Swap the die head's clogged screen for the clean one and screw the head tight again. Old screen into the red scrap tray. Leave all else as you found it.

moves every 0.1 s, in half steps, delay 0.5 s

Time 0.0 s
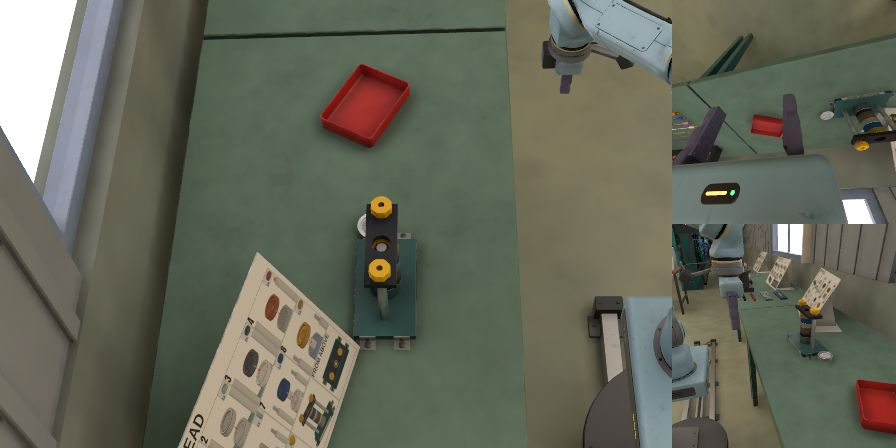C558 R564868541499600500496500400072e613807476

hold
B500496500
B500484500
B500469500
B500456500
B500448500
B500446500
B500448500
B500457500
B500469500
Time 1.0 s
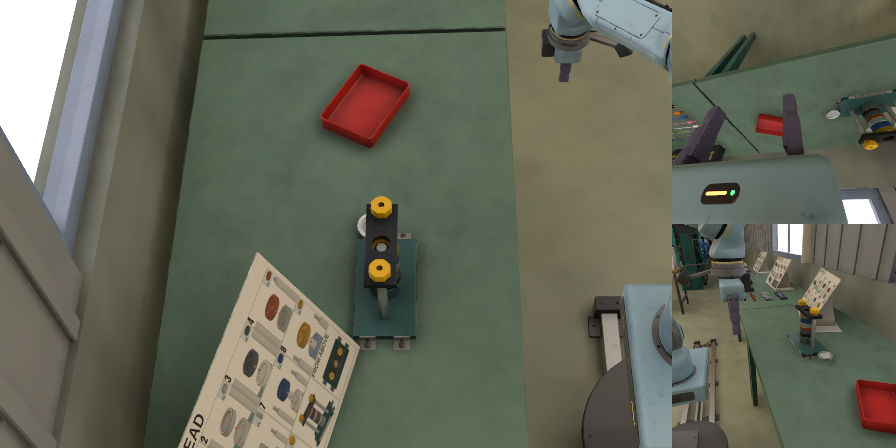C558 R564868553499600500496500400072e614807488

B500484500
hold
hold
hold
hold
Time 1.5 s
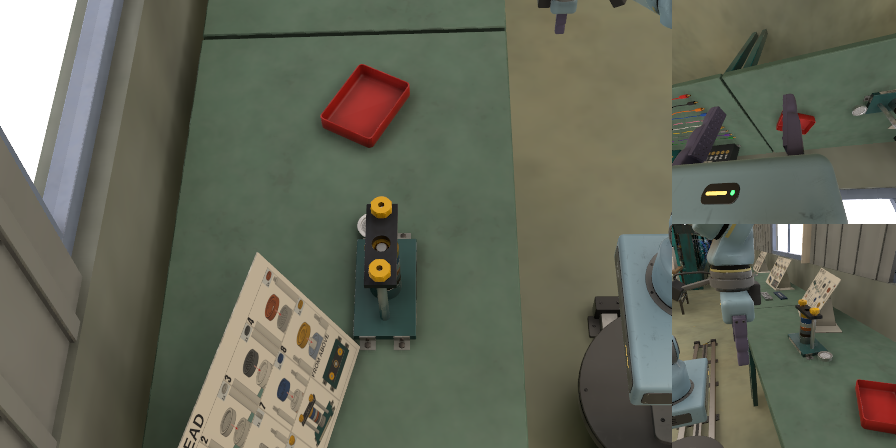C558 R566868578499600500496500400072e615808513

hold
R483500486500504500476
R465498469500512500500
R442496449500534500500
R431496438500556500500
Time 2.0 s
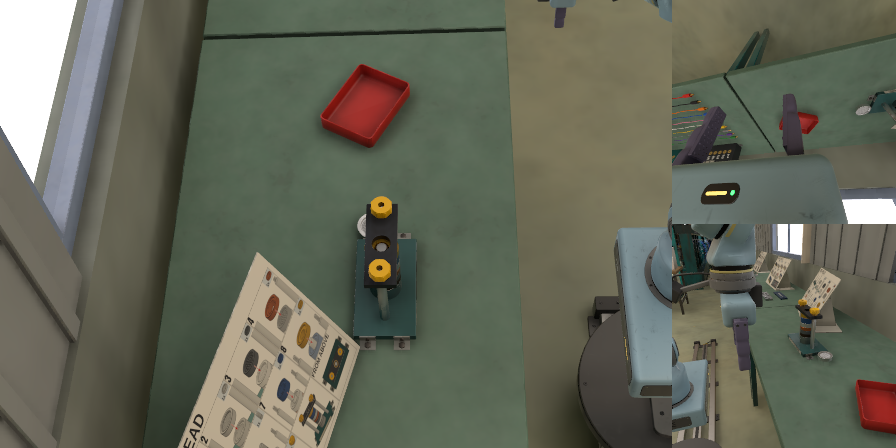C558 R566868579499600500496500400072e615807514

R429498438500570500500
R437498444500576500500
R441498449500578500500
R442498449500576500500
R440498447500578500500
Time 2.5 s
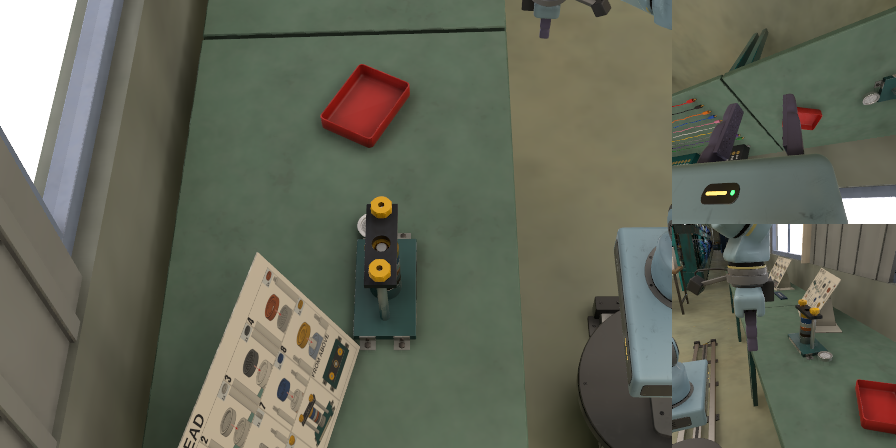C558 R555867569499600500472500404048e613807512

R440500447500578500500
R440500449498578501500
R442500447499578502500
R442500447500578500500
R440500447500578500500
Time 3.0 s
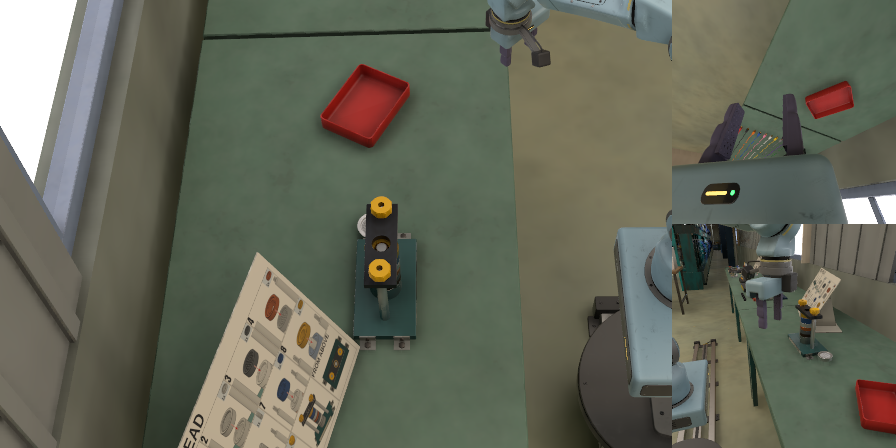C558 R538866554500600501416500446048e607808511

R440500449500578500500
R440502449501578502500
R440502447501580502500e459514502
R437502444500582500500
R437504444500584500500
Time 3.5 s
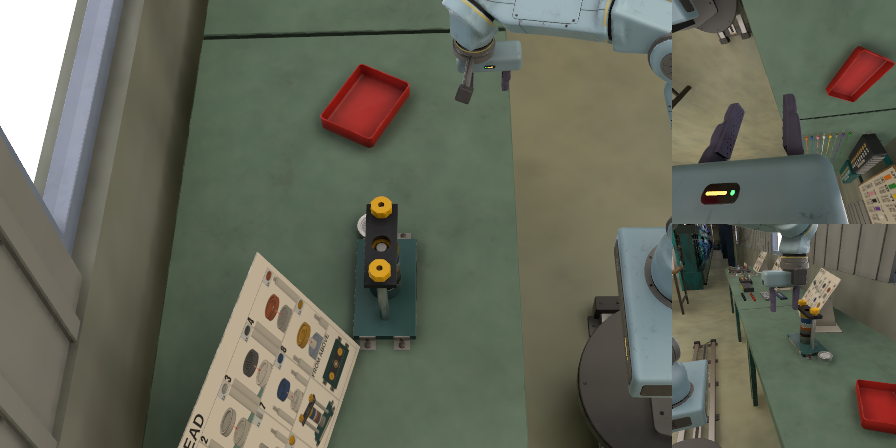C558 R522866540500600500401500516048e599810511

R436506442501584502500
R437506444501584502500
R434508443501586502500
R431516440501580502500
R431520438501568502500
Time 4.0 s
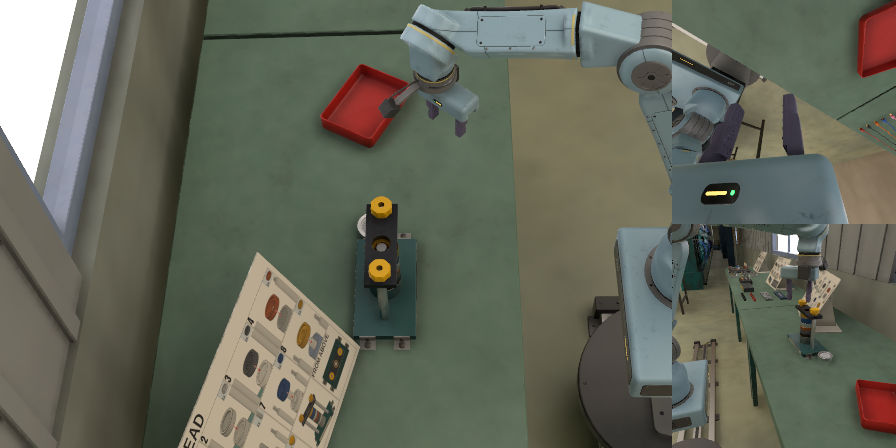C558 R505867525501600500439500579048e586814511

R442526449501546502500
R463528467500522500500
R483520486
hold
hold
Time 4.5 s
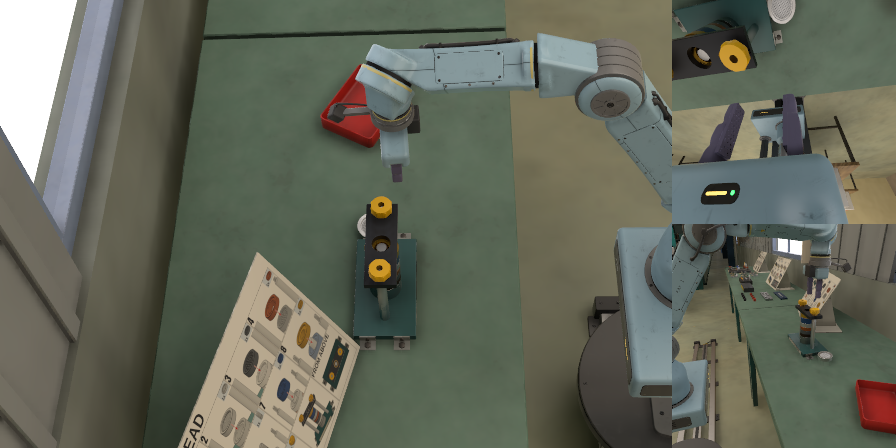C558 R488870509500600500509500600048e569822504

hold
R510514497501504502500
R517526493501508502500
R517534493498510501500
R510538497498510501500e508494506
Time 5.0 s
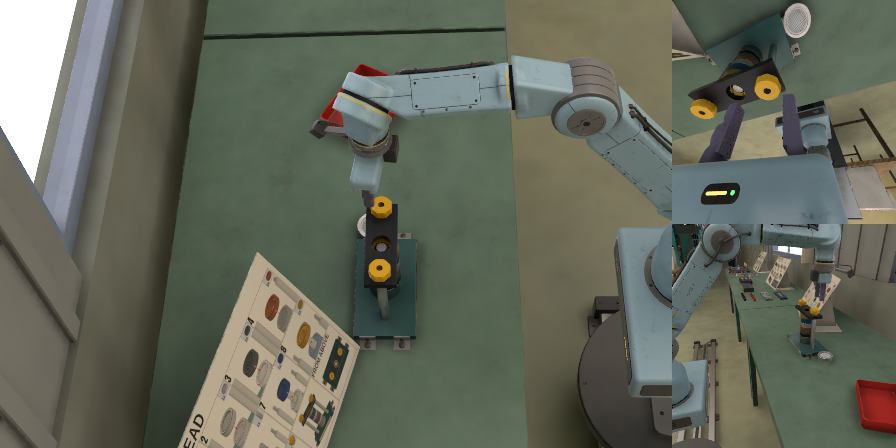C558 R483874504501600500518500598048e564826502

R506544498500506500500e502500508
R502542499
R498532494
R498516492
R498508492
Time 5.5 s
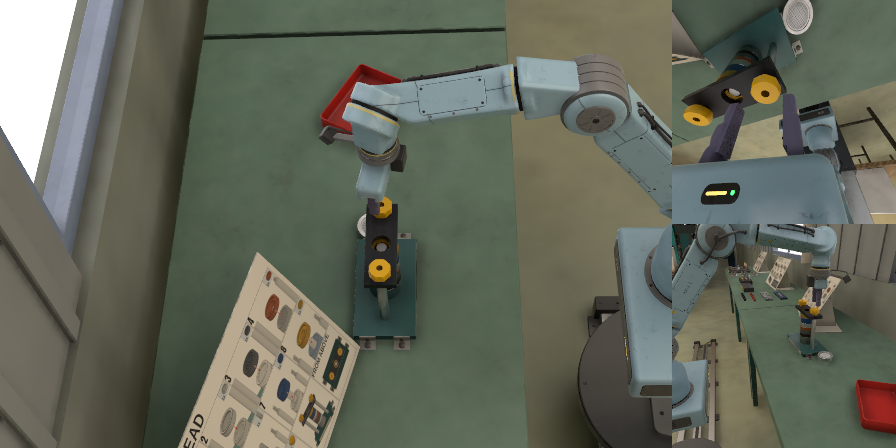C558 R485882503500600500525500597048e567823502

hold
hold
hold
R500500500500500500483
hold
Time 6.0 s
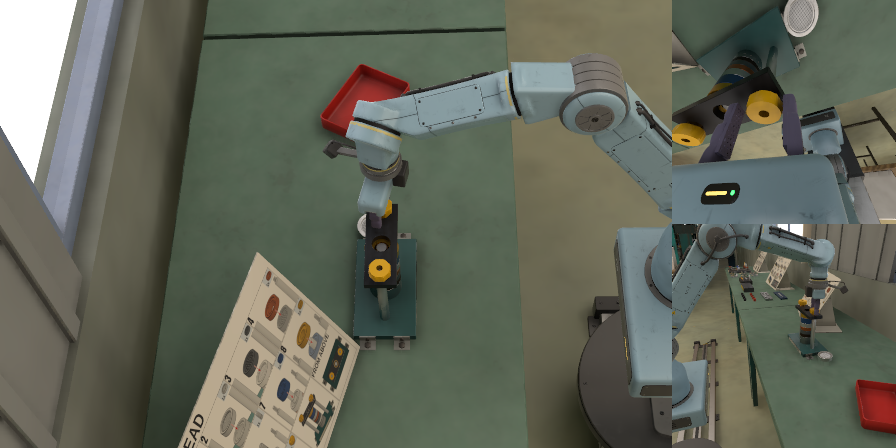C558 R485889501500600500526500597048e566824502

hold
hold
hold
hold
R501500502500500500490
hold
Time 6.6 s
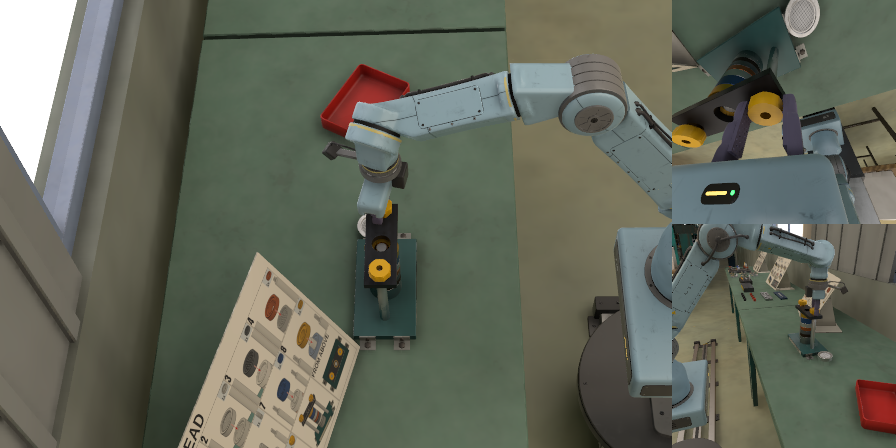C558 R485889501500600500526500597036e566824502

hold
hold
R499500502500486500500
R494498502500458500500
R490498501500428500500
R487498500500410500500
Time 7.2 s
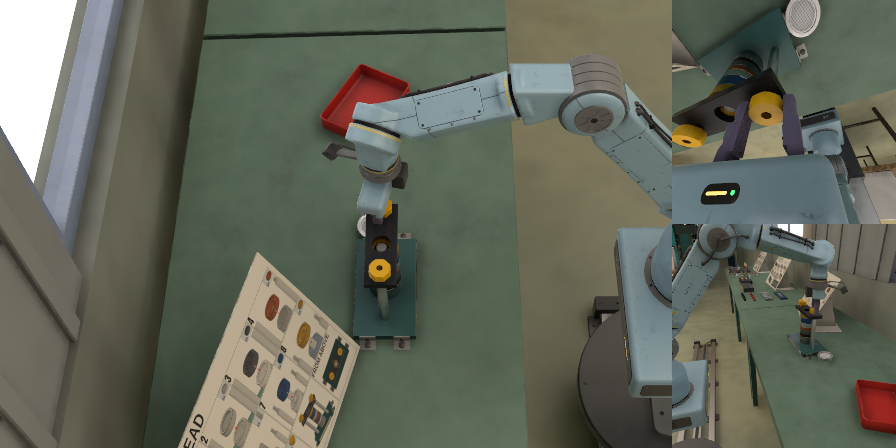C558 R485889501500600500526500597036e566824502

R487498498500400500500
R486498494499396498500e484514524
R488500493499394498500e484514524
R491500490500392500500e488512516
R492500488500392500500e490512514
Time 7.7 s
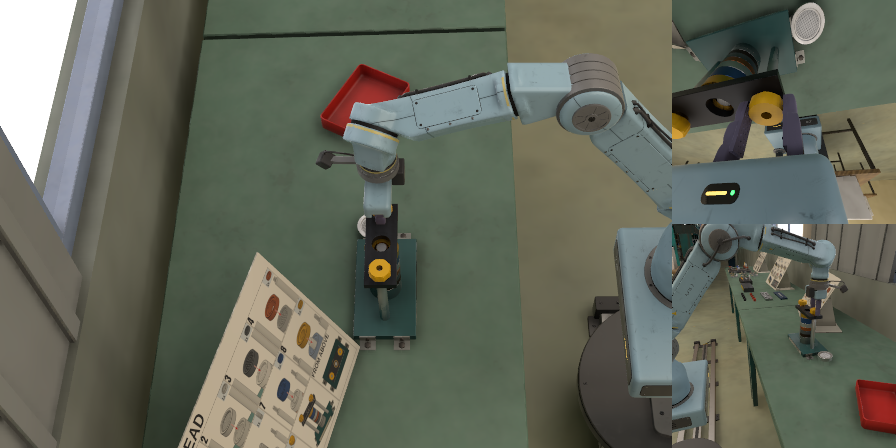C558 R484889501500600500488500599036e564826504

R496500487499392498500e491510513
R498500486499392498500e492508515
R500500487499392498500e496506514
R505500488501392498500e498506513
R507500489502392499500
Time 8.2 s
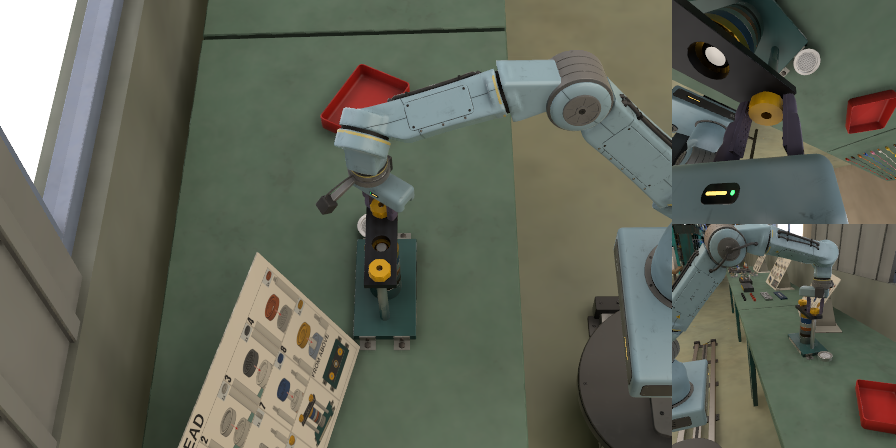C558 R480889499500600500410500544036e561829509

R510500491502394499500
R510500493502392499500
R513500496502390499500
R514500498502390499500e507502523
R513500502502390499500e506502525
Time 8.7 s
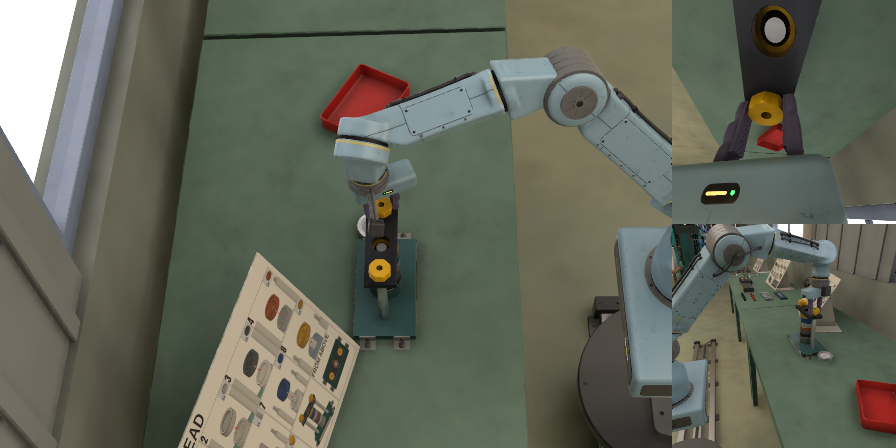C558 R481888494500600499415499448036e560830513

R514500504502390499500e507502523
R513500509502394499500e507500523
R512500511502394499500e507502523
R508500512500396500500e505504524
R507500515500396500500e505506524
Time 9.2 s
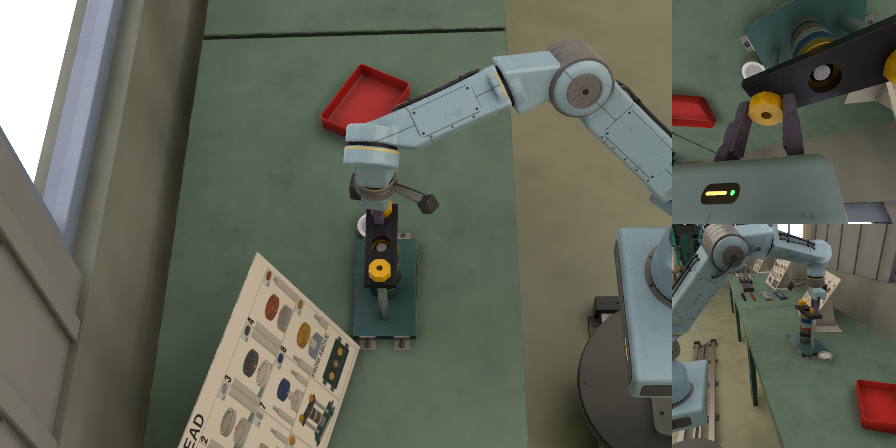C558 R485888492500600499499499400036e562830518

R505500515500396500500e501508525
R501500516500400500500e497514530
R498500515500402500500e494516529
R496500516499400498500e494516523
R494500514499400498500e493514517
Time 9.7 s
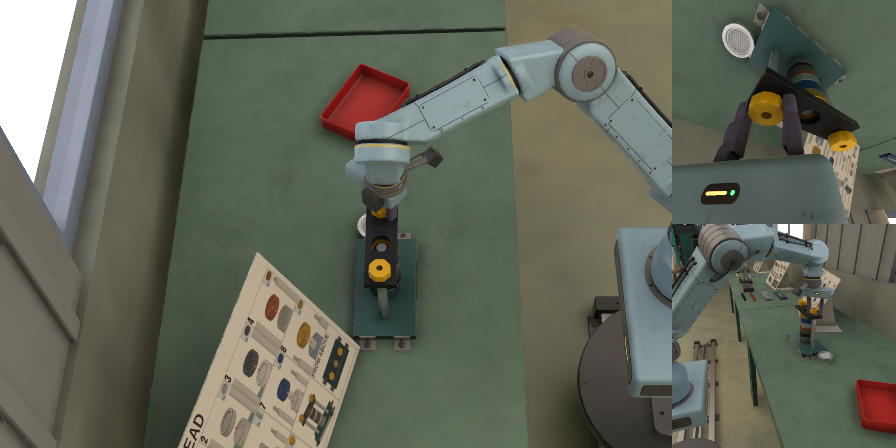C558 R488888494500600500582500443035e564830524

R491500513500402500500e491514513
R489500512502404499500e485524519
R488500510502404499500e475540533
R488500508499414498500e477536528
R489500505499428498500e485520511
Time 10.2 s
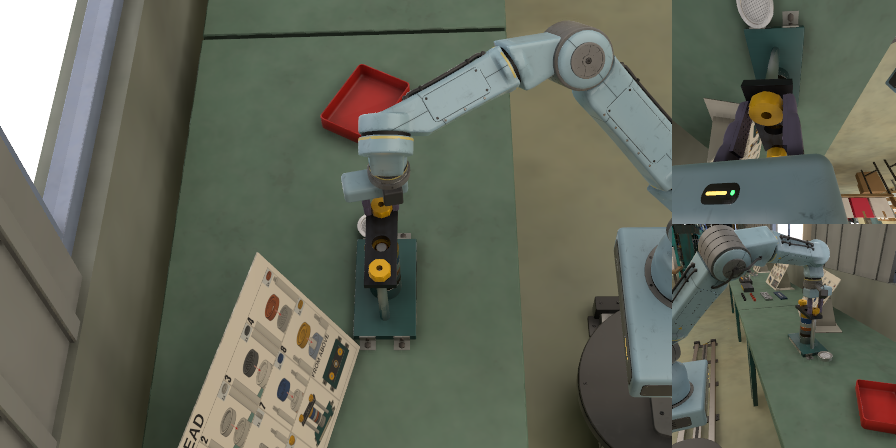C558 R489888498500600500594500533035e564834531

R492502502500456500500e492508502
R496502501500484500500e498504499
hold
hold
R501502502500502500510
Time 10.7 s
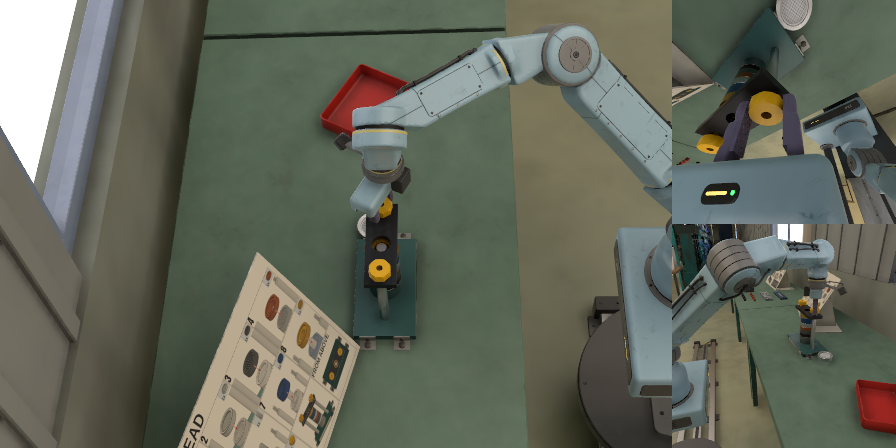C558 R486888501500600500537500593035e559841537

hold
R500500500
hold
R500500500500502500500
R505500503500514500500
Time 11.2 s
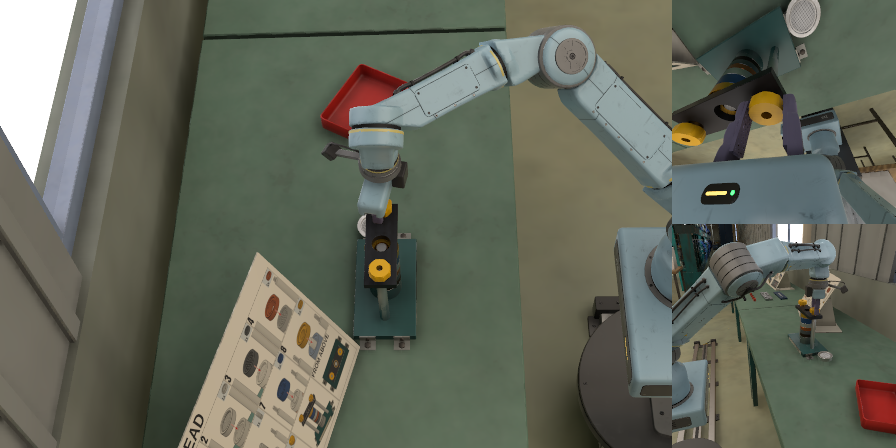C558 R485888501500600500524500597036e559841537

R508500506500530500500
R513500500500560500500e520470483
R514500491500586500500e532446453
R516498485501598502500e535436431
R512498486501598502500e527450437
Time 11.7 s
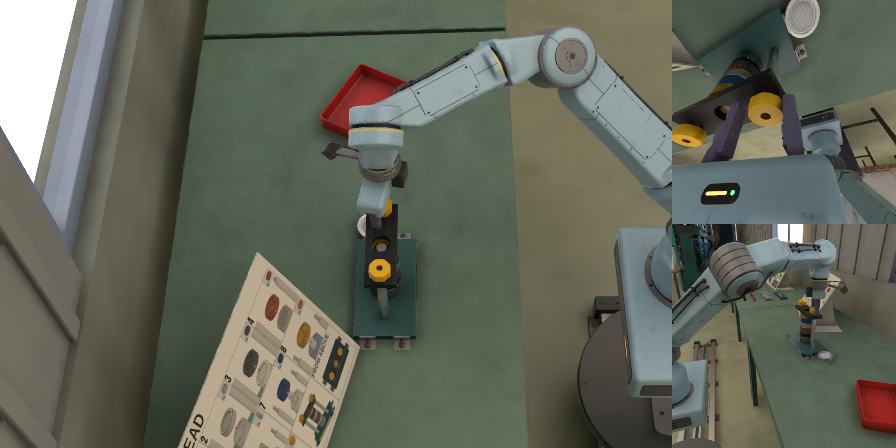C558 R485888502500600500526500596046e559841537

R510498484501600502500
R505500484500598500500
R503500482500596500500
R498500480501598502500
R496498480501600502500
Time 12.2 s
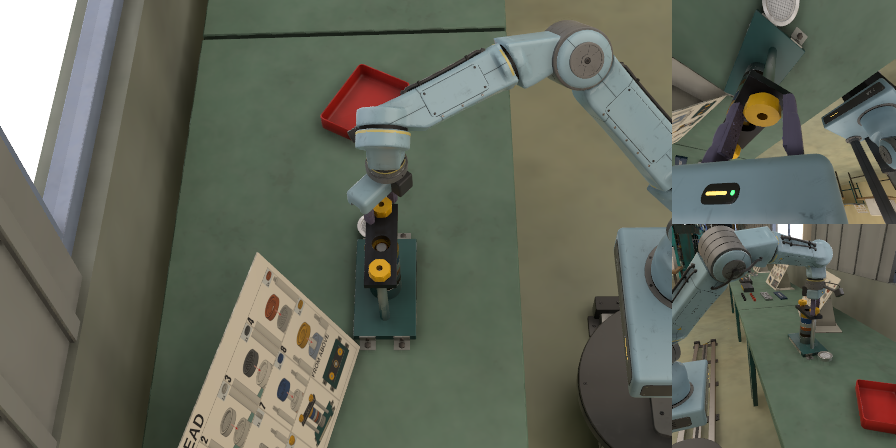C558 R489888500500600500582500558046e566829525

R490500482500604500500
R486500483500604500500
R485500486500604500500e487504479
R483500491500606500500e486506481
R480500496500608500500e485506477
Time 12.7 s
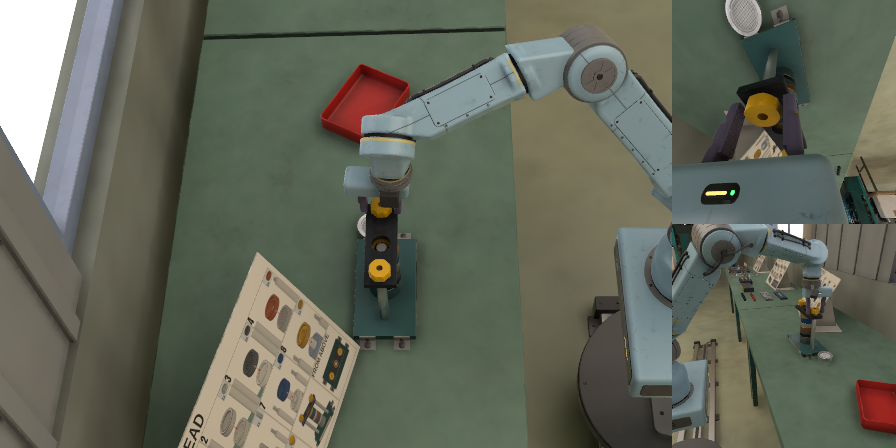C558 R490888495500600500595500470046e568826517

R480500496500608500500e484506476
R479500500501610502500e485508477
R478502505500612500500e485508479
R482500510500610500500e486508481
R484498515500610500500e489506485
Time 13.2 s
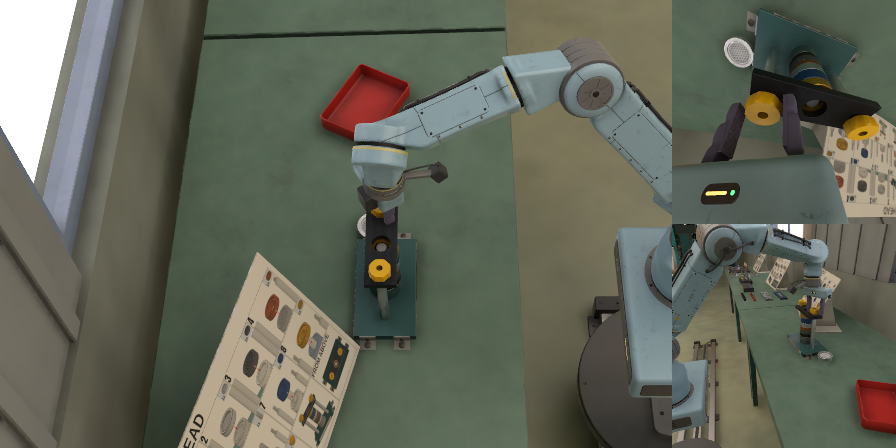C558 R486888492500600500527500404046e564827510

R486500517500612500500e491506486
R491500519500614500500e494504487
R494500521500610500500e498500488
R499500523500612500500e501496489
R504500520500610500500e505494488
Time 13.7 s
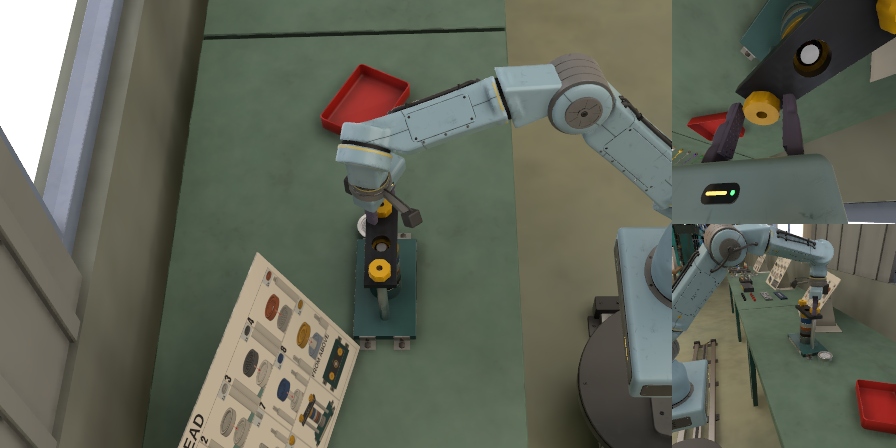C558 R480888493500600500431500427046e561828505

R510500520500608500500e509494489
R512500517501608502500e512490486
R513500515501608502500e514488485
R518500511500606500500
R519500509500606500500
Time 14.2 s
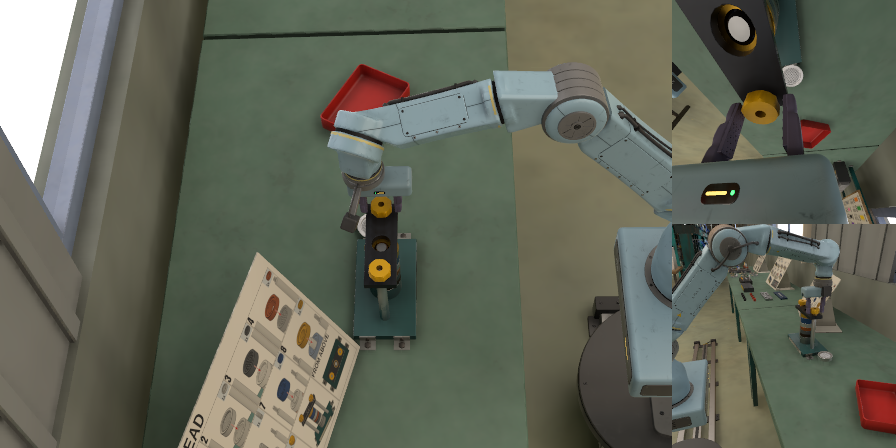C558 R479888498500600500403500524046e560828502

R522498504500606500500
R520500498500600500500
R514500498500574500500
R507500496500544500500
R503500497500528500500
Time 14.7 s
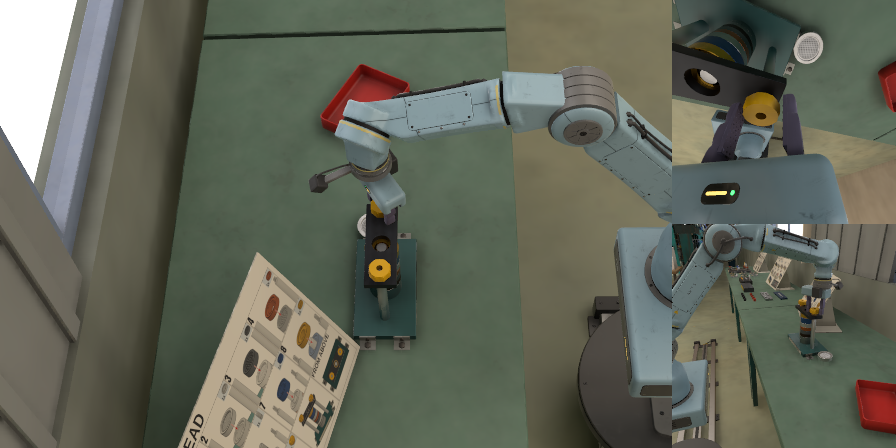C558 R482888503500600500468500595046e564825497

R503500495500526500500
R503500495500526500500e500502465
R503500495500516500500
hold
hold
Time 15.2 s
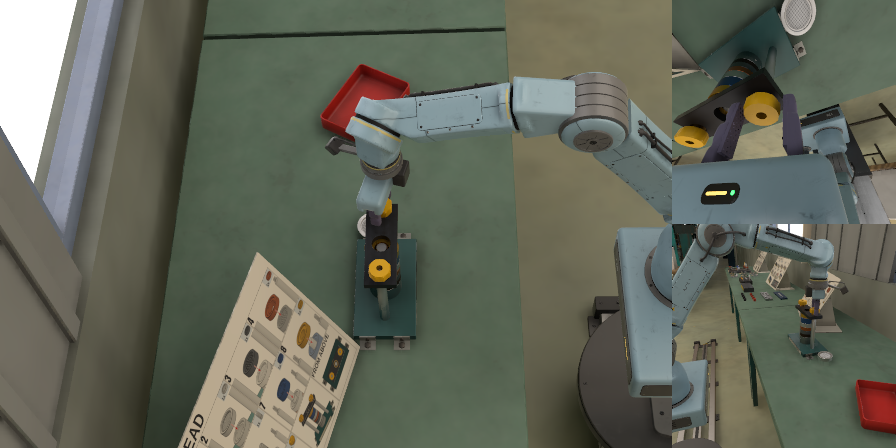C558 R486888502500600500536500593046e566824493

hold
hold
hold
R500500500500500500485
hold
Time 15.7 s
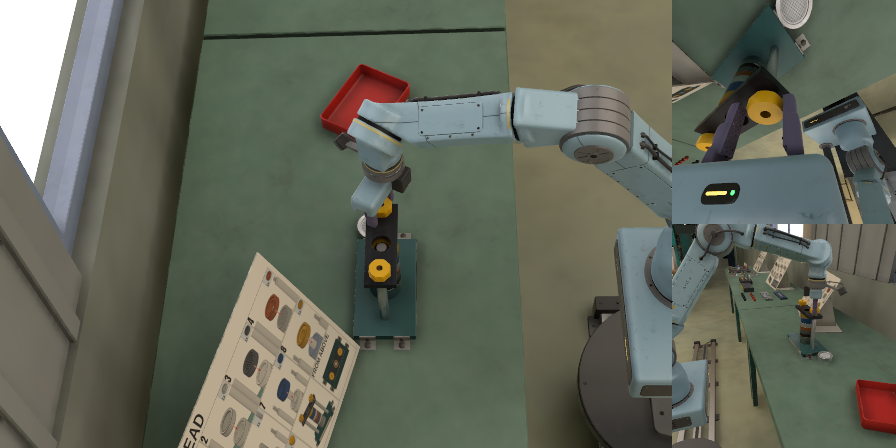C558 R487888501500600499549500587046e566824488

hold
hold
hold
R501500504
hold
R501500504502500499490
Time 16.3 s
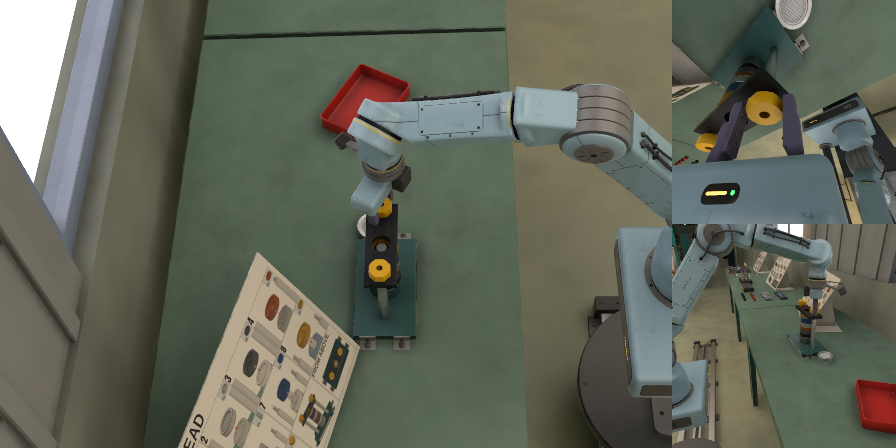C558 R486888501500600499549501587036e566824488

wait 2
R499500504500488500500
R495500506500462500500
R489500505500434500500
R487500504500408500500
R484500503500396500500
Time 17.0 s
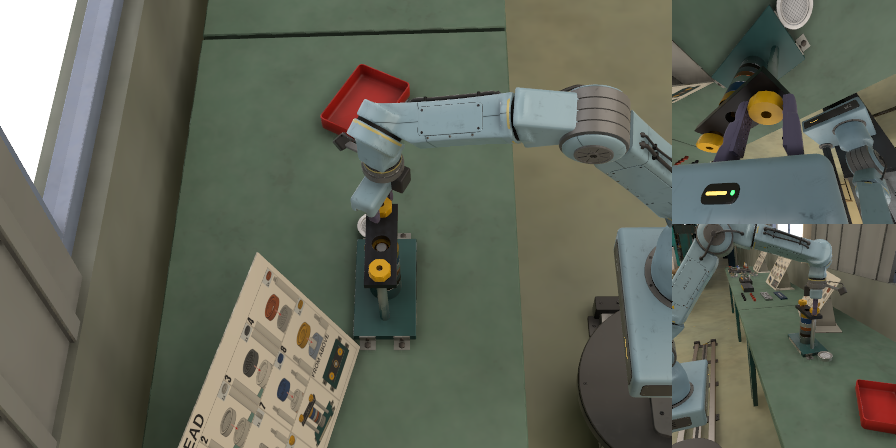C558 R486888501500600500549500587035e566824488

R483500499500390500500
R484500496500388500500
R485500492500390500500
R487500491500392500500
R490500488500390500500
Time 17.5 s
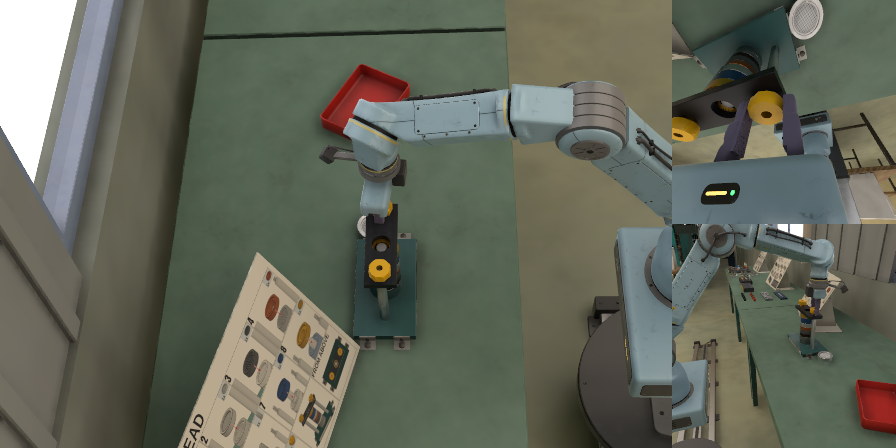C558 R484888501500600500496500600035e564825492

R492500488500390500500
R496500487500392500504
R500500485500392500500
R502500487500390500500
R507500488500390500500
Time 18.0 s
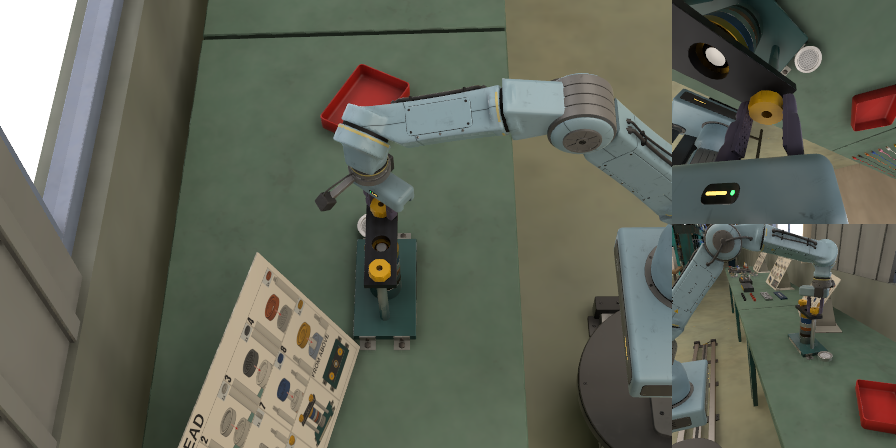C558 R481888499500600500412500548034e562827497

R509500489500390500500e505498522
R512500490500390500500e507496523
R513500494502390499500e508496520
R514500498502392499500e510494520
R515500502502392499500
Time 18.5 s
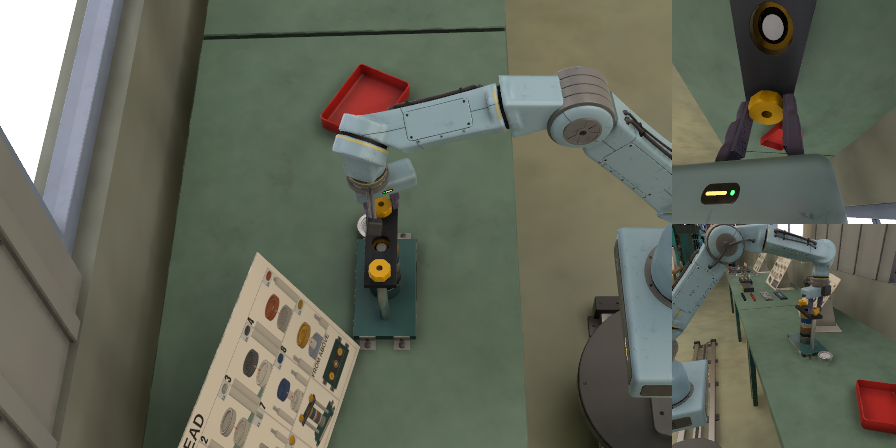C558 R481888495500600500413500450034e562827500

R516500504502390499500
R515500508502390499500
R514500510502394499500
R512500513502394499500
R509500514502396499500
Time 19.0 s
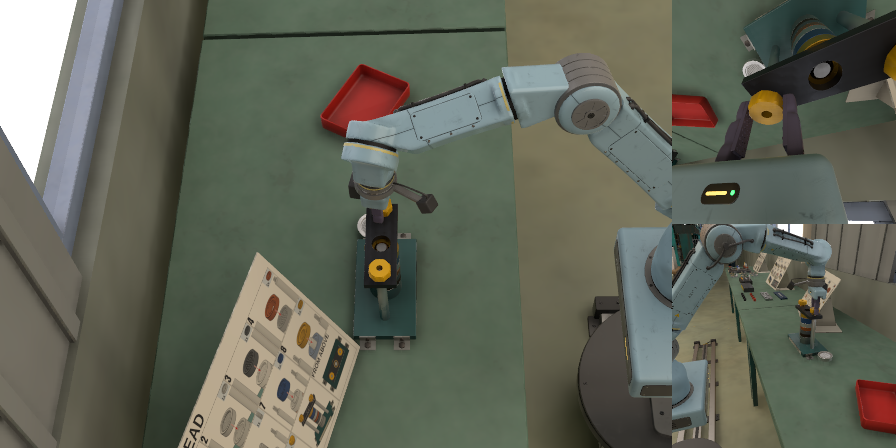C558 R484888492499600500496500400034e565825506

R507500517502398499500e503506530
R503500518502400499500e499508532
R501500518502400499500
R497500518502400499500
R495500518502400499500
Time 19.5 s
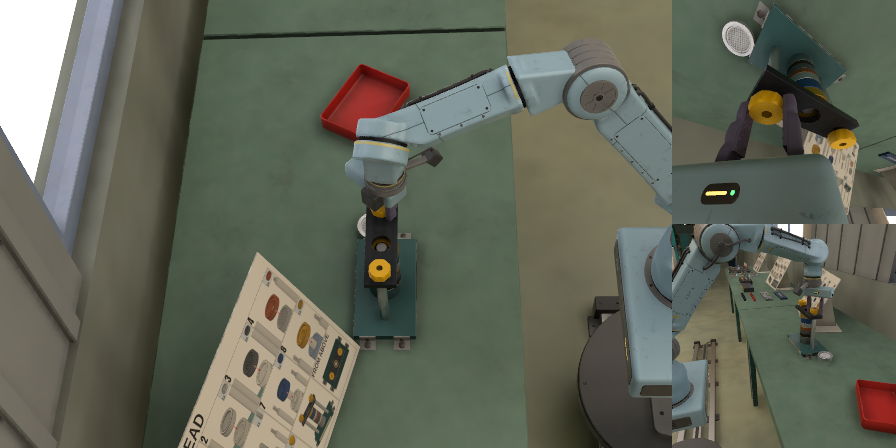C558 R488888494499600499583500444034e567825512

R493500517502402499500
R490502516502400499500
R487502512502404499500
R488502510502416499500e486518521
R490500507502436499500e486520523
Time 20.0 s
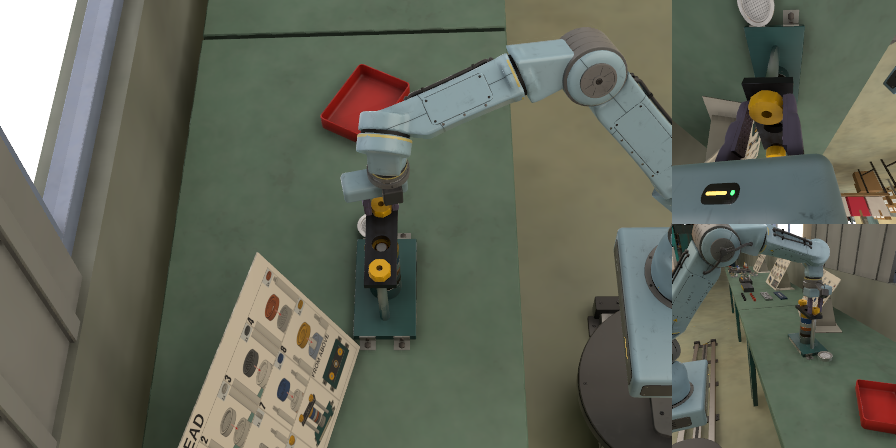C558 R488888498500600499594500534034e567827519

R494500506500466500500
hold
hold
R500500500500500500500
hold
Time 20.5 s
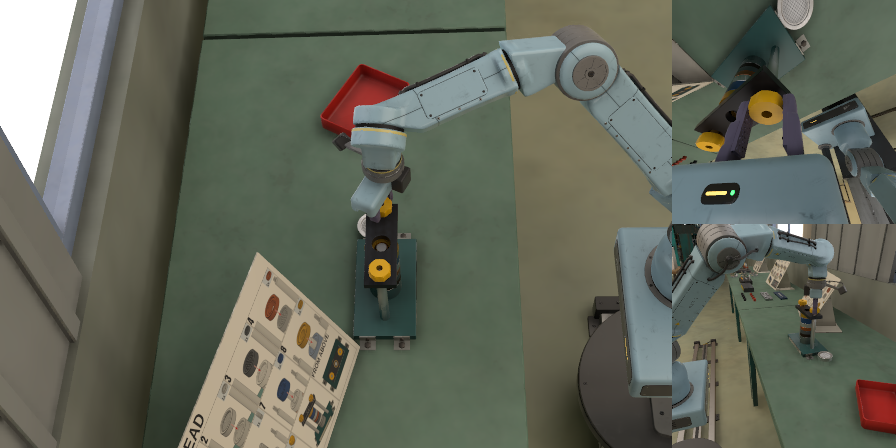C558 R486888501500600500536500593034e564831525

hold
hold
hold
R501500502500502500512
hold
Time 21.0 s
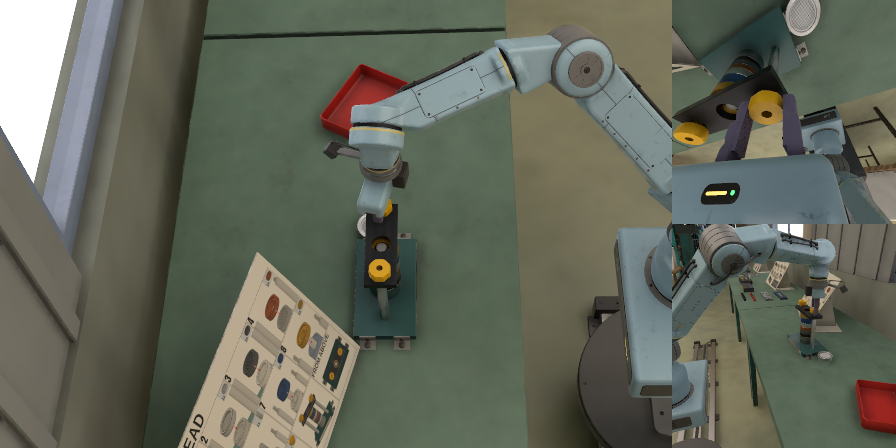C558 R486888501499600500527501596034e564832526

R501500502500500500500
hold
R499500498
hold
R502500501500510500500
R506502506502524499500
R510502505500548500500
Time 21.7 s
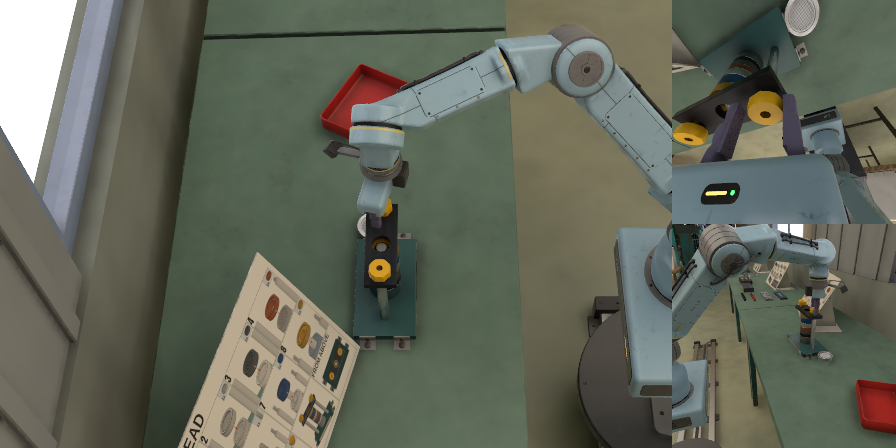C558 R486888501499600500527501596046e564832526

R511500496500574500500
R514498490500592500500
R512500486500598500500
R510500484501598502500e511486482
R509500483501600502500
R504500480500600500500
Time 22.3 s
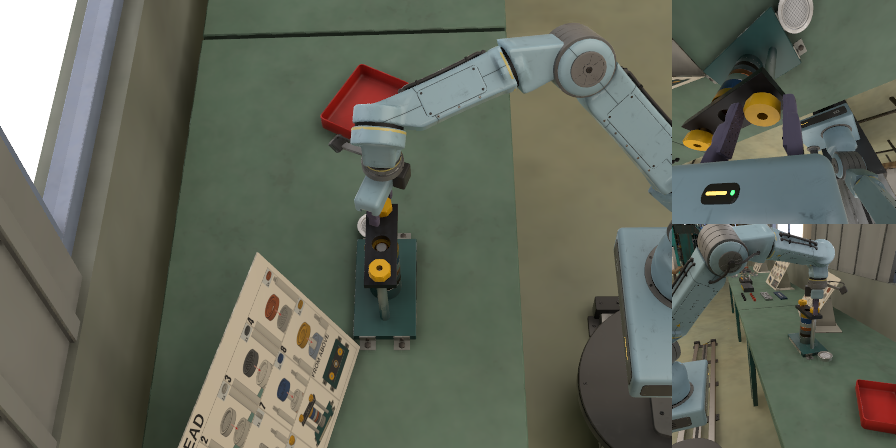C558 R487888502500600500551500586046e566829524

R500498479500602500500
R494500481500600500500
R492498481501602502500
R488500483501606502500
R487500485500606500500
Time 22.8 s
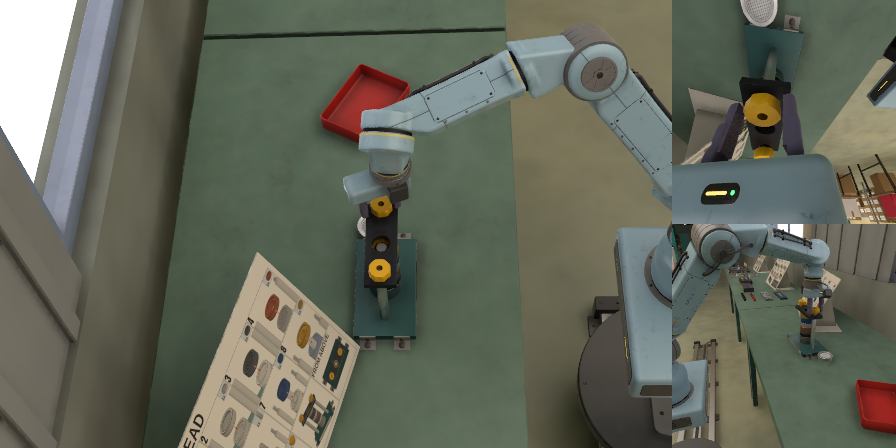C558 R490888498500600500599500511046e568826518

R482500489500608500500e483508480
R481500491500606500500
R480502496500608500500
R479500500500610500500
R479500506500612500500
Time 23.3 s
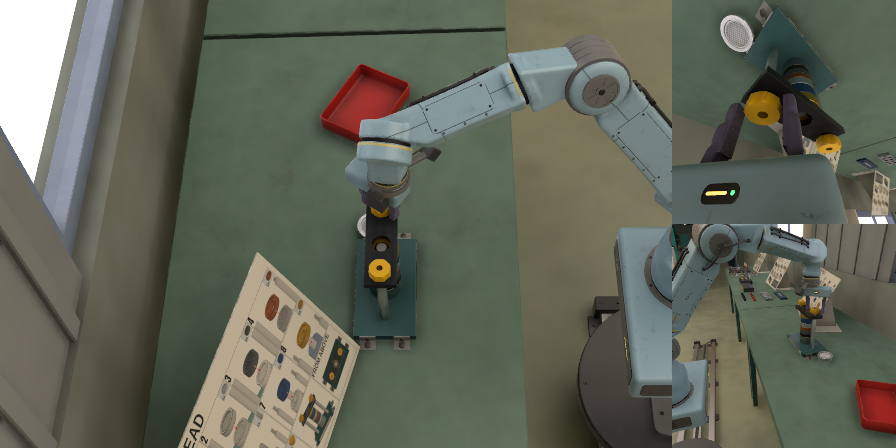C558 R488888493499600500565500424046e567825510

R480500510500612500500
R483500514500610500500
R484500517501612502500
R489500518500612500500
R493500519500612500500e496504493
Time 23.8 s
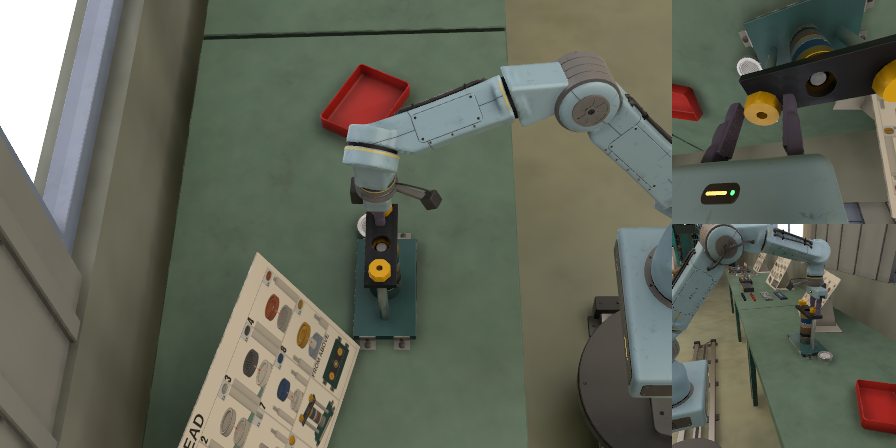C558 R483888492500600500470500405046e562827504

R498500521500612500500
R505500522500612500500
R508498520500610500500
R512500519501610502500
R514500517501608502500
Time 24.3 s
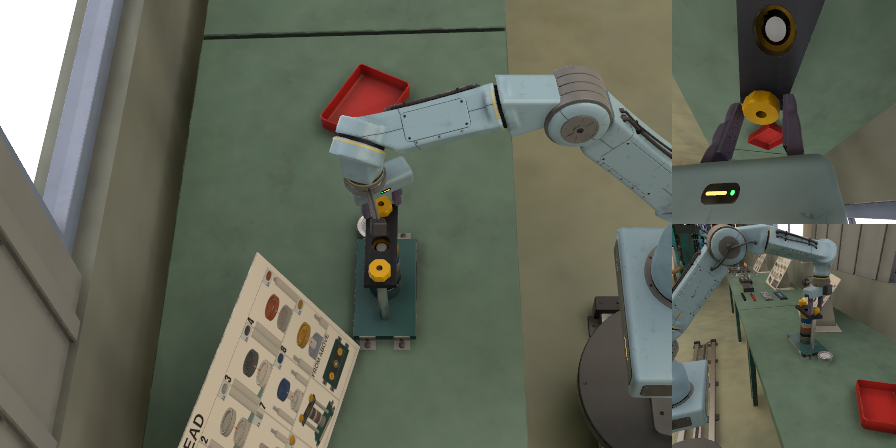C558 R479888496500600500402500478046e560829500

R516500512500606500500
R519500509500606500500
R522498504500608500500e518486484
R521500500500606500500
R516500499500584500500
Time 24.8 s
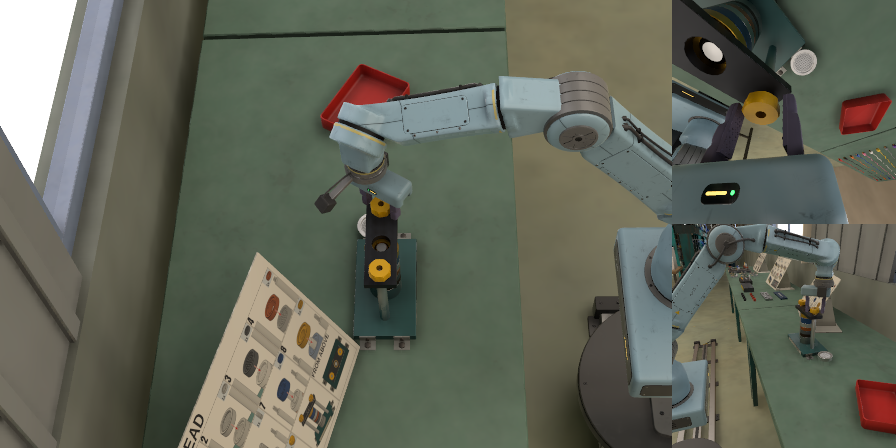C558 R480888501500600500431500573046e562827496

R509500495501554502500
R505500494501534502500
R502500493500528500500
R503500495499528498500e497504470
R503500497500518500500e495506464
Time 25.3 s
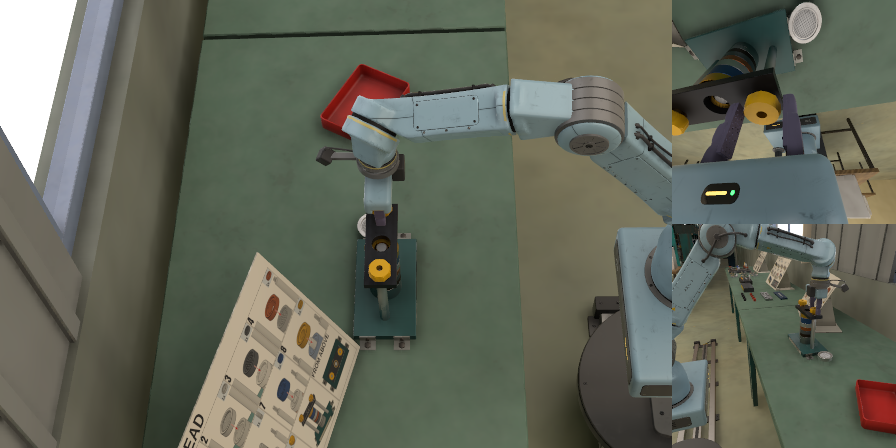C558 R485888503500600500522500597046e566824491

hold
R501500502500502500500
hold
R500500500500500500485
hold
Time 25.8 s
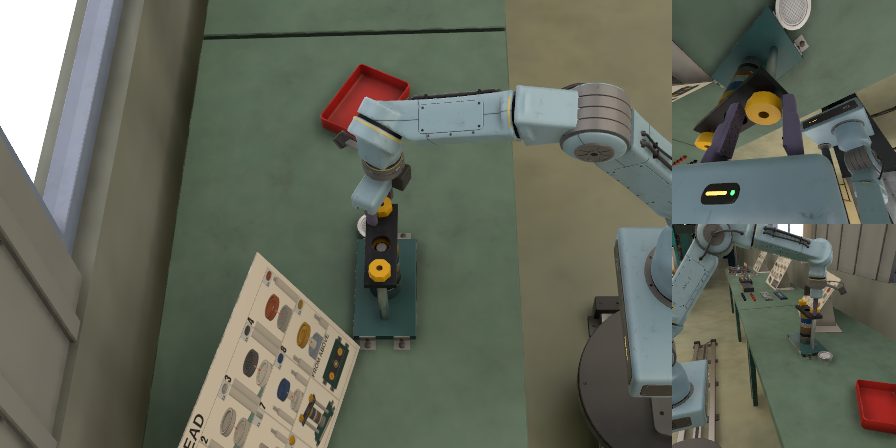C558 R487888501500600500552500585046e566824485

hold
hold
hold
hold
hold
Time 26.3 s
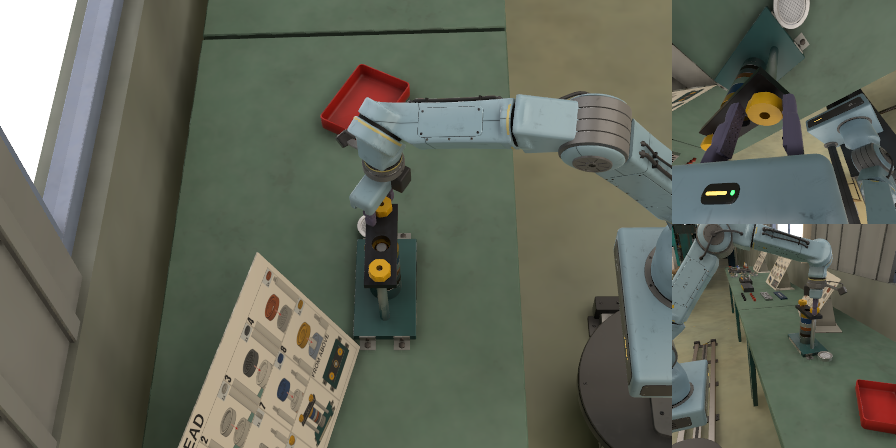C558 R487888501500600500553500585042e566824485

R501500502502500499490
hold
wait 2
R499500502500480500500e496504495
R493500504500452500500
R489500504502424499500
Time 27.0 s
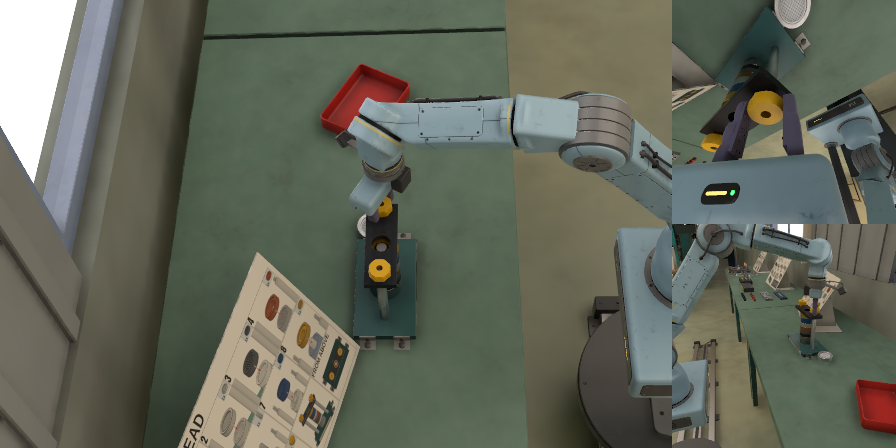C558 R487888501500600500553500585037e566824485

R486500502500402500500
R483500499500394500500
R484500496502392499500
R486500494500390500500
R487500491500388500500
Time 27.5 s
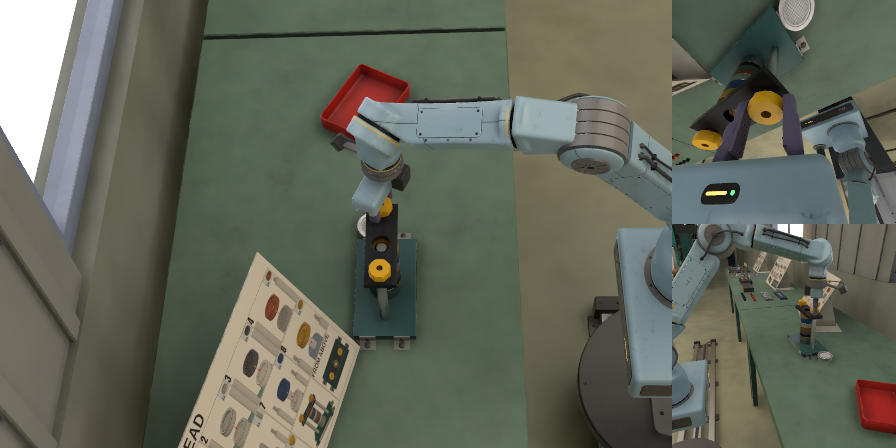C558 R486888501500600500531500595036e565825486

R490500488502390499500
R491500486502392499500
R495500485500392500500
R500500485500388500500
R502500485502390499500
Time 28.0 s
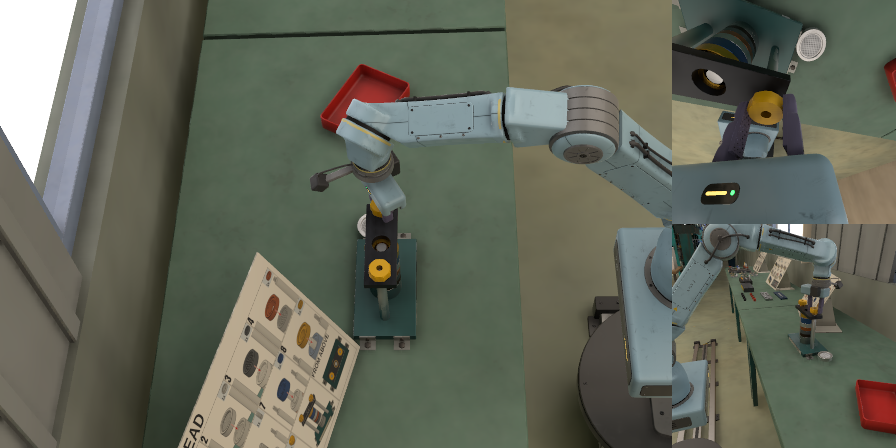C558 R481888500500600500437500577036e562827492

R504500486502392499500
R507500488499392498500
R512500490499390498500
R512500492502390499500
R513502496502388499500
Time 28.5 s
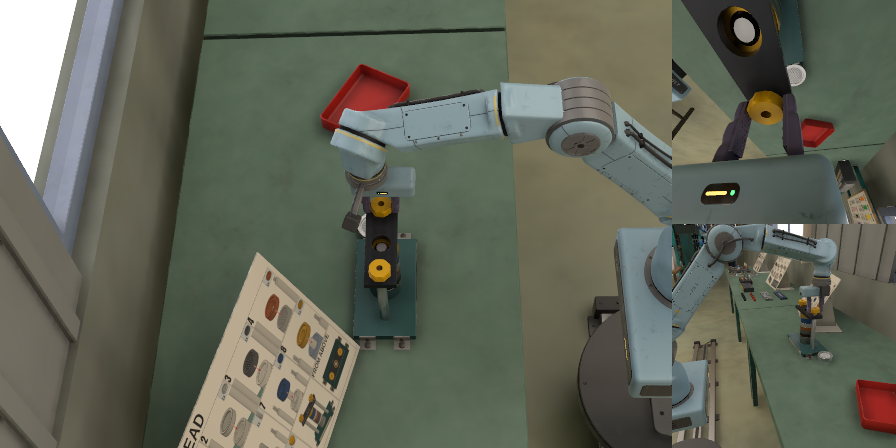C558 R480887496500600500401499485036e561827496

R515502500502392499500
R515502502502390499500e511492528
R514502506502390499500
R513502509502390499500
R512502511502394499500
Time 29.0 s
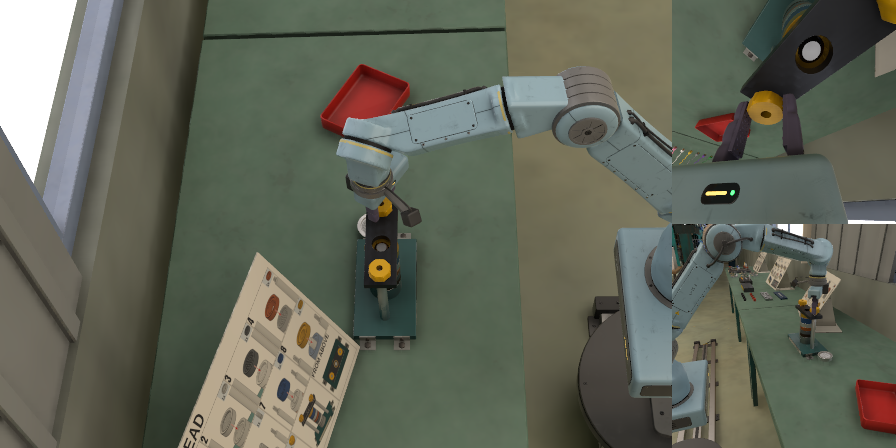C558 R483887493500600500460499408036e564826500

R509502514502394499500
R507502515502396499500
R503502516502396499500
R501502516500398500500
R499502517500400500500
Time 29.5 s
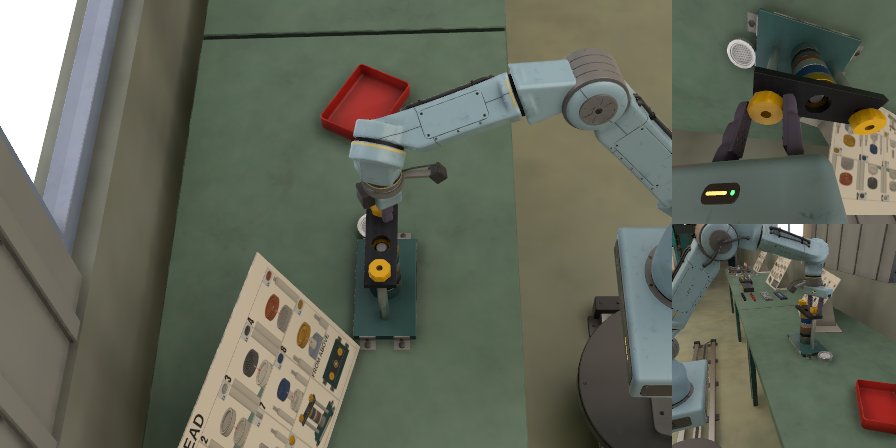C558 R487887493500600499558500419036e567824507

R495502516502400499500
R492502515500398500500
R490502514499402498500e487518533
R489502512499406498500e485522534
R488502508499416498500e485520526
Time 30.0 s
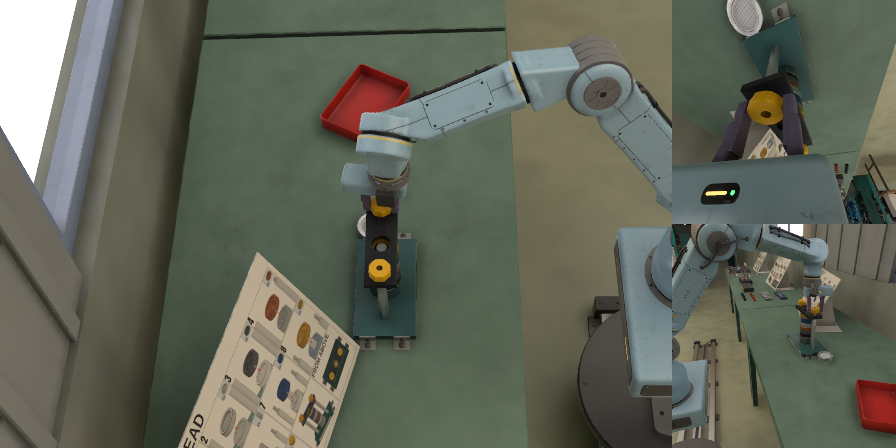C558 R489887497500600500600500501036e568824513

R489502505500430500500e486516517
R490502503501446498500e487518521
R494502502501462498500e487518525
hold
R498502501500498500500
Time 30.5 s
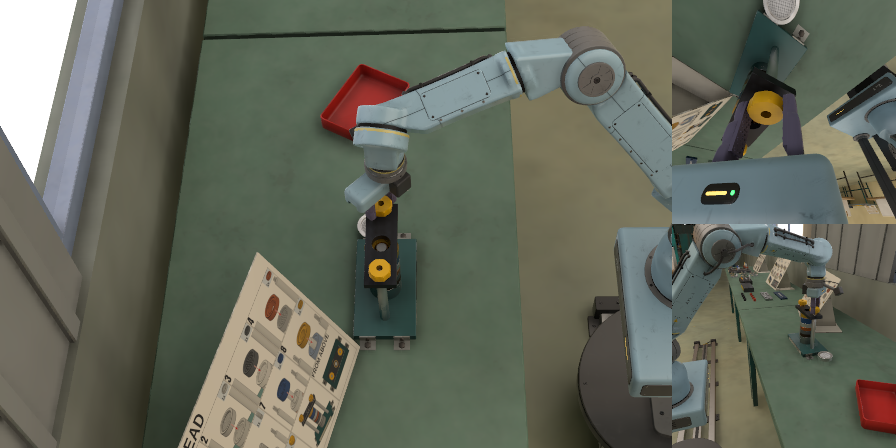C558 R487887501500600500561500580036e566828521

hold
R500502500500500500510
hold
hold
hold
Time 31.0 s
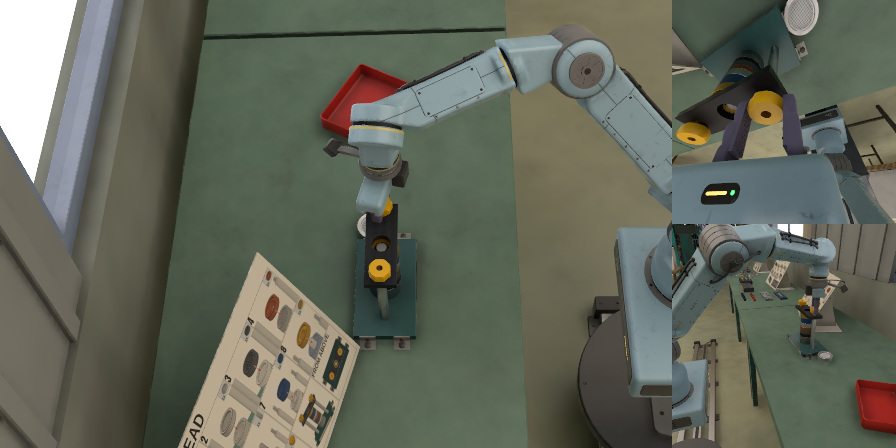C558 R486887501500600500529500596036e564831525

hold
R502500501500510500500
R506500505500524500500
R511500503500550500500
R513500496500576500500
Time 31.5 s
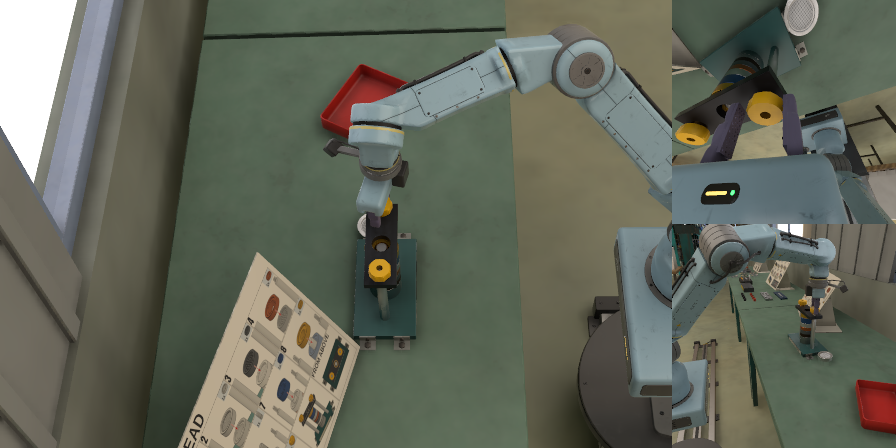C558 R486887501500600500529500596047e564831525

R514500490500592500500
R512500486500598500500
R510500484501600502500e510488478
R507500481502600501500e506490477
R502500480500600500500
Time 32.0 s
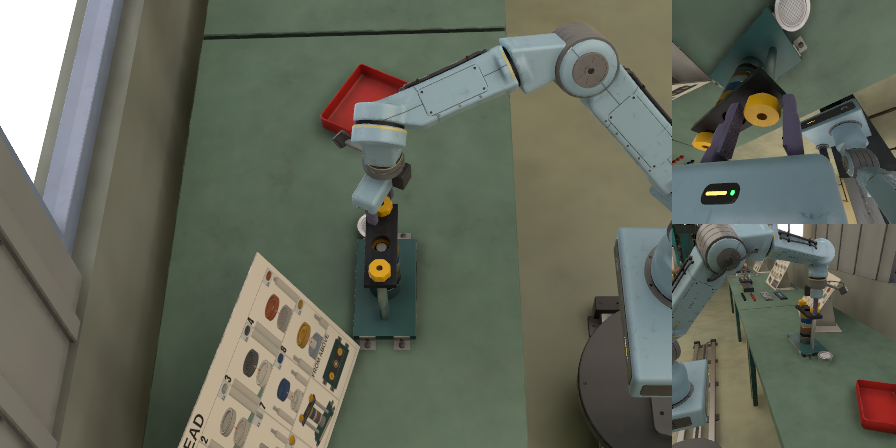C558 R488887501500600500561500579047e566829523

R500498479500600500500
R496500480500602500500
R492500481501602502500
R487500485501602502500
R485500486500604500500
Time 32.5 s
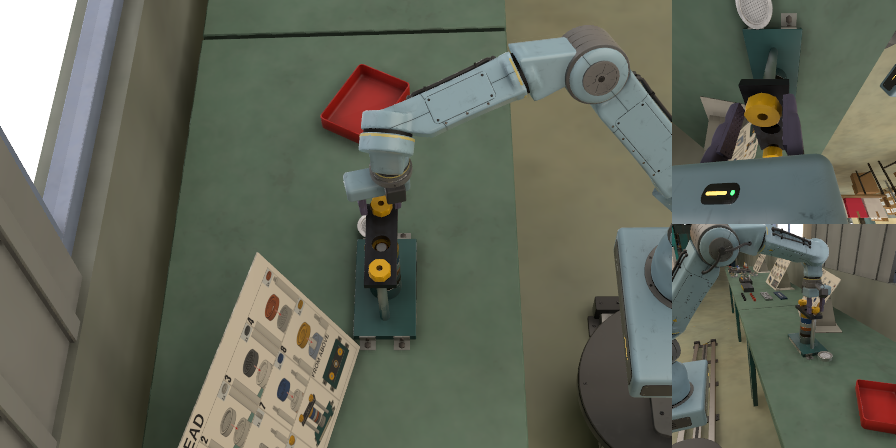C558 R490887497500600500600500499047e568825517

R482500489500606500500
R481500493500604500500
R480500498500608500500e482510482
R479500500500608500500e483512484
R478500505500612500500e484512482
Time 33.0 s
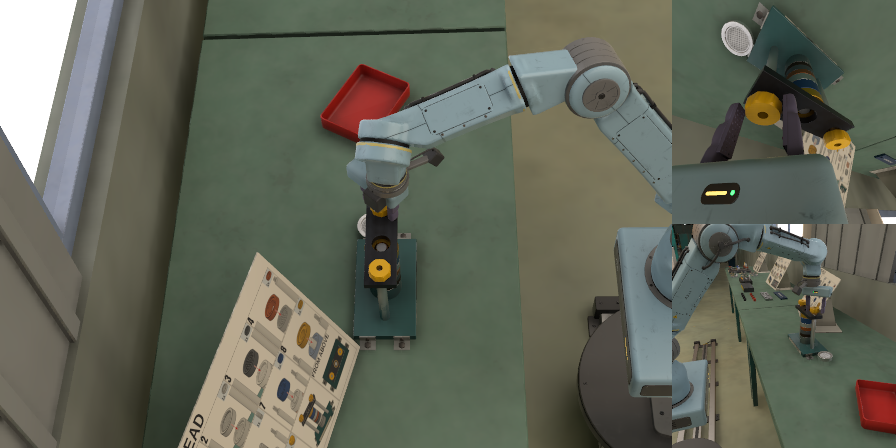C558 R487887492500600500556500417047e567824509

R481500508500610500500e486510481
R483500514500610500500e487508485
R484500517501610502500e490506486
R489500518502608499500e494506487
R496500520500610500500
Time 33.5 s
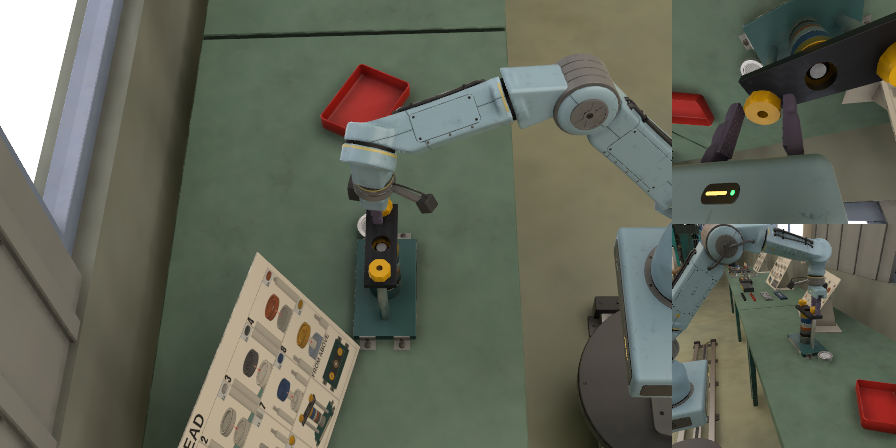C558 R482887492500600500460500408047e562827503

R498500521500610500500
R503498522501610502500
R506500519501610502500
R512500519500612500500
R515500516500608500500
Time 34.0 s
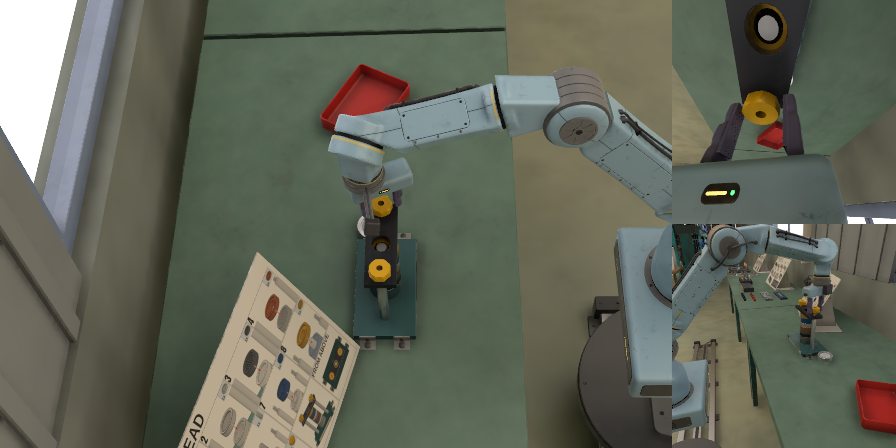C558 R479887496500600500401500487047e560829499

R519500513500610500500
R519500509501610502500
R520500504501606502500e518488484
R521500500500604500500e516488485
R517500495500590500500
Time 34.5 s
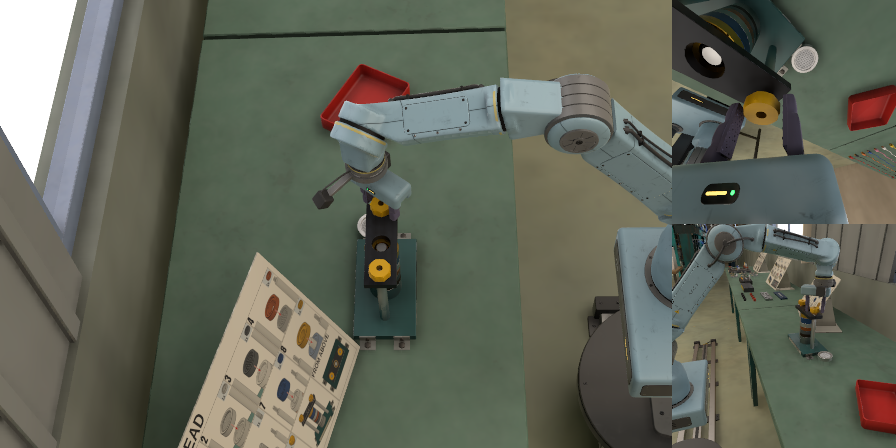C558 R481887502500600500438500579047e562827495

R509500489500570500500
R506500492500540500500
R501500498500514500500
hold
hold
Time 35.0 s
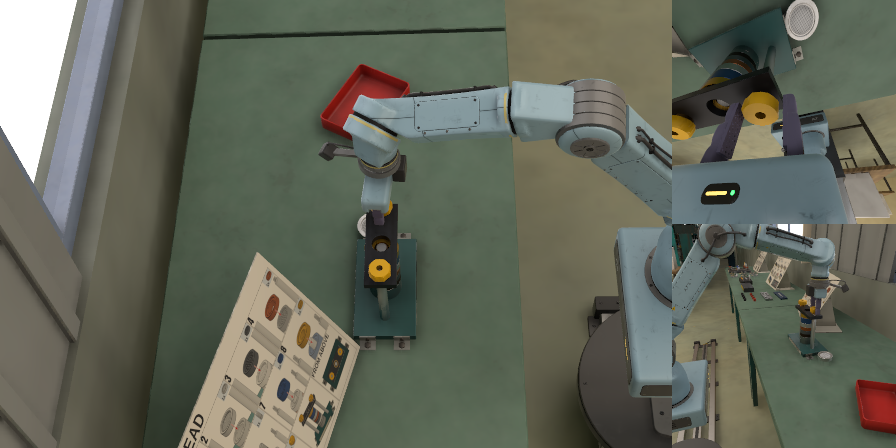C558 R486887502500600500529500596047e566824490

R500500500500500500484
hold
hold
hold
R501500502
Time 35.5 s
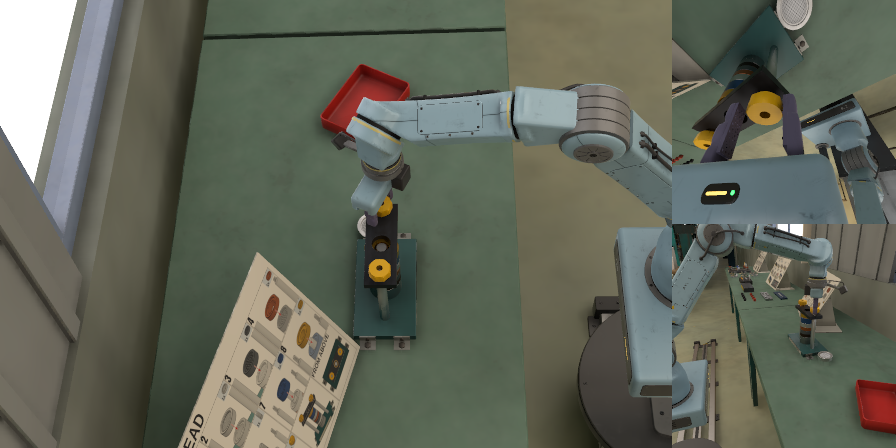C558 R486887501500600500546500589047e566824488

hold
R501500502500494500490
R497500503500472500500
R492500502500444500500
R488500502500418500500
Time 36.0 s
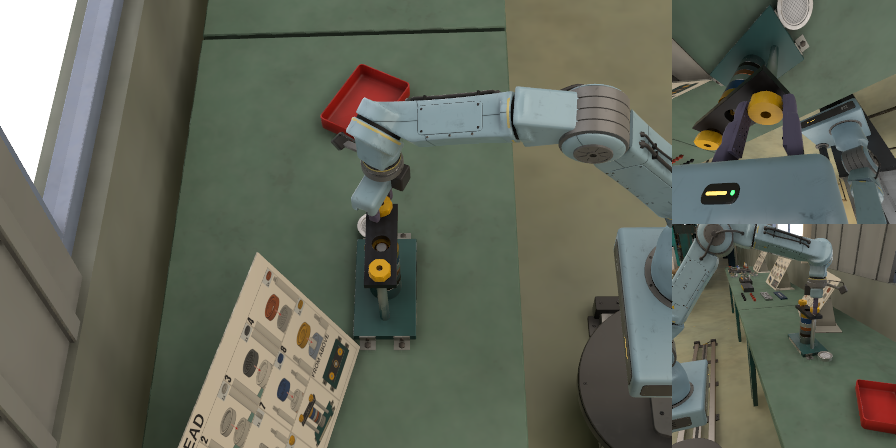C558 R486887501500600500546500589037e566824488

R485500500500402500500
R484500496500392500500
R484500495500390500500
R487500491500392500500
R488500489500392500500
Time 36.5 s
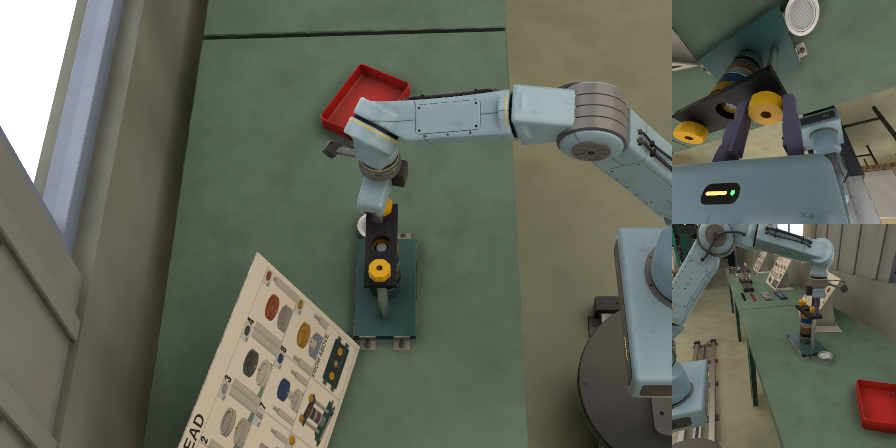C558 R485887501500600500510500600036e565825491

R492500488499392498500
R493500485499392498500
R498500486499392498500
R502500485499388498500
R504500486499388498500
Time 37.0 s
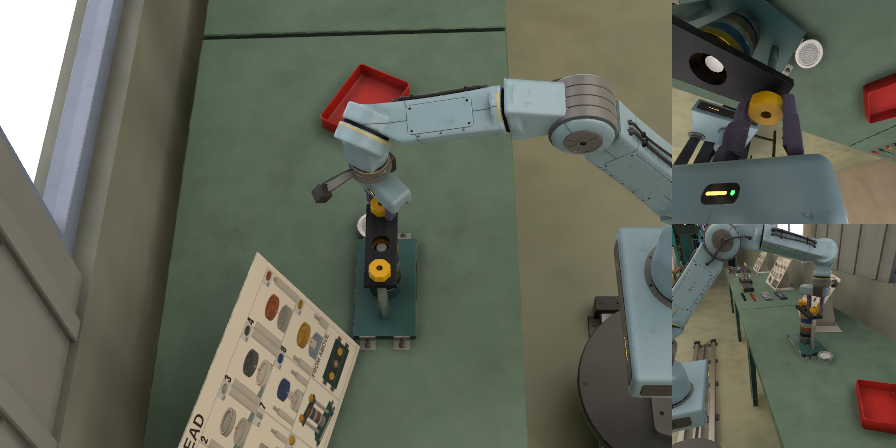C558 R481887500500600500421500561036e562827496

R507500488501388498500
R511500488501388498500
R512500492501388498500
R513500496501390498500e509496522
R514500498502392499500e510496524
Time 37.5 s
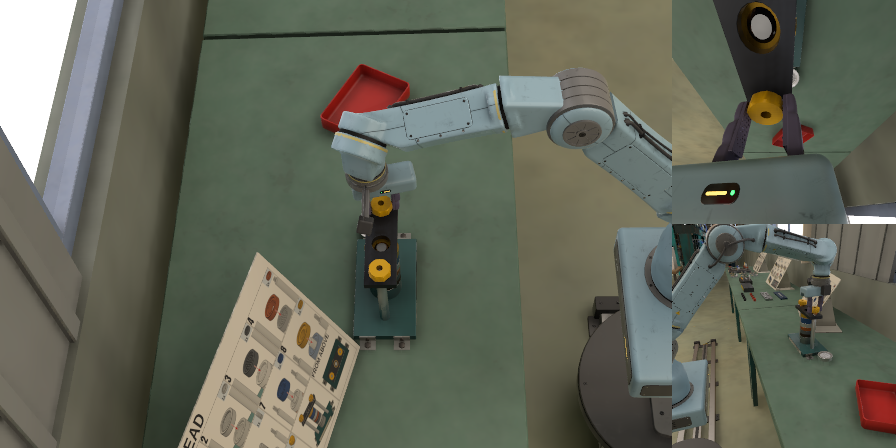C558 R480887495499600500407499463036e562827499

R515500502502392499500e511496524
R514500504502392499500
R513500509502392499500
R512500511502394499500
R510500512502396499500
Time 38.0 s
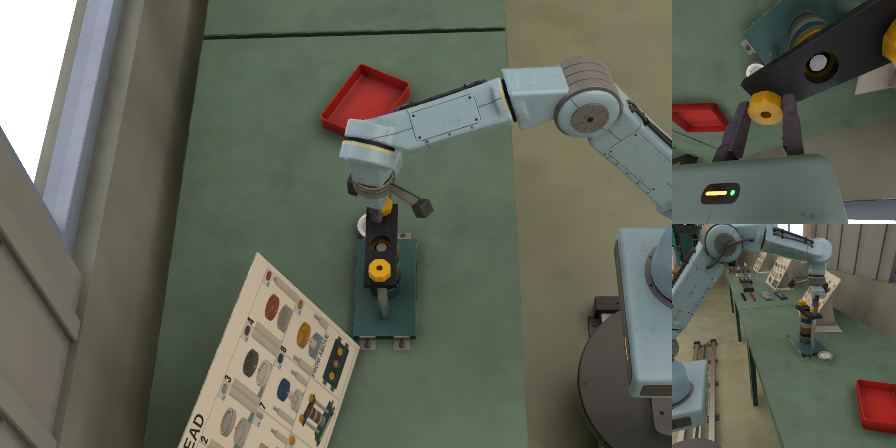C558 R484887492500600499484499401036e564826504

R507500515502396499500
R505500515502396499500
R501500516502396499500
R499500517500396500500e499508532
R496502516500398500500e495512531
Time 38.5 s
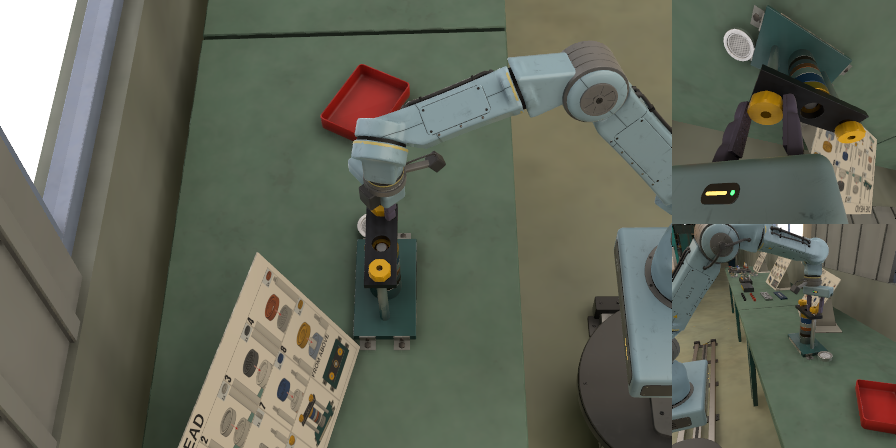C558 R488887494500600499574500433036e567825510

R492502515500402500500e493512525
R491500513500402500500e491514524
R489500512500400500500
R486498510499404498500
R488498508501416498500
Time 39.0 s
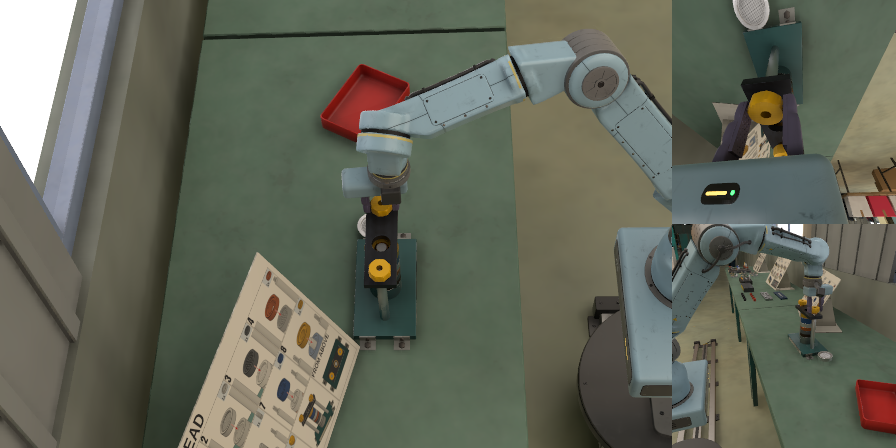C558 R489887498500600500597500523036e568826518

R491498505500434500500e487516521
R494498502500464500500e492514521
R496500501500488500500
hold
R500500500
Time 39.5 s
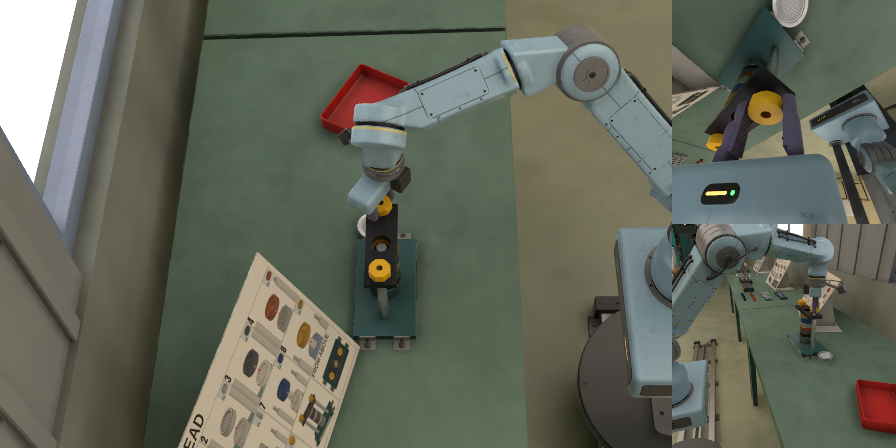C558 R486886501500600500544500590036e565830523

R500496500
R500478500e496510514
R502458499500508500500e495516525
R512444505500528500500e508498512
R525442507500550500500e526478496
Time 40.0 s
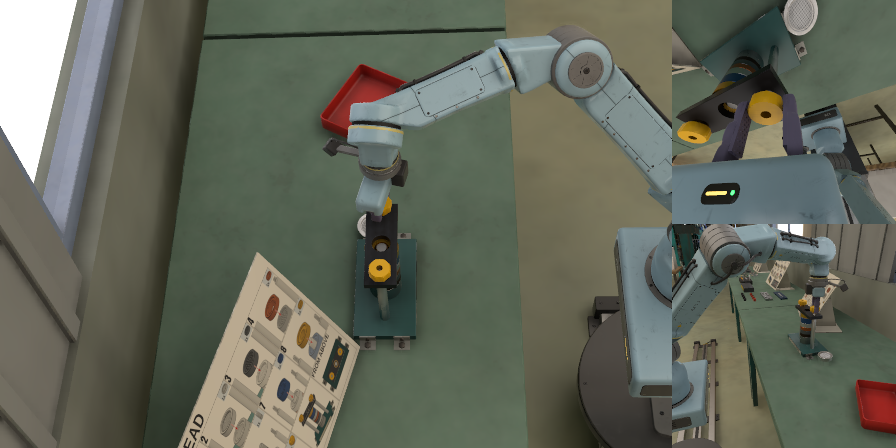C558 R485886501500600500529500596036e563832525

R541462510500570500500
R551490518500584500500
R556514518500594500500e568448477
R553532517500600500500e568442450
R543544512501600502500e552456457
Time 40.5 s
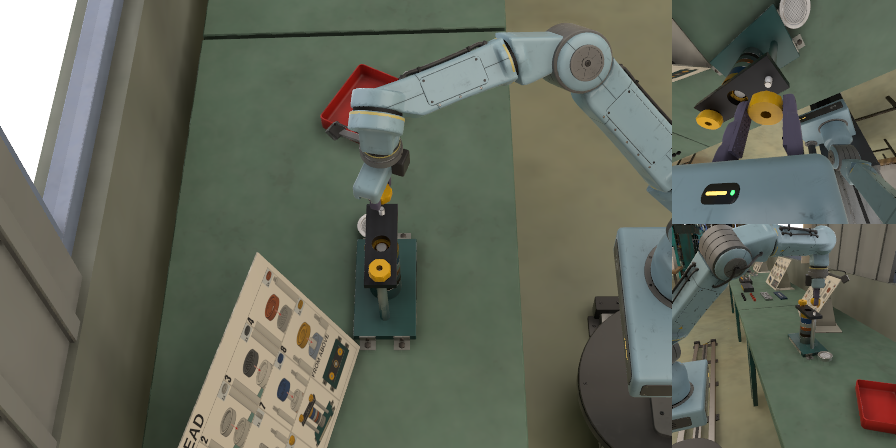C558 R488875502500600500547500588036e566831528

R533552513501596502500
R524556511500592500500
R521558506500592500500
R516560504501592502500
R511562503501594502500
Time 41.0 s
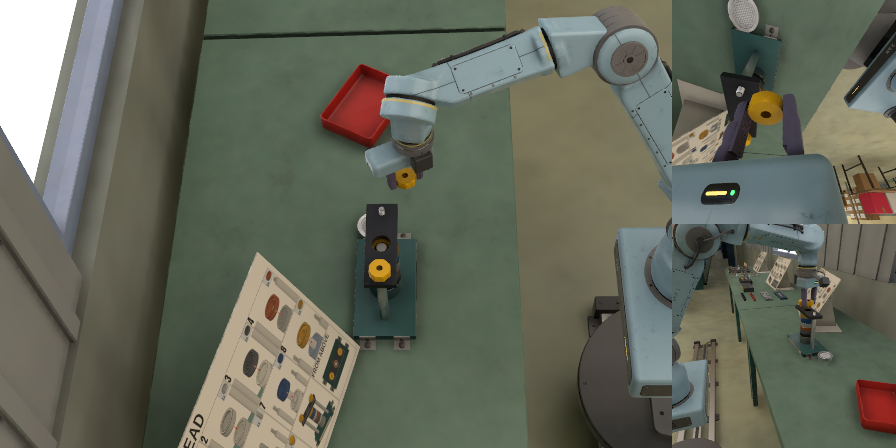C558 R501880506500600500598500521036e581819521

R509560501500592500500
R507562502500594500500
R507564502502594501500
R505562503502594501500
R504564501500592500500
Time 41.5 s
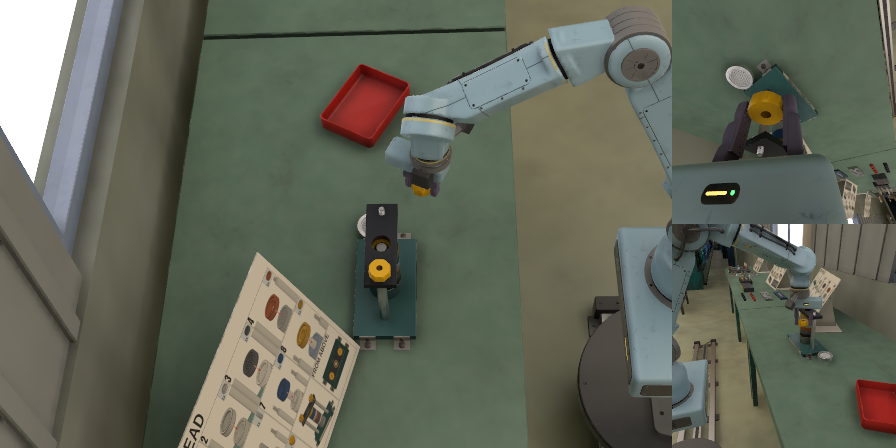C558 R507896508500600500579500439036e583817518

R502570501500586500500
R502574499500574500500e464522498
R500564500500546500500
R501548502500520500500
R500532500
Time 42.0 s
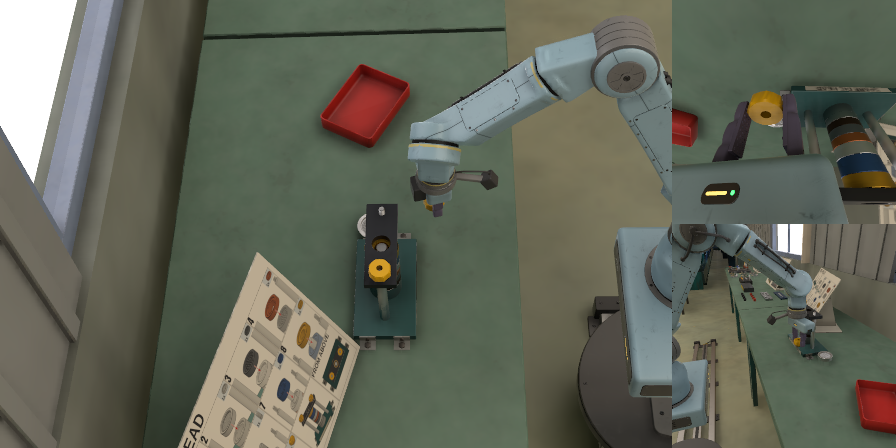C558 R508913509500600500504500400036e577819514

R500520500
R500508500
hold
hold
R500500500
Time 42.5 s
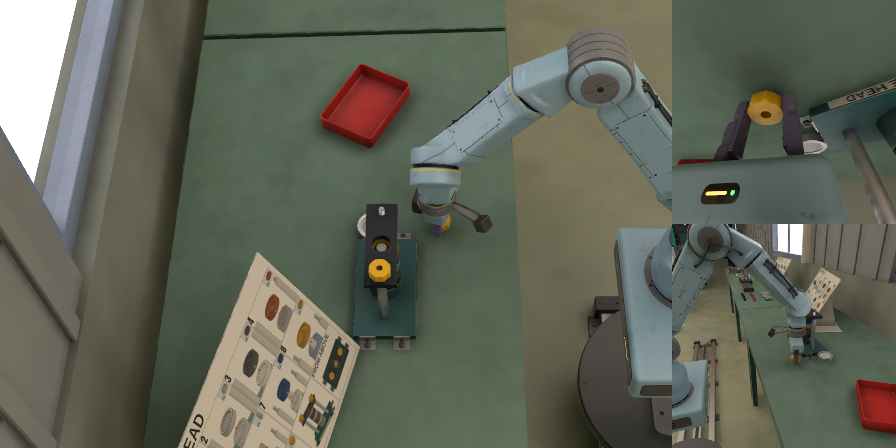C558 R508929509500600500467500406036e570824514

hold
hold
hold
R500500500500500500511
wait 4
R499500496
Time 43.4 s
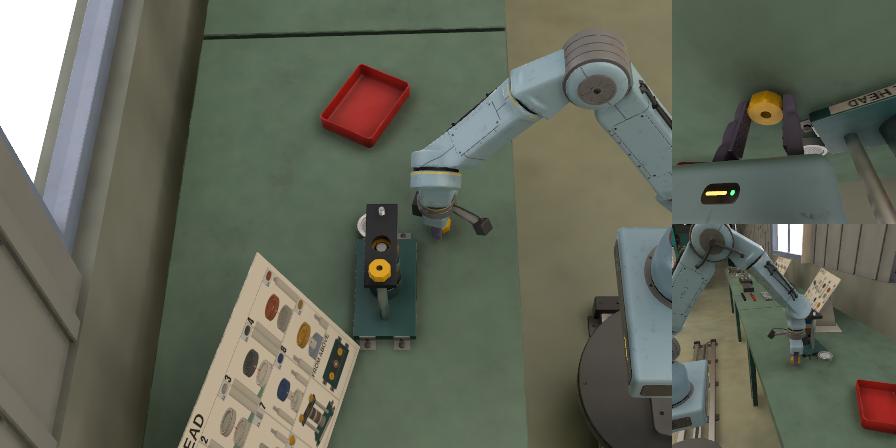C558 R508929509500600500467500406038e569824514

R498500492
R498484492
R499464496
R500448500500504500500
R500440500500514500500
R497428497500542500500
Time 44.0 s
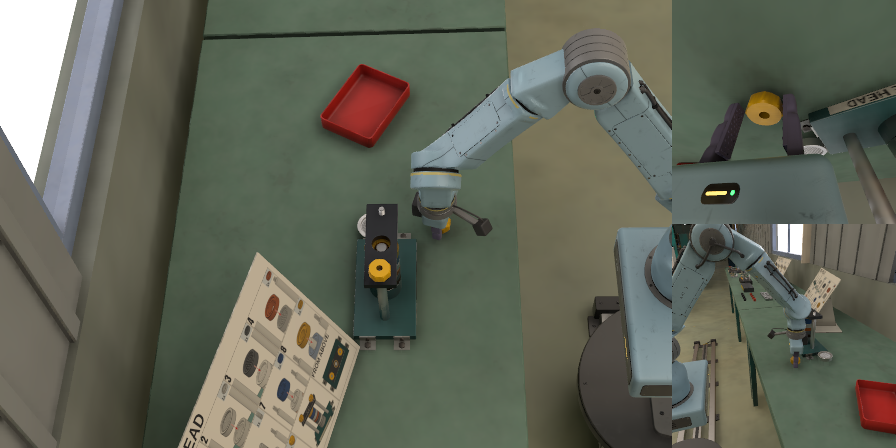C558 R508929508500600500467500406048e569824514

R496422493500574500500
R493422490501592502500
R492426488500600500500
R488432483500600500500
R485434477500600500500
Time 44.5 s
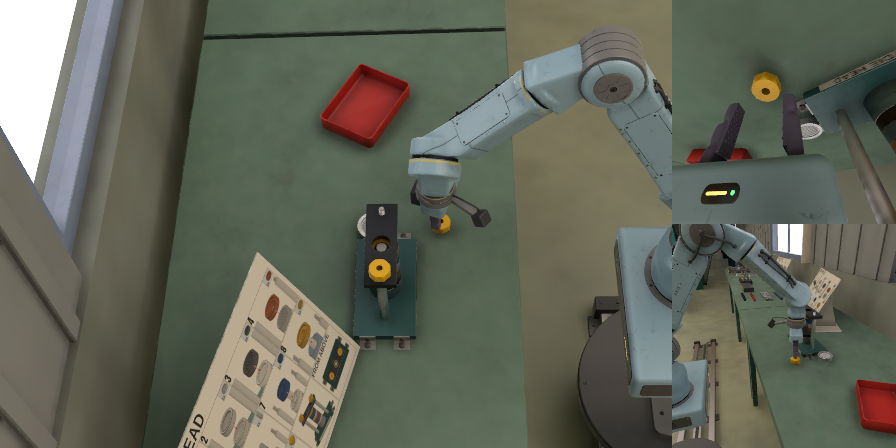C558 R508915507500600500453500412048e576819510

R480438470500602500500
R477442467500602500500
R473448460500602500500e490504480
R469454455501600502500
R466464450501600502500
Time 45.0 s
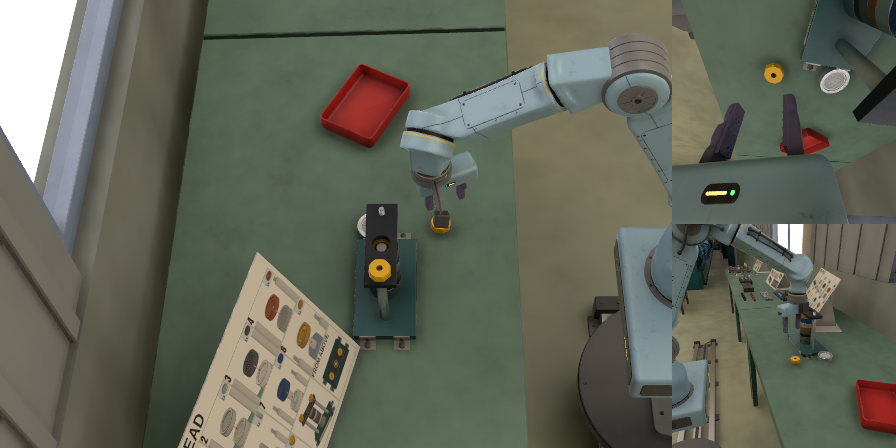C558 R505895503500600500401500483048e582815502

R465472446501600502500
R462478445500600500500
R462480445498598501500
R459482441501592502500
R461486441501580502500
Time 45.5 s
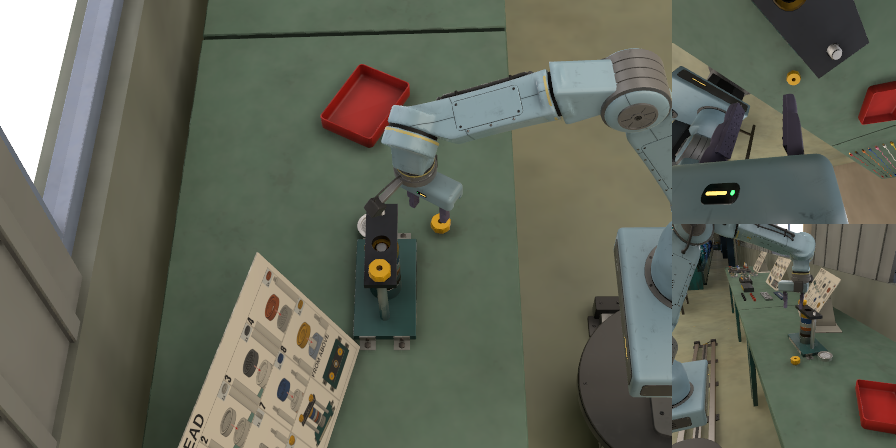C558 R498881492500600500429500571048e578816494

R468498451501554502500
R477508467500526500500
R488508483500508500500
hold
hold
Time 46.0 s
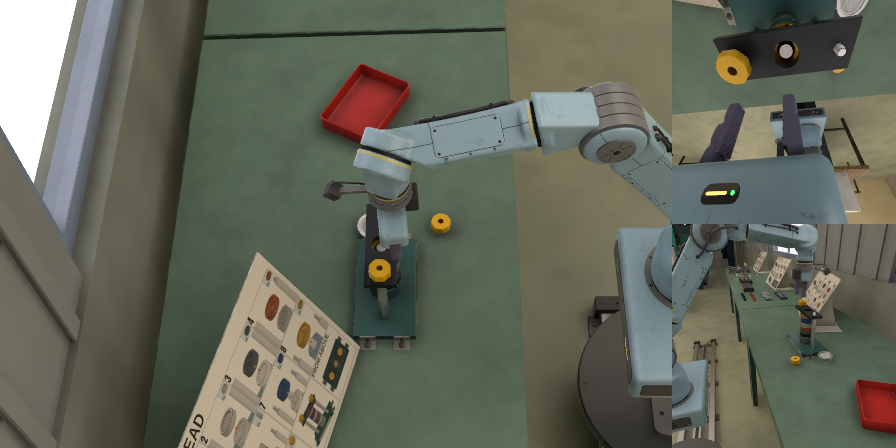C558 R487876476500600500508500600048e569823484

hold
R498522501500496500500
R498540501500492500500
R498548501
R500544500
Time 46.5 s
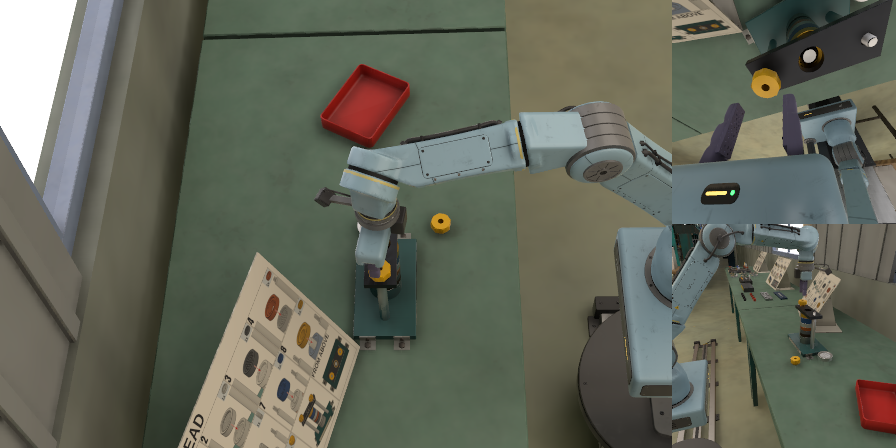C558 R484877472500600500520500598048e566825481

R499532496
R498518492
hold
R499502496
hold
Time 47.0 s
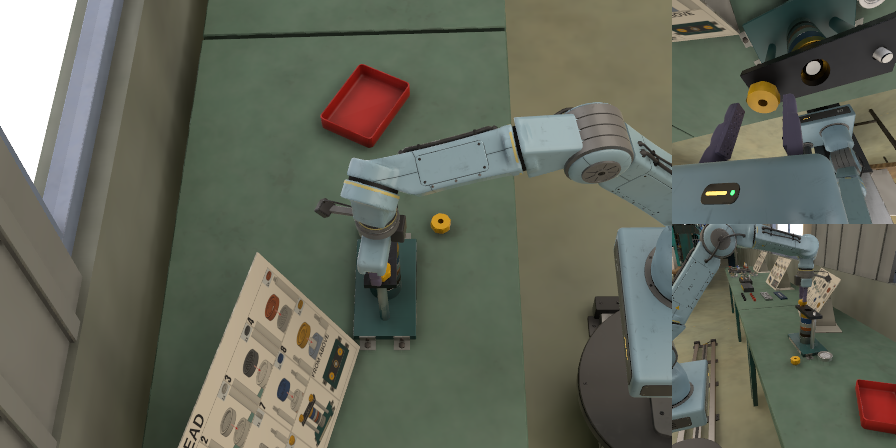C558 R484886472500600500517500599048e565826481

hold
R500500500500500500483
hold
hold
hold
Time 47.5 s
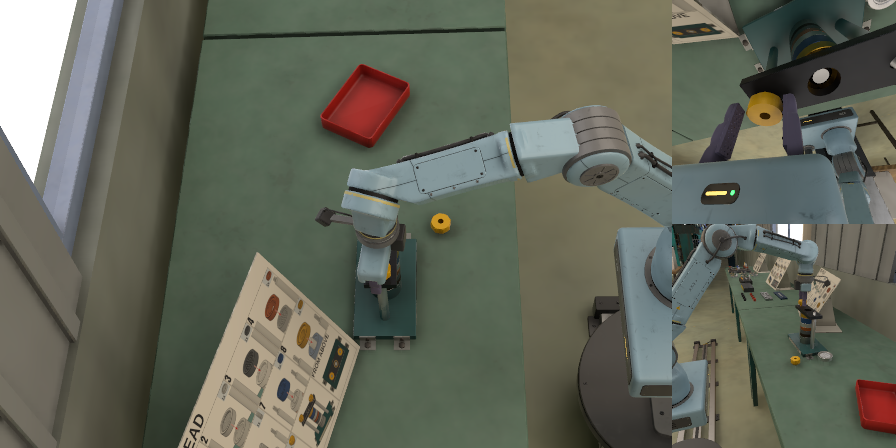C558 R484889470500600500517500599048e564826480

hold
hold
R500500500500496500500
R496500501500472500490
R492500500500444500500e491504517
R487500498500418500500e486506523
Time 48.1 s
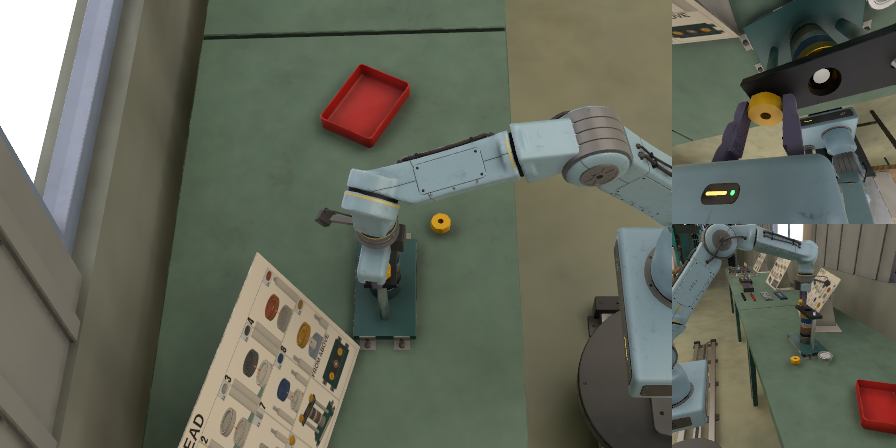C558 R484889470500600500517500599037e564826480

R486500496500402500500e483510520
R487500491500394500500
R488500489499394498500
R490500488499394498500
R491500486499394498500
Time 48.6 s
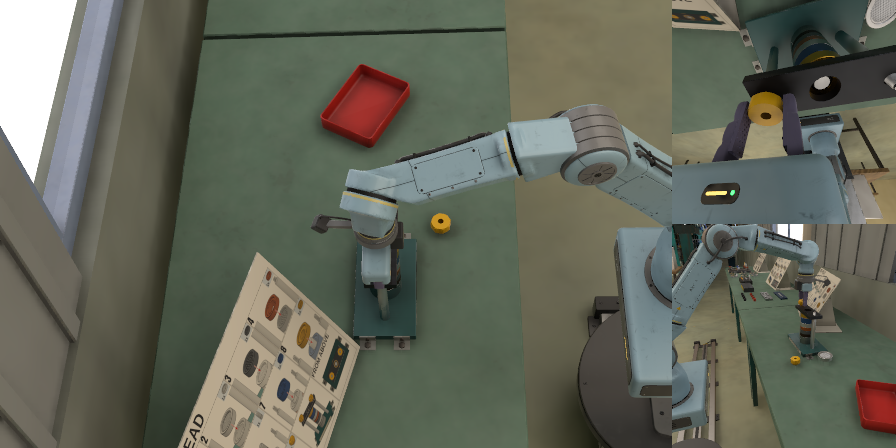C558 R482889470500600500489500599037e562827483

R496500487499394498500
R498500486499394498500
R502500485499392498500
R504500486501390498500e493506517
R507500488501390498500e494504521
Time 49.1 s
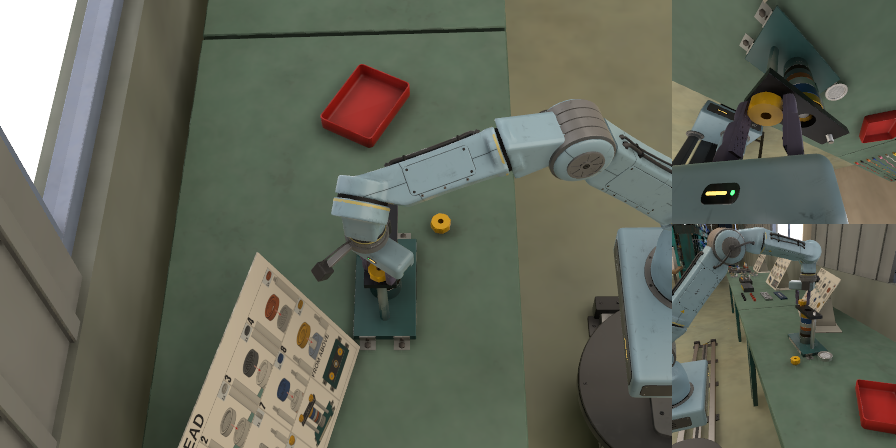C558 R479889468499600500411499545036e558830486

R509500489501388498500
R512500492501388498500
R513500496502388499500
R514500498502388499500
R515500502502388499500
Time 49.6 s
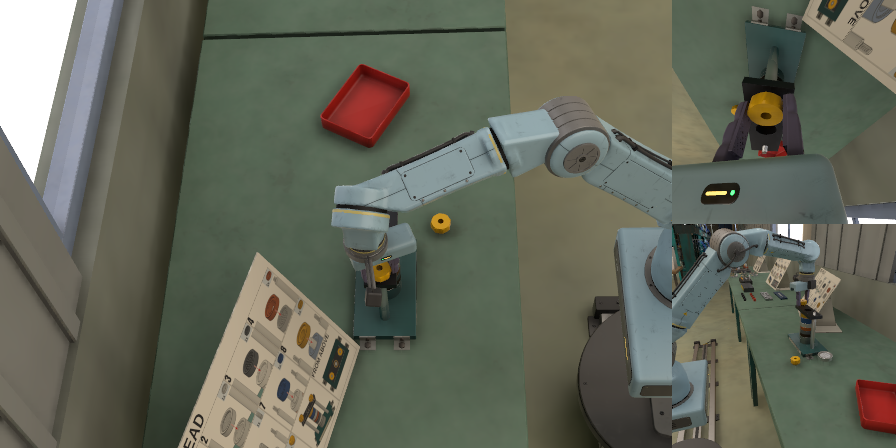C558 R479889463499600500415499448036e557831490

R514500504502390499500e503498524
R513500509502392499500e502500527
R510500512502394499500e503500524
R508500512502394499500e503500524
R507500515502394499500e501500525
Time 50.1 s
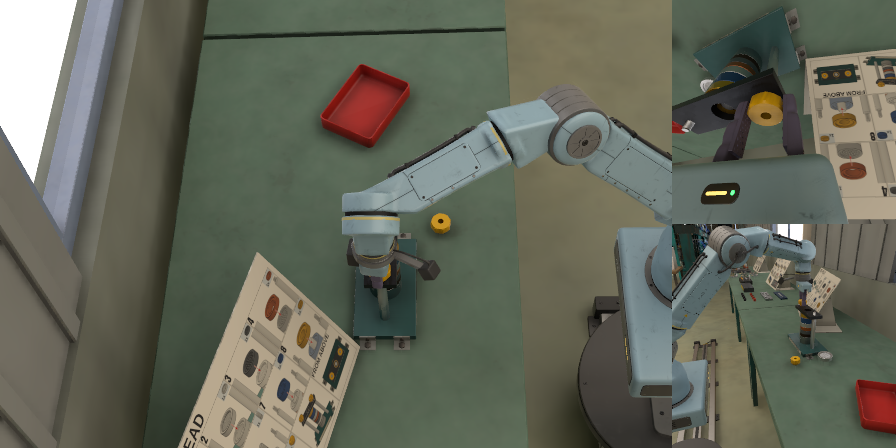C558 R484888461500600499502499400036e558830495

R503500516502396499500e499502525
R500500515500398500500
R496500516500398500500e492512528
R494500514500398500500e490516528
R491500513500400500500e488514522
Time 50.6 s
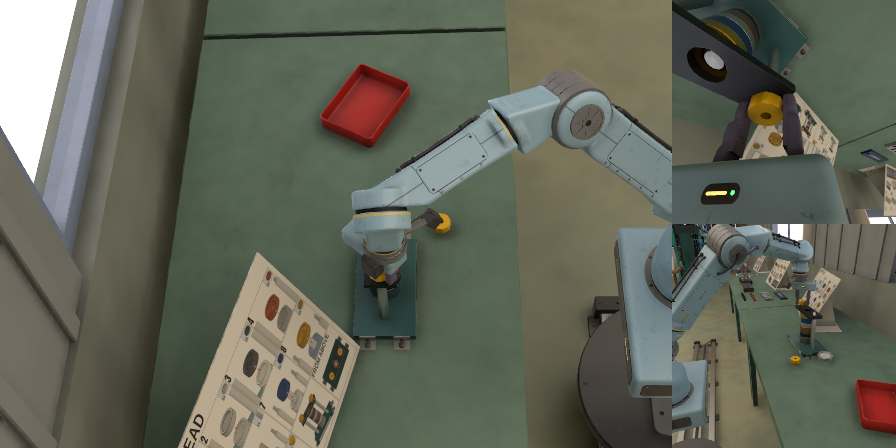C558 R487888464500600500586500448036e559830502

R491502511500404500500e481520527
R488502510501402498500e468538539
R485502507501400498500e460554546
R485502505499406498500e464548534
R486502502499422498500e477530513
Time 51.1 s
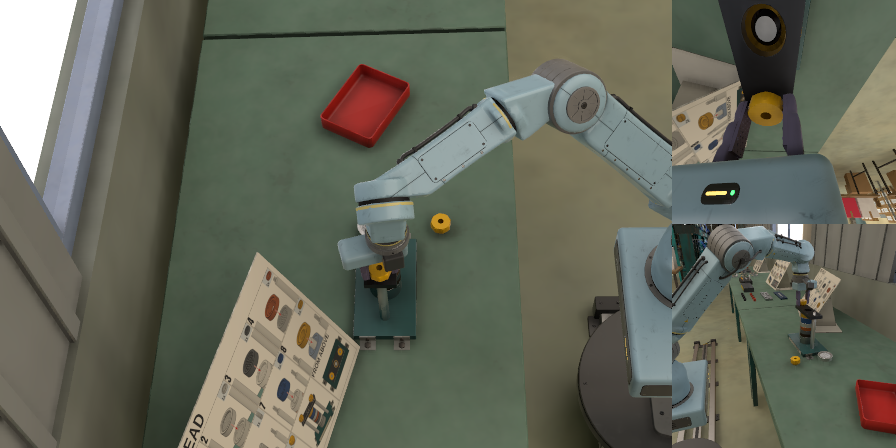C558 R487888468500600500591500541036e558832510

R492502500499446498500e488514502
R496502499500476500500
hold
hold
R499502498500500500510
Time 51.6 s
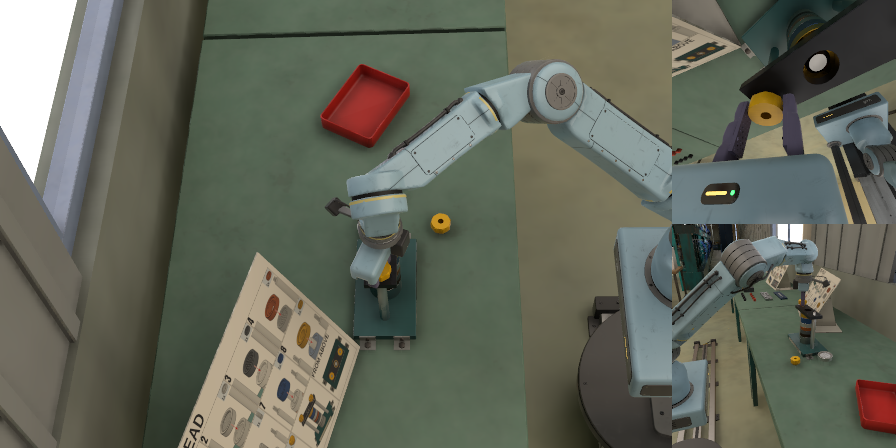C558 R484888470499600500526500597036e550842518

hold
hold
hold
R500500500500502500500
R503500503500514500500
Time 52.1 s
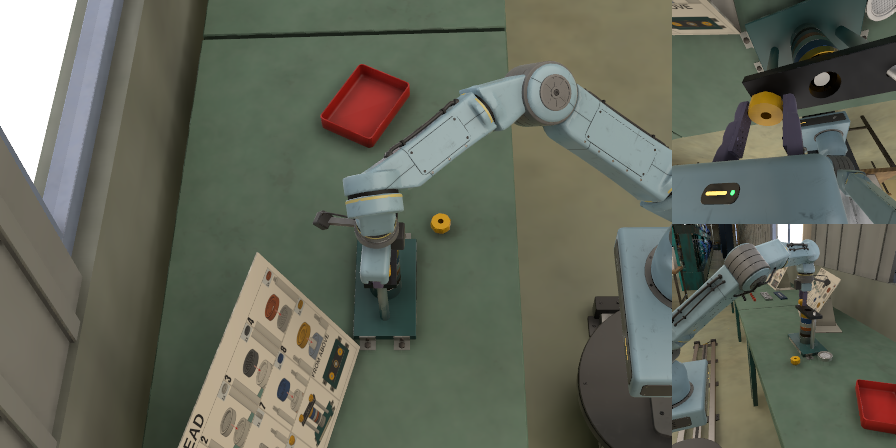C558 R484888470499600500509500600037e550842518

R508502506500534500500
R513500502500562500500e523470487
R515500495500586500500e540448459
R517498488500598500500e546440440
R513498488501598502500e537454449
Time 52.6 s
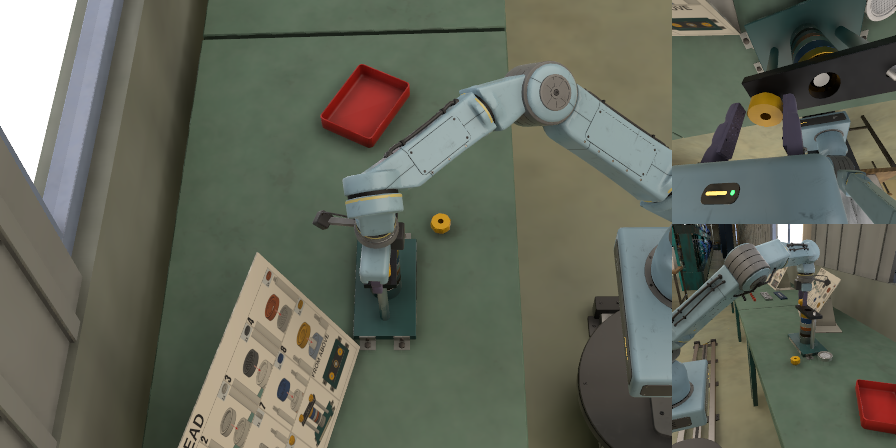C558 R484888471500600500513500599046e550842519

R510498486501598502500
R509500483498600501500
R505500482498600501500
R502500480501602502500
R498500480502602501500
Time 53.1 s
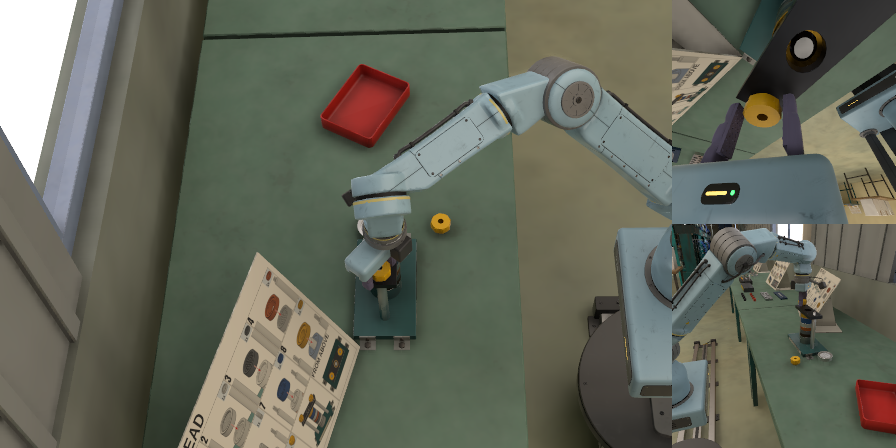C558 R487888469500600500578500563046e558831509

R494498481500602500500
R488500483500602500500
R487500485500604500500e492506475
R485500486501604502500e491508478
R483500491501606502500
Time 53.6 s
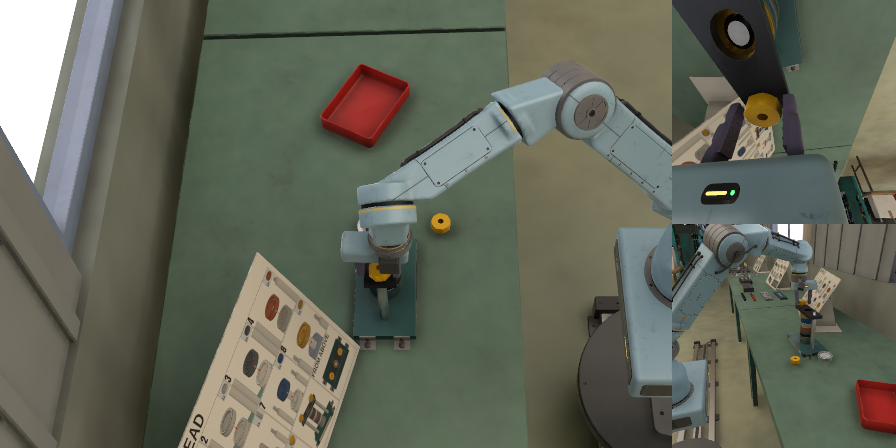C558 R489888464500600500596500473046e561828501

R479500494500610500500
R479502498500610500500
R480500504500608500500
R481498506501610502500
R481500512501610502500
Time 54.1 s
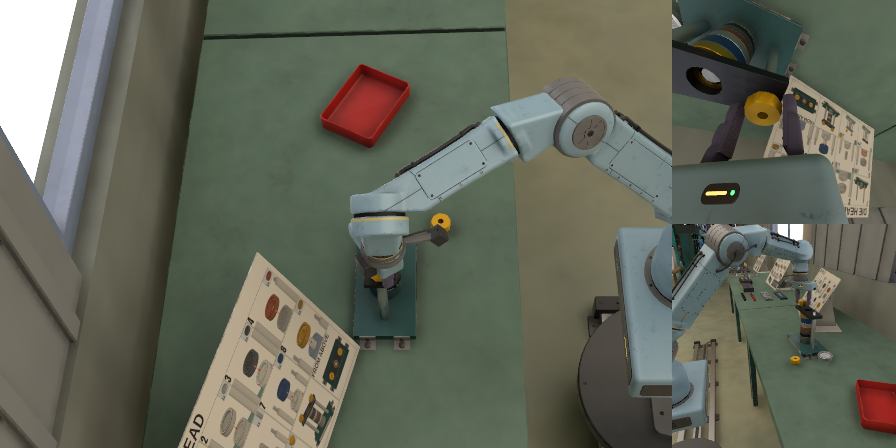C558 R485888461499600500531500405046e559829494

R483502514500610500500
R489500518498610501500e496504493
R491500519499610502500e499500498
R496498522501610502500
R500500521500610500500
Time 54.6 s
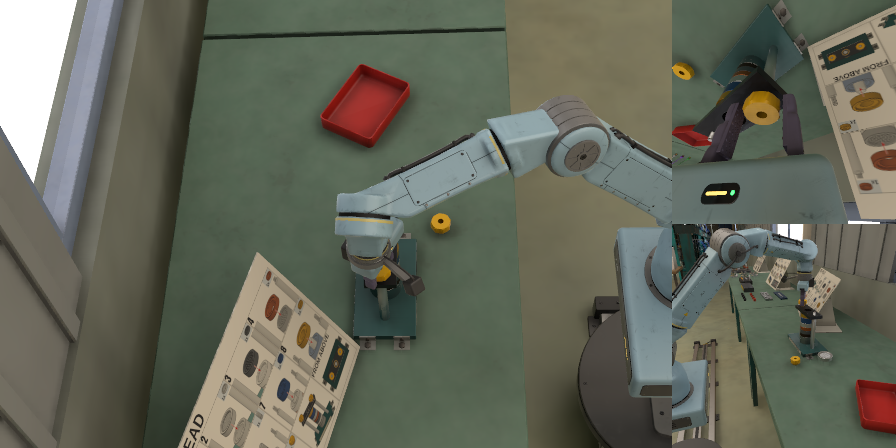C558 R479888462500600500434500425046e557832488

R506500519500608500500
R508500520500606500500
R512500517500606500500
R515500514499606502500
R517500509501606502500
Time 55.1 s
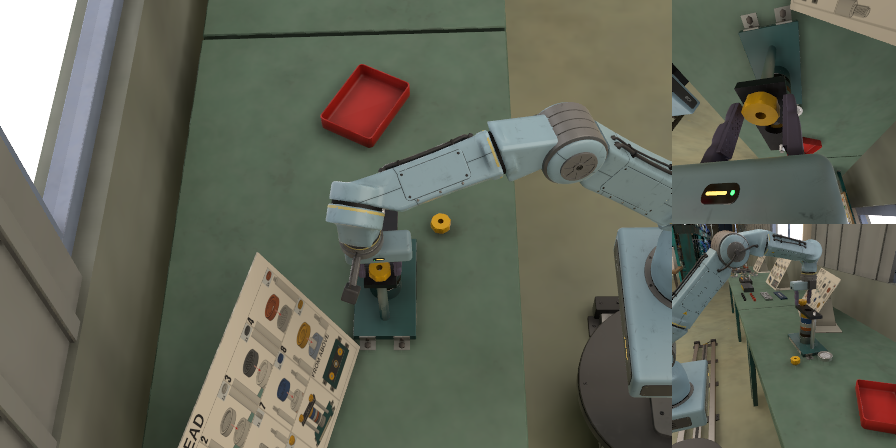C558 R477888467500600500402500518046e557832485

R521500506500604500500
R520500502500600500500e519486488
R516498497501582502500e517488488
R511500495500562500500e512496471
R506500494500538500500e510500470
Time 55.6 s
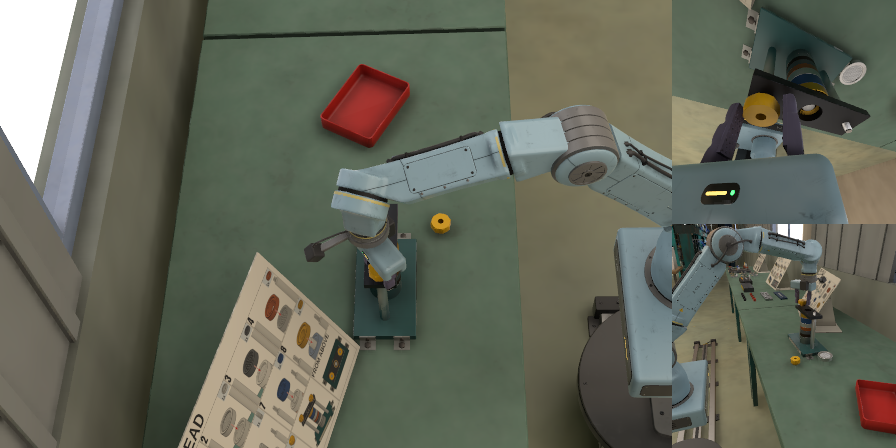C558 R481888471500600500462500592046e561828482

hold
hold
R500500500500500500500
hold
R500500500500500500485
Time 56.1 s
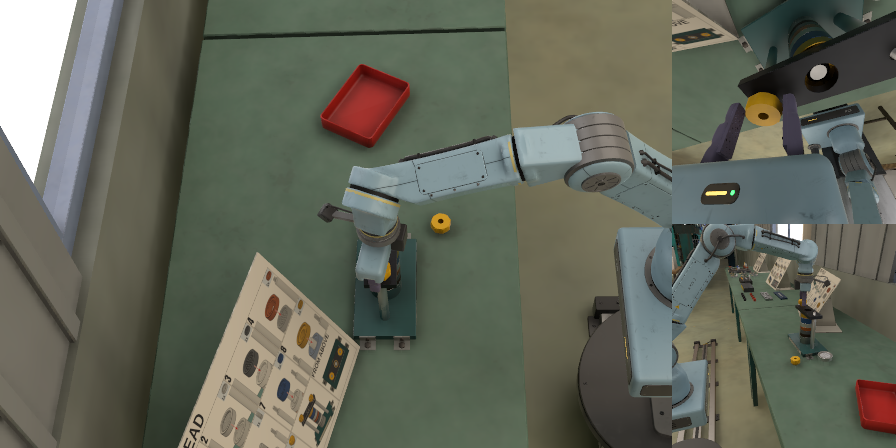C558 R484888470500600500528500596046e565826476

hold
hold
hold
R499500504500498500492
R497500503500478500500e498504492
R492498502500450500500
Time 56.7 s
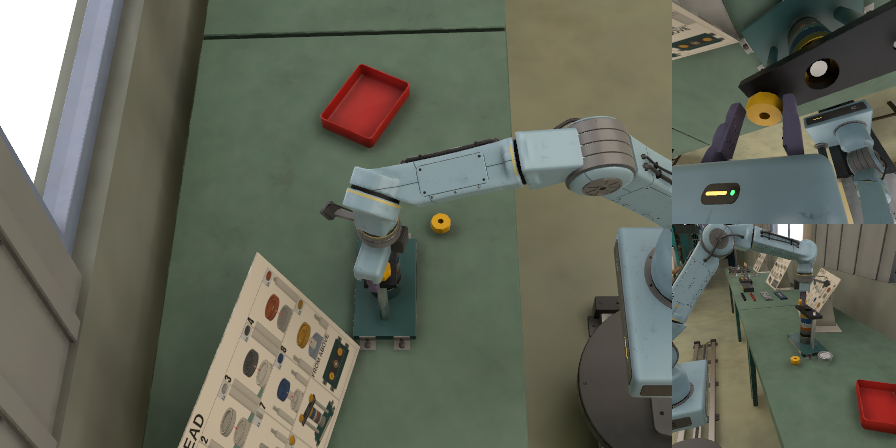C558 R484888471500600500529500596038e565826476

R488498502500422500500
R484498501500402500504
R484500496500394500500
R484500495500390500500
R486500490500392500500
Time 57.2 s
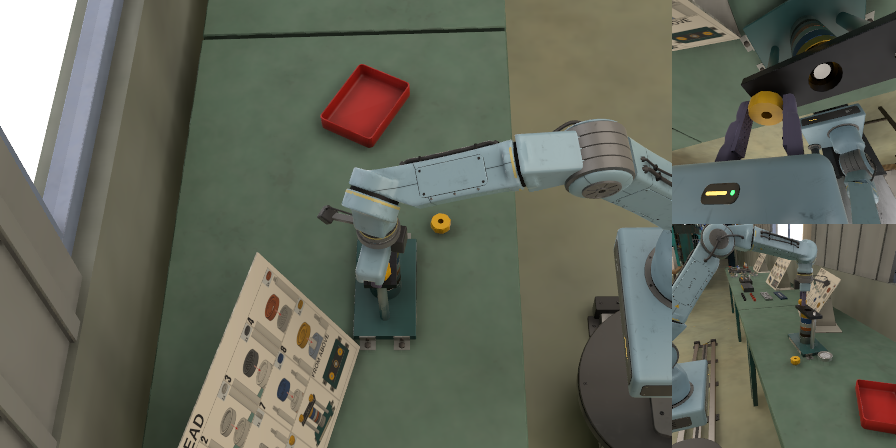C558 R484888470500600500512500599034e565827475

R488500489500392500500
R491500486500392500500
R493500485502394499500
R497500484502392499500
R501500483501386498500
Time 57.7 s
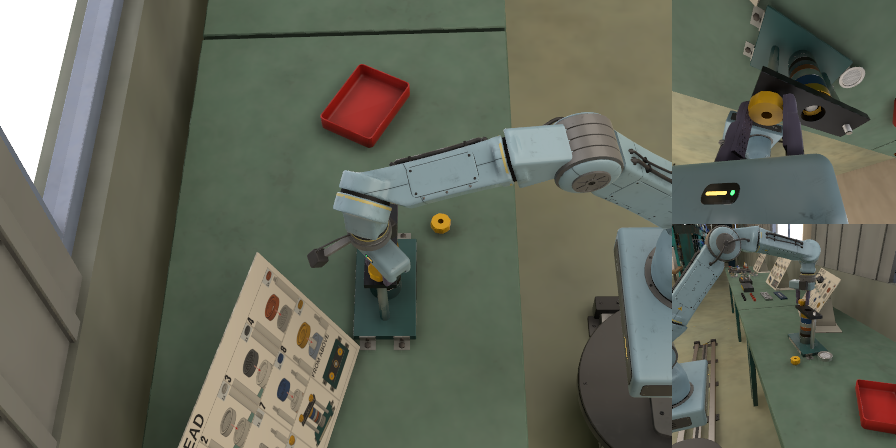C558 R480888469500600500425500566034e561829480

R504500484501388498500
R508500485499386498500
R511500488500384500500
R514500490500386500500
R515500493501388498500e503496524
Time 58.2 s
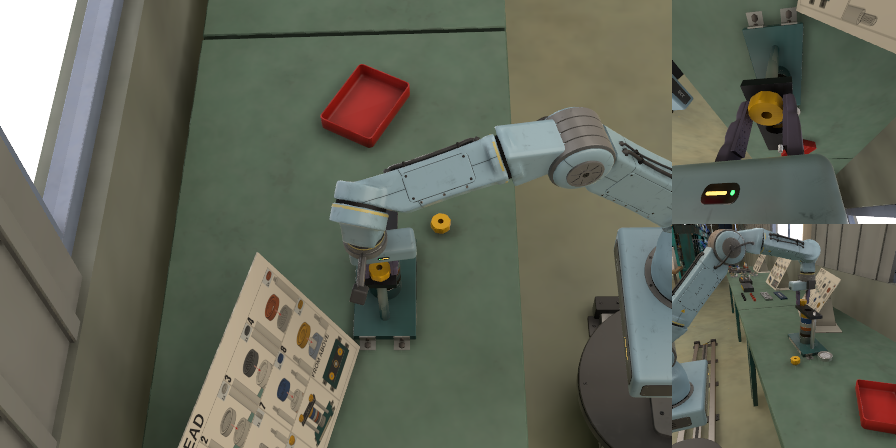C558 R479888465500600500405500470034e558830483

R516500497502388499500
R515500502502390499500
R516500504502392499500
R515500508502390499500
R512500511502392499500
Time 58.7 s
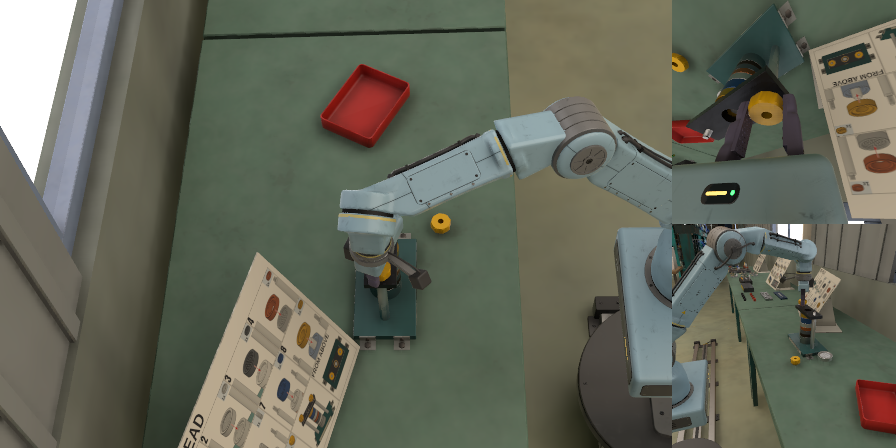C558 R482888462500600500480500402034e559829488

R510500512502396499500
R507500515502396499500
R505500515502398499500e497504530
R501500516502398499500
R499500517502396499500
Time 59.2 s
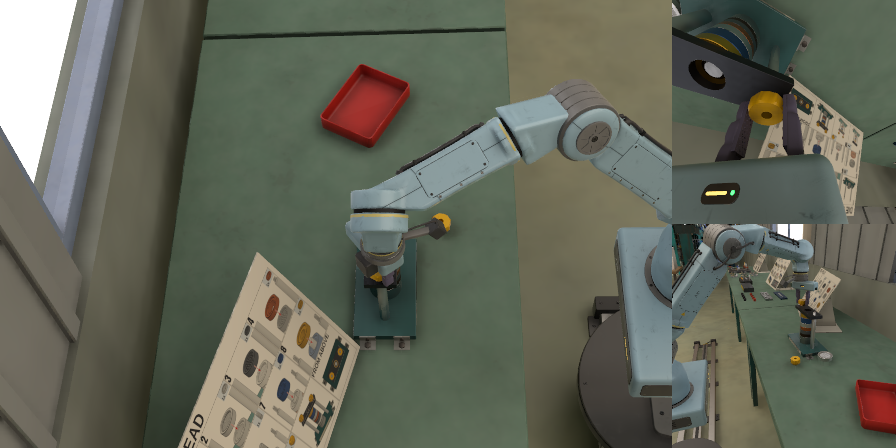C558 R486888463500600499573500431034e561827495

R495500516502398499500
R492500515502402499500
R490500514502402499500
R489500512502402499500e484518522
R486500509502404499500e480522523
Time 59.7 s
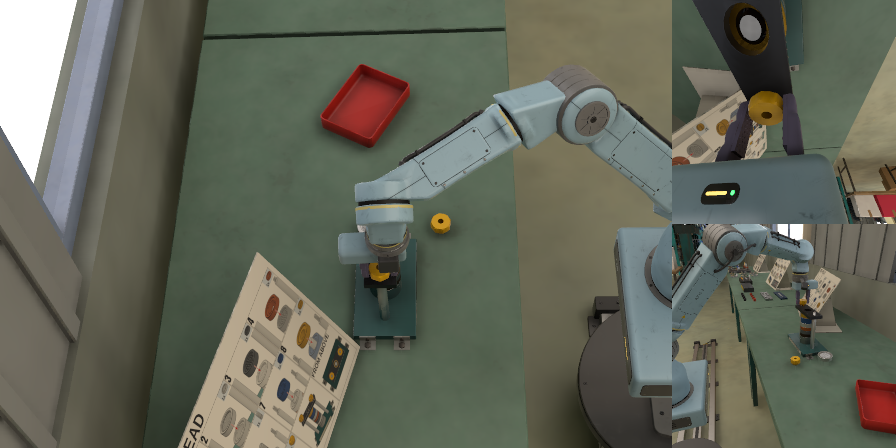C558 R487888467500600500598501522034e561828502

R487500506502414499500e482518516
R489500504502432499500
R492500502502460499500
hold
hold
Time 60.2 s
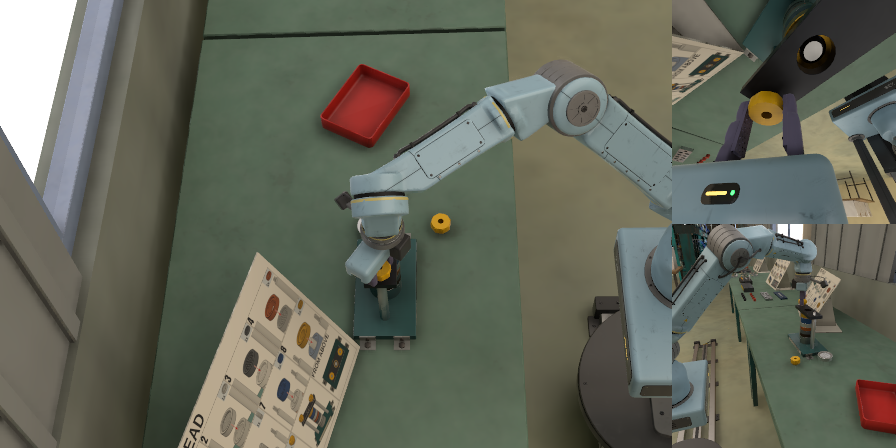C558 R485888470499600500542501591034e557832508

hold
R500500500500500500500
hold
hold
hold
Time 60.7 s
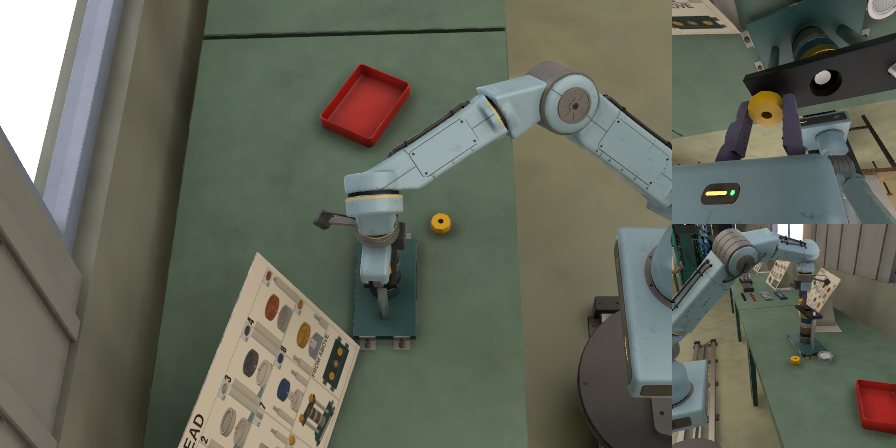C558 R484888470499600499509501600034e556834509

R500500500500500500512
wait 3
R501500502500508500500
R504500507502522499500
R509500508502542499500
R513500500500568500500
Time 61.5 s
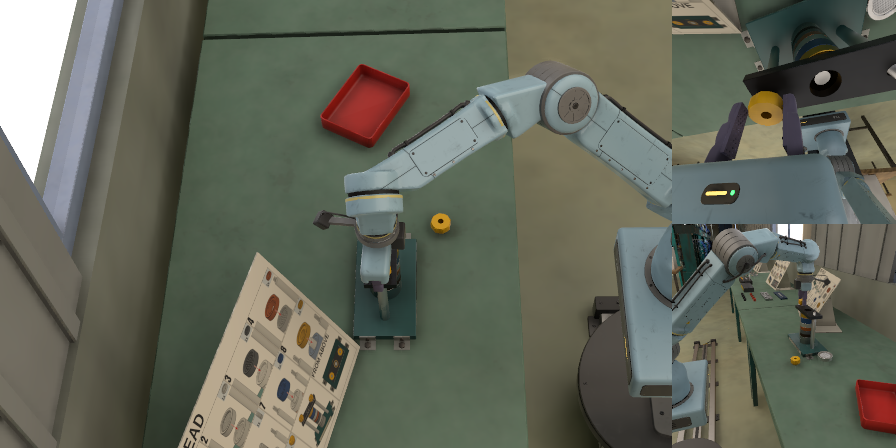C558 R484888470499600499509501600046e556834509

R515500493500590500500
R515500489500596500500
R514500485501596502500
R512500484501600502500e512488484
R507500481501602502500
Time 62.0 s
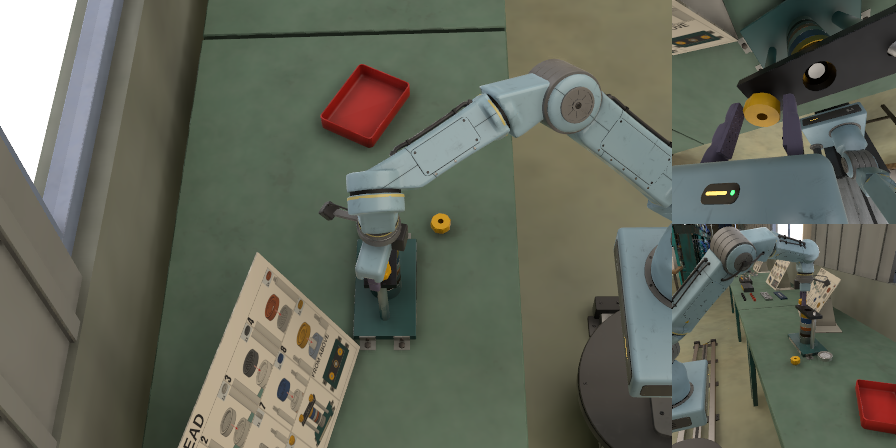C558 R485888471500600500540500592046e558832509

R502500480500602500500
R502498479498602501500
R496500480501604502500
R492500481501602502500
R488500483500604500500
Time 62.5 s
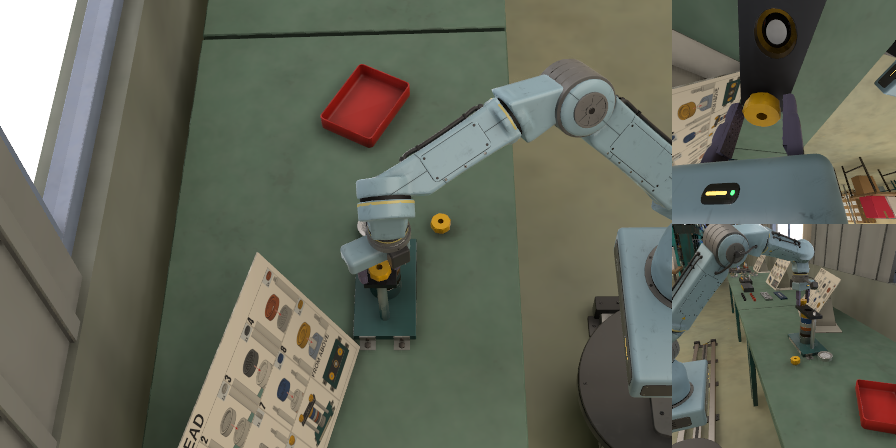C558 R488888467500600500597500524046e561828503

R485498486500606500500
R484500488500606500500
R481500491501608502500e489510478
R480500496501610502500
R479502500500612500500
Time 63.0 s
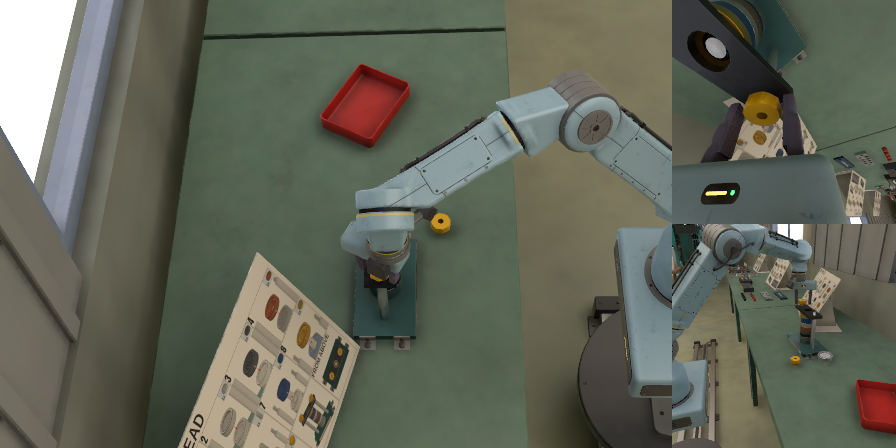C558 R487888462500600500574500433046e561827496

R480500504500610500500
R480500508500612500500
R483500512500612500500
R484500517501612502500
R489500520501610502500
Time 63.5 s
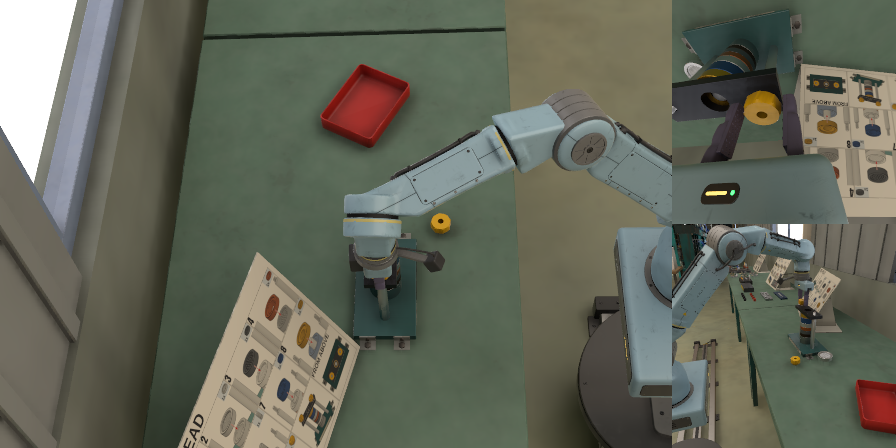C558 R482888460500600500482500402046e559830489

R494500521498610501500
R498500521498612501500e503496497
R503500522500610500500e508494498
R508500520500610500500
R512500517500606500500
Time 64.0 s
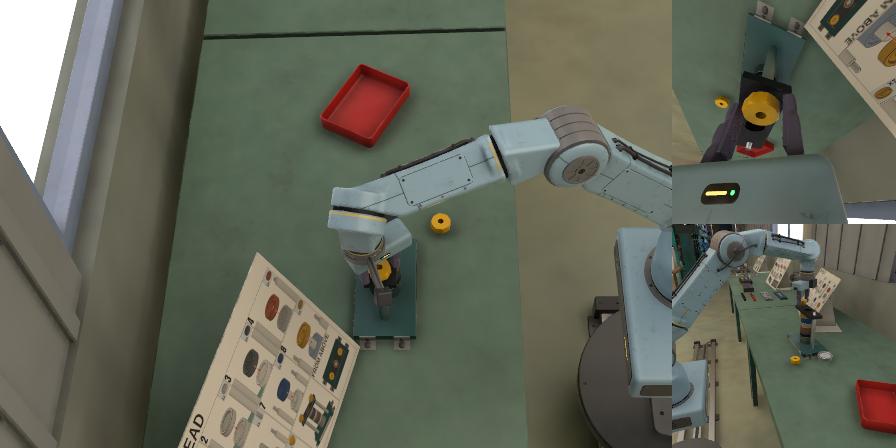C558 R478888464500600500406500466046e557832484

R515498514501608502500
R517500514501608502500
R519500509500606500500
R521500506500606500500
R517500501500594500500
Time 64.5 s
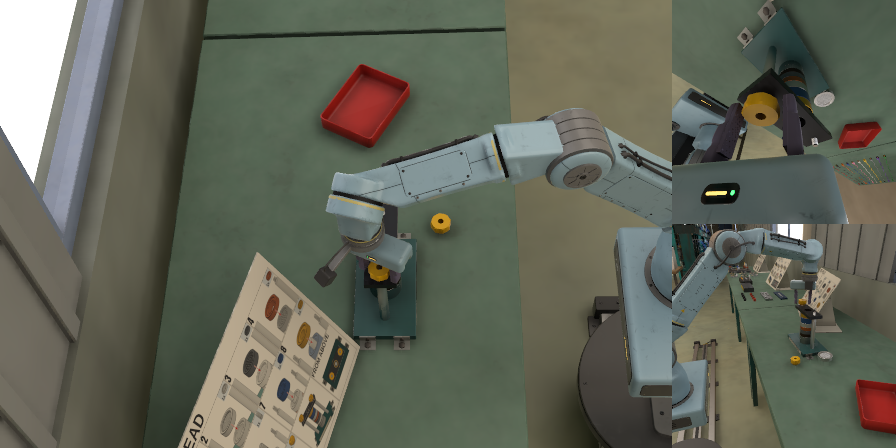C558 R479888469500600500423500563046e559830482

R513500496500572500500
R508500493500554500500e510500470
R506500494500538500500e507504462
R503500495500518500500e505504475
hold
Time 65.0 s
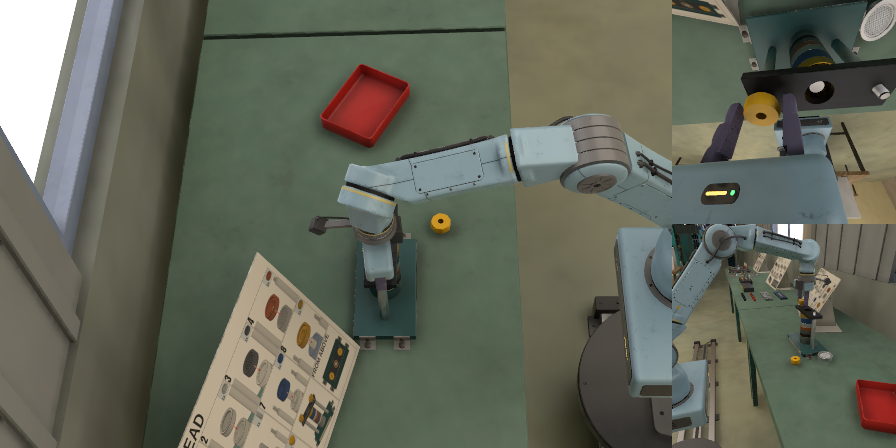C558 R484888472500600500508500600046e564827476

hold
hold
R500500500501500502485
hold
R500500500500500500500
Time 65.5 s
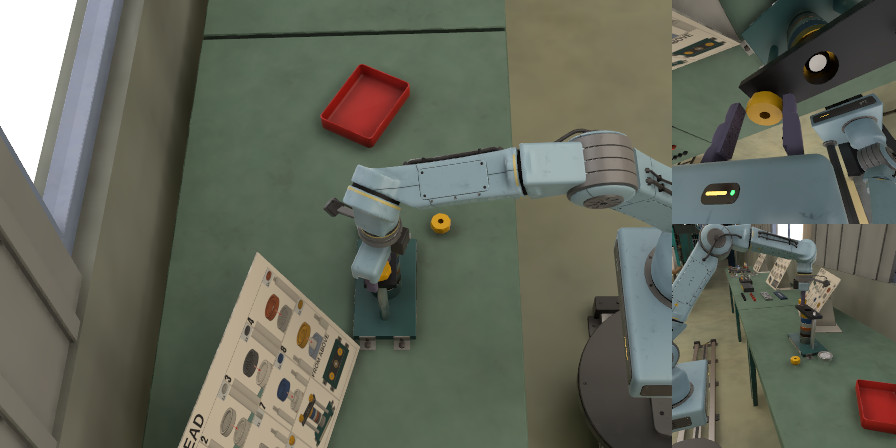C558 R485888470500600500537500593046e566827470

hold
hold
hold
R501500502500500500490
hold
hold
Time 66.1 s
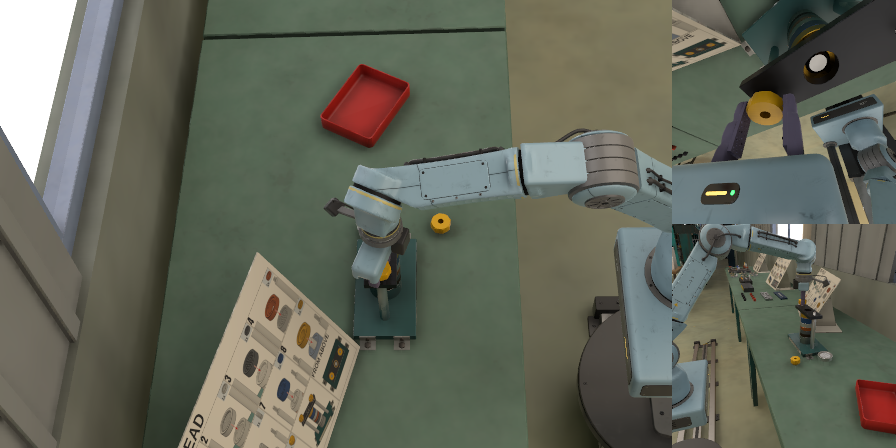C558 R485888470499600500537500593037e566827470

hold
R499500502500488500500
R494500502500460500500e493506496
R488500502501432498500
R485500500502410499500
R482500497500394500500
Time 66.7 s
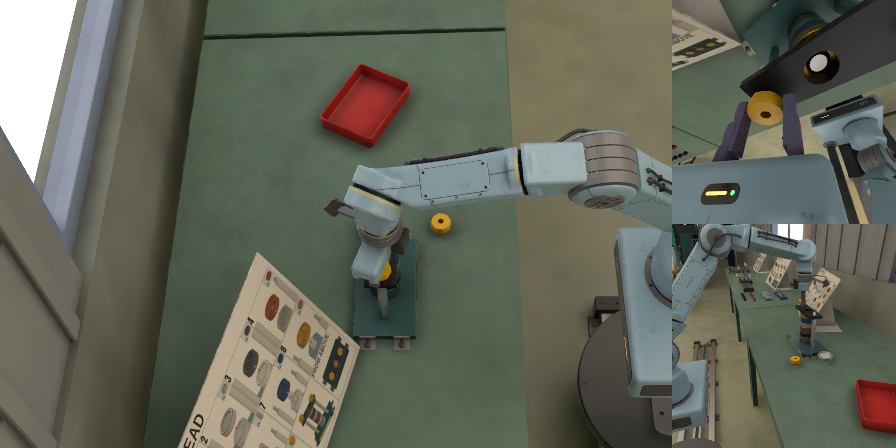C558 R485888470499600500537500593036e566827470

R484500495500390500500
R485500492500390500500
R488500489500392500500
R490500486500392500500
R493500483502390499500
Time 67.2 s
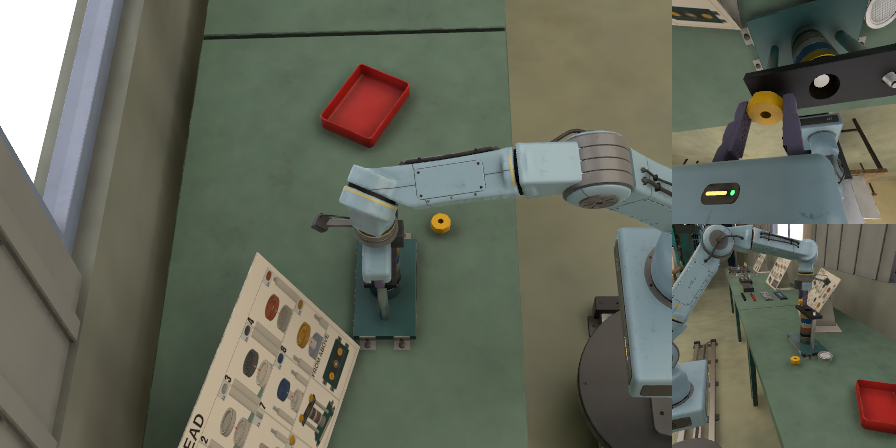C558 R482888470500600500482500598036e563829473

R497500484502390499500
R501500483500392500500
R504500484500390500500
R508500485502388499500
R510500486501388498500
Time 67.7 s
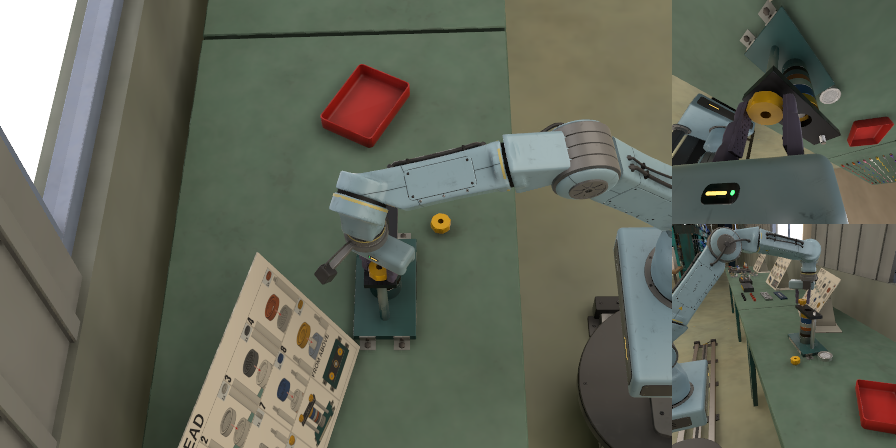C558 R479888467500600500406500535036e560830478

R514500490499388498500
R515500493501388498500
R516500497502388499500
R516500499502390499500
R516500504501392498500
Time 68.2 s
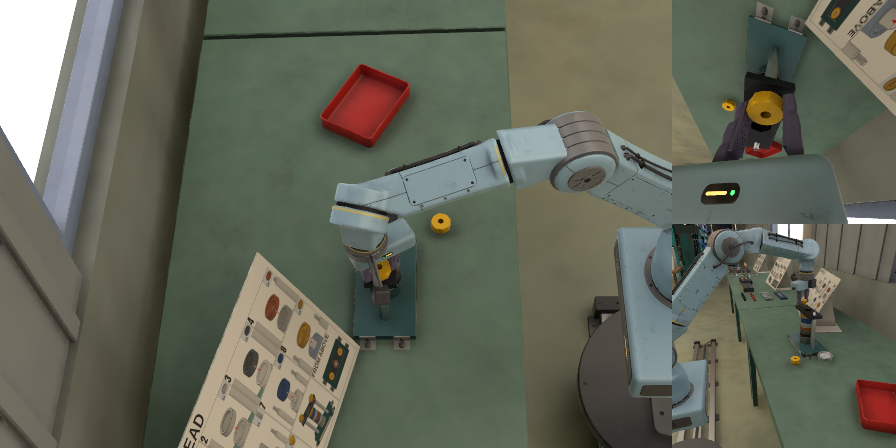C558 R480888463499600500422500438036e559830482

R514502506502392499500
R514502510502390499500e505494530
R510502514502394499500e501496531
R509502514502396499500e502498529
R505502515502396499500
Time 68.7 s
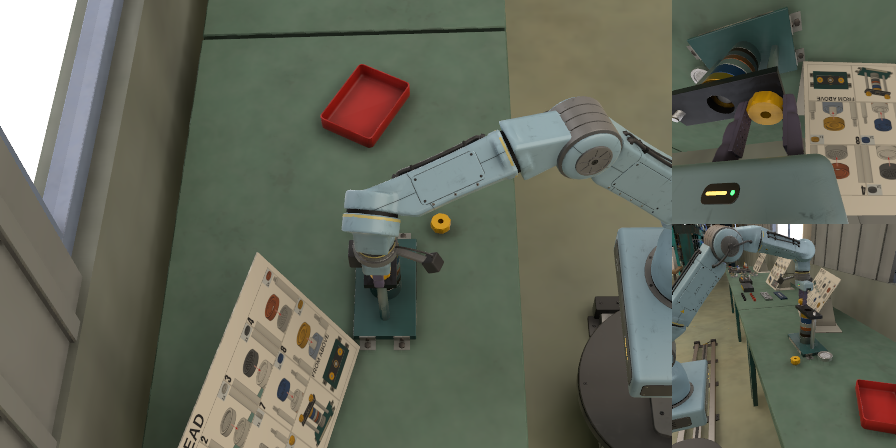C558 R484888461499600499514499401036e561827487

R503502516502396499500
R499502517502398499500
R496502516502400499500
R492502515500400500500
R490502514500400500500
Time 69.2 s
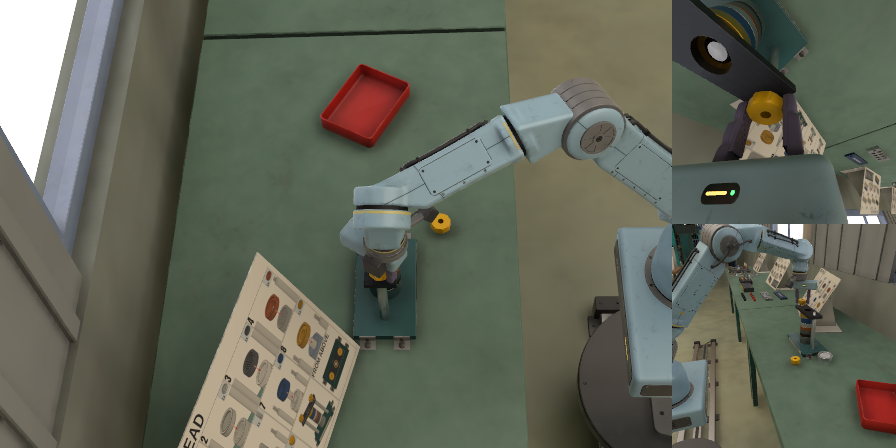C558 R487887464500600499591500459036e563826495

R489502512500402500500
R486502510500404500500e481518527
R486502509502408499500e479522525
R487502504501418498500e480518517
R488502502501438498500e480520517
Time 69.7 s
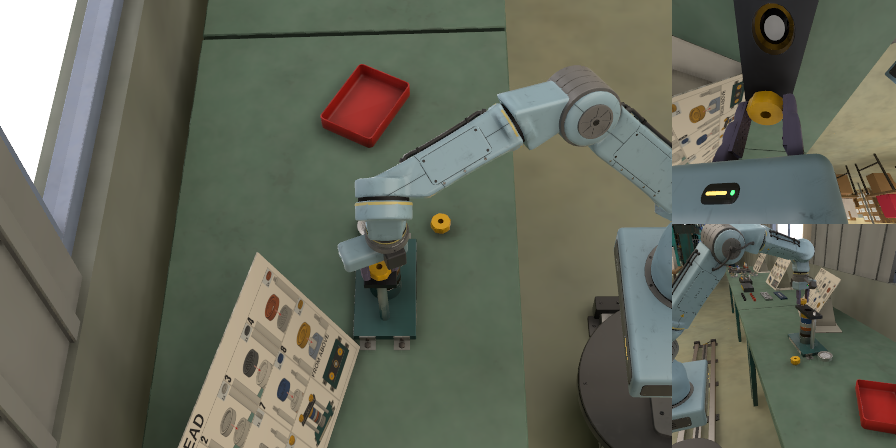C558 R487887468500600500586500551036e561828501

R492502500502466499500e485514513
Re493508504
R498502501500500500500
hold
hold
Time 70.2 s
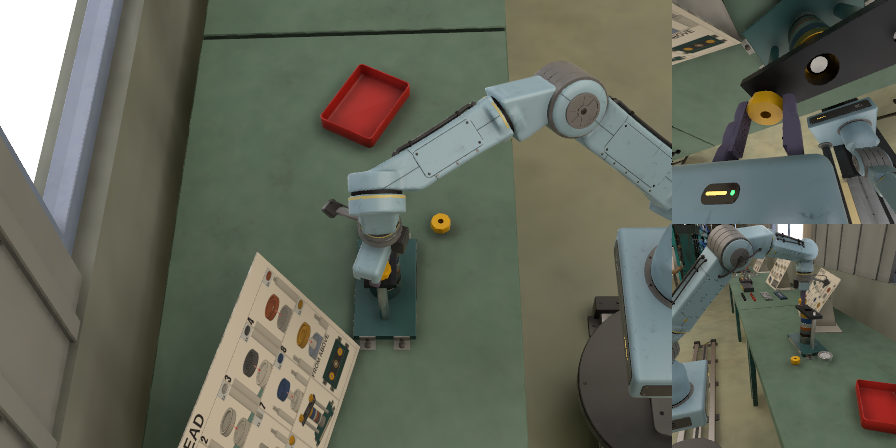C558 R484887470500600500521500598036e557832507

R498502499502502499510
hold
R499502498500500500500
hold
R502500499500506500500
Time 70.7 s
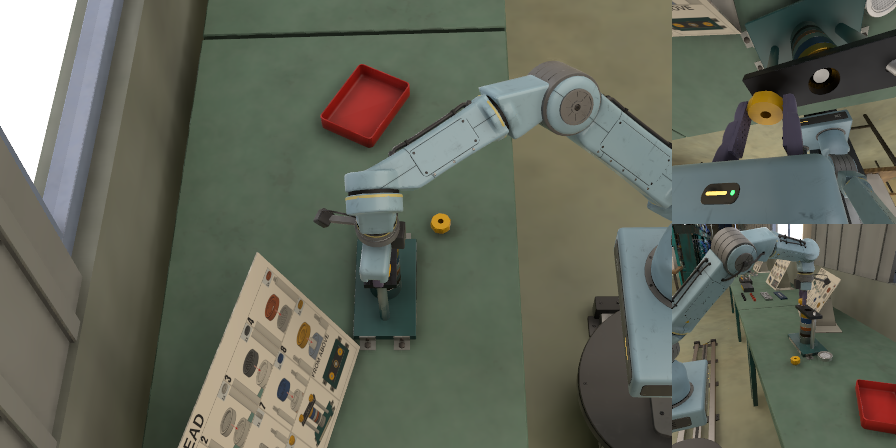C558 R484887470500600500511500599036e556833508

R505500503500518500500
R508500506500538500500
R513500502500566500500
R515500495500586500500
R515500489500594500500
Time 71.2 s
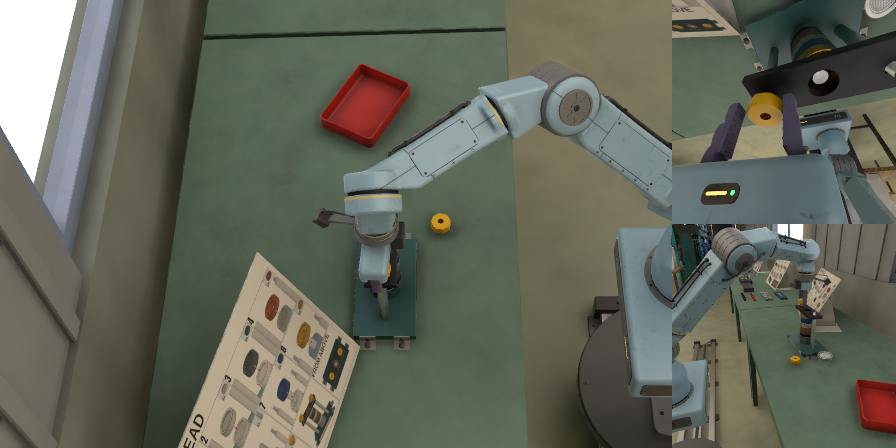C558 R484888471500600500513500599047e556833508

R514500485501598502500
R510500484501600502500
R507498481501602502500
R505500482500602500500
R502500479499602502500
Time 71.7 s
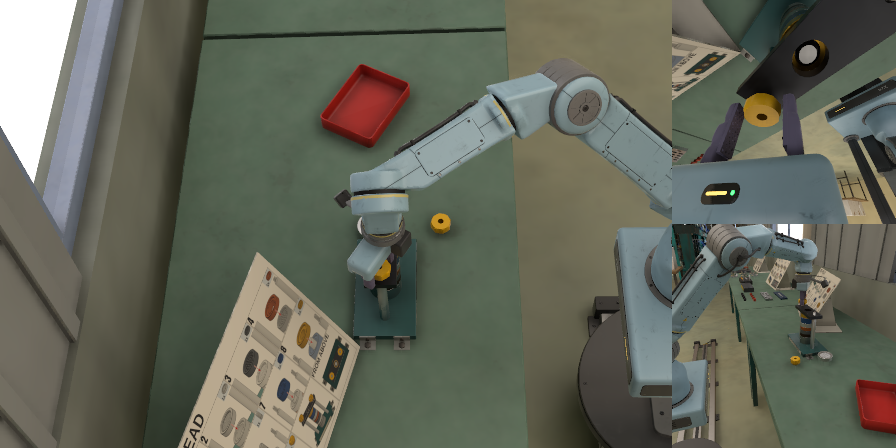C558 R487888470500600500569500573047e560829506

R496500480501604502500e499500477
R492500481500606500500
R488500483500606500500
R485500486500604500500
R481500487500608500500
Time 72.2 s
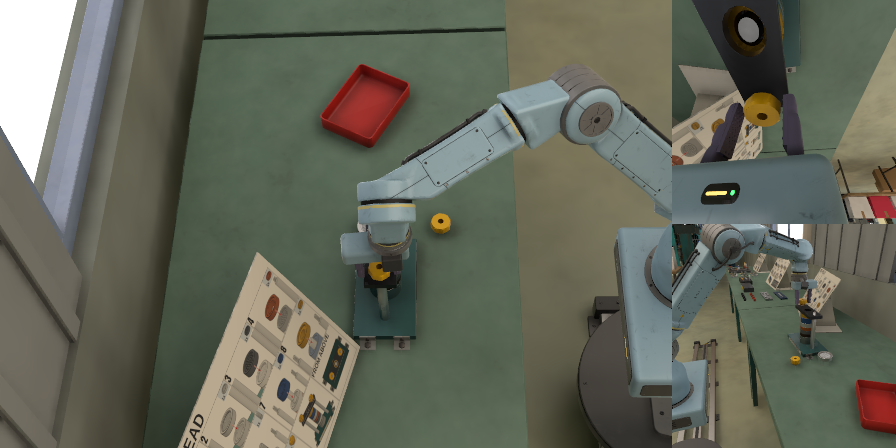C558 R489888465500600500599500487047e563826499

R481500491501610502500
R480500496501610502500
R479500500500610500500
R478500505500614500500
R480500508501614502500
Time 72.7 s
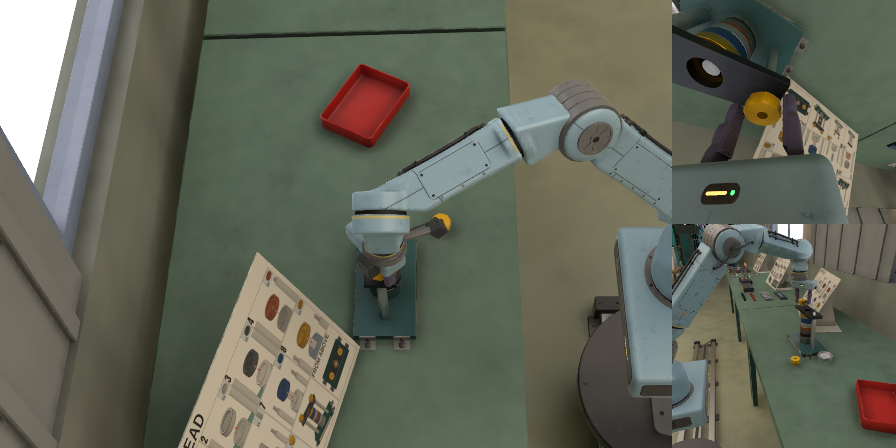C558 R485888461500600500543500410047e561828491

R483500514501614502500
R486500517498614501500e494508494
R489500520498612501500e495504497
R492500523500610500500
R498500520500610500500
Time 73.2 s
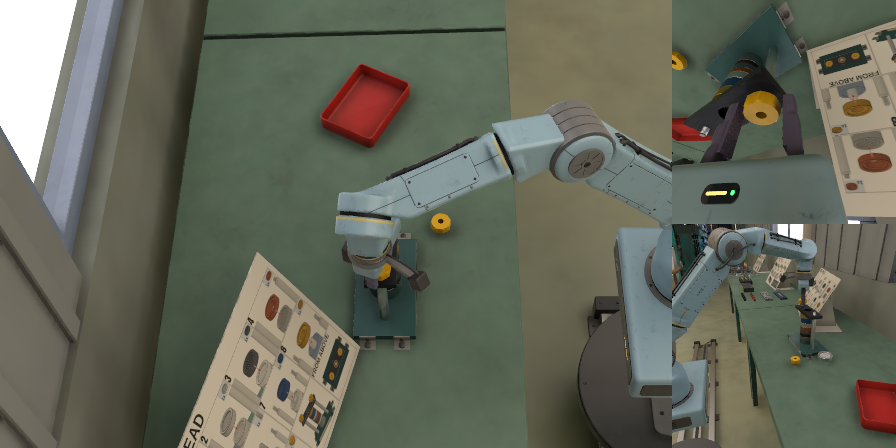C558 R480887461500600500443500418047e558831484

R504502520500610500500
R508500520501608502500
R512500519501608502500
R515498516500610500500
R516498512500608500500
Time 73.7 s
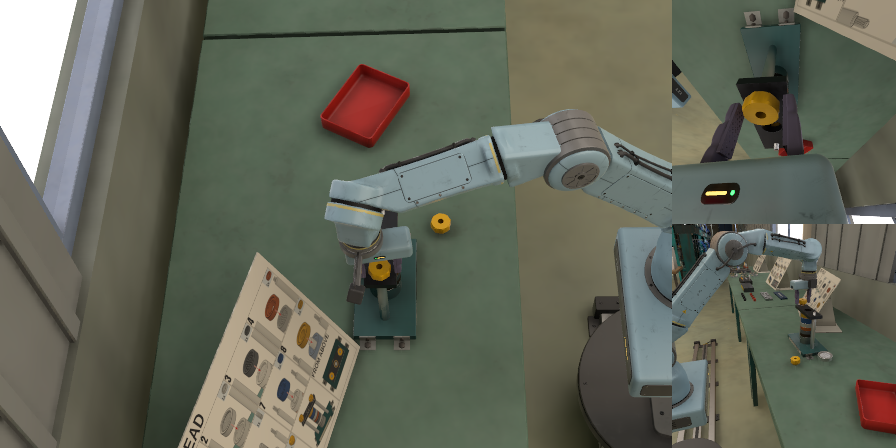C558 R477888466500600500400500510047e557831482

R519500509500606500500
R520500504501602502500
R516500499501590502500
R512500492500570500500
R507500496500540500500
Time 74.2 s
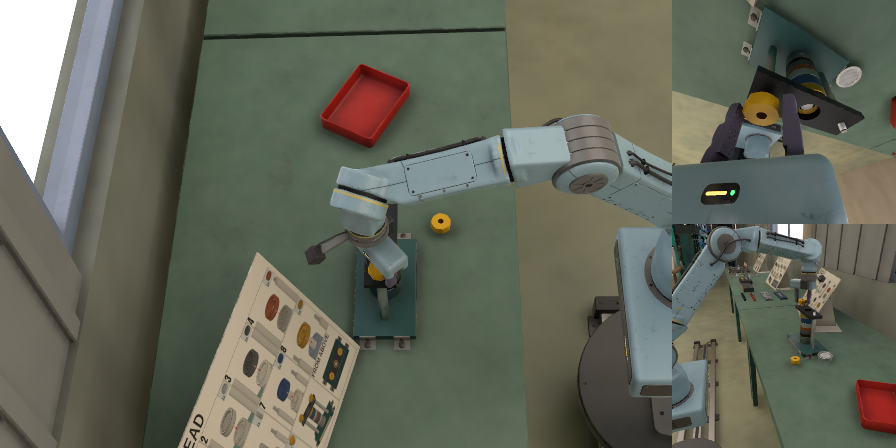C558 R481888471500600500457500590047e562829478

R501500498500514500500
R500500500
hold
R500500500500498500484
hold
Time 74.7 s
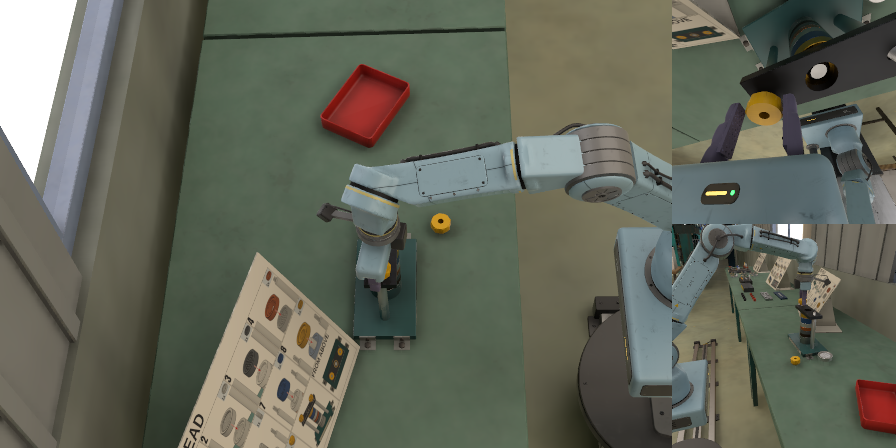C558 R484888470500600500527500596047e566827473

R500500500500500500500
hold
hold
hold
R501500502500496500490
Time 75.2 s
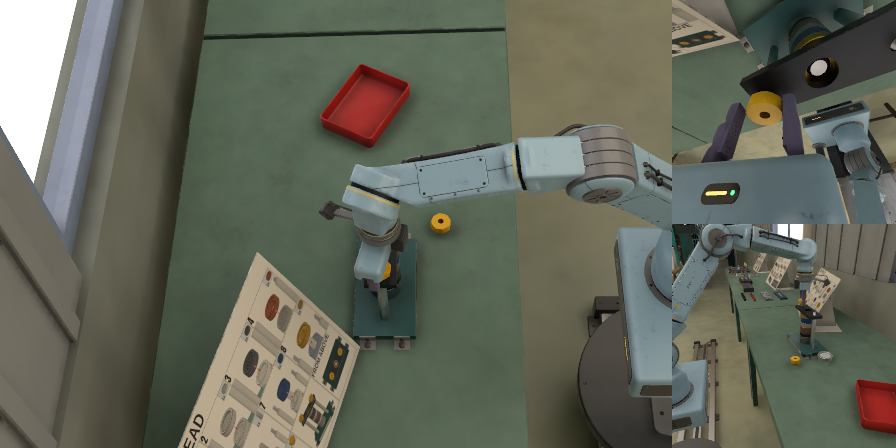C558 R484888470500600500527500596038e566827473

R496500501500472500500
R492500500500444500500
R487500498500418500500
R484500496500402500500
R486500494500394500500
R487500491500392500500
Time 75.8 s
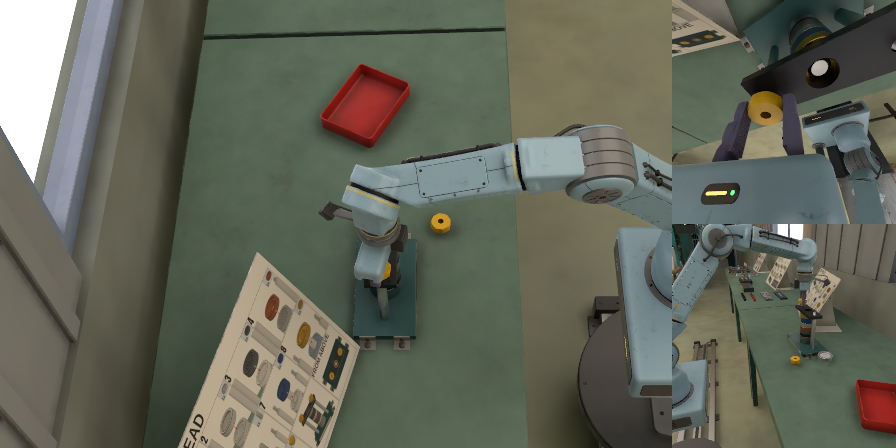C558 R484888470500600500524500597037e565827473

R488500489500392500500
R491500486500392500500
R493500485502392499500
R497500484502392499500
R501500483499388498500
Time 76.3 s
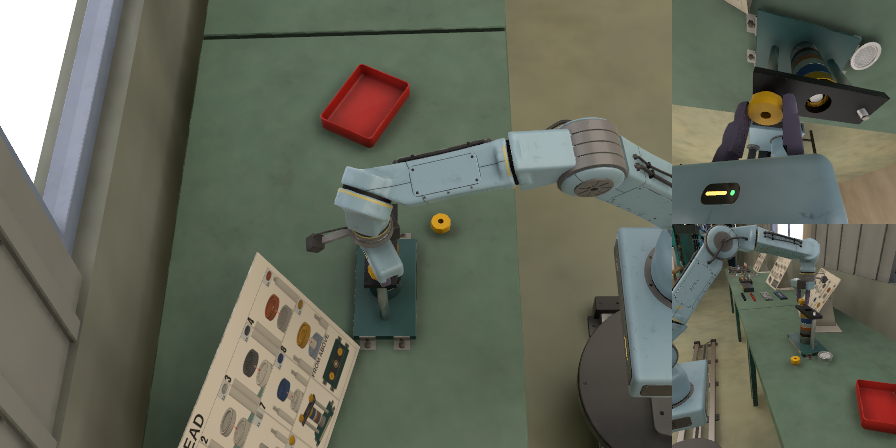C558 R480887470500600500444500583037e561829478

R504500484499388498500
R508500485502388499500
R511500488502388499500
R512500490501388498500e501498523
R515502493501386498500
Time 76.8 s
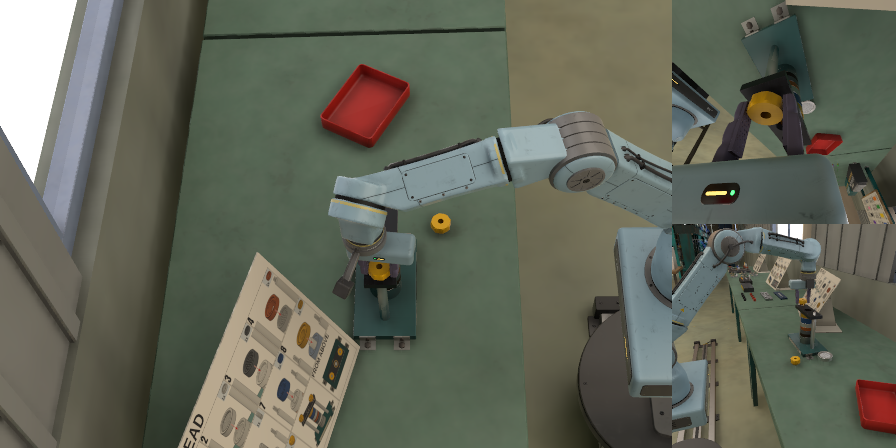C558 R479887466499600500400499496037e559830482

R516502497501388498500
R515502500502390499500
R514502504502392499500
R514502506502390499500
R512502511502390499500
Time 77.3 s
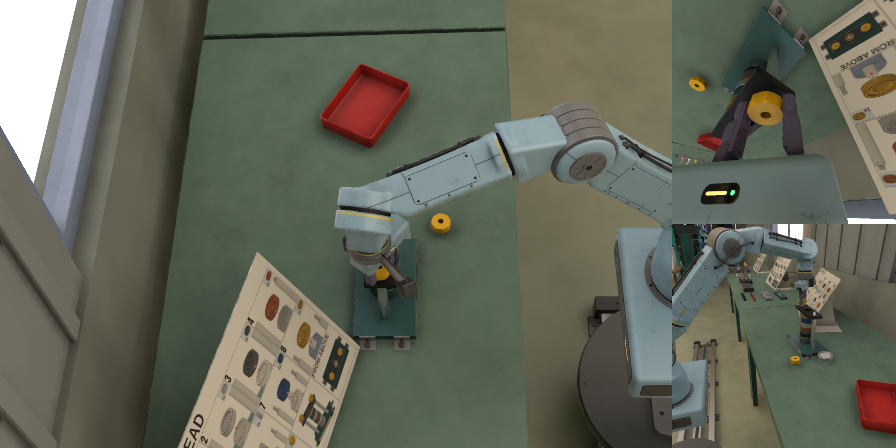C558 R481887462499600499454499411037e559829487

R510502514502392499500
R507502515502394499500
R505502515502396499500e498502528
R501502516502394499500e497504530
R499502517502396499500e496506526
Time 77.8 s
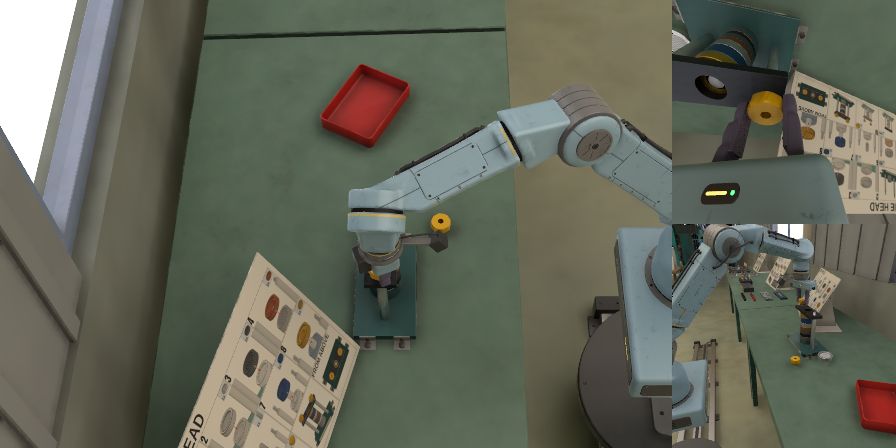C558 R486887462500600499553499415037e562827493

R495502516502398499500e495508525
R492502515502398499500
R490502514500400500500
R489502512500402500500
R486500509500402500500
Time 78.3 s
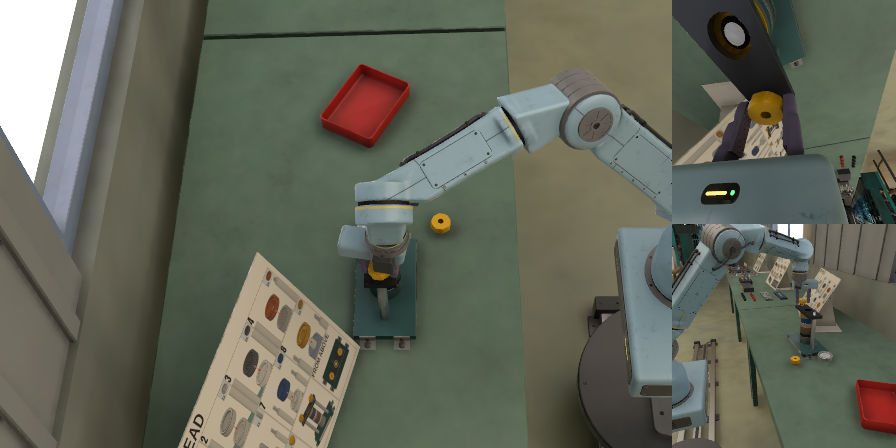C558 R488887466500600499600500497037e562827500

R487498506502406499500
R487498504500420500500
R490496503500440500500e483518520
R494498502500470500500
R498500501
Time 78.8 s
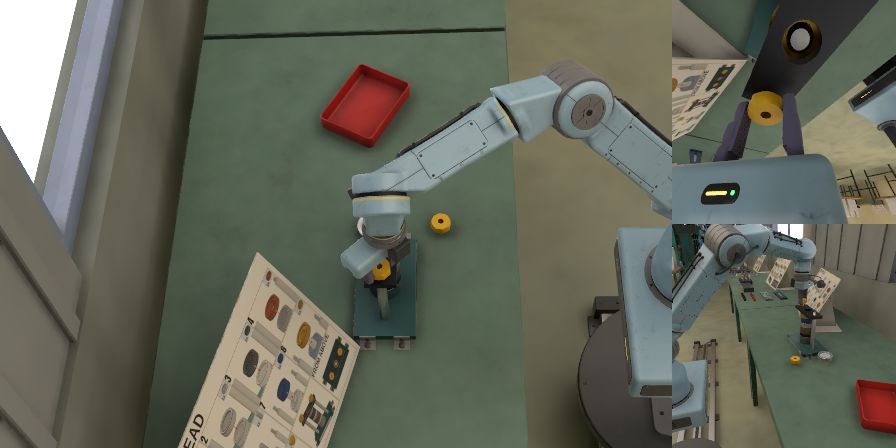C558 R486887469500600500561500579037e559830505

R500500500500500500500
R500500500
hold
R499492498e497504503
R501478498e491510513
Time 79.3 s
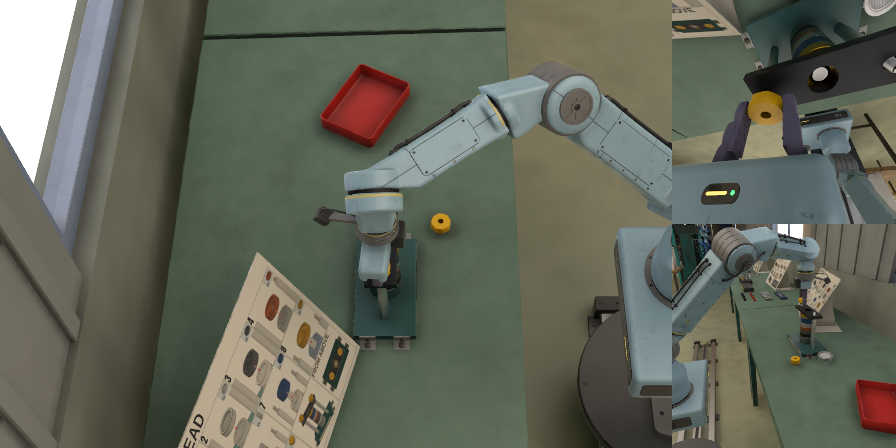C558 R484886470500600500512500599037e556833508

R502466487500510500500e488514510
R508468464500530500500e490506488
R512480442500552500500e500492460
R516498430500572500500e512480436
R517514426500584500500e520474423
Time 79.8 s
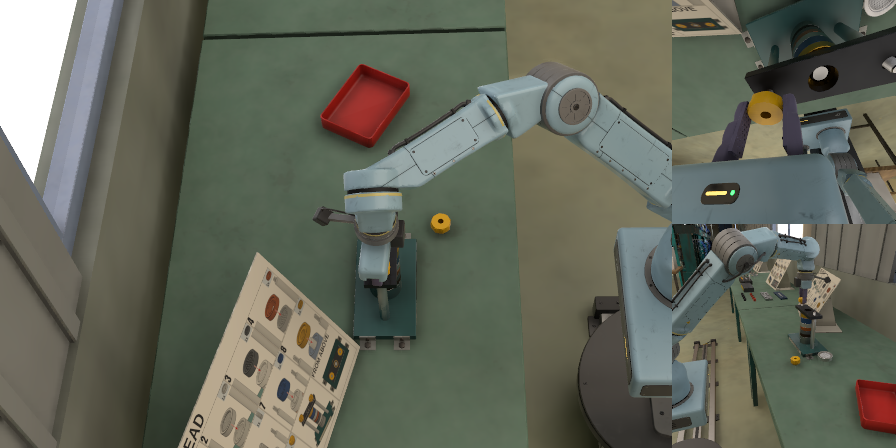C558 R484884470499600500512500599037e555834510

R516530430501588502500e522476422
R512544438501592502500e521482425
R511556446499592502500e519488425
R510564451499592502500e518494423
R510570457501588502500e515502426
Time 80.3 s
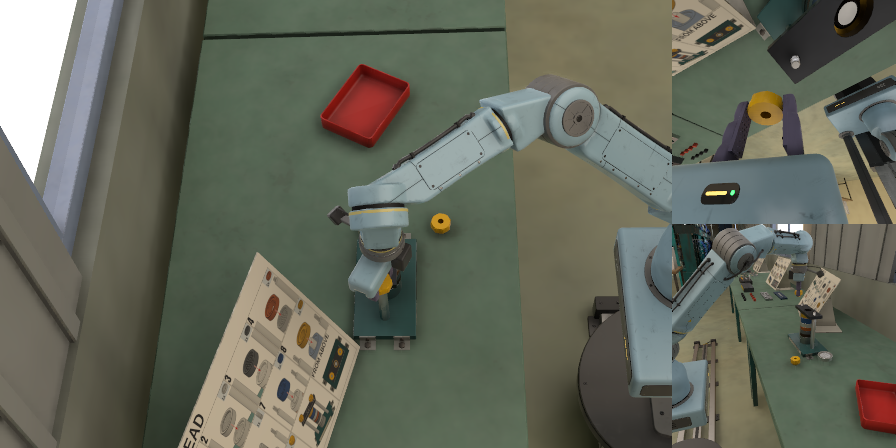C558 R487881455500600500560500580037e556832498

R508590464500572500500e499512444
R506608471500550500500
R504616480500526500500
R502606487
R500582494
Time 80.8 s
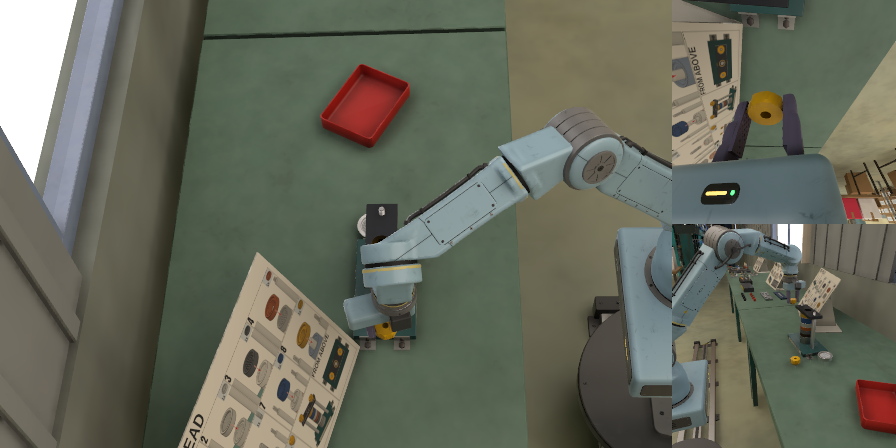C558 R490897440500600500600500507037e561829477

R501558498
R502534499
R500518500
hold
R501504502
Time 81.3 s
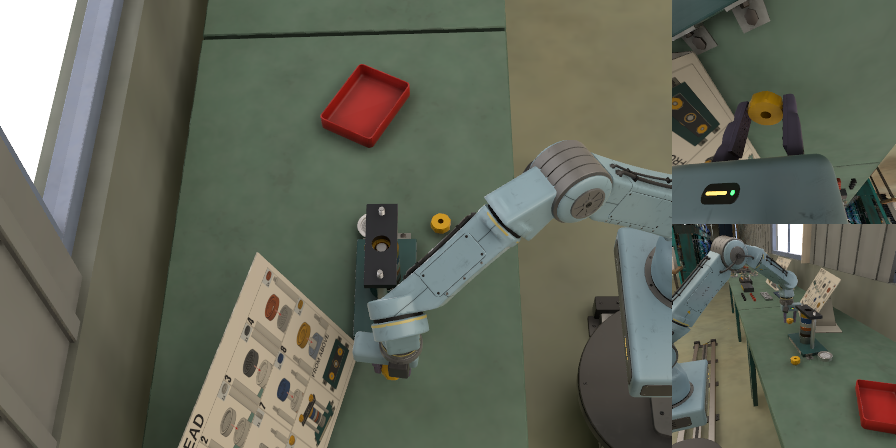C558 R491925435500600500599500484037e555837471

hold
hold
R500500500500500500500
hold
hold
hold
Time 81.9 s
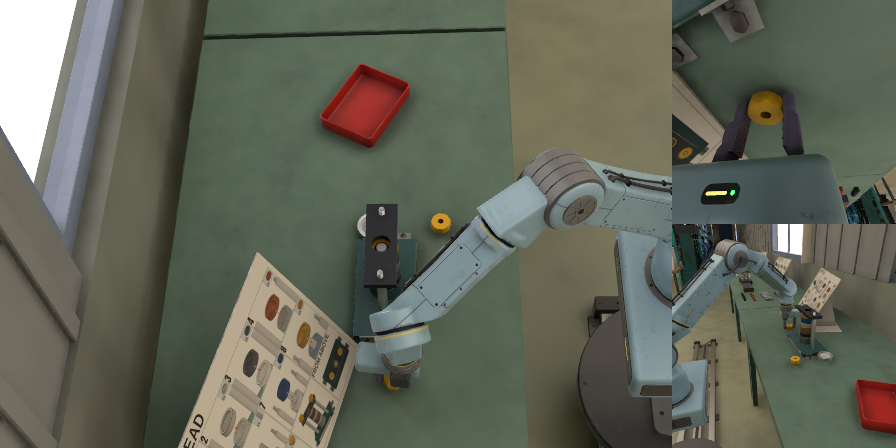C558 R491929435500600500599500484037e554838470

R500500500500500500533
hold
hold
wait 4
R504500499
R508498500
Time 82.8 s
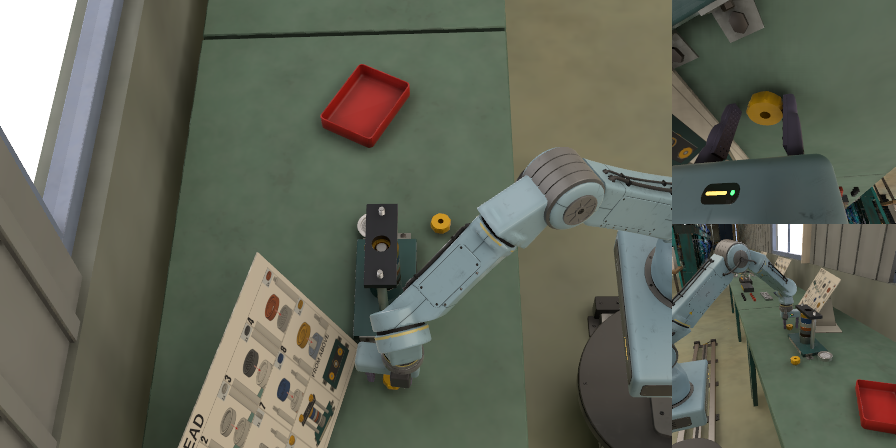C558 R491929435500600500599500484065e554838470

R506482500
R502462501
R501442502
R501430504
R501414516500498500500
R499400532500494500500
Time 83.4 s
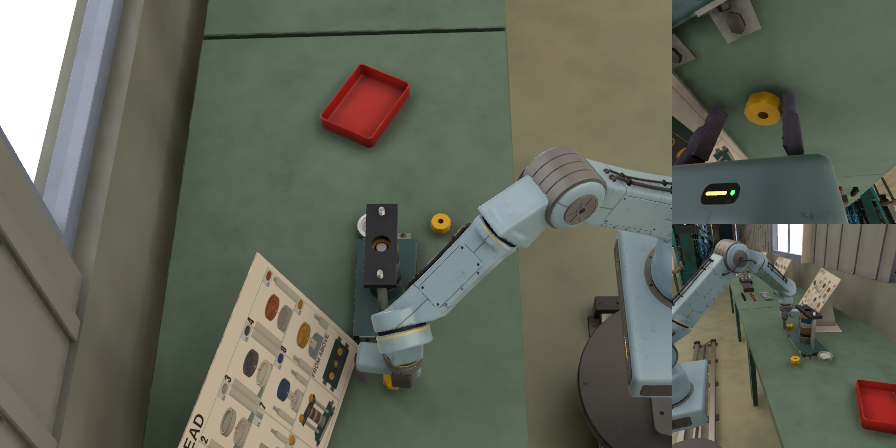C558 R492929435500600500599500484070e555837470

R500394548500492500500
R500400561499494498500
R499408573499494498500
R499418584500492500500
R500434594502492499500
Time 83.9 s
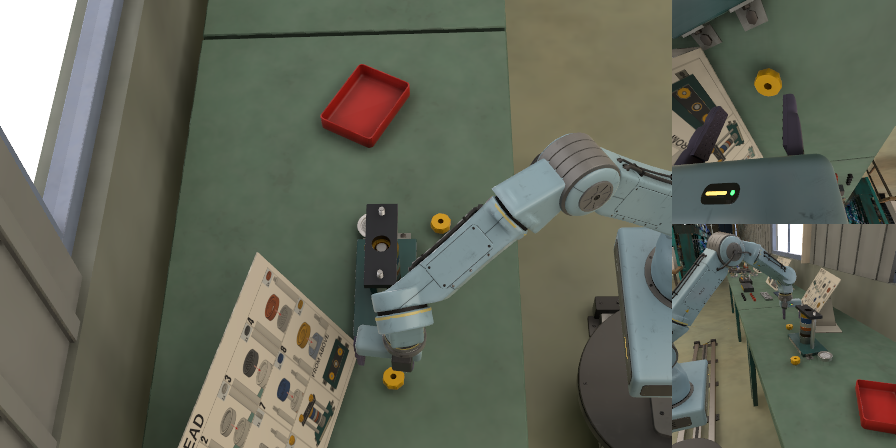C558 R492910438499600500599501485070e562830475

R499450605501494498500
R498474603499494498500
R500496594500494500500
R500512567
R499522538
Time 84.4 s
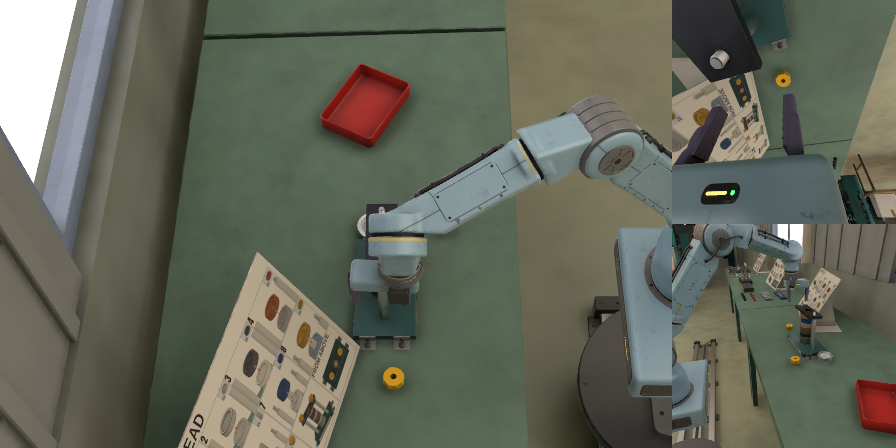C558 R492885457499600500600501492070e569822485

R500518515
R499508504
hold
hold
R502514499
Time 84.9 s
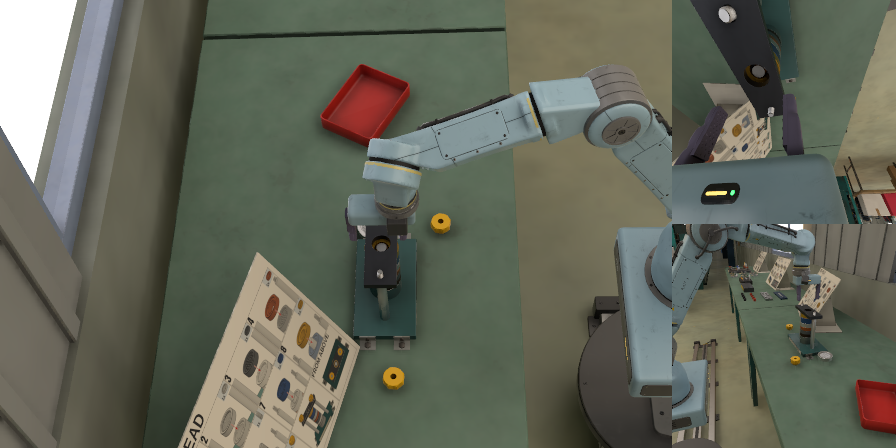C558 R492882480500600500600500497070e572820494

R502530499
R500538500
R500538500
R496528499
R492516500
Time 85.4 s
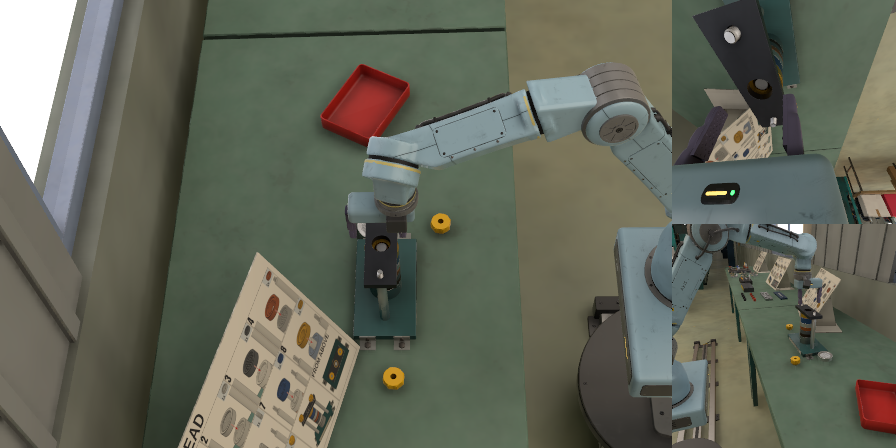C558 R492883481500600500600500497070e572820494

hold
hold
R500500500
hold
R500500500500500500460
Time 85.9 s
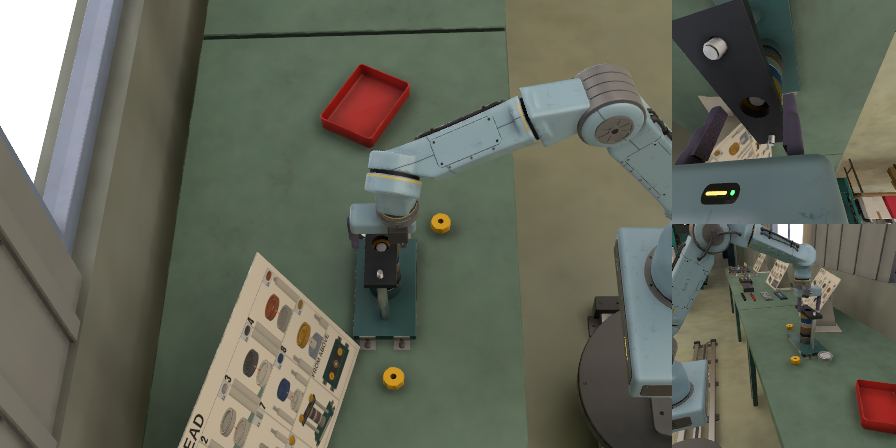C558 R491892481500600500600500497070e569821494

R500500500500500500460
R500500500500500500460
R500500500500500500460
R500500500500500500490
R500500500500500500490
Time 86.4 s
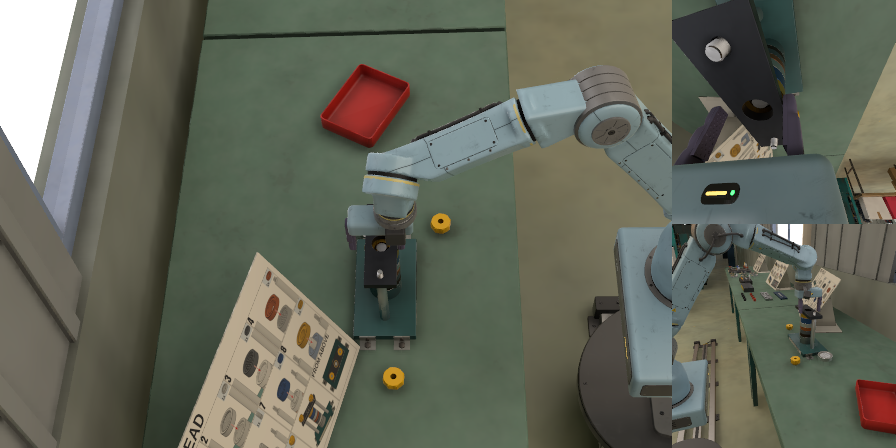C558 R491893481500600500600500496067e569822494

R500496500500500500490
R500480500
R500462500
R501446498
R503440491
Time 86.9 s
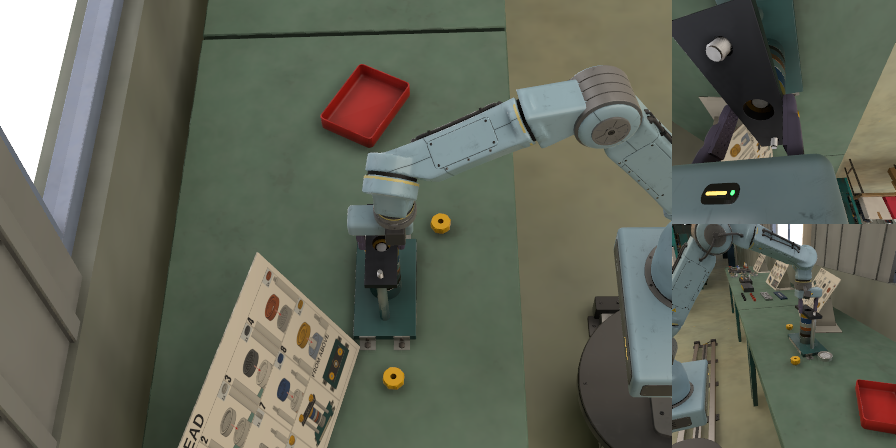C558 R491893481500600500600500496053e569822494

R514450471
R526468448
R535488429
R538502419
R540516419
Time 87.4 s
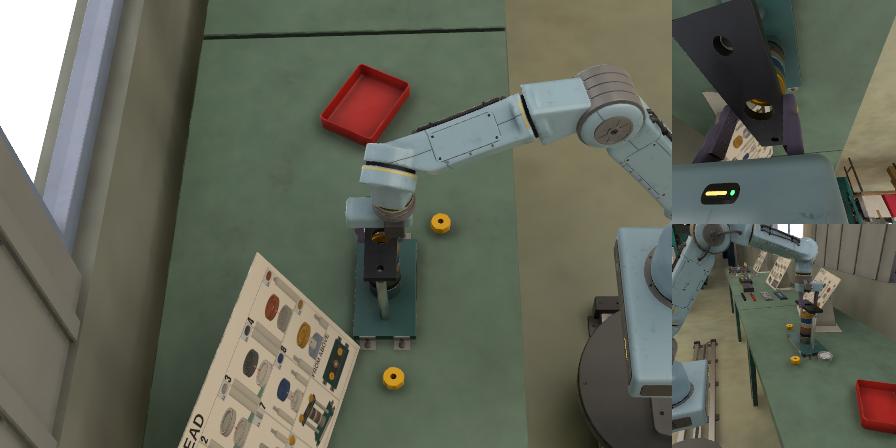C558 R491884480500600500600500496053e571821494

R539526421
R536536426
R535544429
R532552434
R531556438
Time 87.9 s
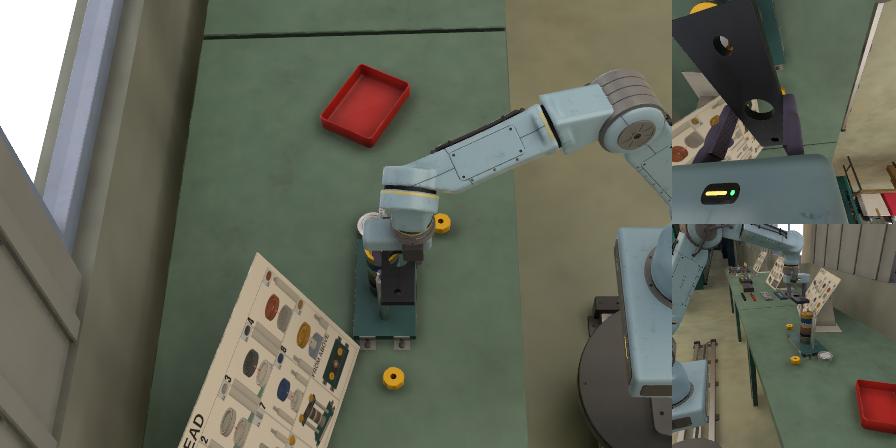C558 R500882462500600500600500496053e576818487

R528562441
R525568446
R522574456
R520578463
R515578473
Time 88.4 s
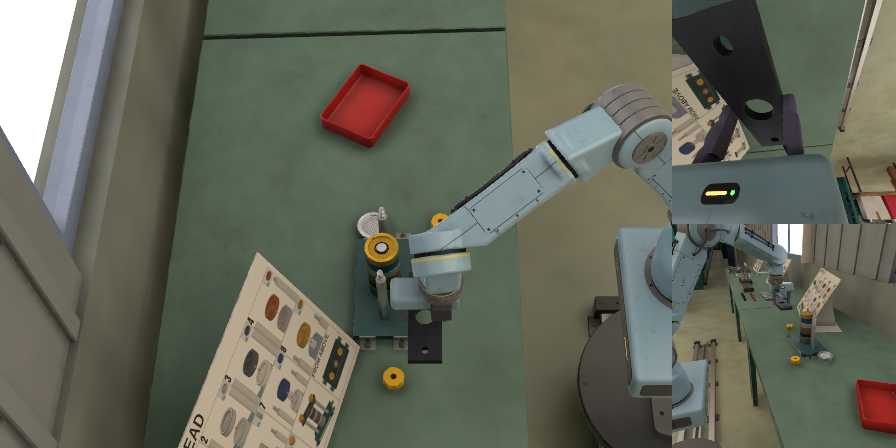C558 R509896443501600500600500496053e577818481

R509578481
R503564491
R501546498
R501528502
R500516500
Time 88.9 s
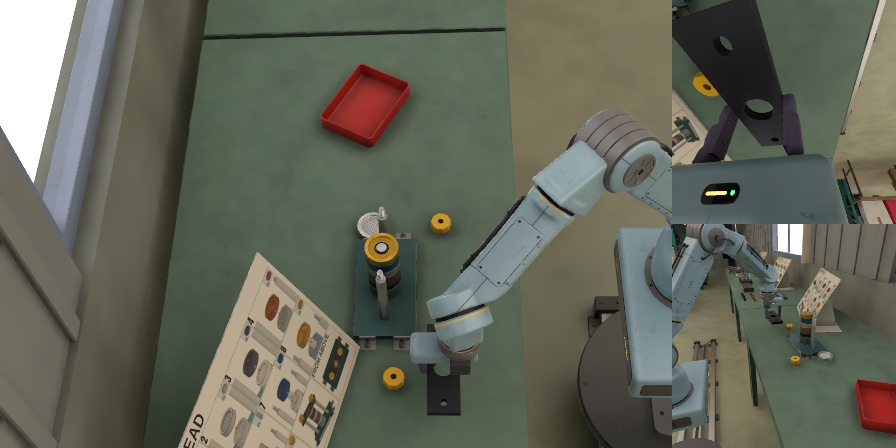C558 R515918431501600500600499496053e570823473

hold
hold
hold
R500496500
hold
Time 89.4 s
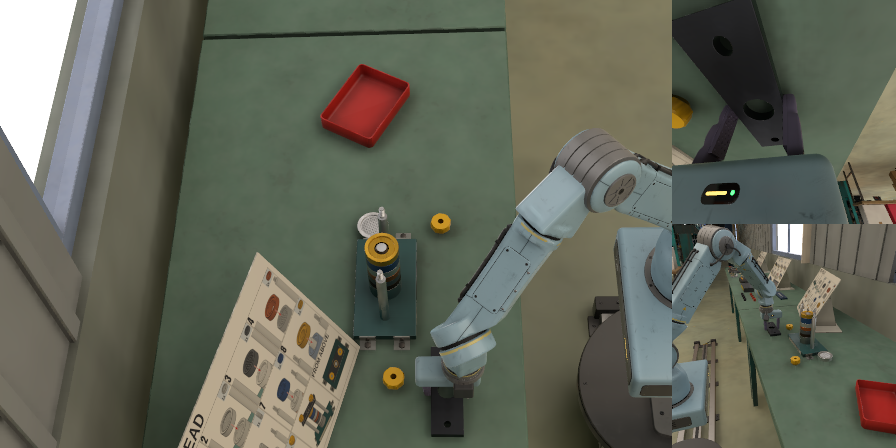C558 R516930430500600500600500496054e565828470

hold
hold
R500500500500500500516
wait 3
R502500501
R506500500
R508492500
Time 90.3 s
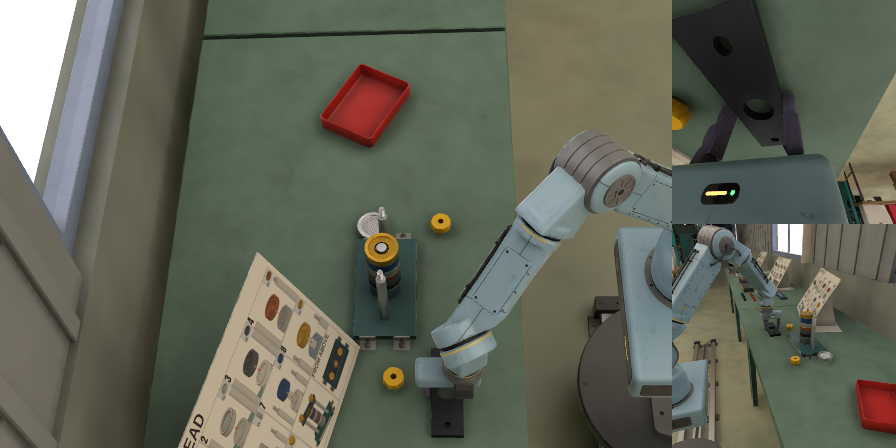C558 R516930430500600500600500496066e565828470

R506476500
R502454501
R499430502
R496412507
R491398517
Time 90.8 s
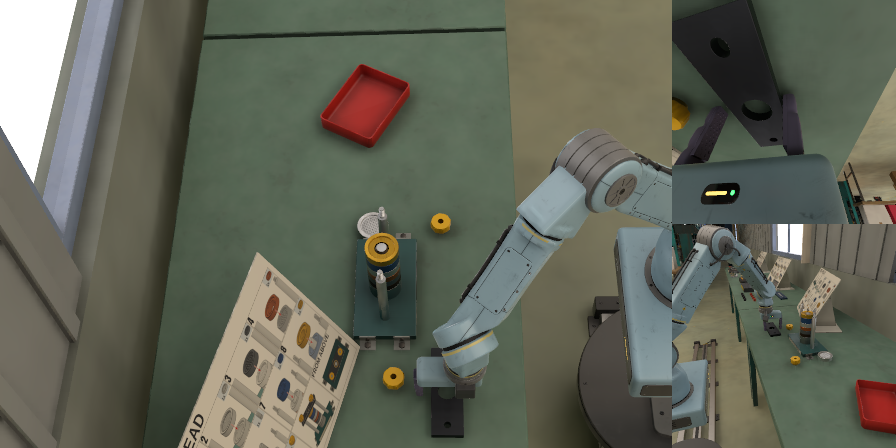C558 R517930430500600500600500496070e566827470

R486392529
R481396541
R473404556500500500500
R465418571
R460430581
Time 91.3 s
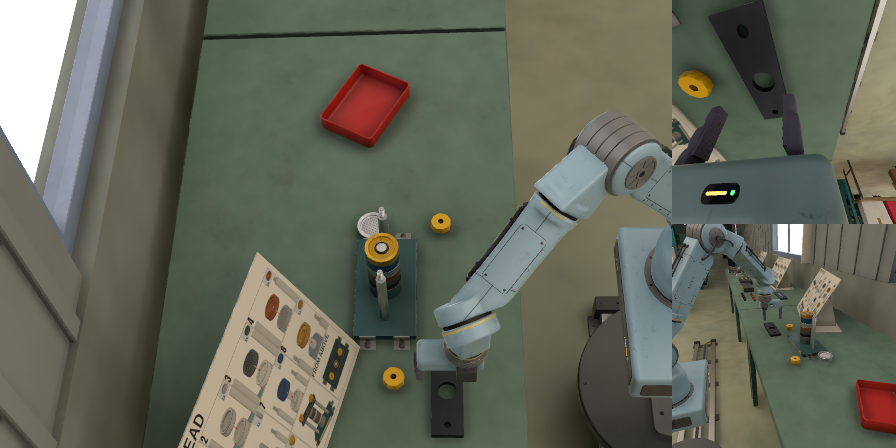C558 R516910432500600500600500496070e574821475

R455444591
R455460598
R452480603
R451496601
R453514594
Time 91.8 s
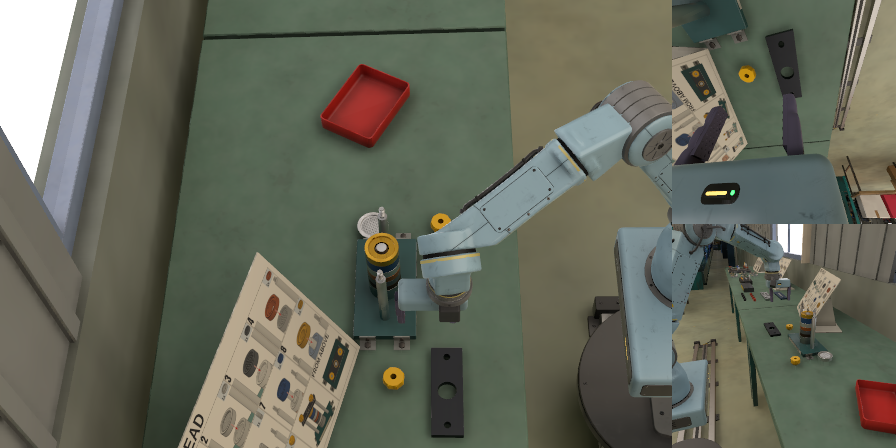C558 R508885448500600500600500496070e580816484

R464526574
R479532546
R490528522
R496516507
hold
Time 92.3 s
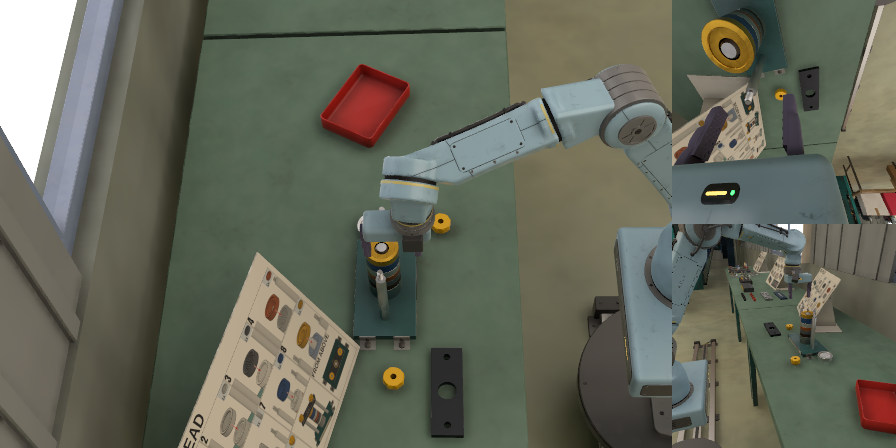C558 R495881475500600500600500497070e575818492

hold
R501516498
R501532498
R501544498
R500548500
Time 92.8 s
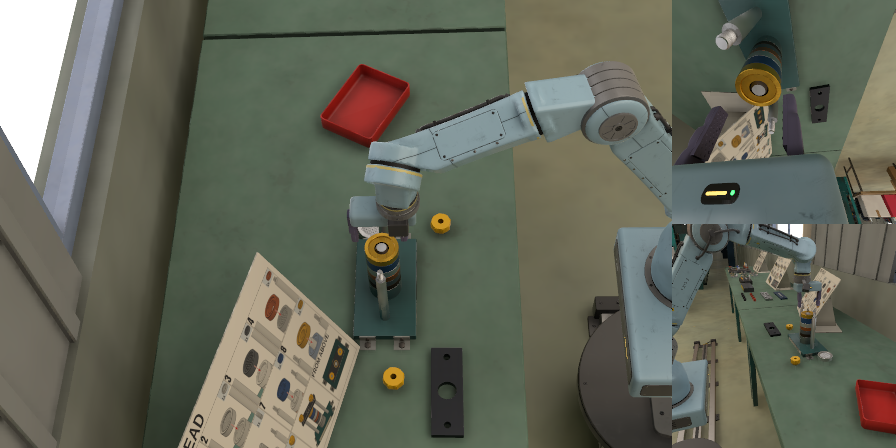C558 R492886481500600500600500496070e571820495

R500550500
R500548500
R500544500
R498540501
R496528499
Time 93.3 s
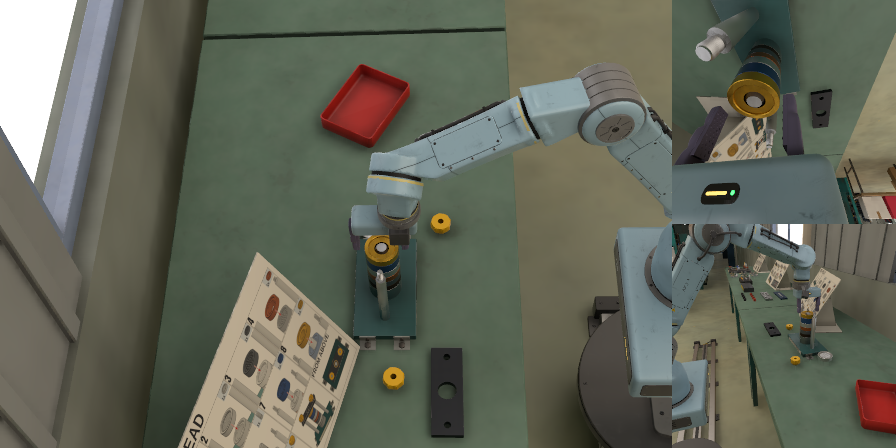C558 R492895481500600500600500496070e570821495

R492516500
hold
hold
hold
hold
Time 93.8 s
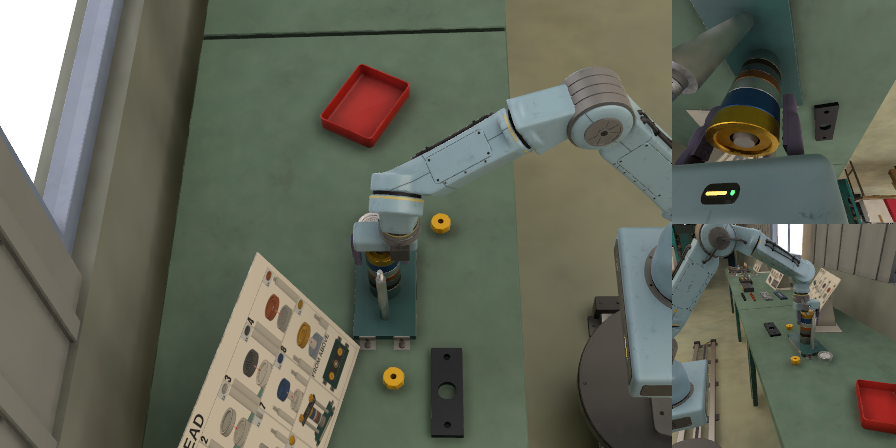C558 R492906481500600500600500496070e566824495

R500500500500500500460
R500500500500500500460
R500500500500500500460
R500500500500500500460
R500500500500500500490
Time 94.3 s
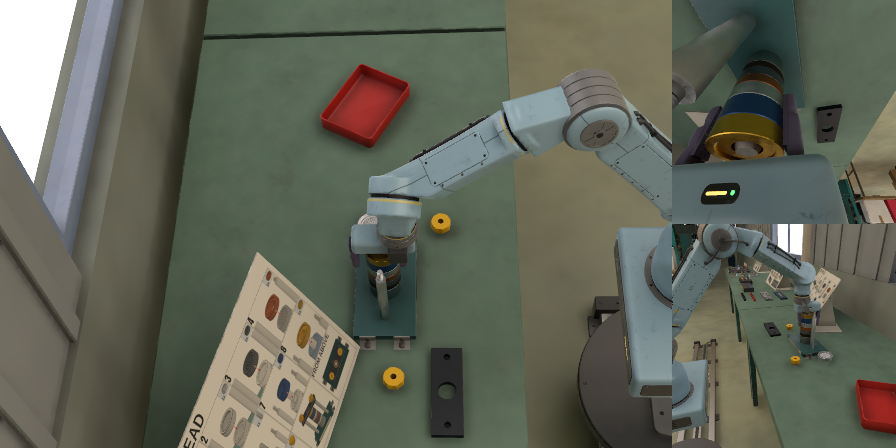C558 R491907481500600500600500496070e565824495

R500500500500500500490
R500498500500500500490
R502482499
R505466496
R524454489
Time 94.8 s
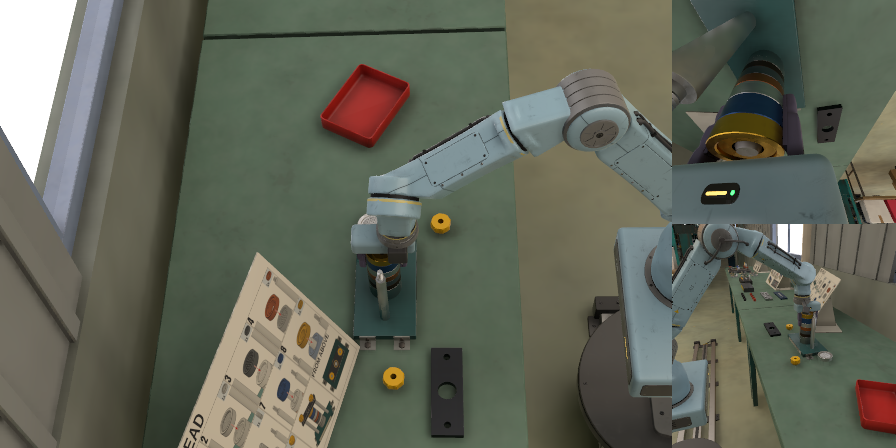C558 R491907481500600500600500496058e565824495

R546454480
R566470471
R575492466
R577522466
R570544470
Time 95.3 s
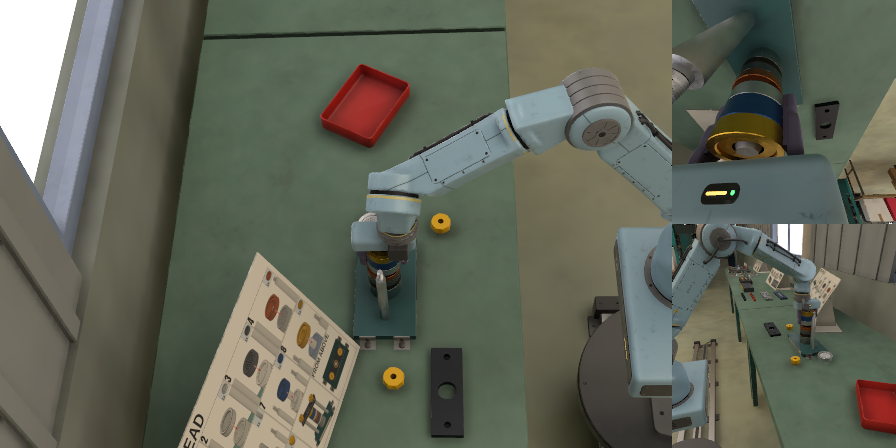C558 R493902480501600500600499496057e568822495

R559560474
R554568477
R542574481
R531574486
R519564492
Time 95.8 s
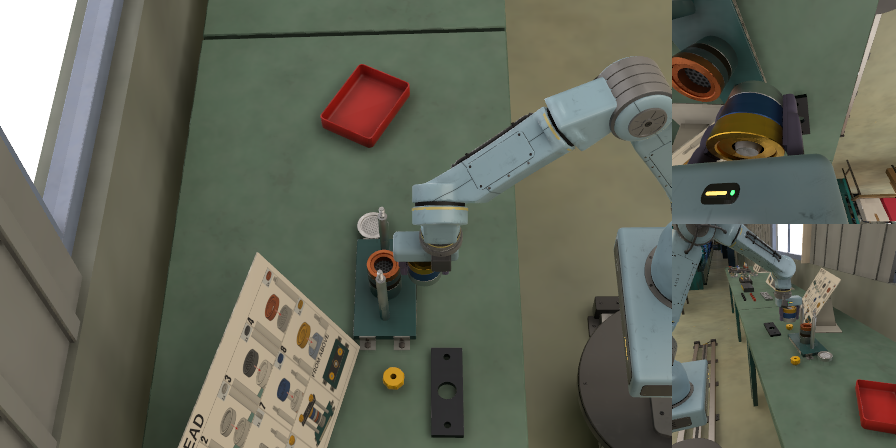C558 R512905472501600500600499496057e581815492

R508544498
R502526501
R500512500
R500502500
hold
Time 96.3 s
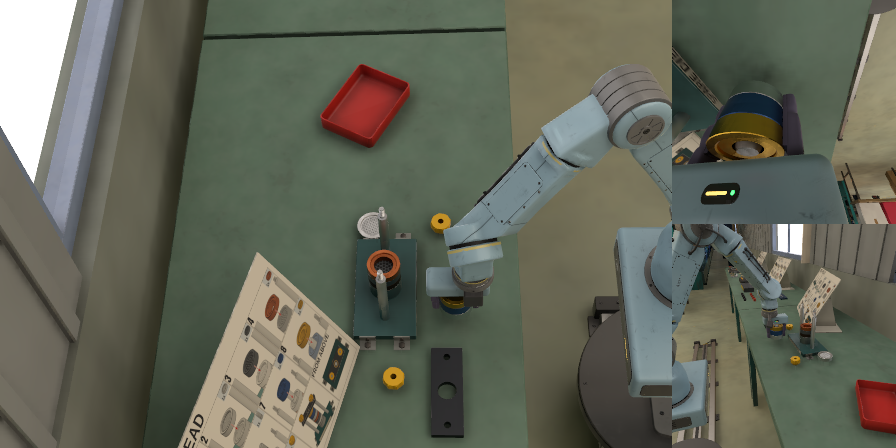C558 R523925467501600500600499496057e577817489

hold
R500494500
hold
hold
hold
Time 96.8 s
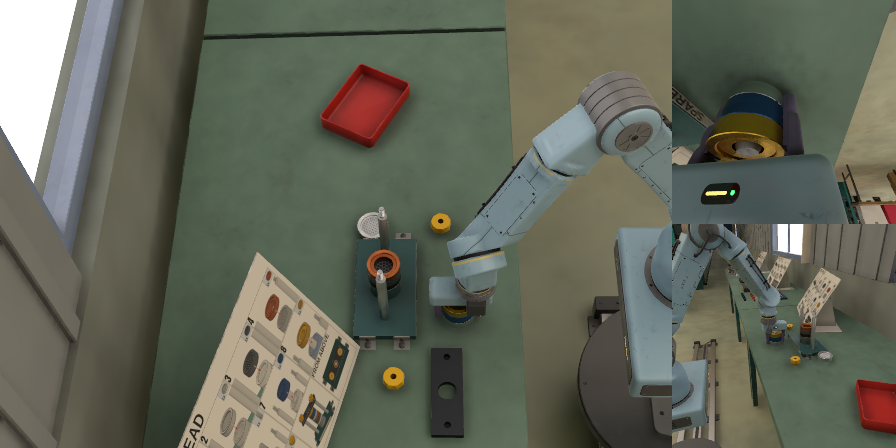C558 R523930467500600500600500496057e574819489

R500500500501500502512
hold
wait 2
R502502499
R506502500
R508494500
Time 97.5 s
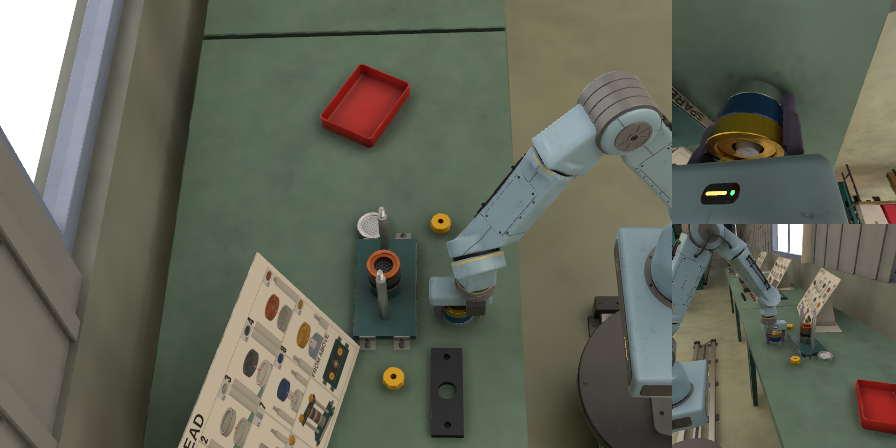C558 R523930467500600500600500496065e574819488

R506474500
R502456499
R500446500
R498444501
R499442502
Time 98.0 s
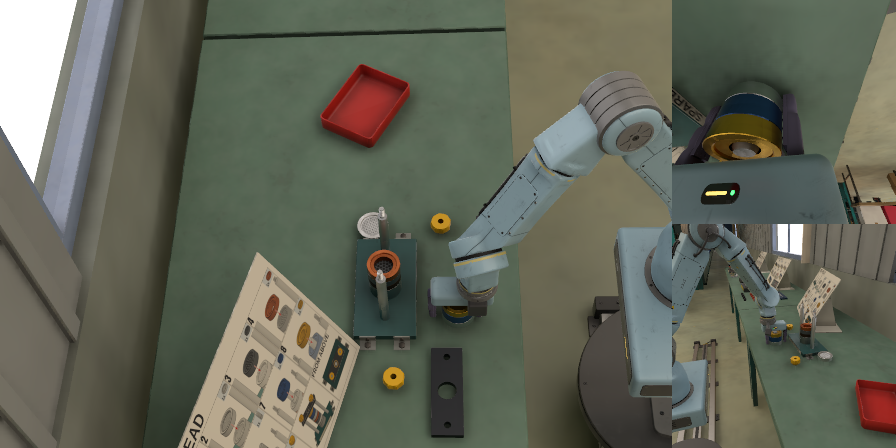C558 R524929467500600500600500496070e575818488

R488442508
R465438521
R438438536
R415448543
R402460543
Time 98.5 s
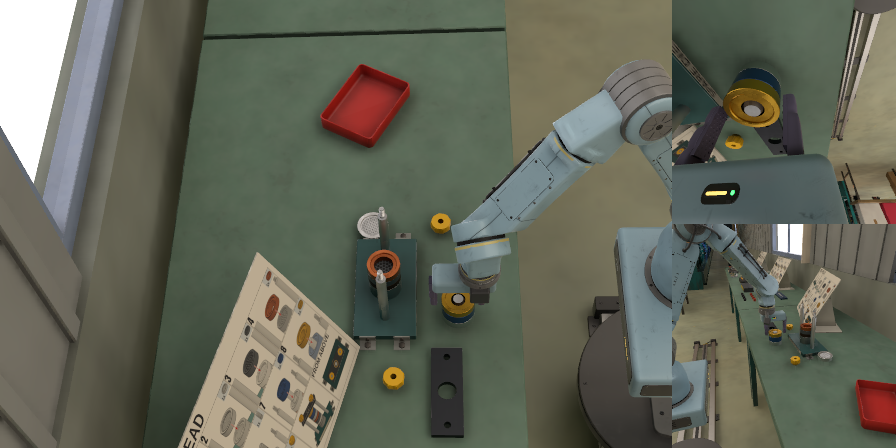C558 R524915467499600500600501496070e584814490

R401474539
R416488532
R443506520
R467514510
R487510504
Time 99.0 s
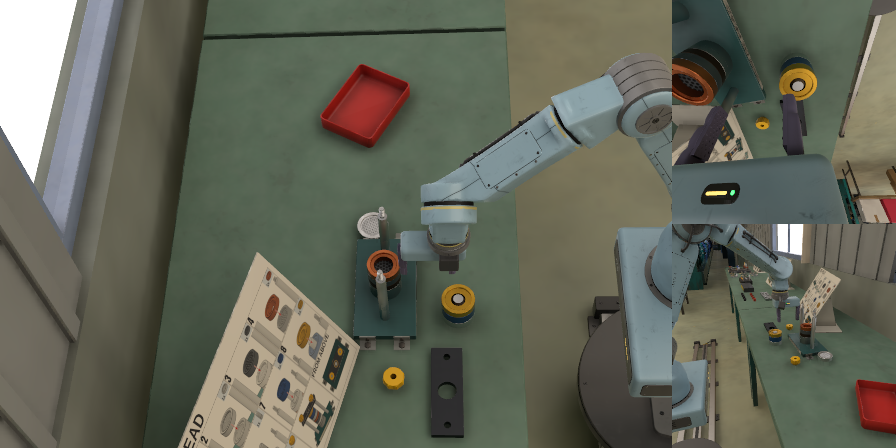C558 R506900476500600500600500496070e579816494

hold
hold
R501514498
R501528498
R499540498
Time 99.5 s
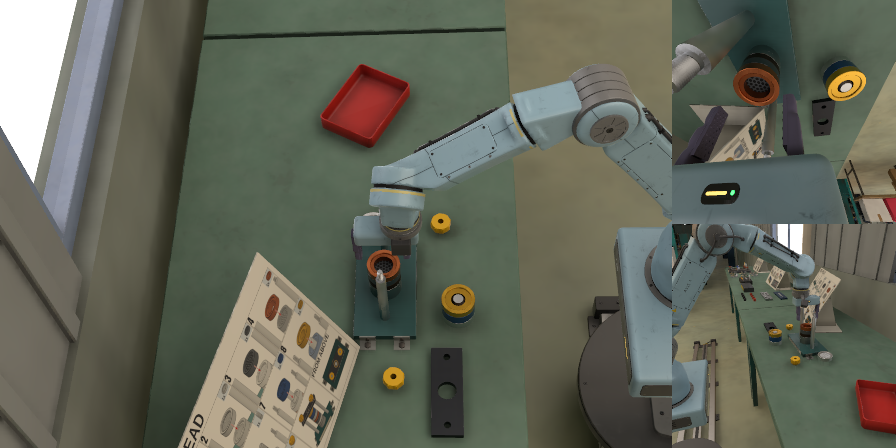C558 R492901481500600500600500496070e568822495

R500542500
R500542500
R500536500
R496526499
R492516500
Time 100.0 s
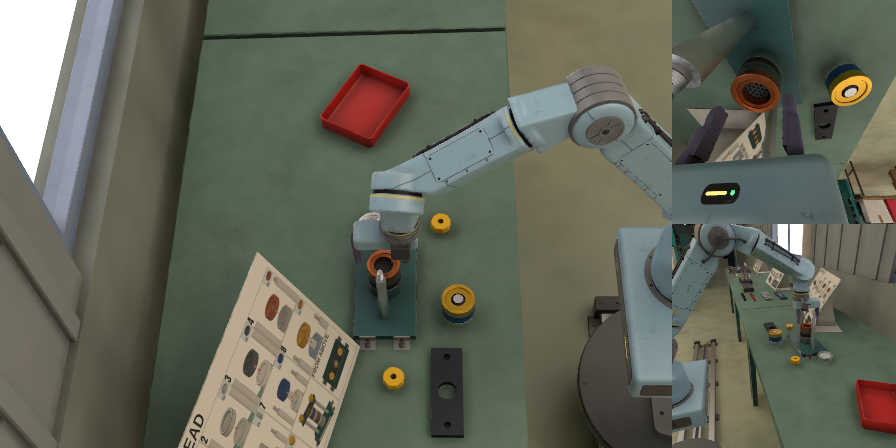C558 R492906481500600500600500496070e567823495

hold
R498502501
hold
hold
R500500500500500500460
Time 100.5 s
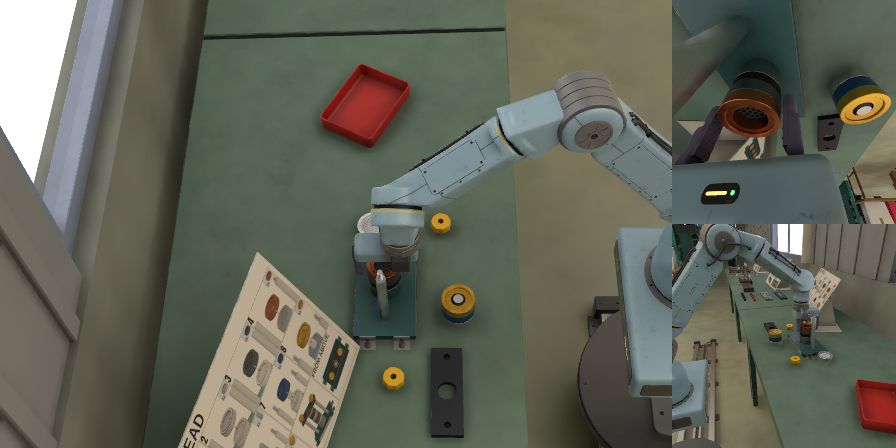C558 R491914481500600500600500496070e563826495

R500500500500500500460
R500500500500500500460
R500500500500500500460
R500500500500500500490
R500500500500500500490
R502490499500500500490
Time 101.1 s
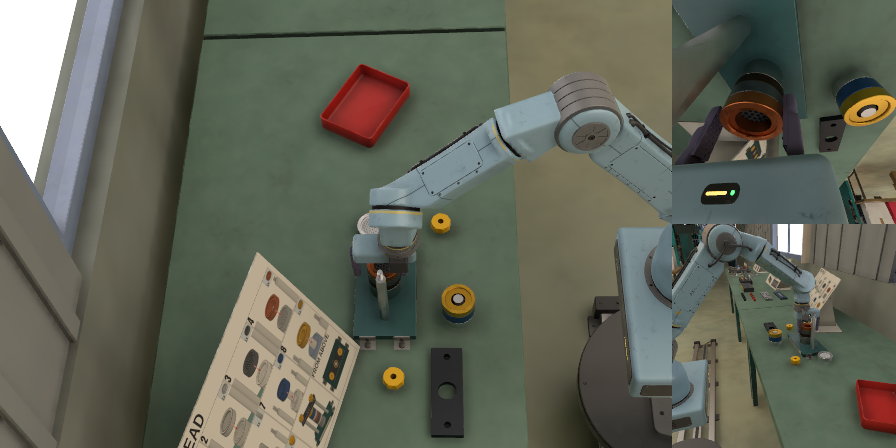C558 R491915481500600500600500496065e563826495

R502474499
R513466502
R533474507
R558490512
R578506516
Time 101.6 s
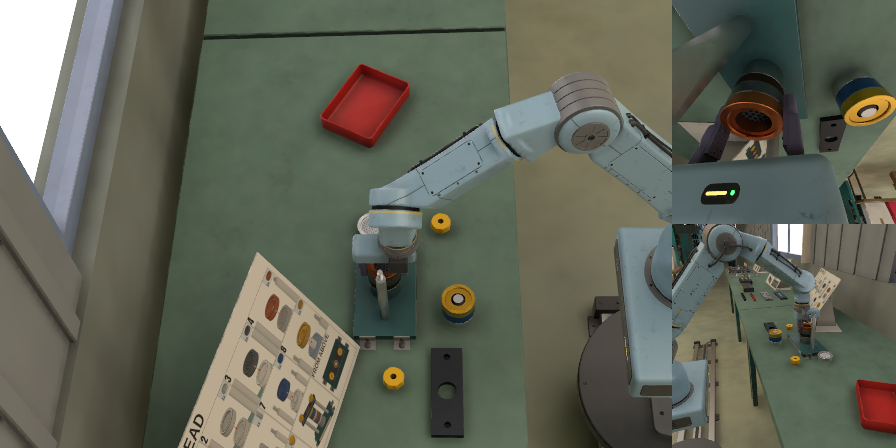C558 R491915481500600500600500496057e563826495

R589520519
R587530519
R578542522
R568556525
R550558520
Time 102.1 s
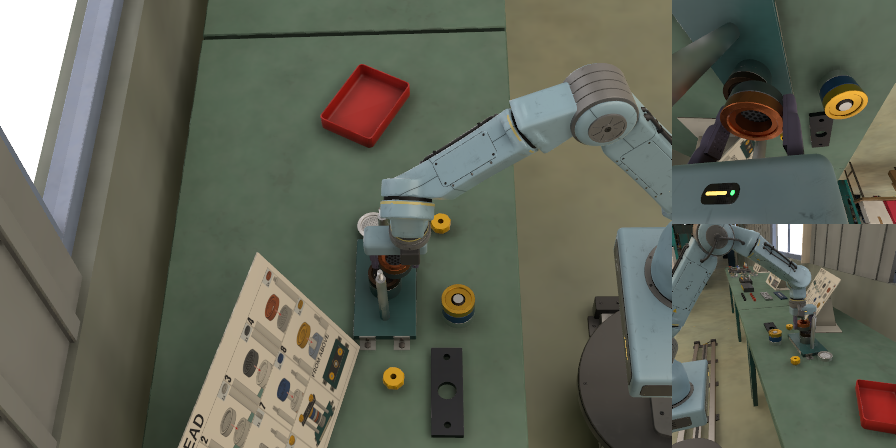C558 R500910483500600500600500496057e573819497

R527552513
R509538503
R502522501
R502510499
hold
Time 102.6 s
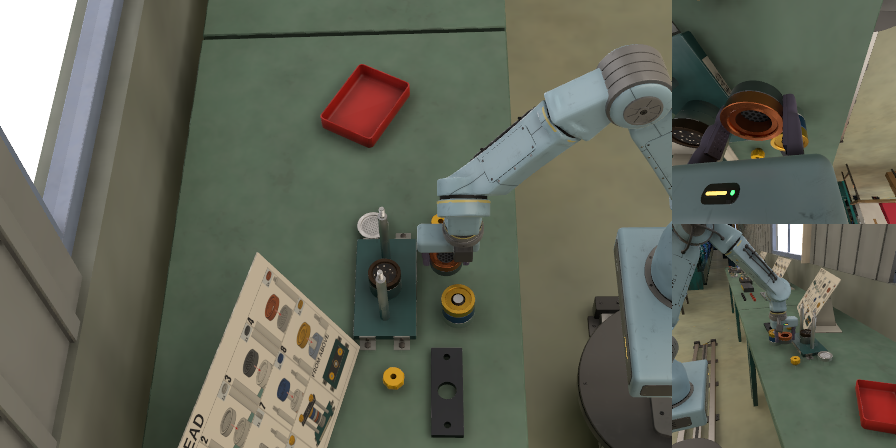C558 R522922489500600500600500496057e580815498

hold
R500502500499498498513
hold
R498502501500500500500
hold
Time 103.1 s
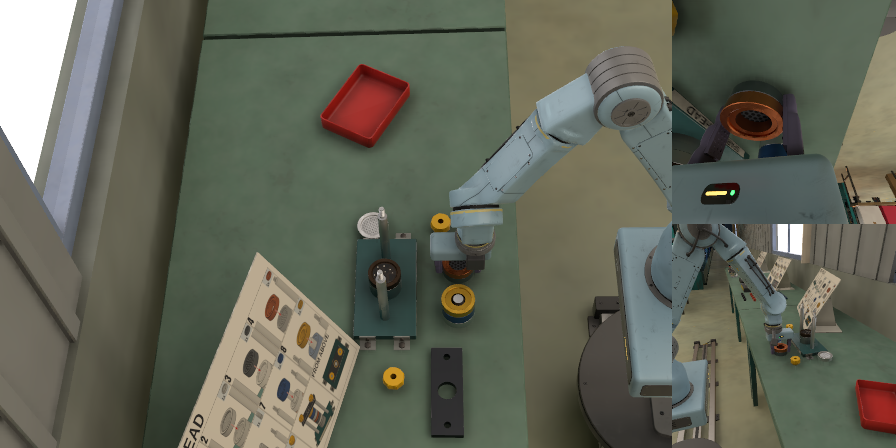C558 R524930490499600500600501496057e577817499

R500500500
R504498499
R508494500
R506478500
R502462499
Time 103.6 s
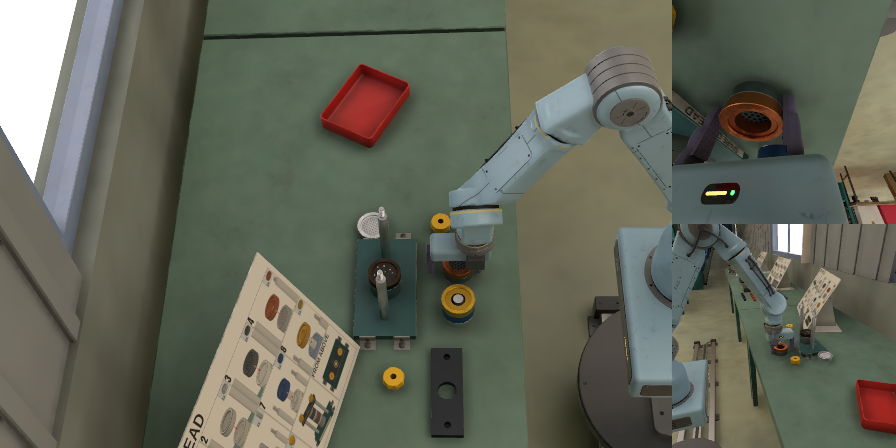C558 R524930490500600500600500497070e577817499

R499450498
R493444498
R472440490
R444440480
R417448473
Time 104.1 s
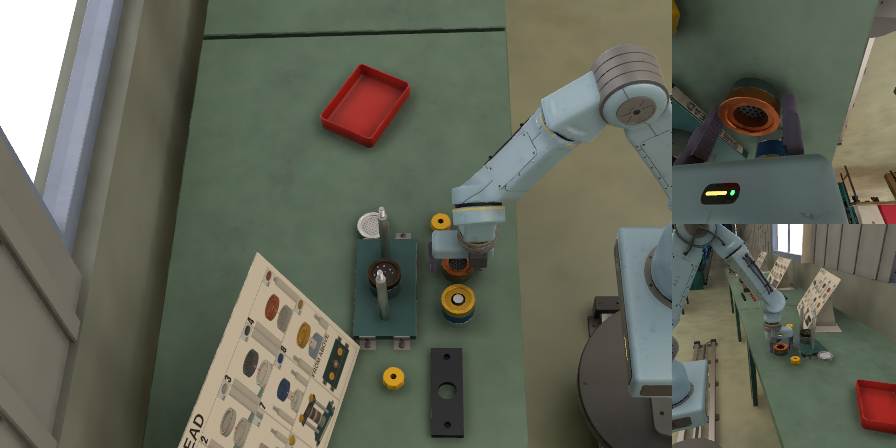C558 R525926490500600500600500497070e581815499

R399456472
R396472475
R406488481
R431504488
R460514493
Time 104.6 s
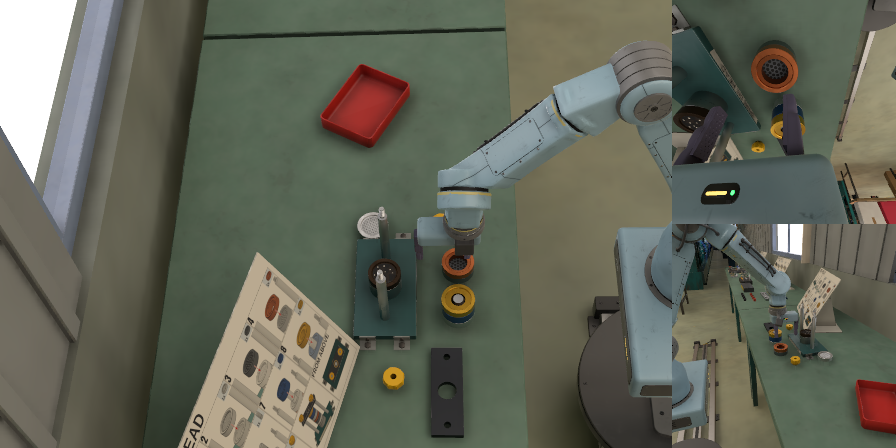C558 R514910486500600500600500497070e582815498

R484510496
hold
hold
hold
R500516500
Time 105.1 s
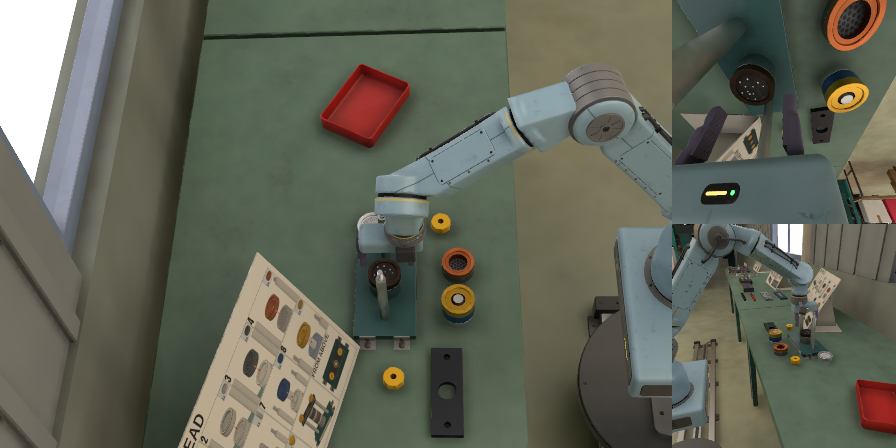C558 R493908481500600500600500497070e566824496

R500532500
R500540500
R500538500
R496530501
R492516500
R494506500
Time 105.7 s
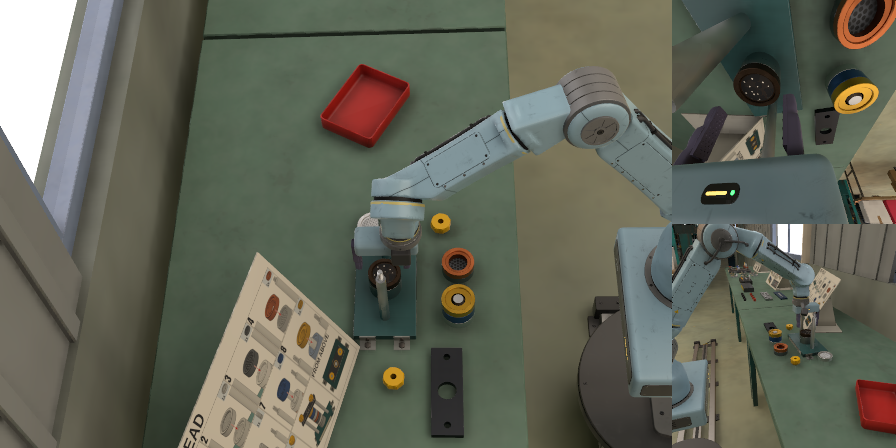C558 R492910481500600500600500497070e564825496

hold
hold
hold
R500500500500500500460
R500500500500500500460
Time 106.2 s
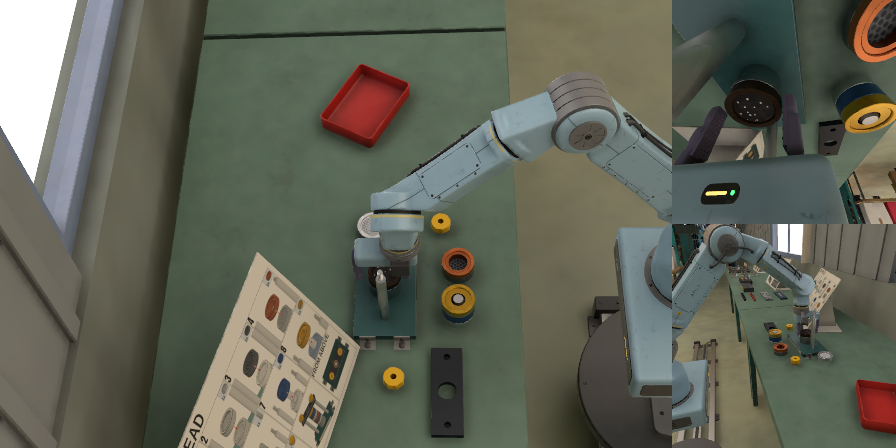C558 R491918481500600500600500497070e561827496

R500500500500500500460
R500500500500500500460
R500500500500500500490
R501500502500500500490
R502488501500500500490
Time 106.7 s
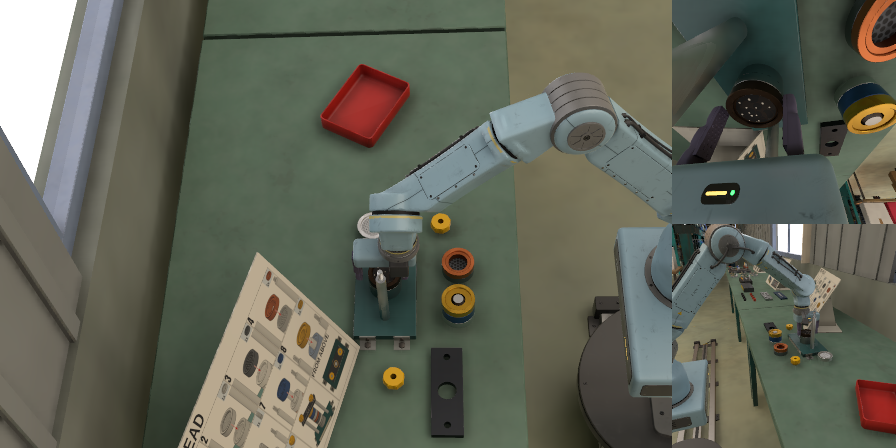C558 R491918481500600500600500497058e561827496

R502468499
R514448498
R533438498
R563444500500498500500
R589460498
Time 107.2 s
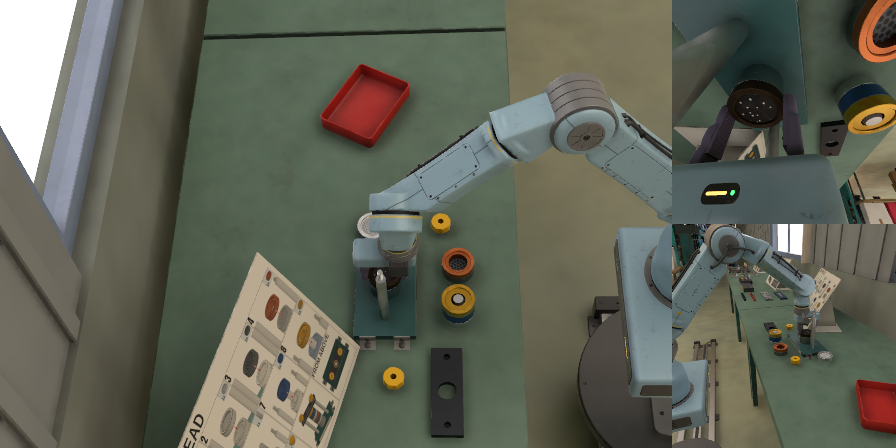C558 R491917481500600500600500497056e562827496

R593478503500496500500
R577490518
R552496547499496498500
R527498580
R503500604499496498500
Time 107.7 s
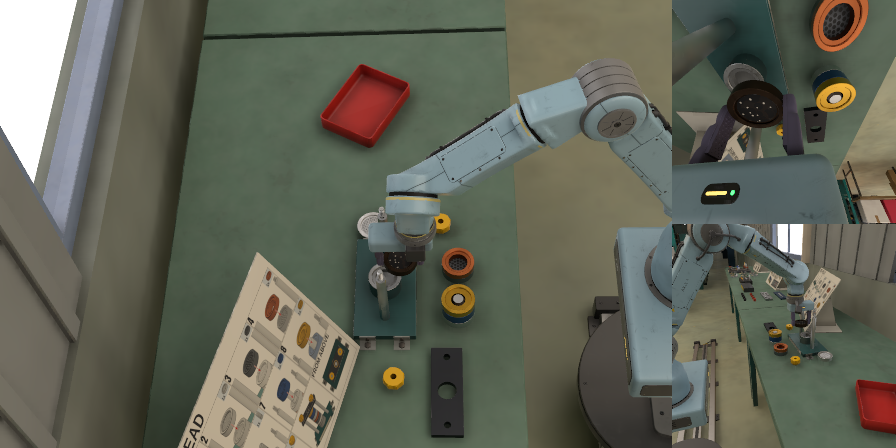C558 R504904481500600500600500498056e576817496

R485500615500496500500
R472502620500494500500
R465504624500494500500
R459504619500496500500
R457502618500496500500
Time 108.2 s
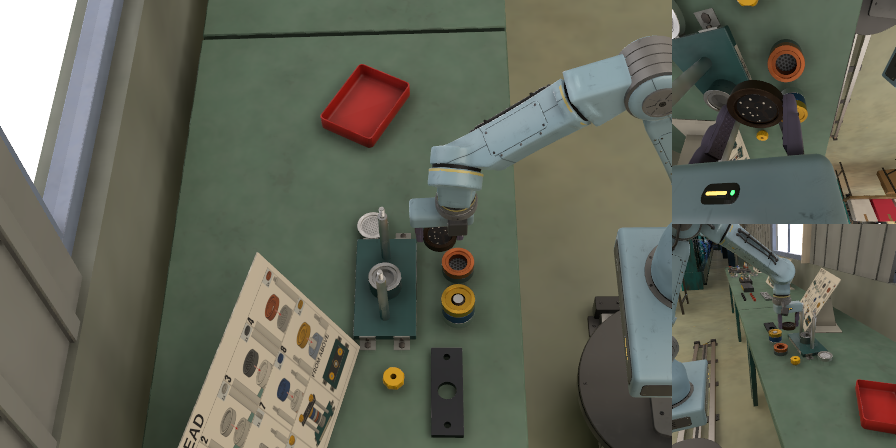C558 R516902497500600500600500501056e587812501

R454504617502494499500
R454504615502494501500
R452506615501494502500
R454508615
R452512617500496500500
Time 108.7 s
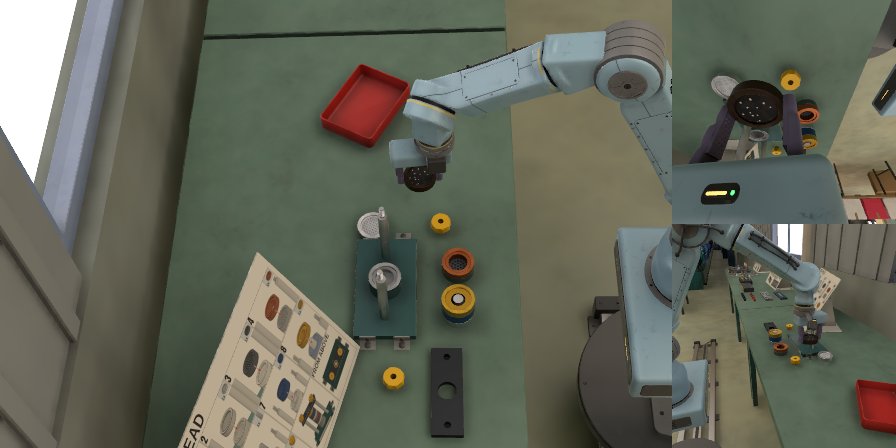C558 R506903529500600499600500506056e578818514

R454516615500494500500
R456522610
R458530603501496502500
R466536580
R479538548
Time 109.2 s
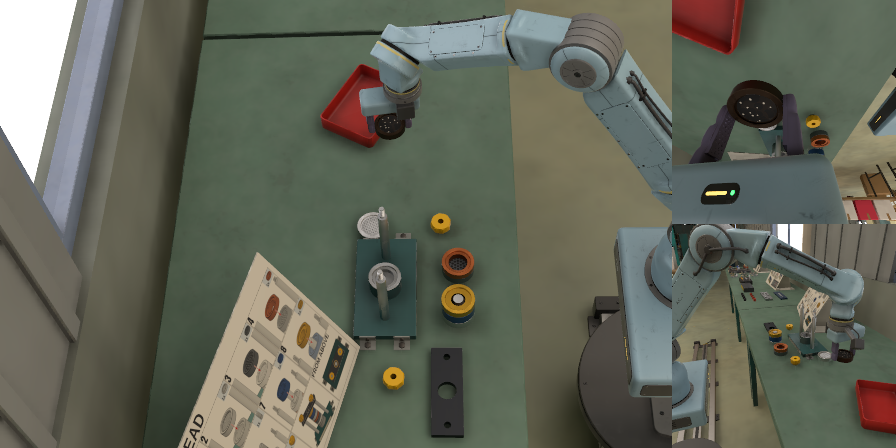C558 R493905560500600500599500511056e565832530

R490530522502500499500
hold
hold
hold
hold
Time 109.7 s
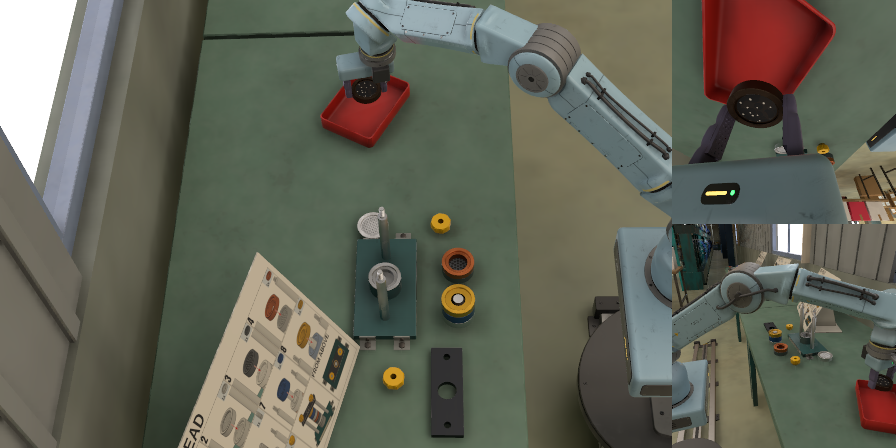C558 R483913584500600499599500514056e554853544

R499516504
R500532506
R500544506
R501542502
R500540500
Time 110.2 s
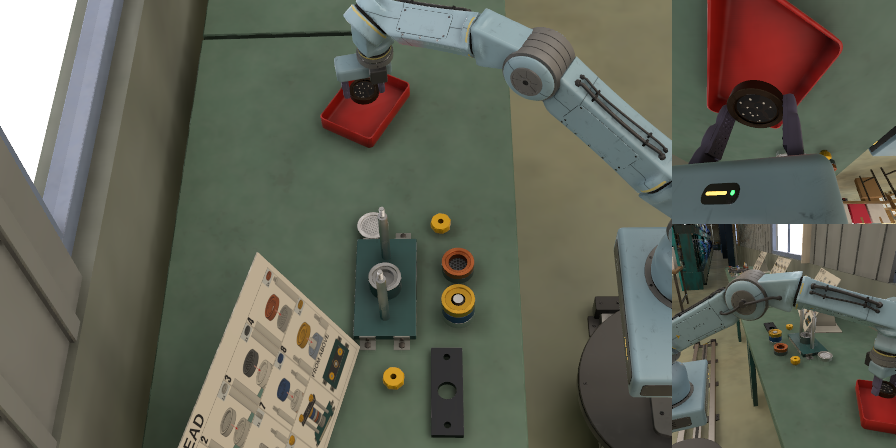C558 R483915585500600500599500514056e553854544

R500534500
R500524500
R500514500
R499508498
hold
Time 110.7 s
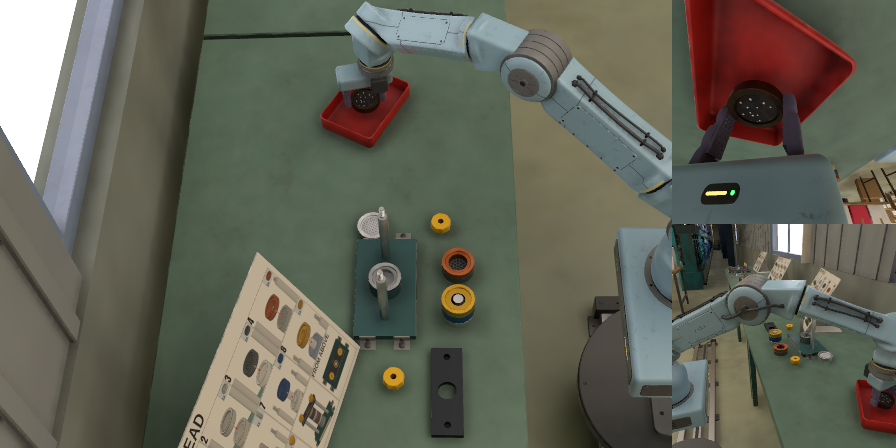C558 R483925586500600500599500514056e552857546

hold
R500500500500500500500
hold
hold
hold
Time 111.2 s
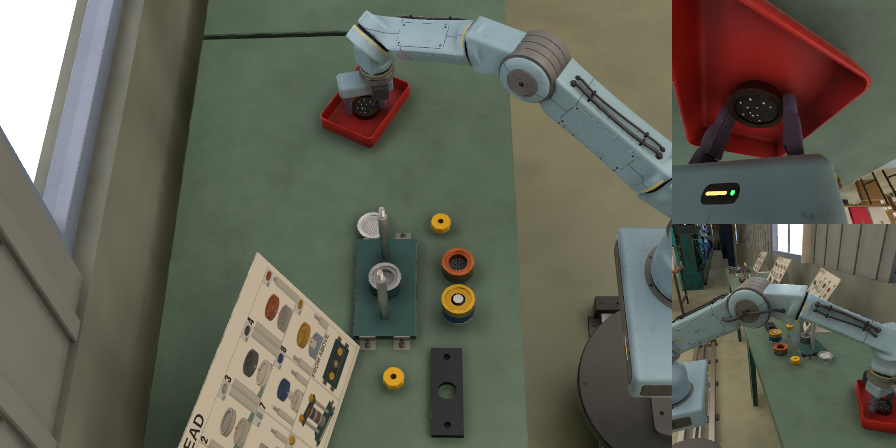C558 R483929586500600500599500514056e552858547

R500500500500500500510
R500500500500500500508
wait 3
R504500499
R506492500
R504474501
R502460499
R499452498
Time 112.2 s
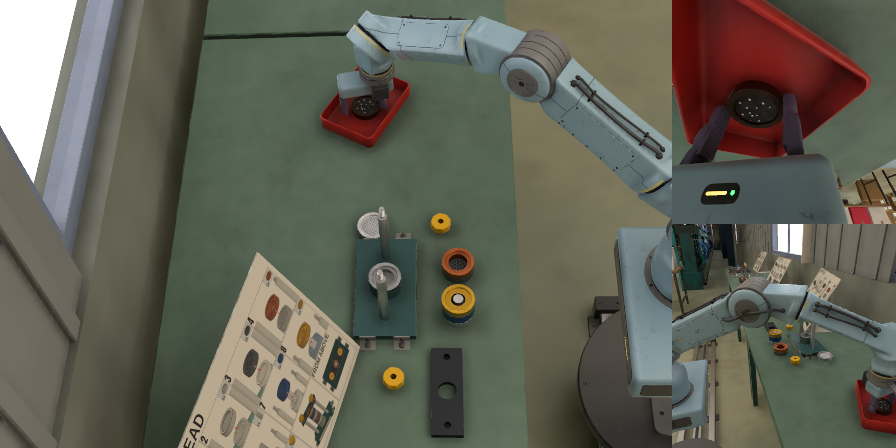C558 R483929586500600500599500514065e552858547

R499452490
R501458468499498498500
R503468441499496498500
R503478413500494500500
R503484394500492500500
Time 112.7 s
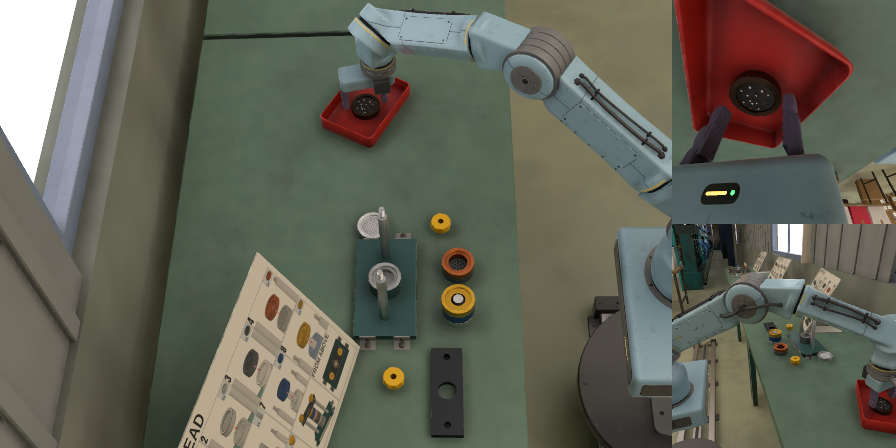C558 R484921586499600500599501514065e554855546

R504490384500492500500
R504496384500492500500
R504498384500490500500
R502502382498490501500
R502506384498490501500
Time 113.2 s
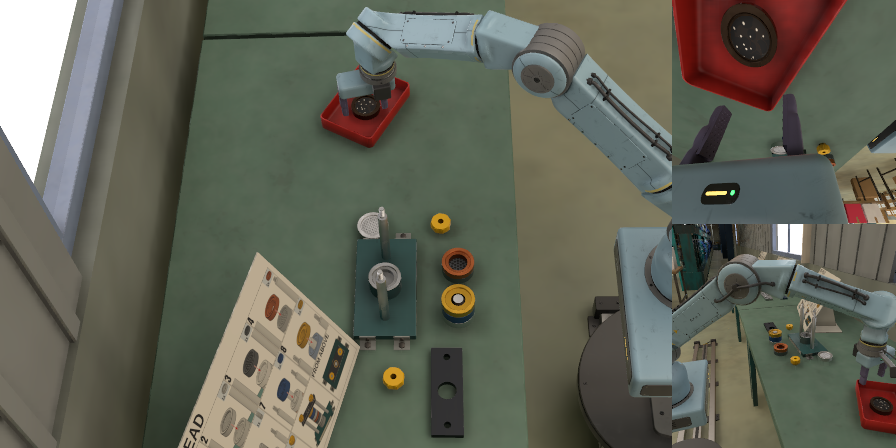C558 R484913568500600500598500518065e557843536

R504510390499492498500
R504516396499492498500
R503522413500494500500
R502528445
R500524473
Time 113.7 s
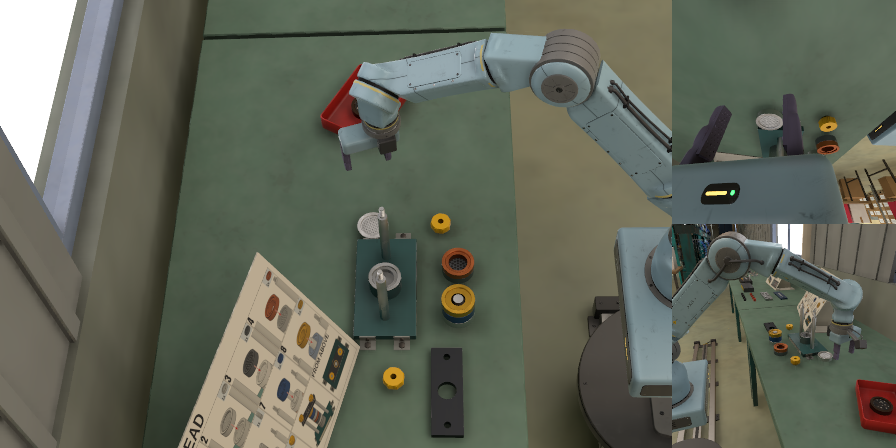C558 R485913536499600500596501527065e560833522

R501514489
hold
R500500500
hold
R501506502500500500505
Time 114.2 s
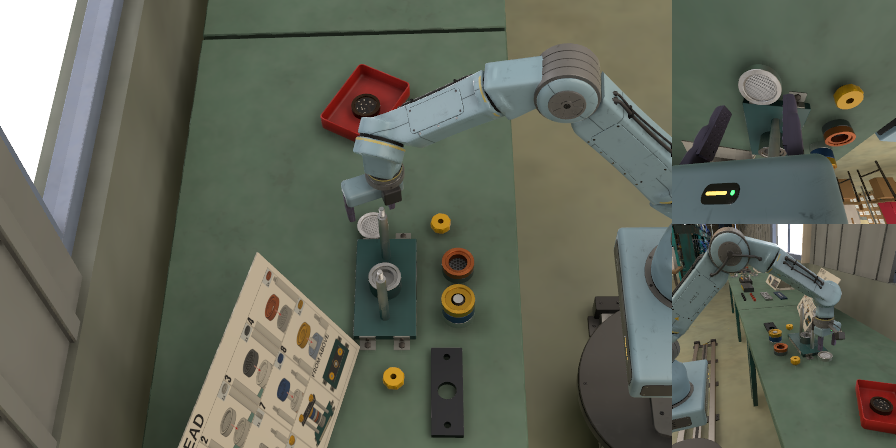C558 R486919517500600500595500531065e559831514

R502522501
R502536501
R502540499
R499534498
R495524497
R491514499
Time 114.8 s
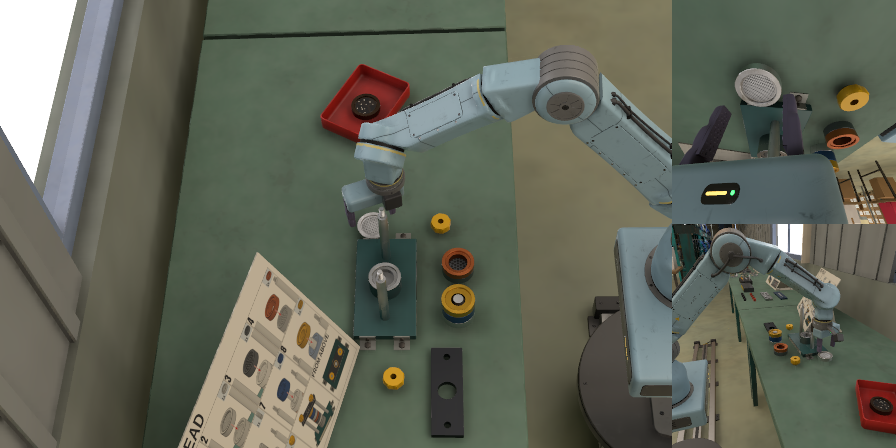C558 R486922516500600500595500531070e558832514

hold
hold
R500500500
hold
R500500500500500500460
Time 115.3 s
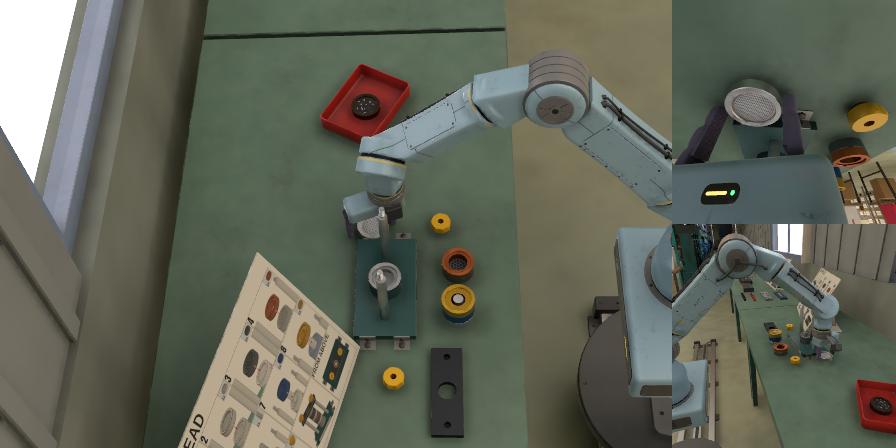C558 R486929516500600500595500531070e555835515

R500500500500500500460
R500500500500500500460
R500500500500500500460
R500500500500500500490
R500500500500500500490
R500492500500500500490
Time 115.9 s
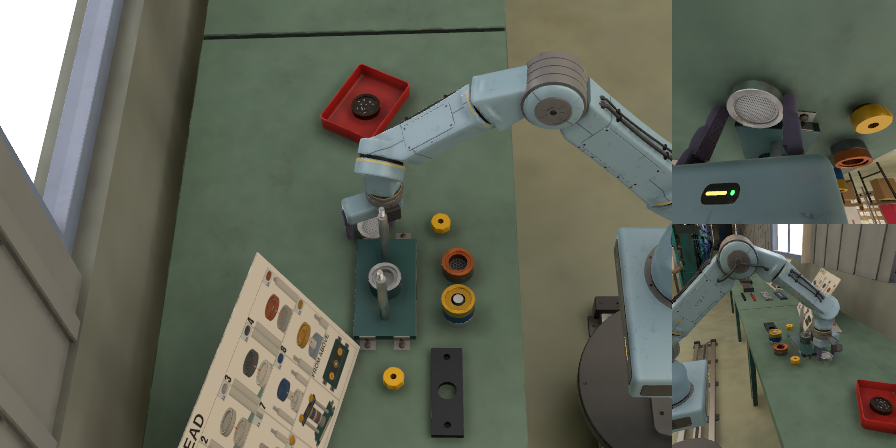C558 R485930516500600500595500531059e555836515

R500474500
R504460501
R513456500
R529462499500502500500
R560464496500504500500
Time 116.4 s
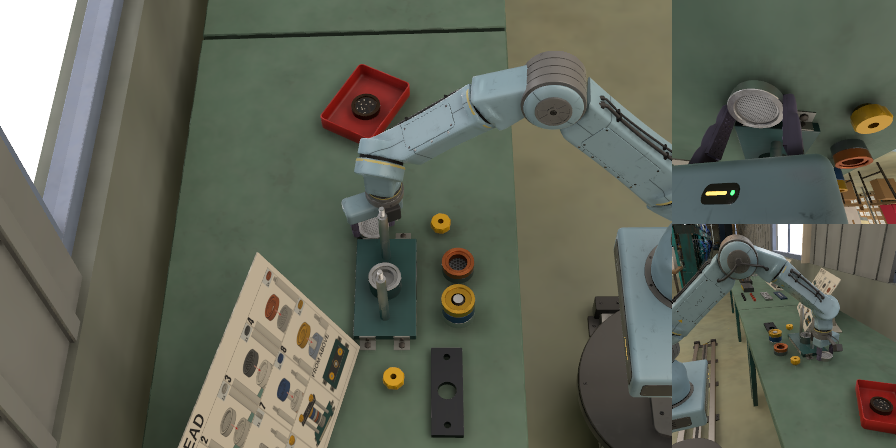C558 R485929516500600500595500531056e555835515

R588468494500508500500
R605468489500512500500
R606472478499516498500
R590474458499514498500
R565474434500514500500
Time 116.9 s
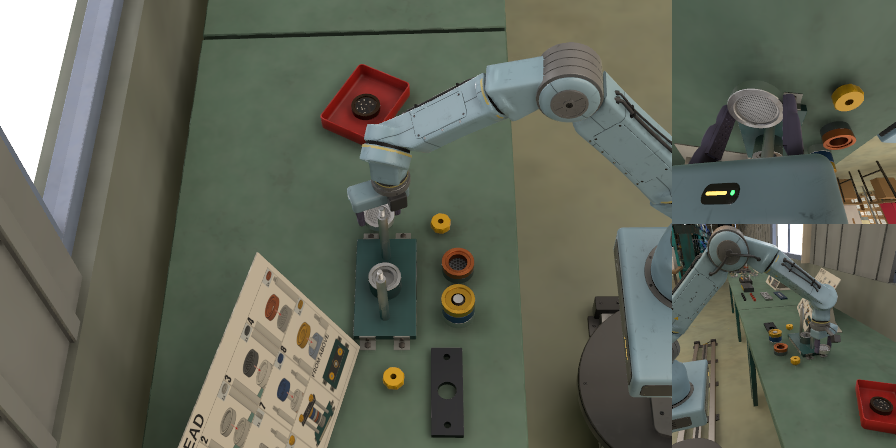C558 R492919516500600500596500529056e564828513

R538474407500516500500
R511476392500516500500
R484478394499514498500
R460480410500514500500
R435484438500514500500
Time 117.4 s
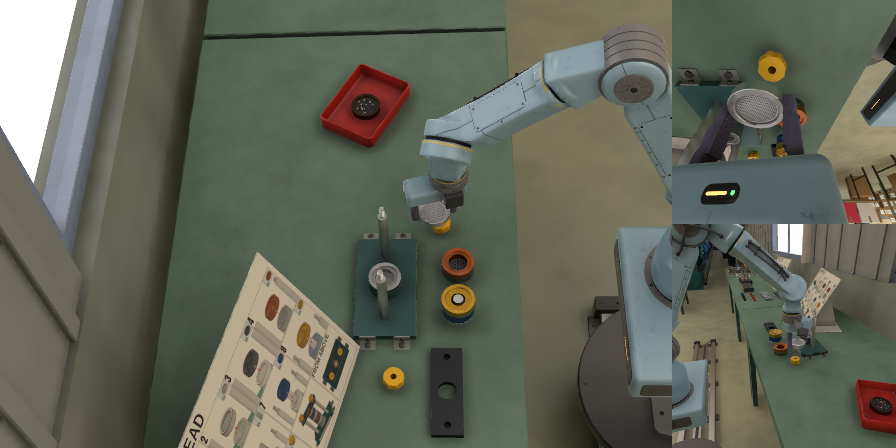C558 R517911507500600500599500517056e585814506

R416488465498512501500
R404494488498510501500
R410502498500508500500
R435512501500506500500
R465516502
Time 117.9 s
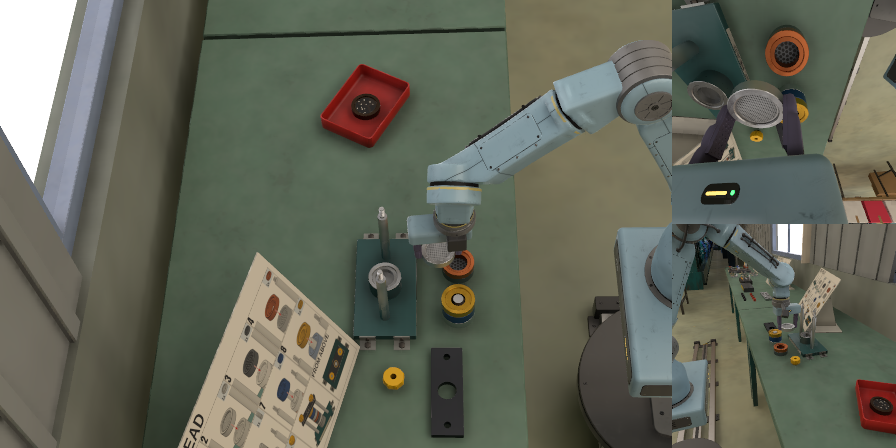C558 R511905482500600501600500503056e581815497

R486508502501500502500
hold
hold
hold
R500514500
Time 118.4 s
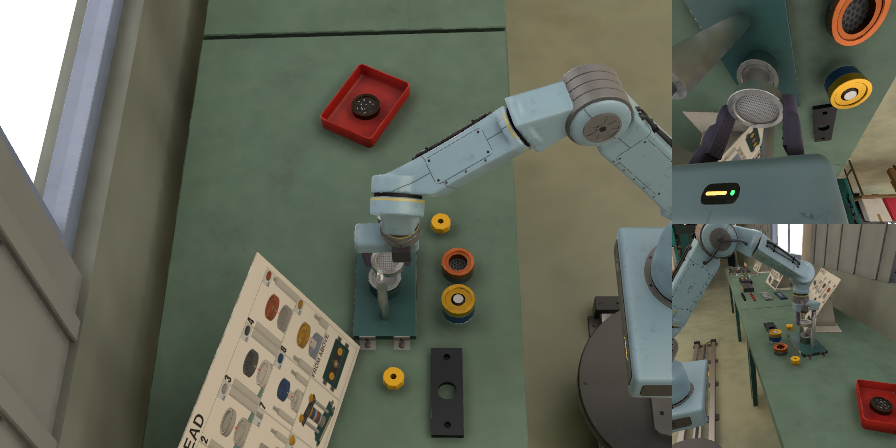C558 R492907481501600500600499496056e565824497

R500528500
R498536501
R500534500
R500530500
R500522500
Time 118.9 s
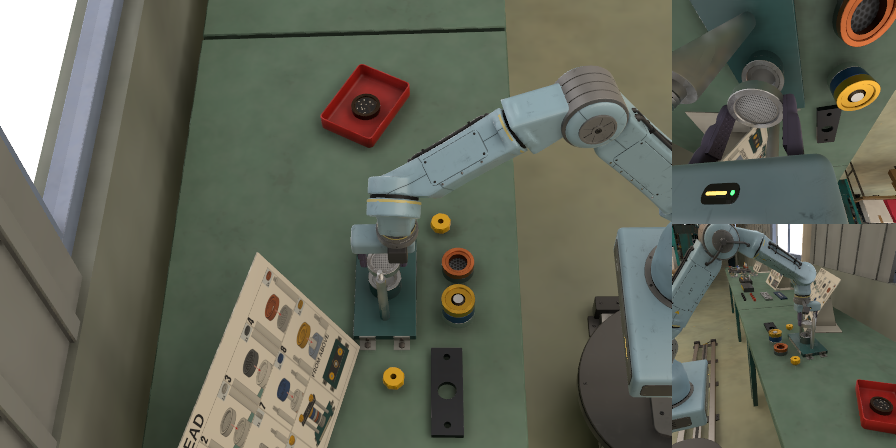C558 R491908481500600500600500497056e565825497

R500518500
R500514500
R500508500
hold
hold
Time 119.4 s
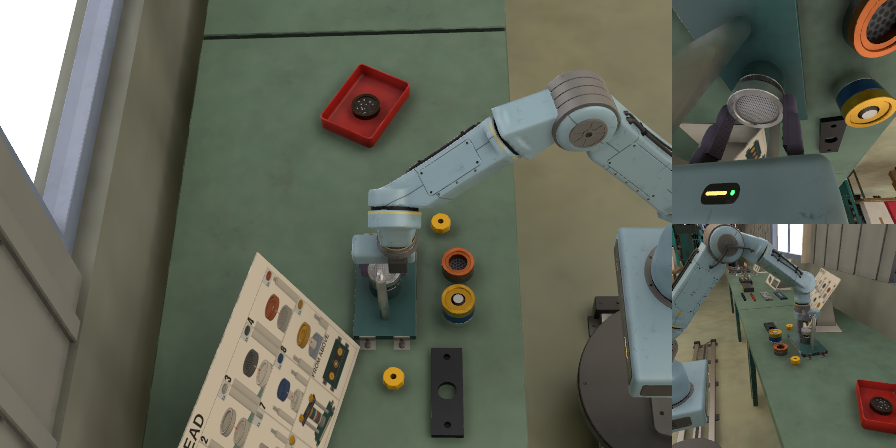C558 R491916481500600500600500496056e561827497

R500500500
hold
hold
hold
R500500500500500500513
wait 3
R502500499
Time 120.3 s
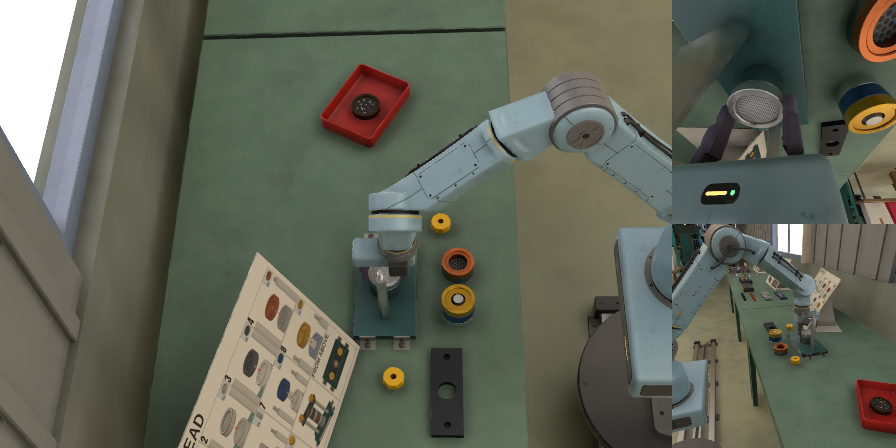C558 R491918481500600500600500497056e561828497

R506500500
R508492500
R506478500
R506466500
R513464502
R531472505
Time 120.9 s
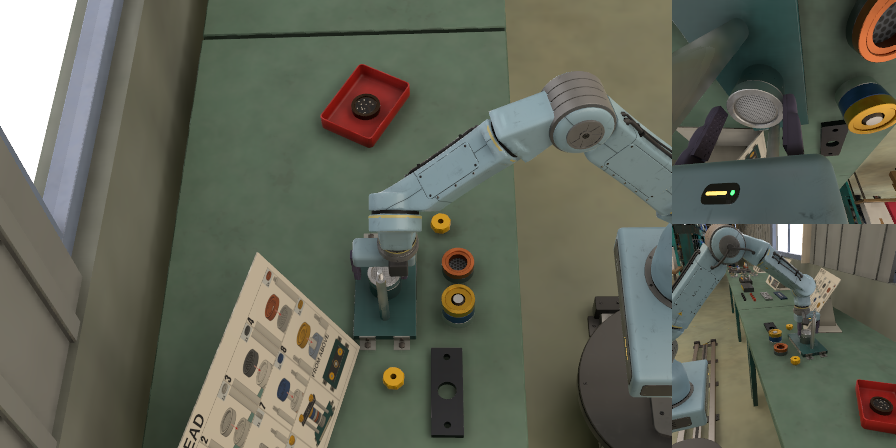C558 R491918481500600500600500497070e561827497

R556482512
R579488518
R596496521
R599506524
R590518527
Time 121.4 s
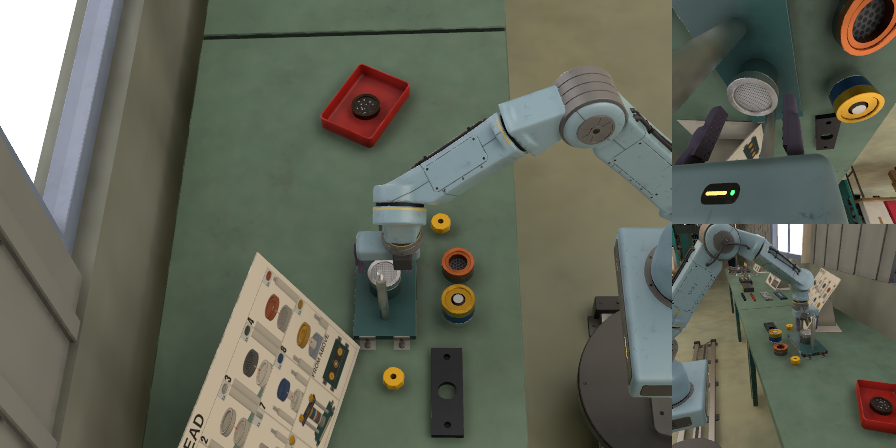C558 R494911481500600500600500497070e567823497

R570526524
R545530516
R521524506
R507512502
hold
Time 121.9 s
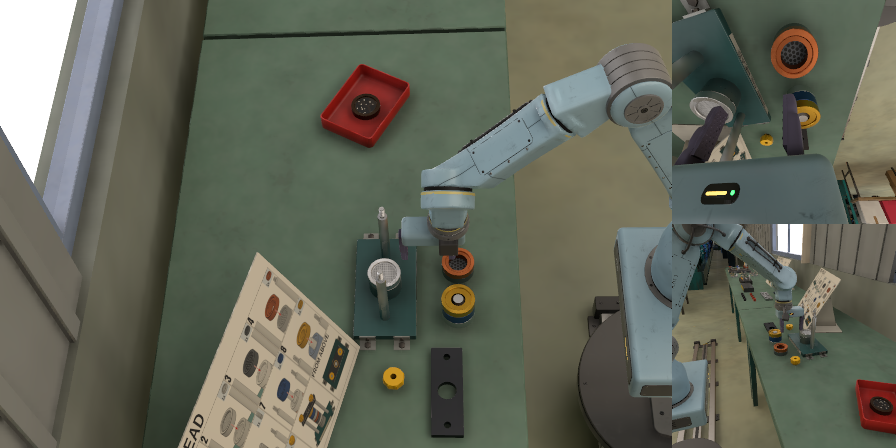C558 R517910487500600500600500497070e585813499

hold
R498514501
R498530499
R498542499
R498544501
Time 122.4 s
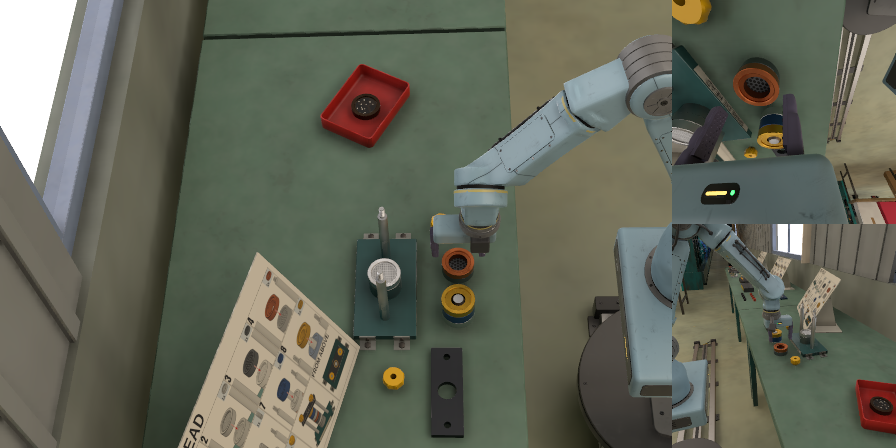C558 R526916490500600500600500496070e588812499

R499542502
R500536500
R496524499
R492514500
R494506500
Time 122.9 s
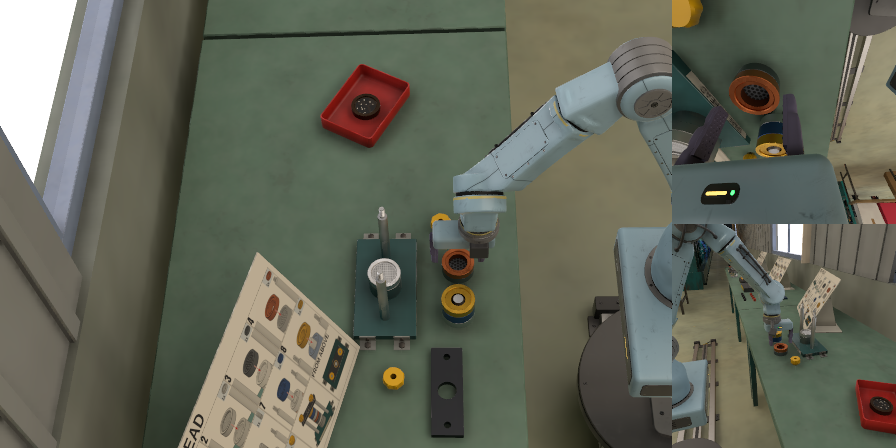C558 R525922490500600500600500497070e582815500

hold
hold
hold
R500500500500500500460
R500500500500500500460
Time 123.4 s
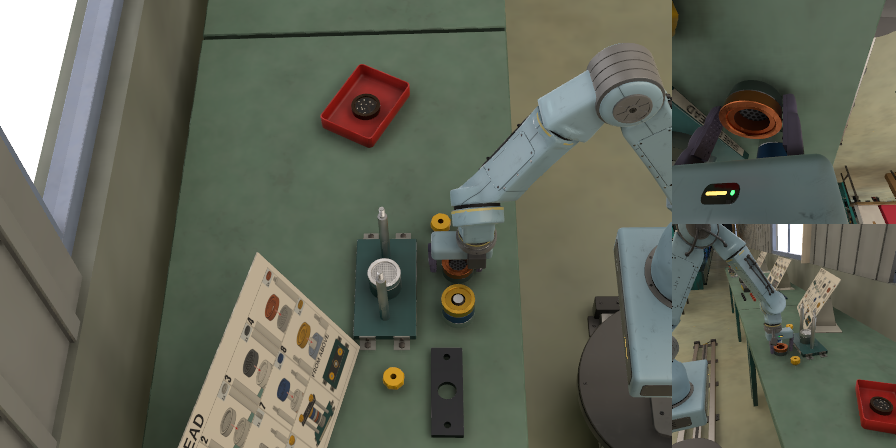C558 R524930490500600500600500496070e577817500

R500500500500500500460
R500500500500500500460
R500500500500500500490
R500500500500500500490
R500490500500500500490
R498470499
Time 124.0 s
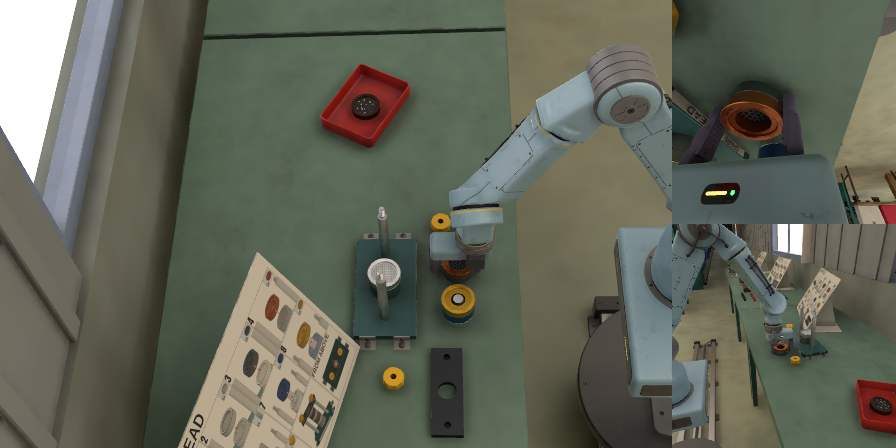C558 R524930490500600500600500496058e577817500

R488446493
R471428488
R453424483
R441430478
R430440477
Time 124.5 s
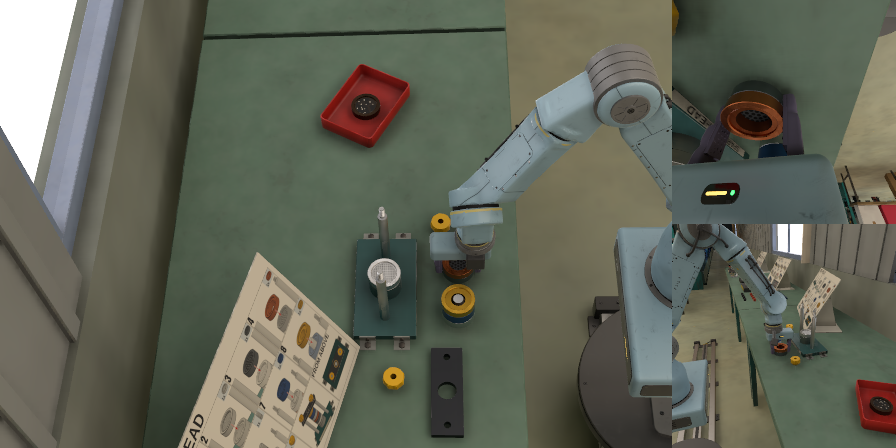C558 R524928490501600500600499496057e579816500

R425450481
R420460485
R420468485
R431482488
R453498491
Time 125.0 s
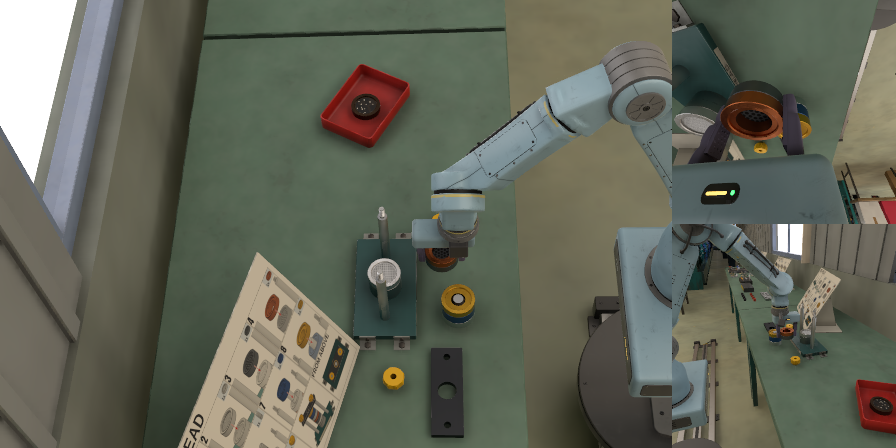C558 R513911485500600500600500497057e579816498

R475504495
R491502499
hold
hold
hold
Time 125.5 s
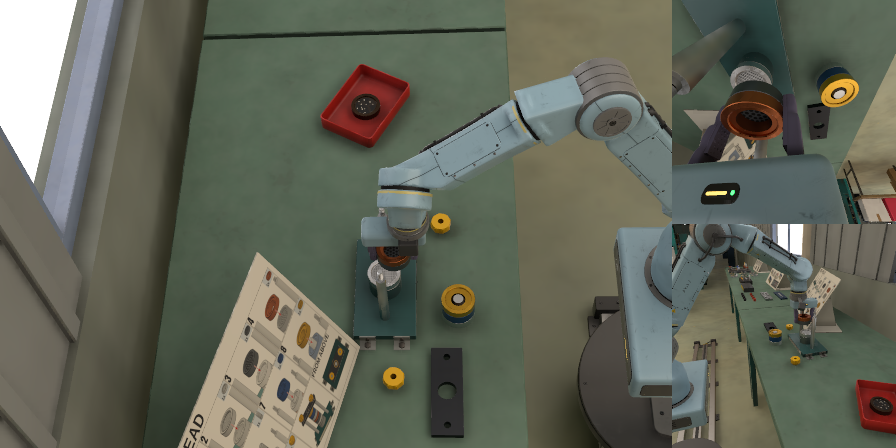C558 R493903481501600500600499497057e567823497

R498510501
R498524501
R498534501
R498530501
R500526500
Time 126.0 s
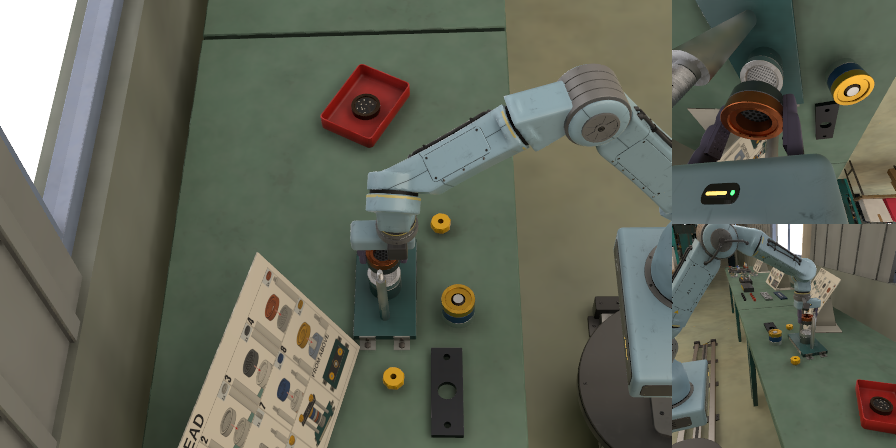C558 R491904481501600500600499497057e566824497

R500520500
R500514500499500502500
R500510500
R500504500501500502500
R500500500
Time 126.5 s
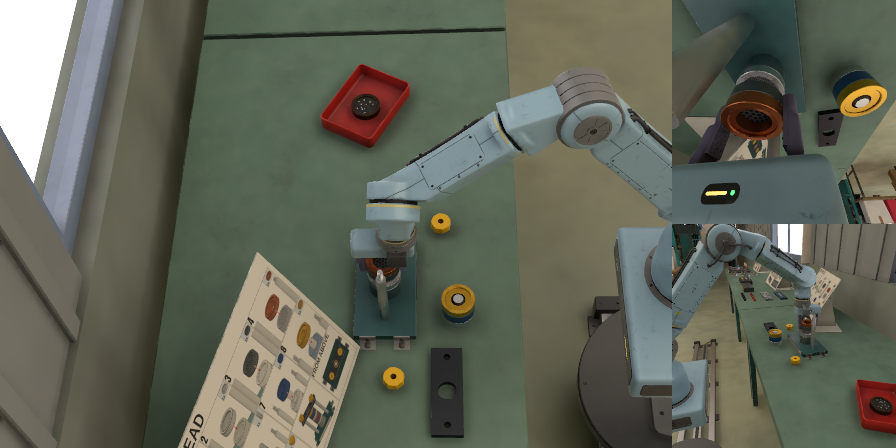C558 R491912481501600500600499497057e563826497

hold
hold
R500502500500500500513
hold
hold
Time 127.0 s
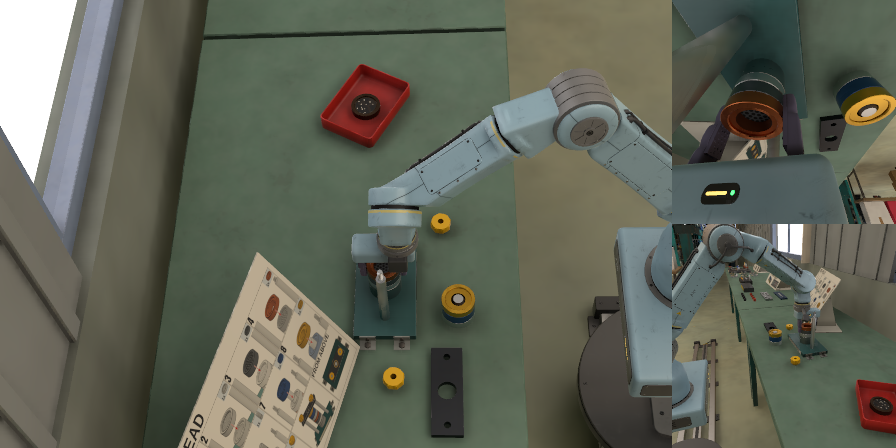C558 R491914481500600500600500497057e562827497

hold
R502500501
R506498500
R508486500
R506468498
R502456499
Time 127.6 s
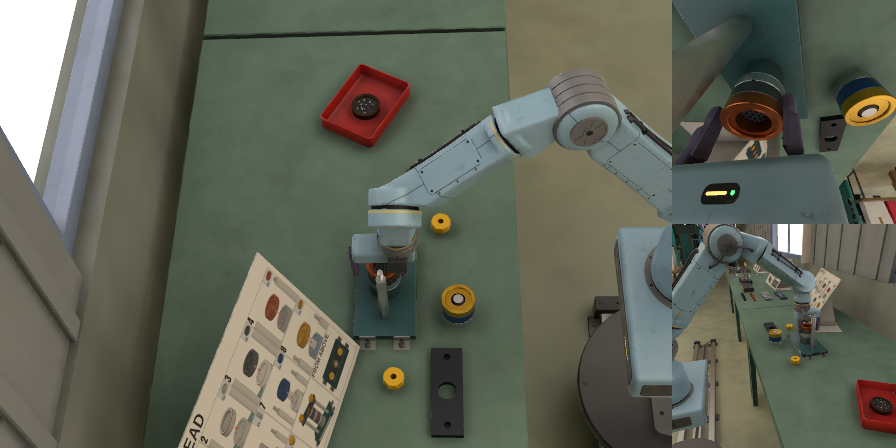C558 R491915481500600500600500497070e562827497

R502454499
R519458494
R546468486
R574482475
R596494464
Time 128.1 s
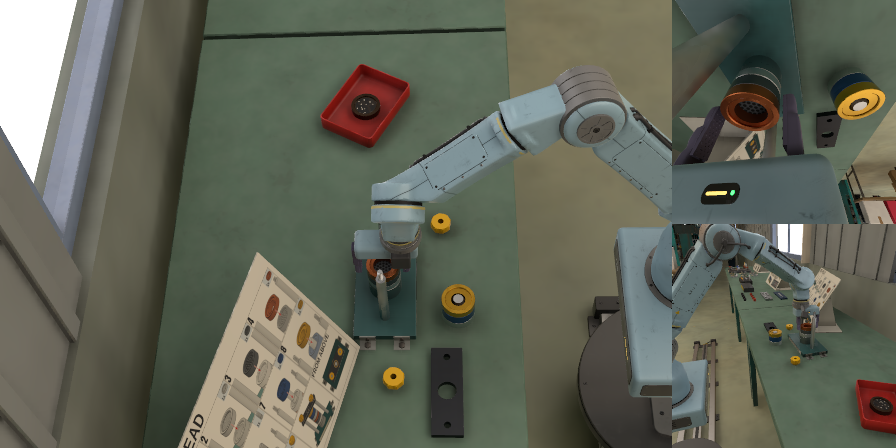C558 R492909481500600500600500497070e565824497

R606506457
R599520453
R576532460
R544534474
R521528487
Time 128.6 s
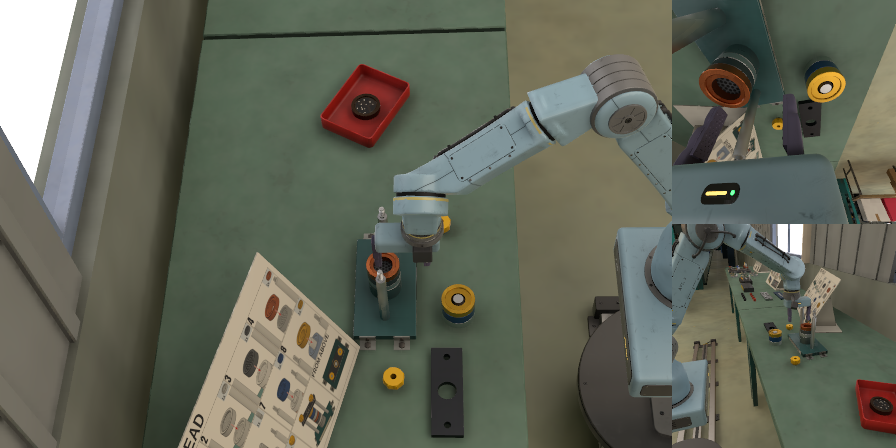C558 R507902476499600500600501497070e579816495

hold
hold
hold
R500516500
R499532498
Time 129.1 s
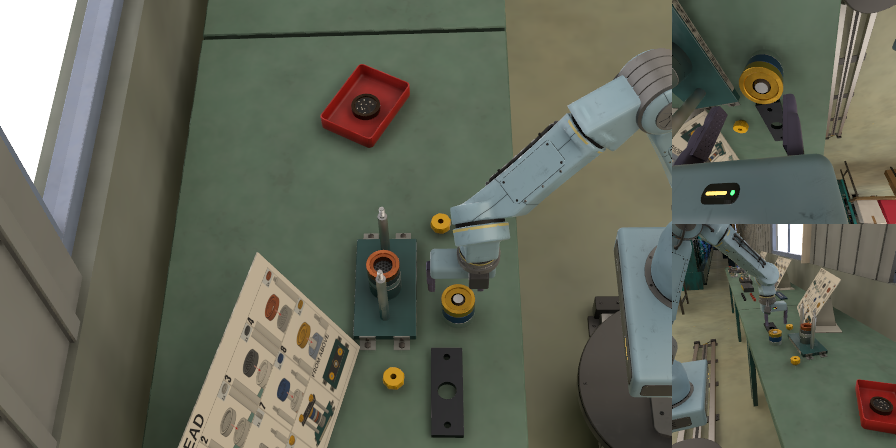C558 R524909467500600500600500497070e588812492

R498544499
R498548501
R500550500
R500548500
R500544500
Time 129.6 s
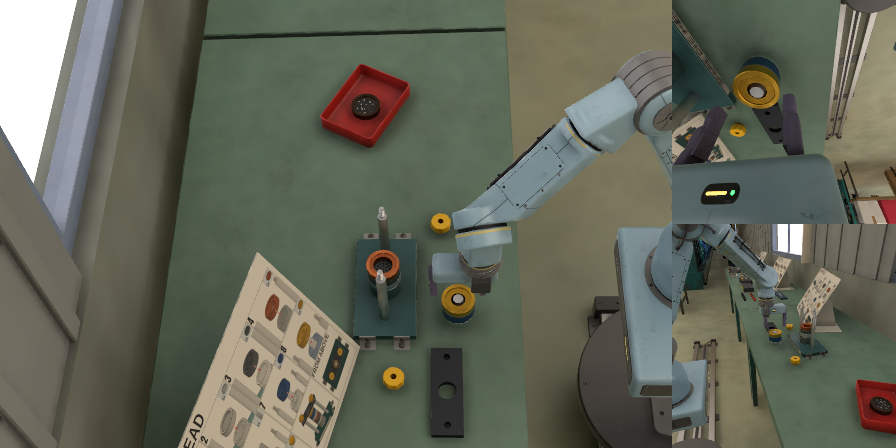C558 R524913467500600500600500497070e585813492

R500540500
R496528499
R492516500
R494506500
hold
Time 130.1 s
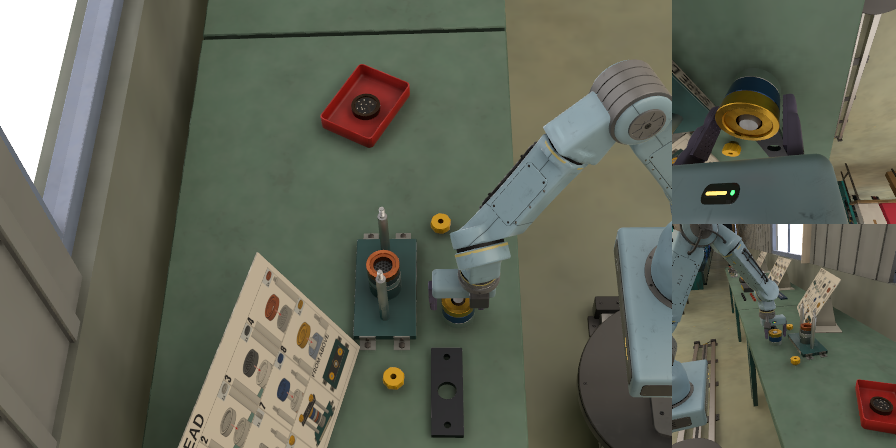C558 R524925467500600500600500497070e577817491

hold
hold
R500500500500500500460
R500500500500500500460
R500500500500500500460
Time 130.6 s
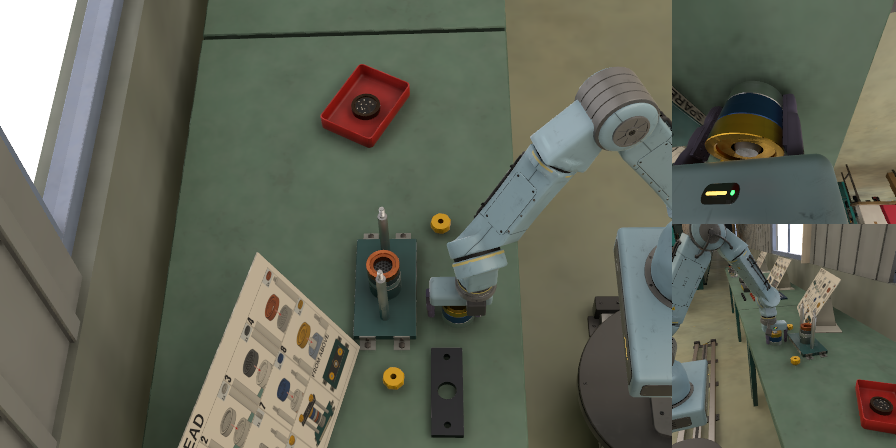C558 R523930467500600500600500497070e574819491

R500500500500500500460
R500500500500500500490
R500500500500500500490
R500490500500500500490
R500472500
R494444506
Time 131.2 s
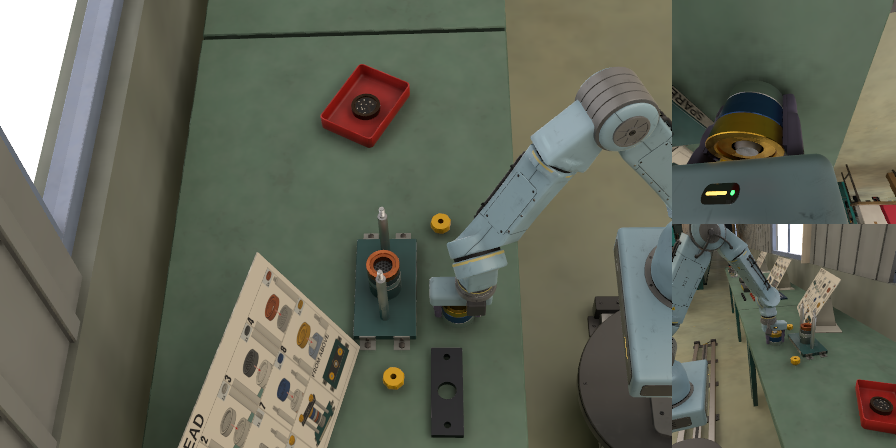C558 R523930467500600500600500497058e574819491

R488424516
R480412529
R471416540
R458424546
R448434543
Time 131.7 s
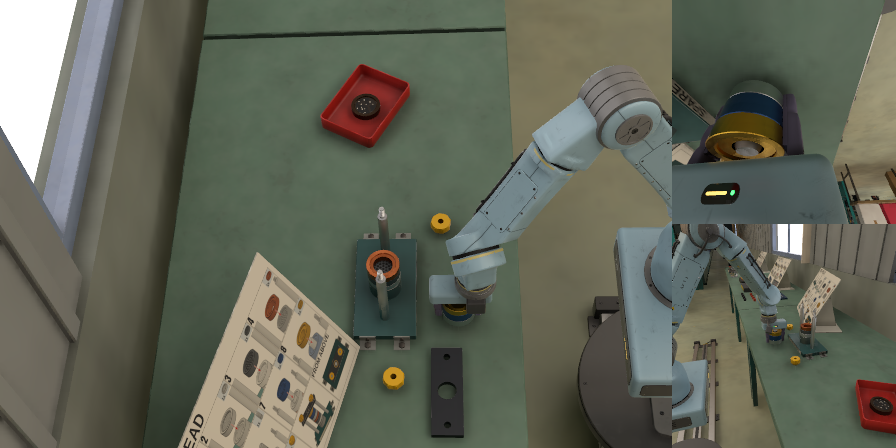C558 R523925468501600500600499497057e577817492

R437442532
R427448520
R424456511
R425464506
R436478503
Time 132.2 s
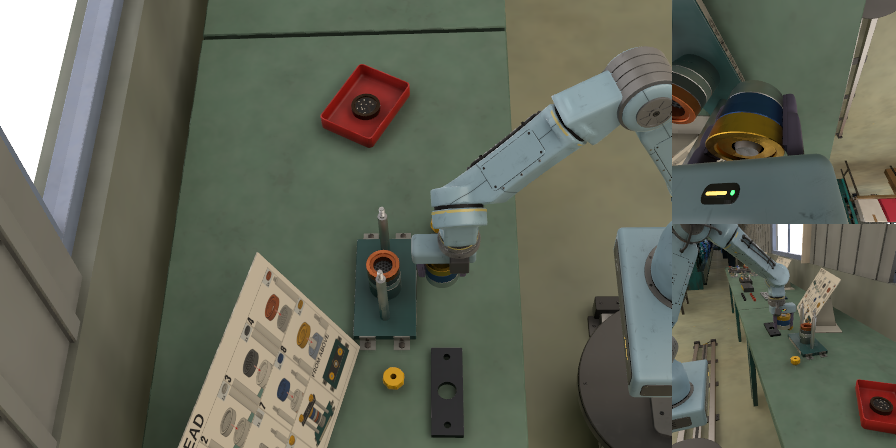C558 R513905478501600500600499497057e582814496

R456494501
R479502500
hold
R500494500
hold
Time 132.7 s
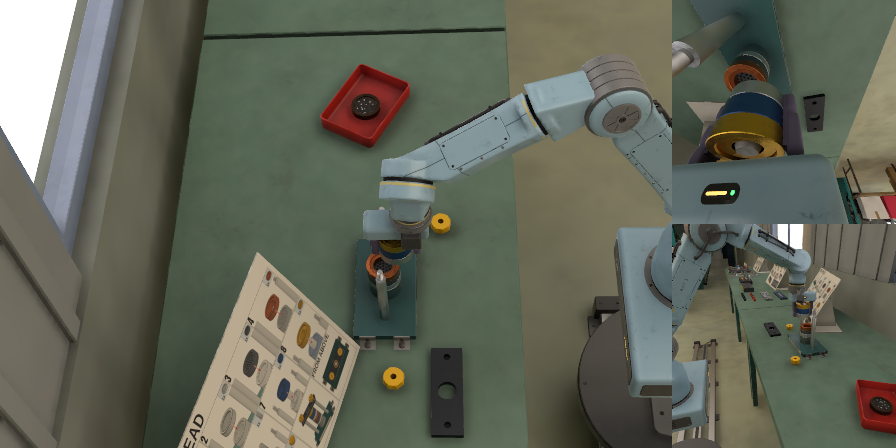C558 R494895481501600500600499497057e570821497

hold
R500506500
R498520499
R498528499
R500528500501500504500
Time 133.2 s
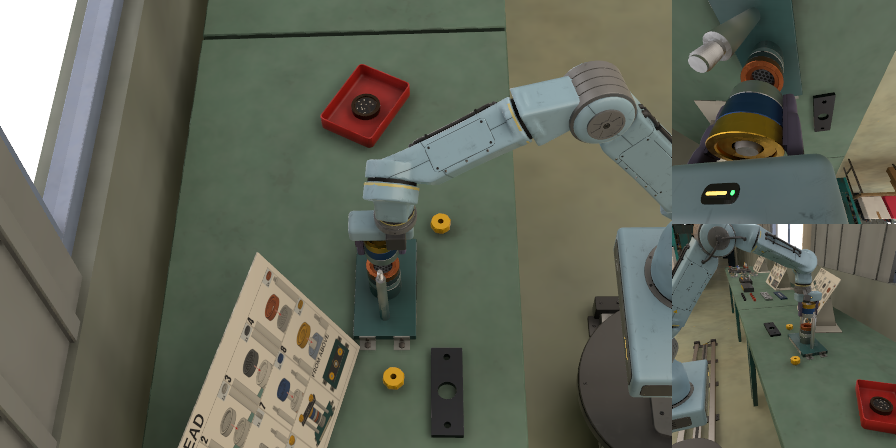C558 R491896481501600500600499497057e568823497

R501524502
R500516500
R500510500
R500506500
R500502500
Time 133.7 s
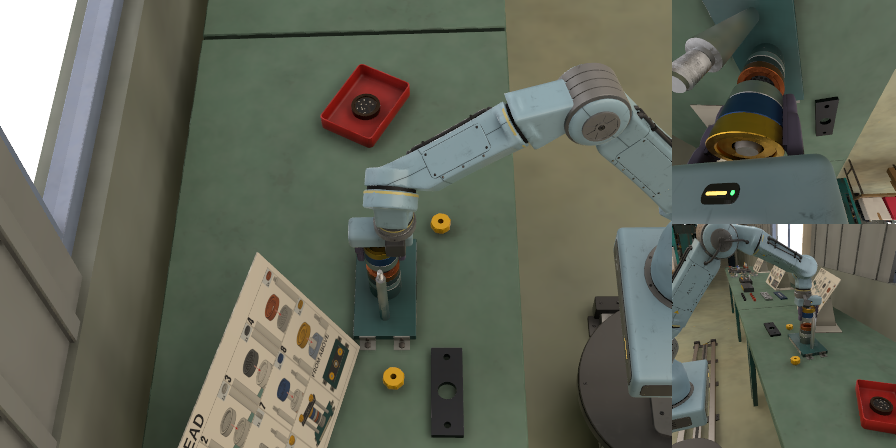C558 R491903481500600500600500497057e566824497

hold
hold
R500494500
hold
hold
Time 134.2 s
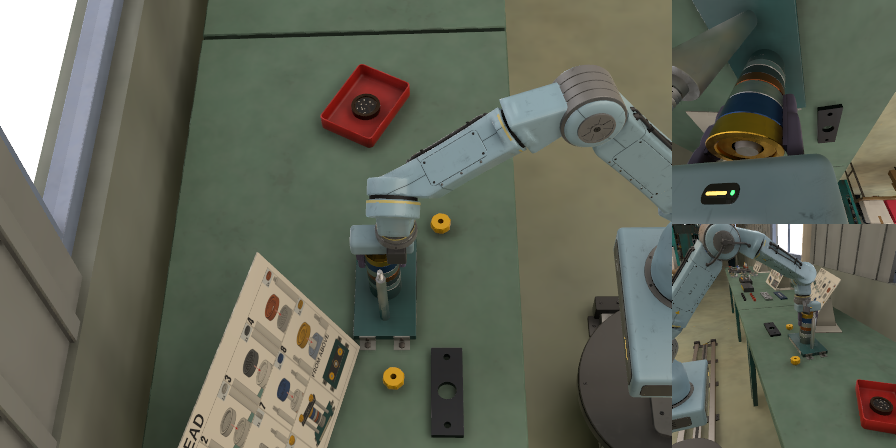C558 R491907481500600500600500497057e565825498

hold
R500500500500500500512
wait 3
R502500499
R506500500
R508492500
R506474500
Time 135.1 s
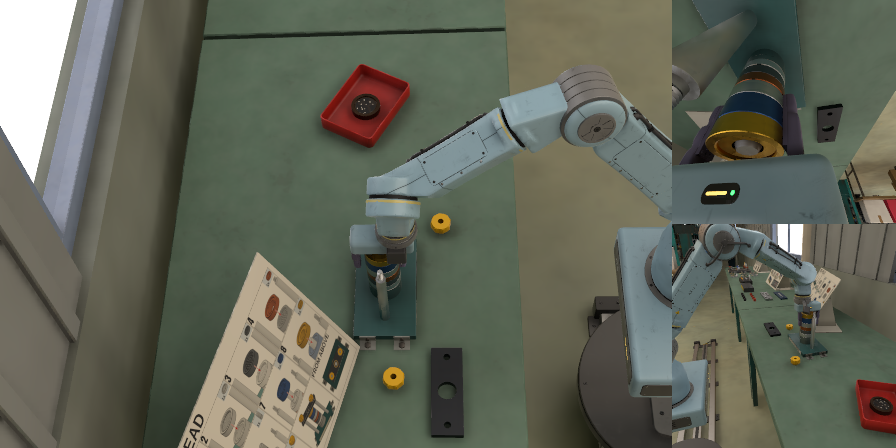C558 R491907481500600500600500497070e565825498

R502456499
R500444500
R502442499
R503440497
R509440483
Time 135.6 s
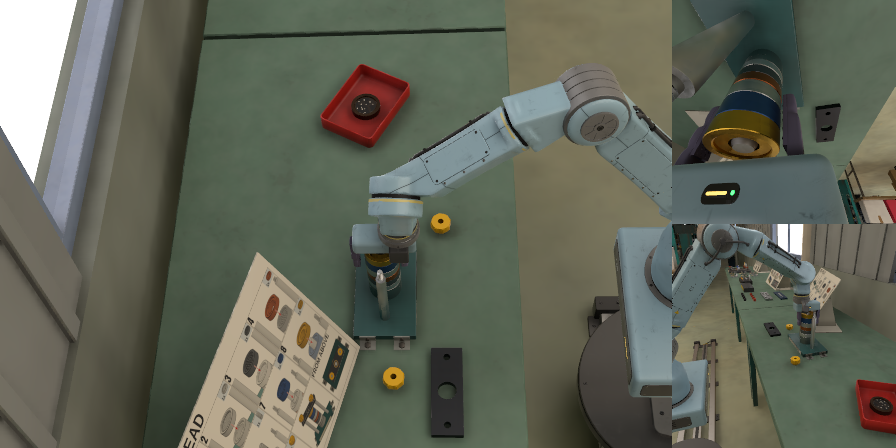C558 R492904481500600500600500497070e566823498

R521438454
R535440429
R542454412
R546478404500502500500
R547514402
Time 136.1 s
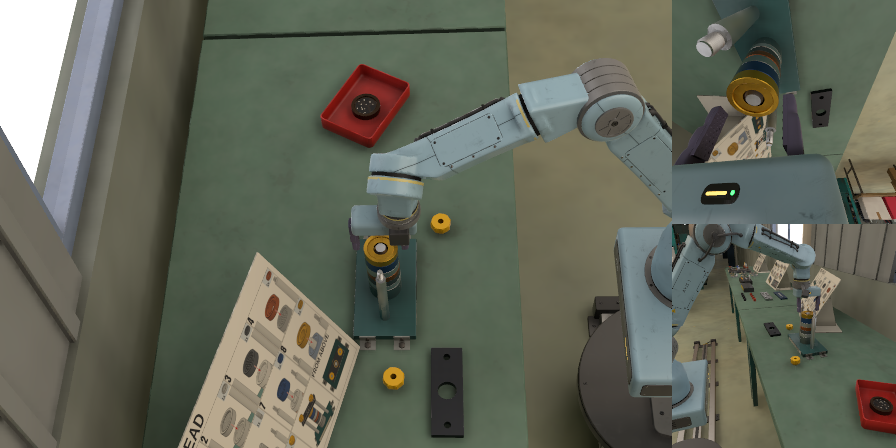C558 R493889479500600500600500497070e571820496

R545548407
R537576417
R534592427
R533602431
R530604441
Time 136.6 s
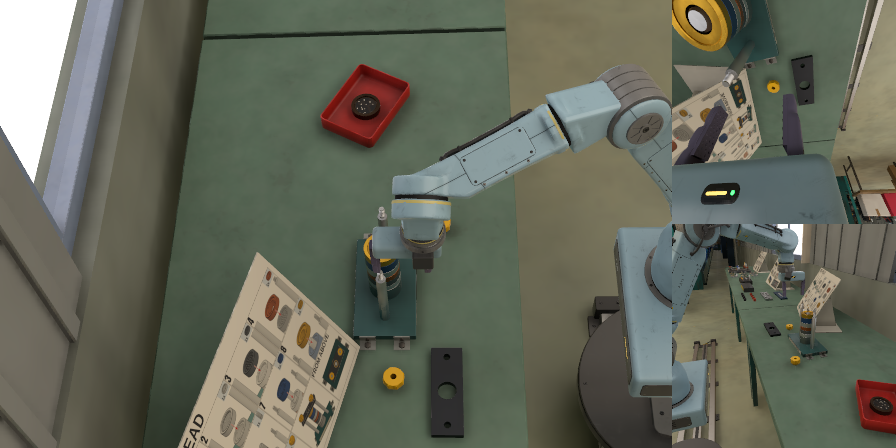C558 R504880456500600500600500496070e578816488

R526602448
R521590458
R514570471
R507542488
R503520497
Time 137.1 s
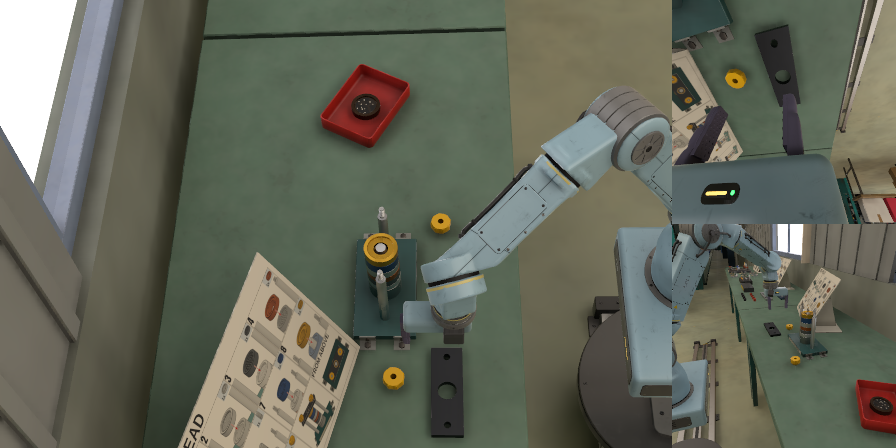C558 R514905436500600500600500496070e574820480

hold
hold
hold
hold
R499514498
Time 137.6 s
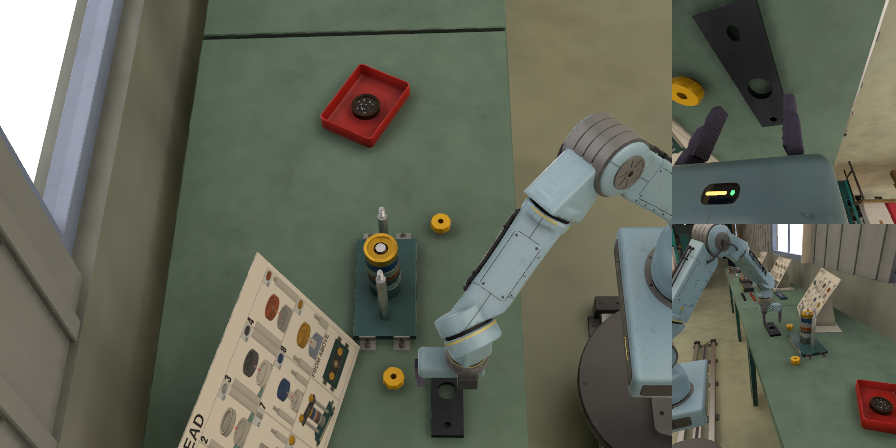C558 R517921430500600500600500496070e568825475

R499530498
R499538498
R498536501
R496526501
R492516500
R494506500
hold
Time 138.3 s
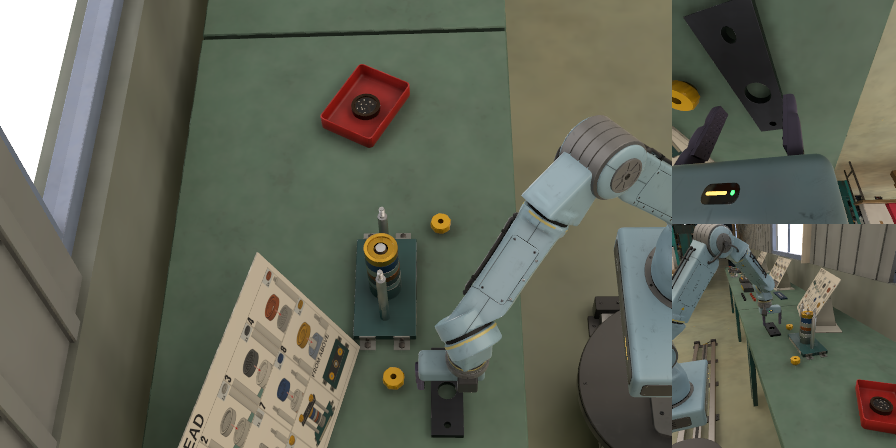C558 R517925430500600500600500496070e566827473

hold
R500500500500500500460
R500500500500500500460
R500500500500500500460
R500500500500500500460
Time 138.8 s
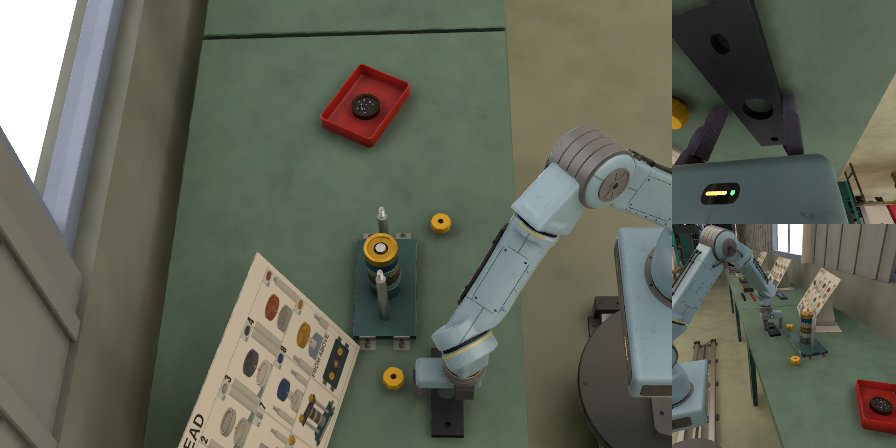C558 R516930430500600500600500496070e563829473

R500500500500500500490
R500500500500500500490
R500498500500500500490
R500480500
R499458502
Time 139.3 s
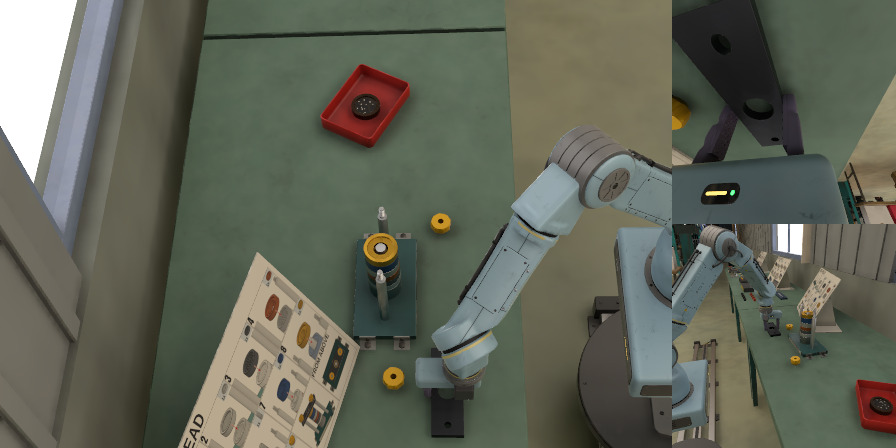C558 R516930430500600500600500496054e563829473

R496430507
R493410512
R490406522
R484410530
R479418542
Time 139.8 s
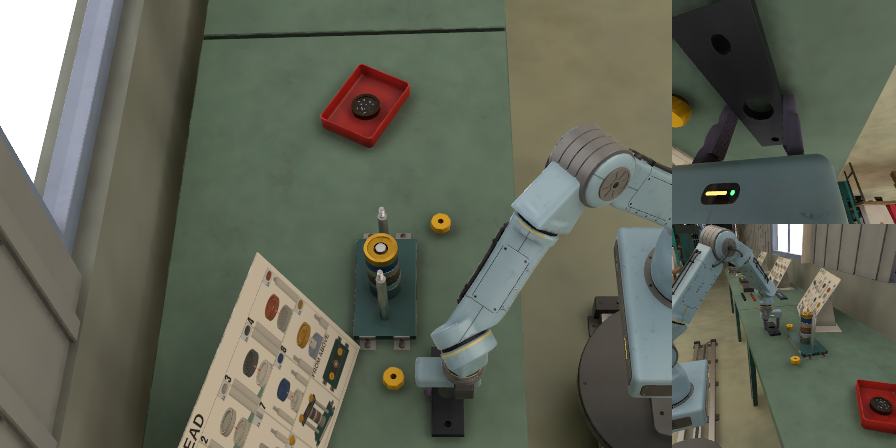C558 R516927430501600500600499496053e565827474

R477420547
R475424554
R472430559
R469436564
R466440567
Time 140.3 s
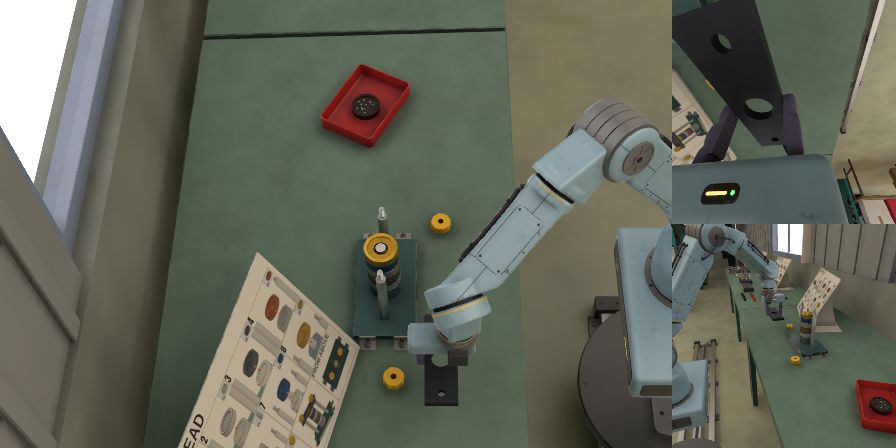C558 R512904437500600500600500496053e573820480

R465448569
R464456574
R463466578
R462476581
R463490576
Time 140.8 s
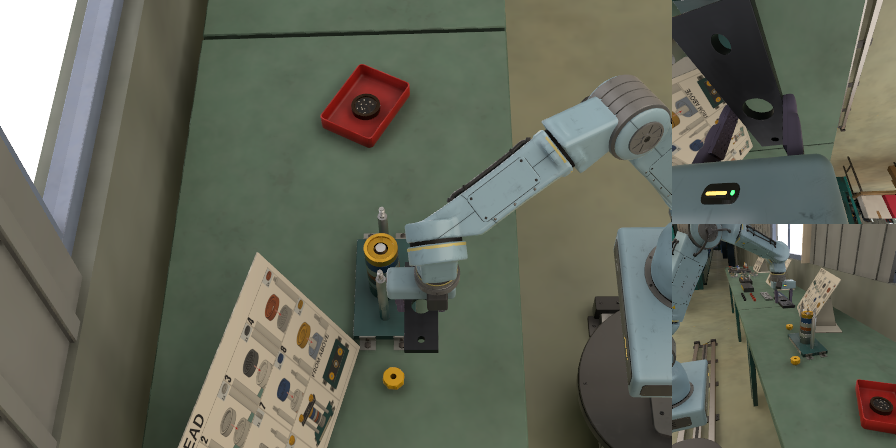C558 R504887453500600500600500496053e576818487

R465502571
R476514551
R486520529
R495512510
R499502502
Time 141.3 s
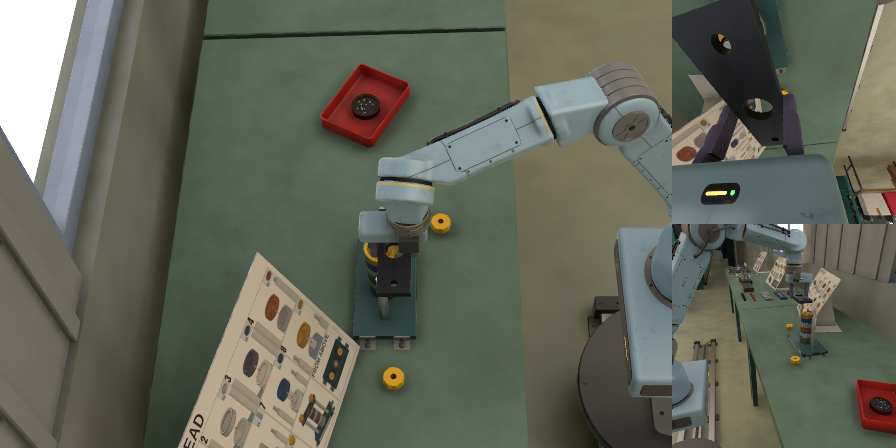C558 R494880474500600500600500496053e573819494

hold
hold
hold
R499498498
R499504498
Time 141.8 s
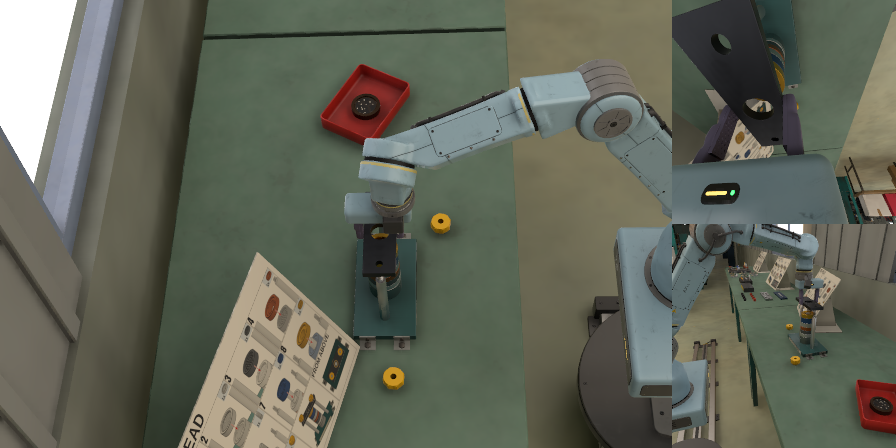C558 R491884481500600500600500496053e570821497

R499508498
R502506499
R502506499
R500506500
R500506500
R500506500
R500506500
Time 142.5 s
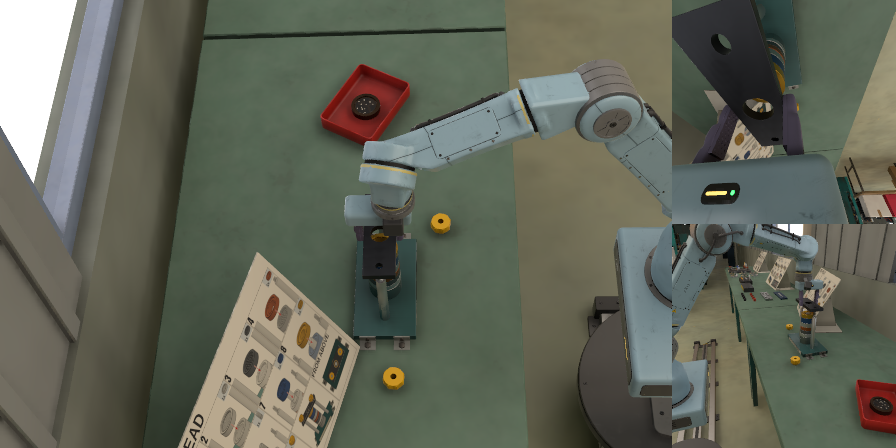C558 R490886481500600500600500496053e569821497

R500506500
R501506502
R501506502
R500506500
R500506500
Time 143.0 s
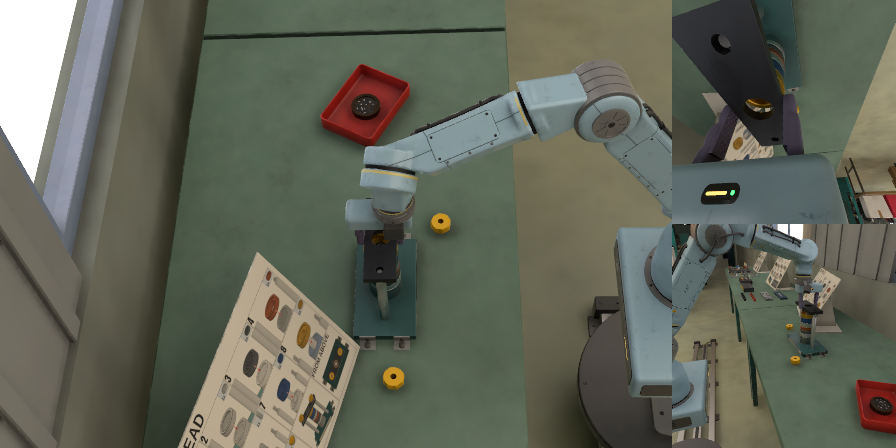C558 R490888481500600500600500496053e569822497

R500506500
R500504500
hold
hold
R502502499500498500516
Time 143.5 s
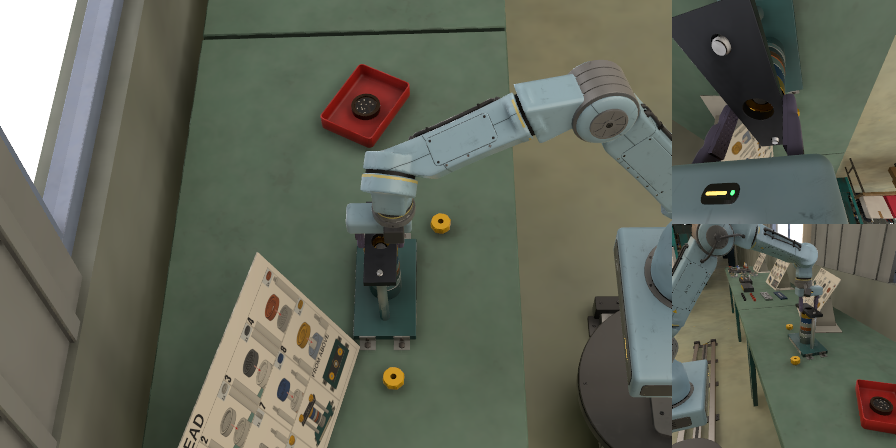C558 R490891481500600500600500496053e568822497

hold
R500502500500500500500
hold
hold
hold
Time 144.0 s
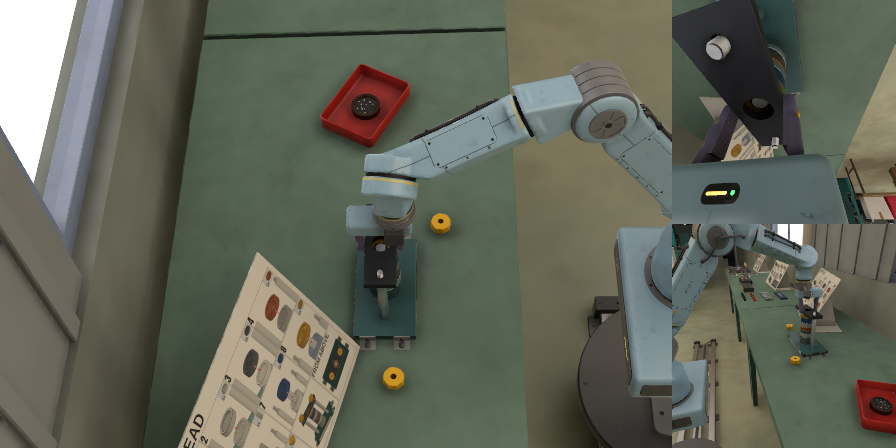C558 R490893481500600500600500496053e568822497

R504500499
R508498500
R508486500
R504468499
R500460487
R502462466
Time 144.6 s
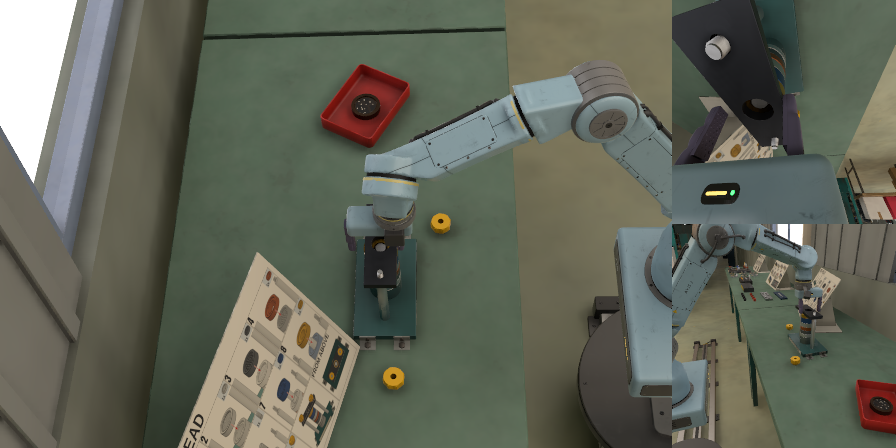C558 R490893481500600500600500496070e568822497

R502476437
R502494405500502500500
R500520389500504500500
R501546389
R502570397500502500500
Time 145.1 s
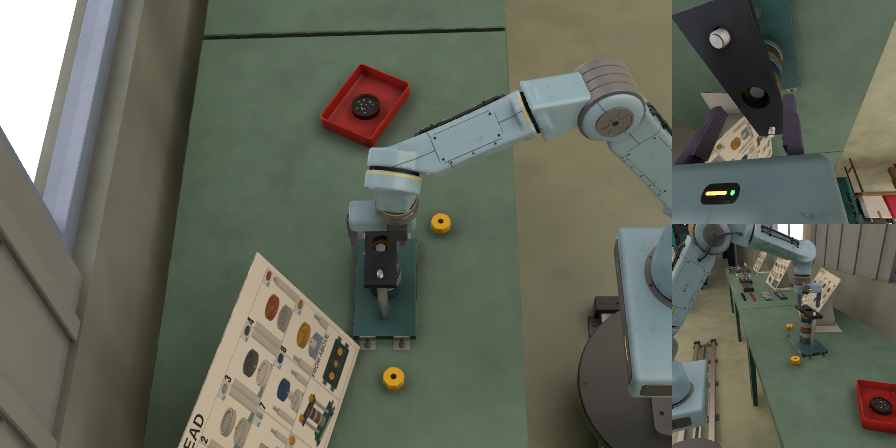C558 R492886479500600500600500496070e571821496

R502584410500502500500
R500592425500504500500
R502596437
R502584458
R500562479
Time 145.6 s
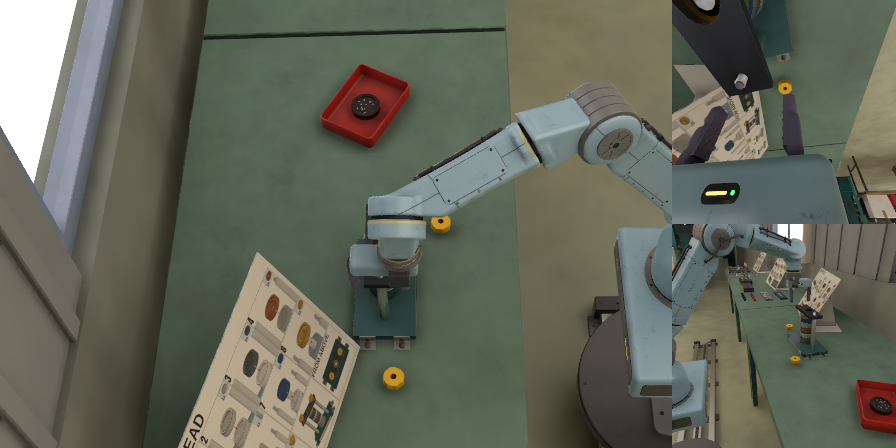C558 R492891453500600500600500494070e565825484

R500540494
R499516498
hold
hold
R498518501500500500478
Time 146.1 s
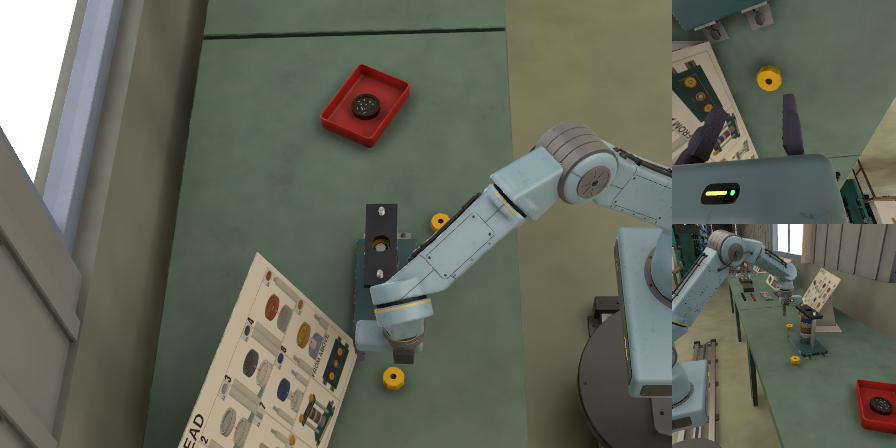C558 R493914436500600500600500492070e557833476

R498538501
R498548501
R500544500
R496532499
R492518500
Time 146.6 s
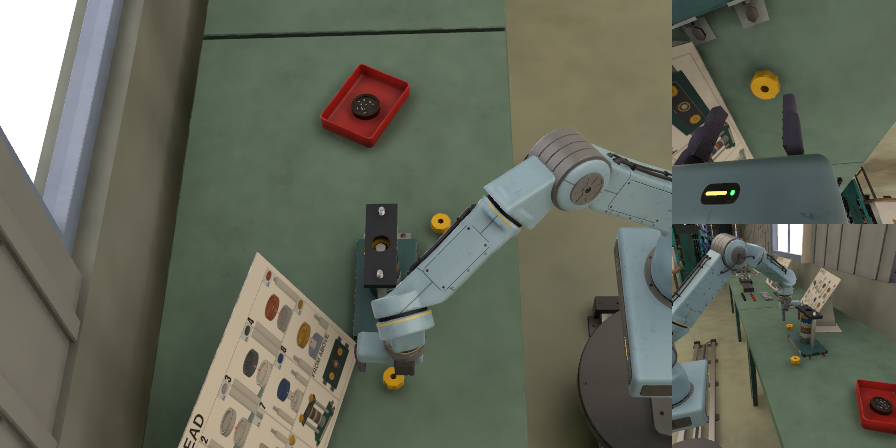C558 R493918436500600500600500492070e555835476

hold
hold
hold
R498500501
R498500501500500500479
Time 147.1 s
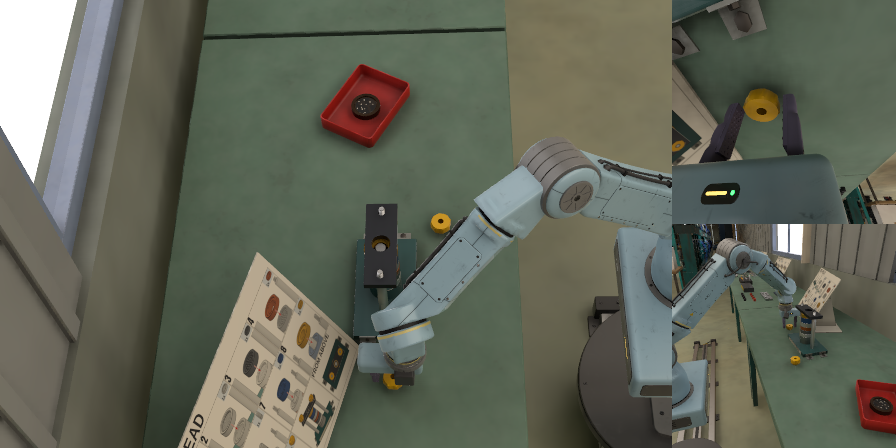C558 R492929435500600500600500492048e552839475

hold
hold
hold
hold
hold
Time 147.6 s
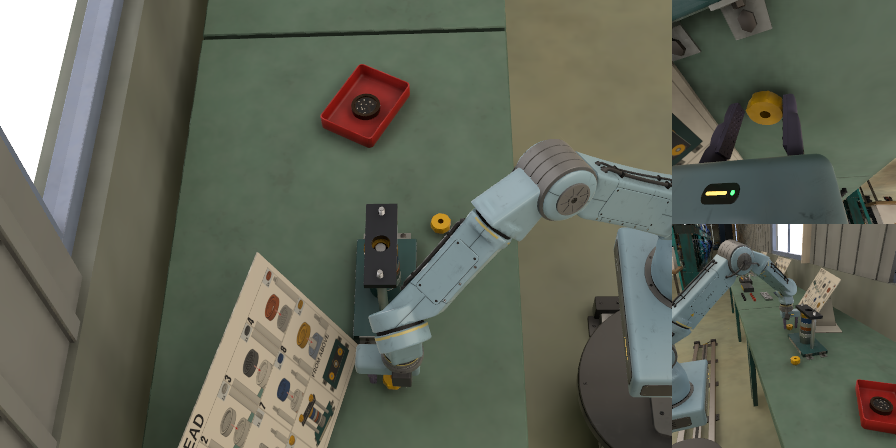C558 R491929436500600500600500492048e551839475

R500496500
R500480500
R500458500
R501432502
R501410504
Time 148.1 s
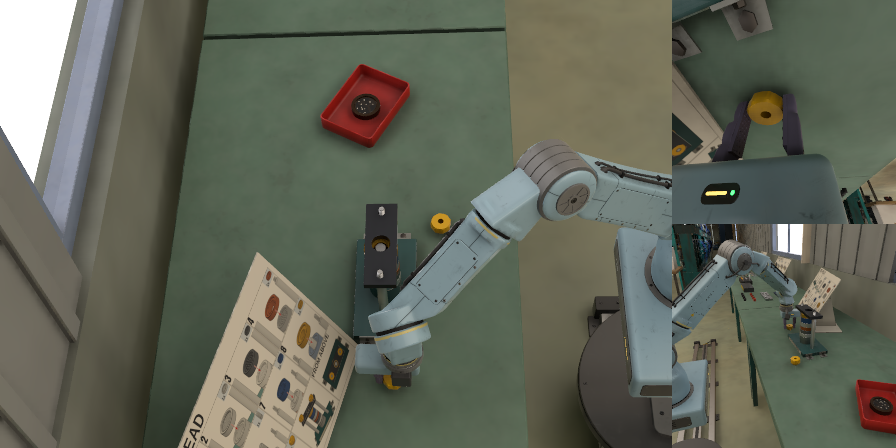C558 R491929436500600500600500492037e551839475

R500394506
R497388511500492500500
R496390520500460500500e514480538
R496392528500428500500e498492561
R492404542499416498500e488502571
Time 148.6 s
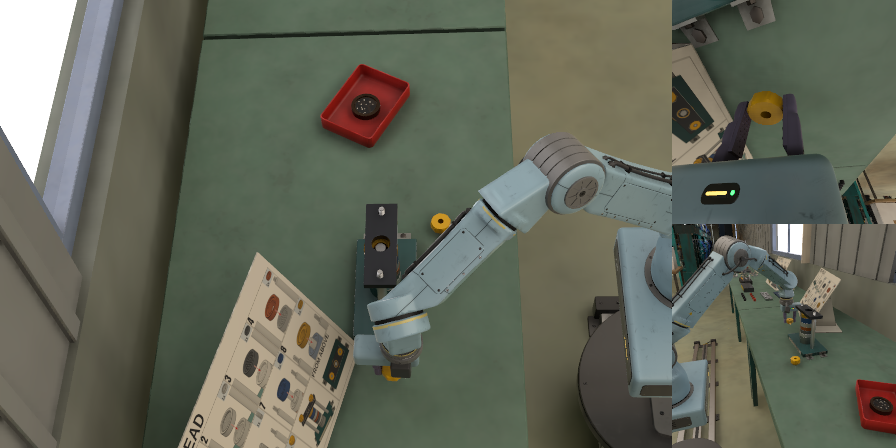C558 R491915436500600500600500492037e556834476

R490418549499416498500e481510569
R486440563499418498500e481514573
R484462578502418499500e480520577
R483478589502420499500e487518573
R483490589499424498500e497510559
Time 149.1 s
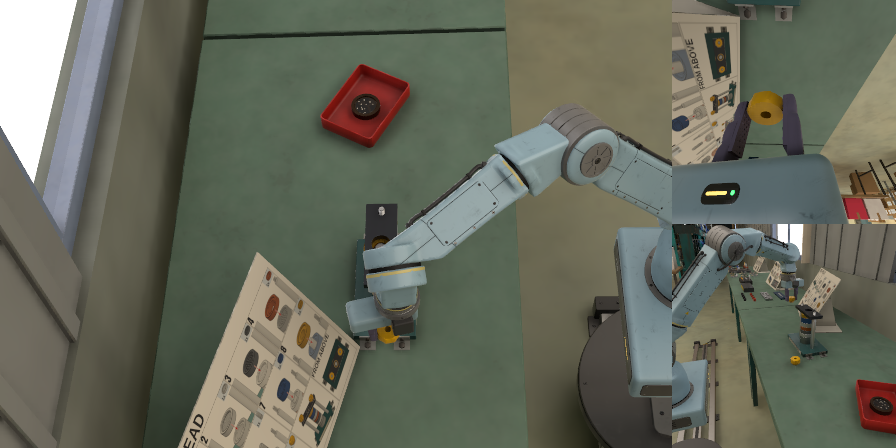C558 R490886443499600500593501536037e559830487

R486500571499444498500e503504543
R490510549500468500500
R495512525
R499506509
hold
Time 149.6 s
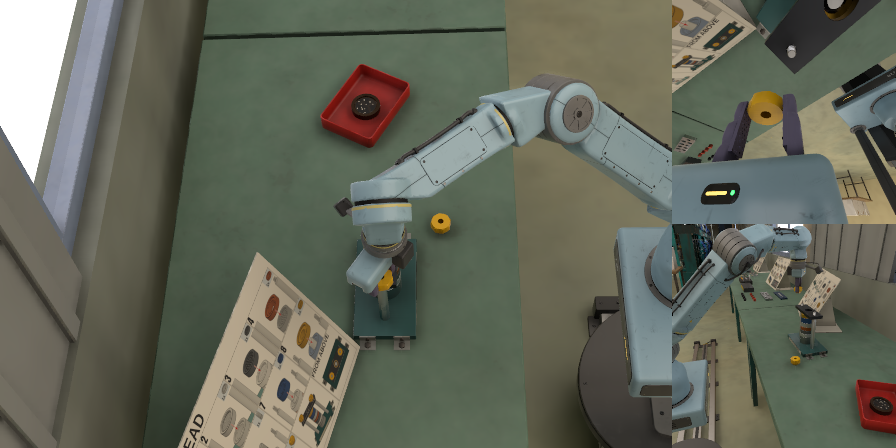C558 R486876463500600500544500590037e555833506

hold
R498514499500482500500
R496528499500468500500
R496534499500478500500
R498530501
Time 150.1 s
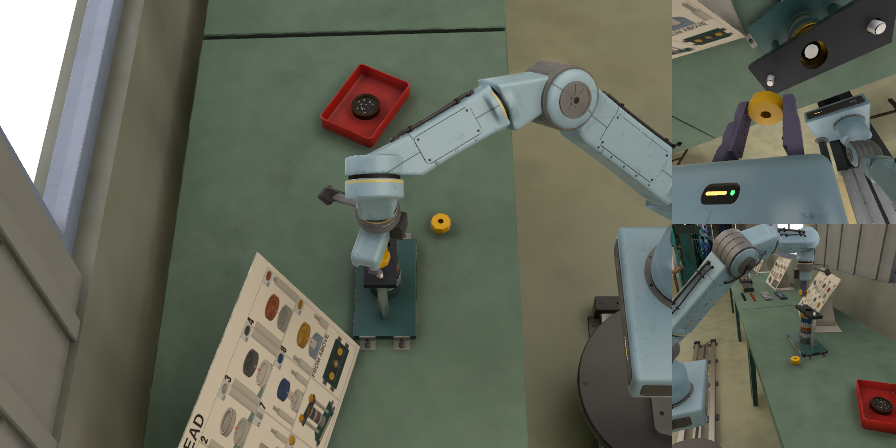C558 R485878470500600500531500595037e556834511

R500524500
R500516500
R500512500
R500510500
R500508500
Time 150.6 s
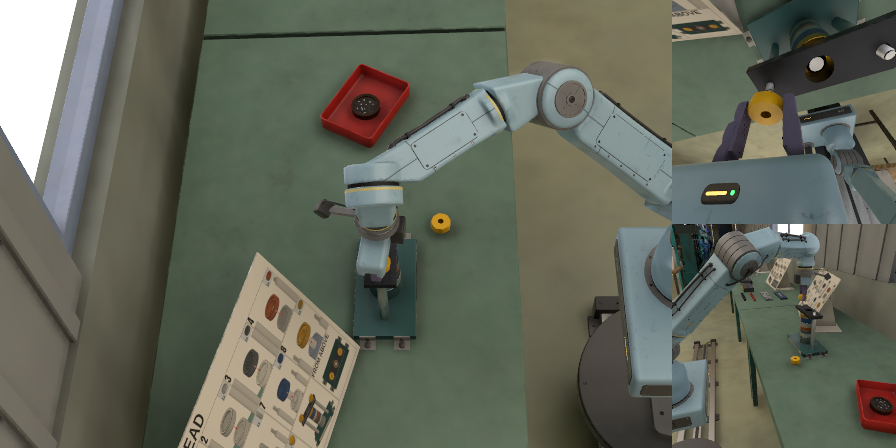C558 R484884470500600500516500599037e554836512

hold
hold
R504506499500528500500
R508506498500558500500
R510506493500580500500e520476475
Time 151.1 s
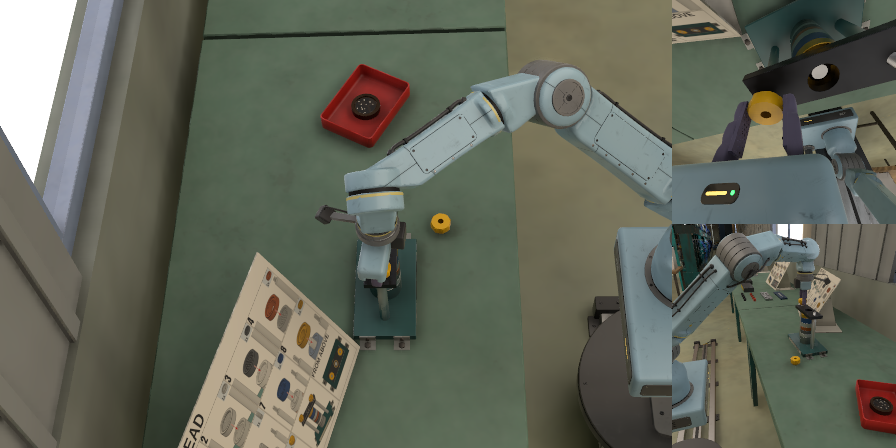C558 R484887470499600500517501599037e554836514

R512506490500594500500e524470463
R509506489500600500500
R507506488500600500500
R504506486500602500500
R502506485500602500500
R499506484500602500500
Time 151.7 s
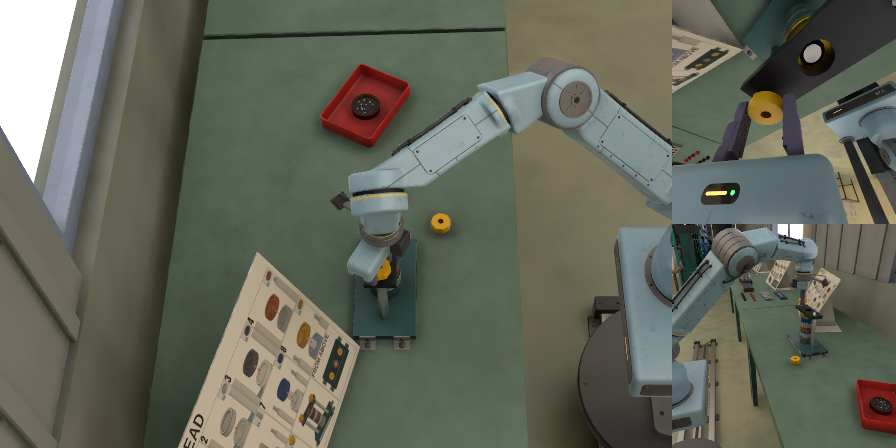C558 R486887469500600500566501575037e558832509

R495504485501604502500
R491504484501606502500e497500478
R488504487501608502500
R486504490501606502500
R483504493501608502500
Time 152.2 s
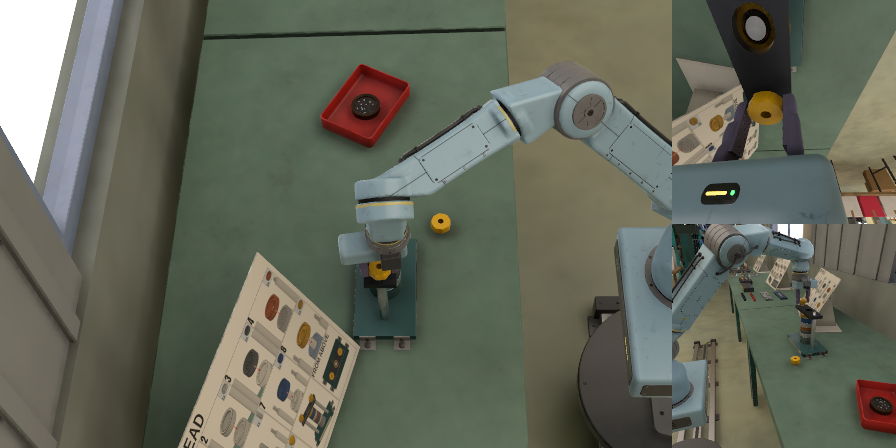C558 R488887466500600500600500492037e560828502

R482504495501610502500
R480504498501612502500
R480504502501610502500
R481504506501612502500
R482504510501610502500e491508486
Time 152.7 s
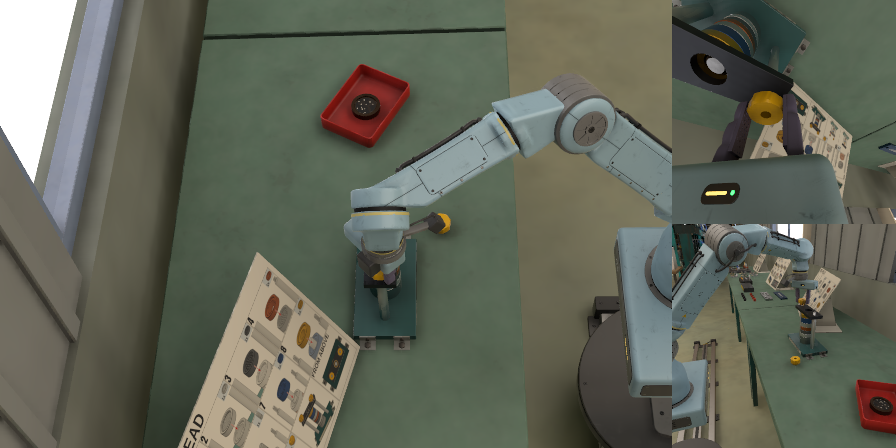C558 R486887462500600500548500412037e560829496

R485504513501610502500e493506490
R486504515502612501500e496504487
R491504517502612501500
R493504519500614500500
R498504520500610500500
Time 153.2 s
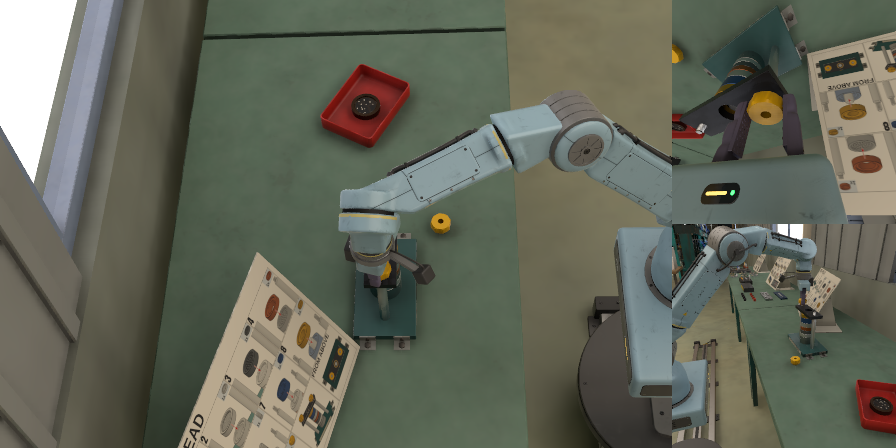C558 R481887462500600499451499413037e558830490

R501504518500610500500
R504504520500612500500
R508504519502612499500
R511504515502610499500
R514504512500610500500
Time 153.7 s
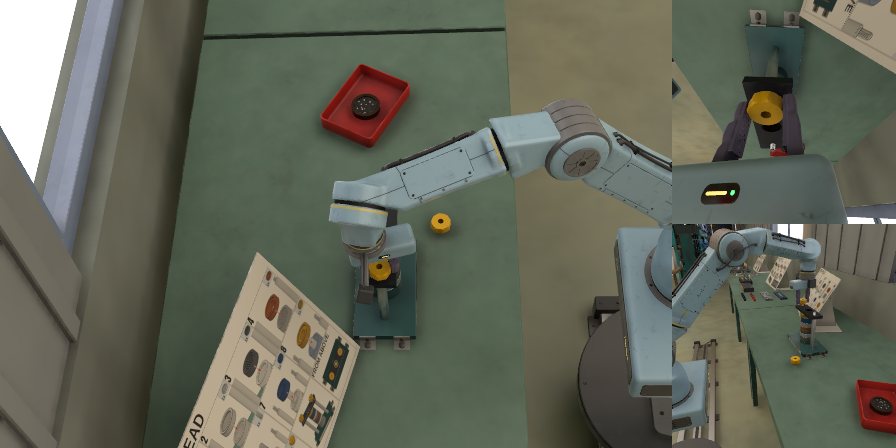C558 R479887466500600499400500498037e558831486

R516504510500608500500e517488488
R516504505502604499500e517488486
R518504503502606499500e518490482
R515504500500586500500
R510504499500556500500e511498474
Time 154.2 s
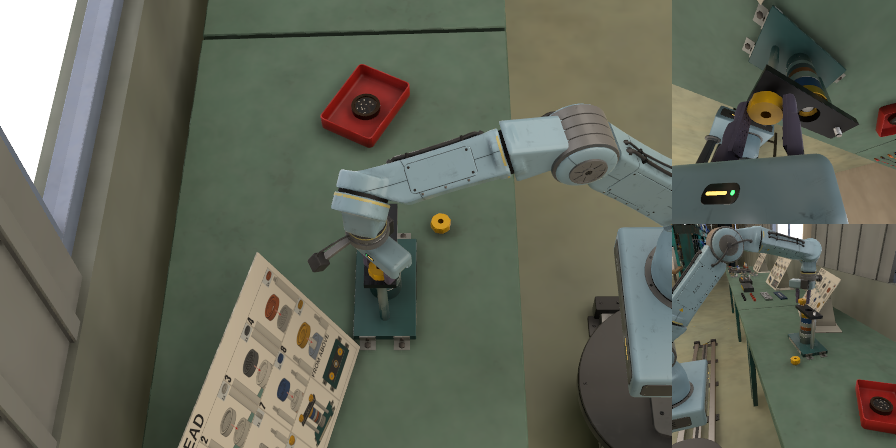C558 R481887470500600499447500585037e561828482

R506504498502536499500e507504456
R506504498500530500500e506510444
R504504499500528500500e507514439
R504502499502518499500
hold
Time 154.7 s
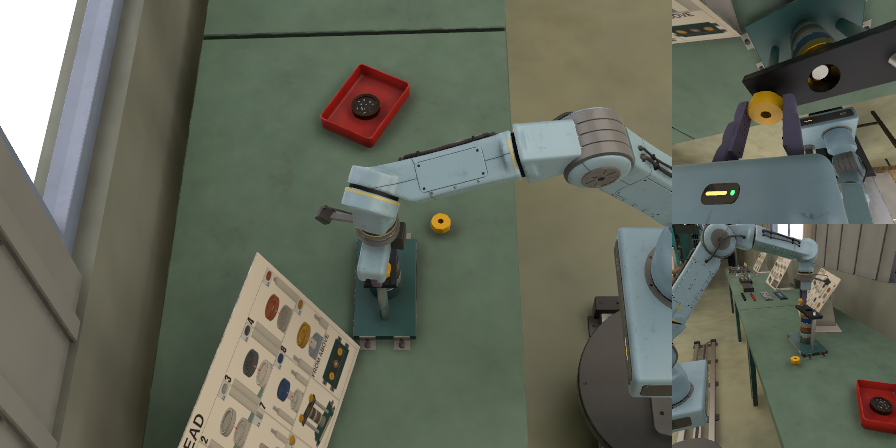C558 R484887470500600499525501597037e565826477

R500502500500502500500
hold
hold
R500504500500500500510
R500504500502500499509
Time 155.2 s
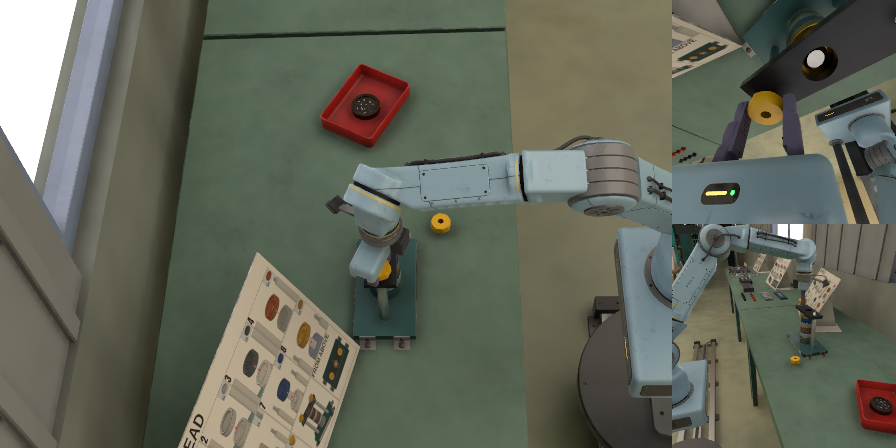C558 R485887470499600500542501591037e566828467

hold
hold
R499498498498498501500
R499498502500488500500e500502492
R499498509500472500500e497504490
R492502509500440500500e492504507
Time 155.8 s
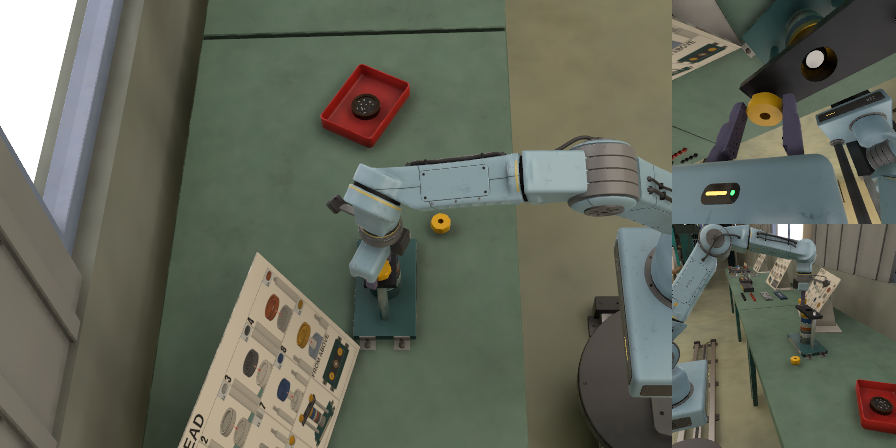C558 R485888470500600500543500590046e566828467

R483502507500408500500
R479500500500392500500
R480500496500388500500
R481500491500388500500
R481500487499388498500
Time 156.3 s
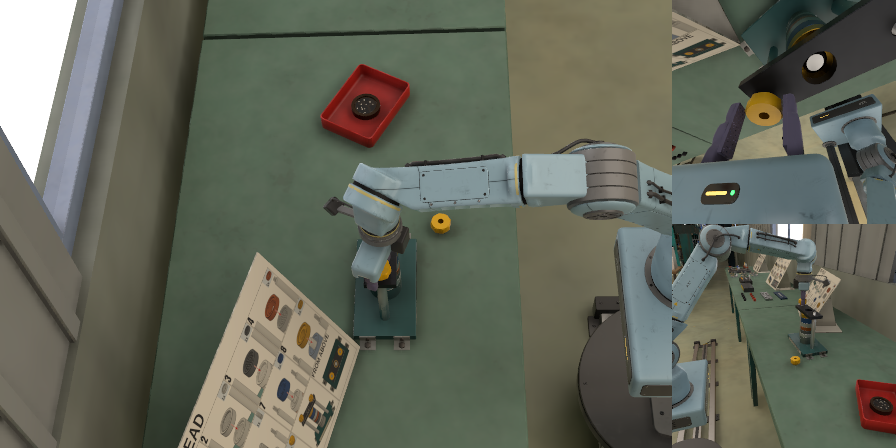C558 R485888471500600500528500596046e566829467

R485500484501388498500
R488500483500390500500
R494500479500388500500
R497500478500388500500
R504500478500390500500
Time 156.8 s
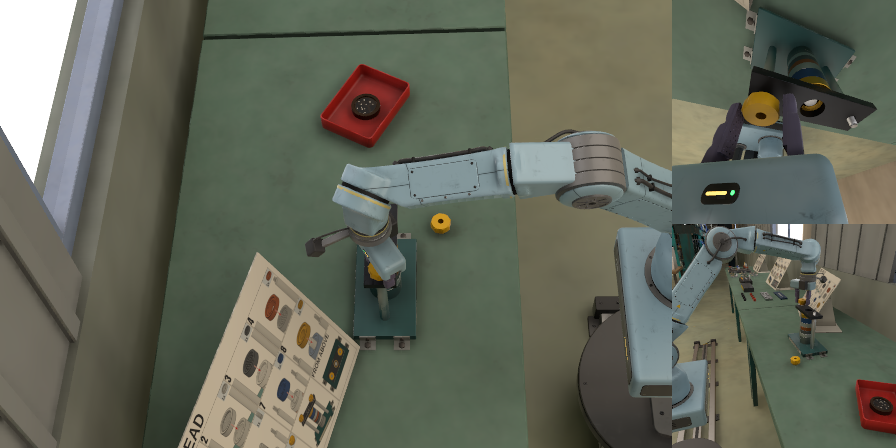C558 R480888470500600500433500575046e561831474

R509500481500390500500
R511500482500390500500
R514500483502388499500
R517500488502388499500
R520500492500388500500
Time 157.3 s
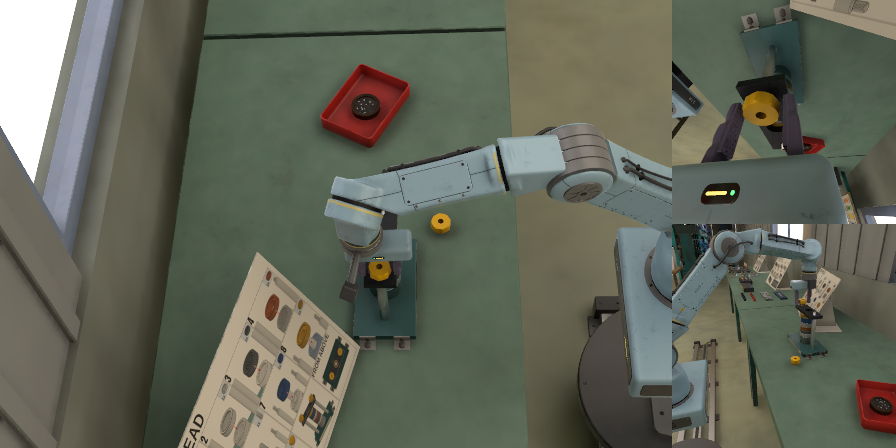C558 R478888465500600500402500479046e558831478

R522500495499388498500
R521500502499390498500
R520500504500390500500
R519500509500392500500
R518500511500394500500
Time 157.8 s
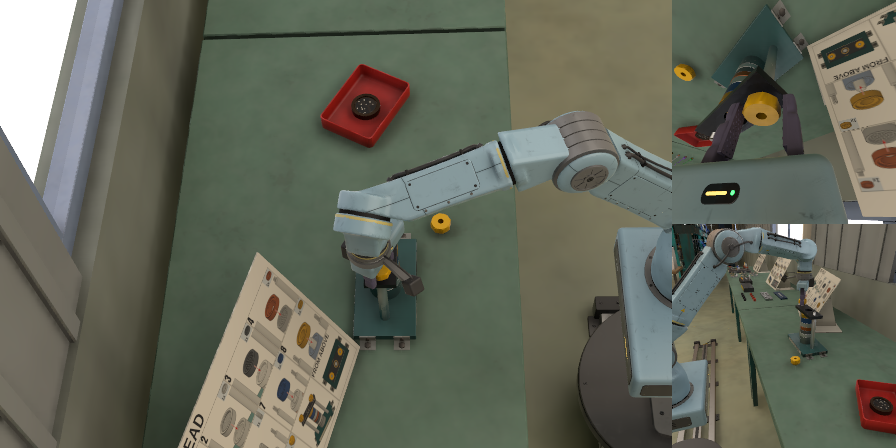C558 R481888461499600500469500405046e561829482

R514500517500394500500
R510500518500396500500
R506502519500398500500
R502500520500398500500
R500500521500398500500
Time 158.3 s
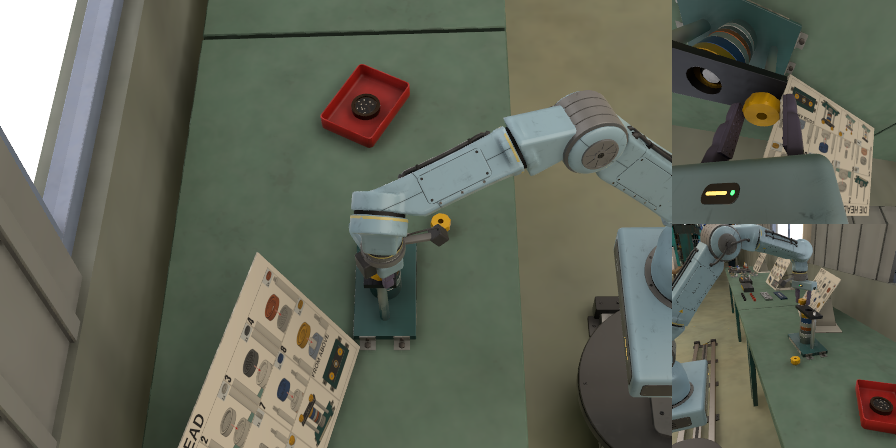C558 R487888462500600500566500425046e564826489

R496500520502398499500e489508533
R491500517502398499500e487510531
R486500517499400498500
R487500512499406498500e483516526
R486502509499410498500e480518525
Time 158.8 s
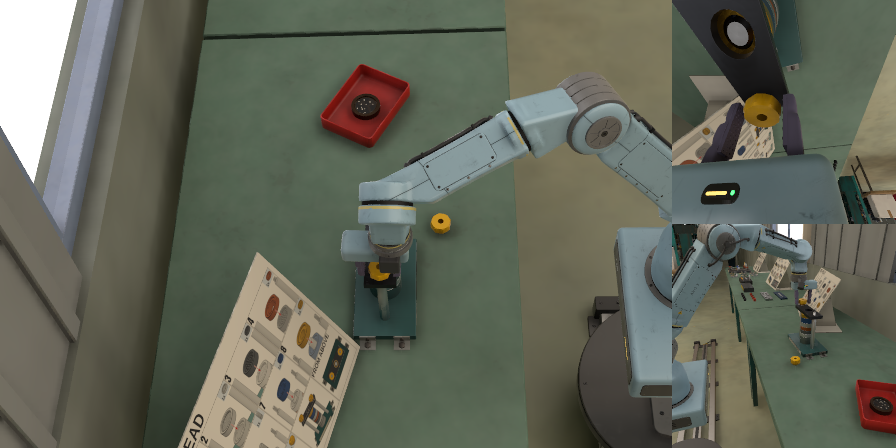C558 R489888467499600500599501512046e564825496

R484500503500420500500e482518516
R487500498500438500500
R493500498500468500500
hold
R502500499500500500500
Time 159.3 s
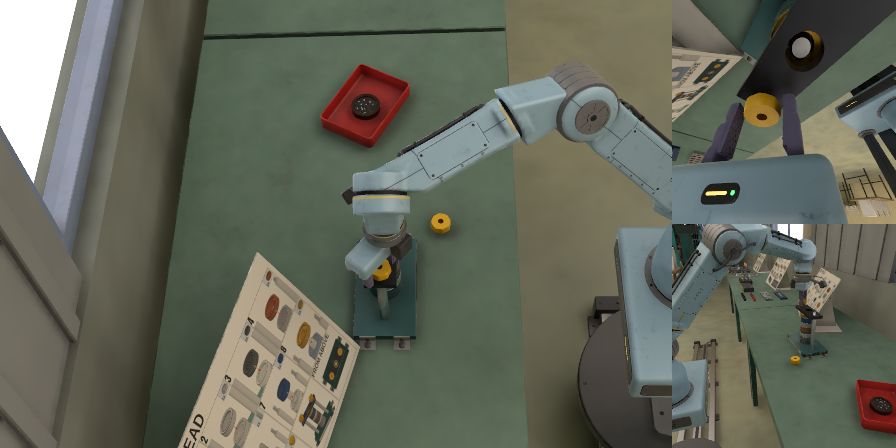C558 R486888471500600500550500586046e560829504

hold
R500500500500500500485
hold
hold
hold
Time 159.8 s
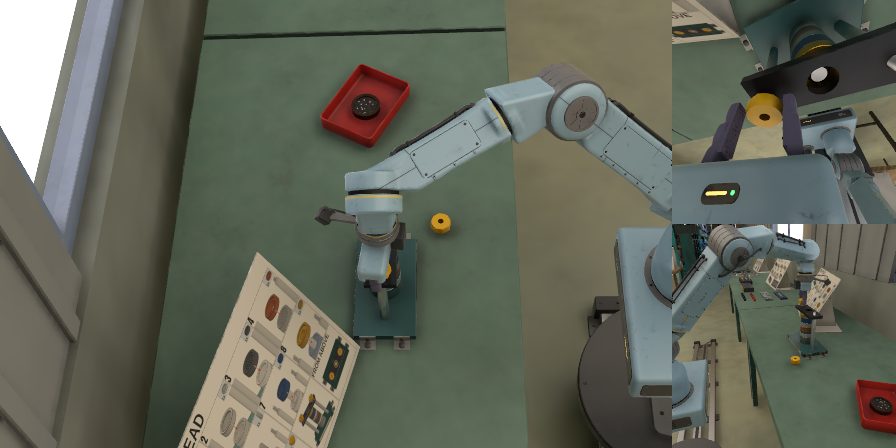C558 R484888471500600500516500599046e558831505

hold
hold
hold
R501500504500500500490
hold
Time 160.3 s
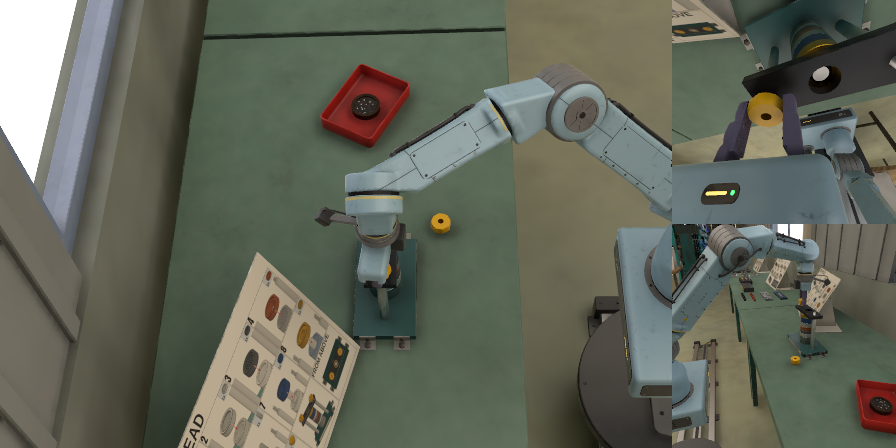C558 R484888470500600500516500599035e558831505

hold
R503500503500512500500
R506500500500538500500
R510500497500564500500
R511500495500586500500
R512500492500596500500
R512500490500600500500
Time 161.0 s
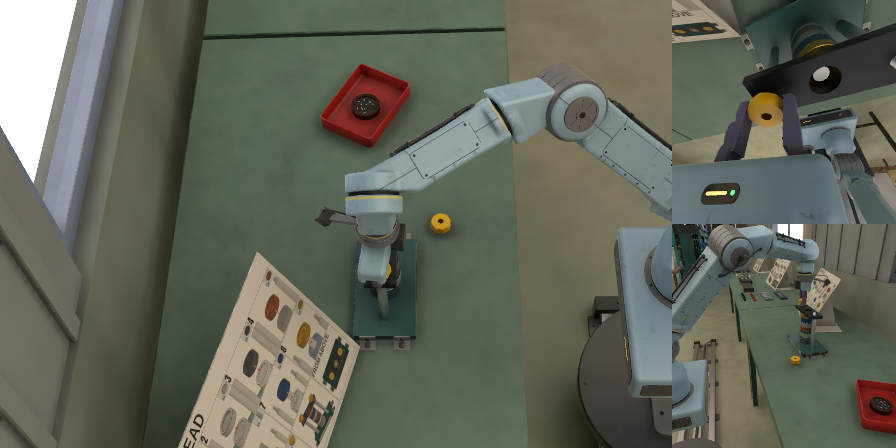C558 R484888470500600500517500599035e558830505

R509500489500600500500
R506500486500600500500
R504500484500600500500
R499500484501602502500
R497500484500602500500
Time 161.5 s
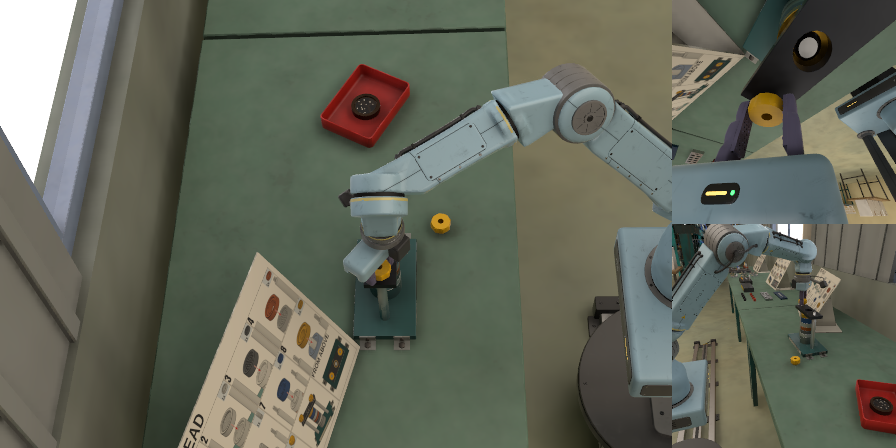C558 R486888469500600500576500565034e562827500

R493500485500602500500
R490500486501604502500
R488500487500606500500
R484500490500608500500
R483500493501610502500
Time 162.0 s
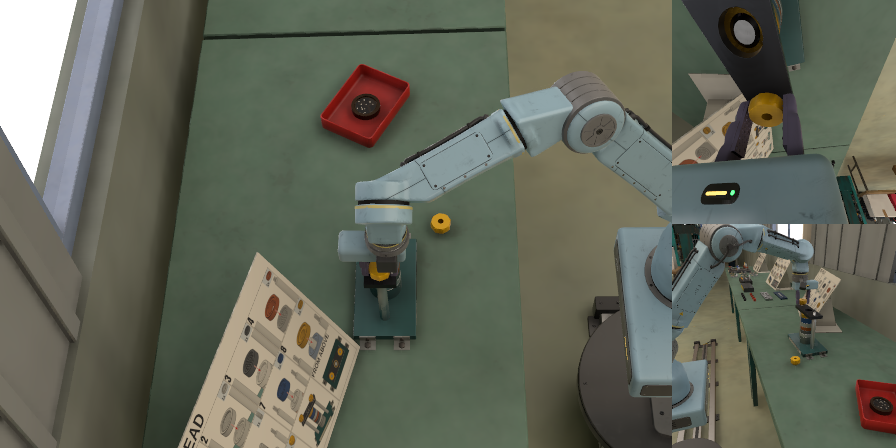C558 R487888465500600499597500475034e563826493

R482500497501608502500
R481500500500608500500
R480500504500610500500e487512485
R481498508501610502500
R485498511501610502500
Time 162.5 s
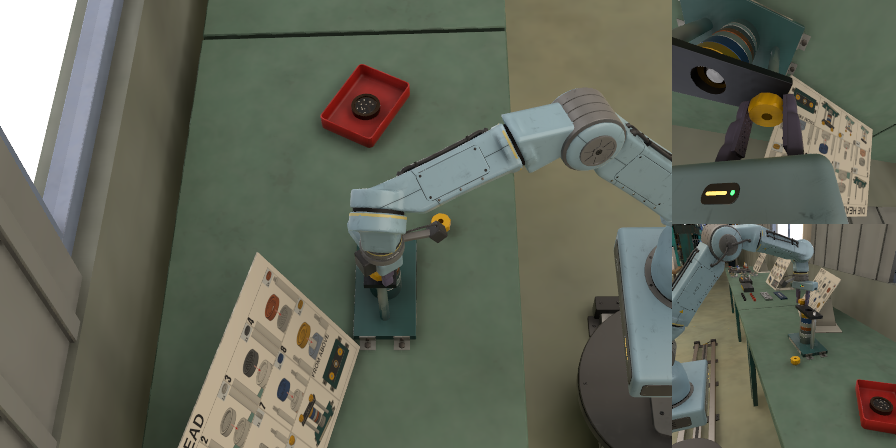C558 R485888462500600500532500405034e562827486

R486498515500610500500
R490498516500610500500
R493498517502608501500
R498498520502610499500
R500498519500610500500
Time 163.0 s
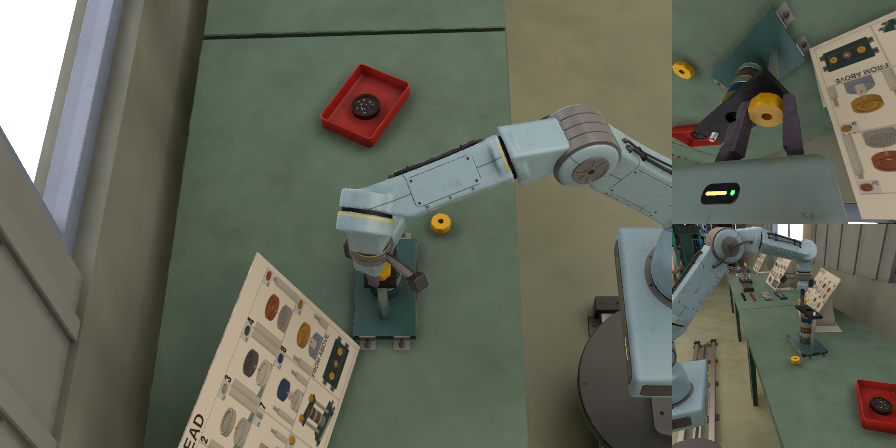C558 R481888462500600499436500423034e560830481

R503498518501610502504
R507498517500610500500
R511498515500610500500
R514498512502608499500
R516498510500610500500
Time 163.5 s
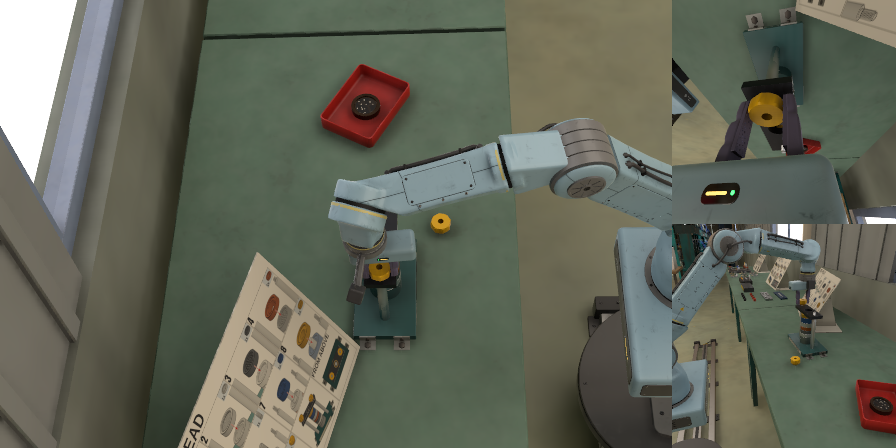C558 R479888466500600500401500515034e560830477

R516498505500610500500
R518498503502608499500
R515498500500590500500
R512498498500570500500e510506464
R508498500500536500500e505508469
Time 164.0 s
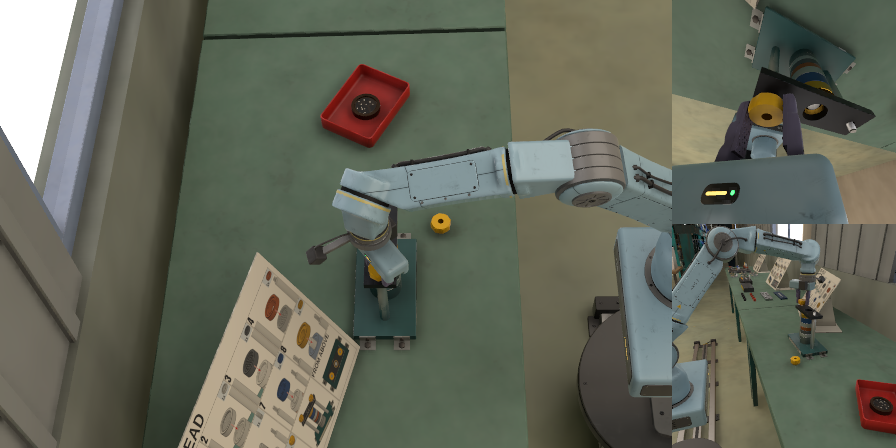C558 R481888470500600500462500592034e563829471

R504498501500512500500
R502498501
hold
R500500500500500500500
hold
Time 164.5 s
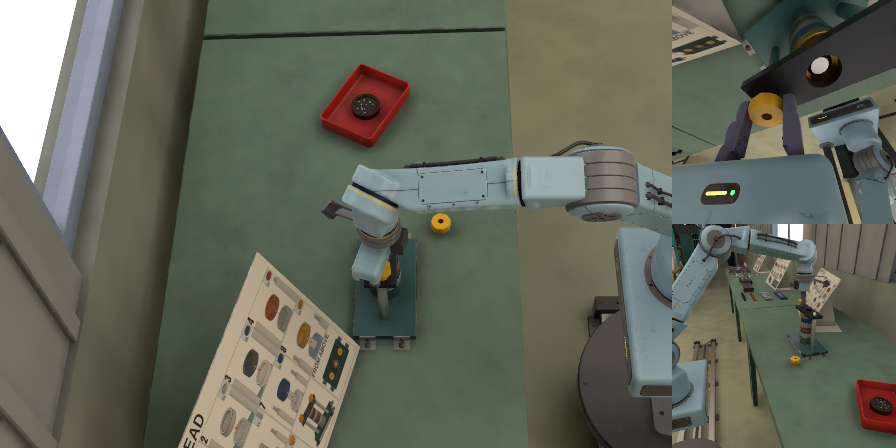C558 R485888470500600500541500591034e566830463

hold
hold
R500500500500500500511
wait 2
R500500500
R500500500500496500500
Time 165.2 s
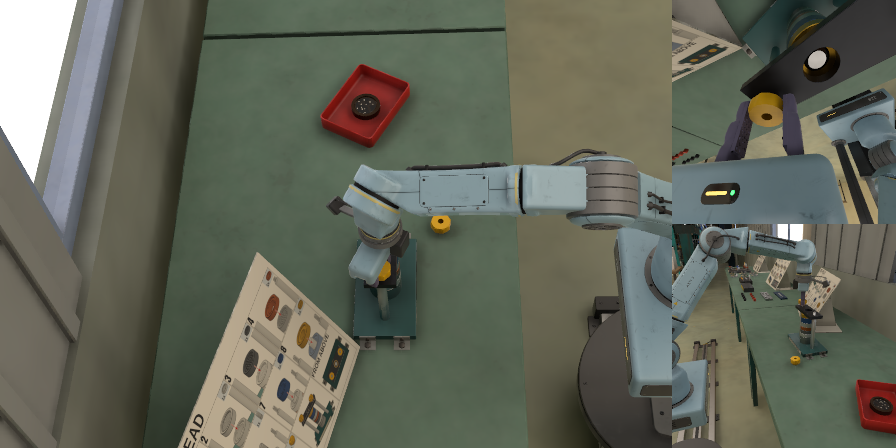C558 R485888470500600500544500590034e566830462

R500500506500484500500e500500500
R499498511500468500500e498502499
R492500509500436500500
R482500503500406500500
R477500501502390499500
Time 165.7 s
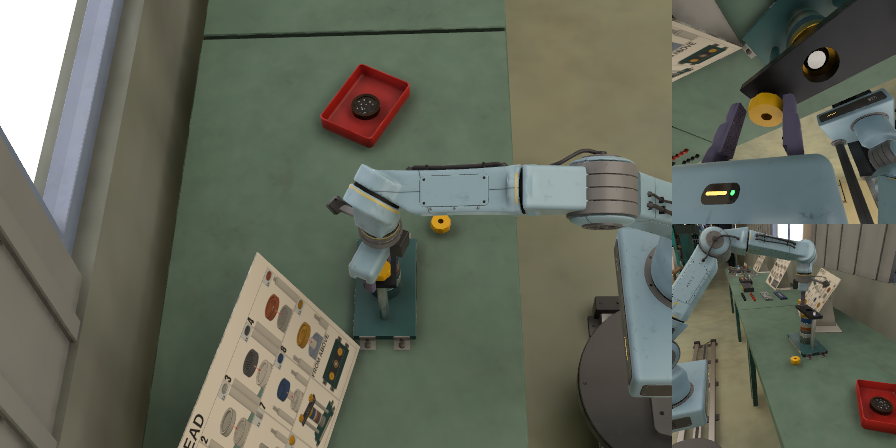C558 R485888470500600500543500590046e566830462

R480500496502388499500
R480500489499388498500
R481498487499388498500
R486500483500388500500
R492500480500388500500
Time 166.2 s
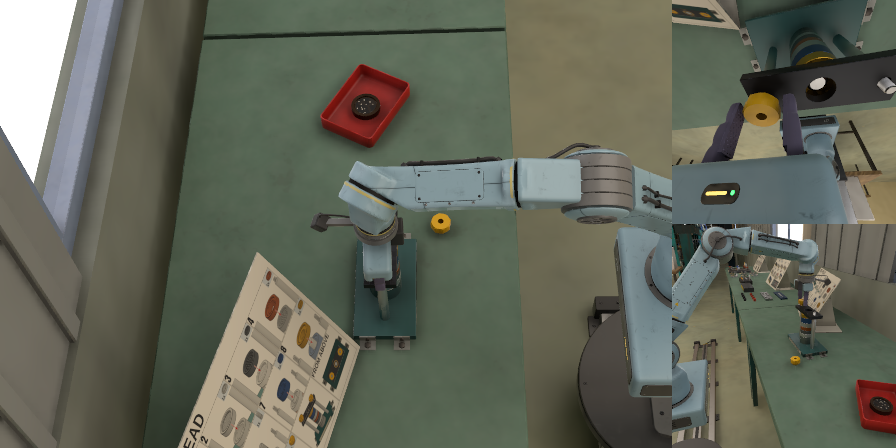C558 R482888472499600500478500598046e563830467

R494500479500390500500
R497502478499388498500
R504500478499386498500
R509500481500388500500
R513500481500384500500
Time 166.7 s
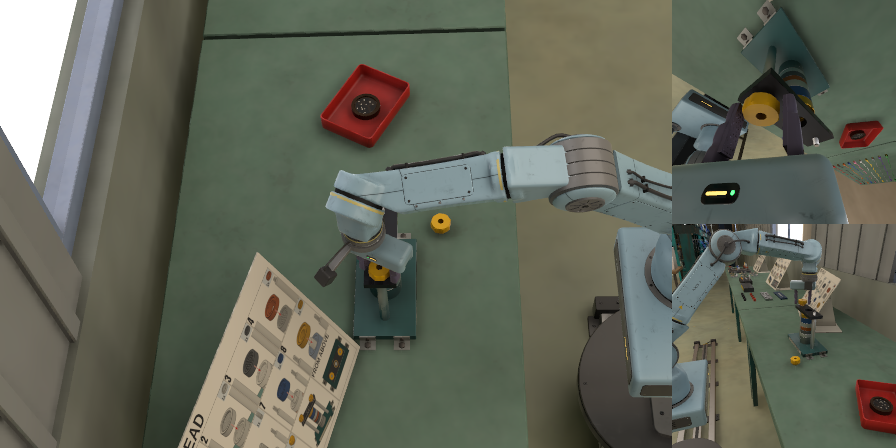C558 R478888468499600500404499529046e559832473

R516500485500386500500
R517500488500388500500
R521498494500388500500
R522500495502388499500
R521500502500388500500
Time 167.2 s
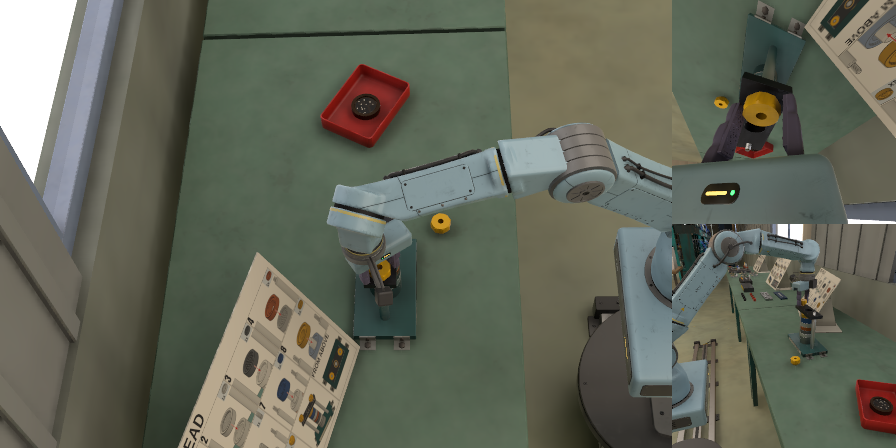C558 R479888462500600500428500431046e559831477

R521500506499388498500
R518500511500392500500
R516500512500394500500
R514500517500396500500
R510502518500396500500
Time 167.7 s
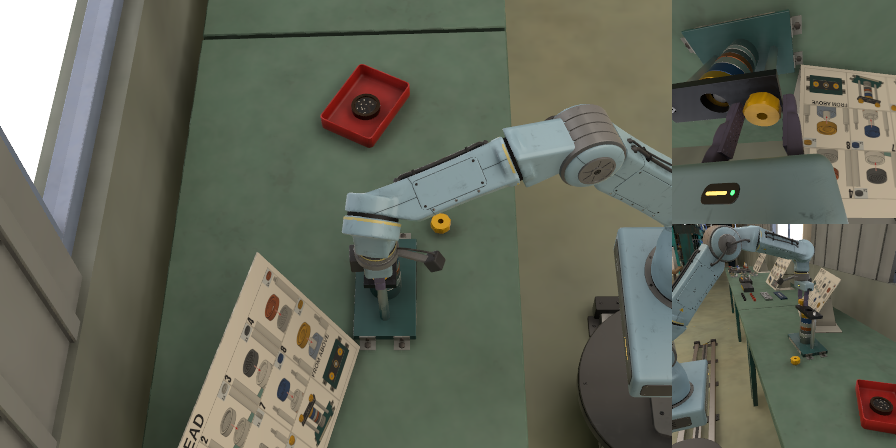C558 R485888460500600500525500403046e563827483

R506500519500398500500
R502498520500398500500
R498500520500400500500
R495500518500398500500
R491500517502398499500
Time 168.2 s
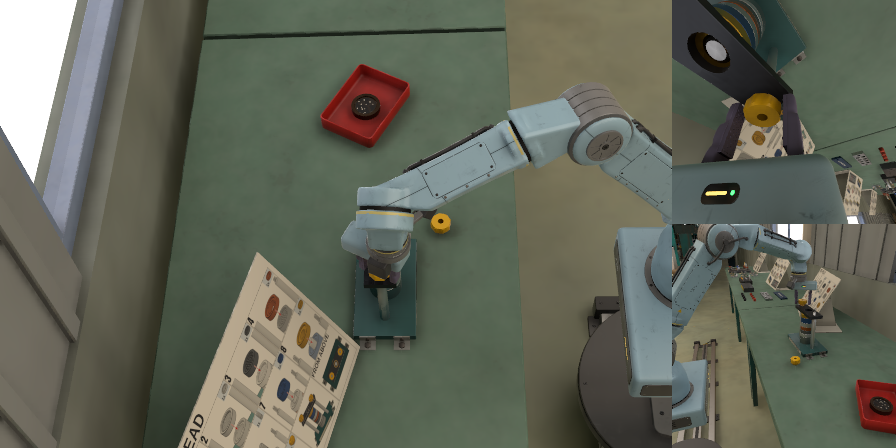C558 R488888464500600500595500468046e565824491

R486500517502400499500
R485500513499402498500
R486500509499410498500e479518527
R486502502500422500500e477520526
R489500497500448500500e484516515
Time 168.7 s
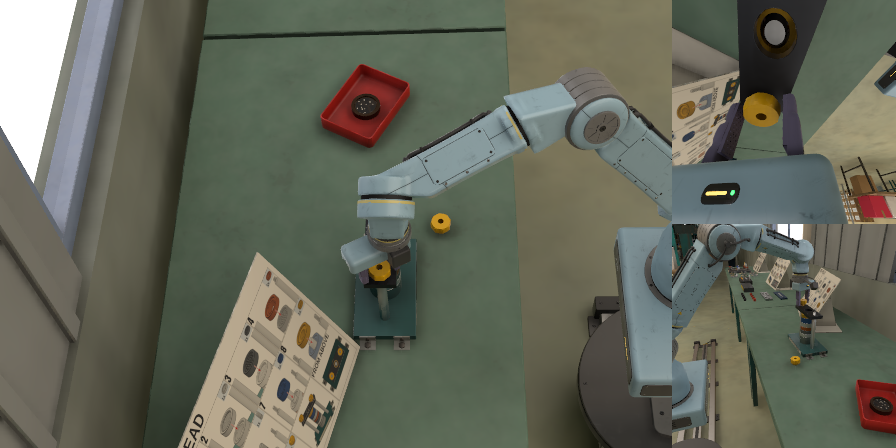C558 R488888469499600500580500560046e564825497

R495500497500478500500
hold
hold
R500500500500500500485
hold
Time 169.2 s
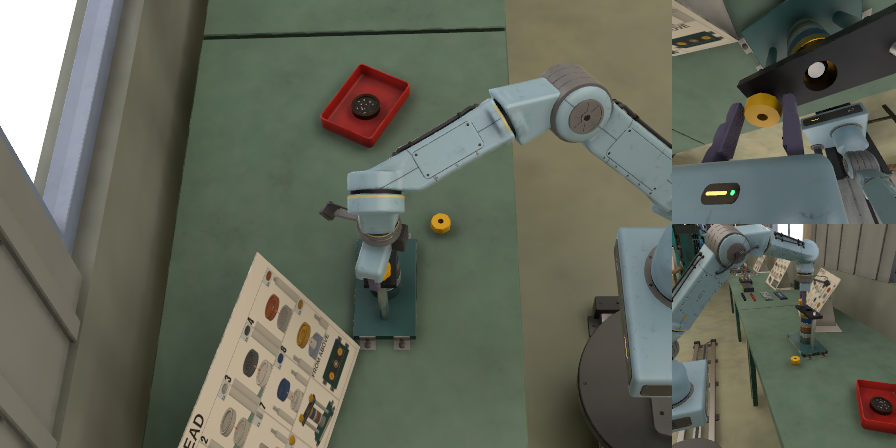C558 R484888471500600500518500598046e559830503

hold
hold
hold
R502500501500518500500
R506500498500546500490
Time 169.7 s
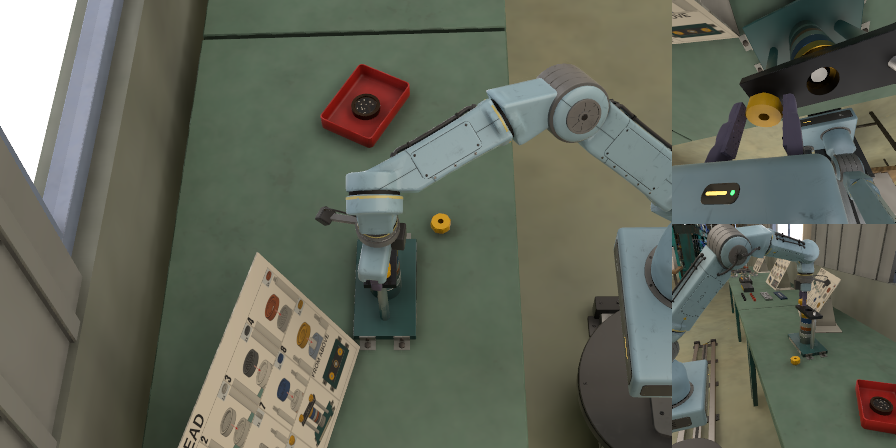C558 R484888470499600500516500599037e559830503

R509500495500572500500
R510500493500590500500
R510500491500598500500
R509500489500600500500
R506500486501604502500
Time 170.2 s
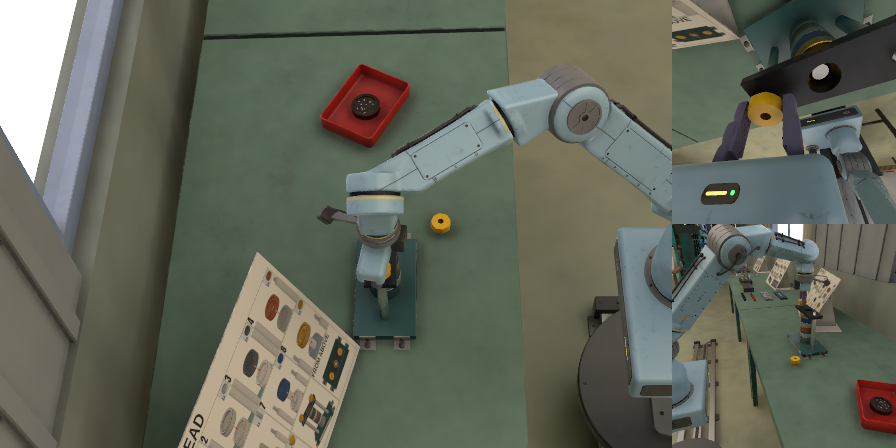C558 R485888470500600500531500595036e559829503

R502500485501604502500
R500500485501604502500
R495500485501604502500
R493500485501606502500
R490500486501604502500
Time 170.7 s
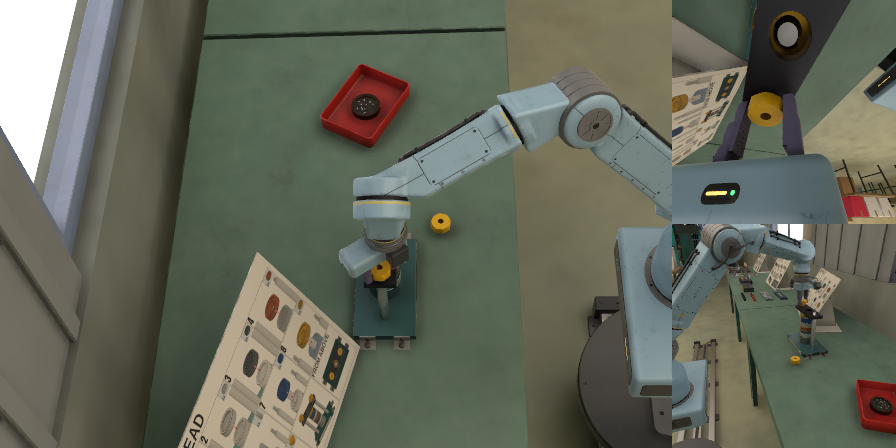C558 R487888467500600500594500535036e563826497

R488500489501606502500
R485500492501604502500
R484500495501608502500
R482500497502608501500
R482500501502610501500
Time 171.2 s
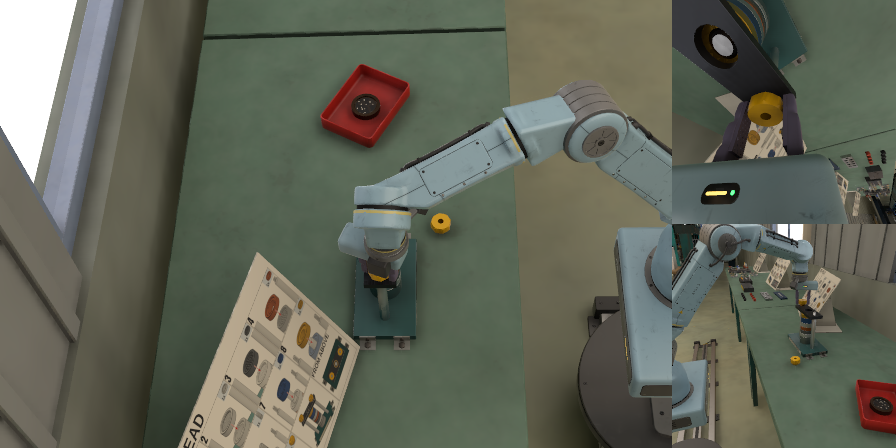C558 R487888463501600500581499442036e563826490

R482500503502610501500
R483500507502612501500
R485500511502610501500
R488500514502612501500
R490500516502614499500
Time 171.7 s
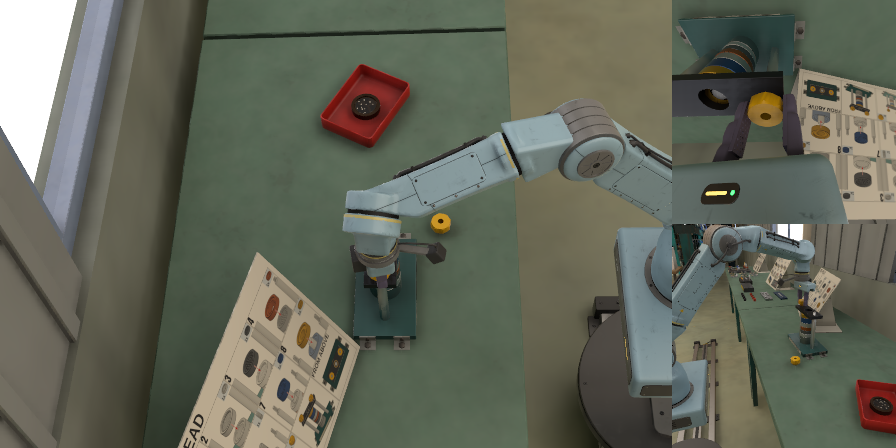C558 R483889461500600499495499400036e561828483

R493500519502614499500
R498500520502614499500e499502490
R501500518502612499500
R505500517500610500500
R509498516500608500500
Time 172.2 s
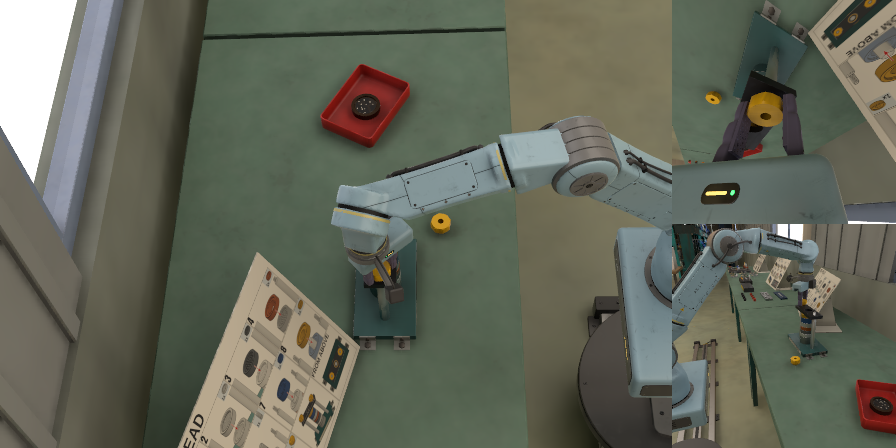C558 R479889464500600499411499455036e560830477

R510498514500608500500
R514498512500610500500
R516498510500610500500
R516498505500610500500
R517498501500610500500
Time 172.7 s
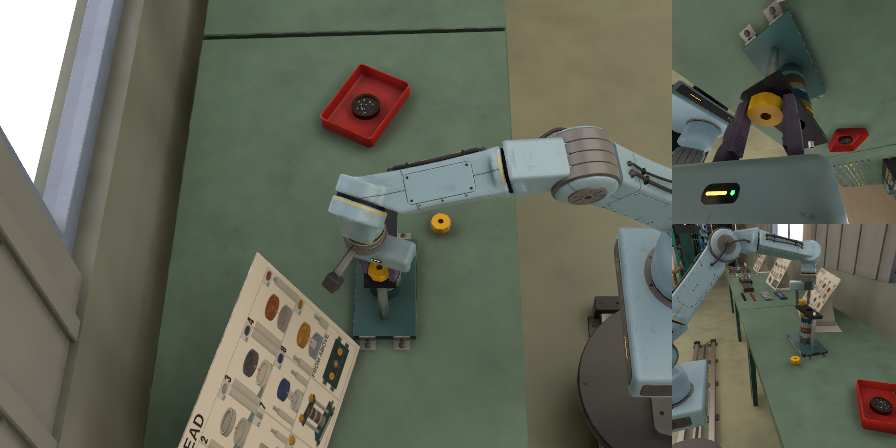C558 R479889468500600500417500555036e561830474

R516498499500598500500
R512500498500580500500e510506465
R508498498500550500500e505508469
hold
hold
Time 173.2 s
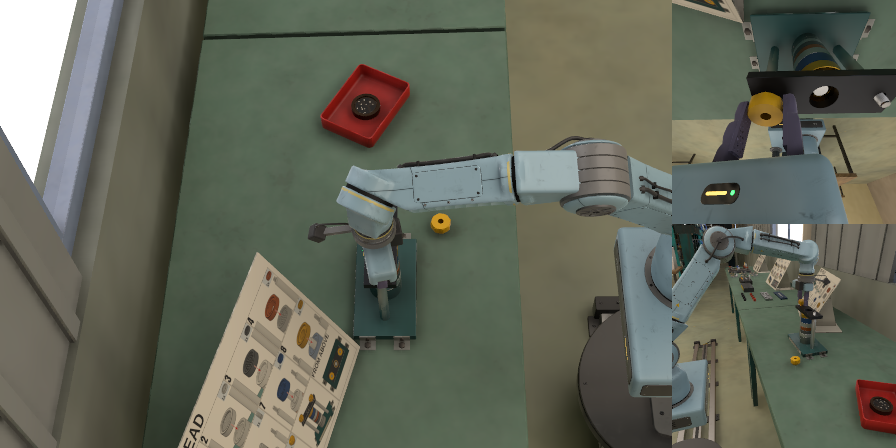C558 R483889470500600500504500600036e565830467

R500498500500500500500
hold
R500498500500500500510
hold
hold
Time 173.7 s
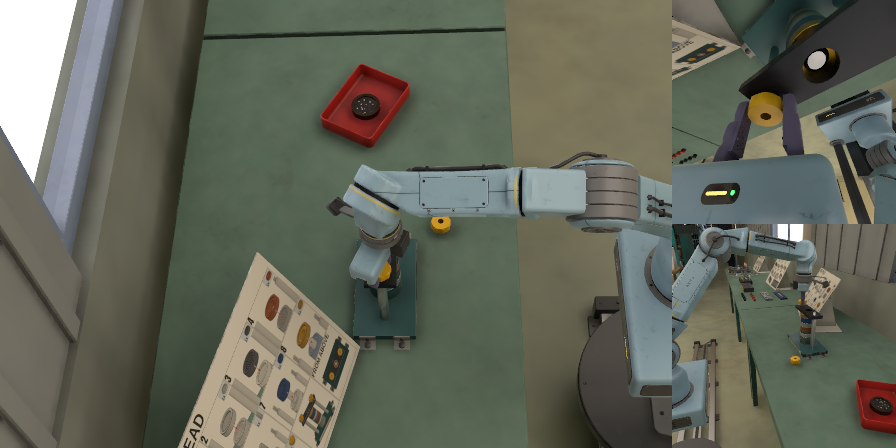C558 R485889470500600500543500590036e566831461

hold
R500500500500496500500
R499500504500482500500
R497502509500460500500
R488502510500426500500
R480500504500400500500
R477500499500390500500
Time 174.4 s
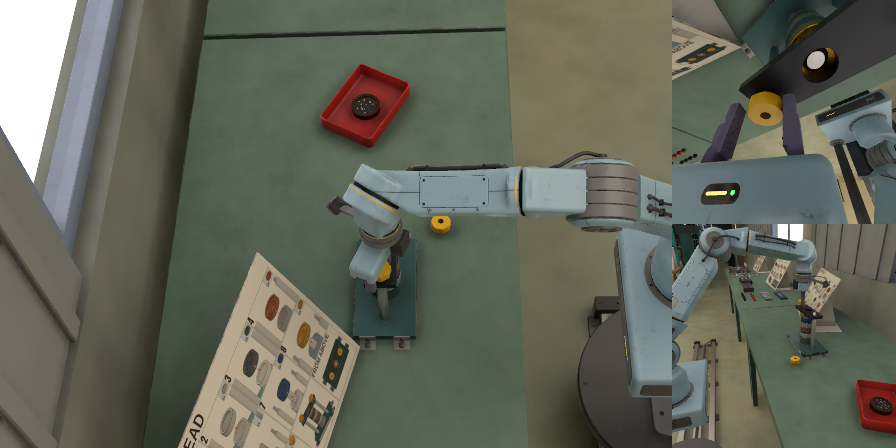C558 R485889470500600500543500590046e566830461

R479500494500390500500
R480500489500388500500
R483500486500388500500
R486500483500388500500
R492500480502388499500
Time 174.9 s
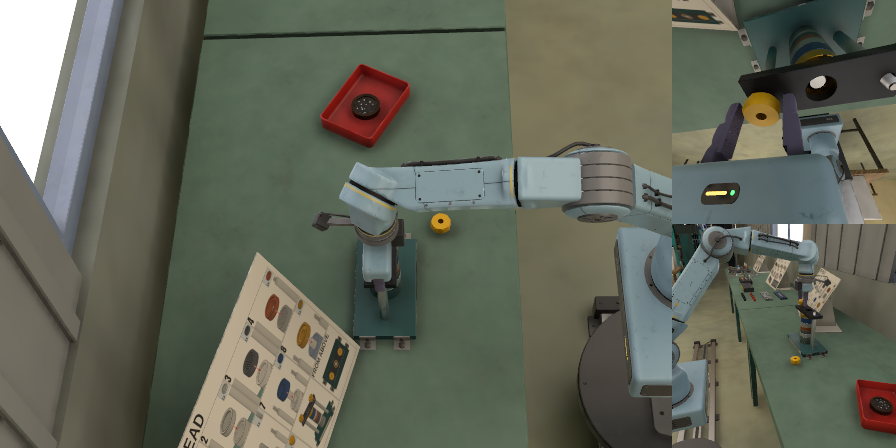C558 R482889471500600500482500598046e563830468

R495500478502388499500
R500502479499388498500
R504500480499386498500
R511500480500384500500
R515500481500386500500
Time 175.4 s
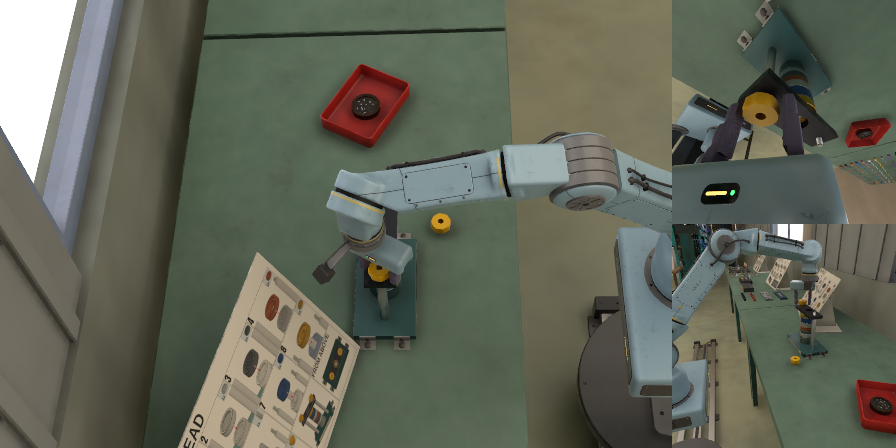C558 R478889468499600500406499534046e559832474

R517500486500388500500
R518500490500386500500
R521498494500388500500
R520500498502390499500
R521500502502388499500
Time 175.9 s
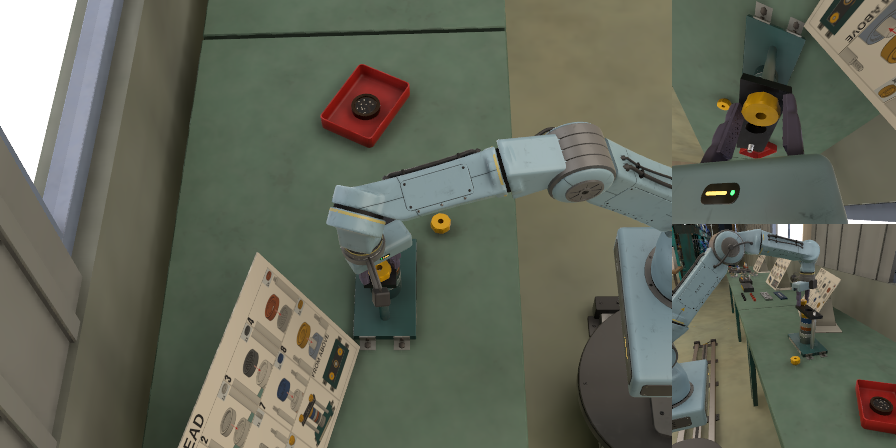C558 R479889462500600500425500434046e559830478

R521500508500390500500
R518500511499392498500
R517500514499392498500
R511500515500396500500
R508500520500398500500
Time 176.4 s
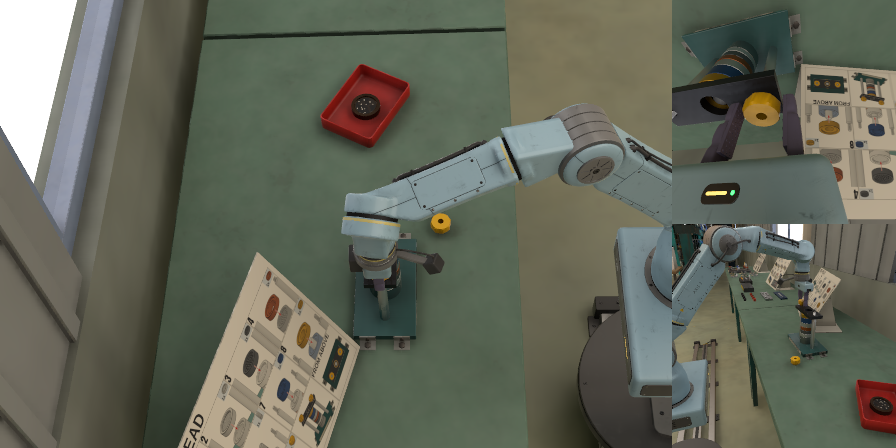C558 R484889460500600500521500402046e563827484

R504500520500398500500
R500500521500398500500
R498500520500396500500
R493500519499398498500
R490500516499400498500
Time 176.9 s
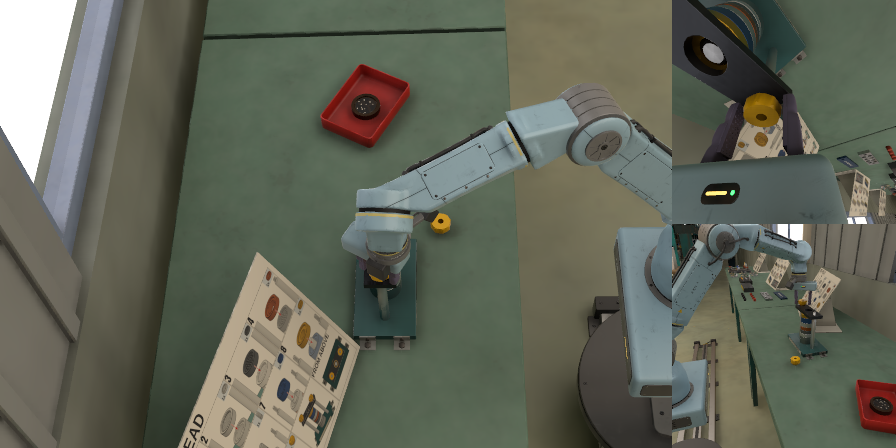C558 R488889464500600500594500465046e565825491

R488500514500402500500
R485500513500404500500
R483502507500414500500
R485502500500426500500e479520519
R493498496500456500500e486514515
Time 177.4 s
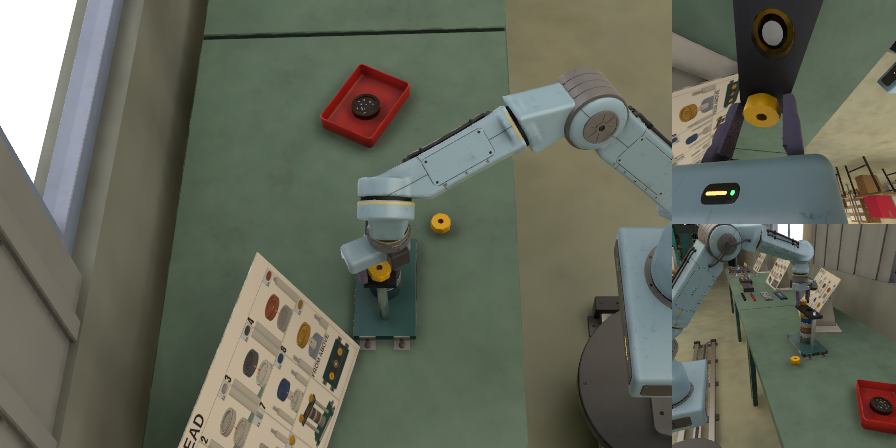C558 R488889469500600500582500557046e563826498

R496500499
R500500500500498500500
R500500500
hold
R499500498500500500481
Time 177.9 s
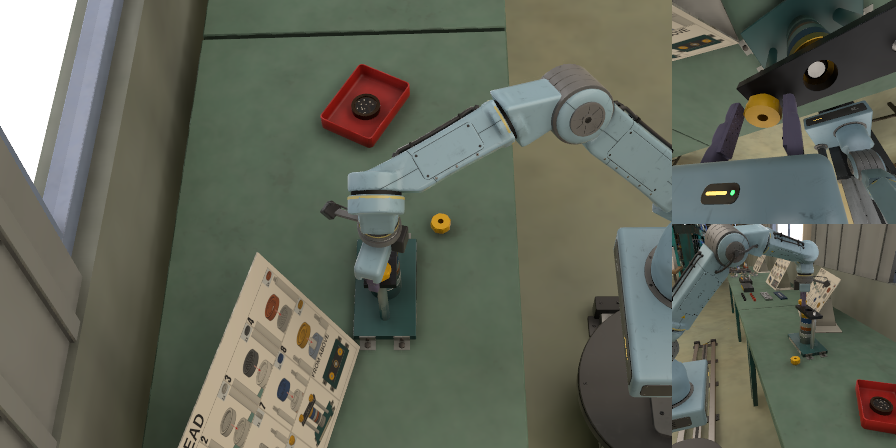C558 R484889471499600500519500598046e559830503

hold
R500500500
hold
hold
hold
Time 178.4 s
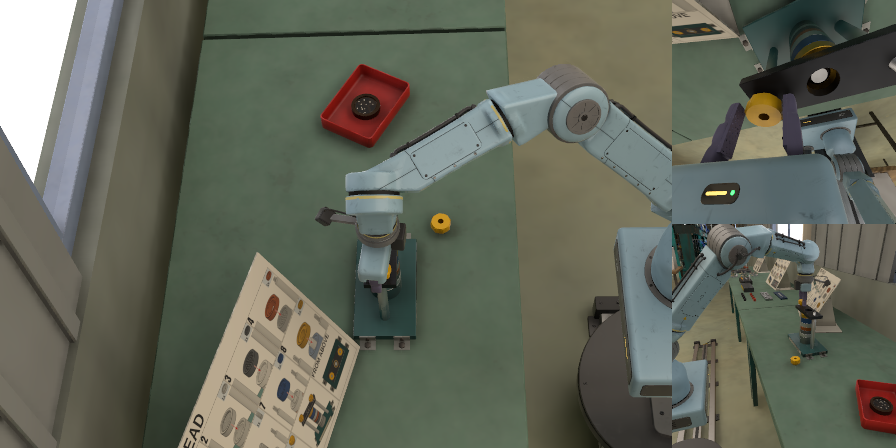C558 R484889471500600500516500599046e559830503

R501500502500504500500
R504500501500526500500
R508500498500554500500
R511500495500578500500
R512500492500594500500
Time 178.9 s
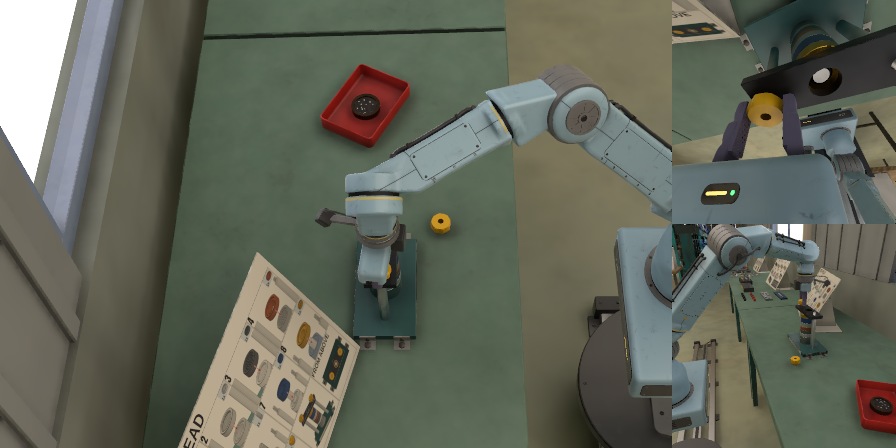C558 R484889470500600500516500599036e559830503

R511500488500602500500
R509500487500602500500
R506500486501602502500
R502500485501602502500
R499500484501602502500
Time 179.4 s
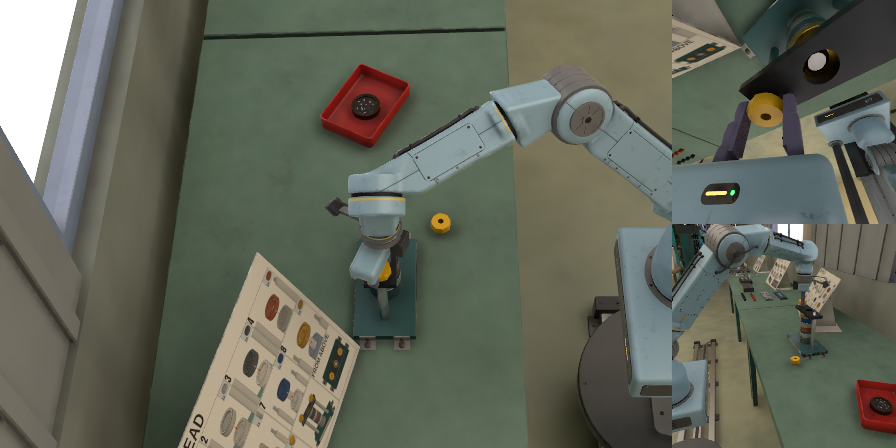C558 R486889470500600500557500582036e561828500

R495500485501602502500
R493500485501604502500
R490500486501606502500
R486500488501608502500
R484500490501608502500
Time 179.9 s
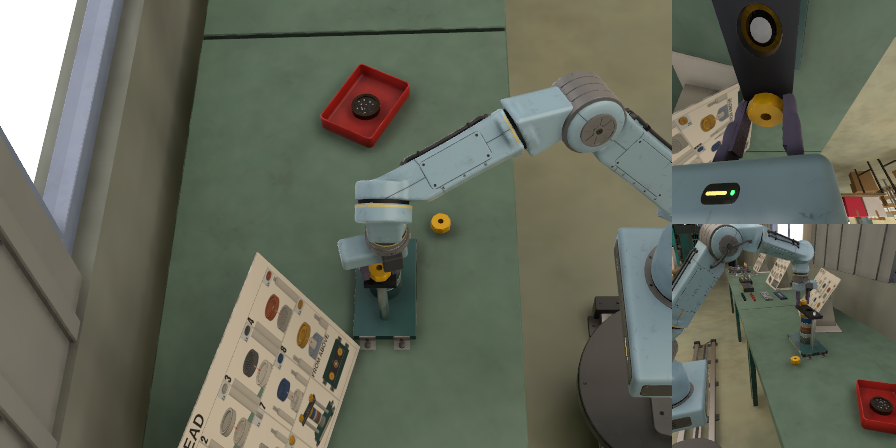C558 R488889466500600500600500500036e563826494

R482500495502610501500
R480500498502610501500
R482500501502610501500
R481500506502610501500
R482500510502610501500
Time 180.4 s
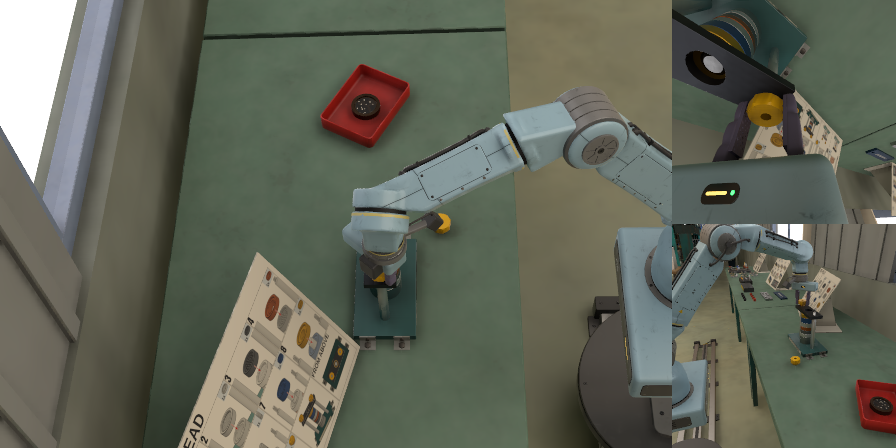C558 R486889462500600499555499417036e563827486

R485498513502612501500
R488498514502610499500
R491498517502610499500
R493498519502612499500
R498498520500608500500
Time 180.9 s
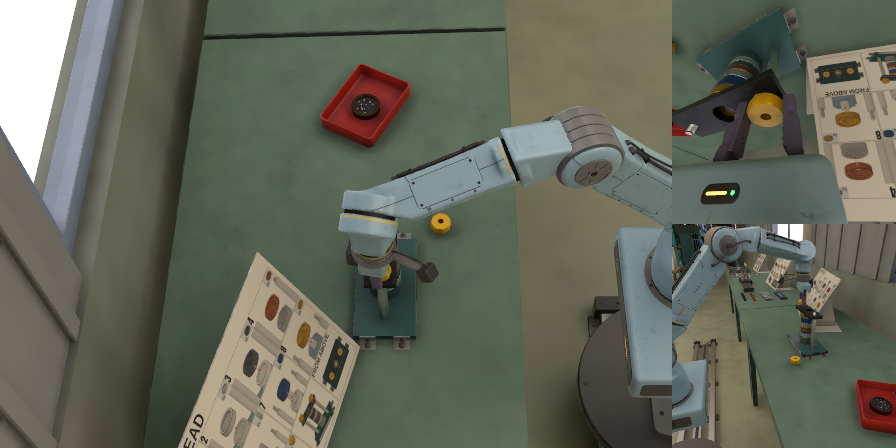C558 R481889462500600499457499410036e560829480

R501498516500598500500e502500493
R502498514500582500500
R504498511500560500500
R505498509500546500500
R504498507500540500500
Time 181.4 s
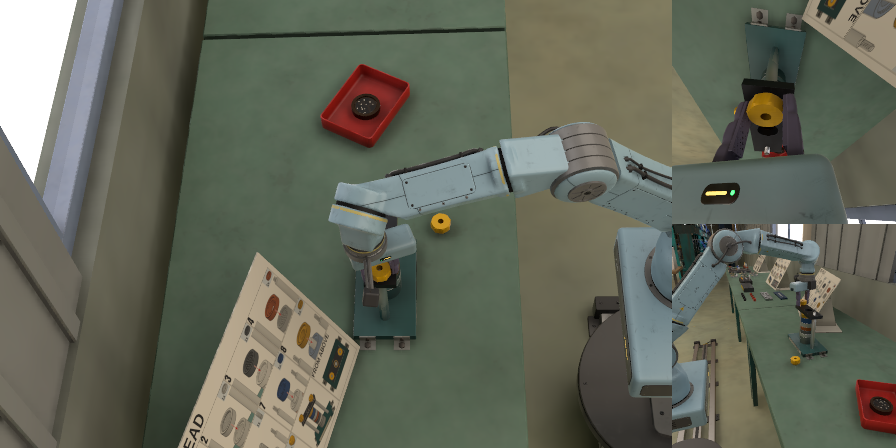C558 R479889465500600500400500491036e560831475

R504498507500538500500
R504498507500538500500
R506498506500540500500
R506498505500540500500
R506498505500538500500
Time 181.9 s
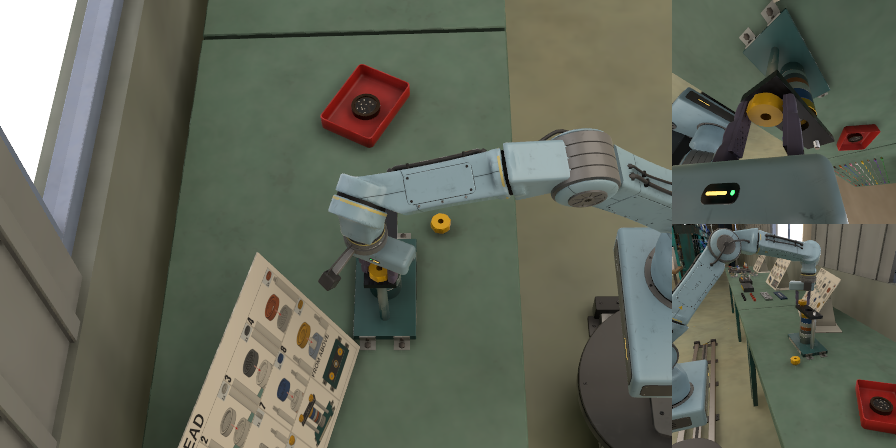C558 R479889468500600500414500552036e561831473

R506498505500538500500
R507498504500540500500
R507498504500540500500
R507498504500540500500
R507498502500540500500
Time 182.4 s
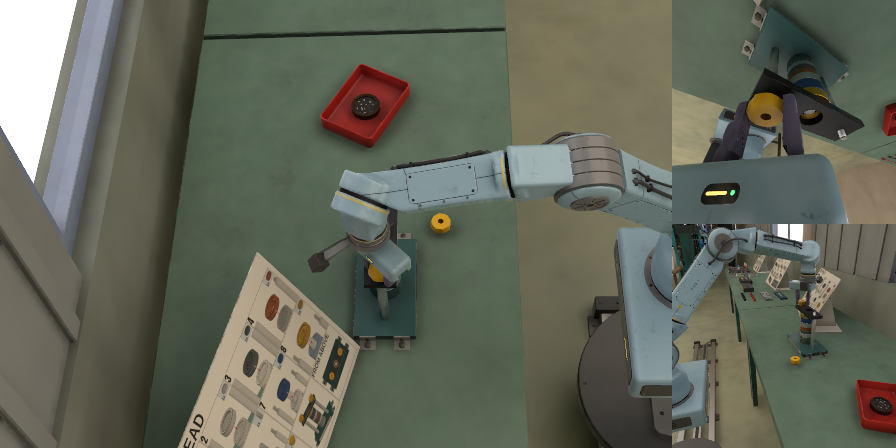C558 R480889469500600500439500579036e562830471

R507498502500540500500
R500500500500492500500
hold
R498500499
hold
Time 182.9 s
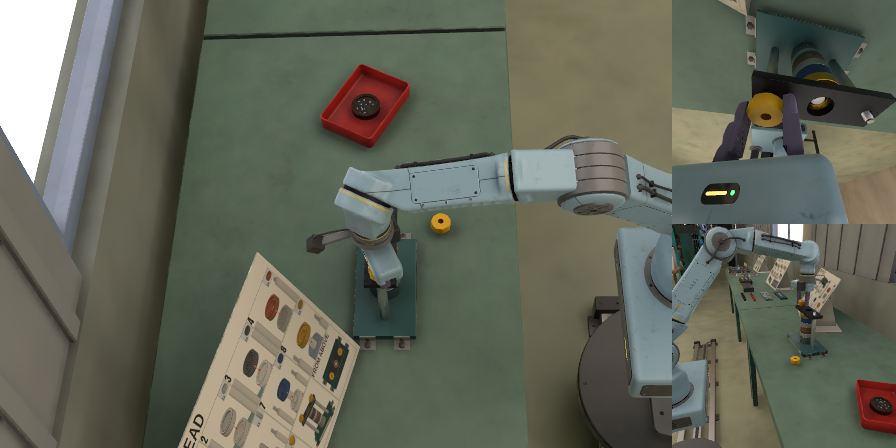C558 R482889470500600500470500595036e563830469

hold
R500500500500498500511
hold
hold
hold
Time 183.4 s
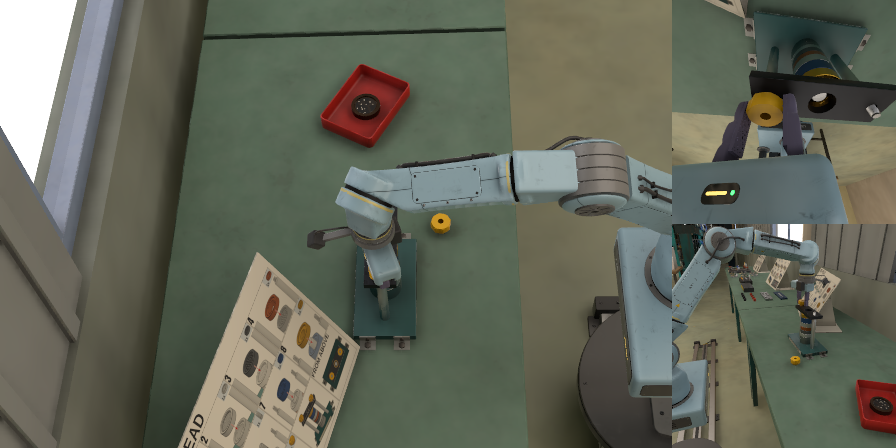C558 R482889470500600500471500596036e563830469

R500500500
R497498505
R496492507
R498478507
R501462502
R503454503500498500500
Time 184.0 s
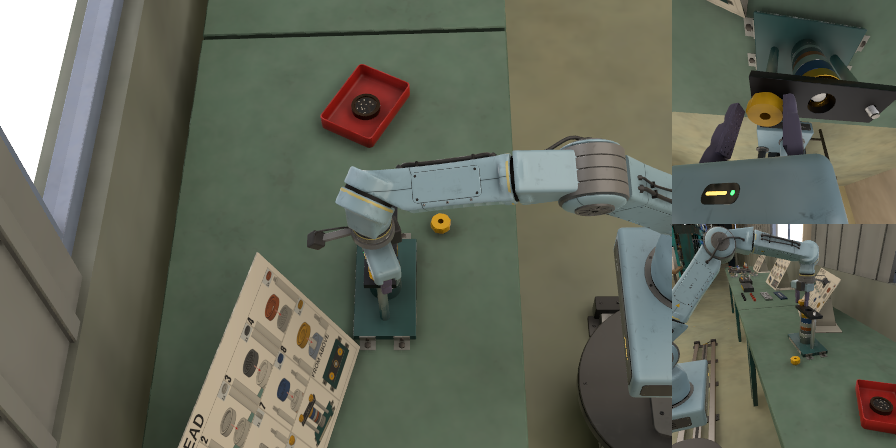C558 R482889470500600500470500595047e563830469

R508456512500492500500
R522468531500474500500
R536480550500450500500
R547494563500426500500
R548508567500408500500
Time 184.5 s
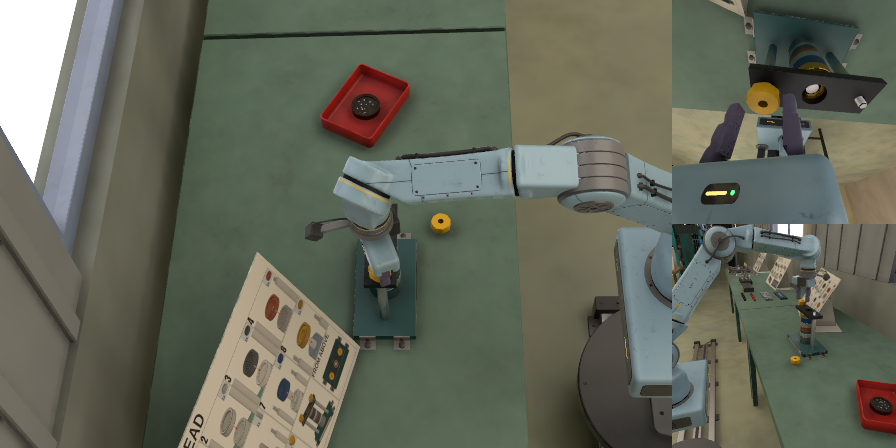C558 R482882472500600500469500595047e563829470

R547526563501400498500
R543538560501398498500
R540548555499398498500
R539556551500400500500
R535564546500398500500
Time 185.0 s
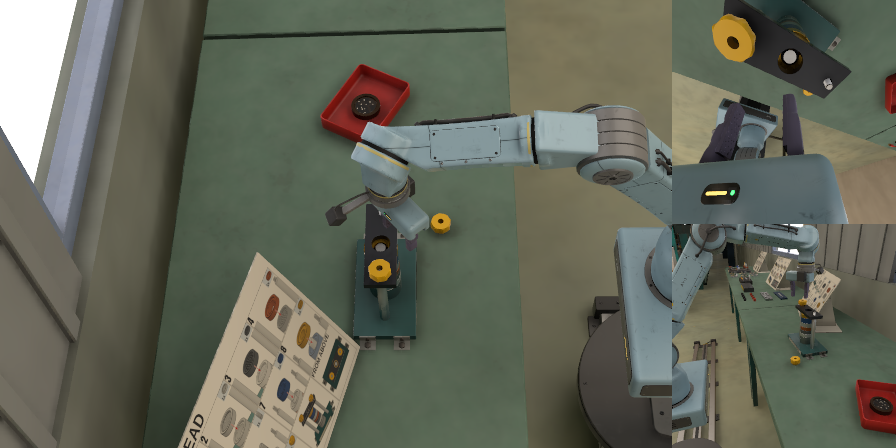C558 R491878485499600500425500566047e573821480

R529566541502400499500
R526570536502400499500
R524576530499402498500
R518578524499408498500
R511576515500422500500
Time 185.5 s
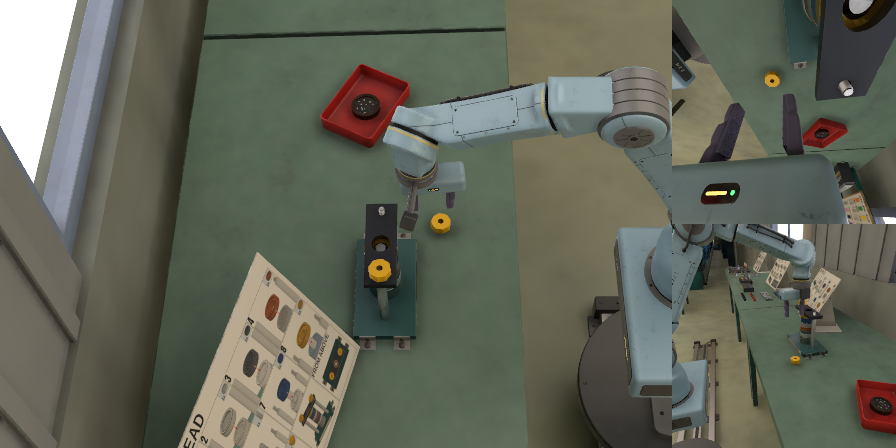C558 R502892500499600500403499477047e579816490

R506562506500452500500
R503544503502478499500
R501522502
hold
hold
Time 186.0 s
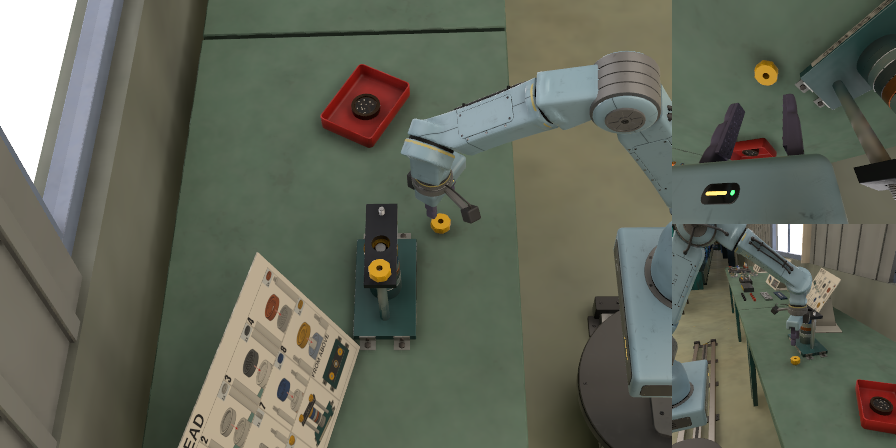C558 R507912507500600500454500411047e576818498

hold
hold
R501518502500502500500
R502536501
R502546499
R502544499
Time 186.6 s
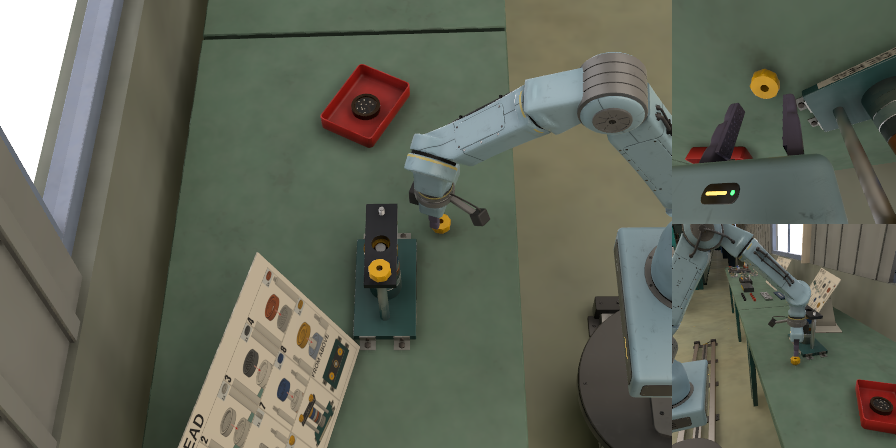C558 R507918507500600500463500407047e573819498

R501532504
R502518508498502501500
R504506505
hold
hold
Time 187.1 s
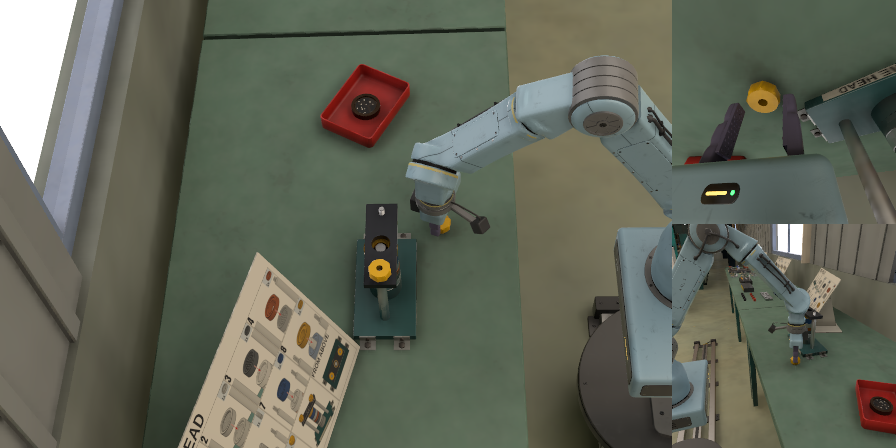C558 R508927508500600500462500407047e569822499

hold
R500500500500500500479
hold
hold
hold
hold
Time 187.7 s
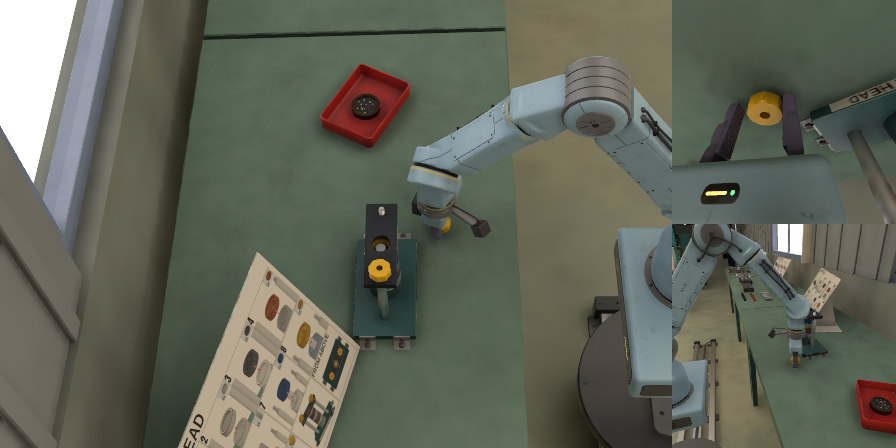C558 R508929509500600500461499408047e568823500

hold
R500496500500498500500
R500478500
R498458501500490500500
R500440500500462500500
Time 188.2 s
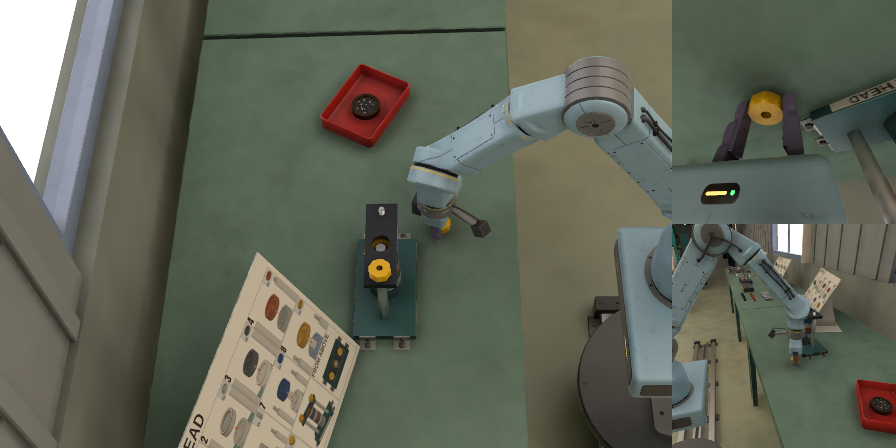C558 R508929509500600500461499408036e568823500

R498430501500432500500
R498430501500412500500
R498434499500402500500
R496440499500404500500
R496440499500404500500
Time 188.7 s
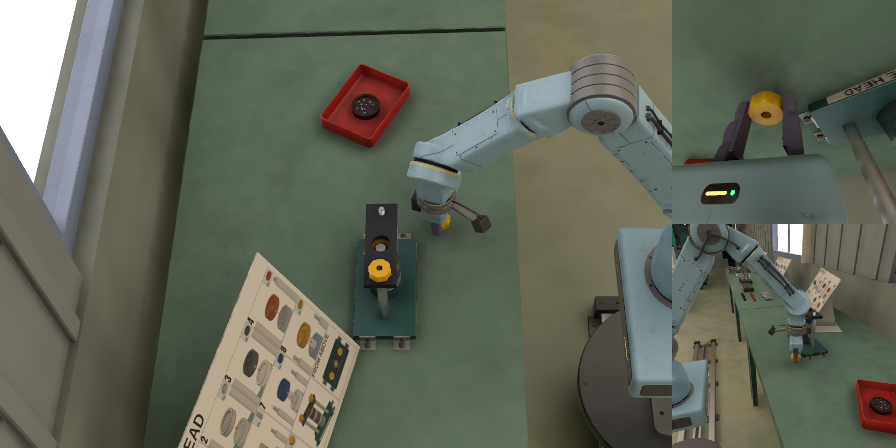C558 R508923509500600500468499405036e572820500

R494442500500404500500
R493442498500404500500
R491444497499406498500
R488442495499404498500
R484444495500404500500
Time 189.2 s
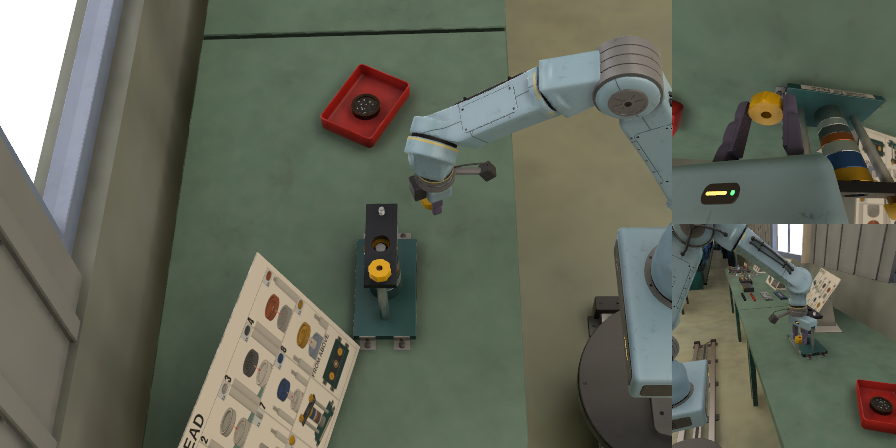C558 R507905508500600500549500413036e580816504

R479446494500404500500
R474450491500404500500
R465458490500404500500
R456466486499402498500
R447478483499408498500
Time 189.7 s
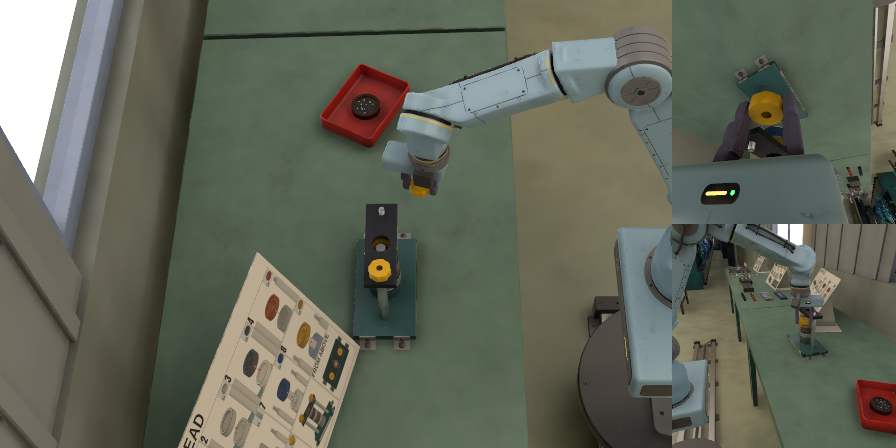C558 R505889508500600500599500485036e583815507

R442488482500420500500
R450500482500446500500e450536522
R464508486500472500500e461532529
R482508495e479520521
Re494506506
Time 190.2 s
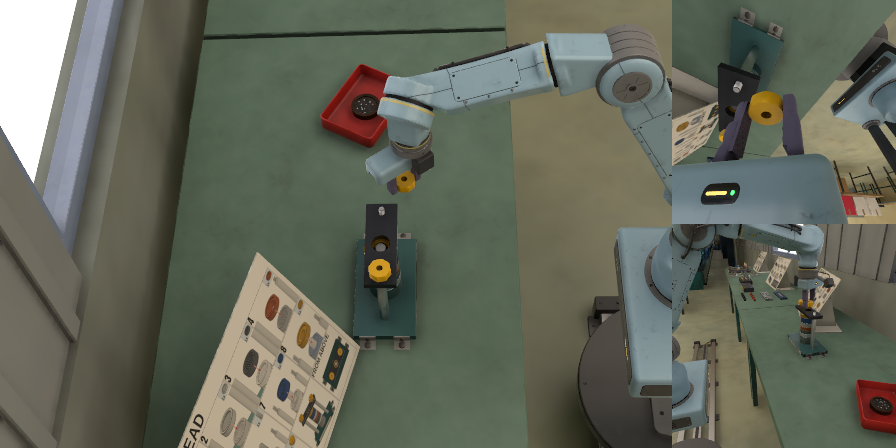C558 R495877505500600500573500569036e575820510

hold
hold
R500514500500496500500
R500528500498492501500
R500534500
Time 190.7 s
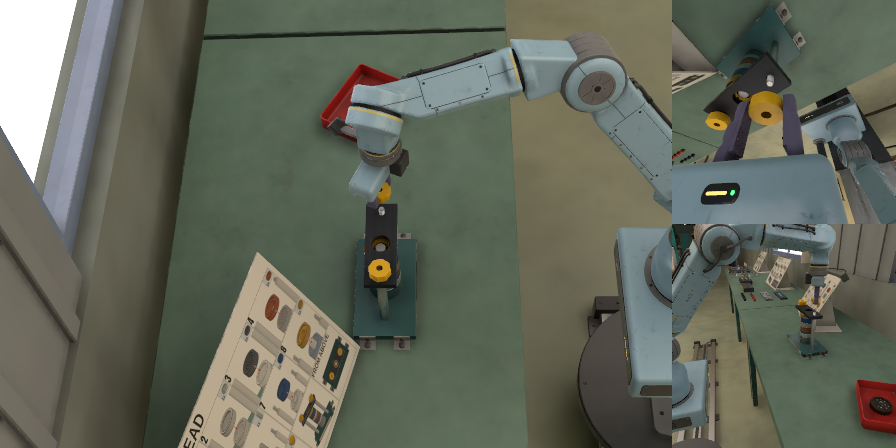C558 R486877501500600500545500589036e567826515

R500530500500498500500
R499524498
R500518500
R500512500
R500510500
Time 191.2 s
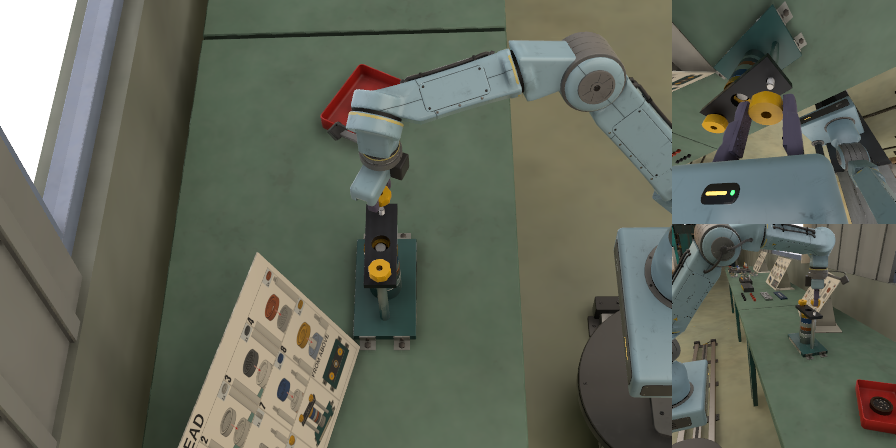C558 R486881501500600500542500591036e566826516

R500508500
hold
hold
R504504499500528500500
R507504496500558500500
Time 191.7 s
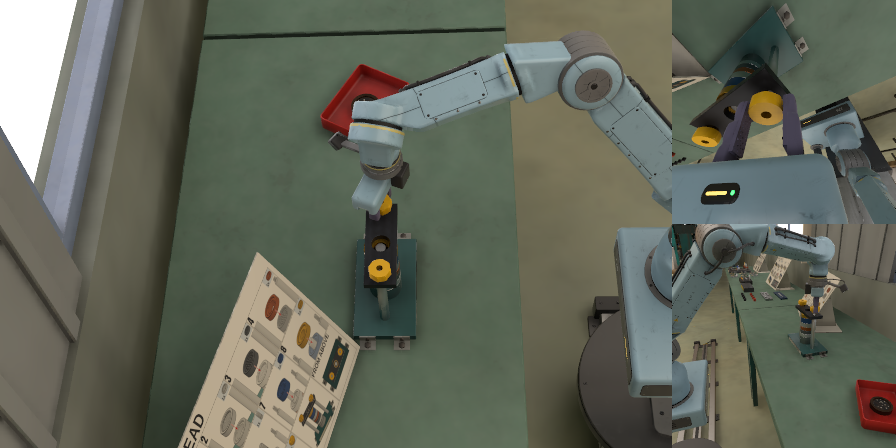C558 R486887501500600500542500591036e566827517

R510504491500582500500
R509504489500594500500
R507504488500600500500
R504504486500602500500
R502504485500604500500
R497504484500604500500
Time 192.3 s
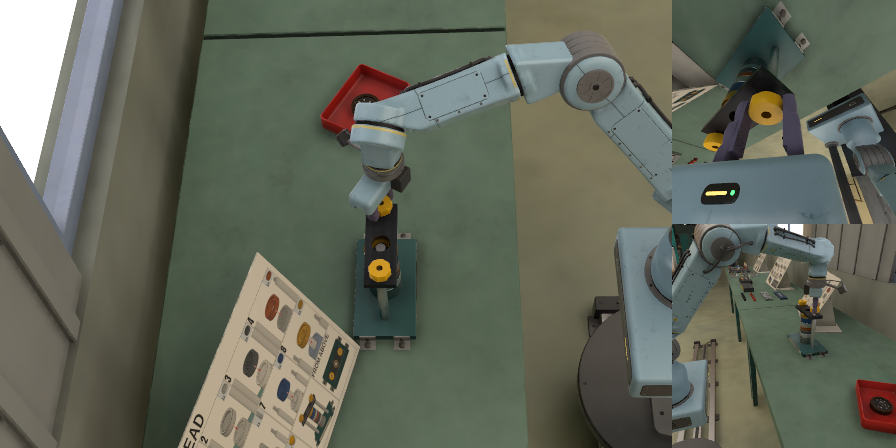C558 R487887500500600500565500576036e567825514

R495504485500606500500
R491504486500606500500
R488504487500606500500
R484504490502606499500
R483504493502606501500
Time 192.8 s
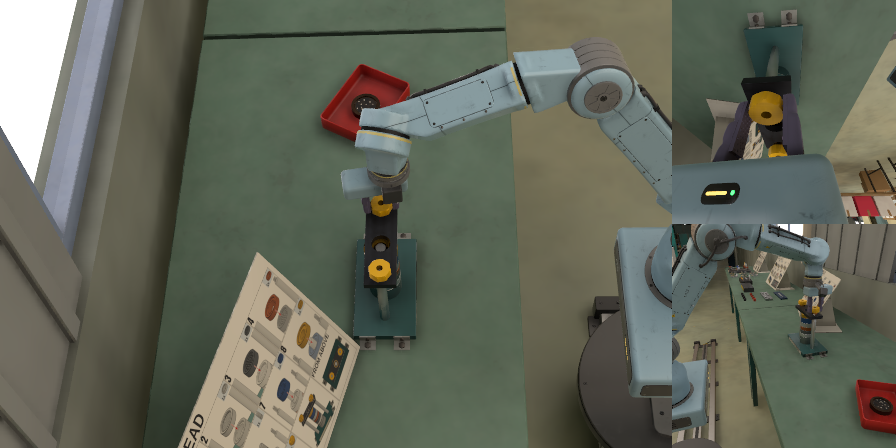C558 R489887497500600500600500493036e569823507

R482504495501608502500
R481504500501608502500
R480504504501610502500
R481504506500612500500
R482504510502612499500
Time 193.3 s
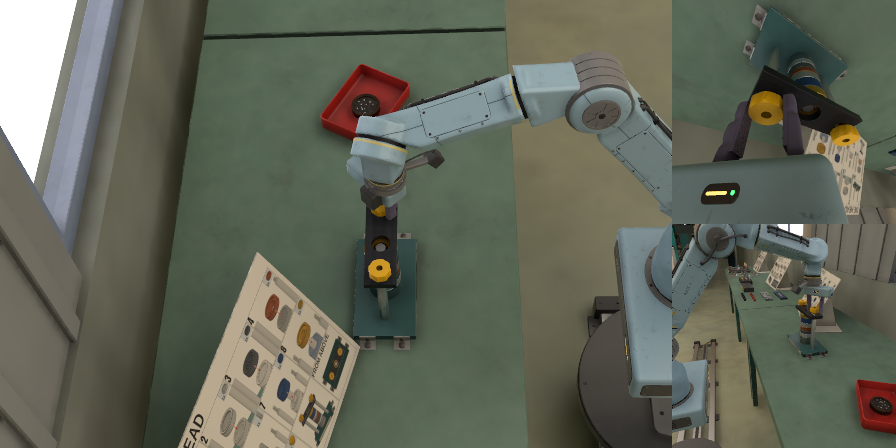C558 R487887493500600500549500413036e567824500

R483504514502612499500
R486502517502614499500e488508489
R491502519502614501500e491506490
R494502521502616499500
R498502521502616499500
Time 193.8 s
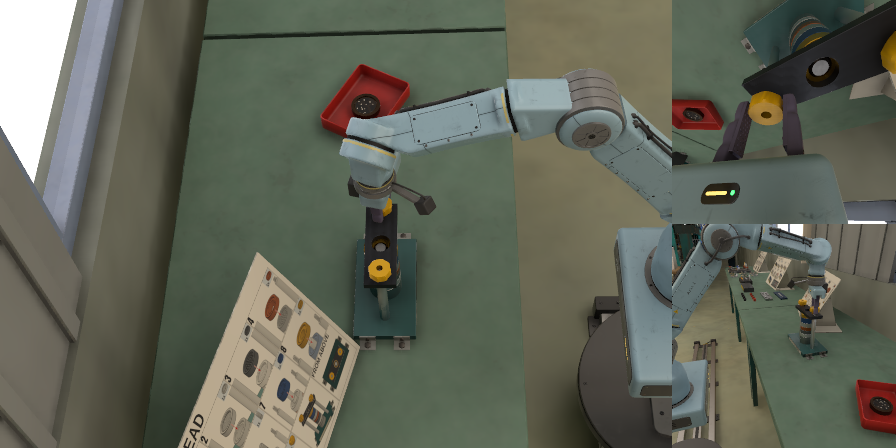C558 R482887493500600499452499412036e563826495

R502502520502614499500
R506502519502614499500
R510502518502612499500
R513502515502612499500
R516502512502610499500
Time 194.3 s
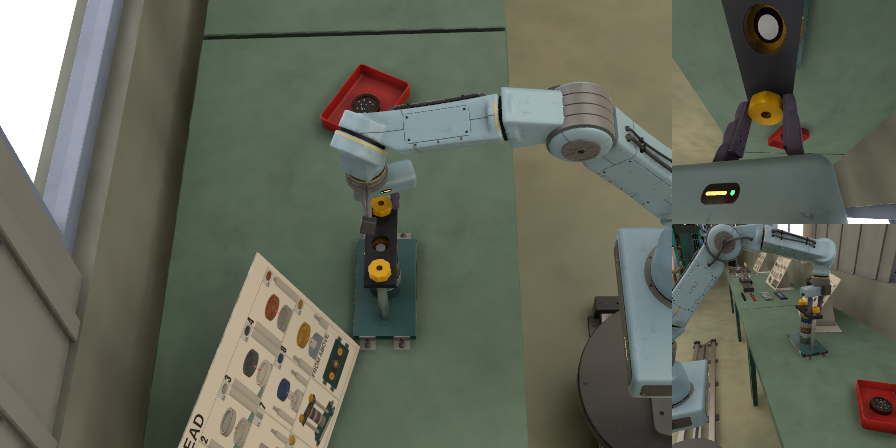C558 R480887497500600499400500498036e561828491

R517502507502612499500
R518502505500612500500
R519502500500610500500
R518502497501606498500
R515502495501592498500
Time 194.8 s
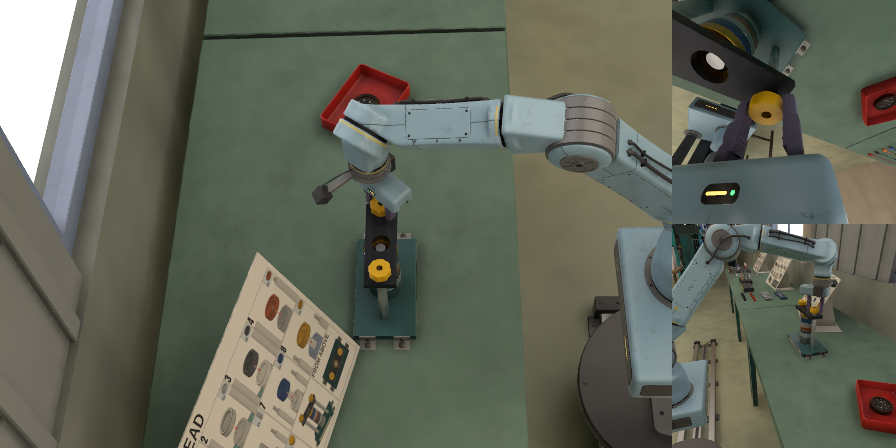C558 R482887501500600500449500586036e562827485

R511502495500570500500e497512455
R505502496500538500500e495514462
hold
hold
R500502500500500500510
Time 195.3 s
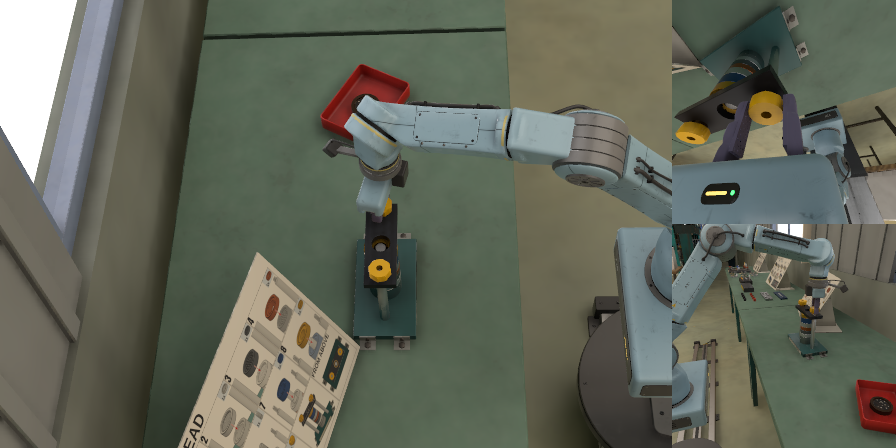C558 R486887501500600500545500589036e564827477

hold
hold
hold
hold
R501500502500492500500
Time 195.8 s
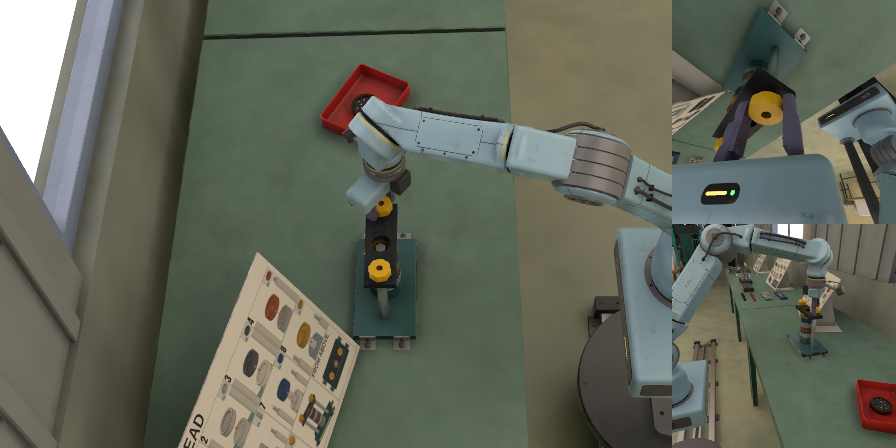C558 R487887500500600500565501576036e563829472

R502500508500476500500e498502499
R495500512500446500500e494502508
R486500509500414500500
R481500508500396500500
R478500503500390500500
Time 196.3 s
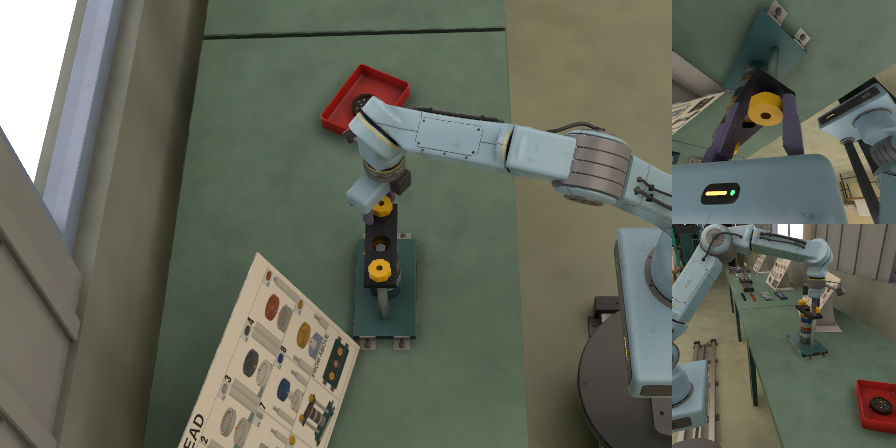C558 R487888501500600500564500577046e564829473

R479500498500388500500
R479500494500388500500
R482500489500388500500
R485502484499390498500
R488500481499388498500
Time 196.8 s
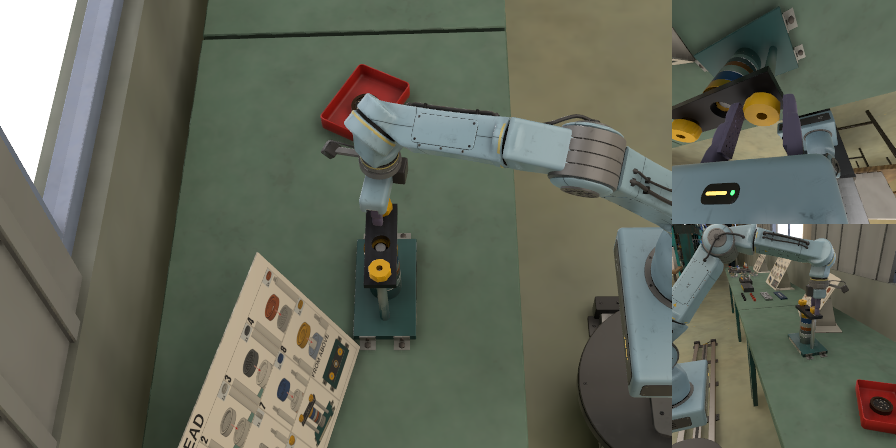C558 R484888503500600500500500600046e561829479

R492500480500386500500
R495500478500384500500
R501500477500382500500
R506500477500382500500
R511500480499384498500
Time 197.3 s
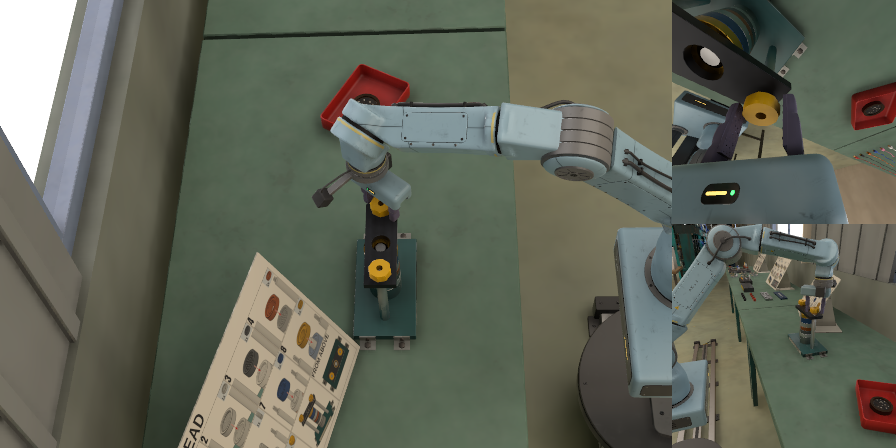C558 R479888500500600500413500550046e559829486

R514500483499384498500
R517500488500386500500
R520500492500388500500
R522500495500388500500
R521500500499388498500
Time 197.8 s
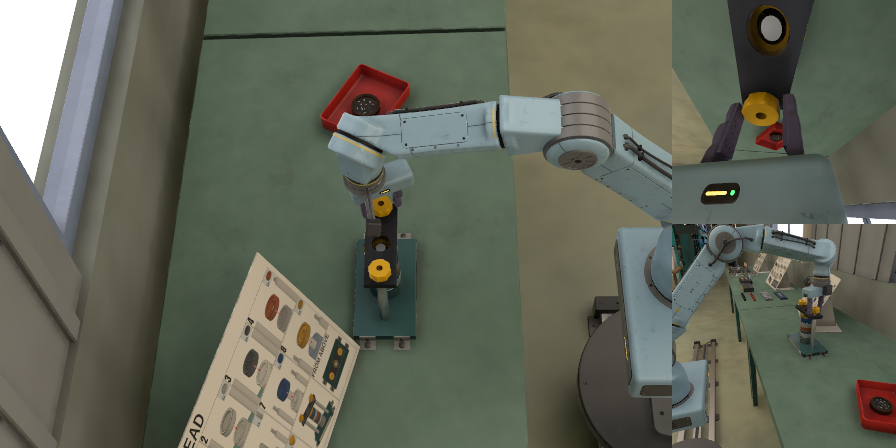C558 R480888494500600500416500446046e561828490

R522498504499390498500
R519500507498392501500
R518502511498396501500
R515500514500398500500
R512498517500398500500
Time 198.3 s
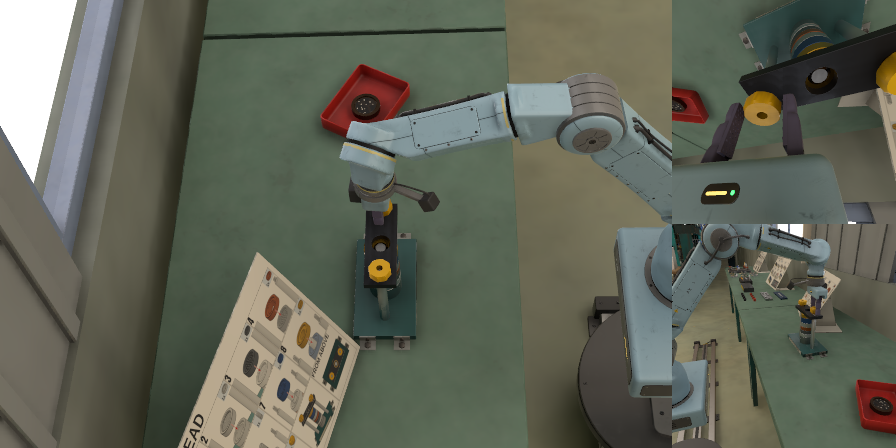C558 R484888492500600500506500400046e566824496

R508500519500398500500
R502502520500398500500
R500500519500400500500
R496500520499398498500
R493500519499396498500
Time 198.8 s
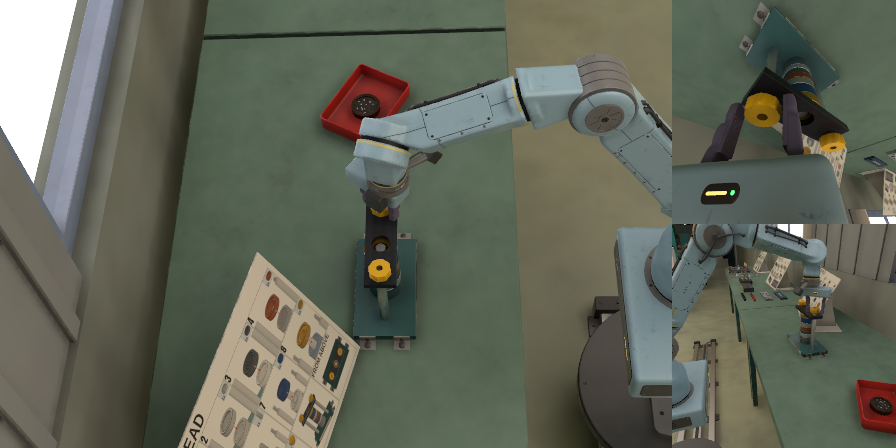C558 R489888494500600500587500451046e569822502

R489502518500398500500
R487500512498406501500e487514533
R485500505499422498500e484518530
R488500502500448500500
R496500499500478500500
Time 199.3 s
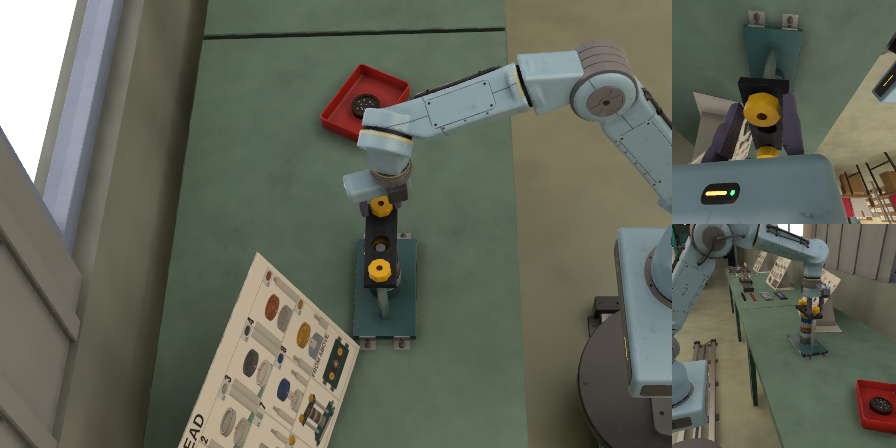C558 R489888499500600500590500543046e569823509

hold
hold
R499500498500500500485
hold
hold
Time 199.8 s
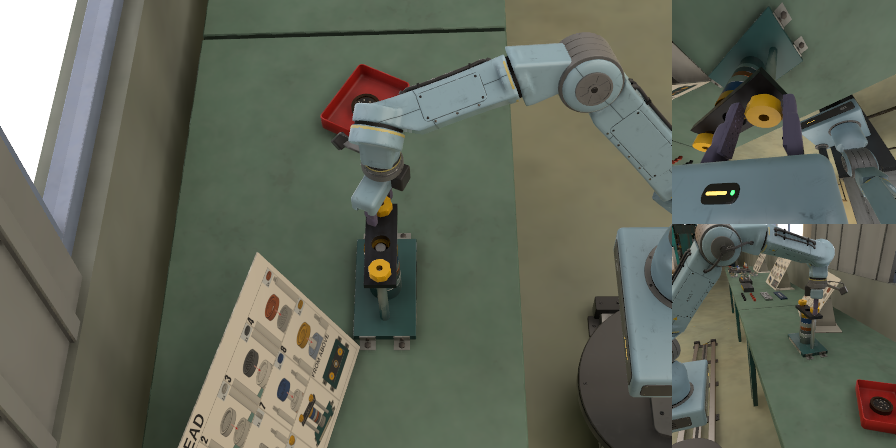C558 R486888501500600500542500591046e566826515

hold
hold
hold
R502500501500508500500
R506500498500532500490
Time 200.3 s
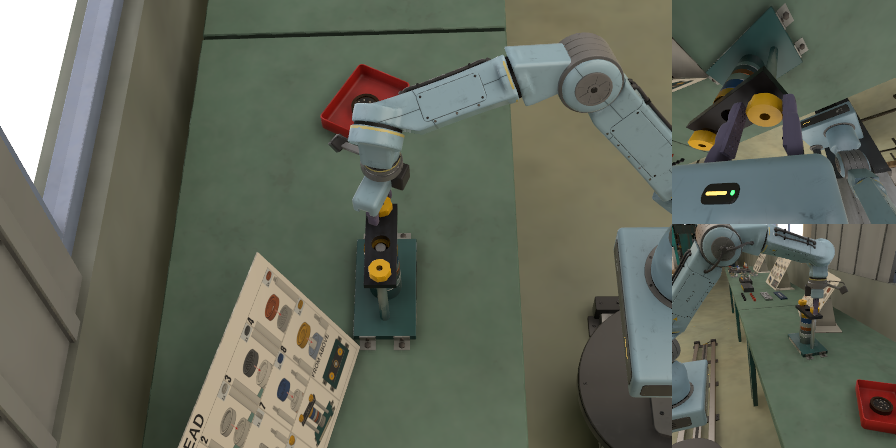C558 R486888501500600500541500591037e566826515

R508500493500558500500
R510500491500580500500
R509500489500596500500
R506500486501600502500
R504500484501598502500
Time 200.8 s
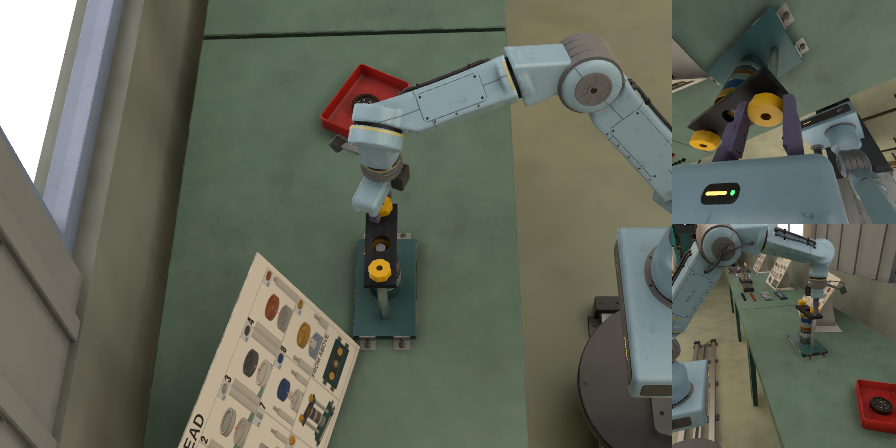C558 R486888501500600500546500589037e566826514

R501500483501602502500
R497500484501604502500
R493500483501604502500
R489500485502604501500
R488500487502604501500
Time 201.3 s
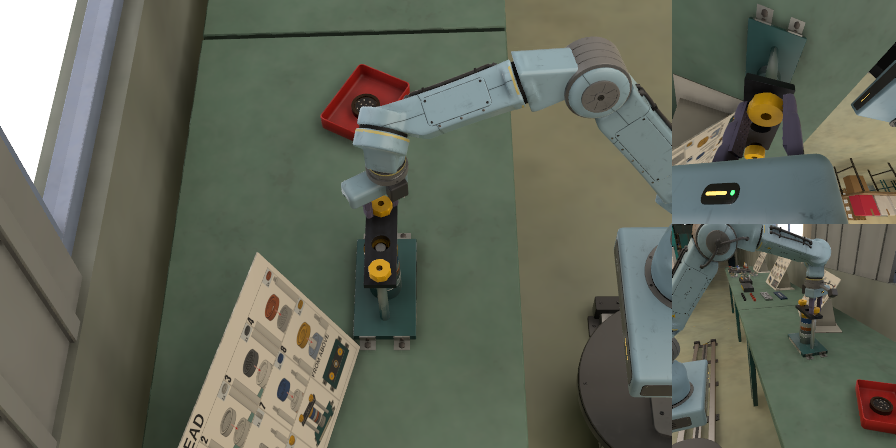C558 R489888498500600500596500528036e568823508

R484500490501604502500
R483500493501604502500
R480500496502606501500
R479500500502610501500
R480500504502608501500
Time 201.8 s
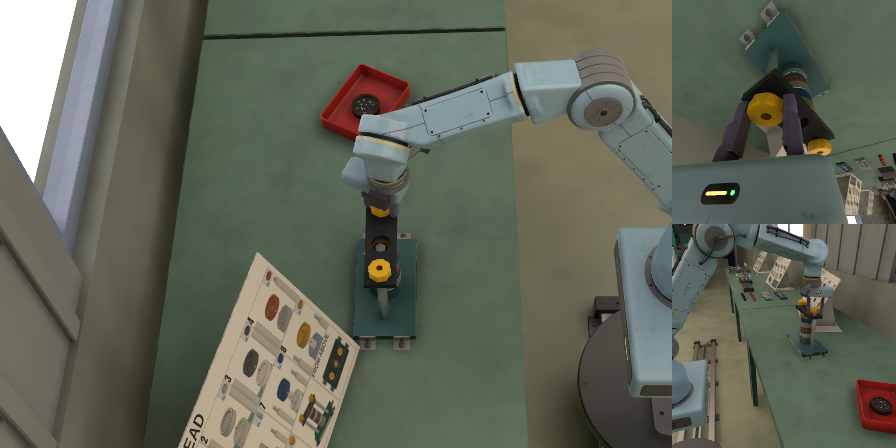C558 R488888494501600500577499436036e568823501

R481500508502608501500
R483500512502612501500
R484500515502614499500
R487500519502614499500
R491500519502614499500
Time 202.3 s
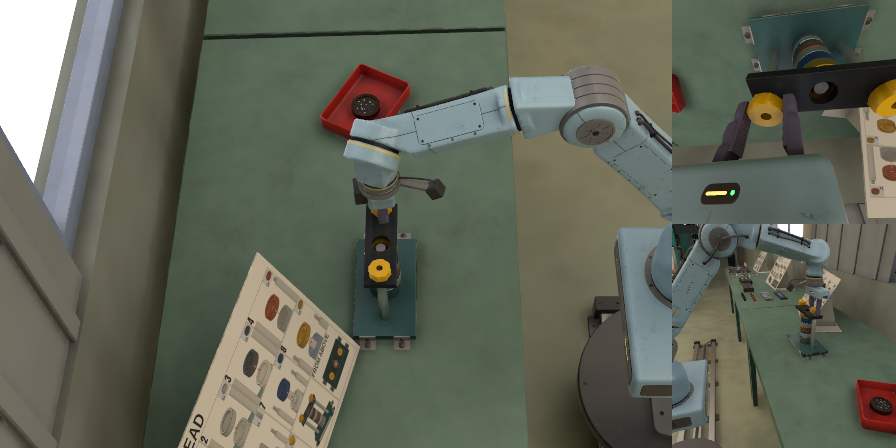C558 R484888492500600499488499401036e564825495

R496500520502616499500
R500500521502616499500
R505500522501614498500
R508500519501614498500
R512500517501614498500
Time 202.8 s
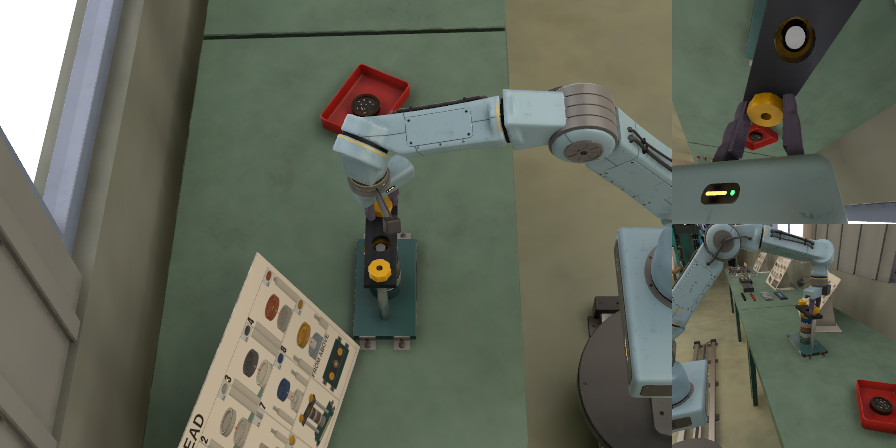C558 R480888495500600499408499461036e561827490

R515500514501616498500
R517500509499614498500
R519500507499614498500
R520500502499616498500
R520500498499616498500
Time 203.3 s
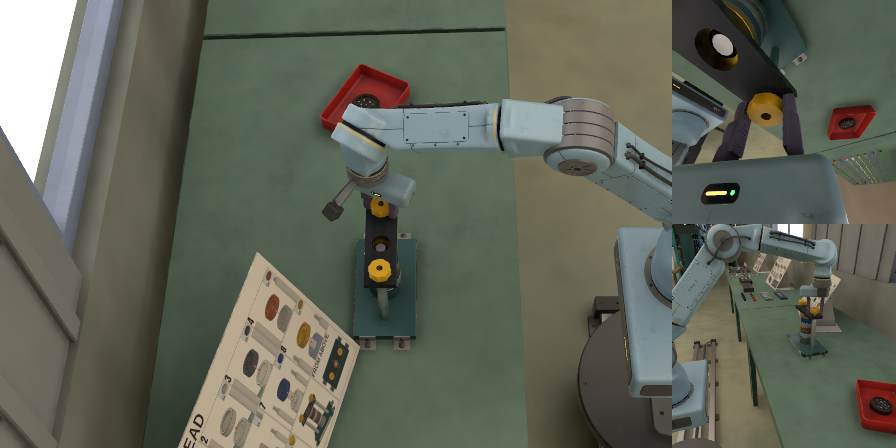C558 R481888500499600499423500564036e561828484

R517500495500600500500
R513500494500580500500
R506500494499550498500e498510471
R503498497e497508482
hold
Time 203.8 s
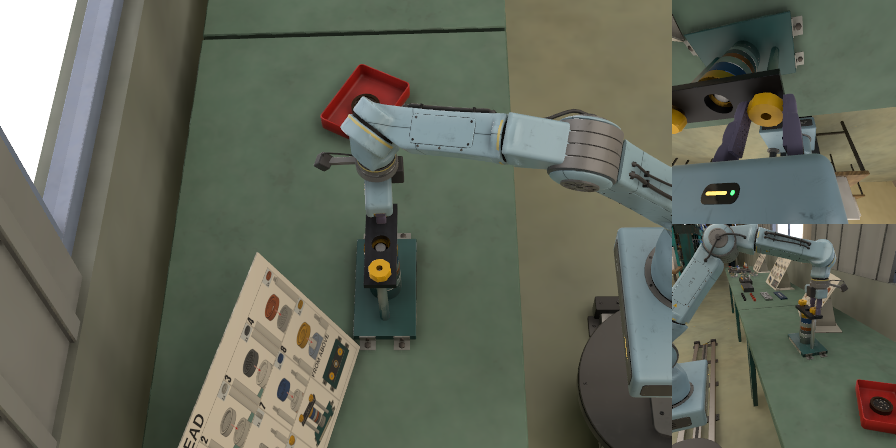C558 R485888501500600500520500598036e563829475

R501498498500500500500
hold
hold
R499498498500498500510
hold
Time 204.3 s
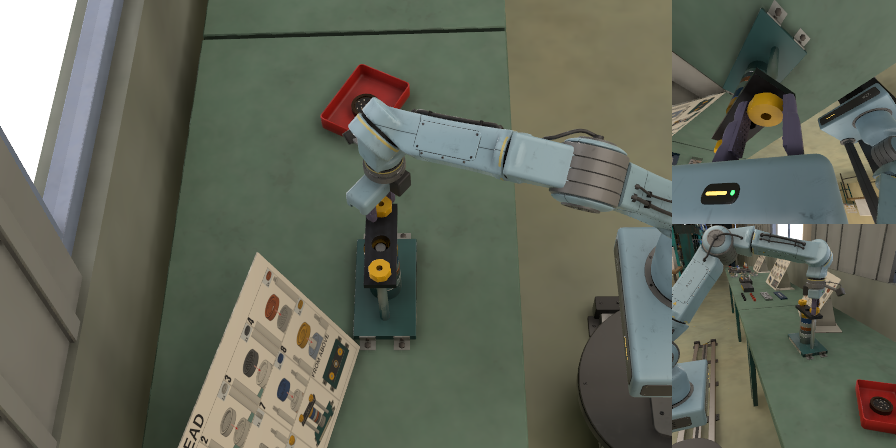C558 R487888501500600500565500576036e562830470

hold
R499500498
hold
R501500502500488500500
R500500508500472500500e496504501
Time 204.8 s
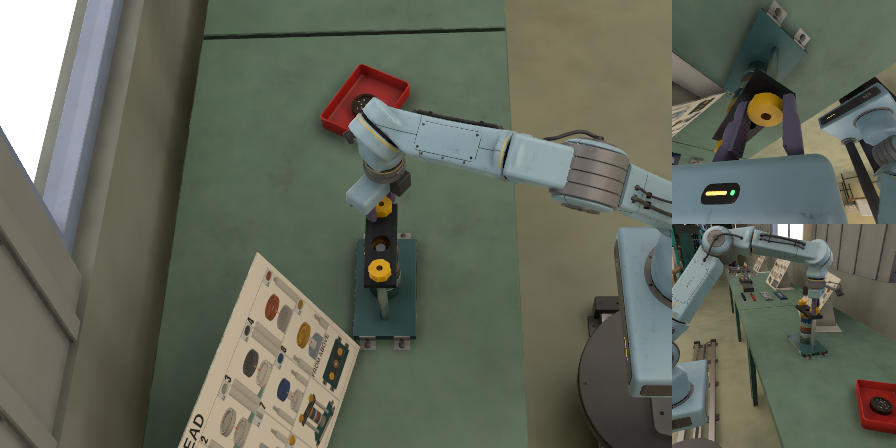C558 R487888501500600500565500576040e562830470

R495500512499442498500e493504512
R486500509499408498500e493498531
R479500506498388501500e492494542
R477500501498382501500
R476500497500382500500
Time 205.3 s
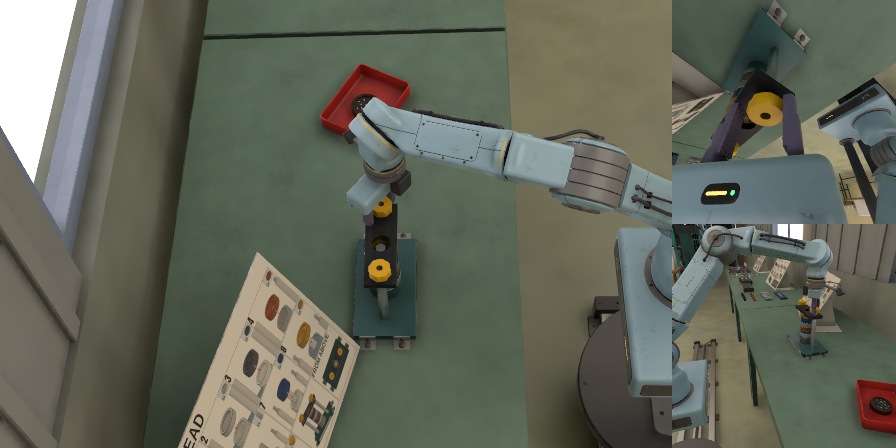C558 R487888501500600500560500580047e562830470

R479500492500382500500
R481500487500382500500
R485500484500384500500
R490500480500384500500
R493500477500382500500
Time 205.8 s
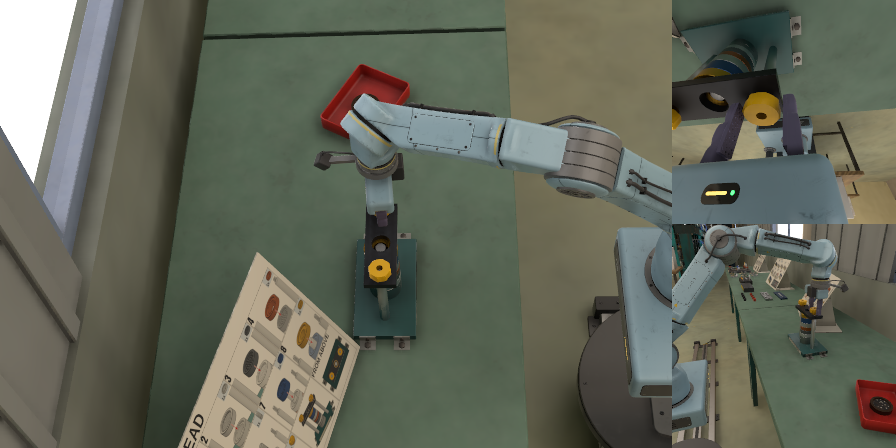C558 R483888502500600500474500596047e560830479

R499500477500384500500
R504500478499382498500
R509500481499382498500
R513500481500384500500
R516500485500386500500
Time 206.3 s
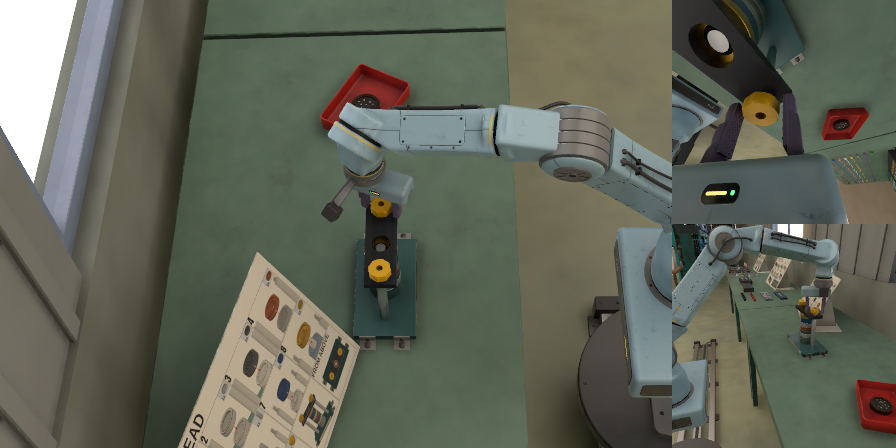C558 R479888498500600500402500520047e559829486

R519500488500386500500
R519500494500388500500
R522498497500388500500
R521500502499392498500
R521500506499392498500
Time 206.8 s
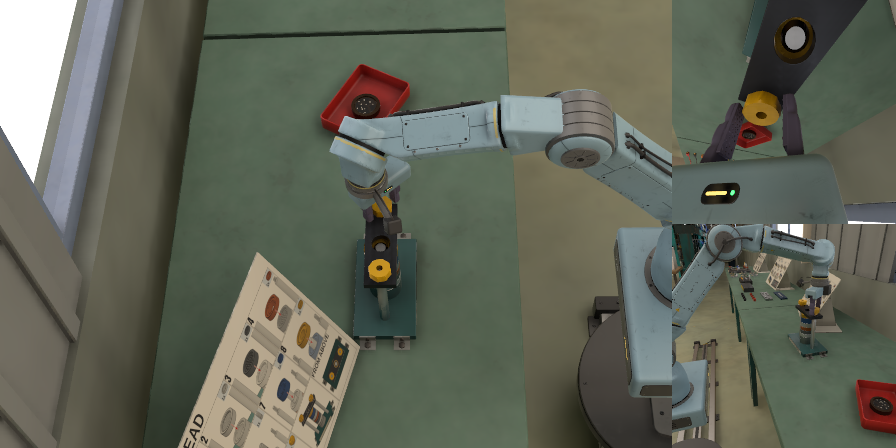C558 R481888493500600500438500422047e562827491

R518502511500392500500
R514500512500396500500
R513498515500400500500
R510500518500398500500
R506502519498398501500
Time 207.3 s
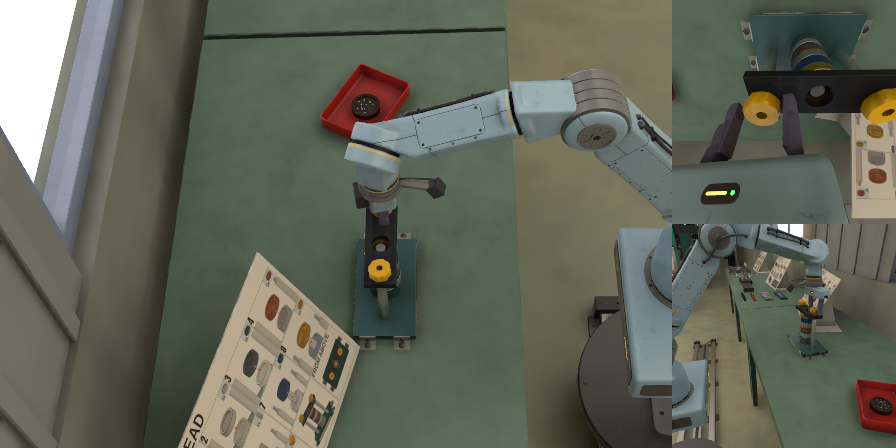C558 R486888492500600500536500407047e567823497

R502500520498398499500
R498500520499400498500
R493500519500398500500
R491500517500398500500
R488500516500402500500
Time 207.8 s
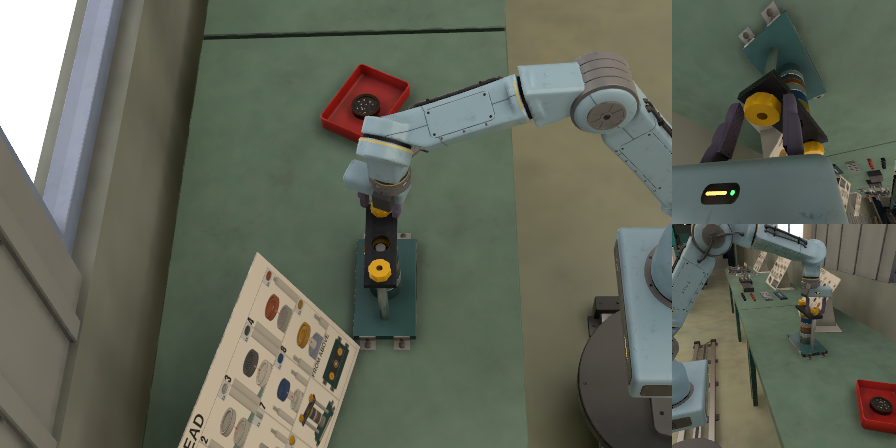C558 R490888496500600500598500478047e570822504

R486502509500414500500e486516529
R486500502500432500500
R492500500500460500500
hold
hold
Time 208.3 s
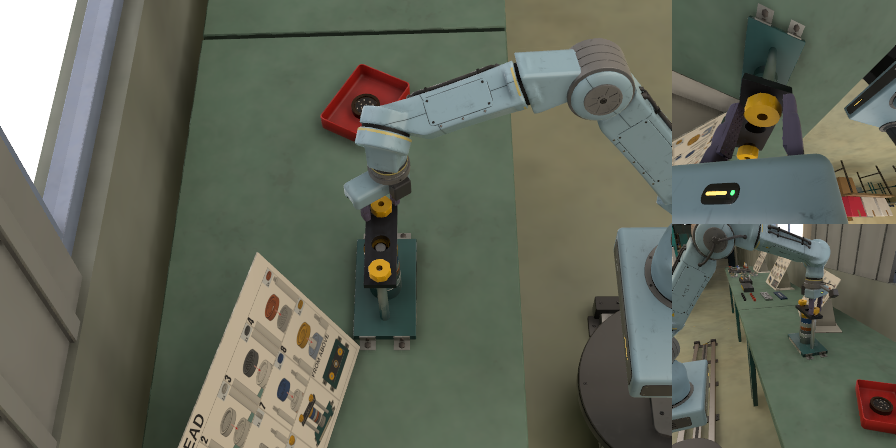C558 R488888501500600500574500567047e568824510

R500500500500502500484
hold
hold
hold
R501498504500500500492
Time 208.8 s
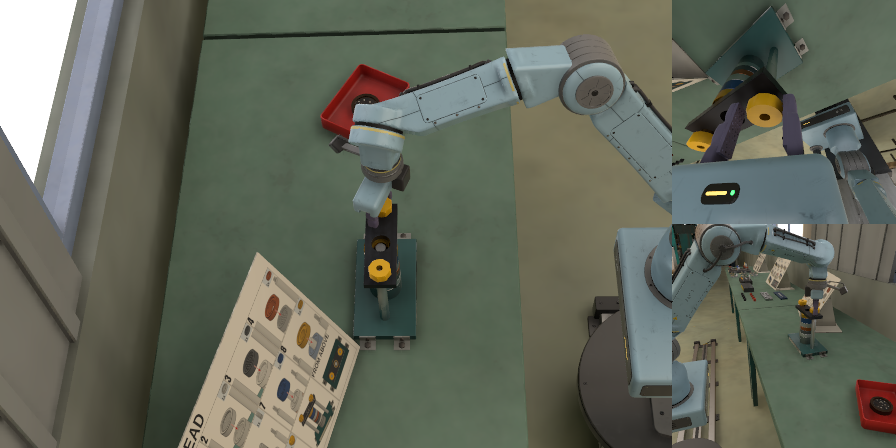C558 R486888501500600500541500591047e566826514

hold
hold
R504498501500518500504
R508498498500546500500
R509500495500572500500
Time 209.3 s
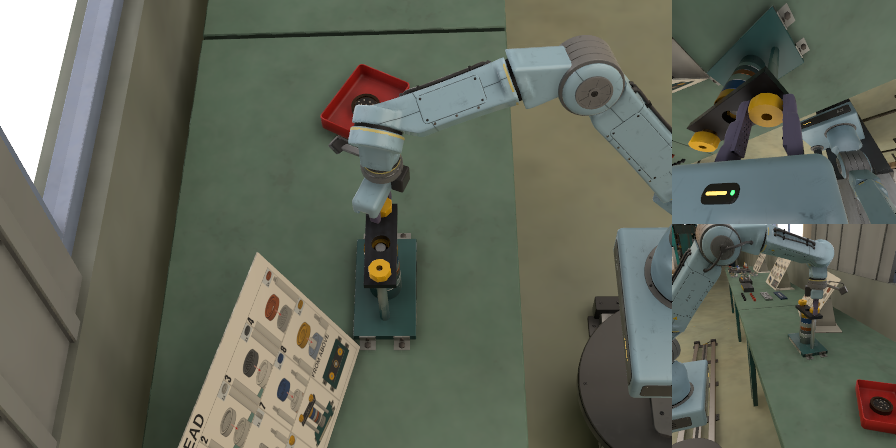C558 R486888501500600500542500591034e566826513

R510500493500588500500
R509498489500598500500
R507498488500600500500
R504498486500602500500
R502498485500602500500
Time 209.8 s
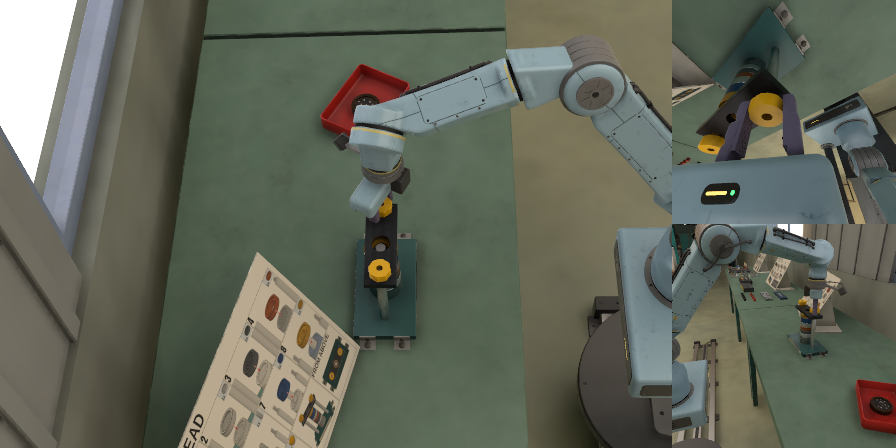C558 R487888500500600500561500579034e567825511

R497498484501604502500
R493498485501604502500
R491498486500606500500
R488498487502606499500
R486498490502606501500
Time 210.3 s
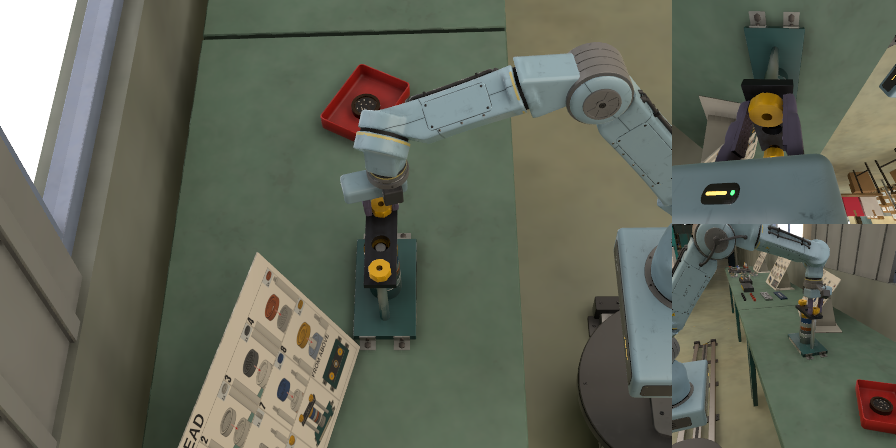C558 R489888497500600500600500500034e569823505

R483498493502606501500
R482498497502608501500
R481498500502608501500
R480498504502608501500
R481498508502608499500
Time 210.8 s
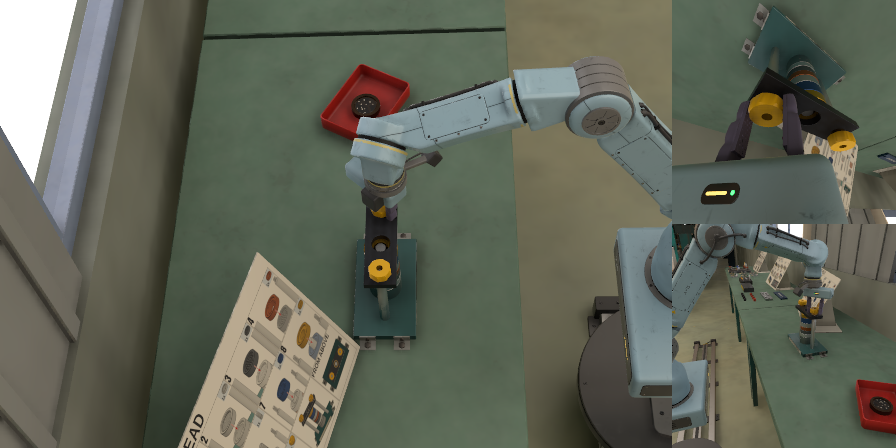C558 R487888493501600499555499417034e567823498

R483498512502612499500
R486498515502614501500
R488498516502616499500
R491498519502616499500
R496498520502614499500
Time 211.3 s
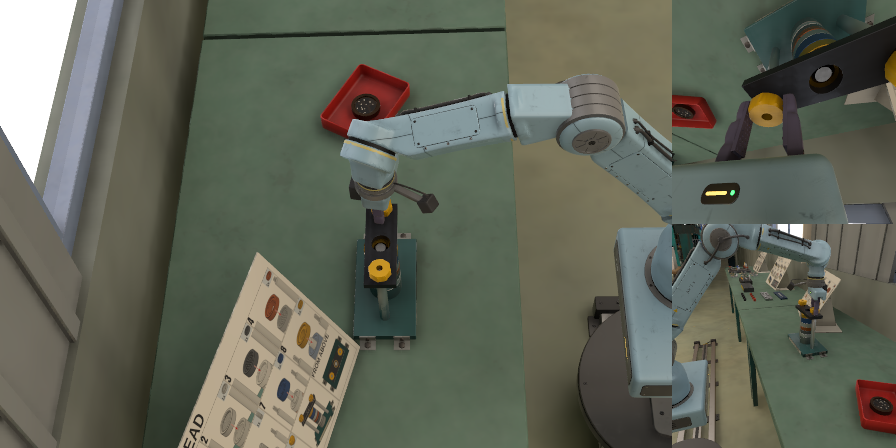C558 R483889493500600499458499409034e563826492

R500498521502614499500
R504498520502614499500
R508498519502616499500
R511498515501614498500
R514498512501616498500
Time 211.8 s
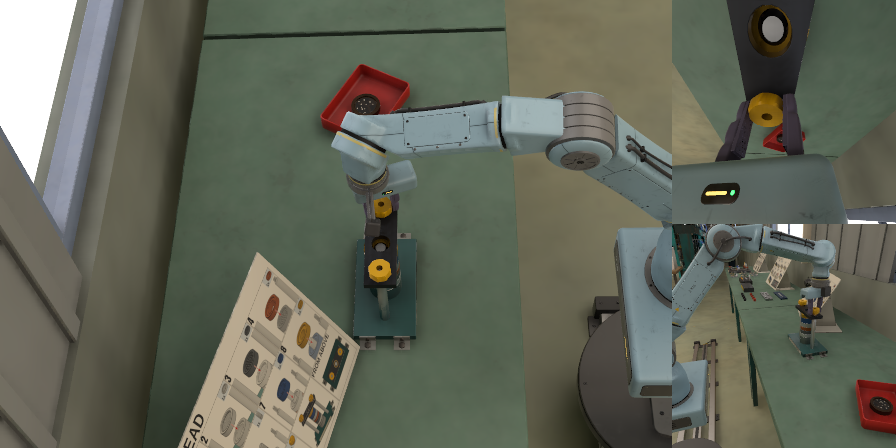C558 R480889496500600499400500494034e561828487

R517498509502616499500
R518498505500616500500
R519498500500614500500
R518498499500610500500
R513498496500590500500
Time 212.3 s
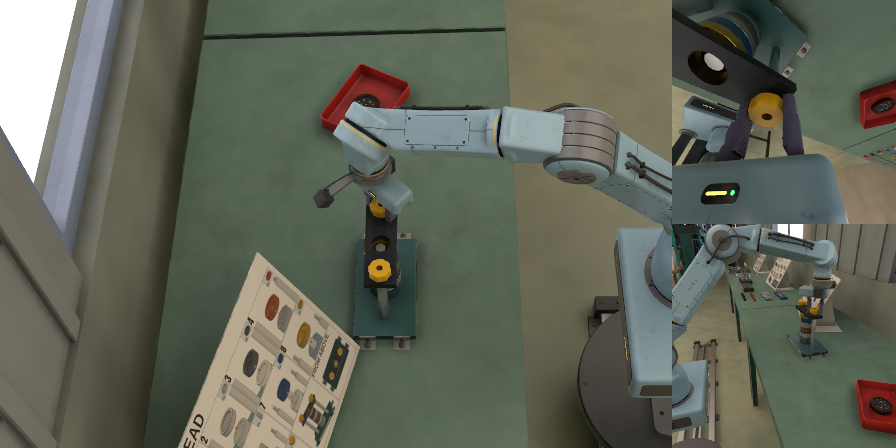C558 R482889500500600500446500584034e561829480

R511498496500566500500e495514462
R506498498500534500500
hold
hold
R502498499500500500512
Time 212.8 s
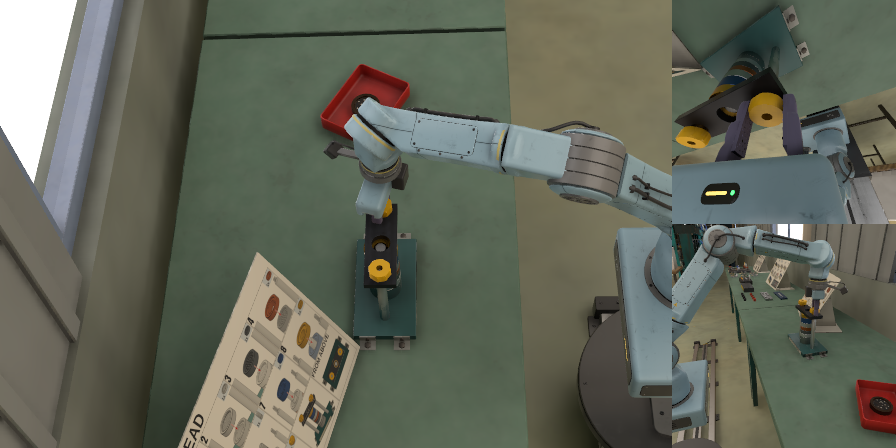C558 R486889501500600500547500588034e562830471

hold
hold
R500500500
hold
R501500504500488500500
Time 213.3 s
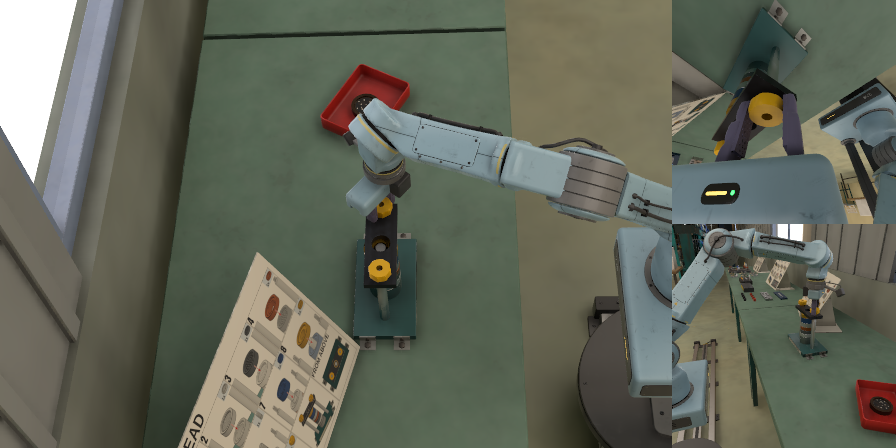C558 R487889500500600500565500576034e562832467

R501500510500472500500
R493500512500442500500
R484500509500408500500
R479500506499388498500
R478500503500382500500
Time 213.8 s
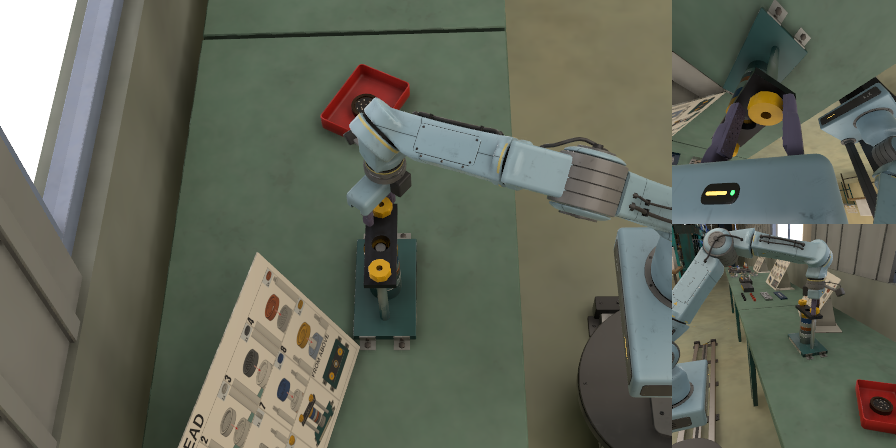C558 R487889500500600500564500576046e562831468

R478502496500384500500
R480500489500382500500
R481498487500382500500
R485500484500382500500
R490500480499382498500
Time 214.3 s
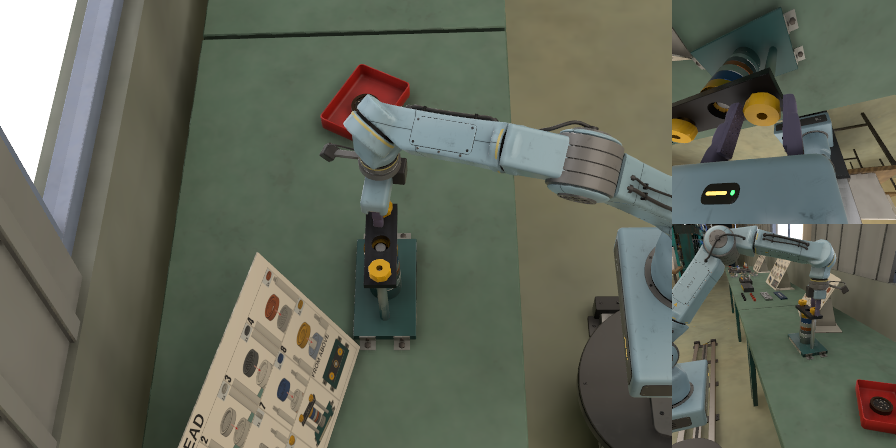C558 R484889503500600500495500600046e561830477

R493500477499384498500
R497500478498384501500
R504500478500384500500
R510500478500382500500
R513500479500384500500
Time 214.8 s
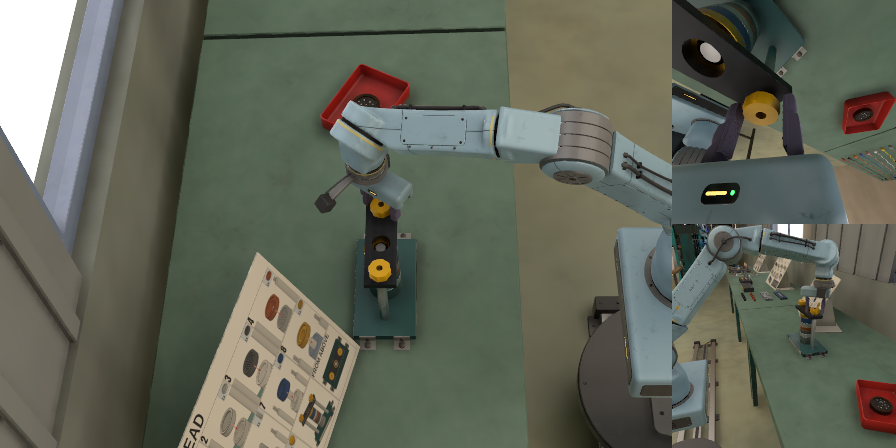C558 R479889499500600500409500541046e559830485

R517500486500384500500
R519500488499386498500
R519500494499388498500
R520500498500388500500
R521500502500390500500
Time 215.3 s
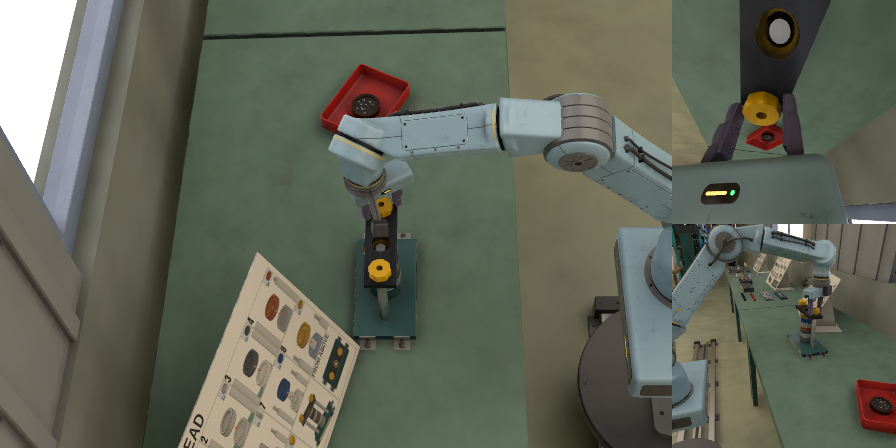C558 R480889493500600500422500437046e561827490

R521498506500394500500
R518500511500394500500
R517500514500396500500
R513500515500398500500
R509500516499400498500
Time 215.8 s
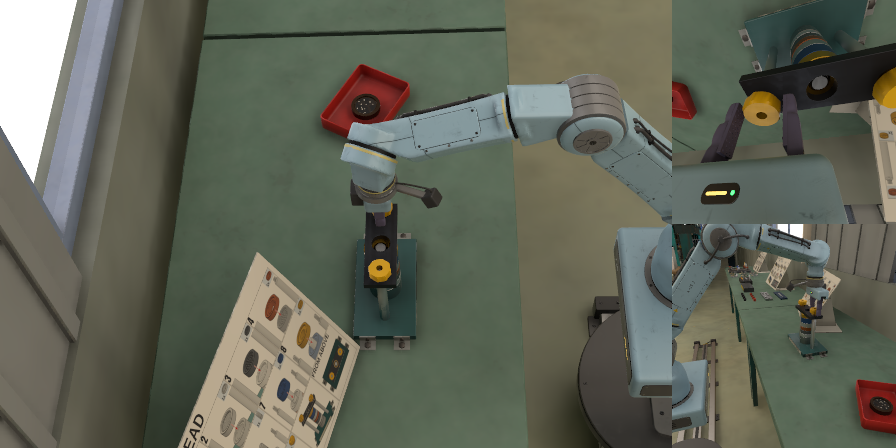C558 R485889491500600500517500402046e566824495

R506500519499400498500
R502500520498396499500
R498500520498398501500
R494502521500396500500
R491500517500396500500
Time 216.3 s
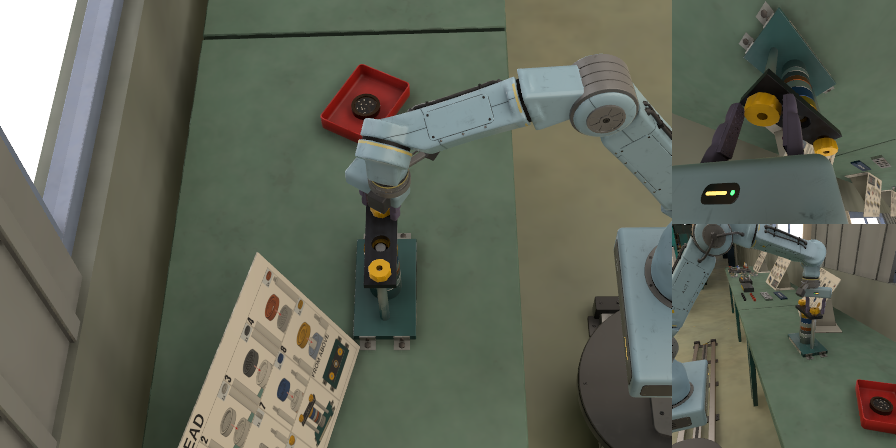C558 R489889495500600500591500459046e569822502

R488500514500400500500
R486500509500414500500
R487500504499434498500
R492500500499464498500
R498502501500488500500
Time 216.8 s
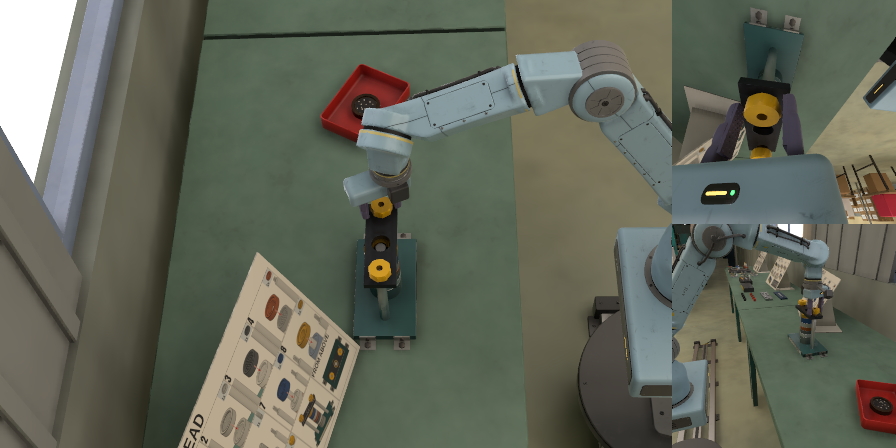C558 R489889500500600500585500552046e569823509

hold
hold
R499500498500500500481
hold
R500500500
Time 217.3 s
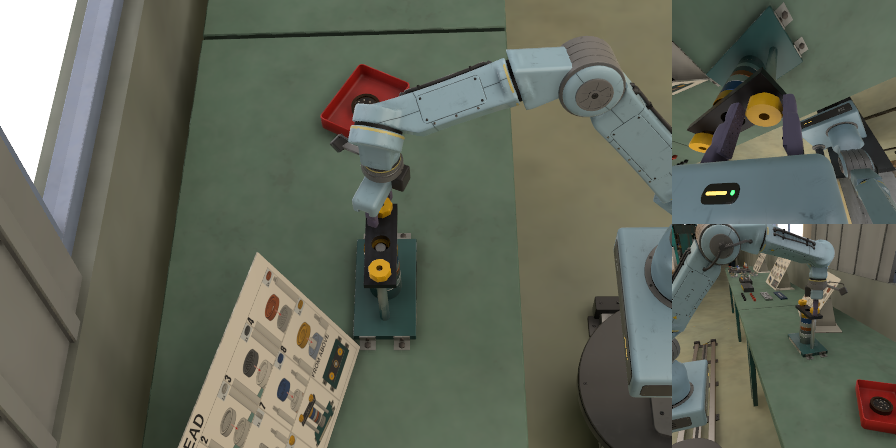C558 R486889501501600500542500591046e566826512

hold
hold
hold
R501500502500506500500
R504500499500532500500
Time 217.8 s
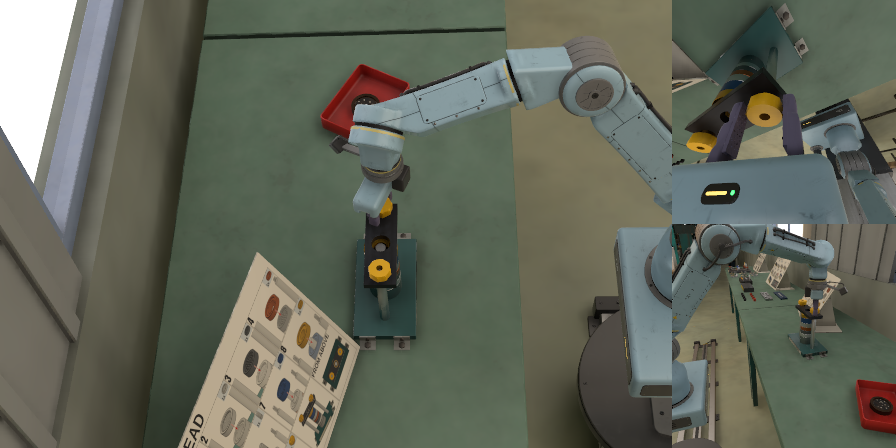C558 R486889501500600500541500591037e566825512

R507500496500560500500
R508500491500582500500
R509500489500596500500
R506500486500600500500
R504500484501602502500
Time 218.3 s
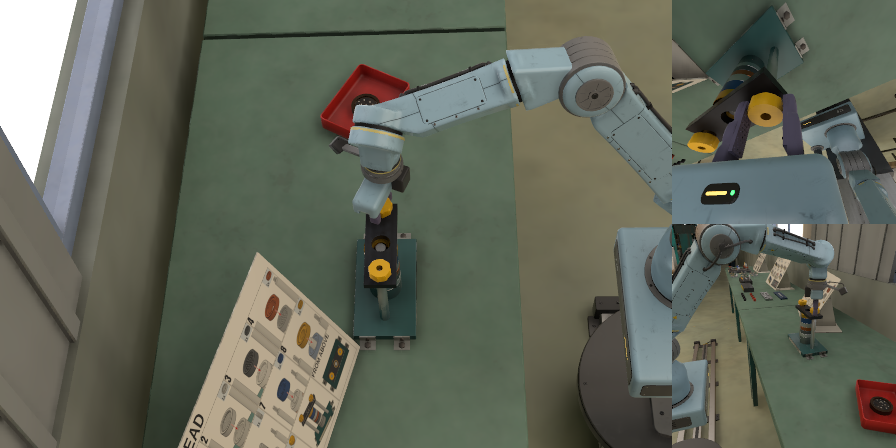C558 R486889501500600500545500589036e567825512

R500500485501602502500
R497500484501602502500
R493500485501602502500
R490500486502604501500
R488500487502606501500
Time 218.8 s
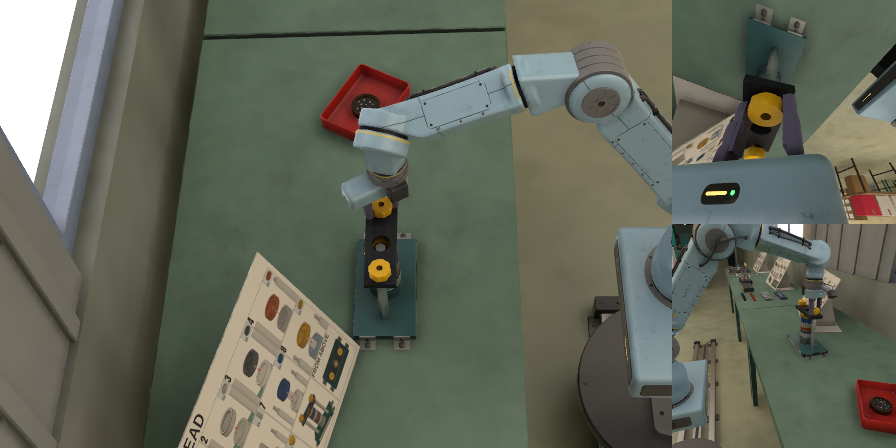C558 R489889498500600500596500527036e569823506

R484500490502606501500
R483500493501604502500
R482498497501606502500
R481498500502610501500
R480498504502612499500
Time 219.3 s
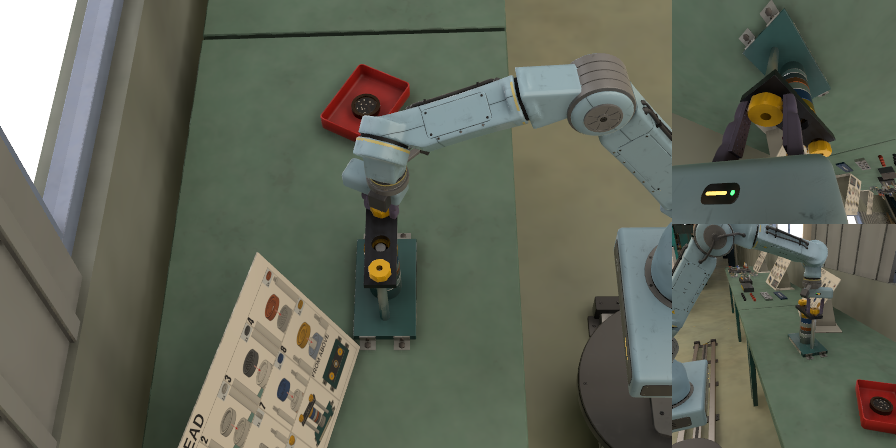C558 R488889494500600500577499436036e568823499

R481498508502610499500
R485498511502610501500
R485498513502612501500
R488498516502614499500
R493498519502614499500
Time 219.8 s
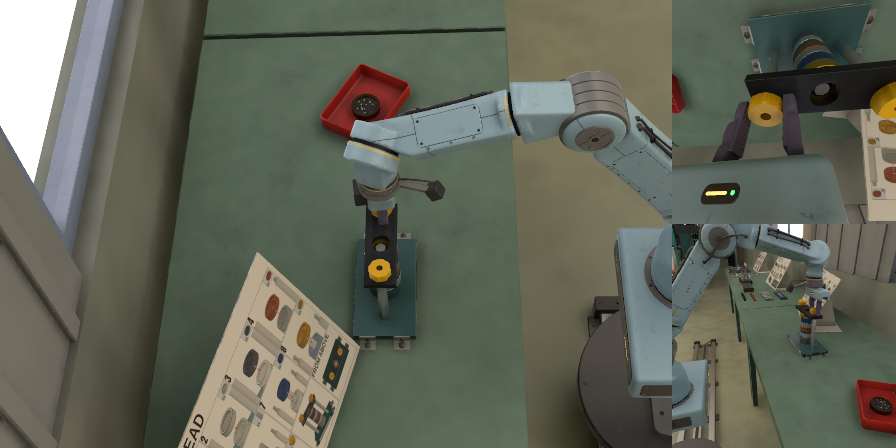C558 R484889492500600499487499401036e564825492

R496498520502616499500
R500498521502614499500
R503498518501608498500
R507498515501594498500
R505498511501572498500
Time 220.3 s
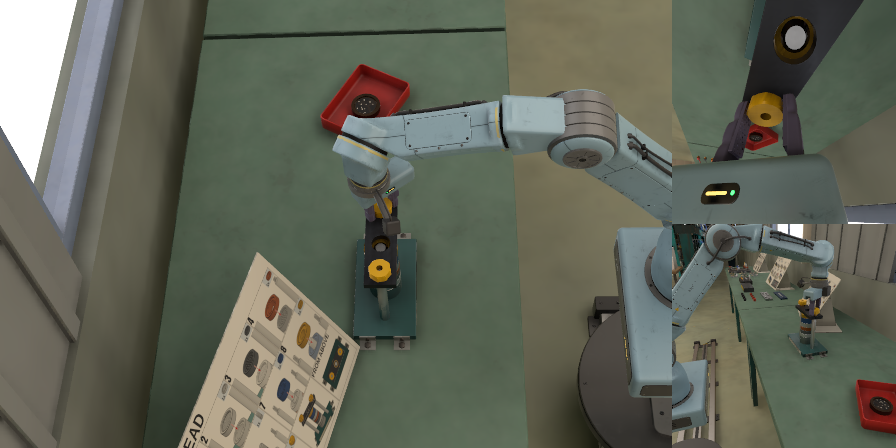C558 R480889495500600499407499462036e561828487

R507498508499554498500
R506498506500542500500
R506498505500540500500
R506498505499540498500
R506498505499540498500
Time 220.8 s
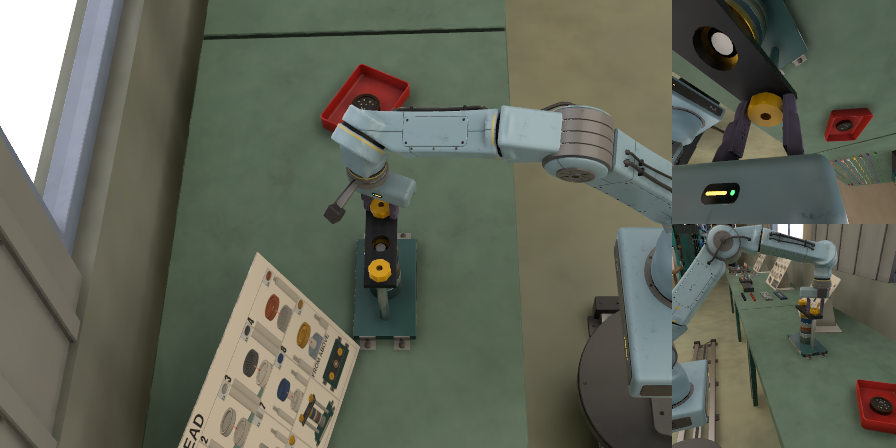C558 R480889499500600500416500555036e560829482

R506498505500538500500
R507498502500540500500
R507498502500538500500
R507498502500538500500
R507498502500540500500
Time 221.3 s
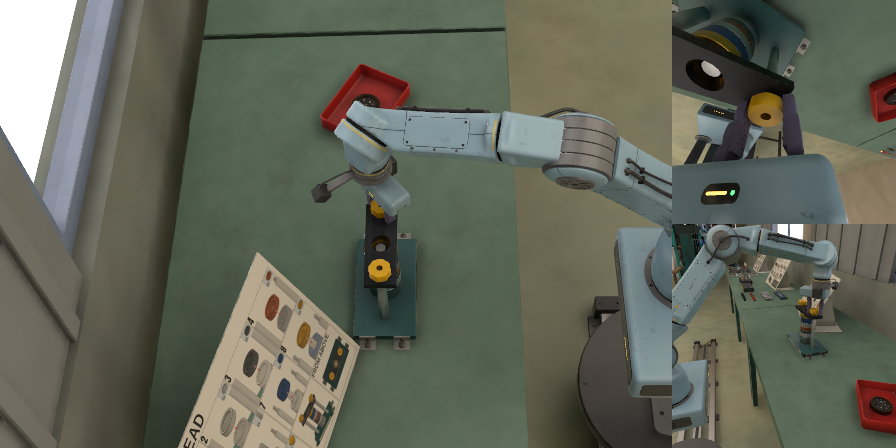C558 R482889501500600500445500583036e560829480

R507498502500540500500
R506498500500540500500
R506498500500542500500
R506498500500534500500
R504498501500524500500
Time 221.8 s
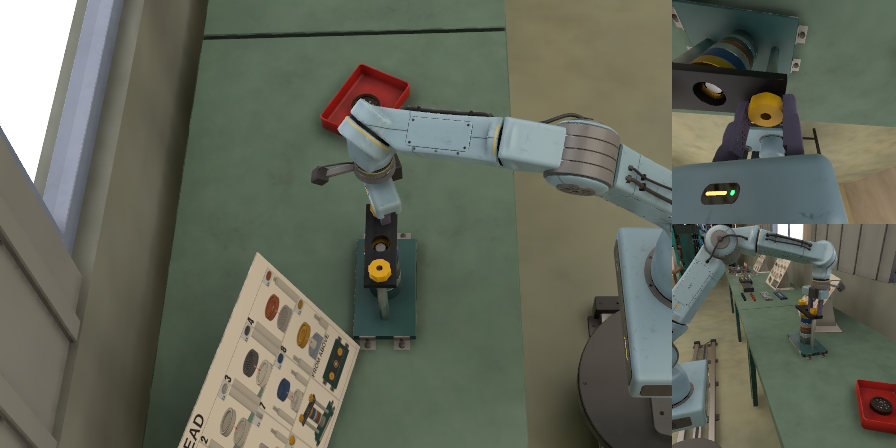C558 R483889501500600500479500598036e561830477

R502500501500516500490
R502500501500514500500
R502500501500514500500
R502500501500516500500
R500500500500498500500
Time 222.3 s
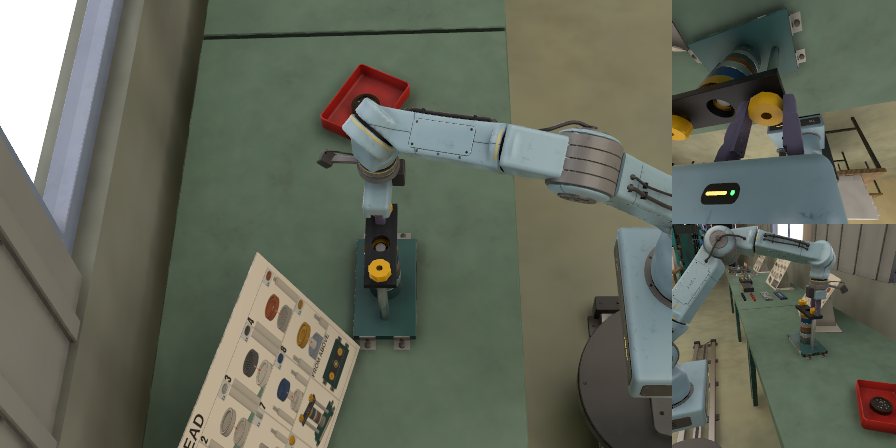C558 R485889501500600500512500599034e561830474

hold
hold
hold
hold
R500500500500498500538
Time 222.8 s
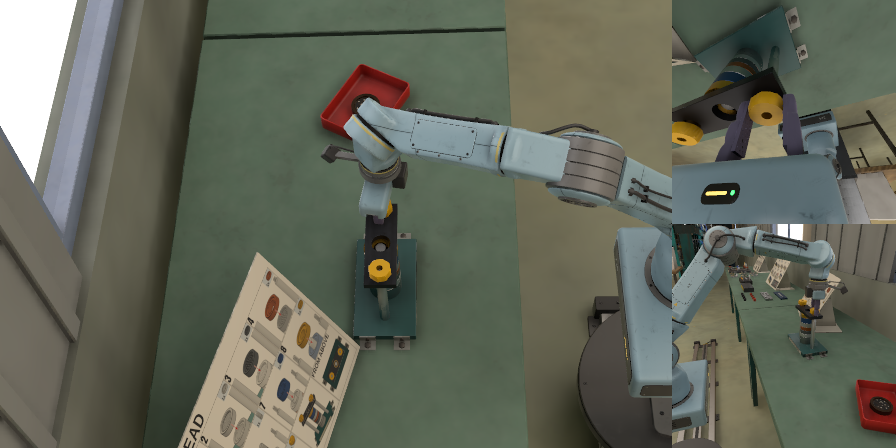C558 R485889501500600500522500597034e561830473

hold
hold
R500500500
hold
hold
hold
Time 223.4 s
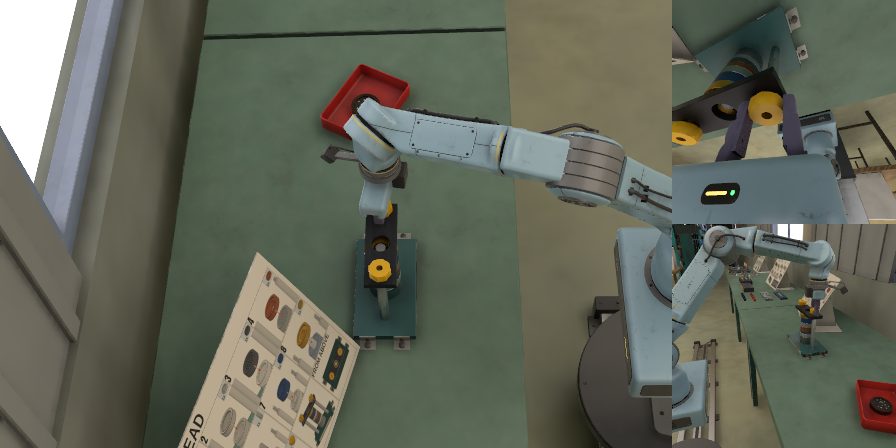C558 R485889501500600500520500598042e561830473

R501498504
R502494508
R500480508
R501464504
R505450503500496500500
R511440507500492500500
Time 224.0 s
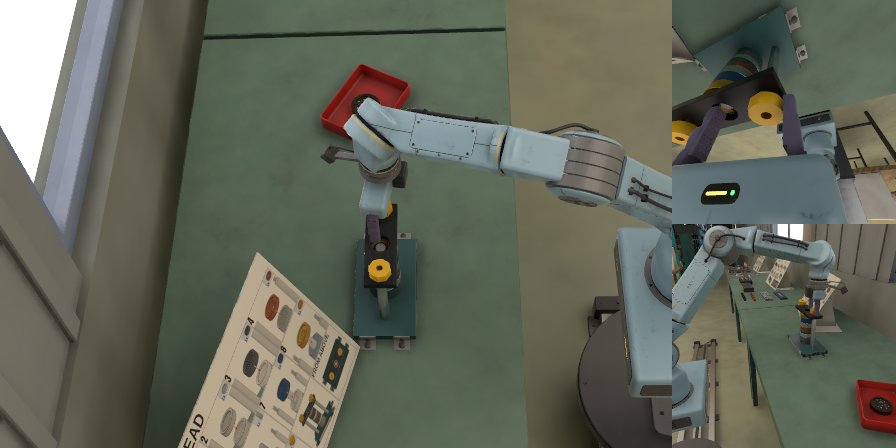C558 R485889501500600500519500598072e561830473

R532438522500474500500
R558440539500454500500
R581448553500442500500
R590462560500438500500
R590474560499442498500
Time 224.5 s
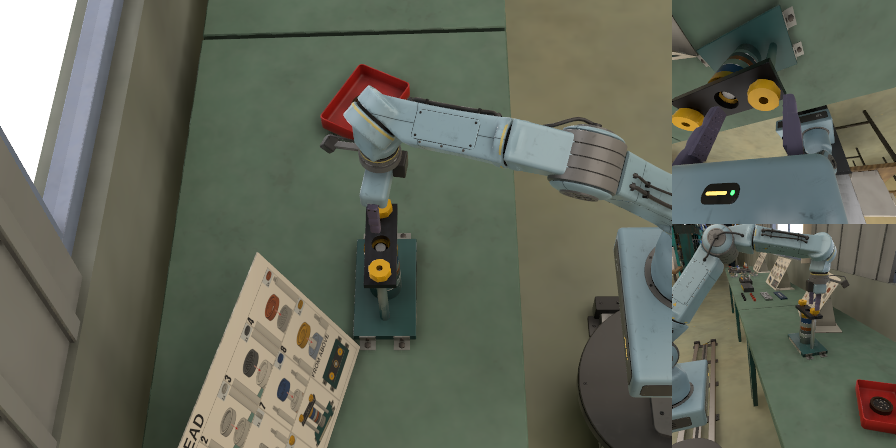C558 R486880503500600500517500599072e564828476

R582482554499448498500
R559498536499466498500
R539508524500484500500
R516510512
hold
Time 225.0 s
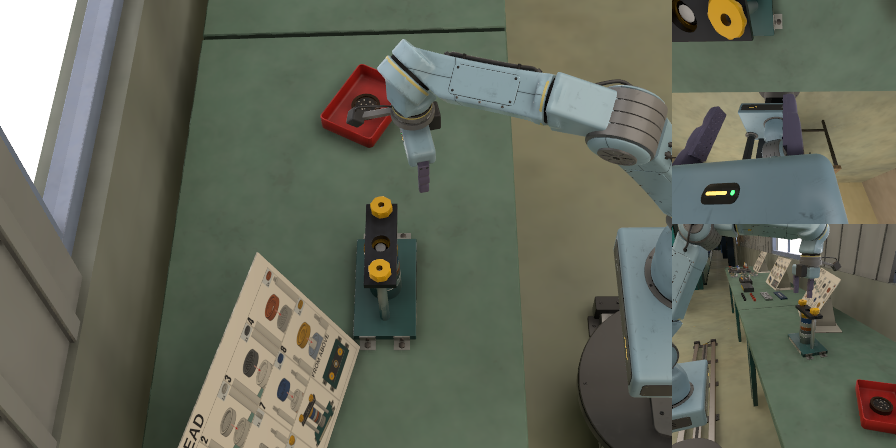C558 R504867515499600500471500596072e583815486

R500502500501500498500
hold
R500500500500500500500
hold
hold
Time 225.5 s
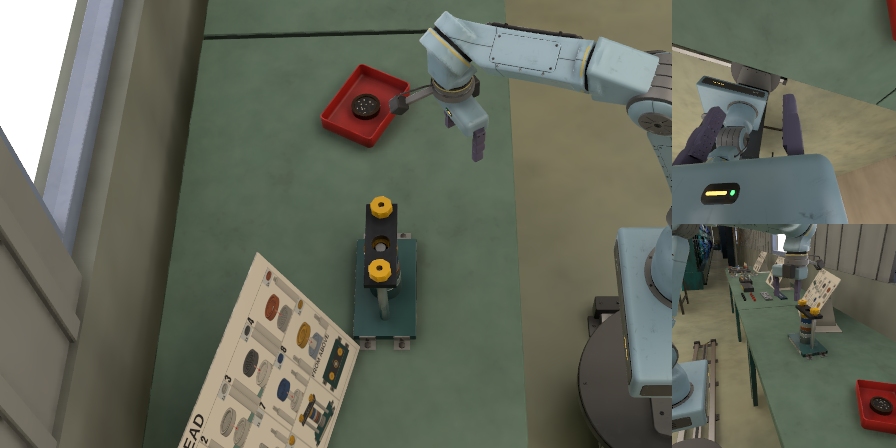C558 R516866523499600500452500588072e591811490

hold
hold
hold
hold
hold
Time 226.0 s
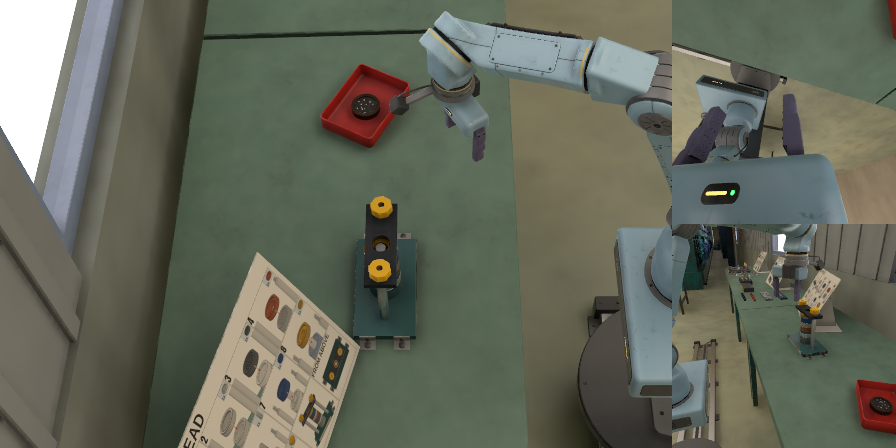C558 R516867523500600500452500587072e591811490

hold
hold
hold
hold
hold
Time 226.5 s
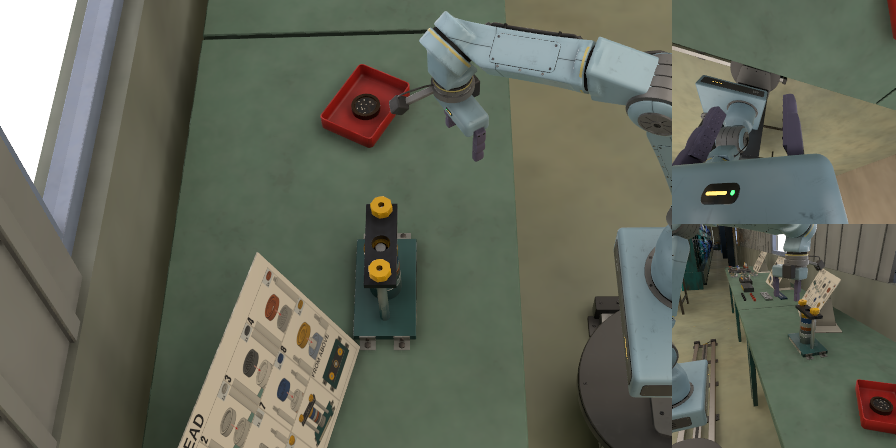C558 R516867523500600500452500587072e591811490

hold
hold
hold
hold
hold
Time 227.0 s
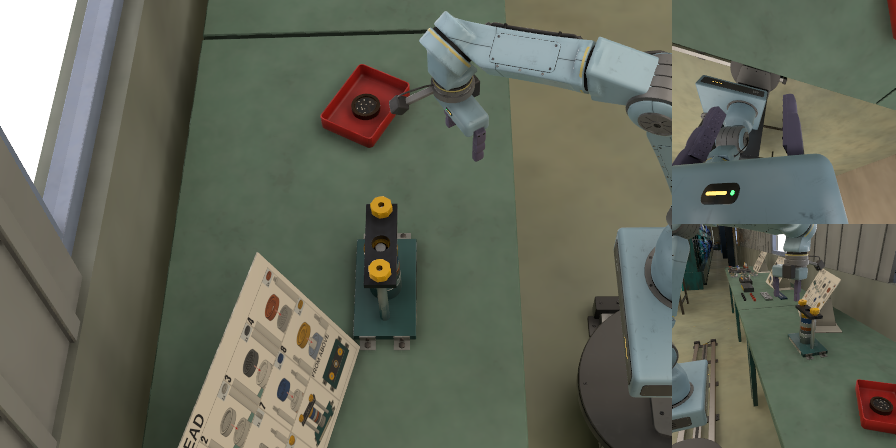C558 R516867523500600500452500587072e591811490

done
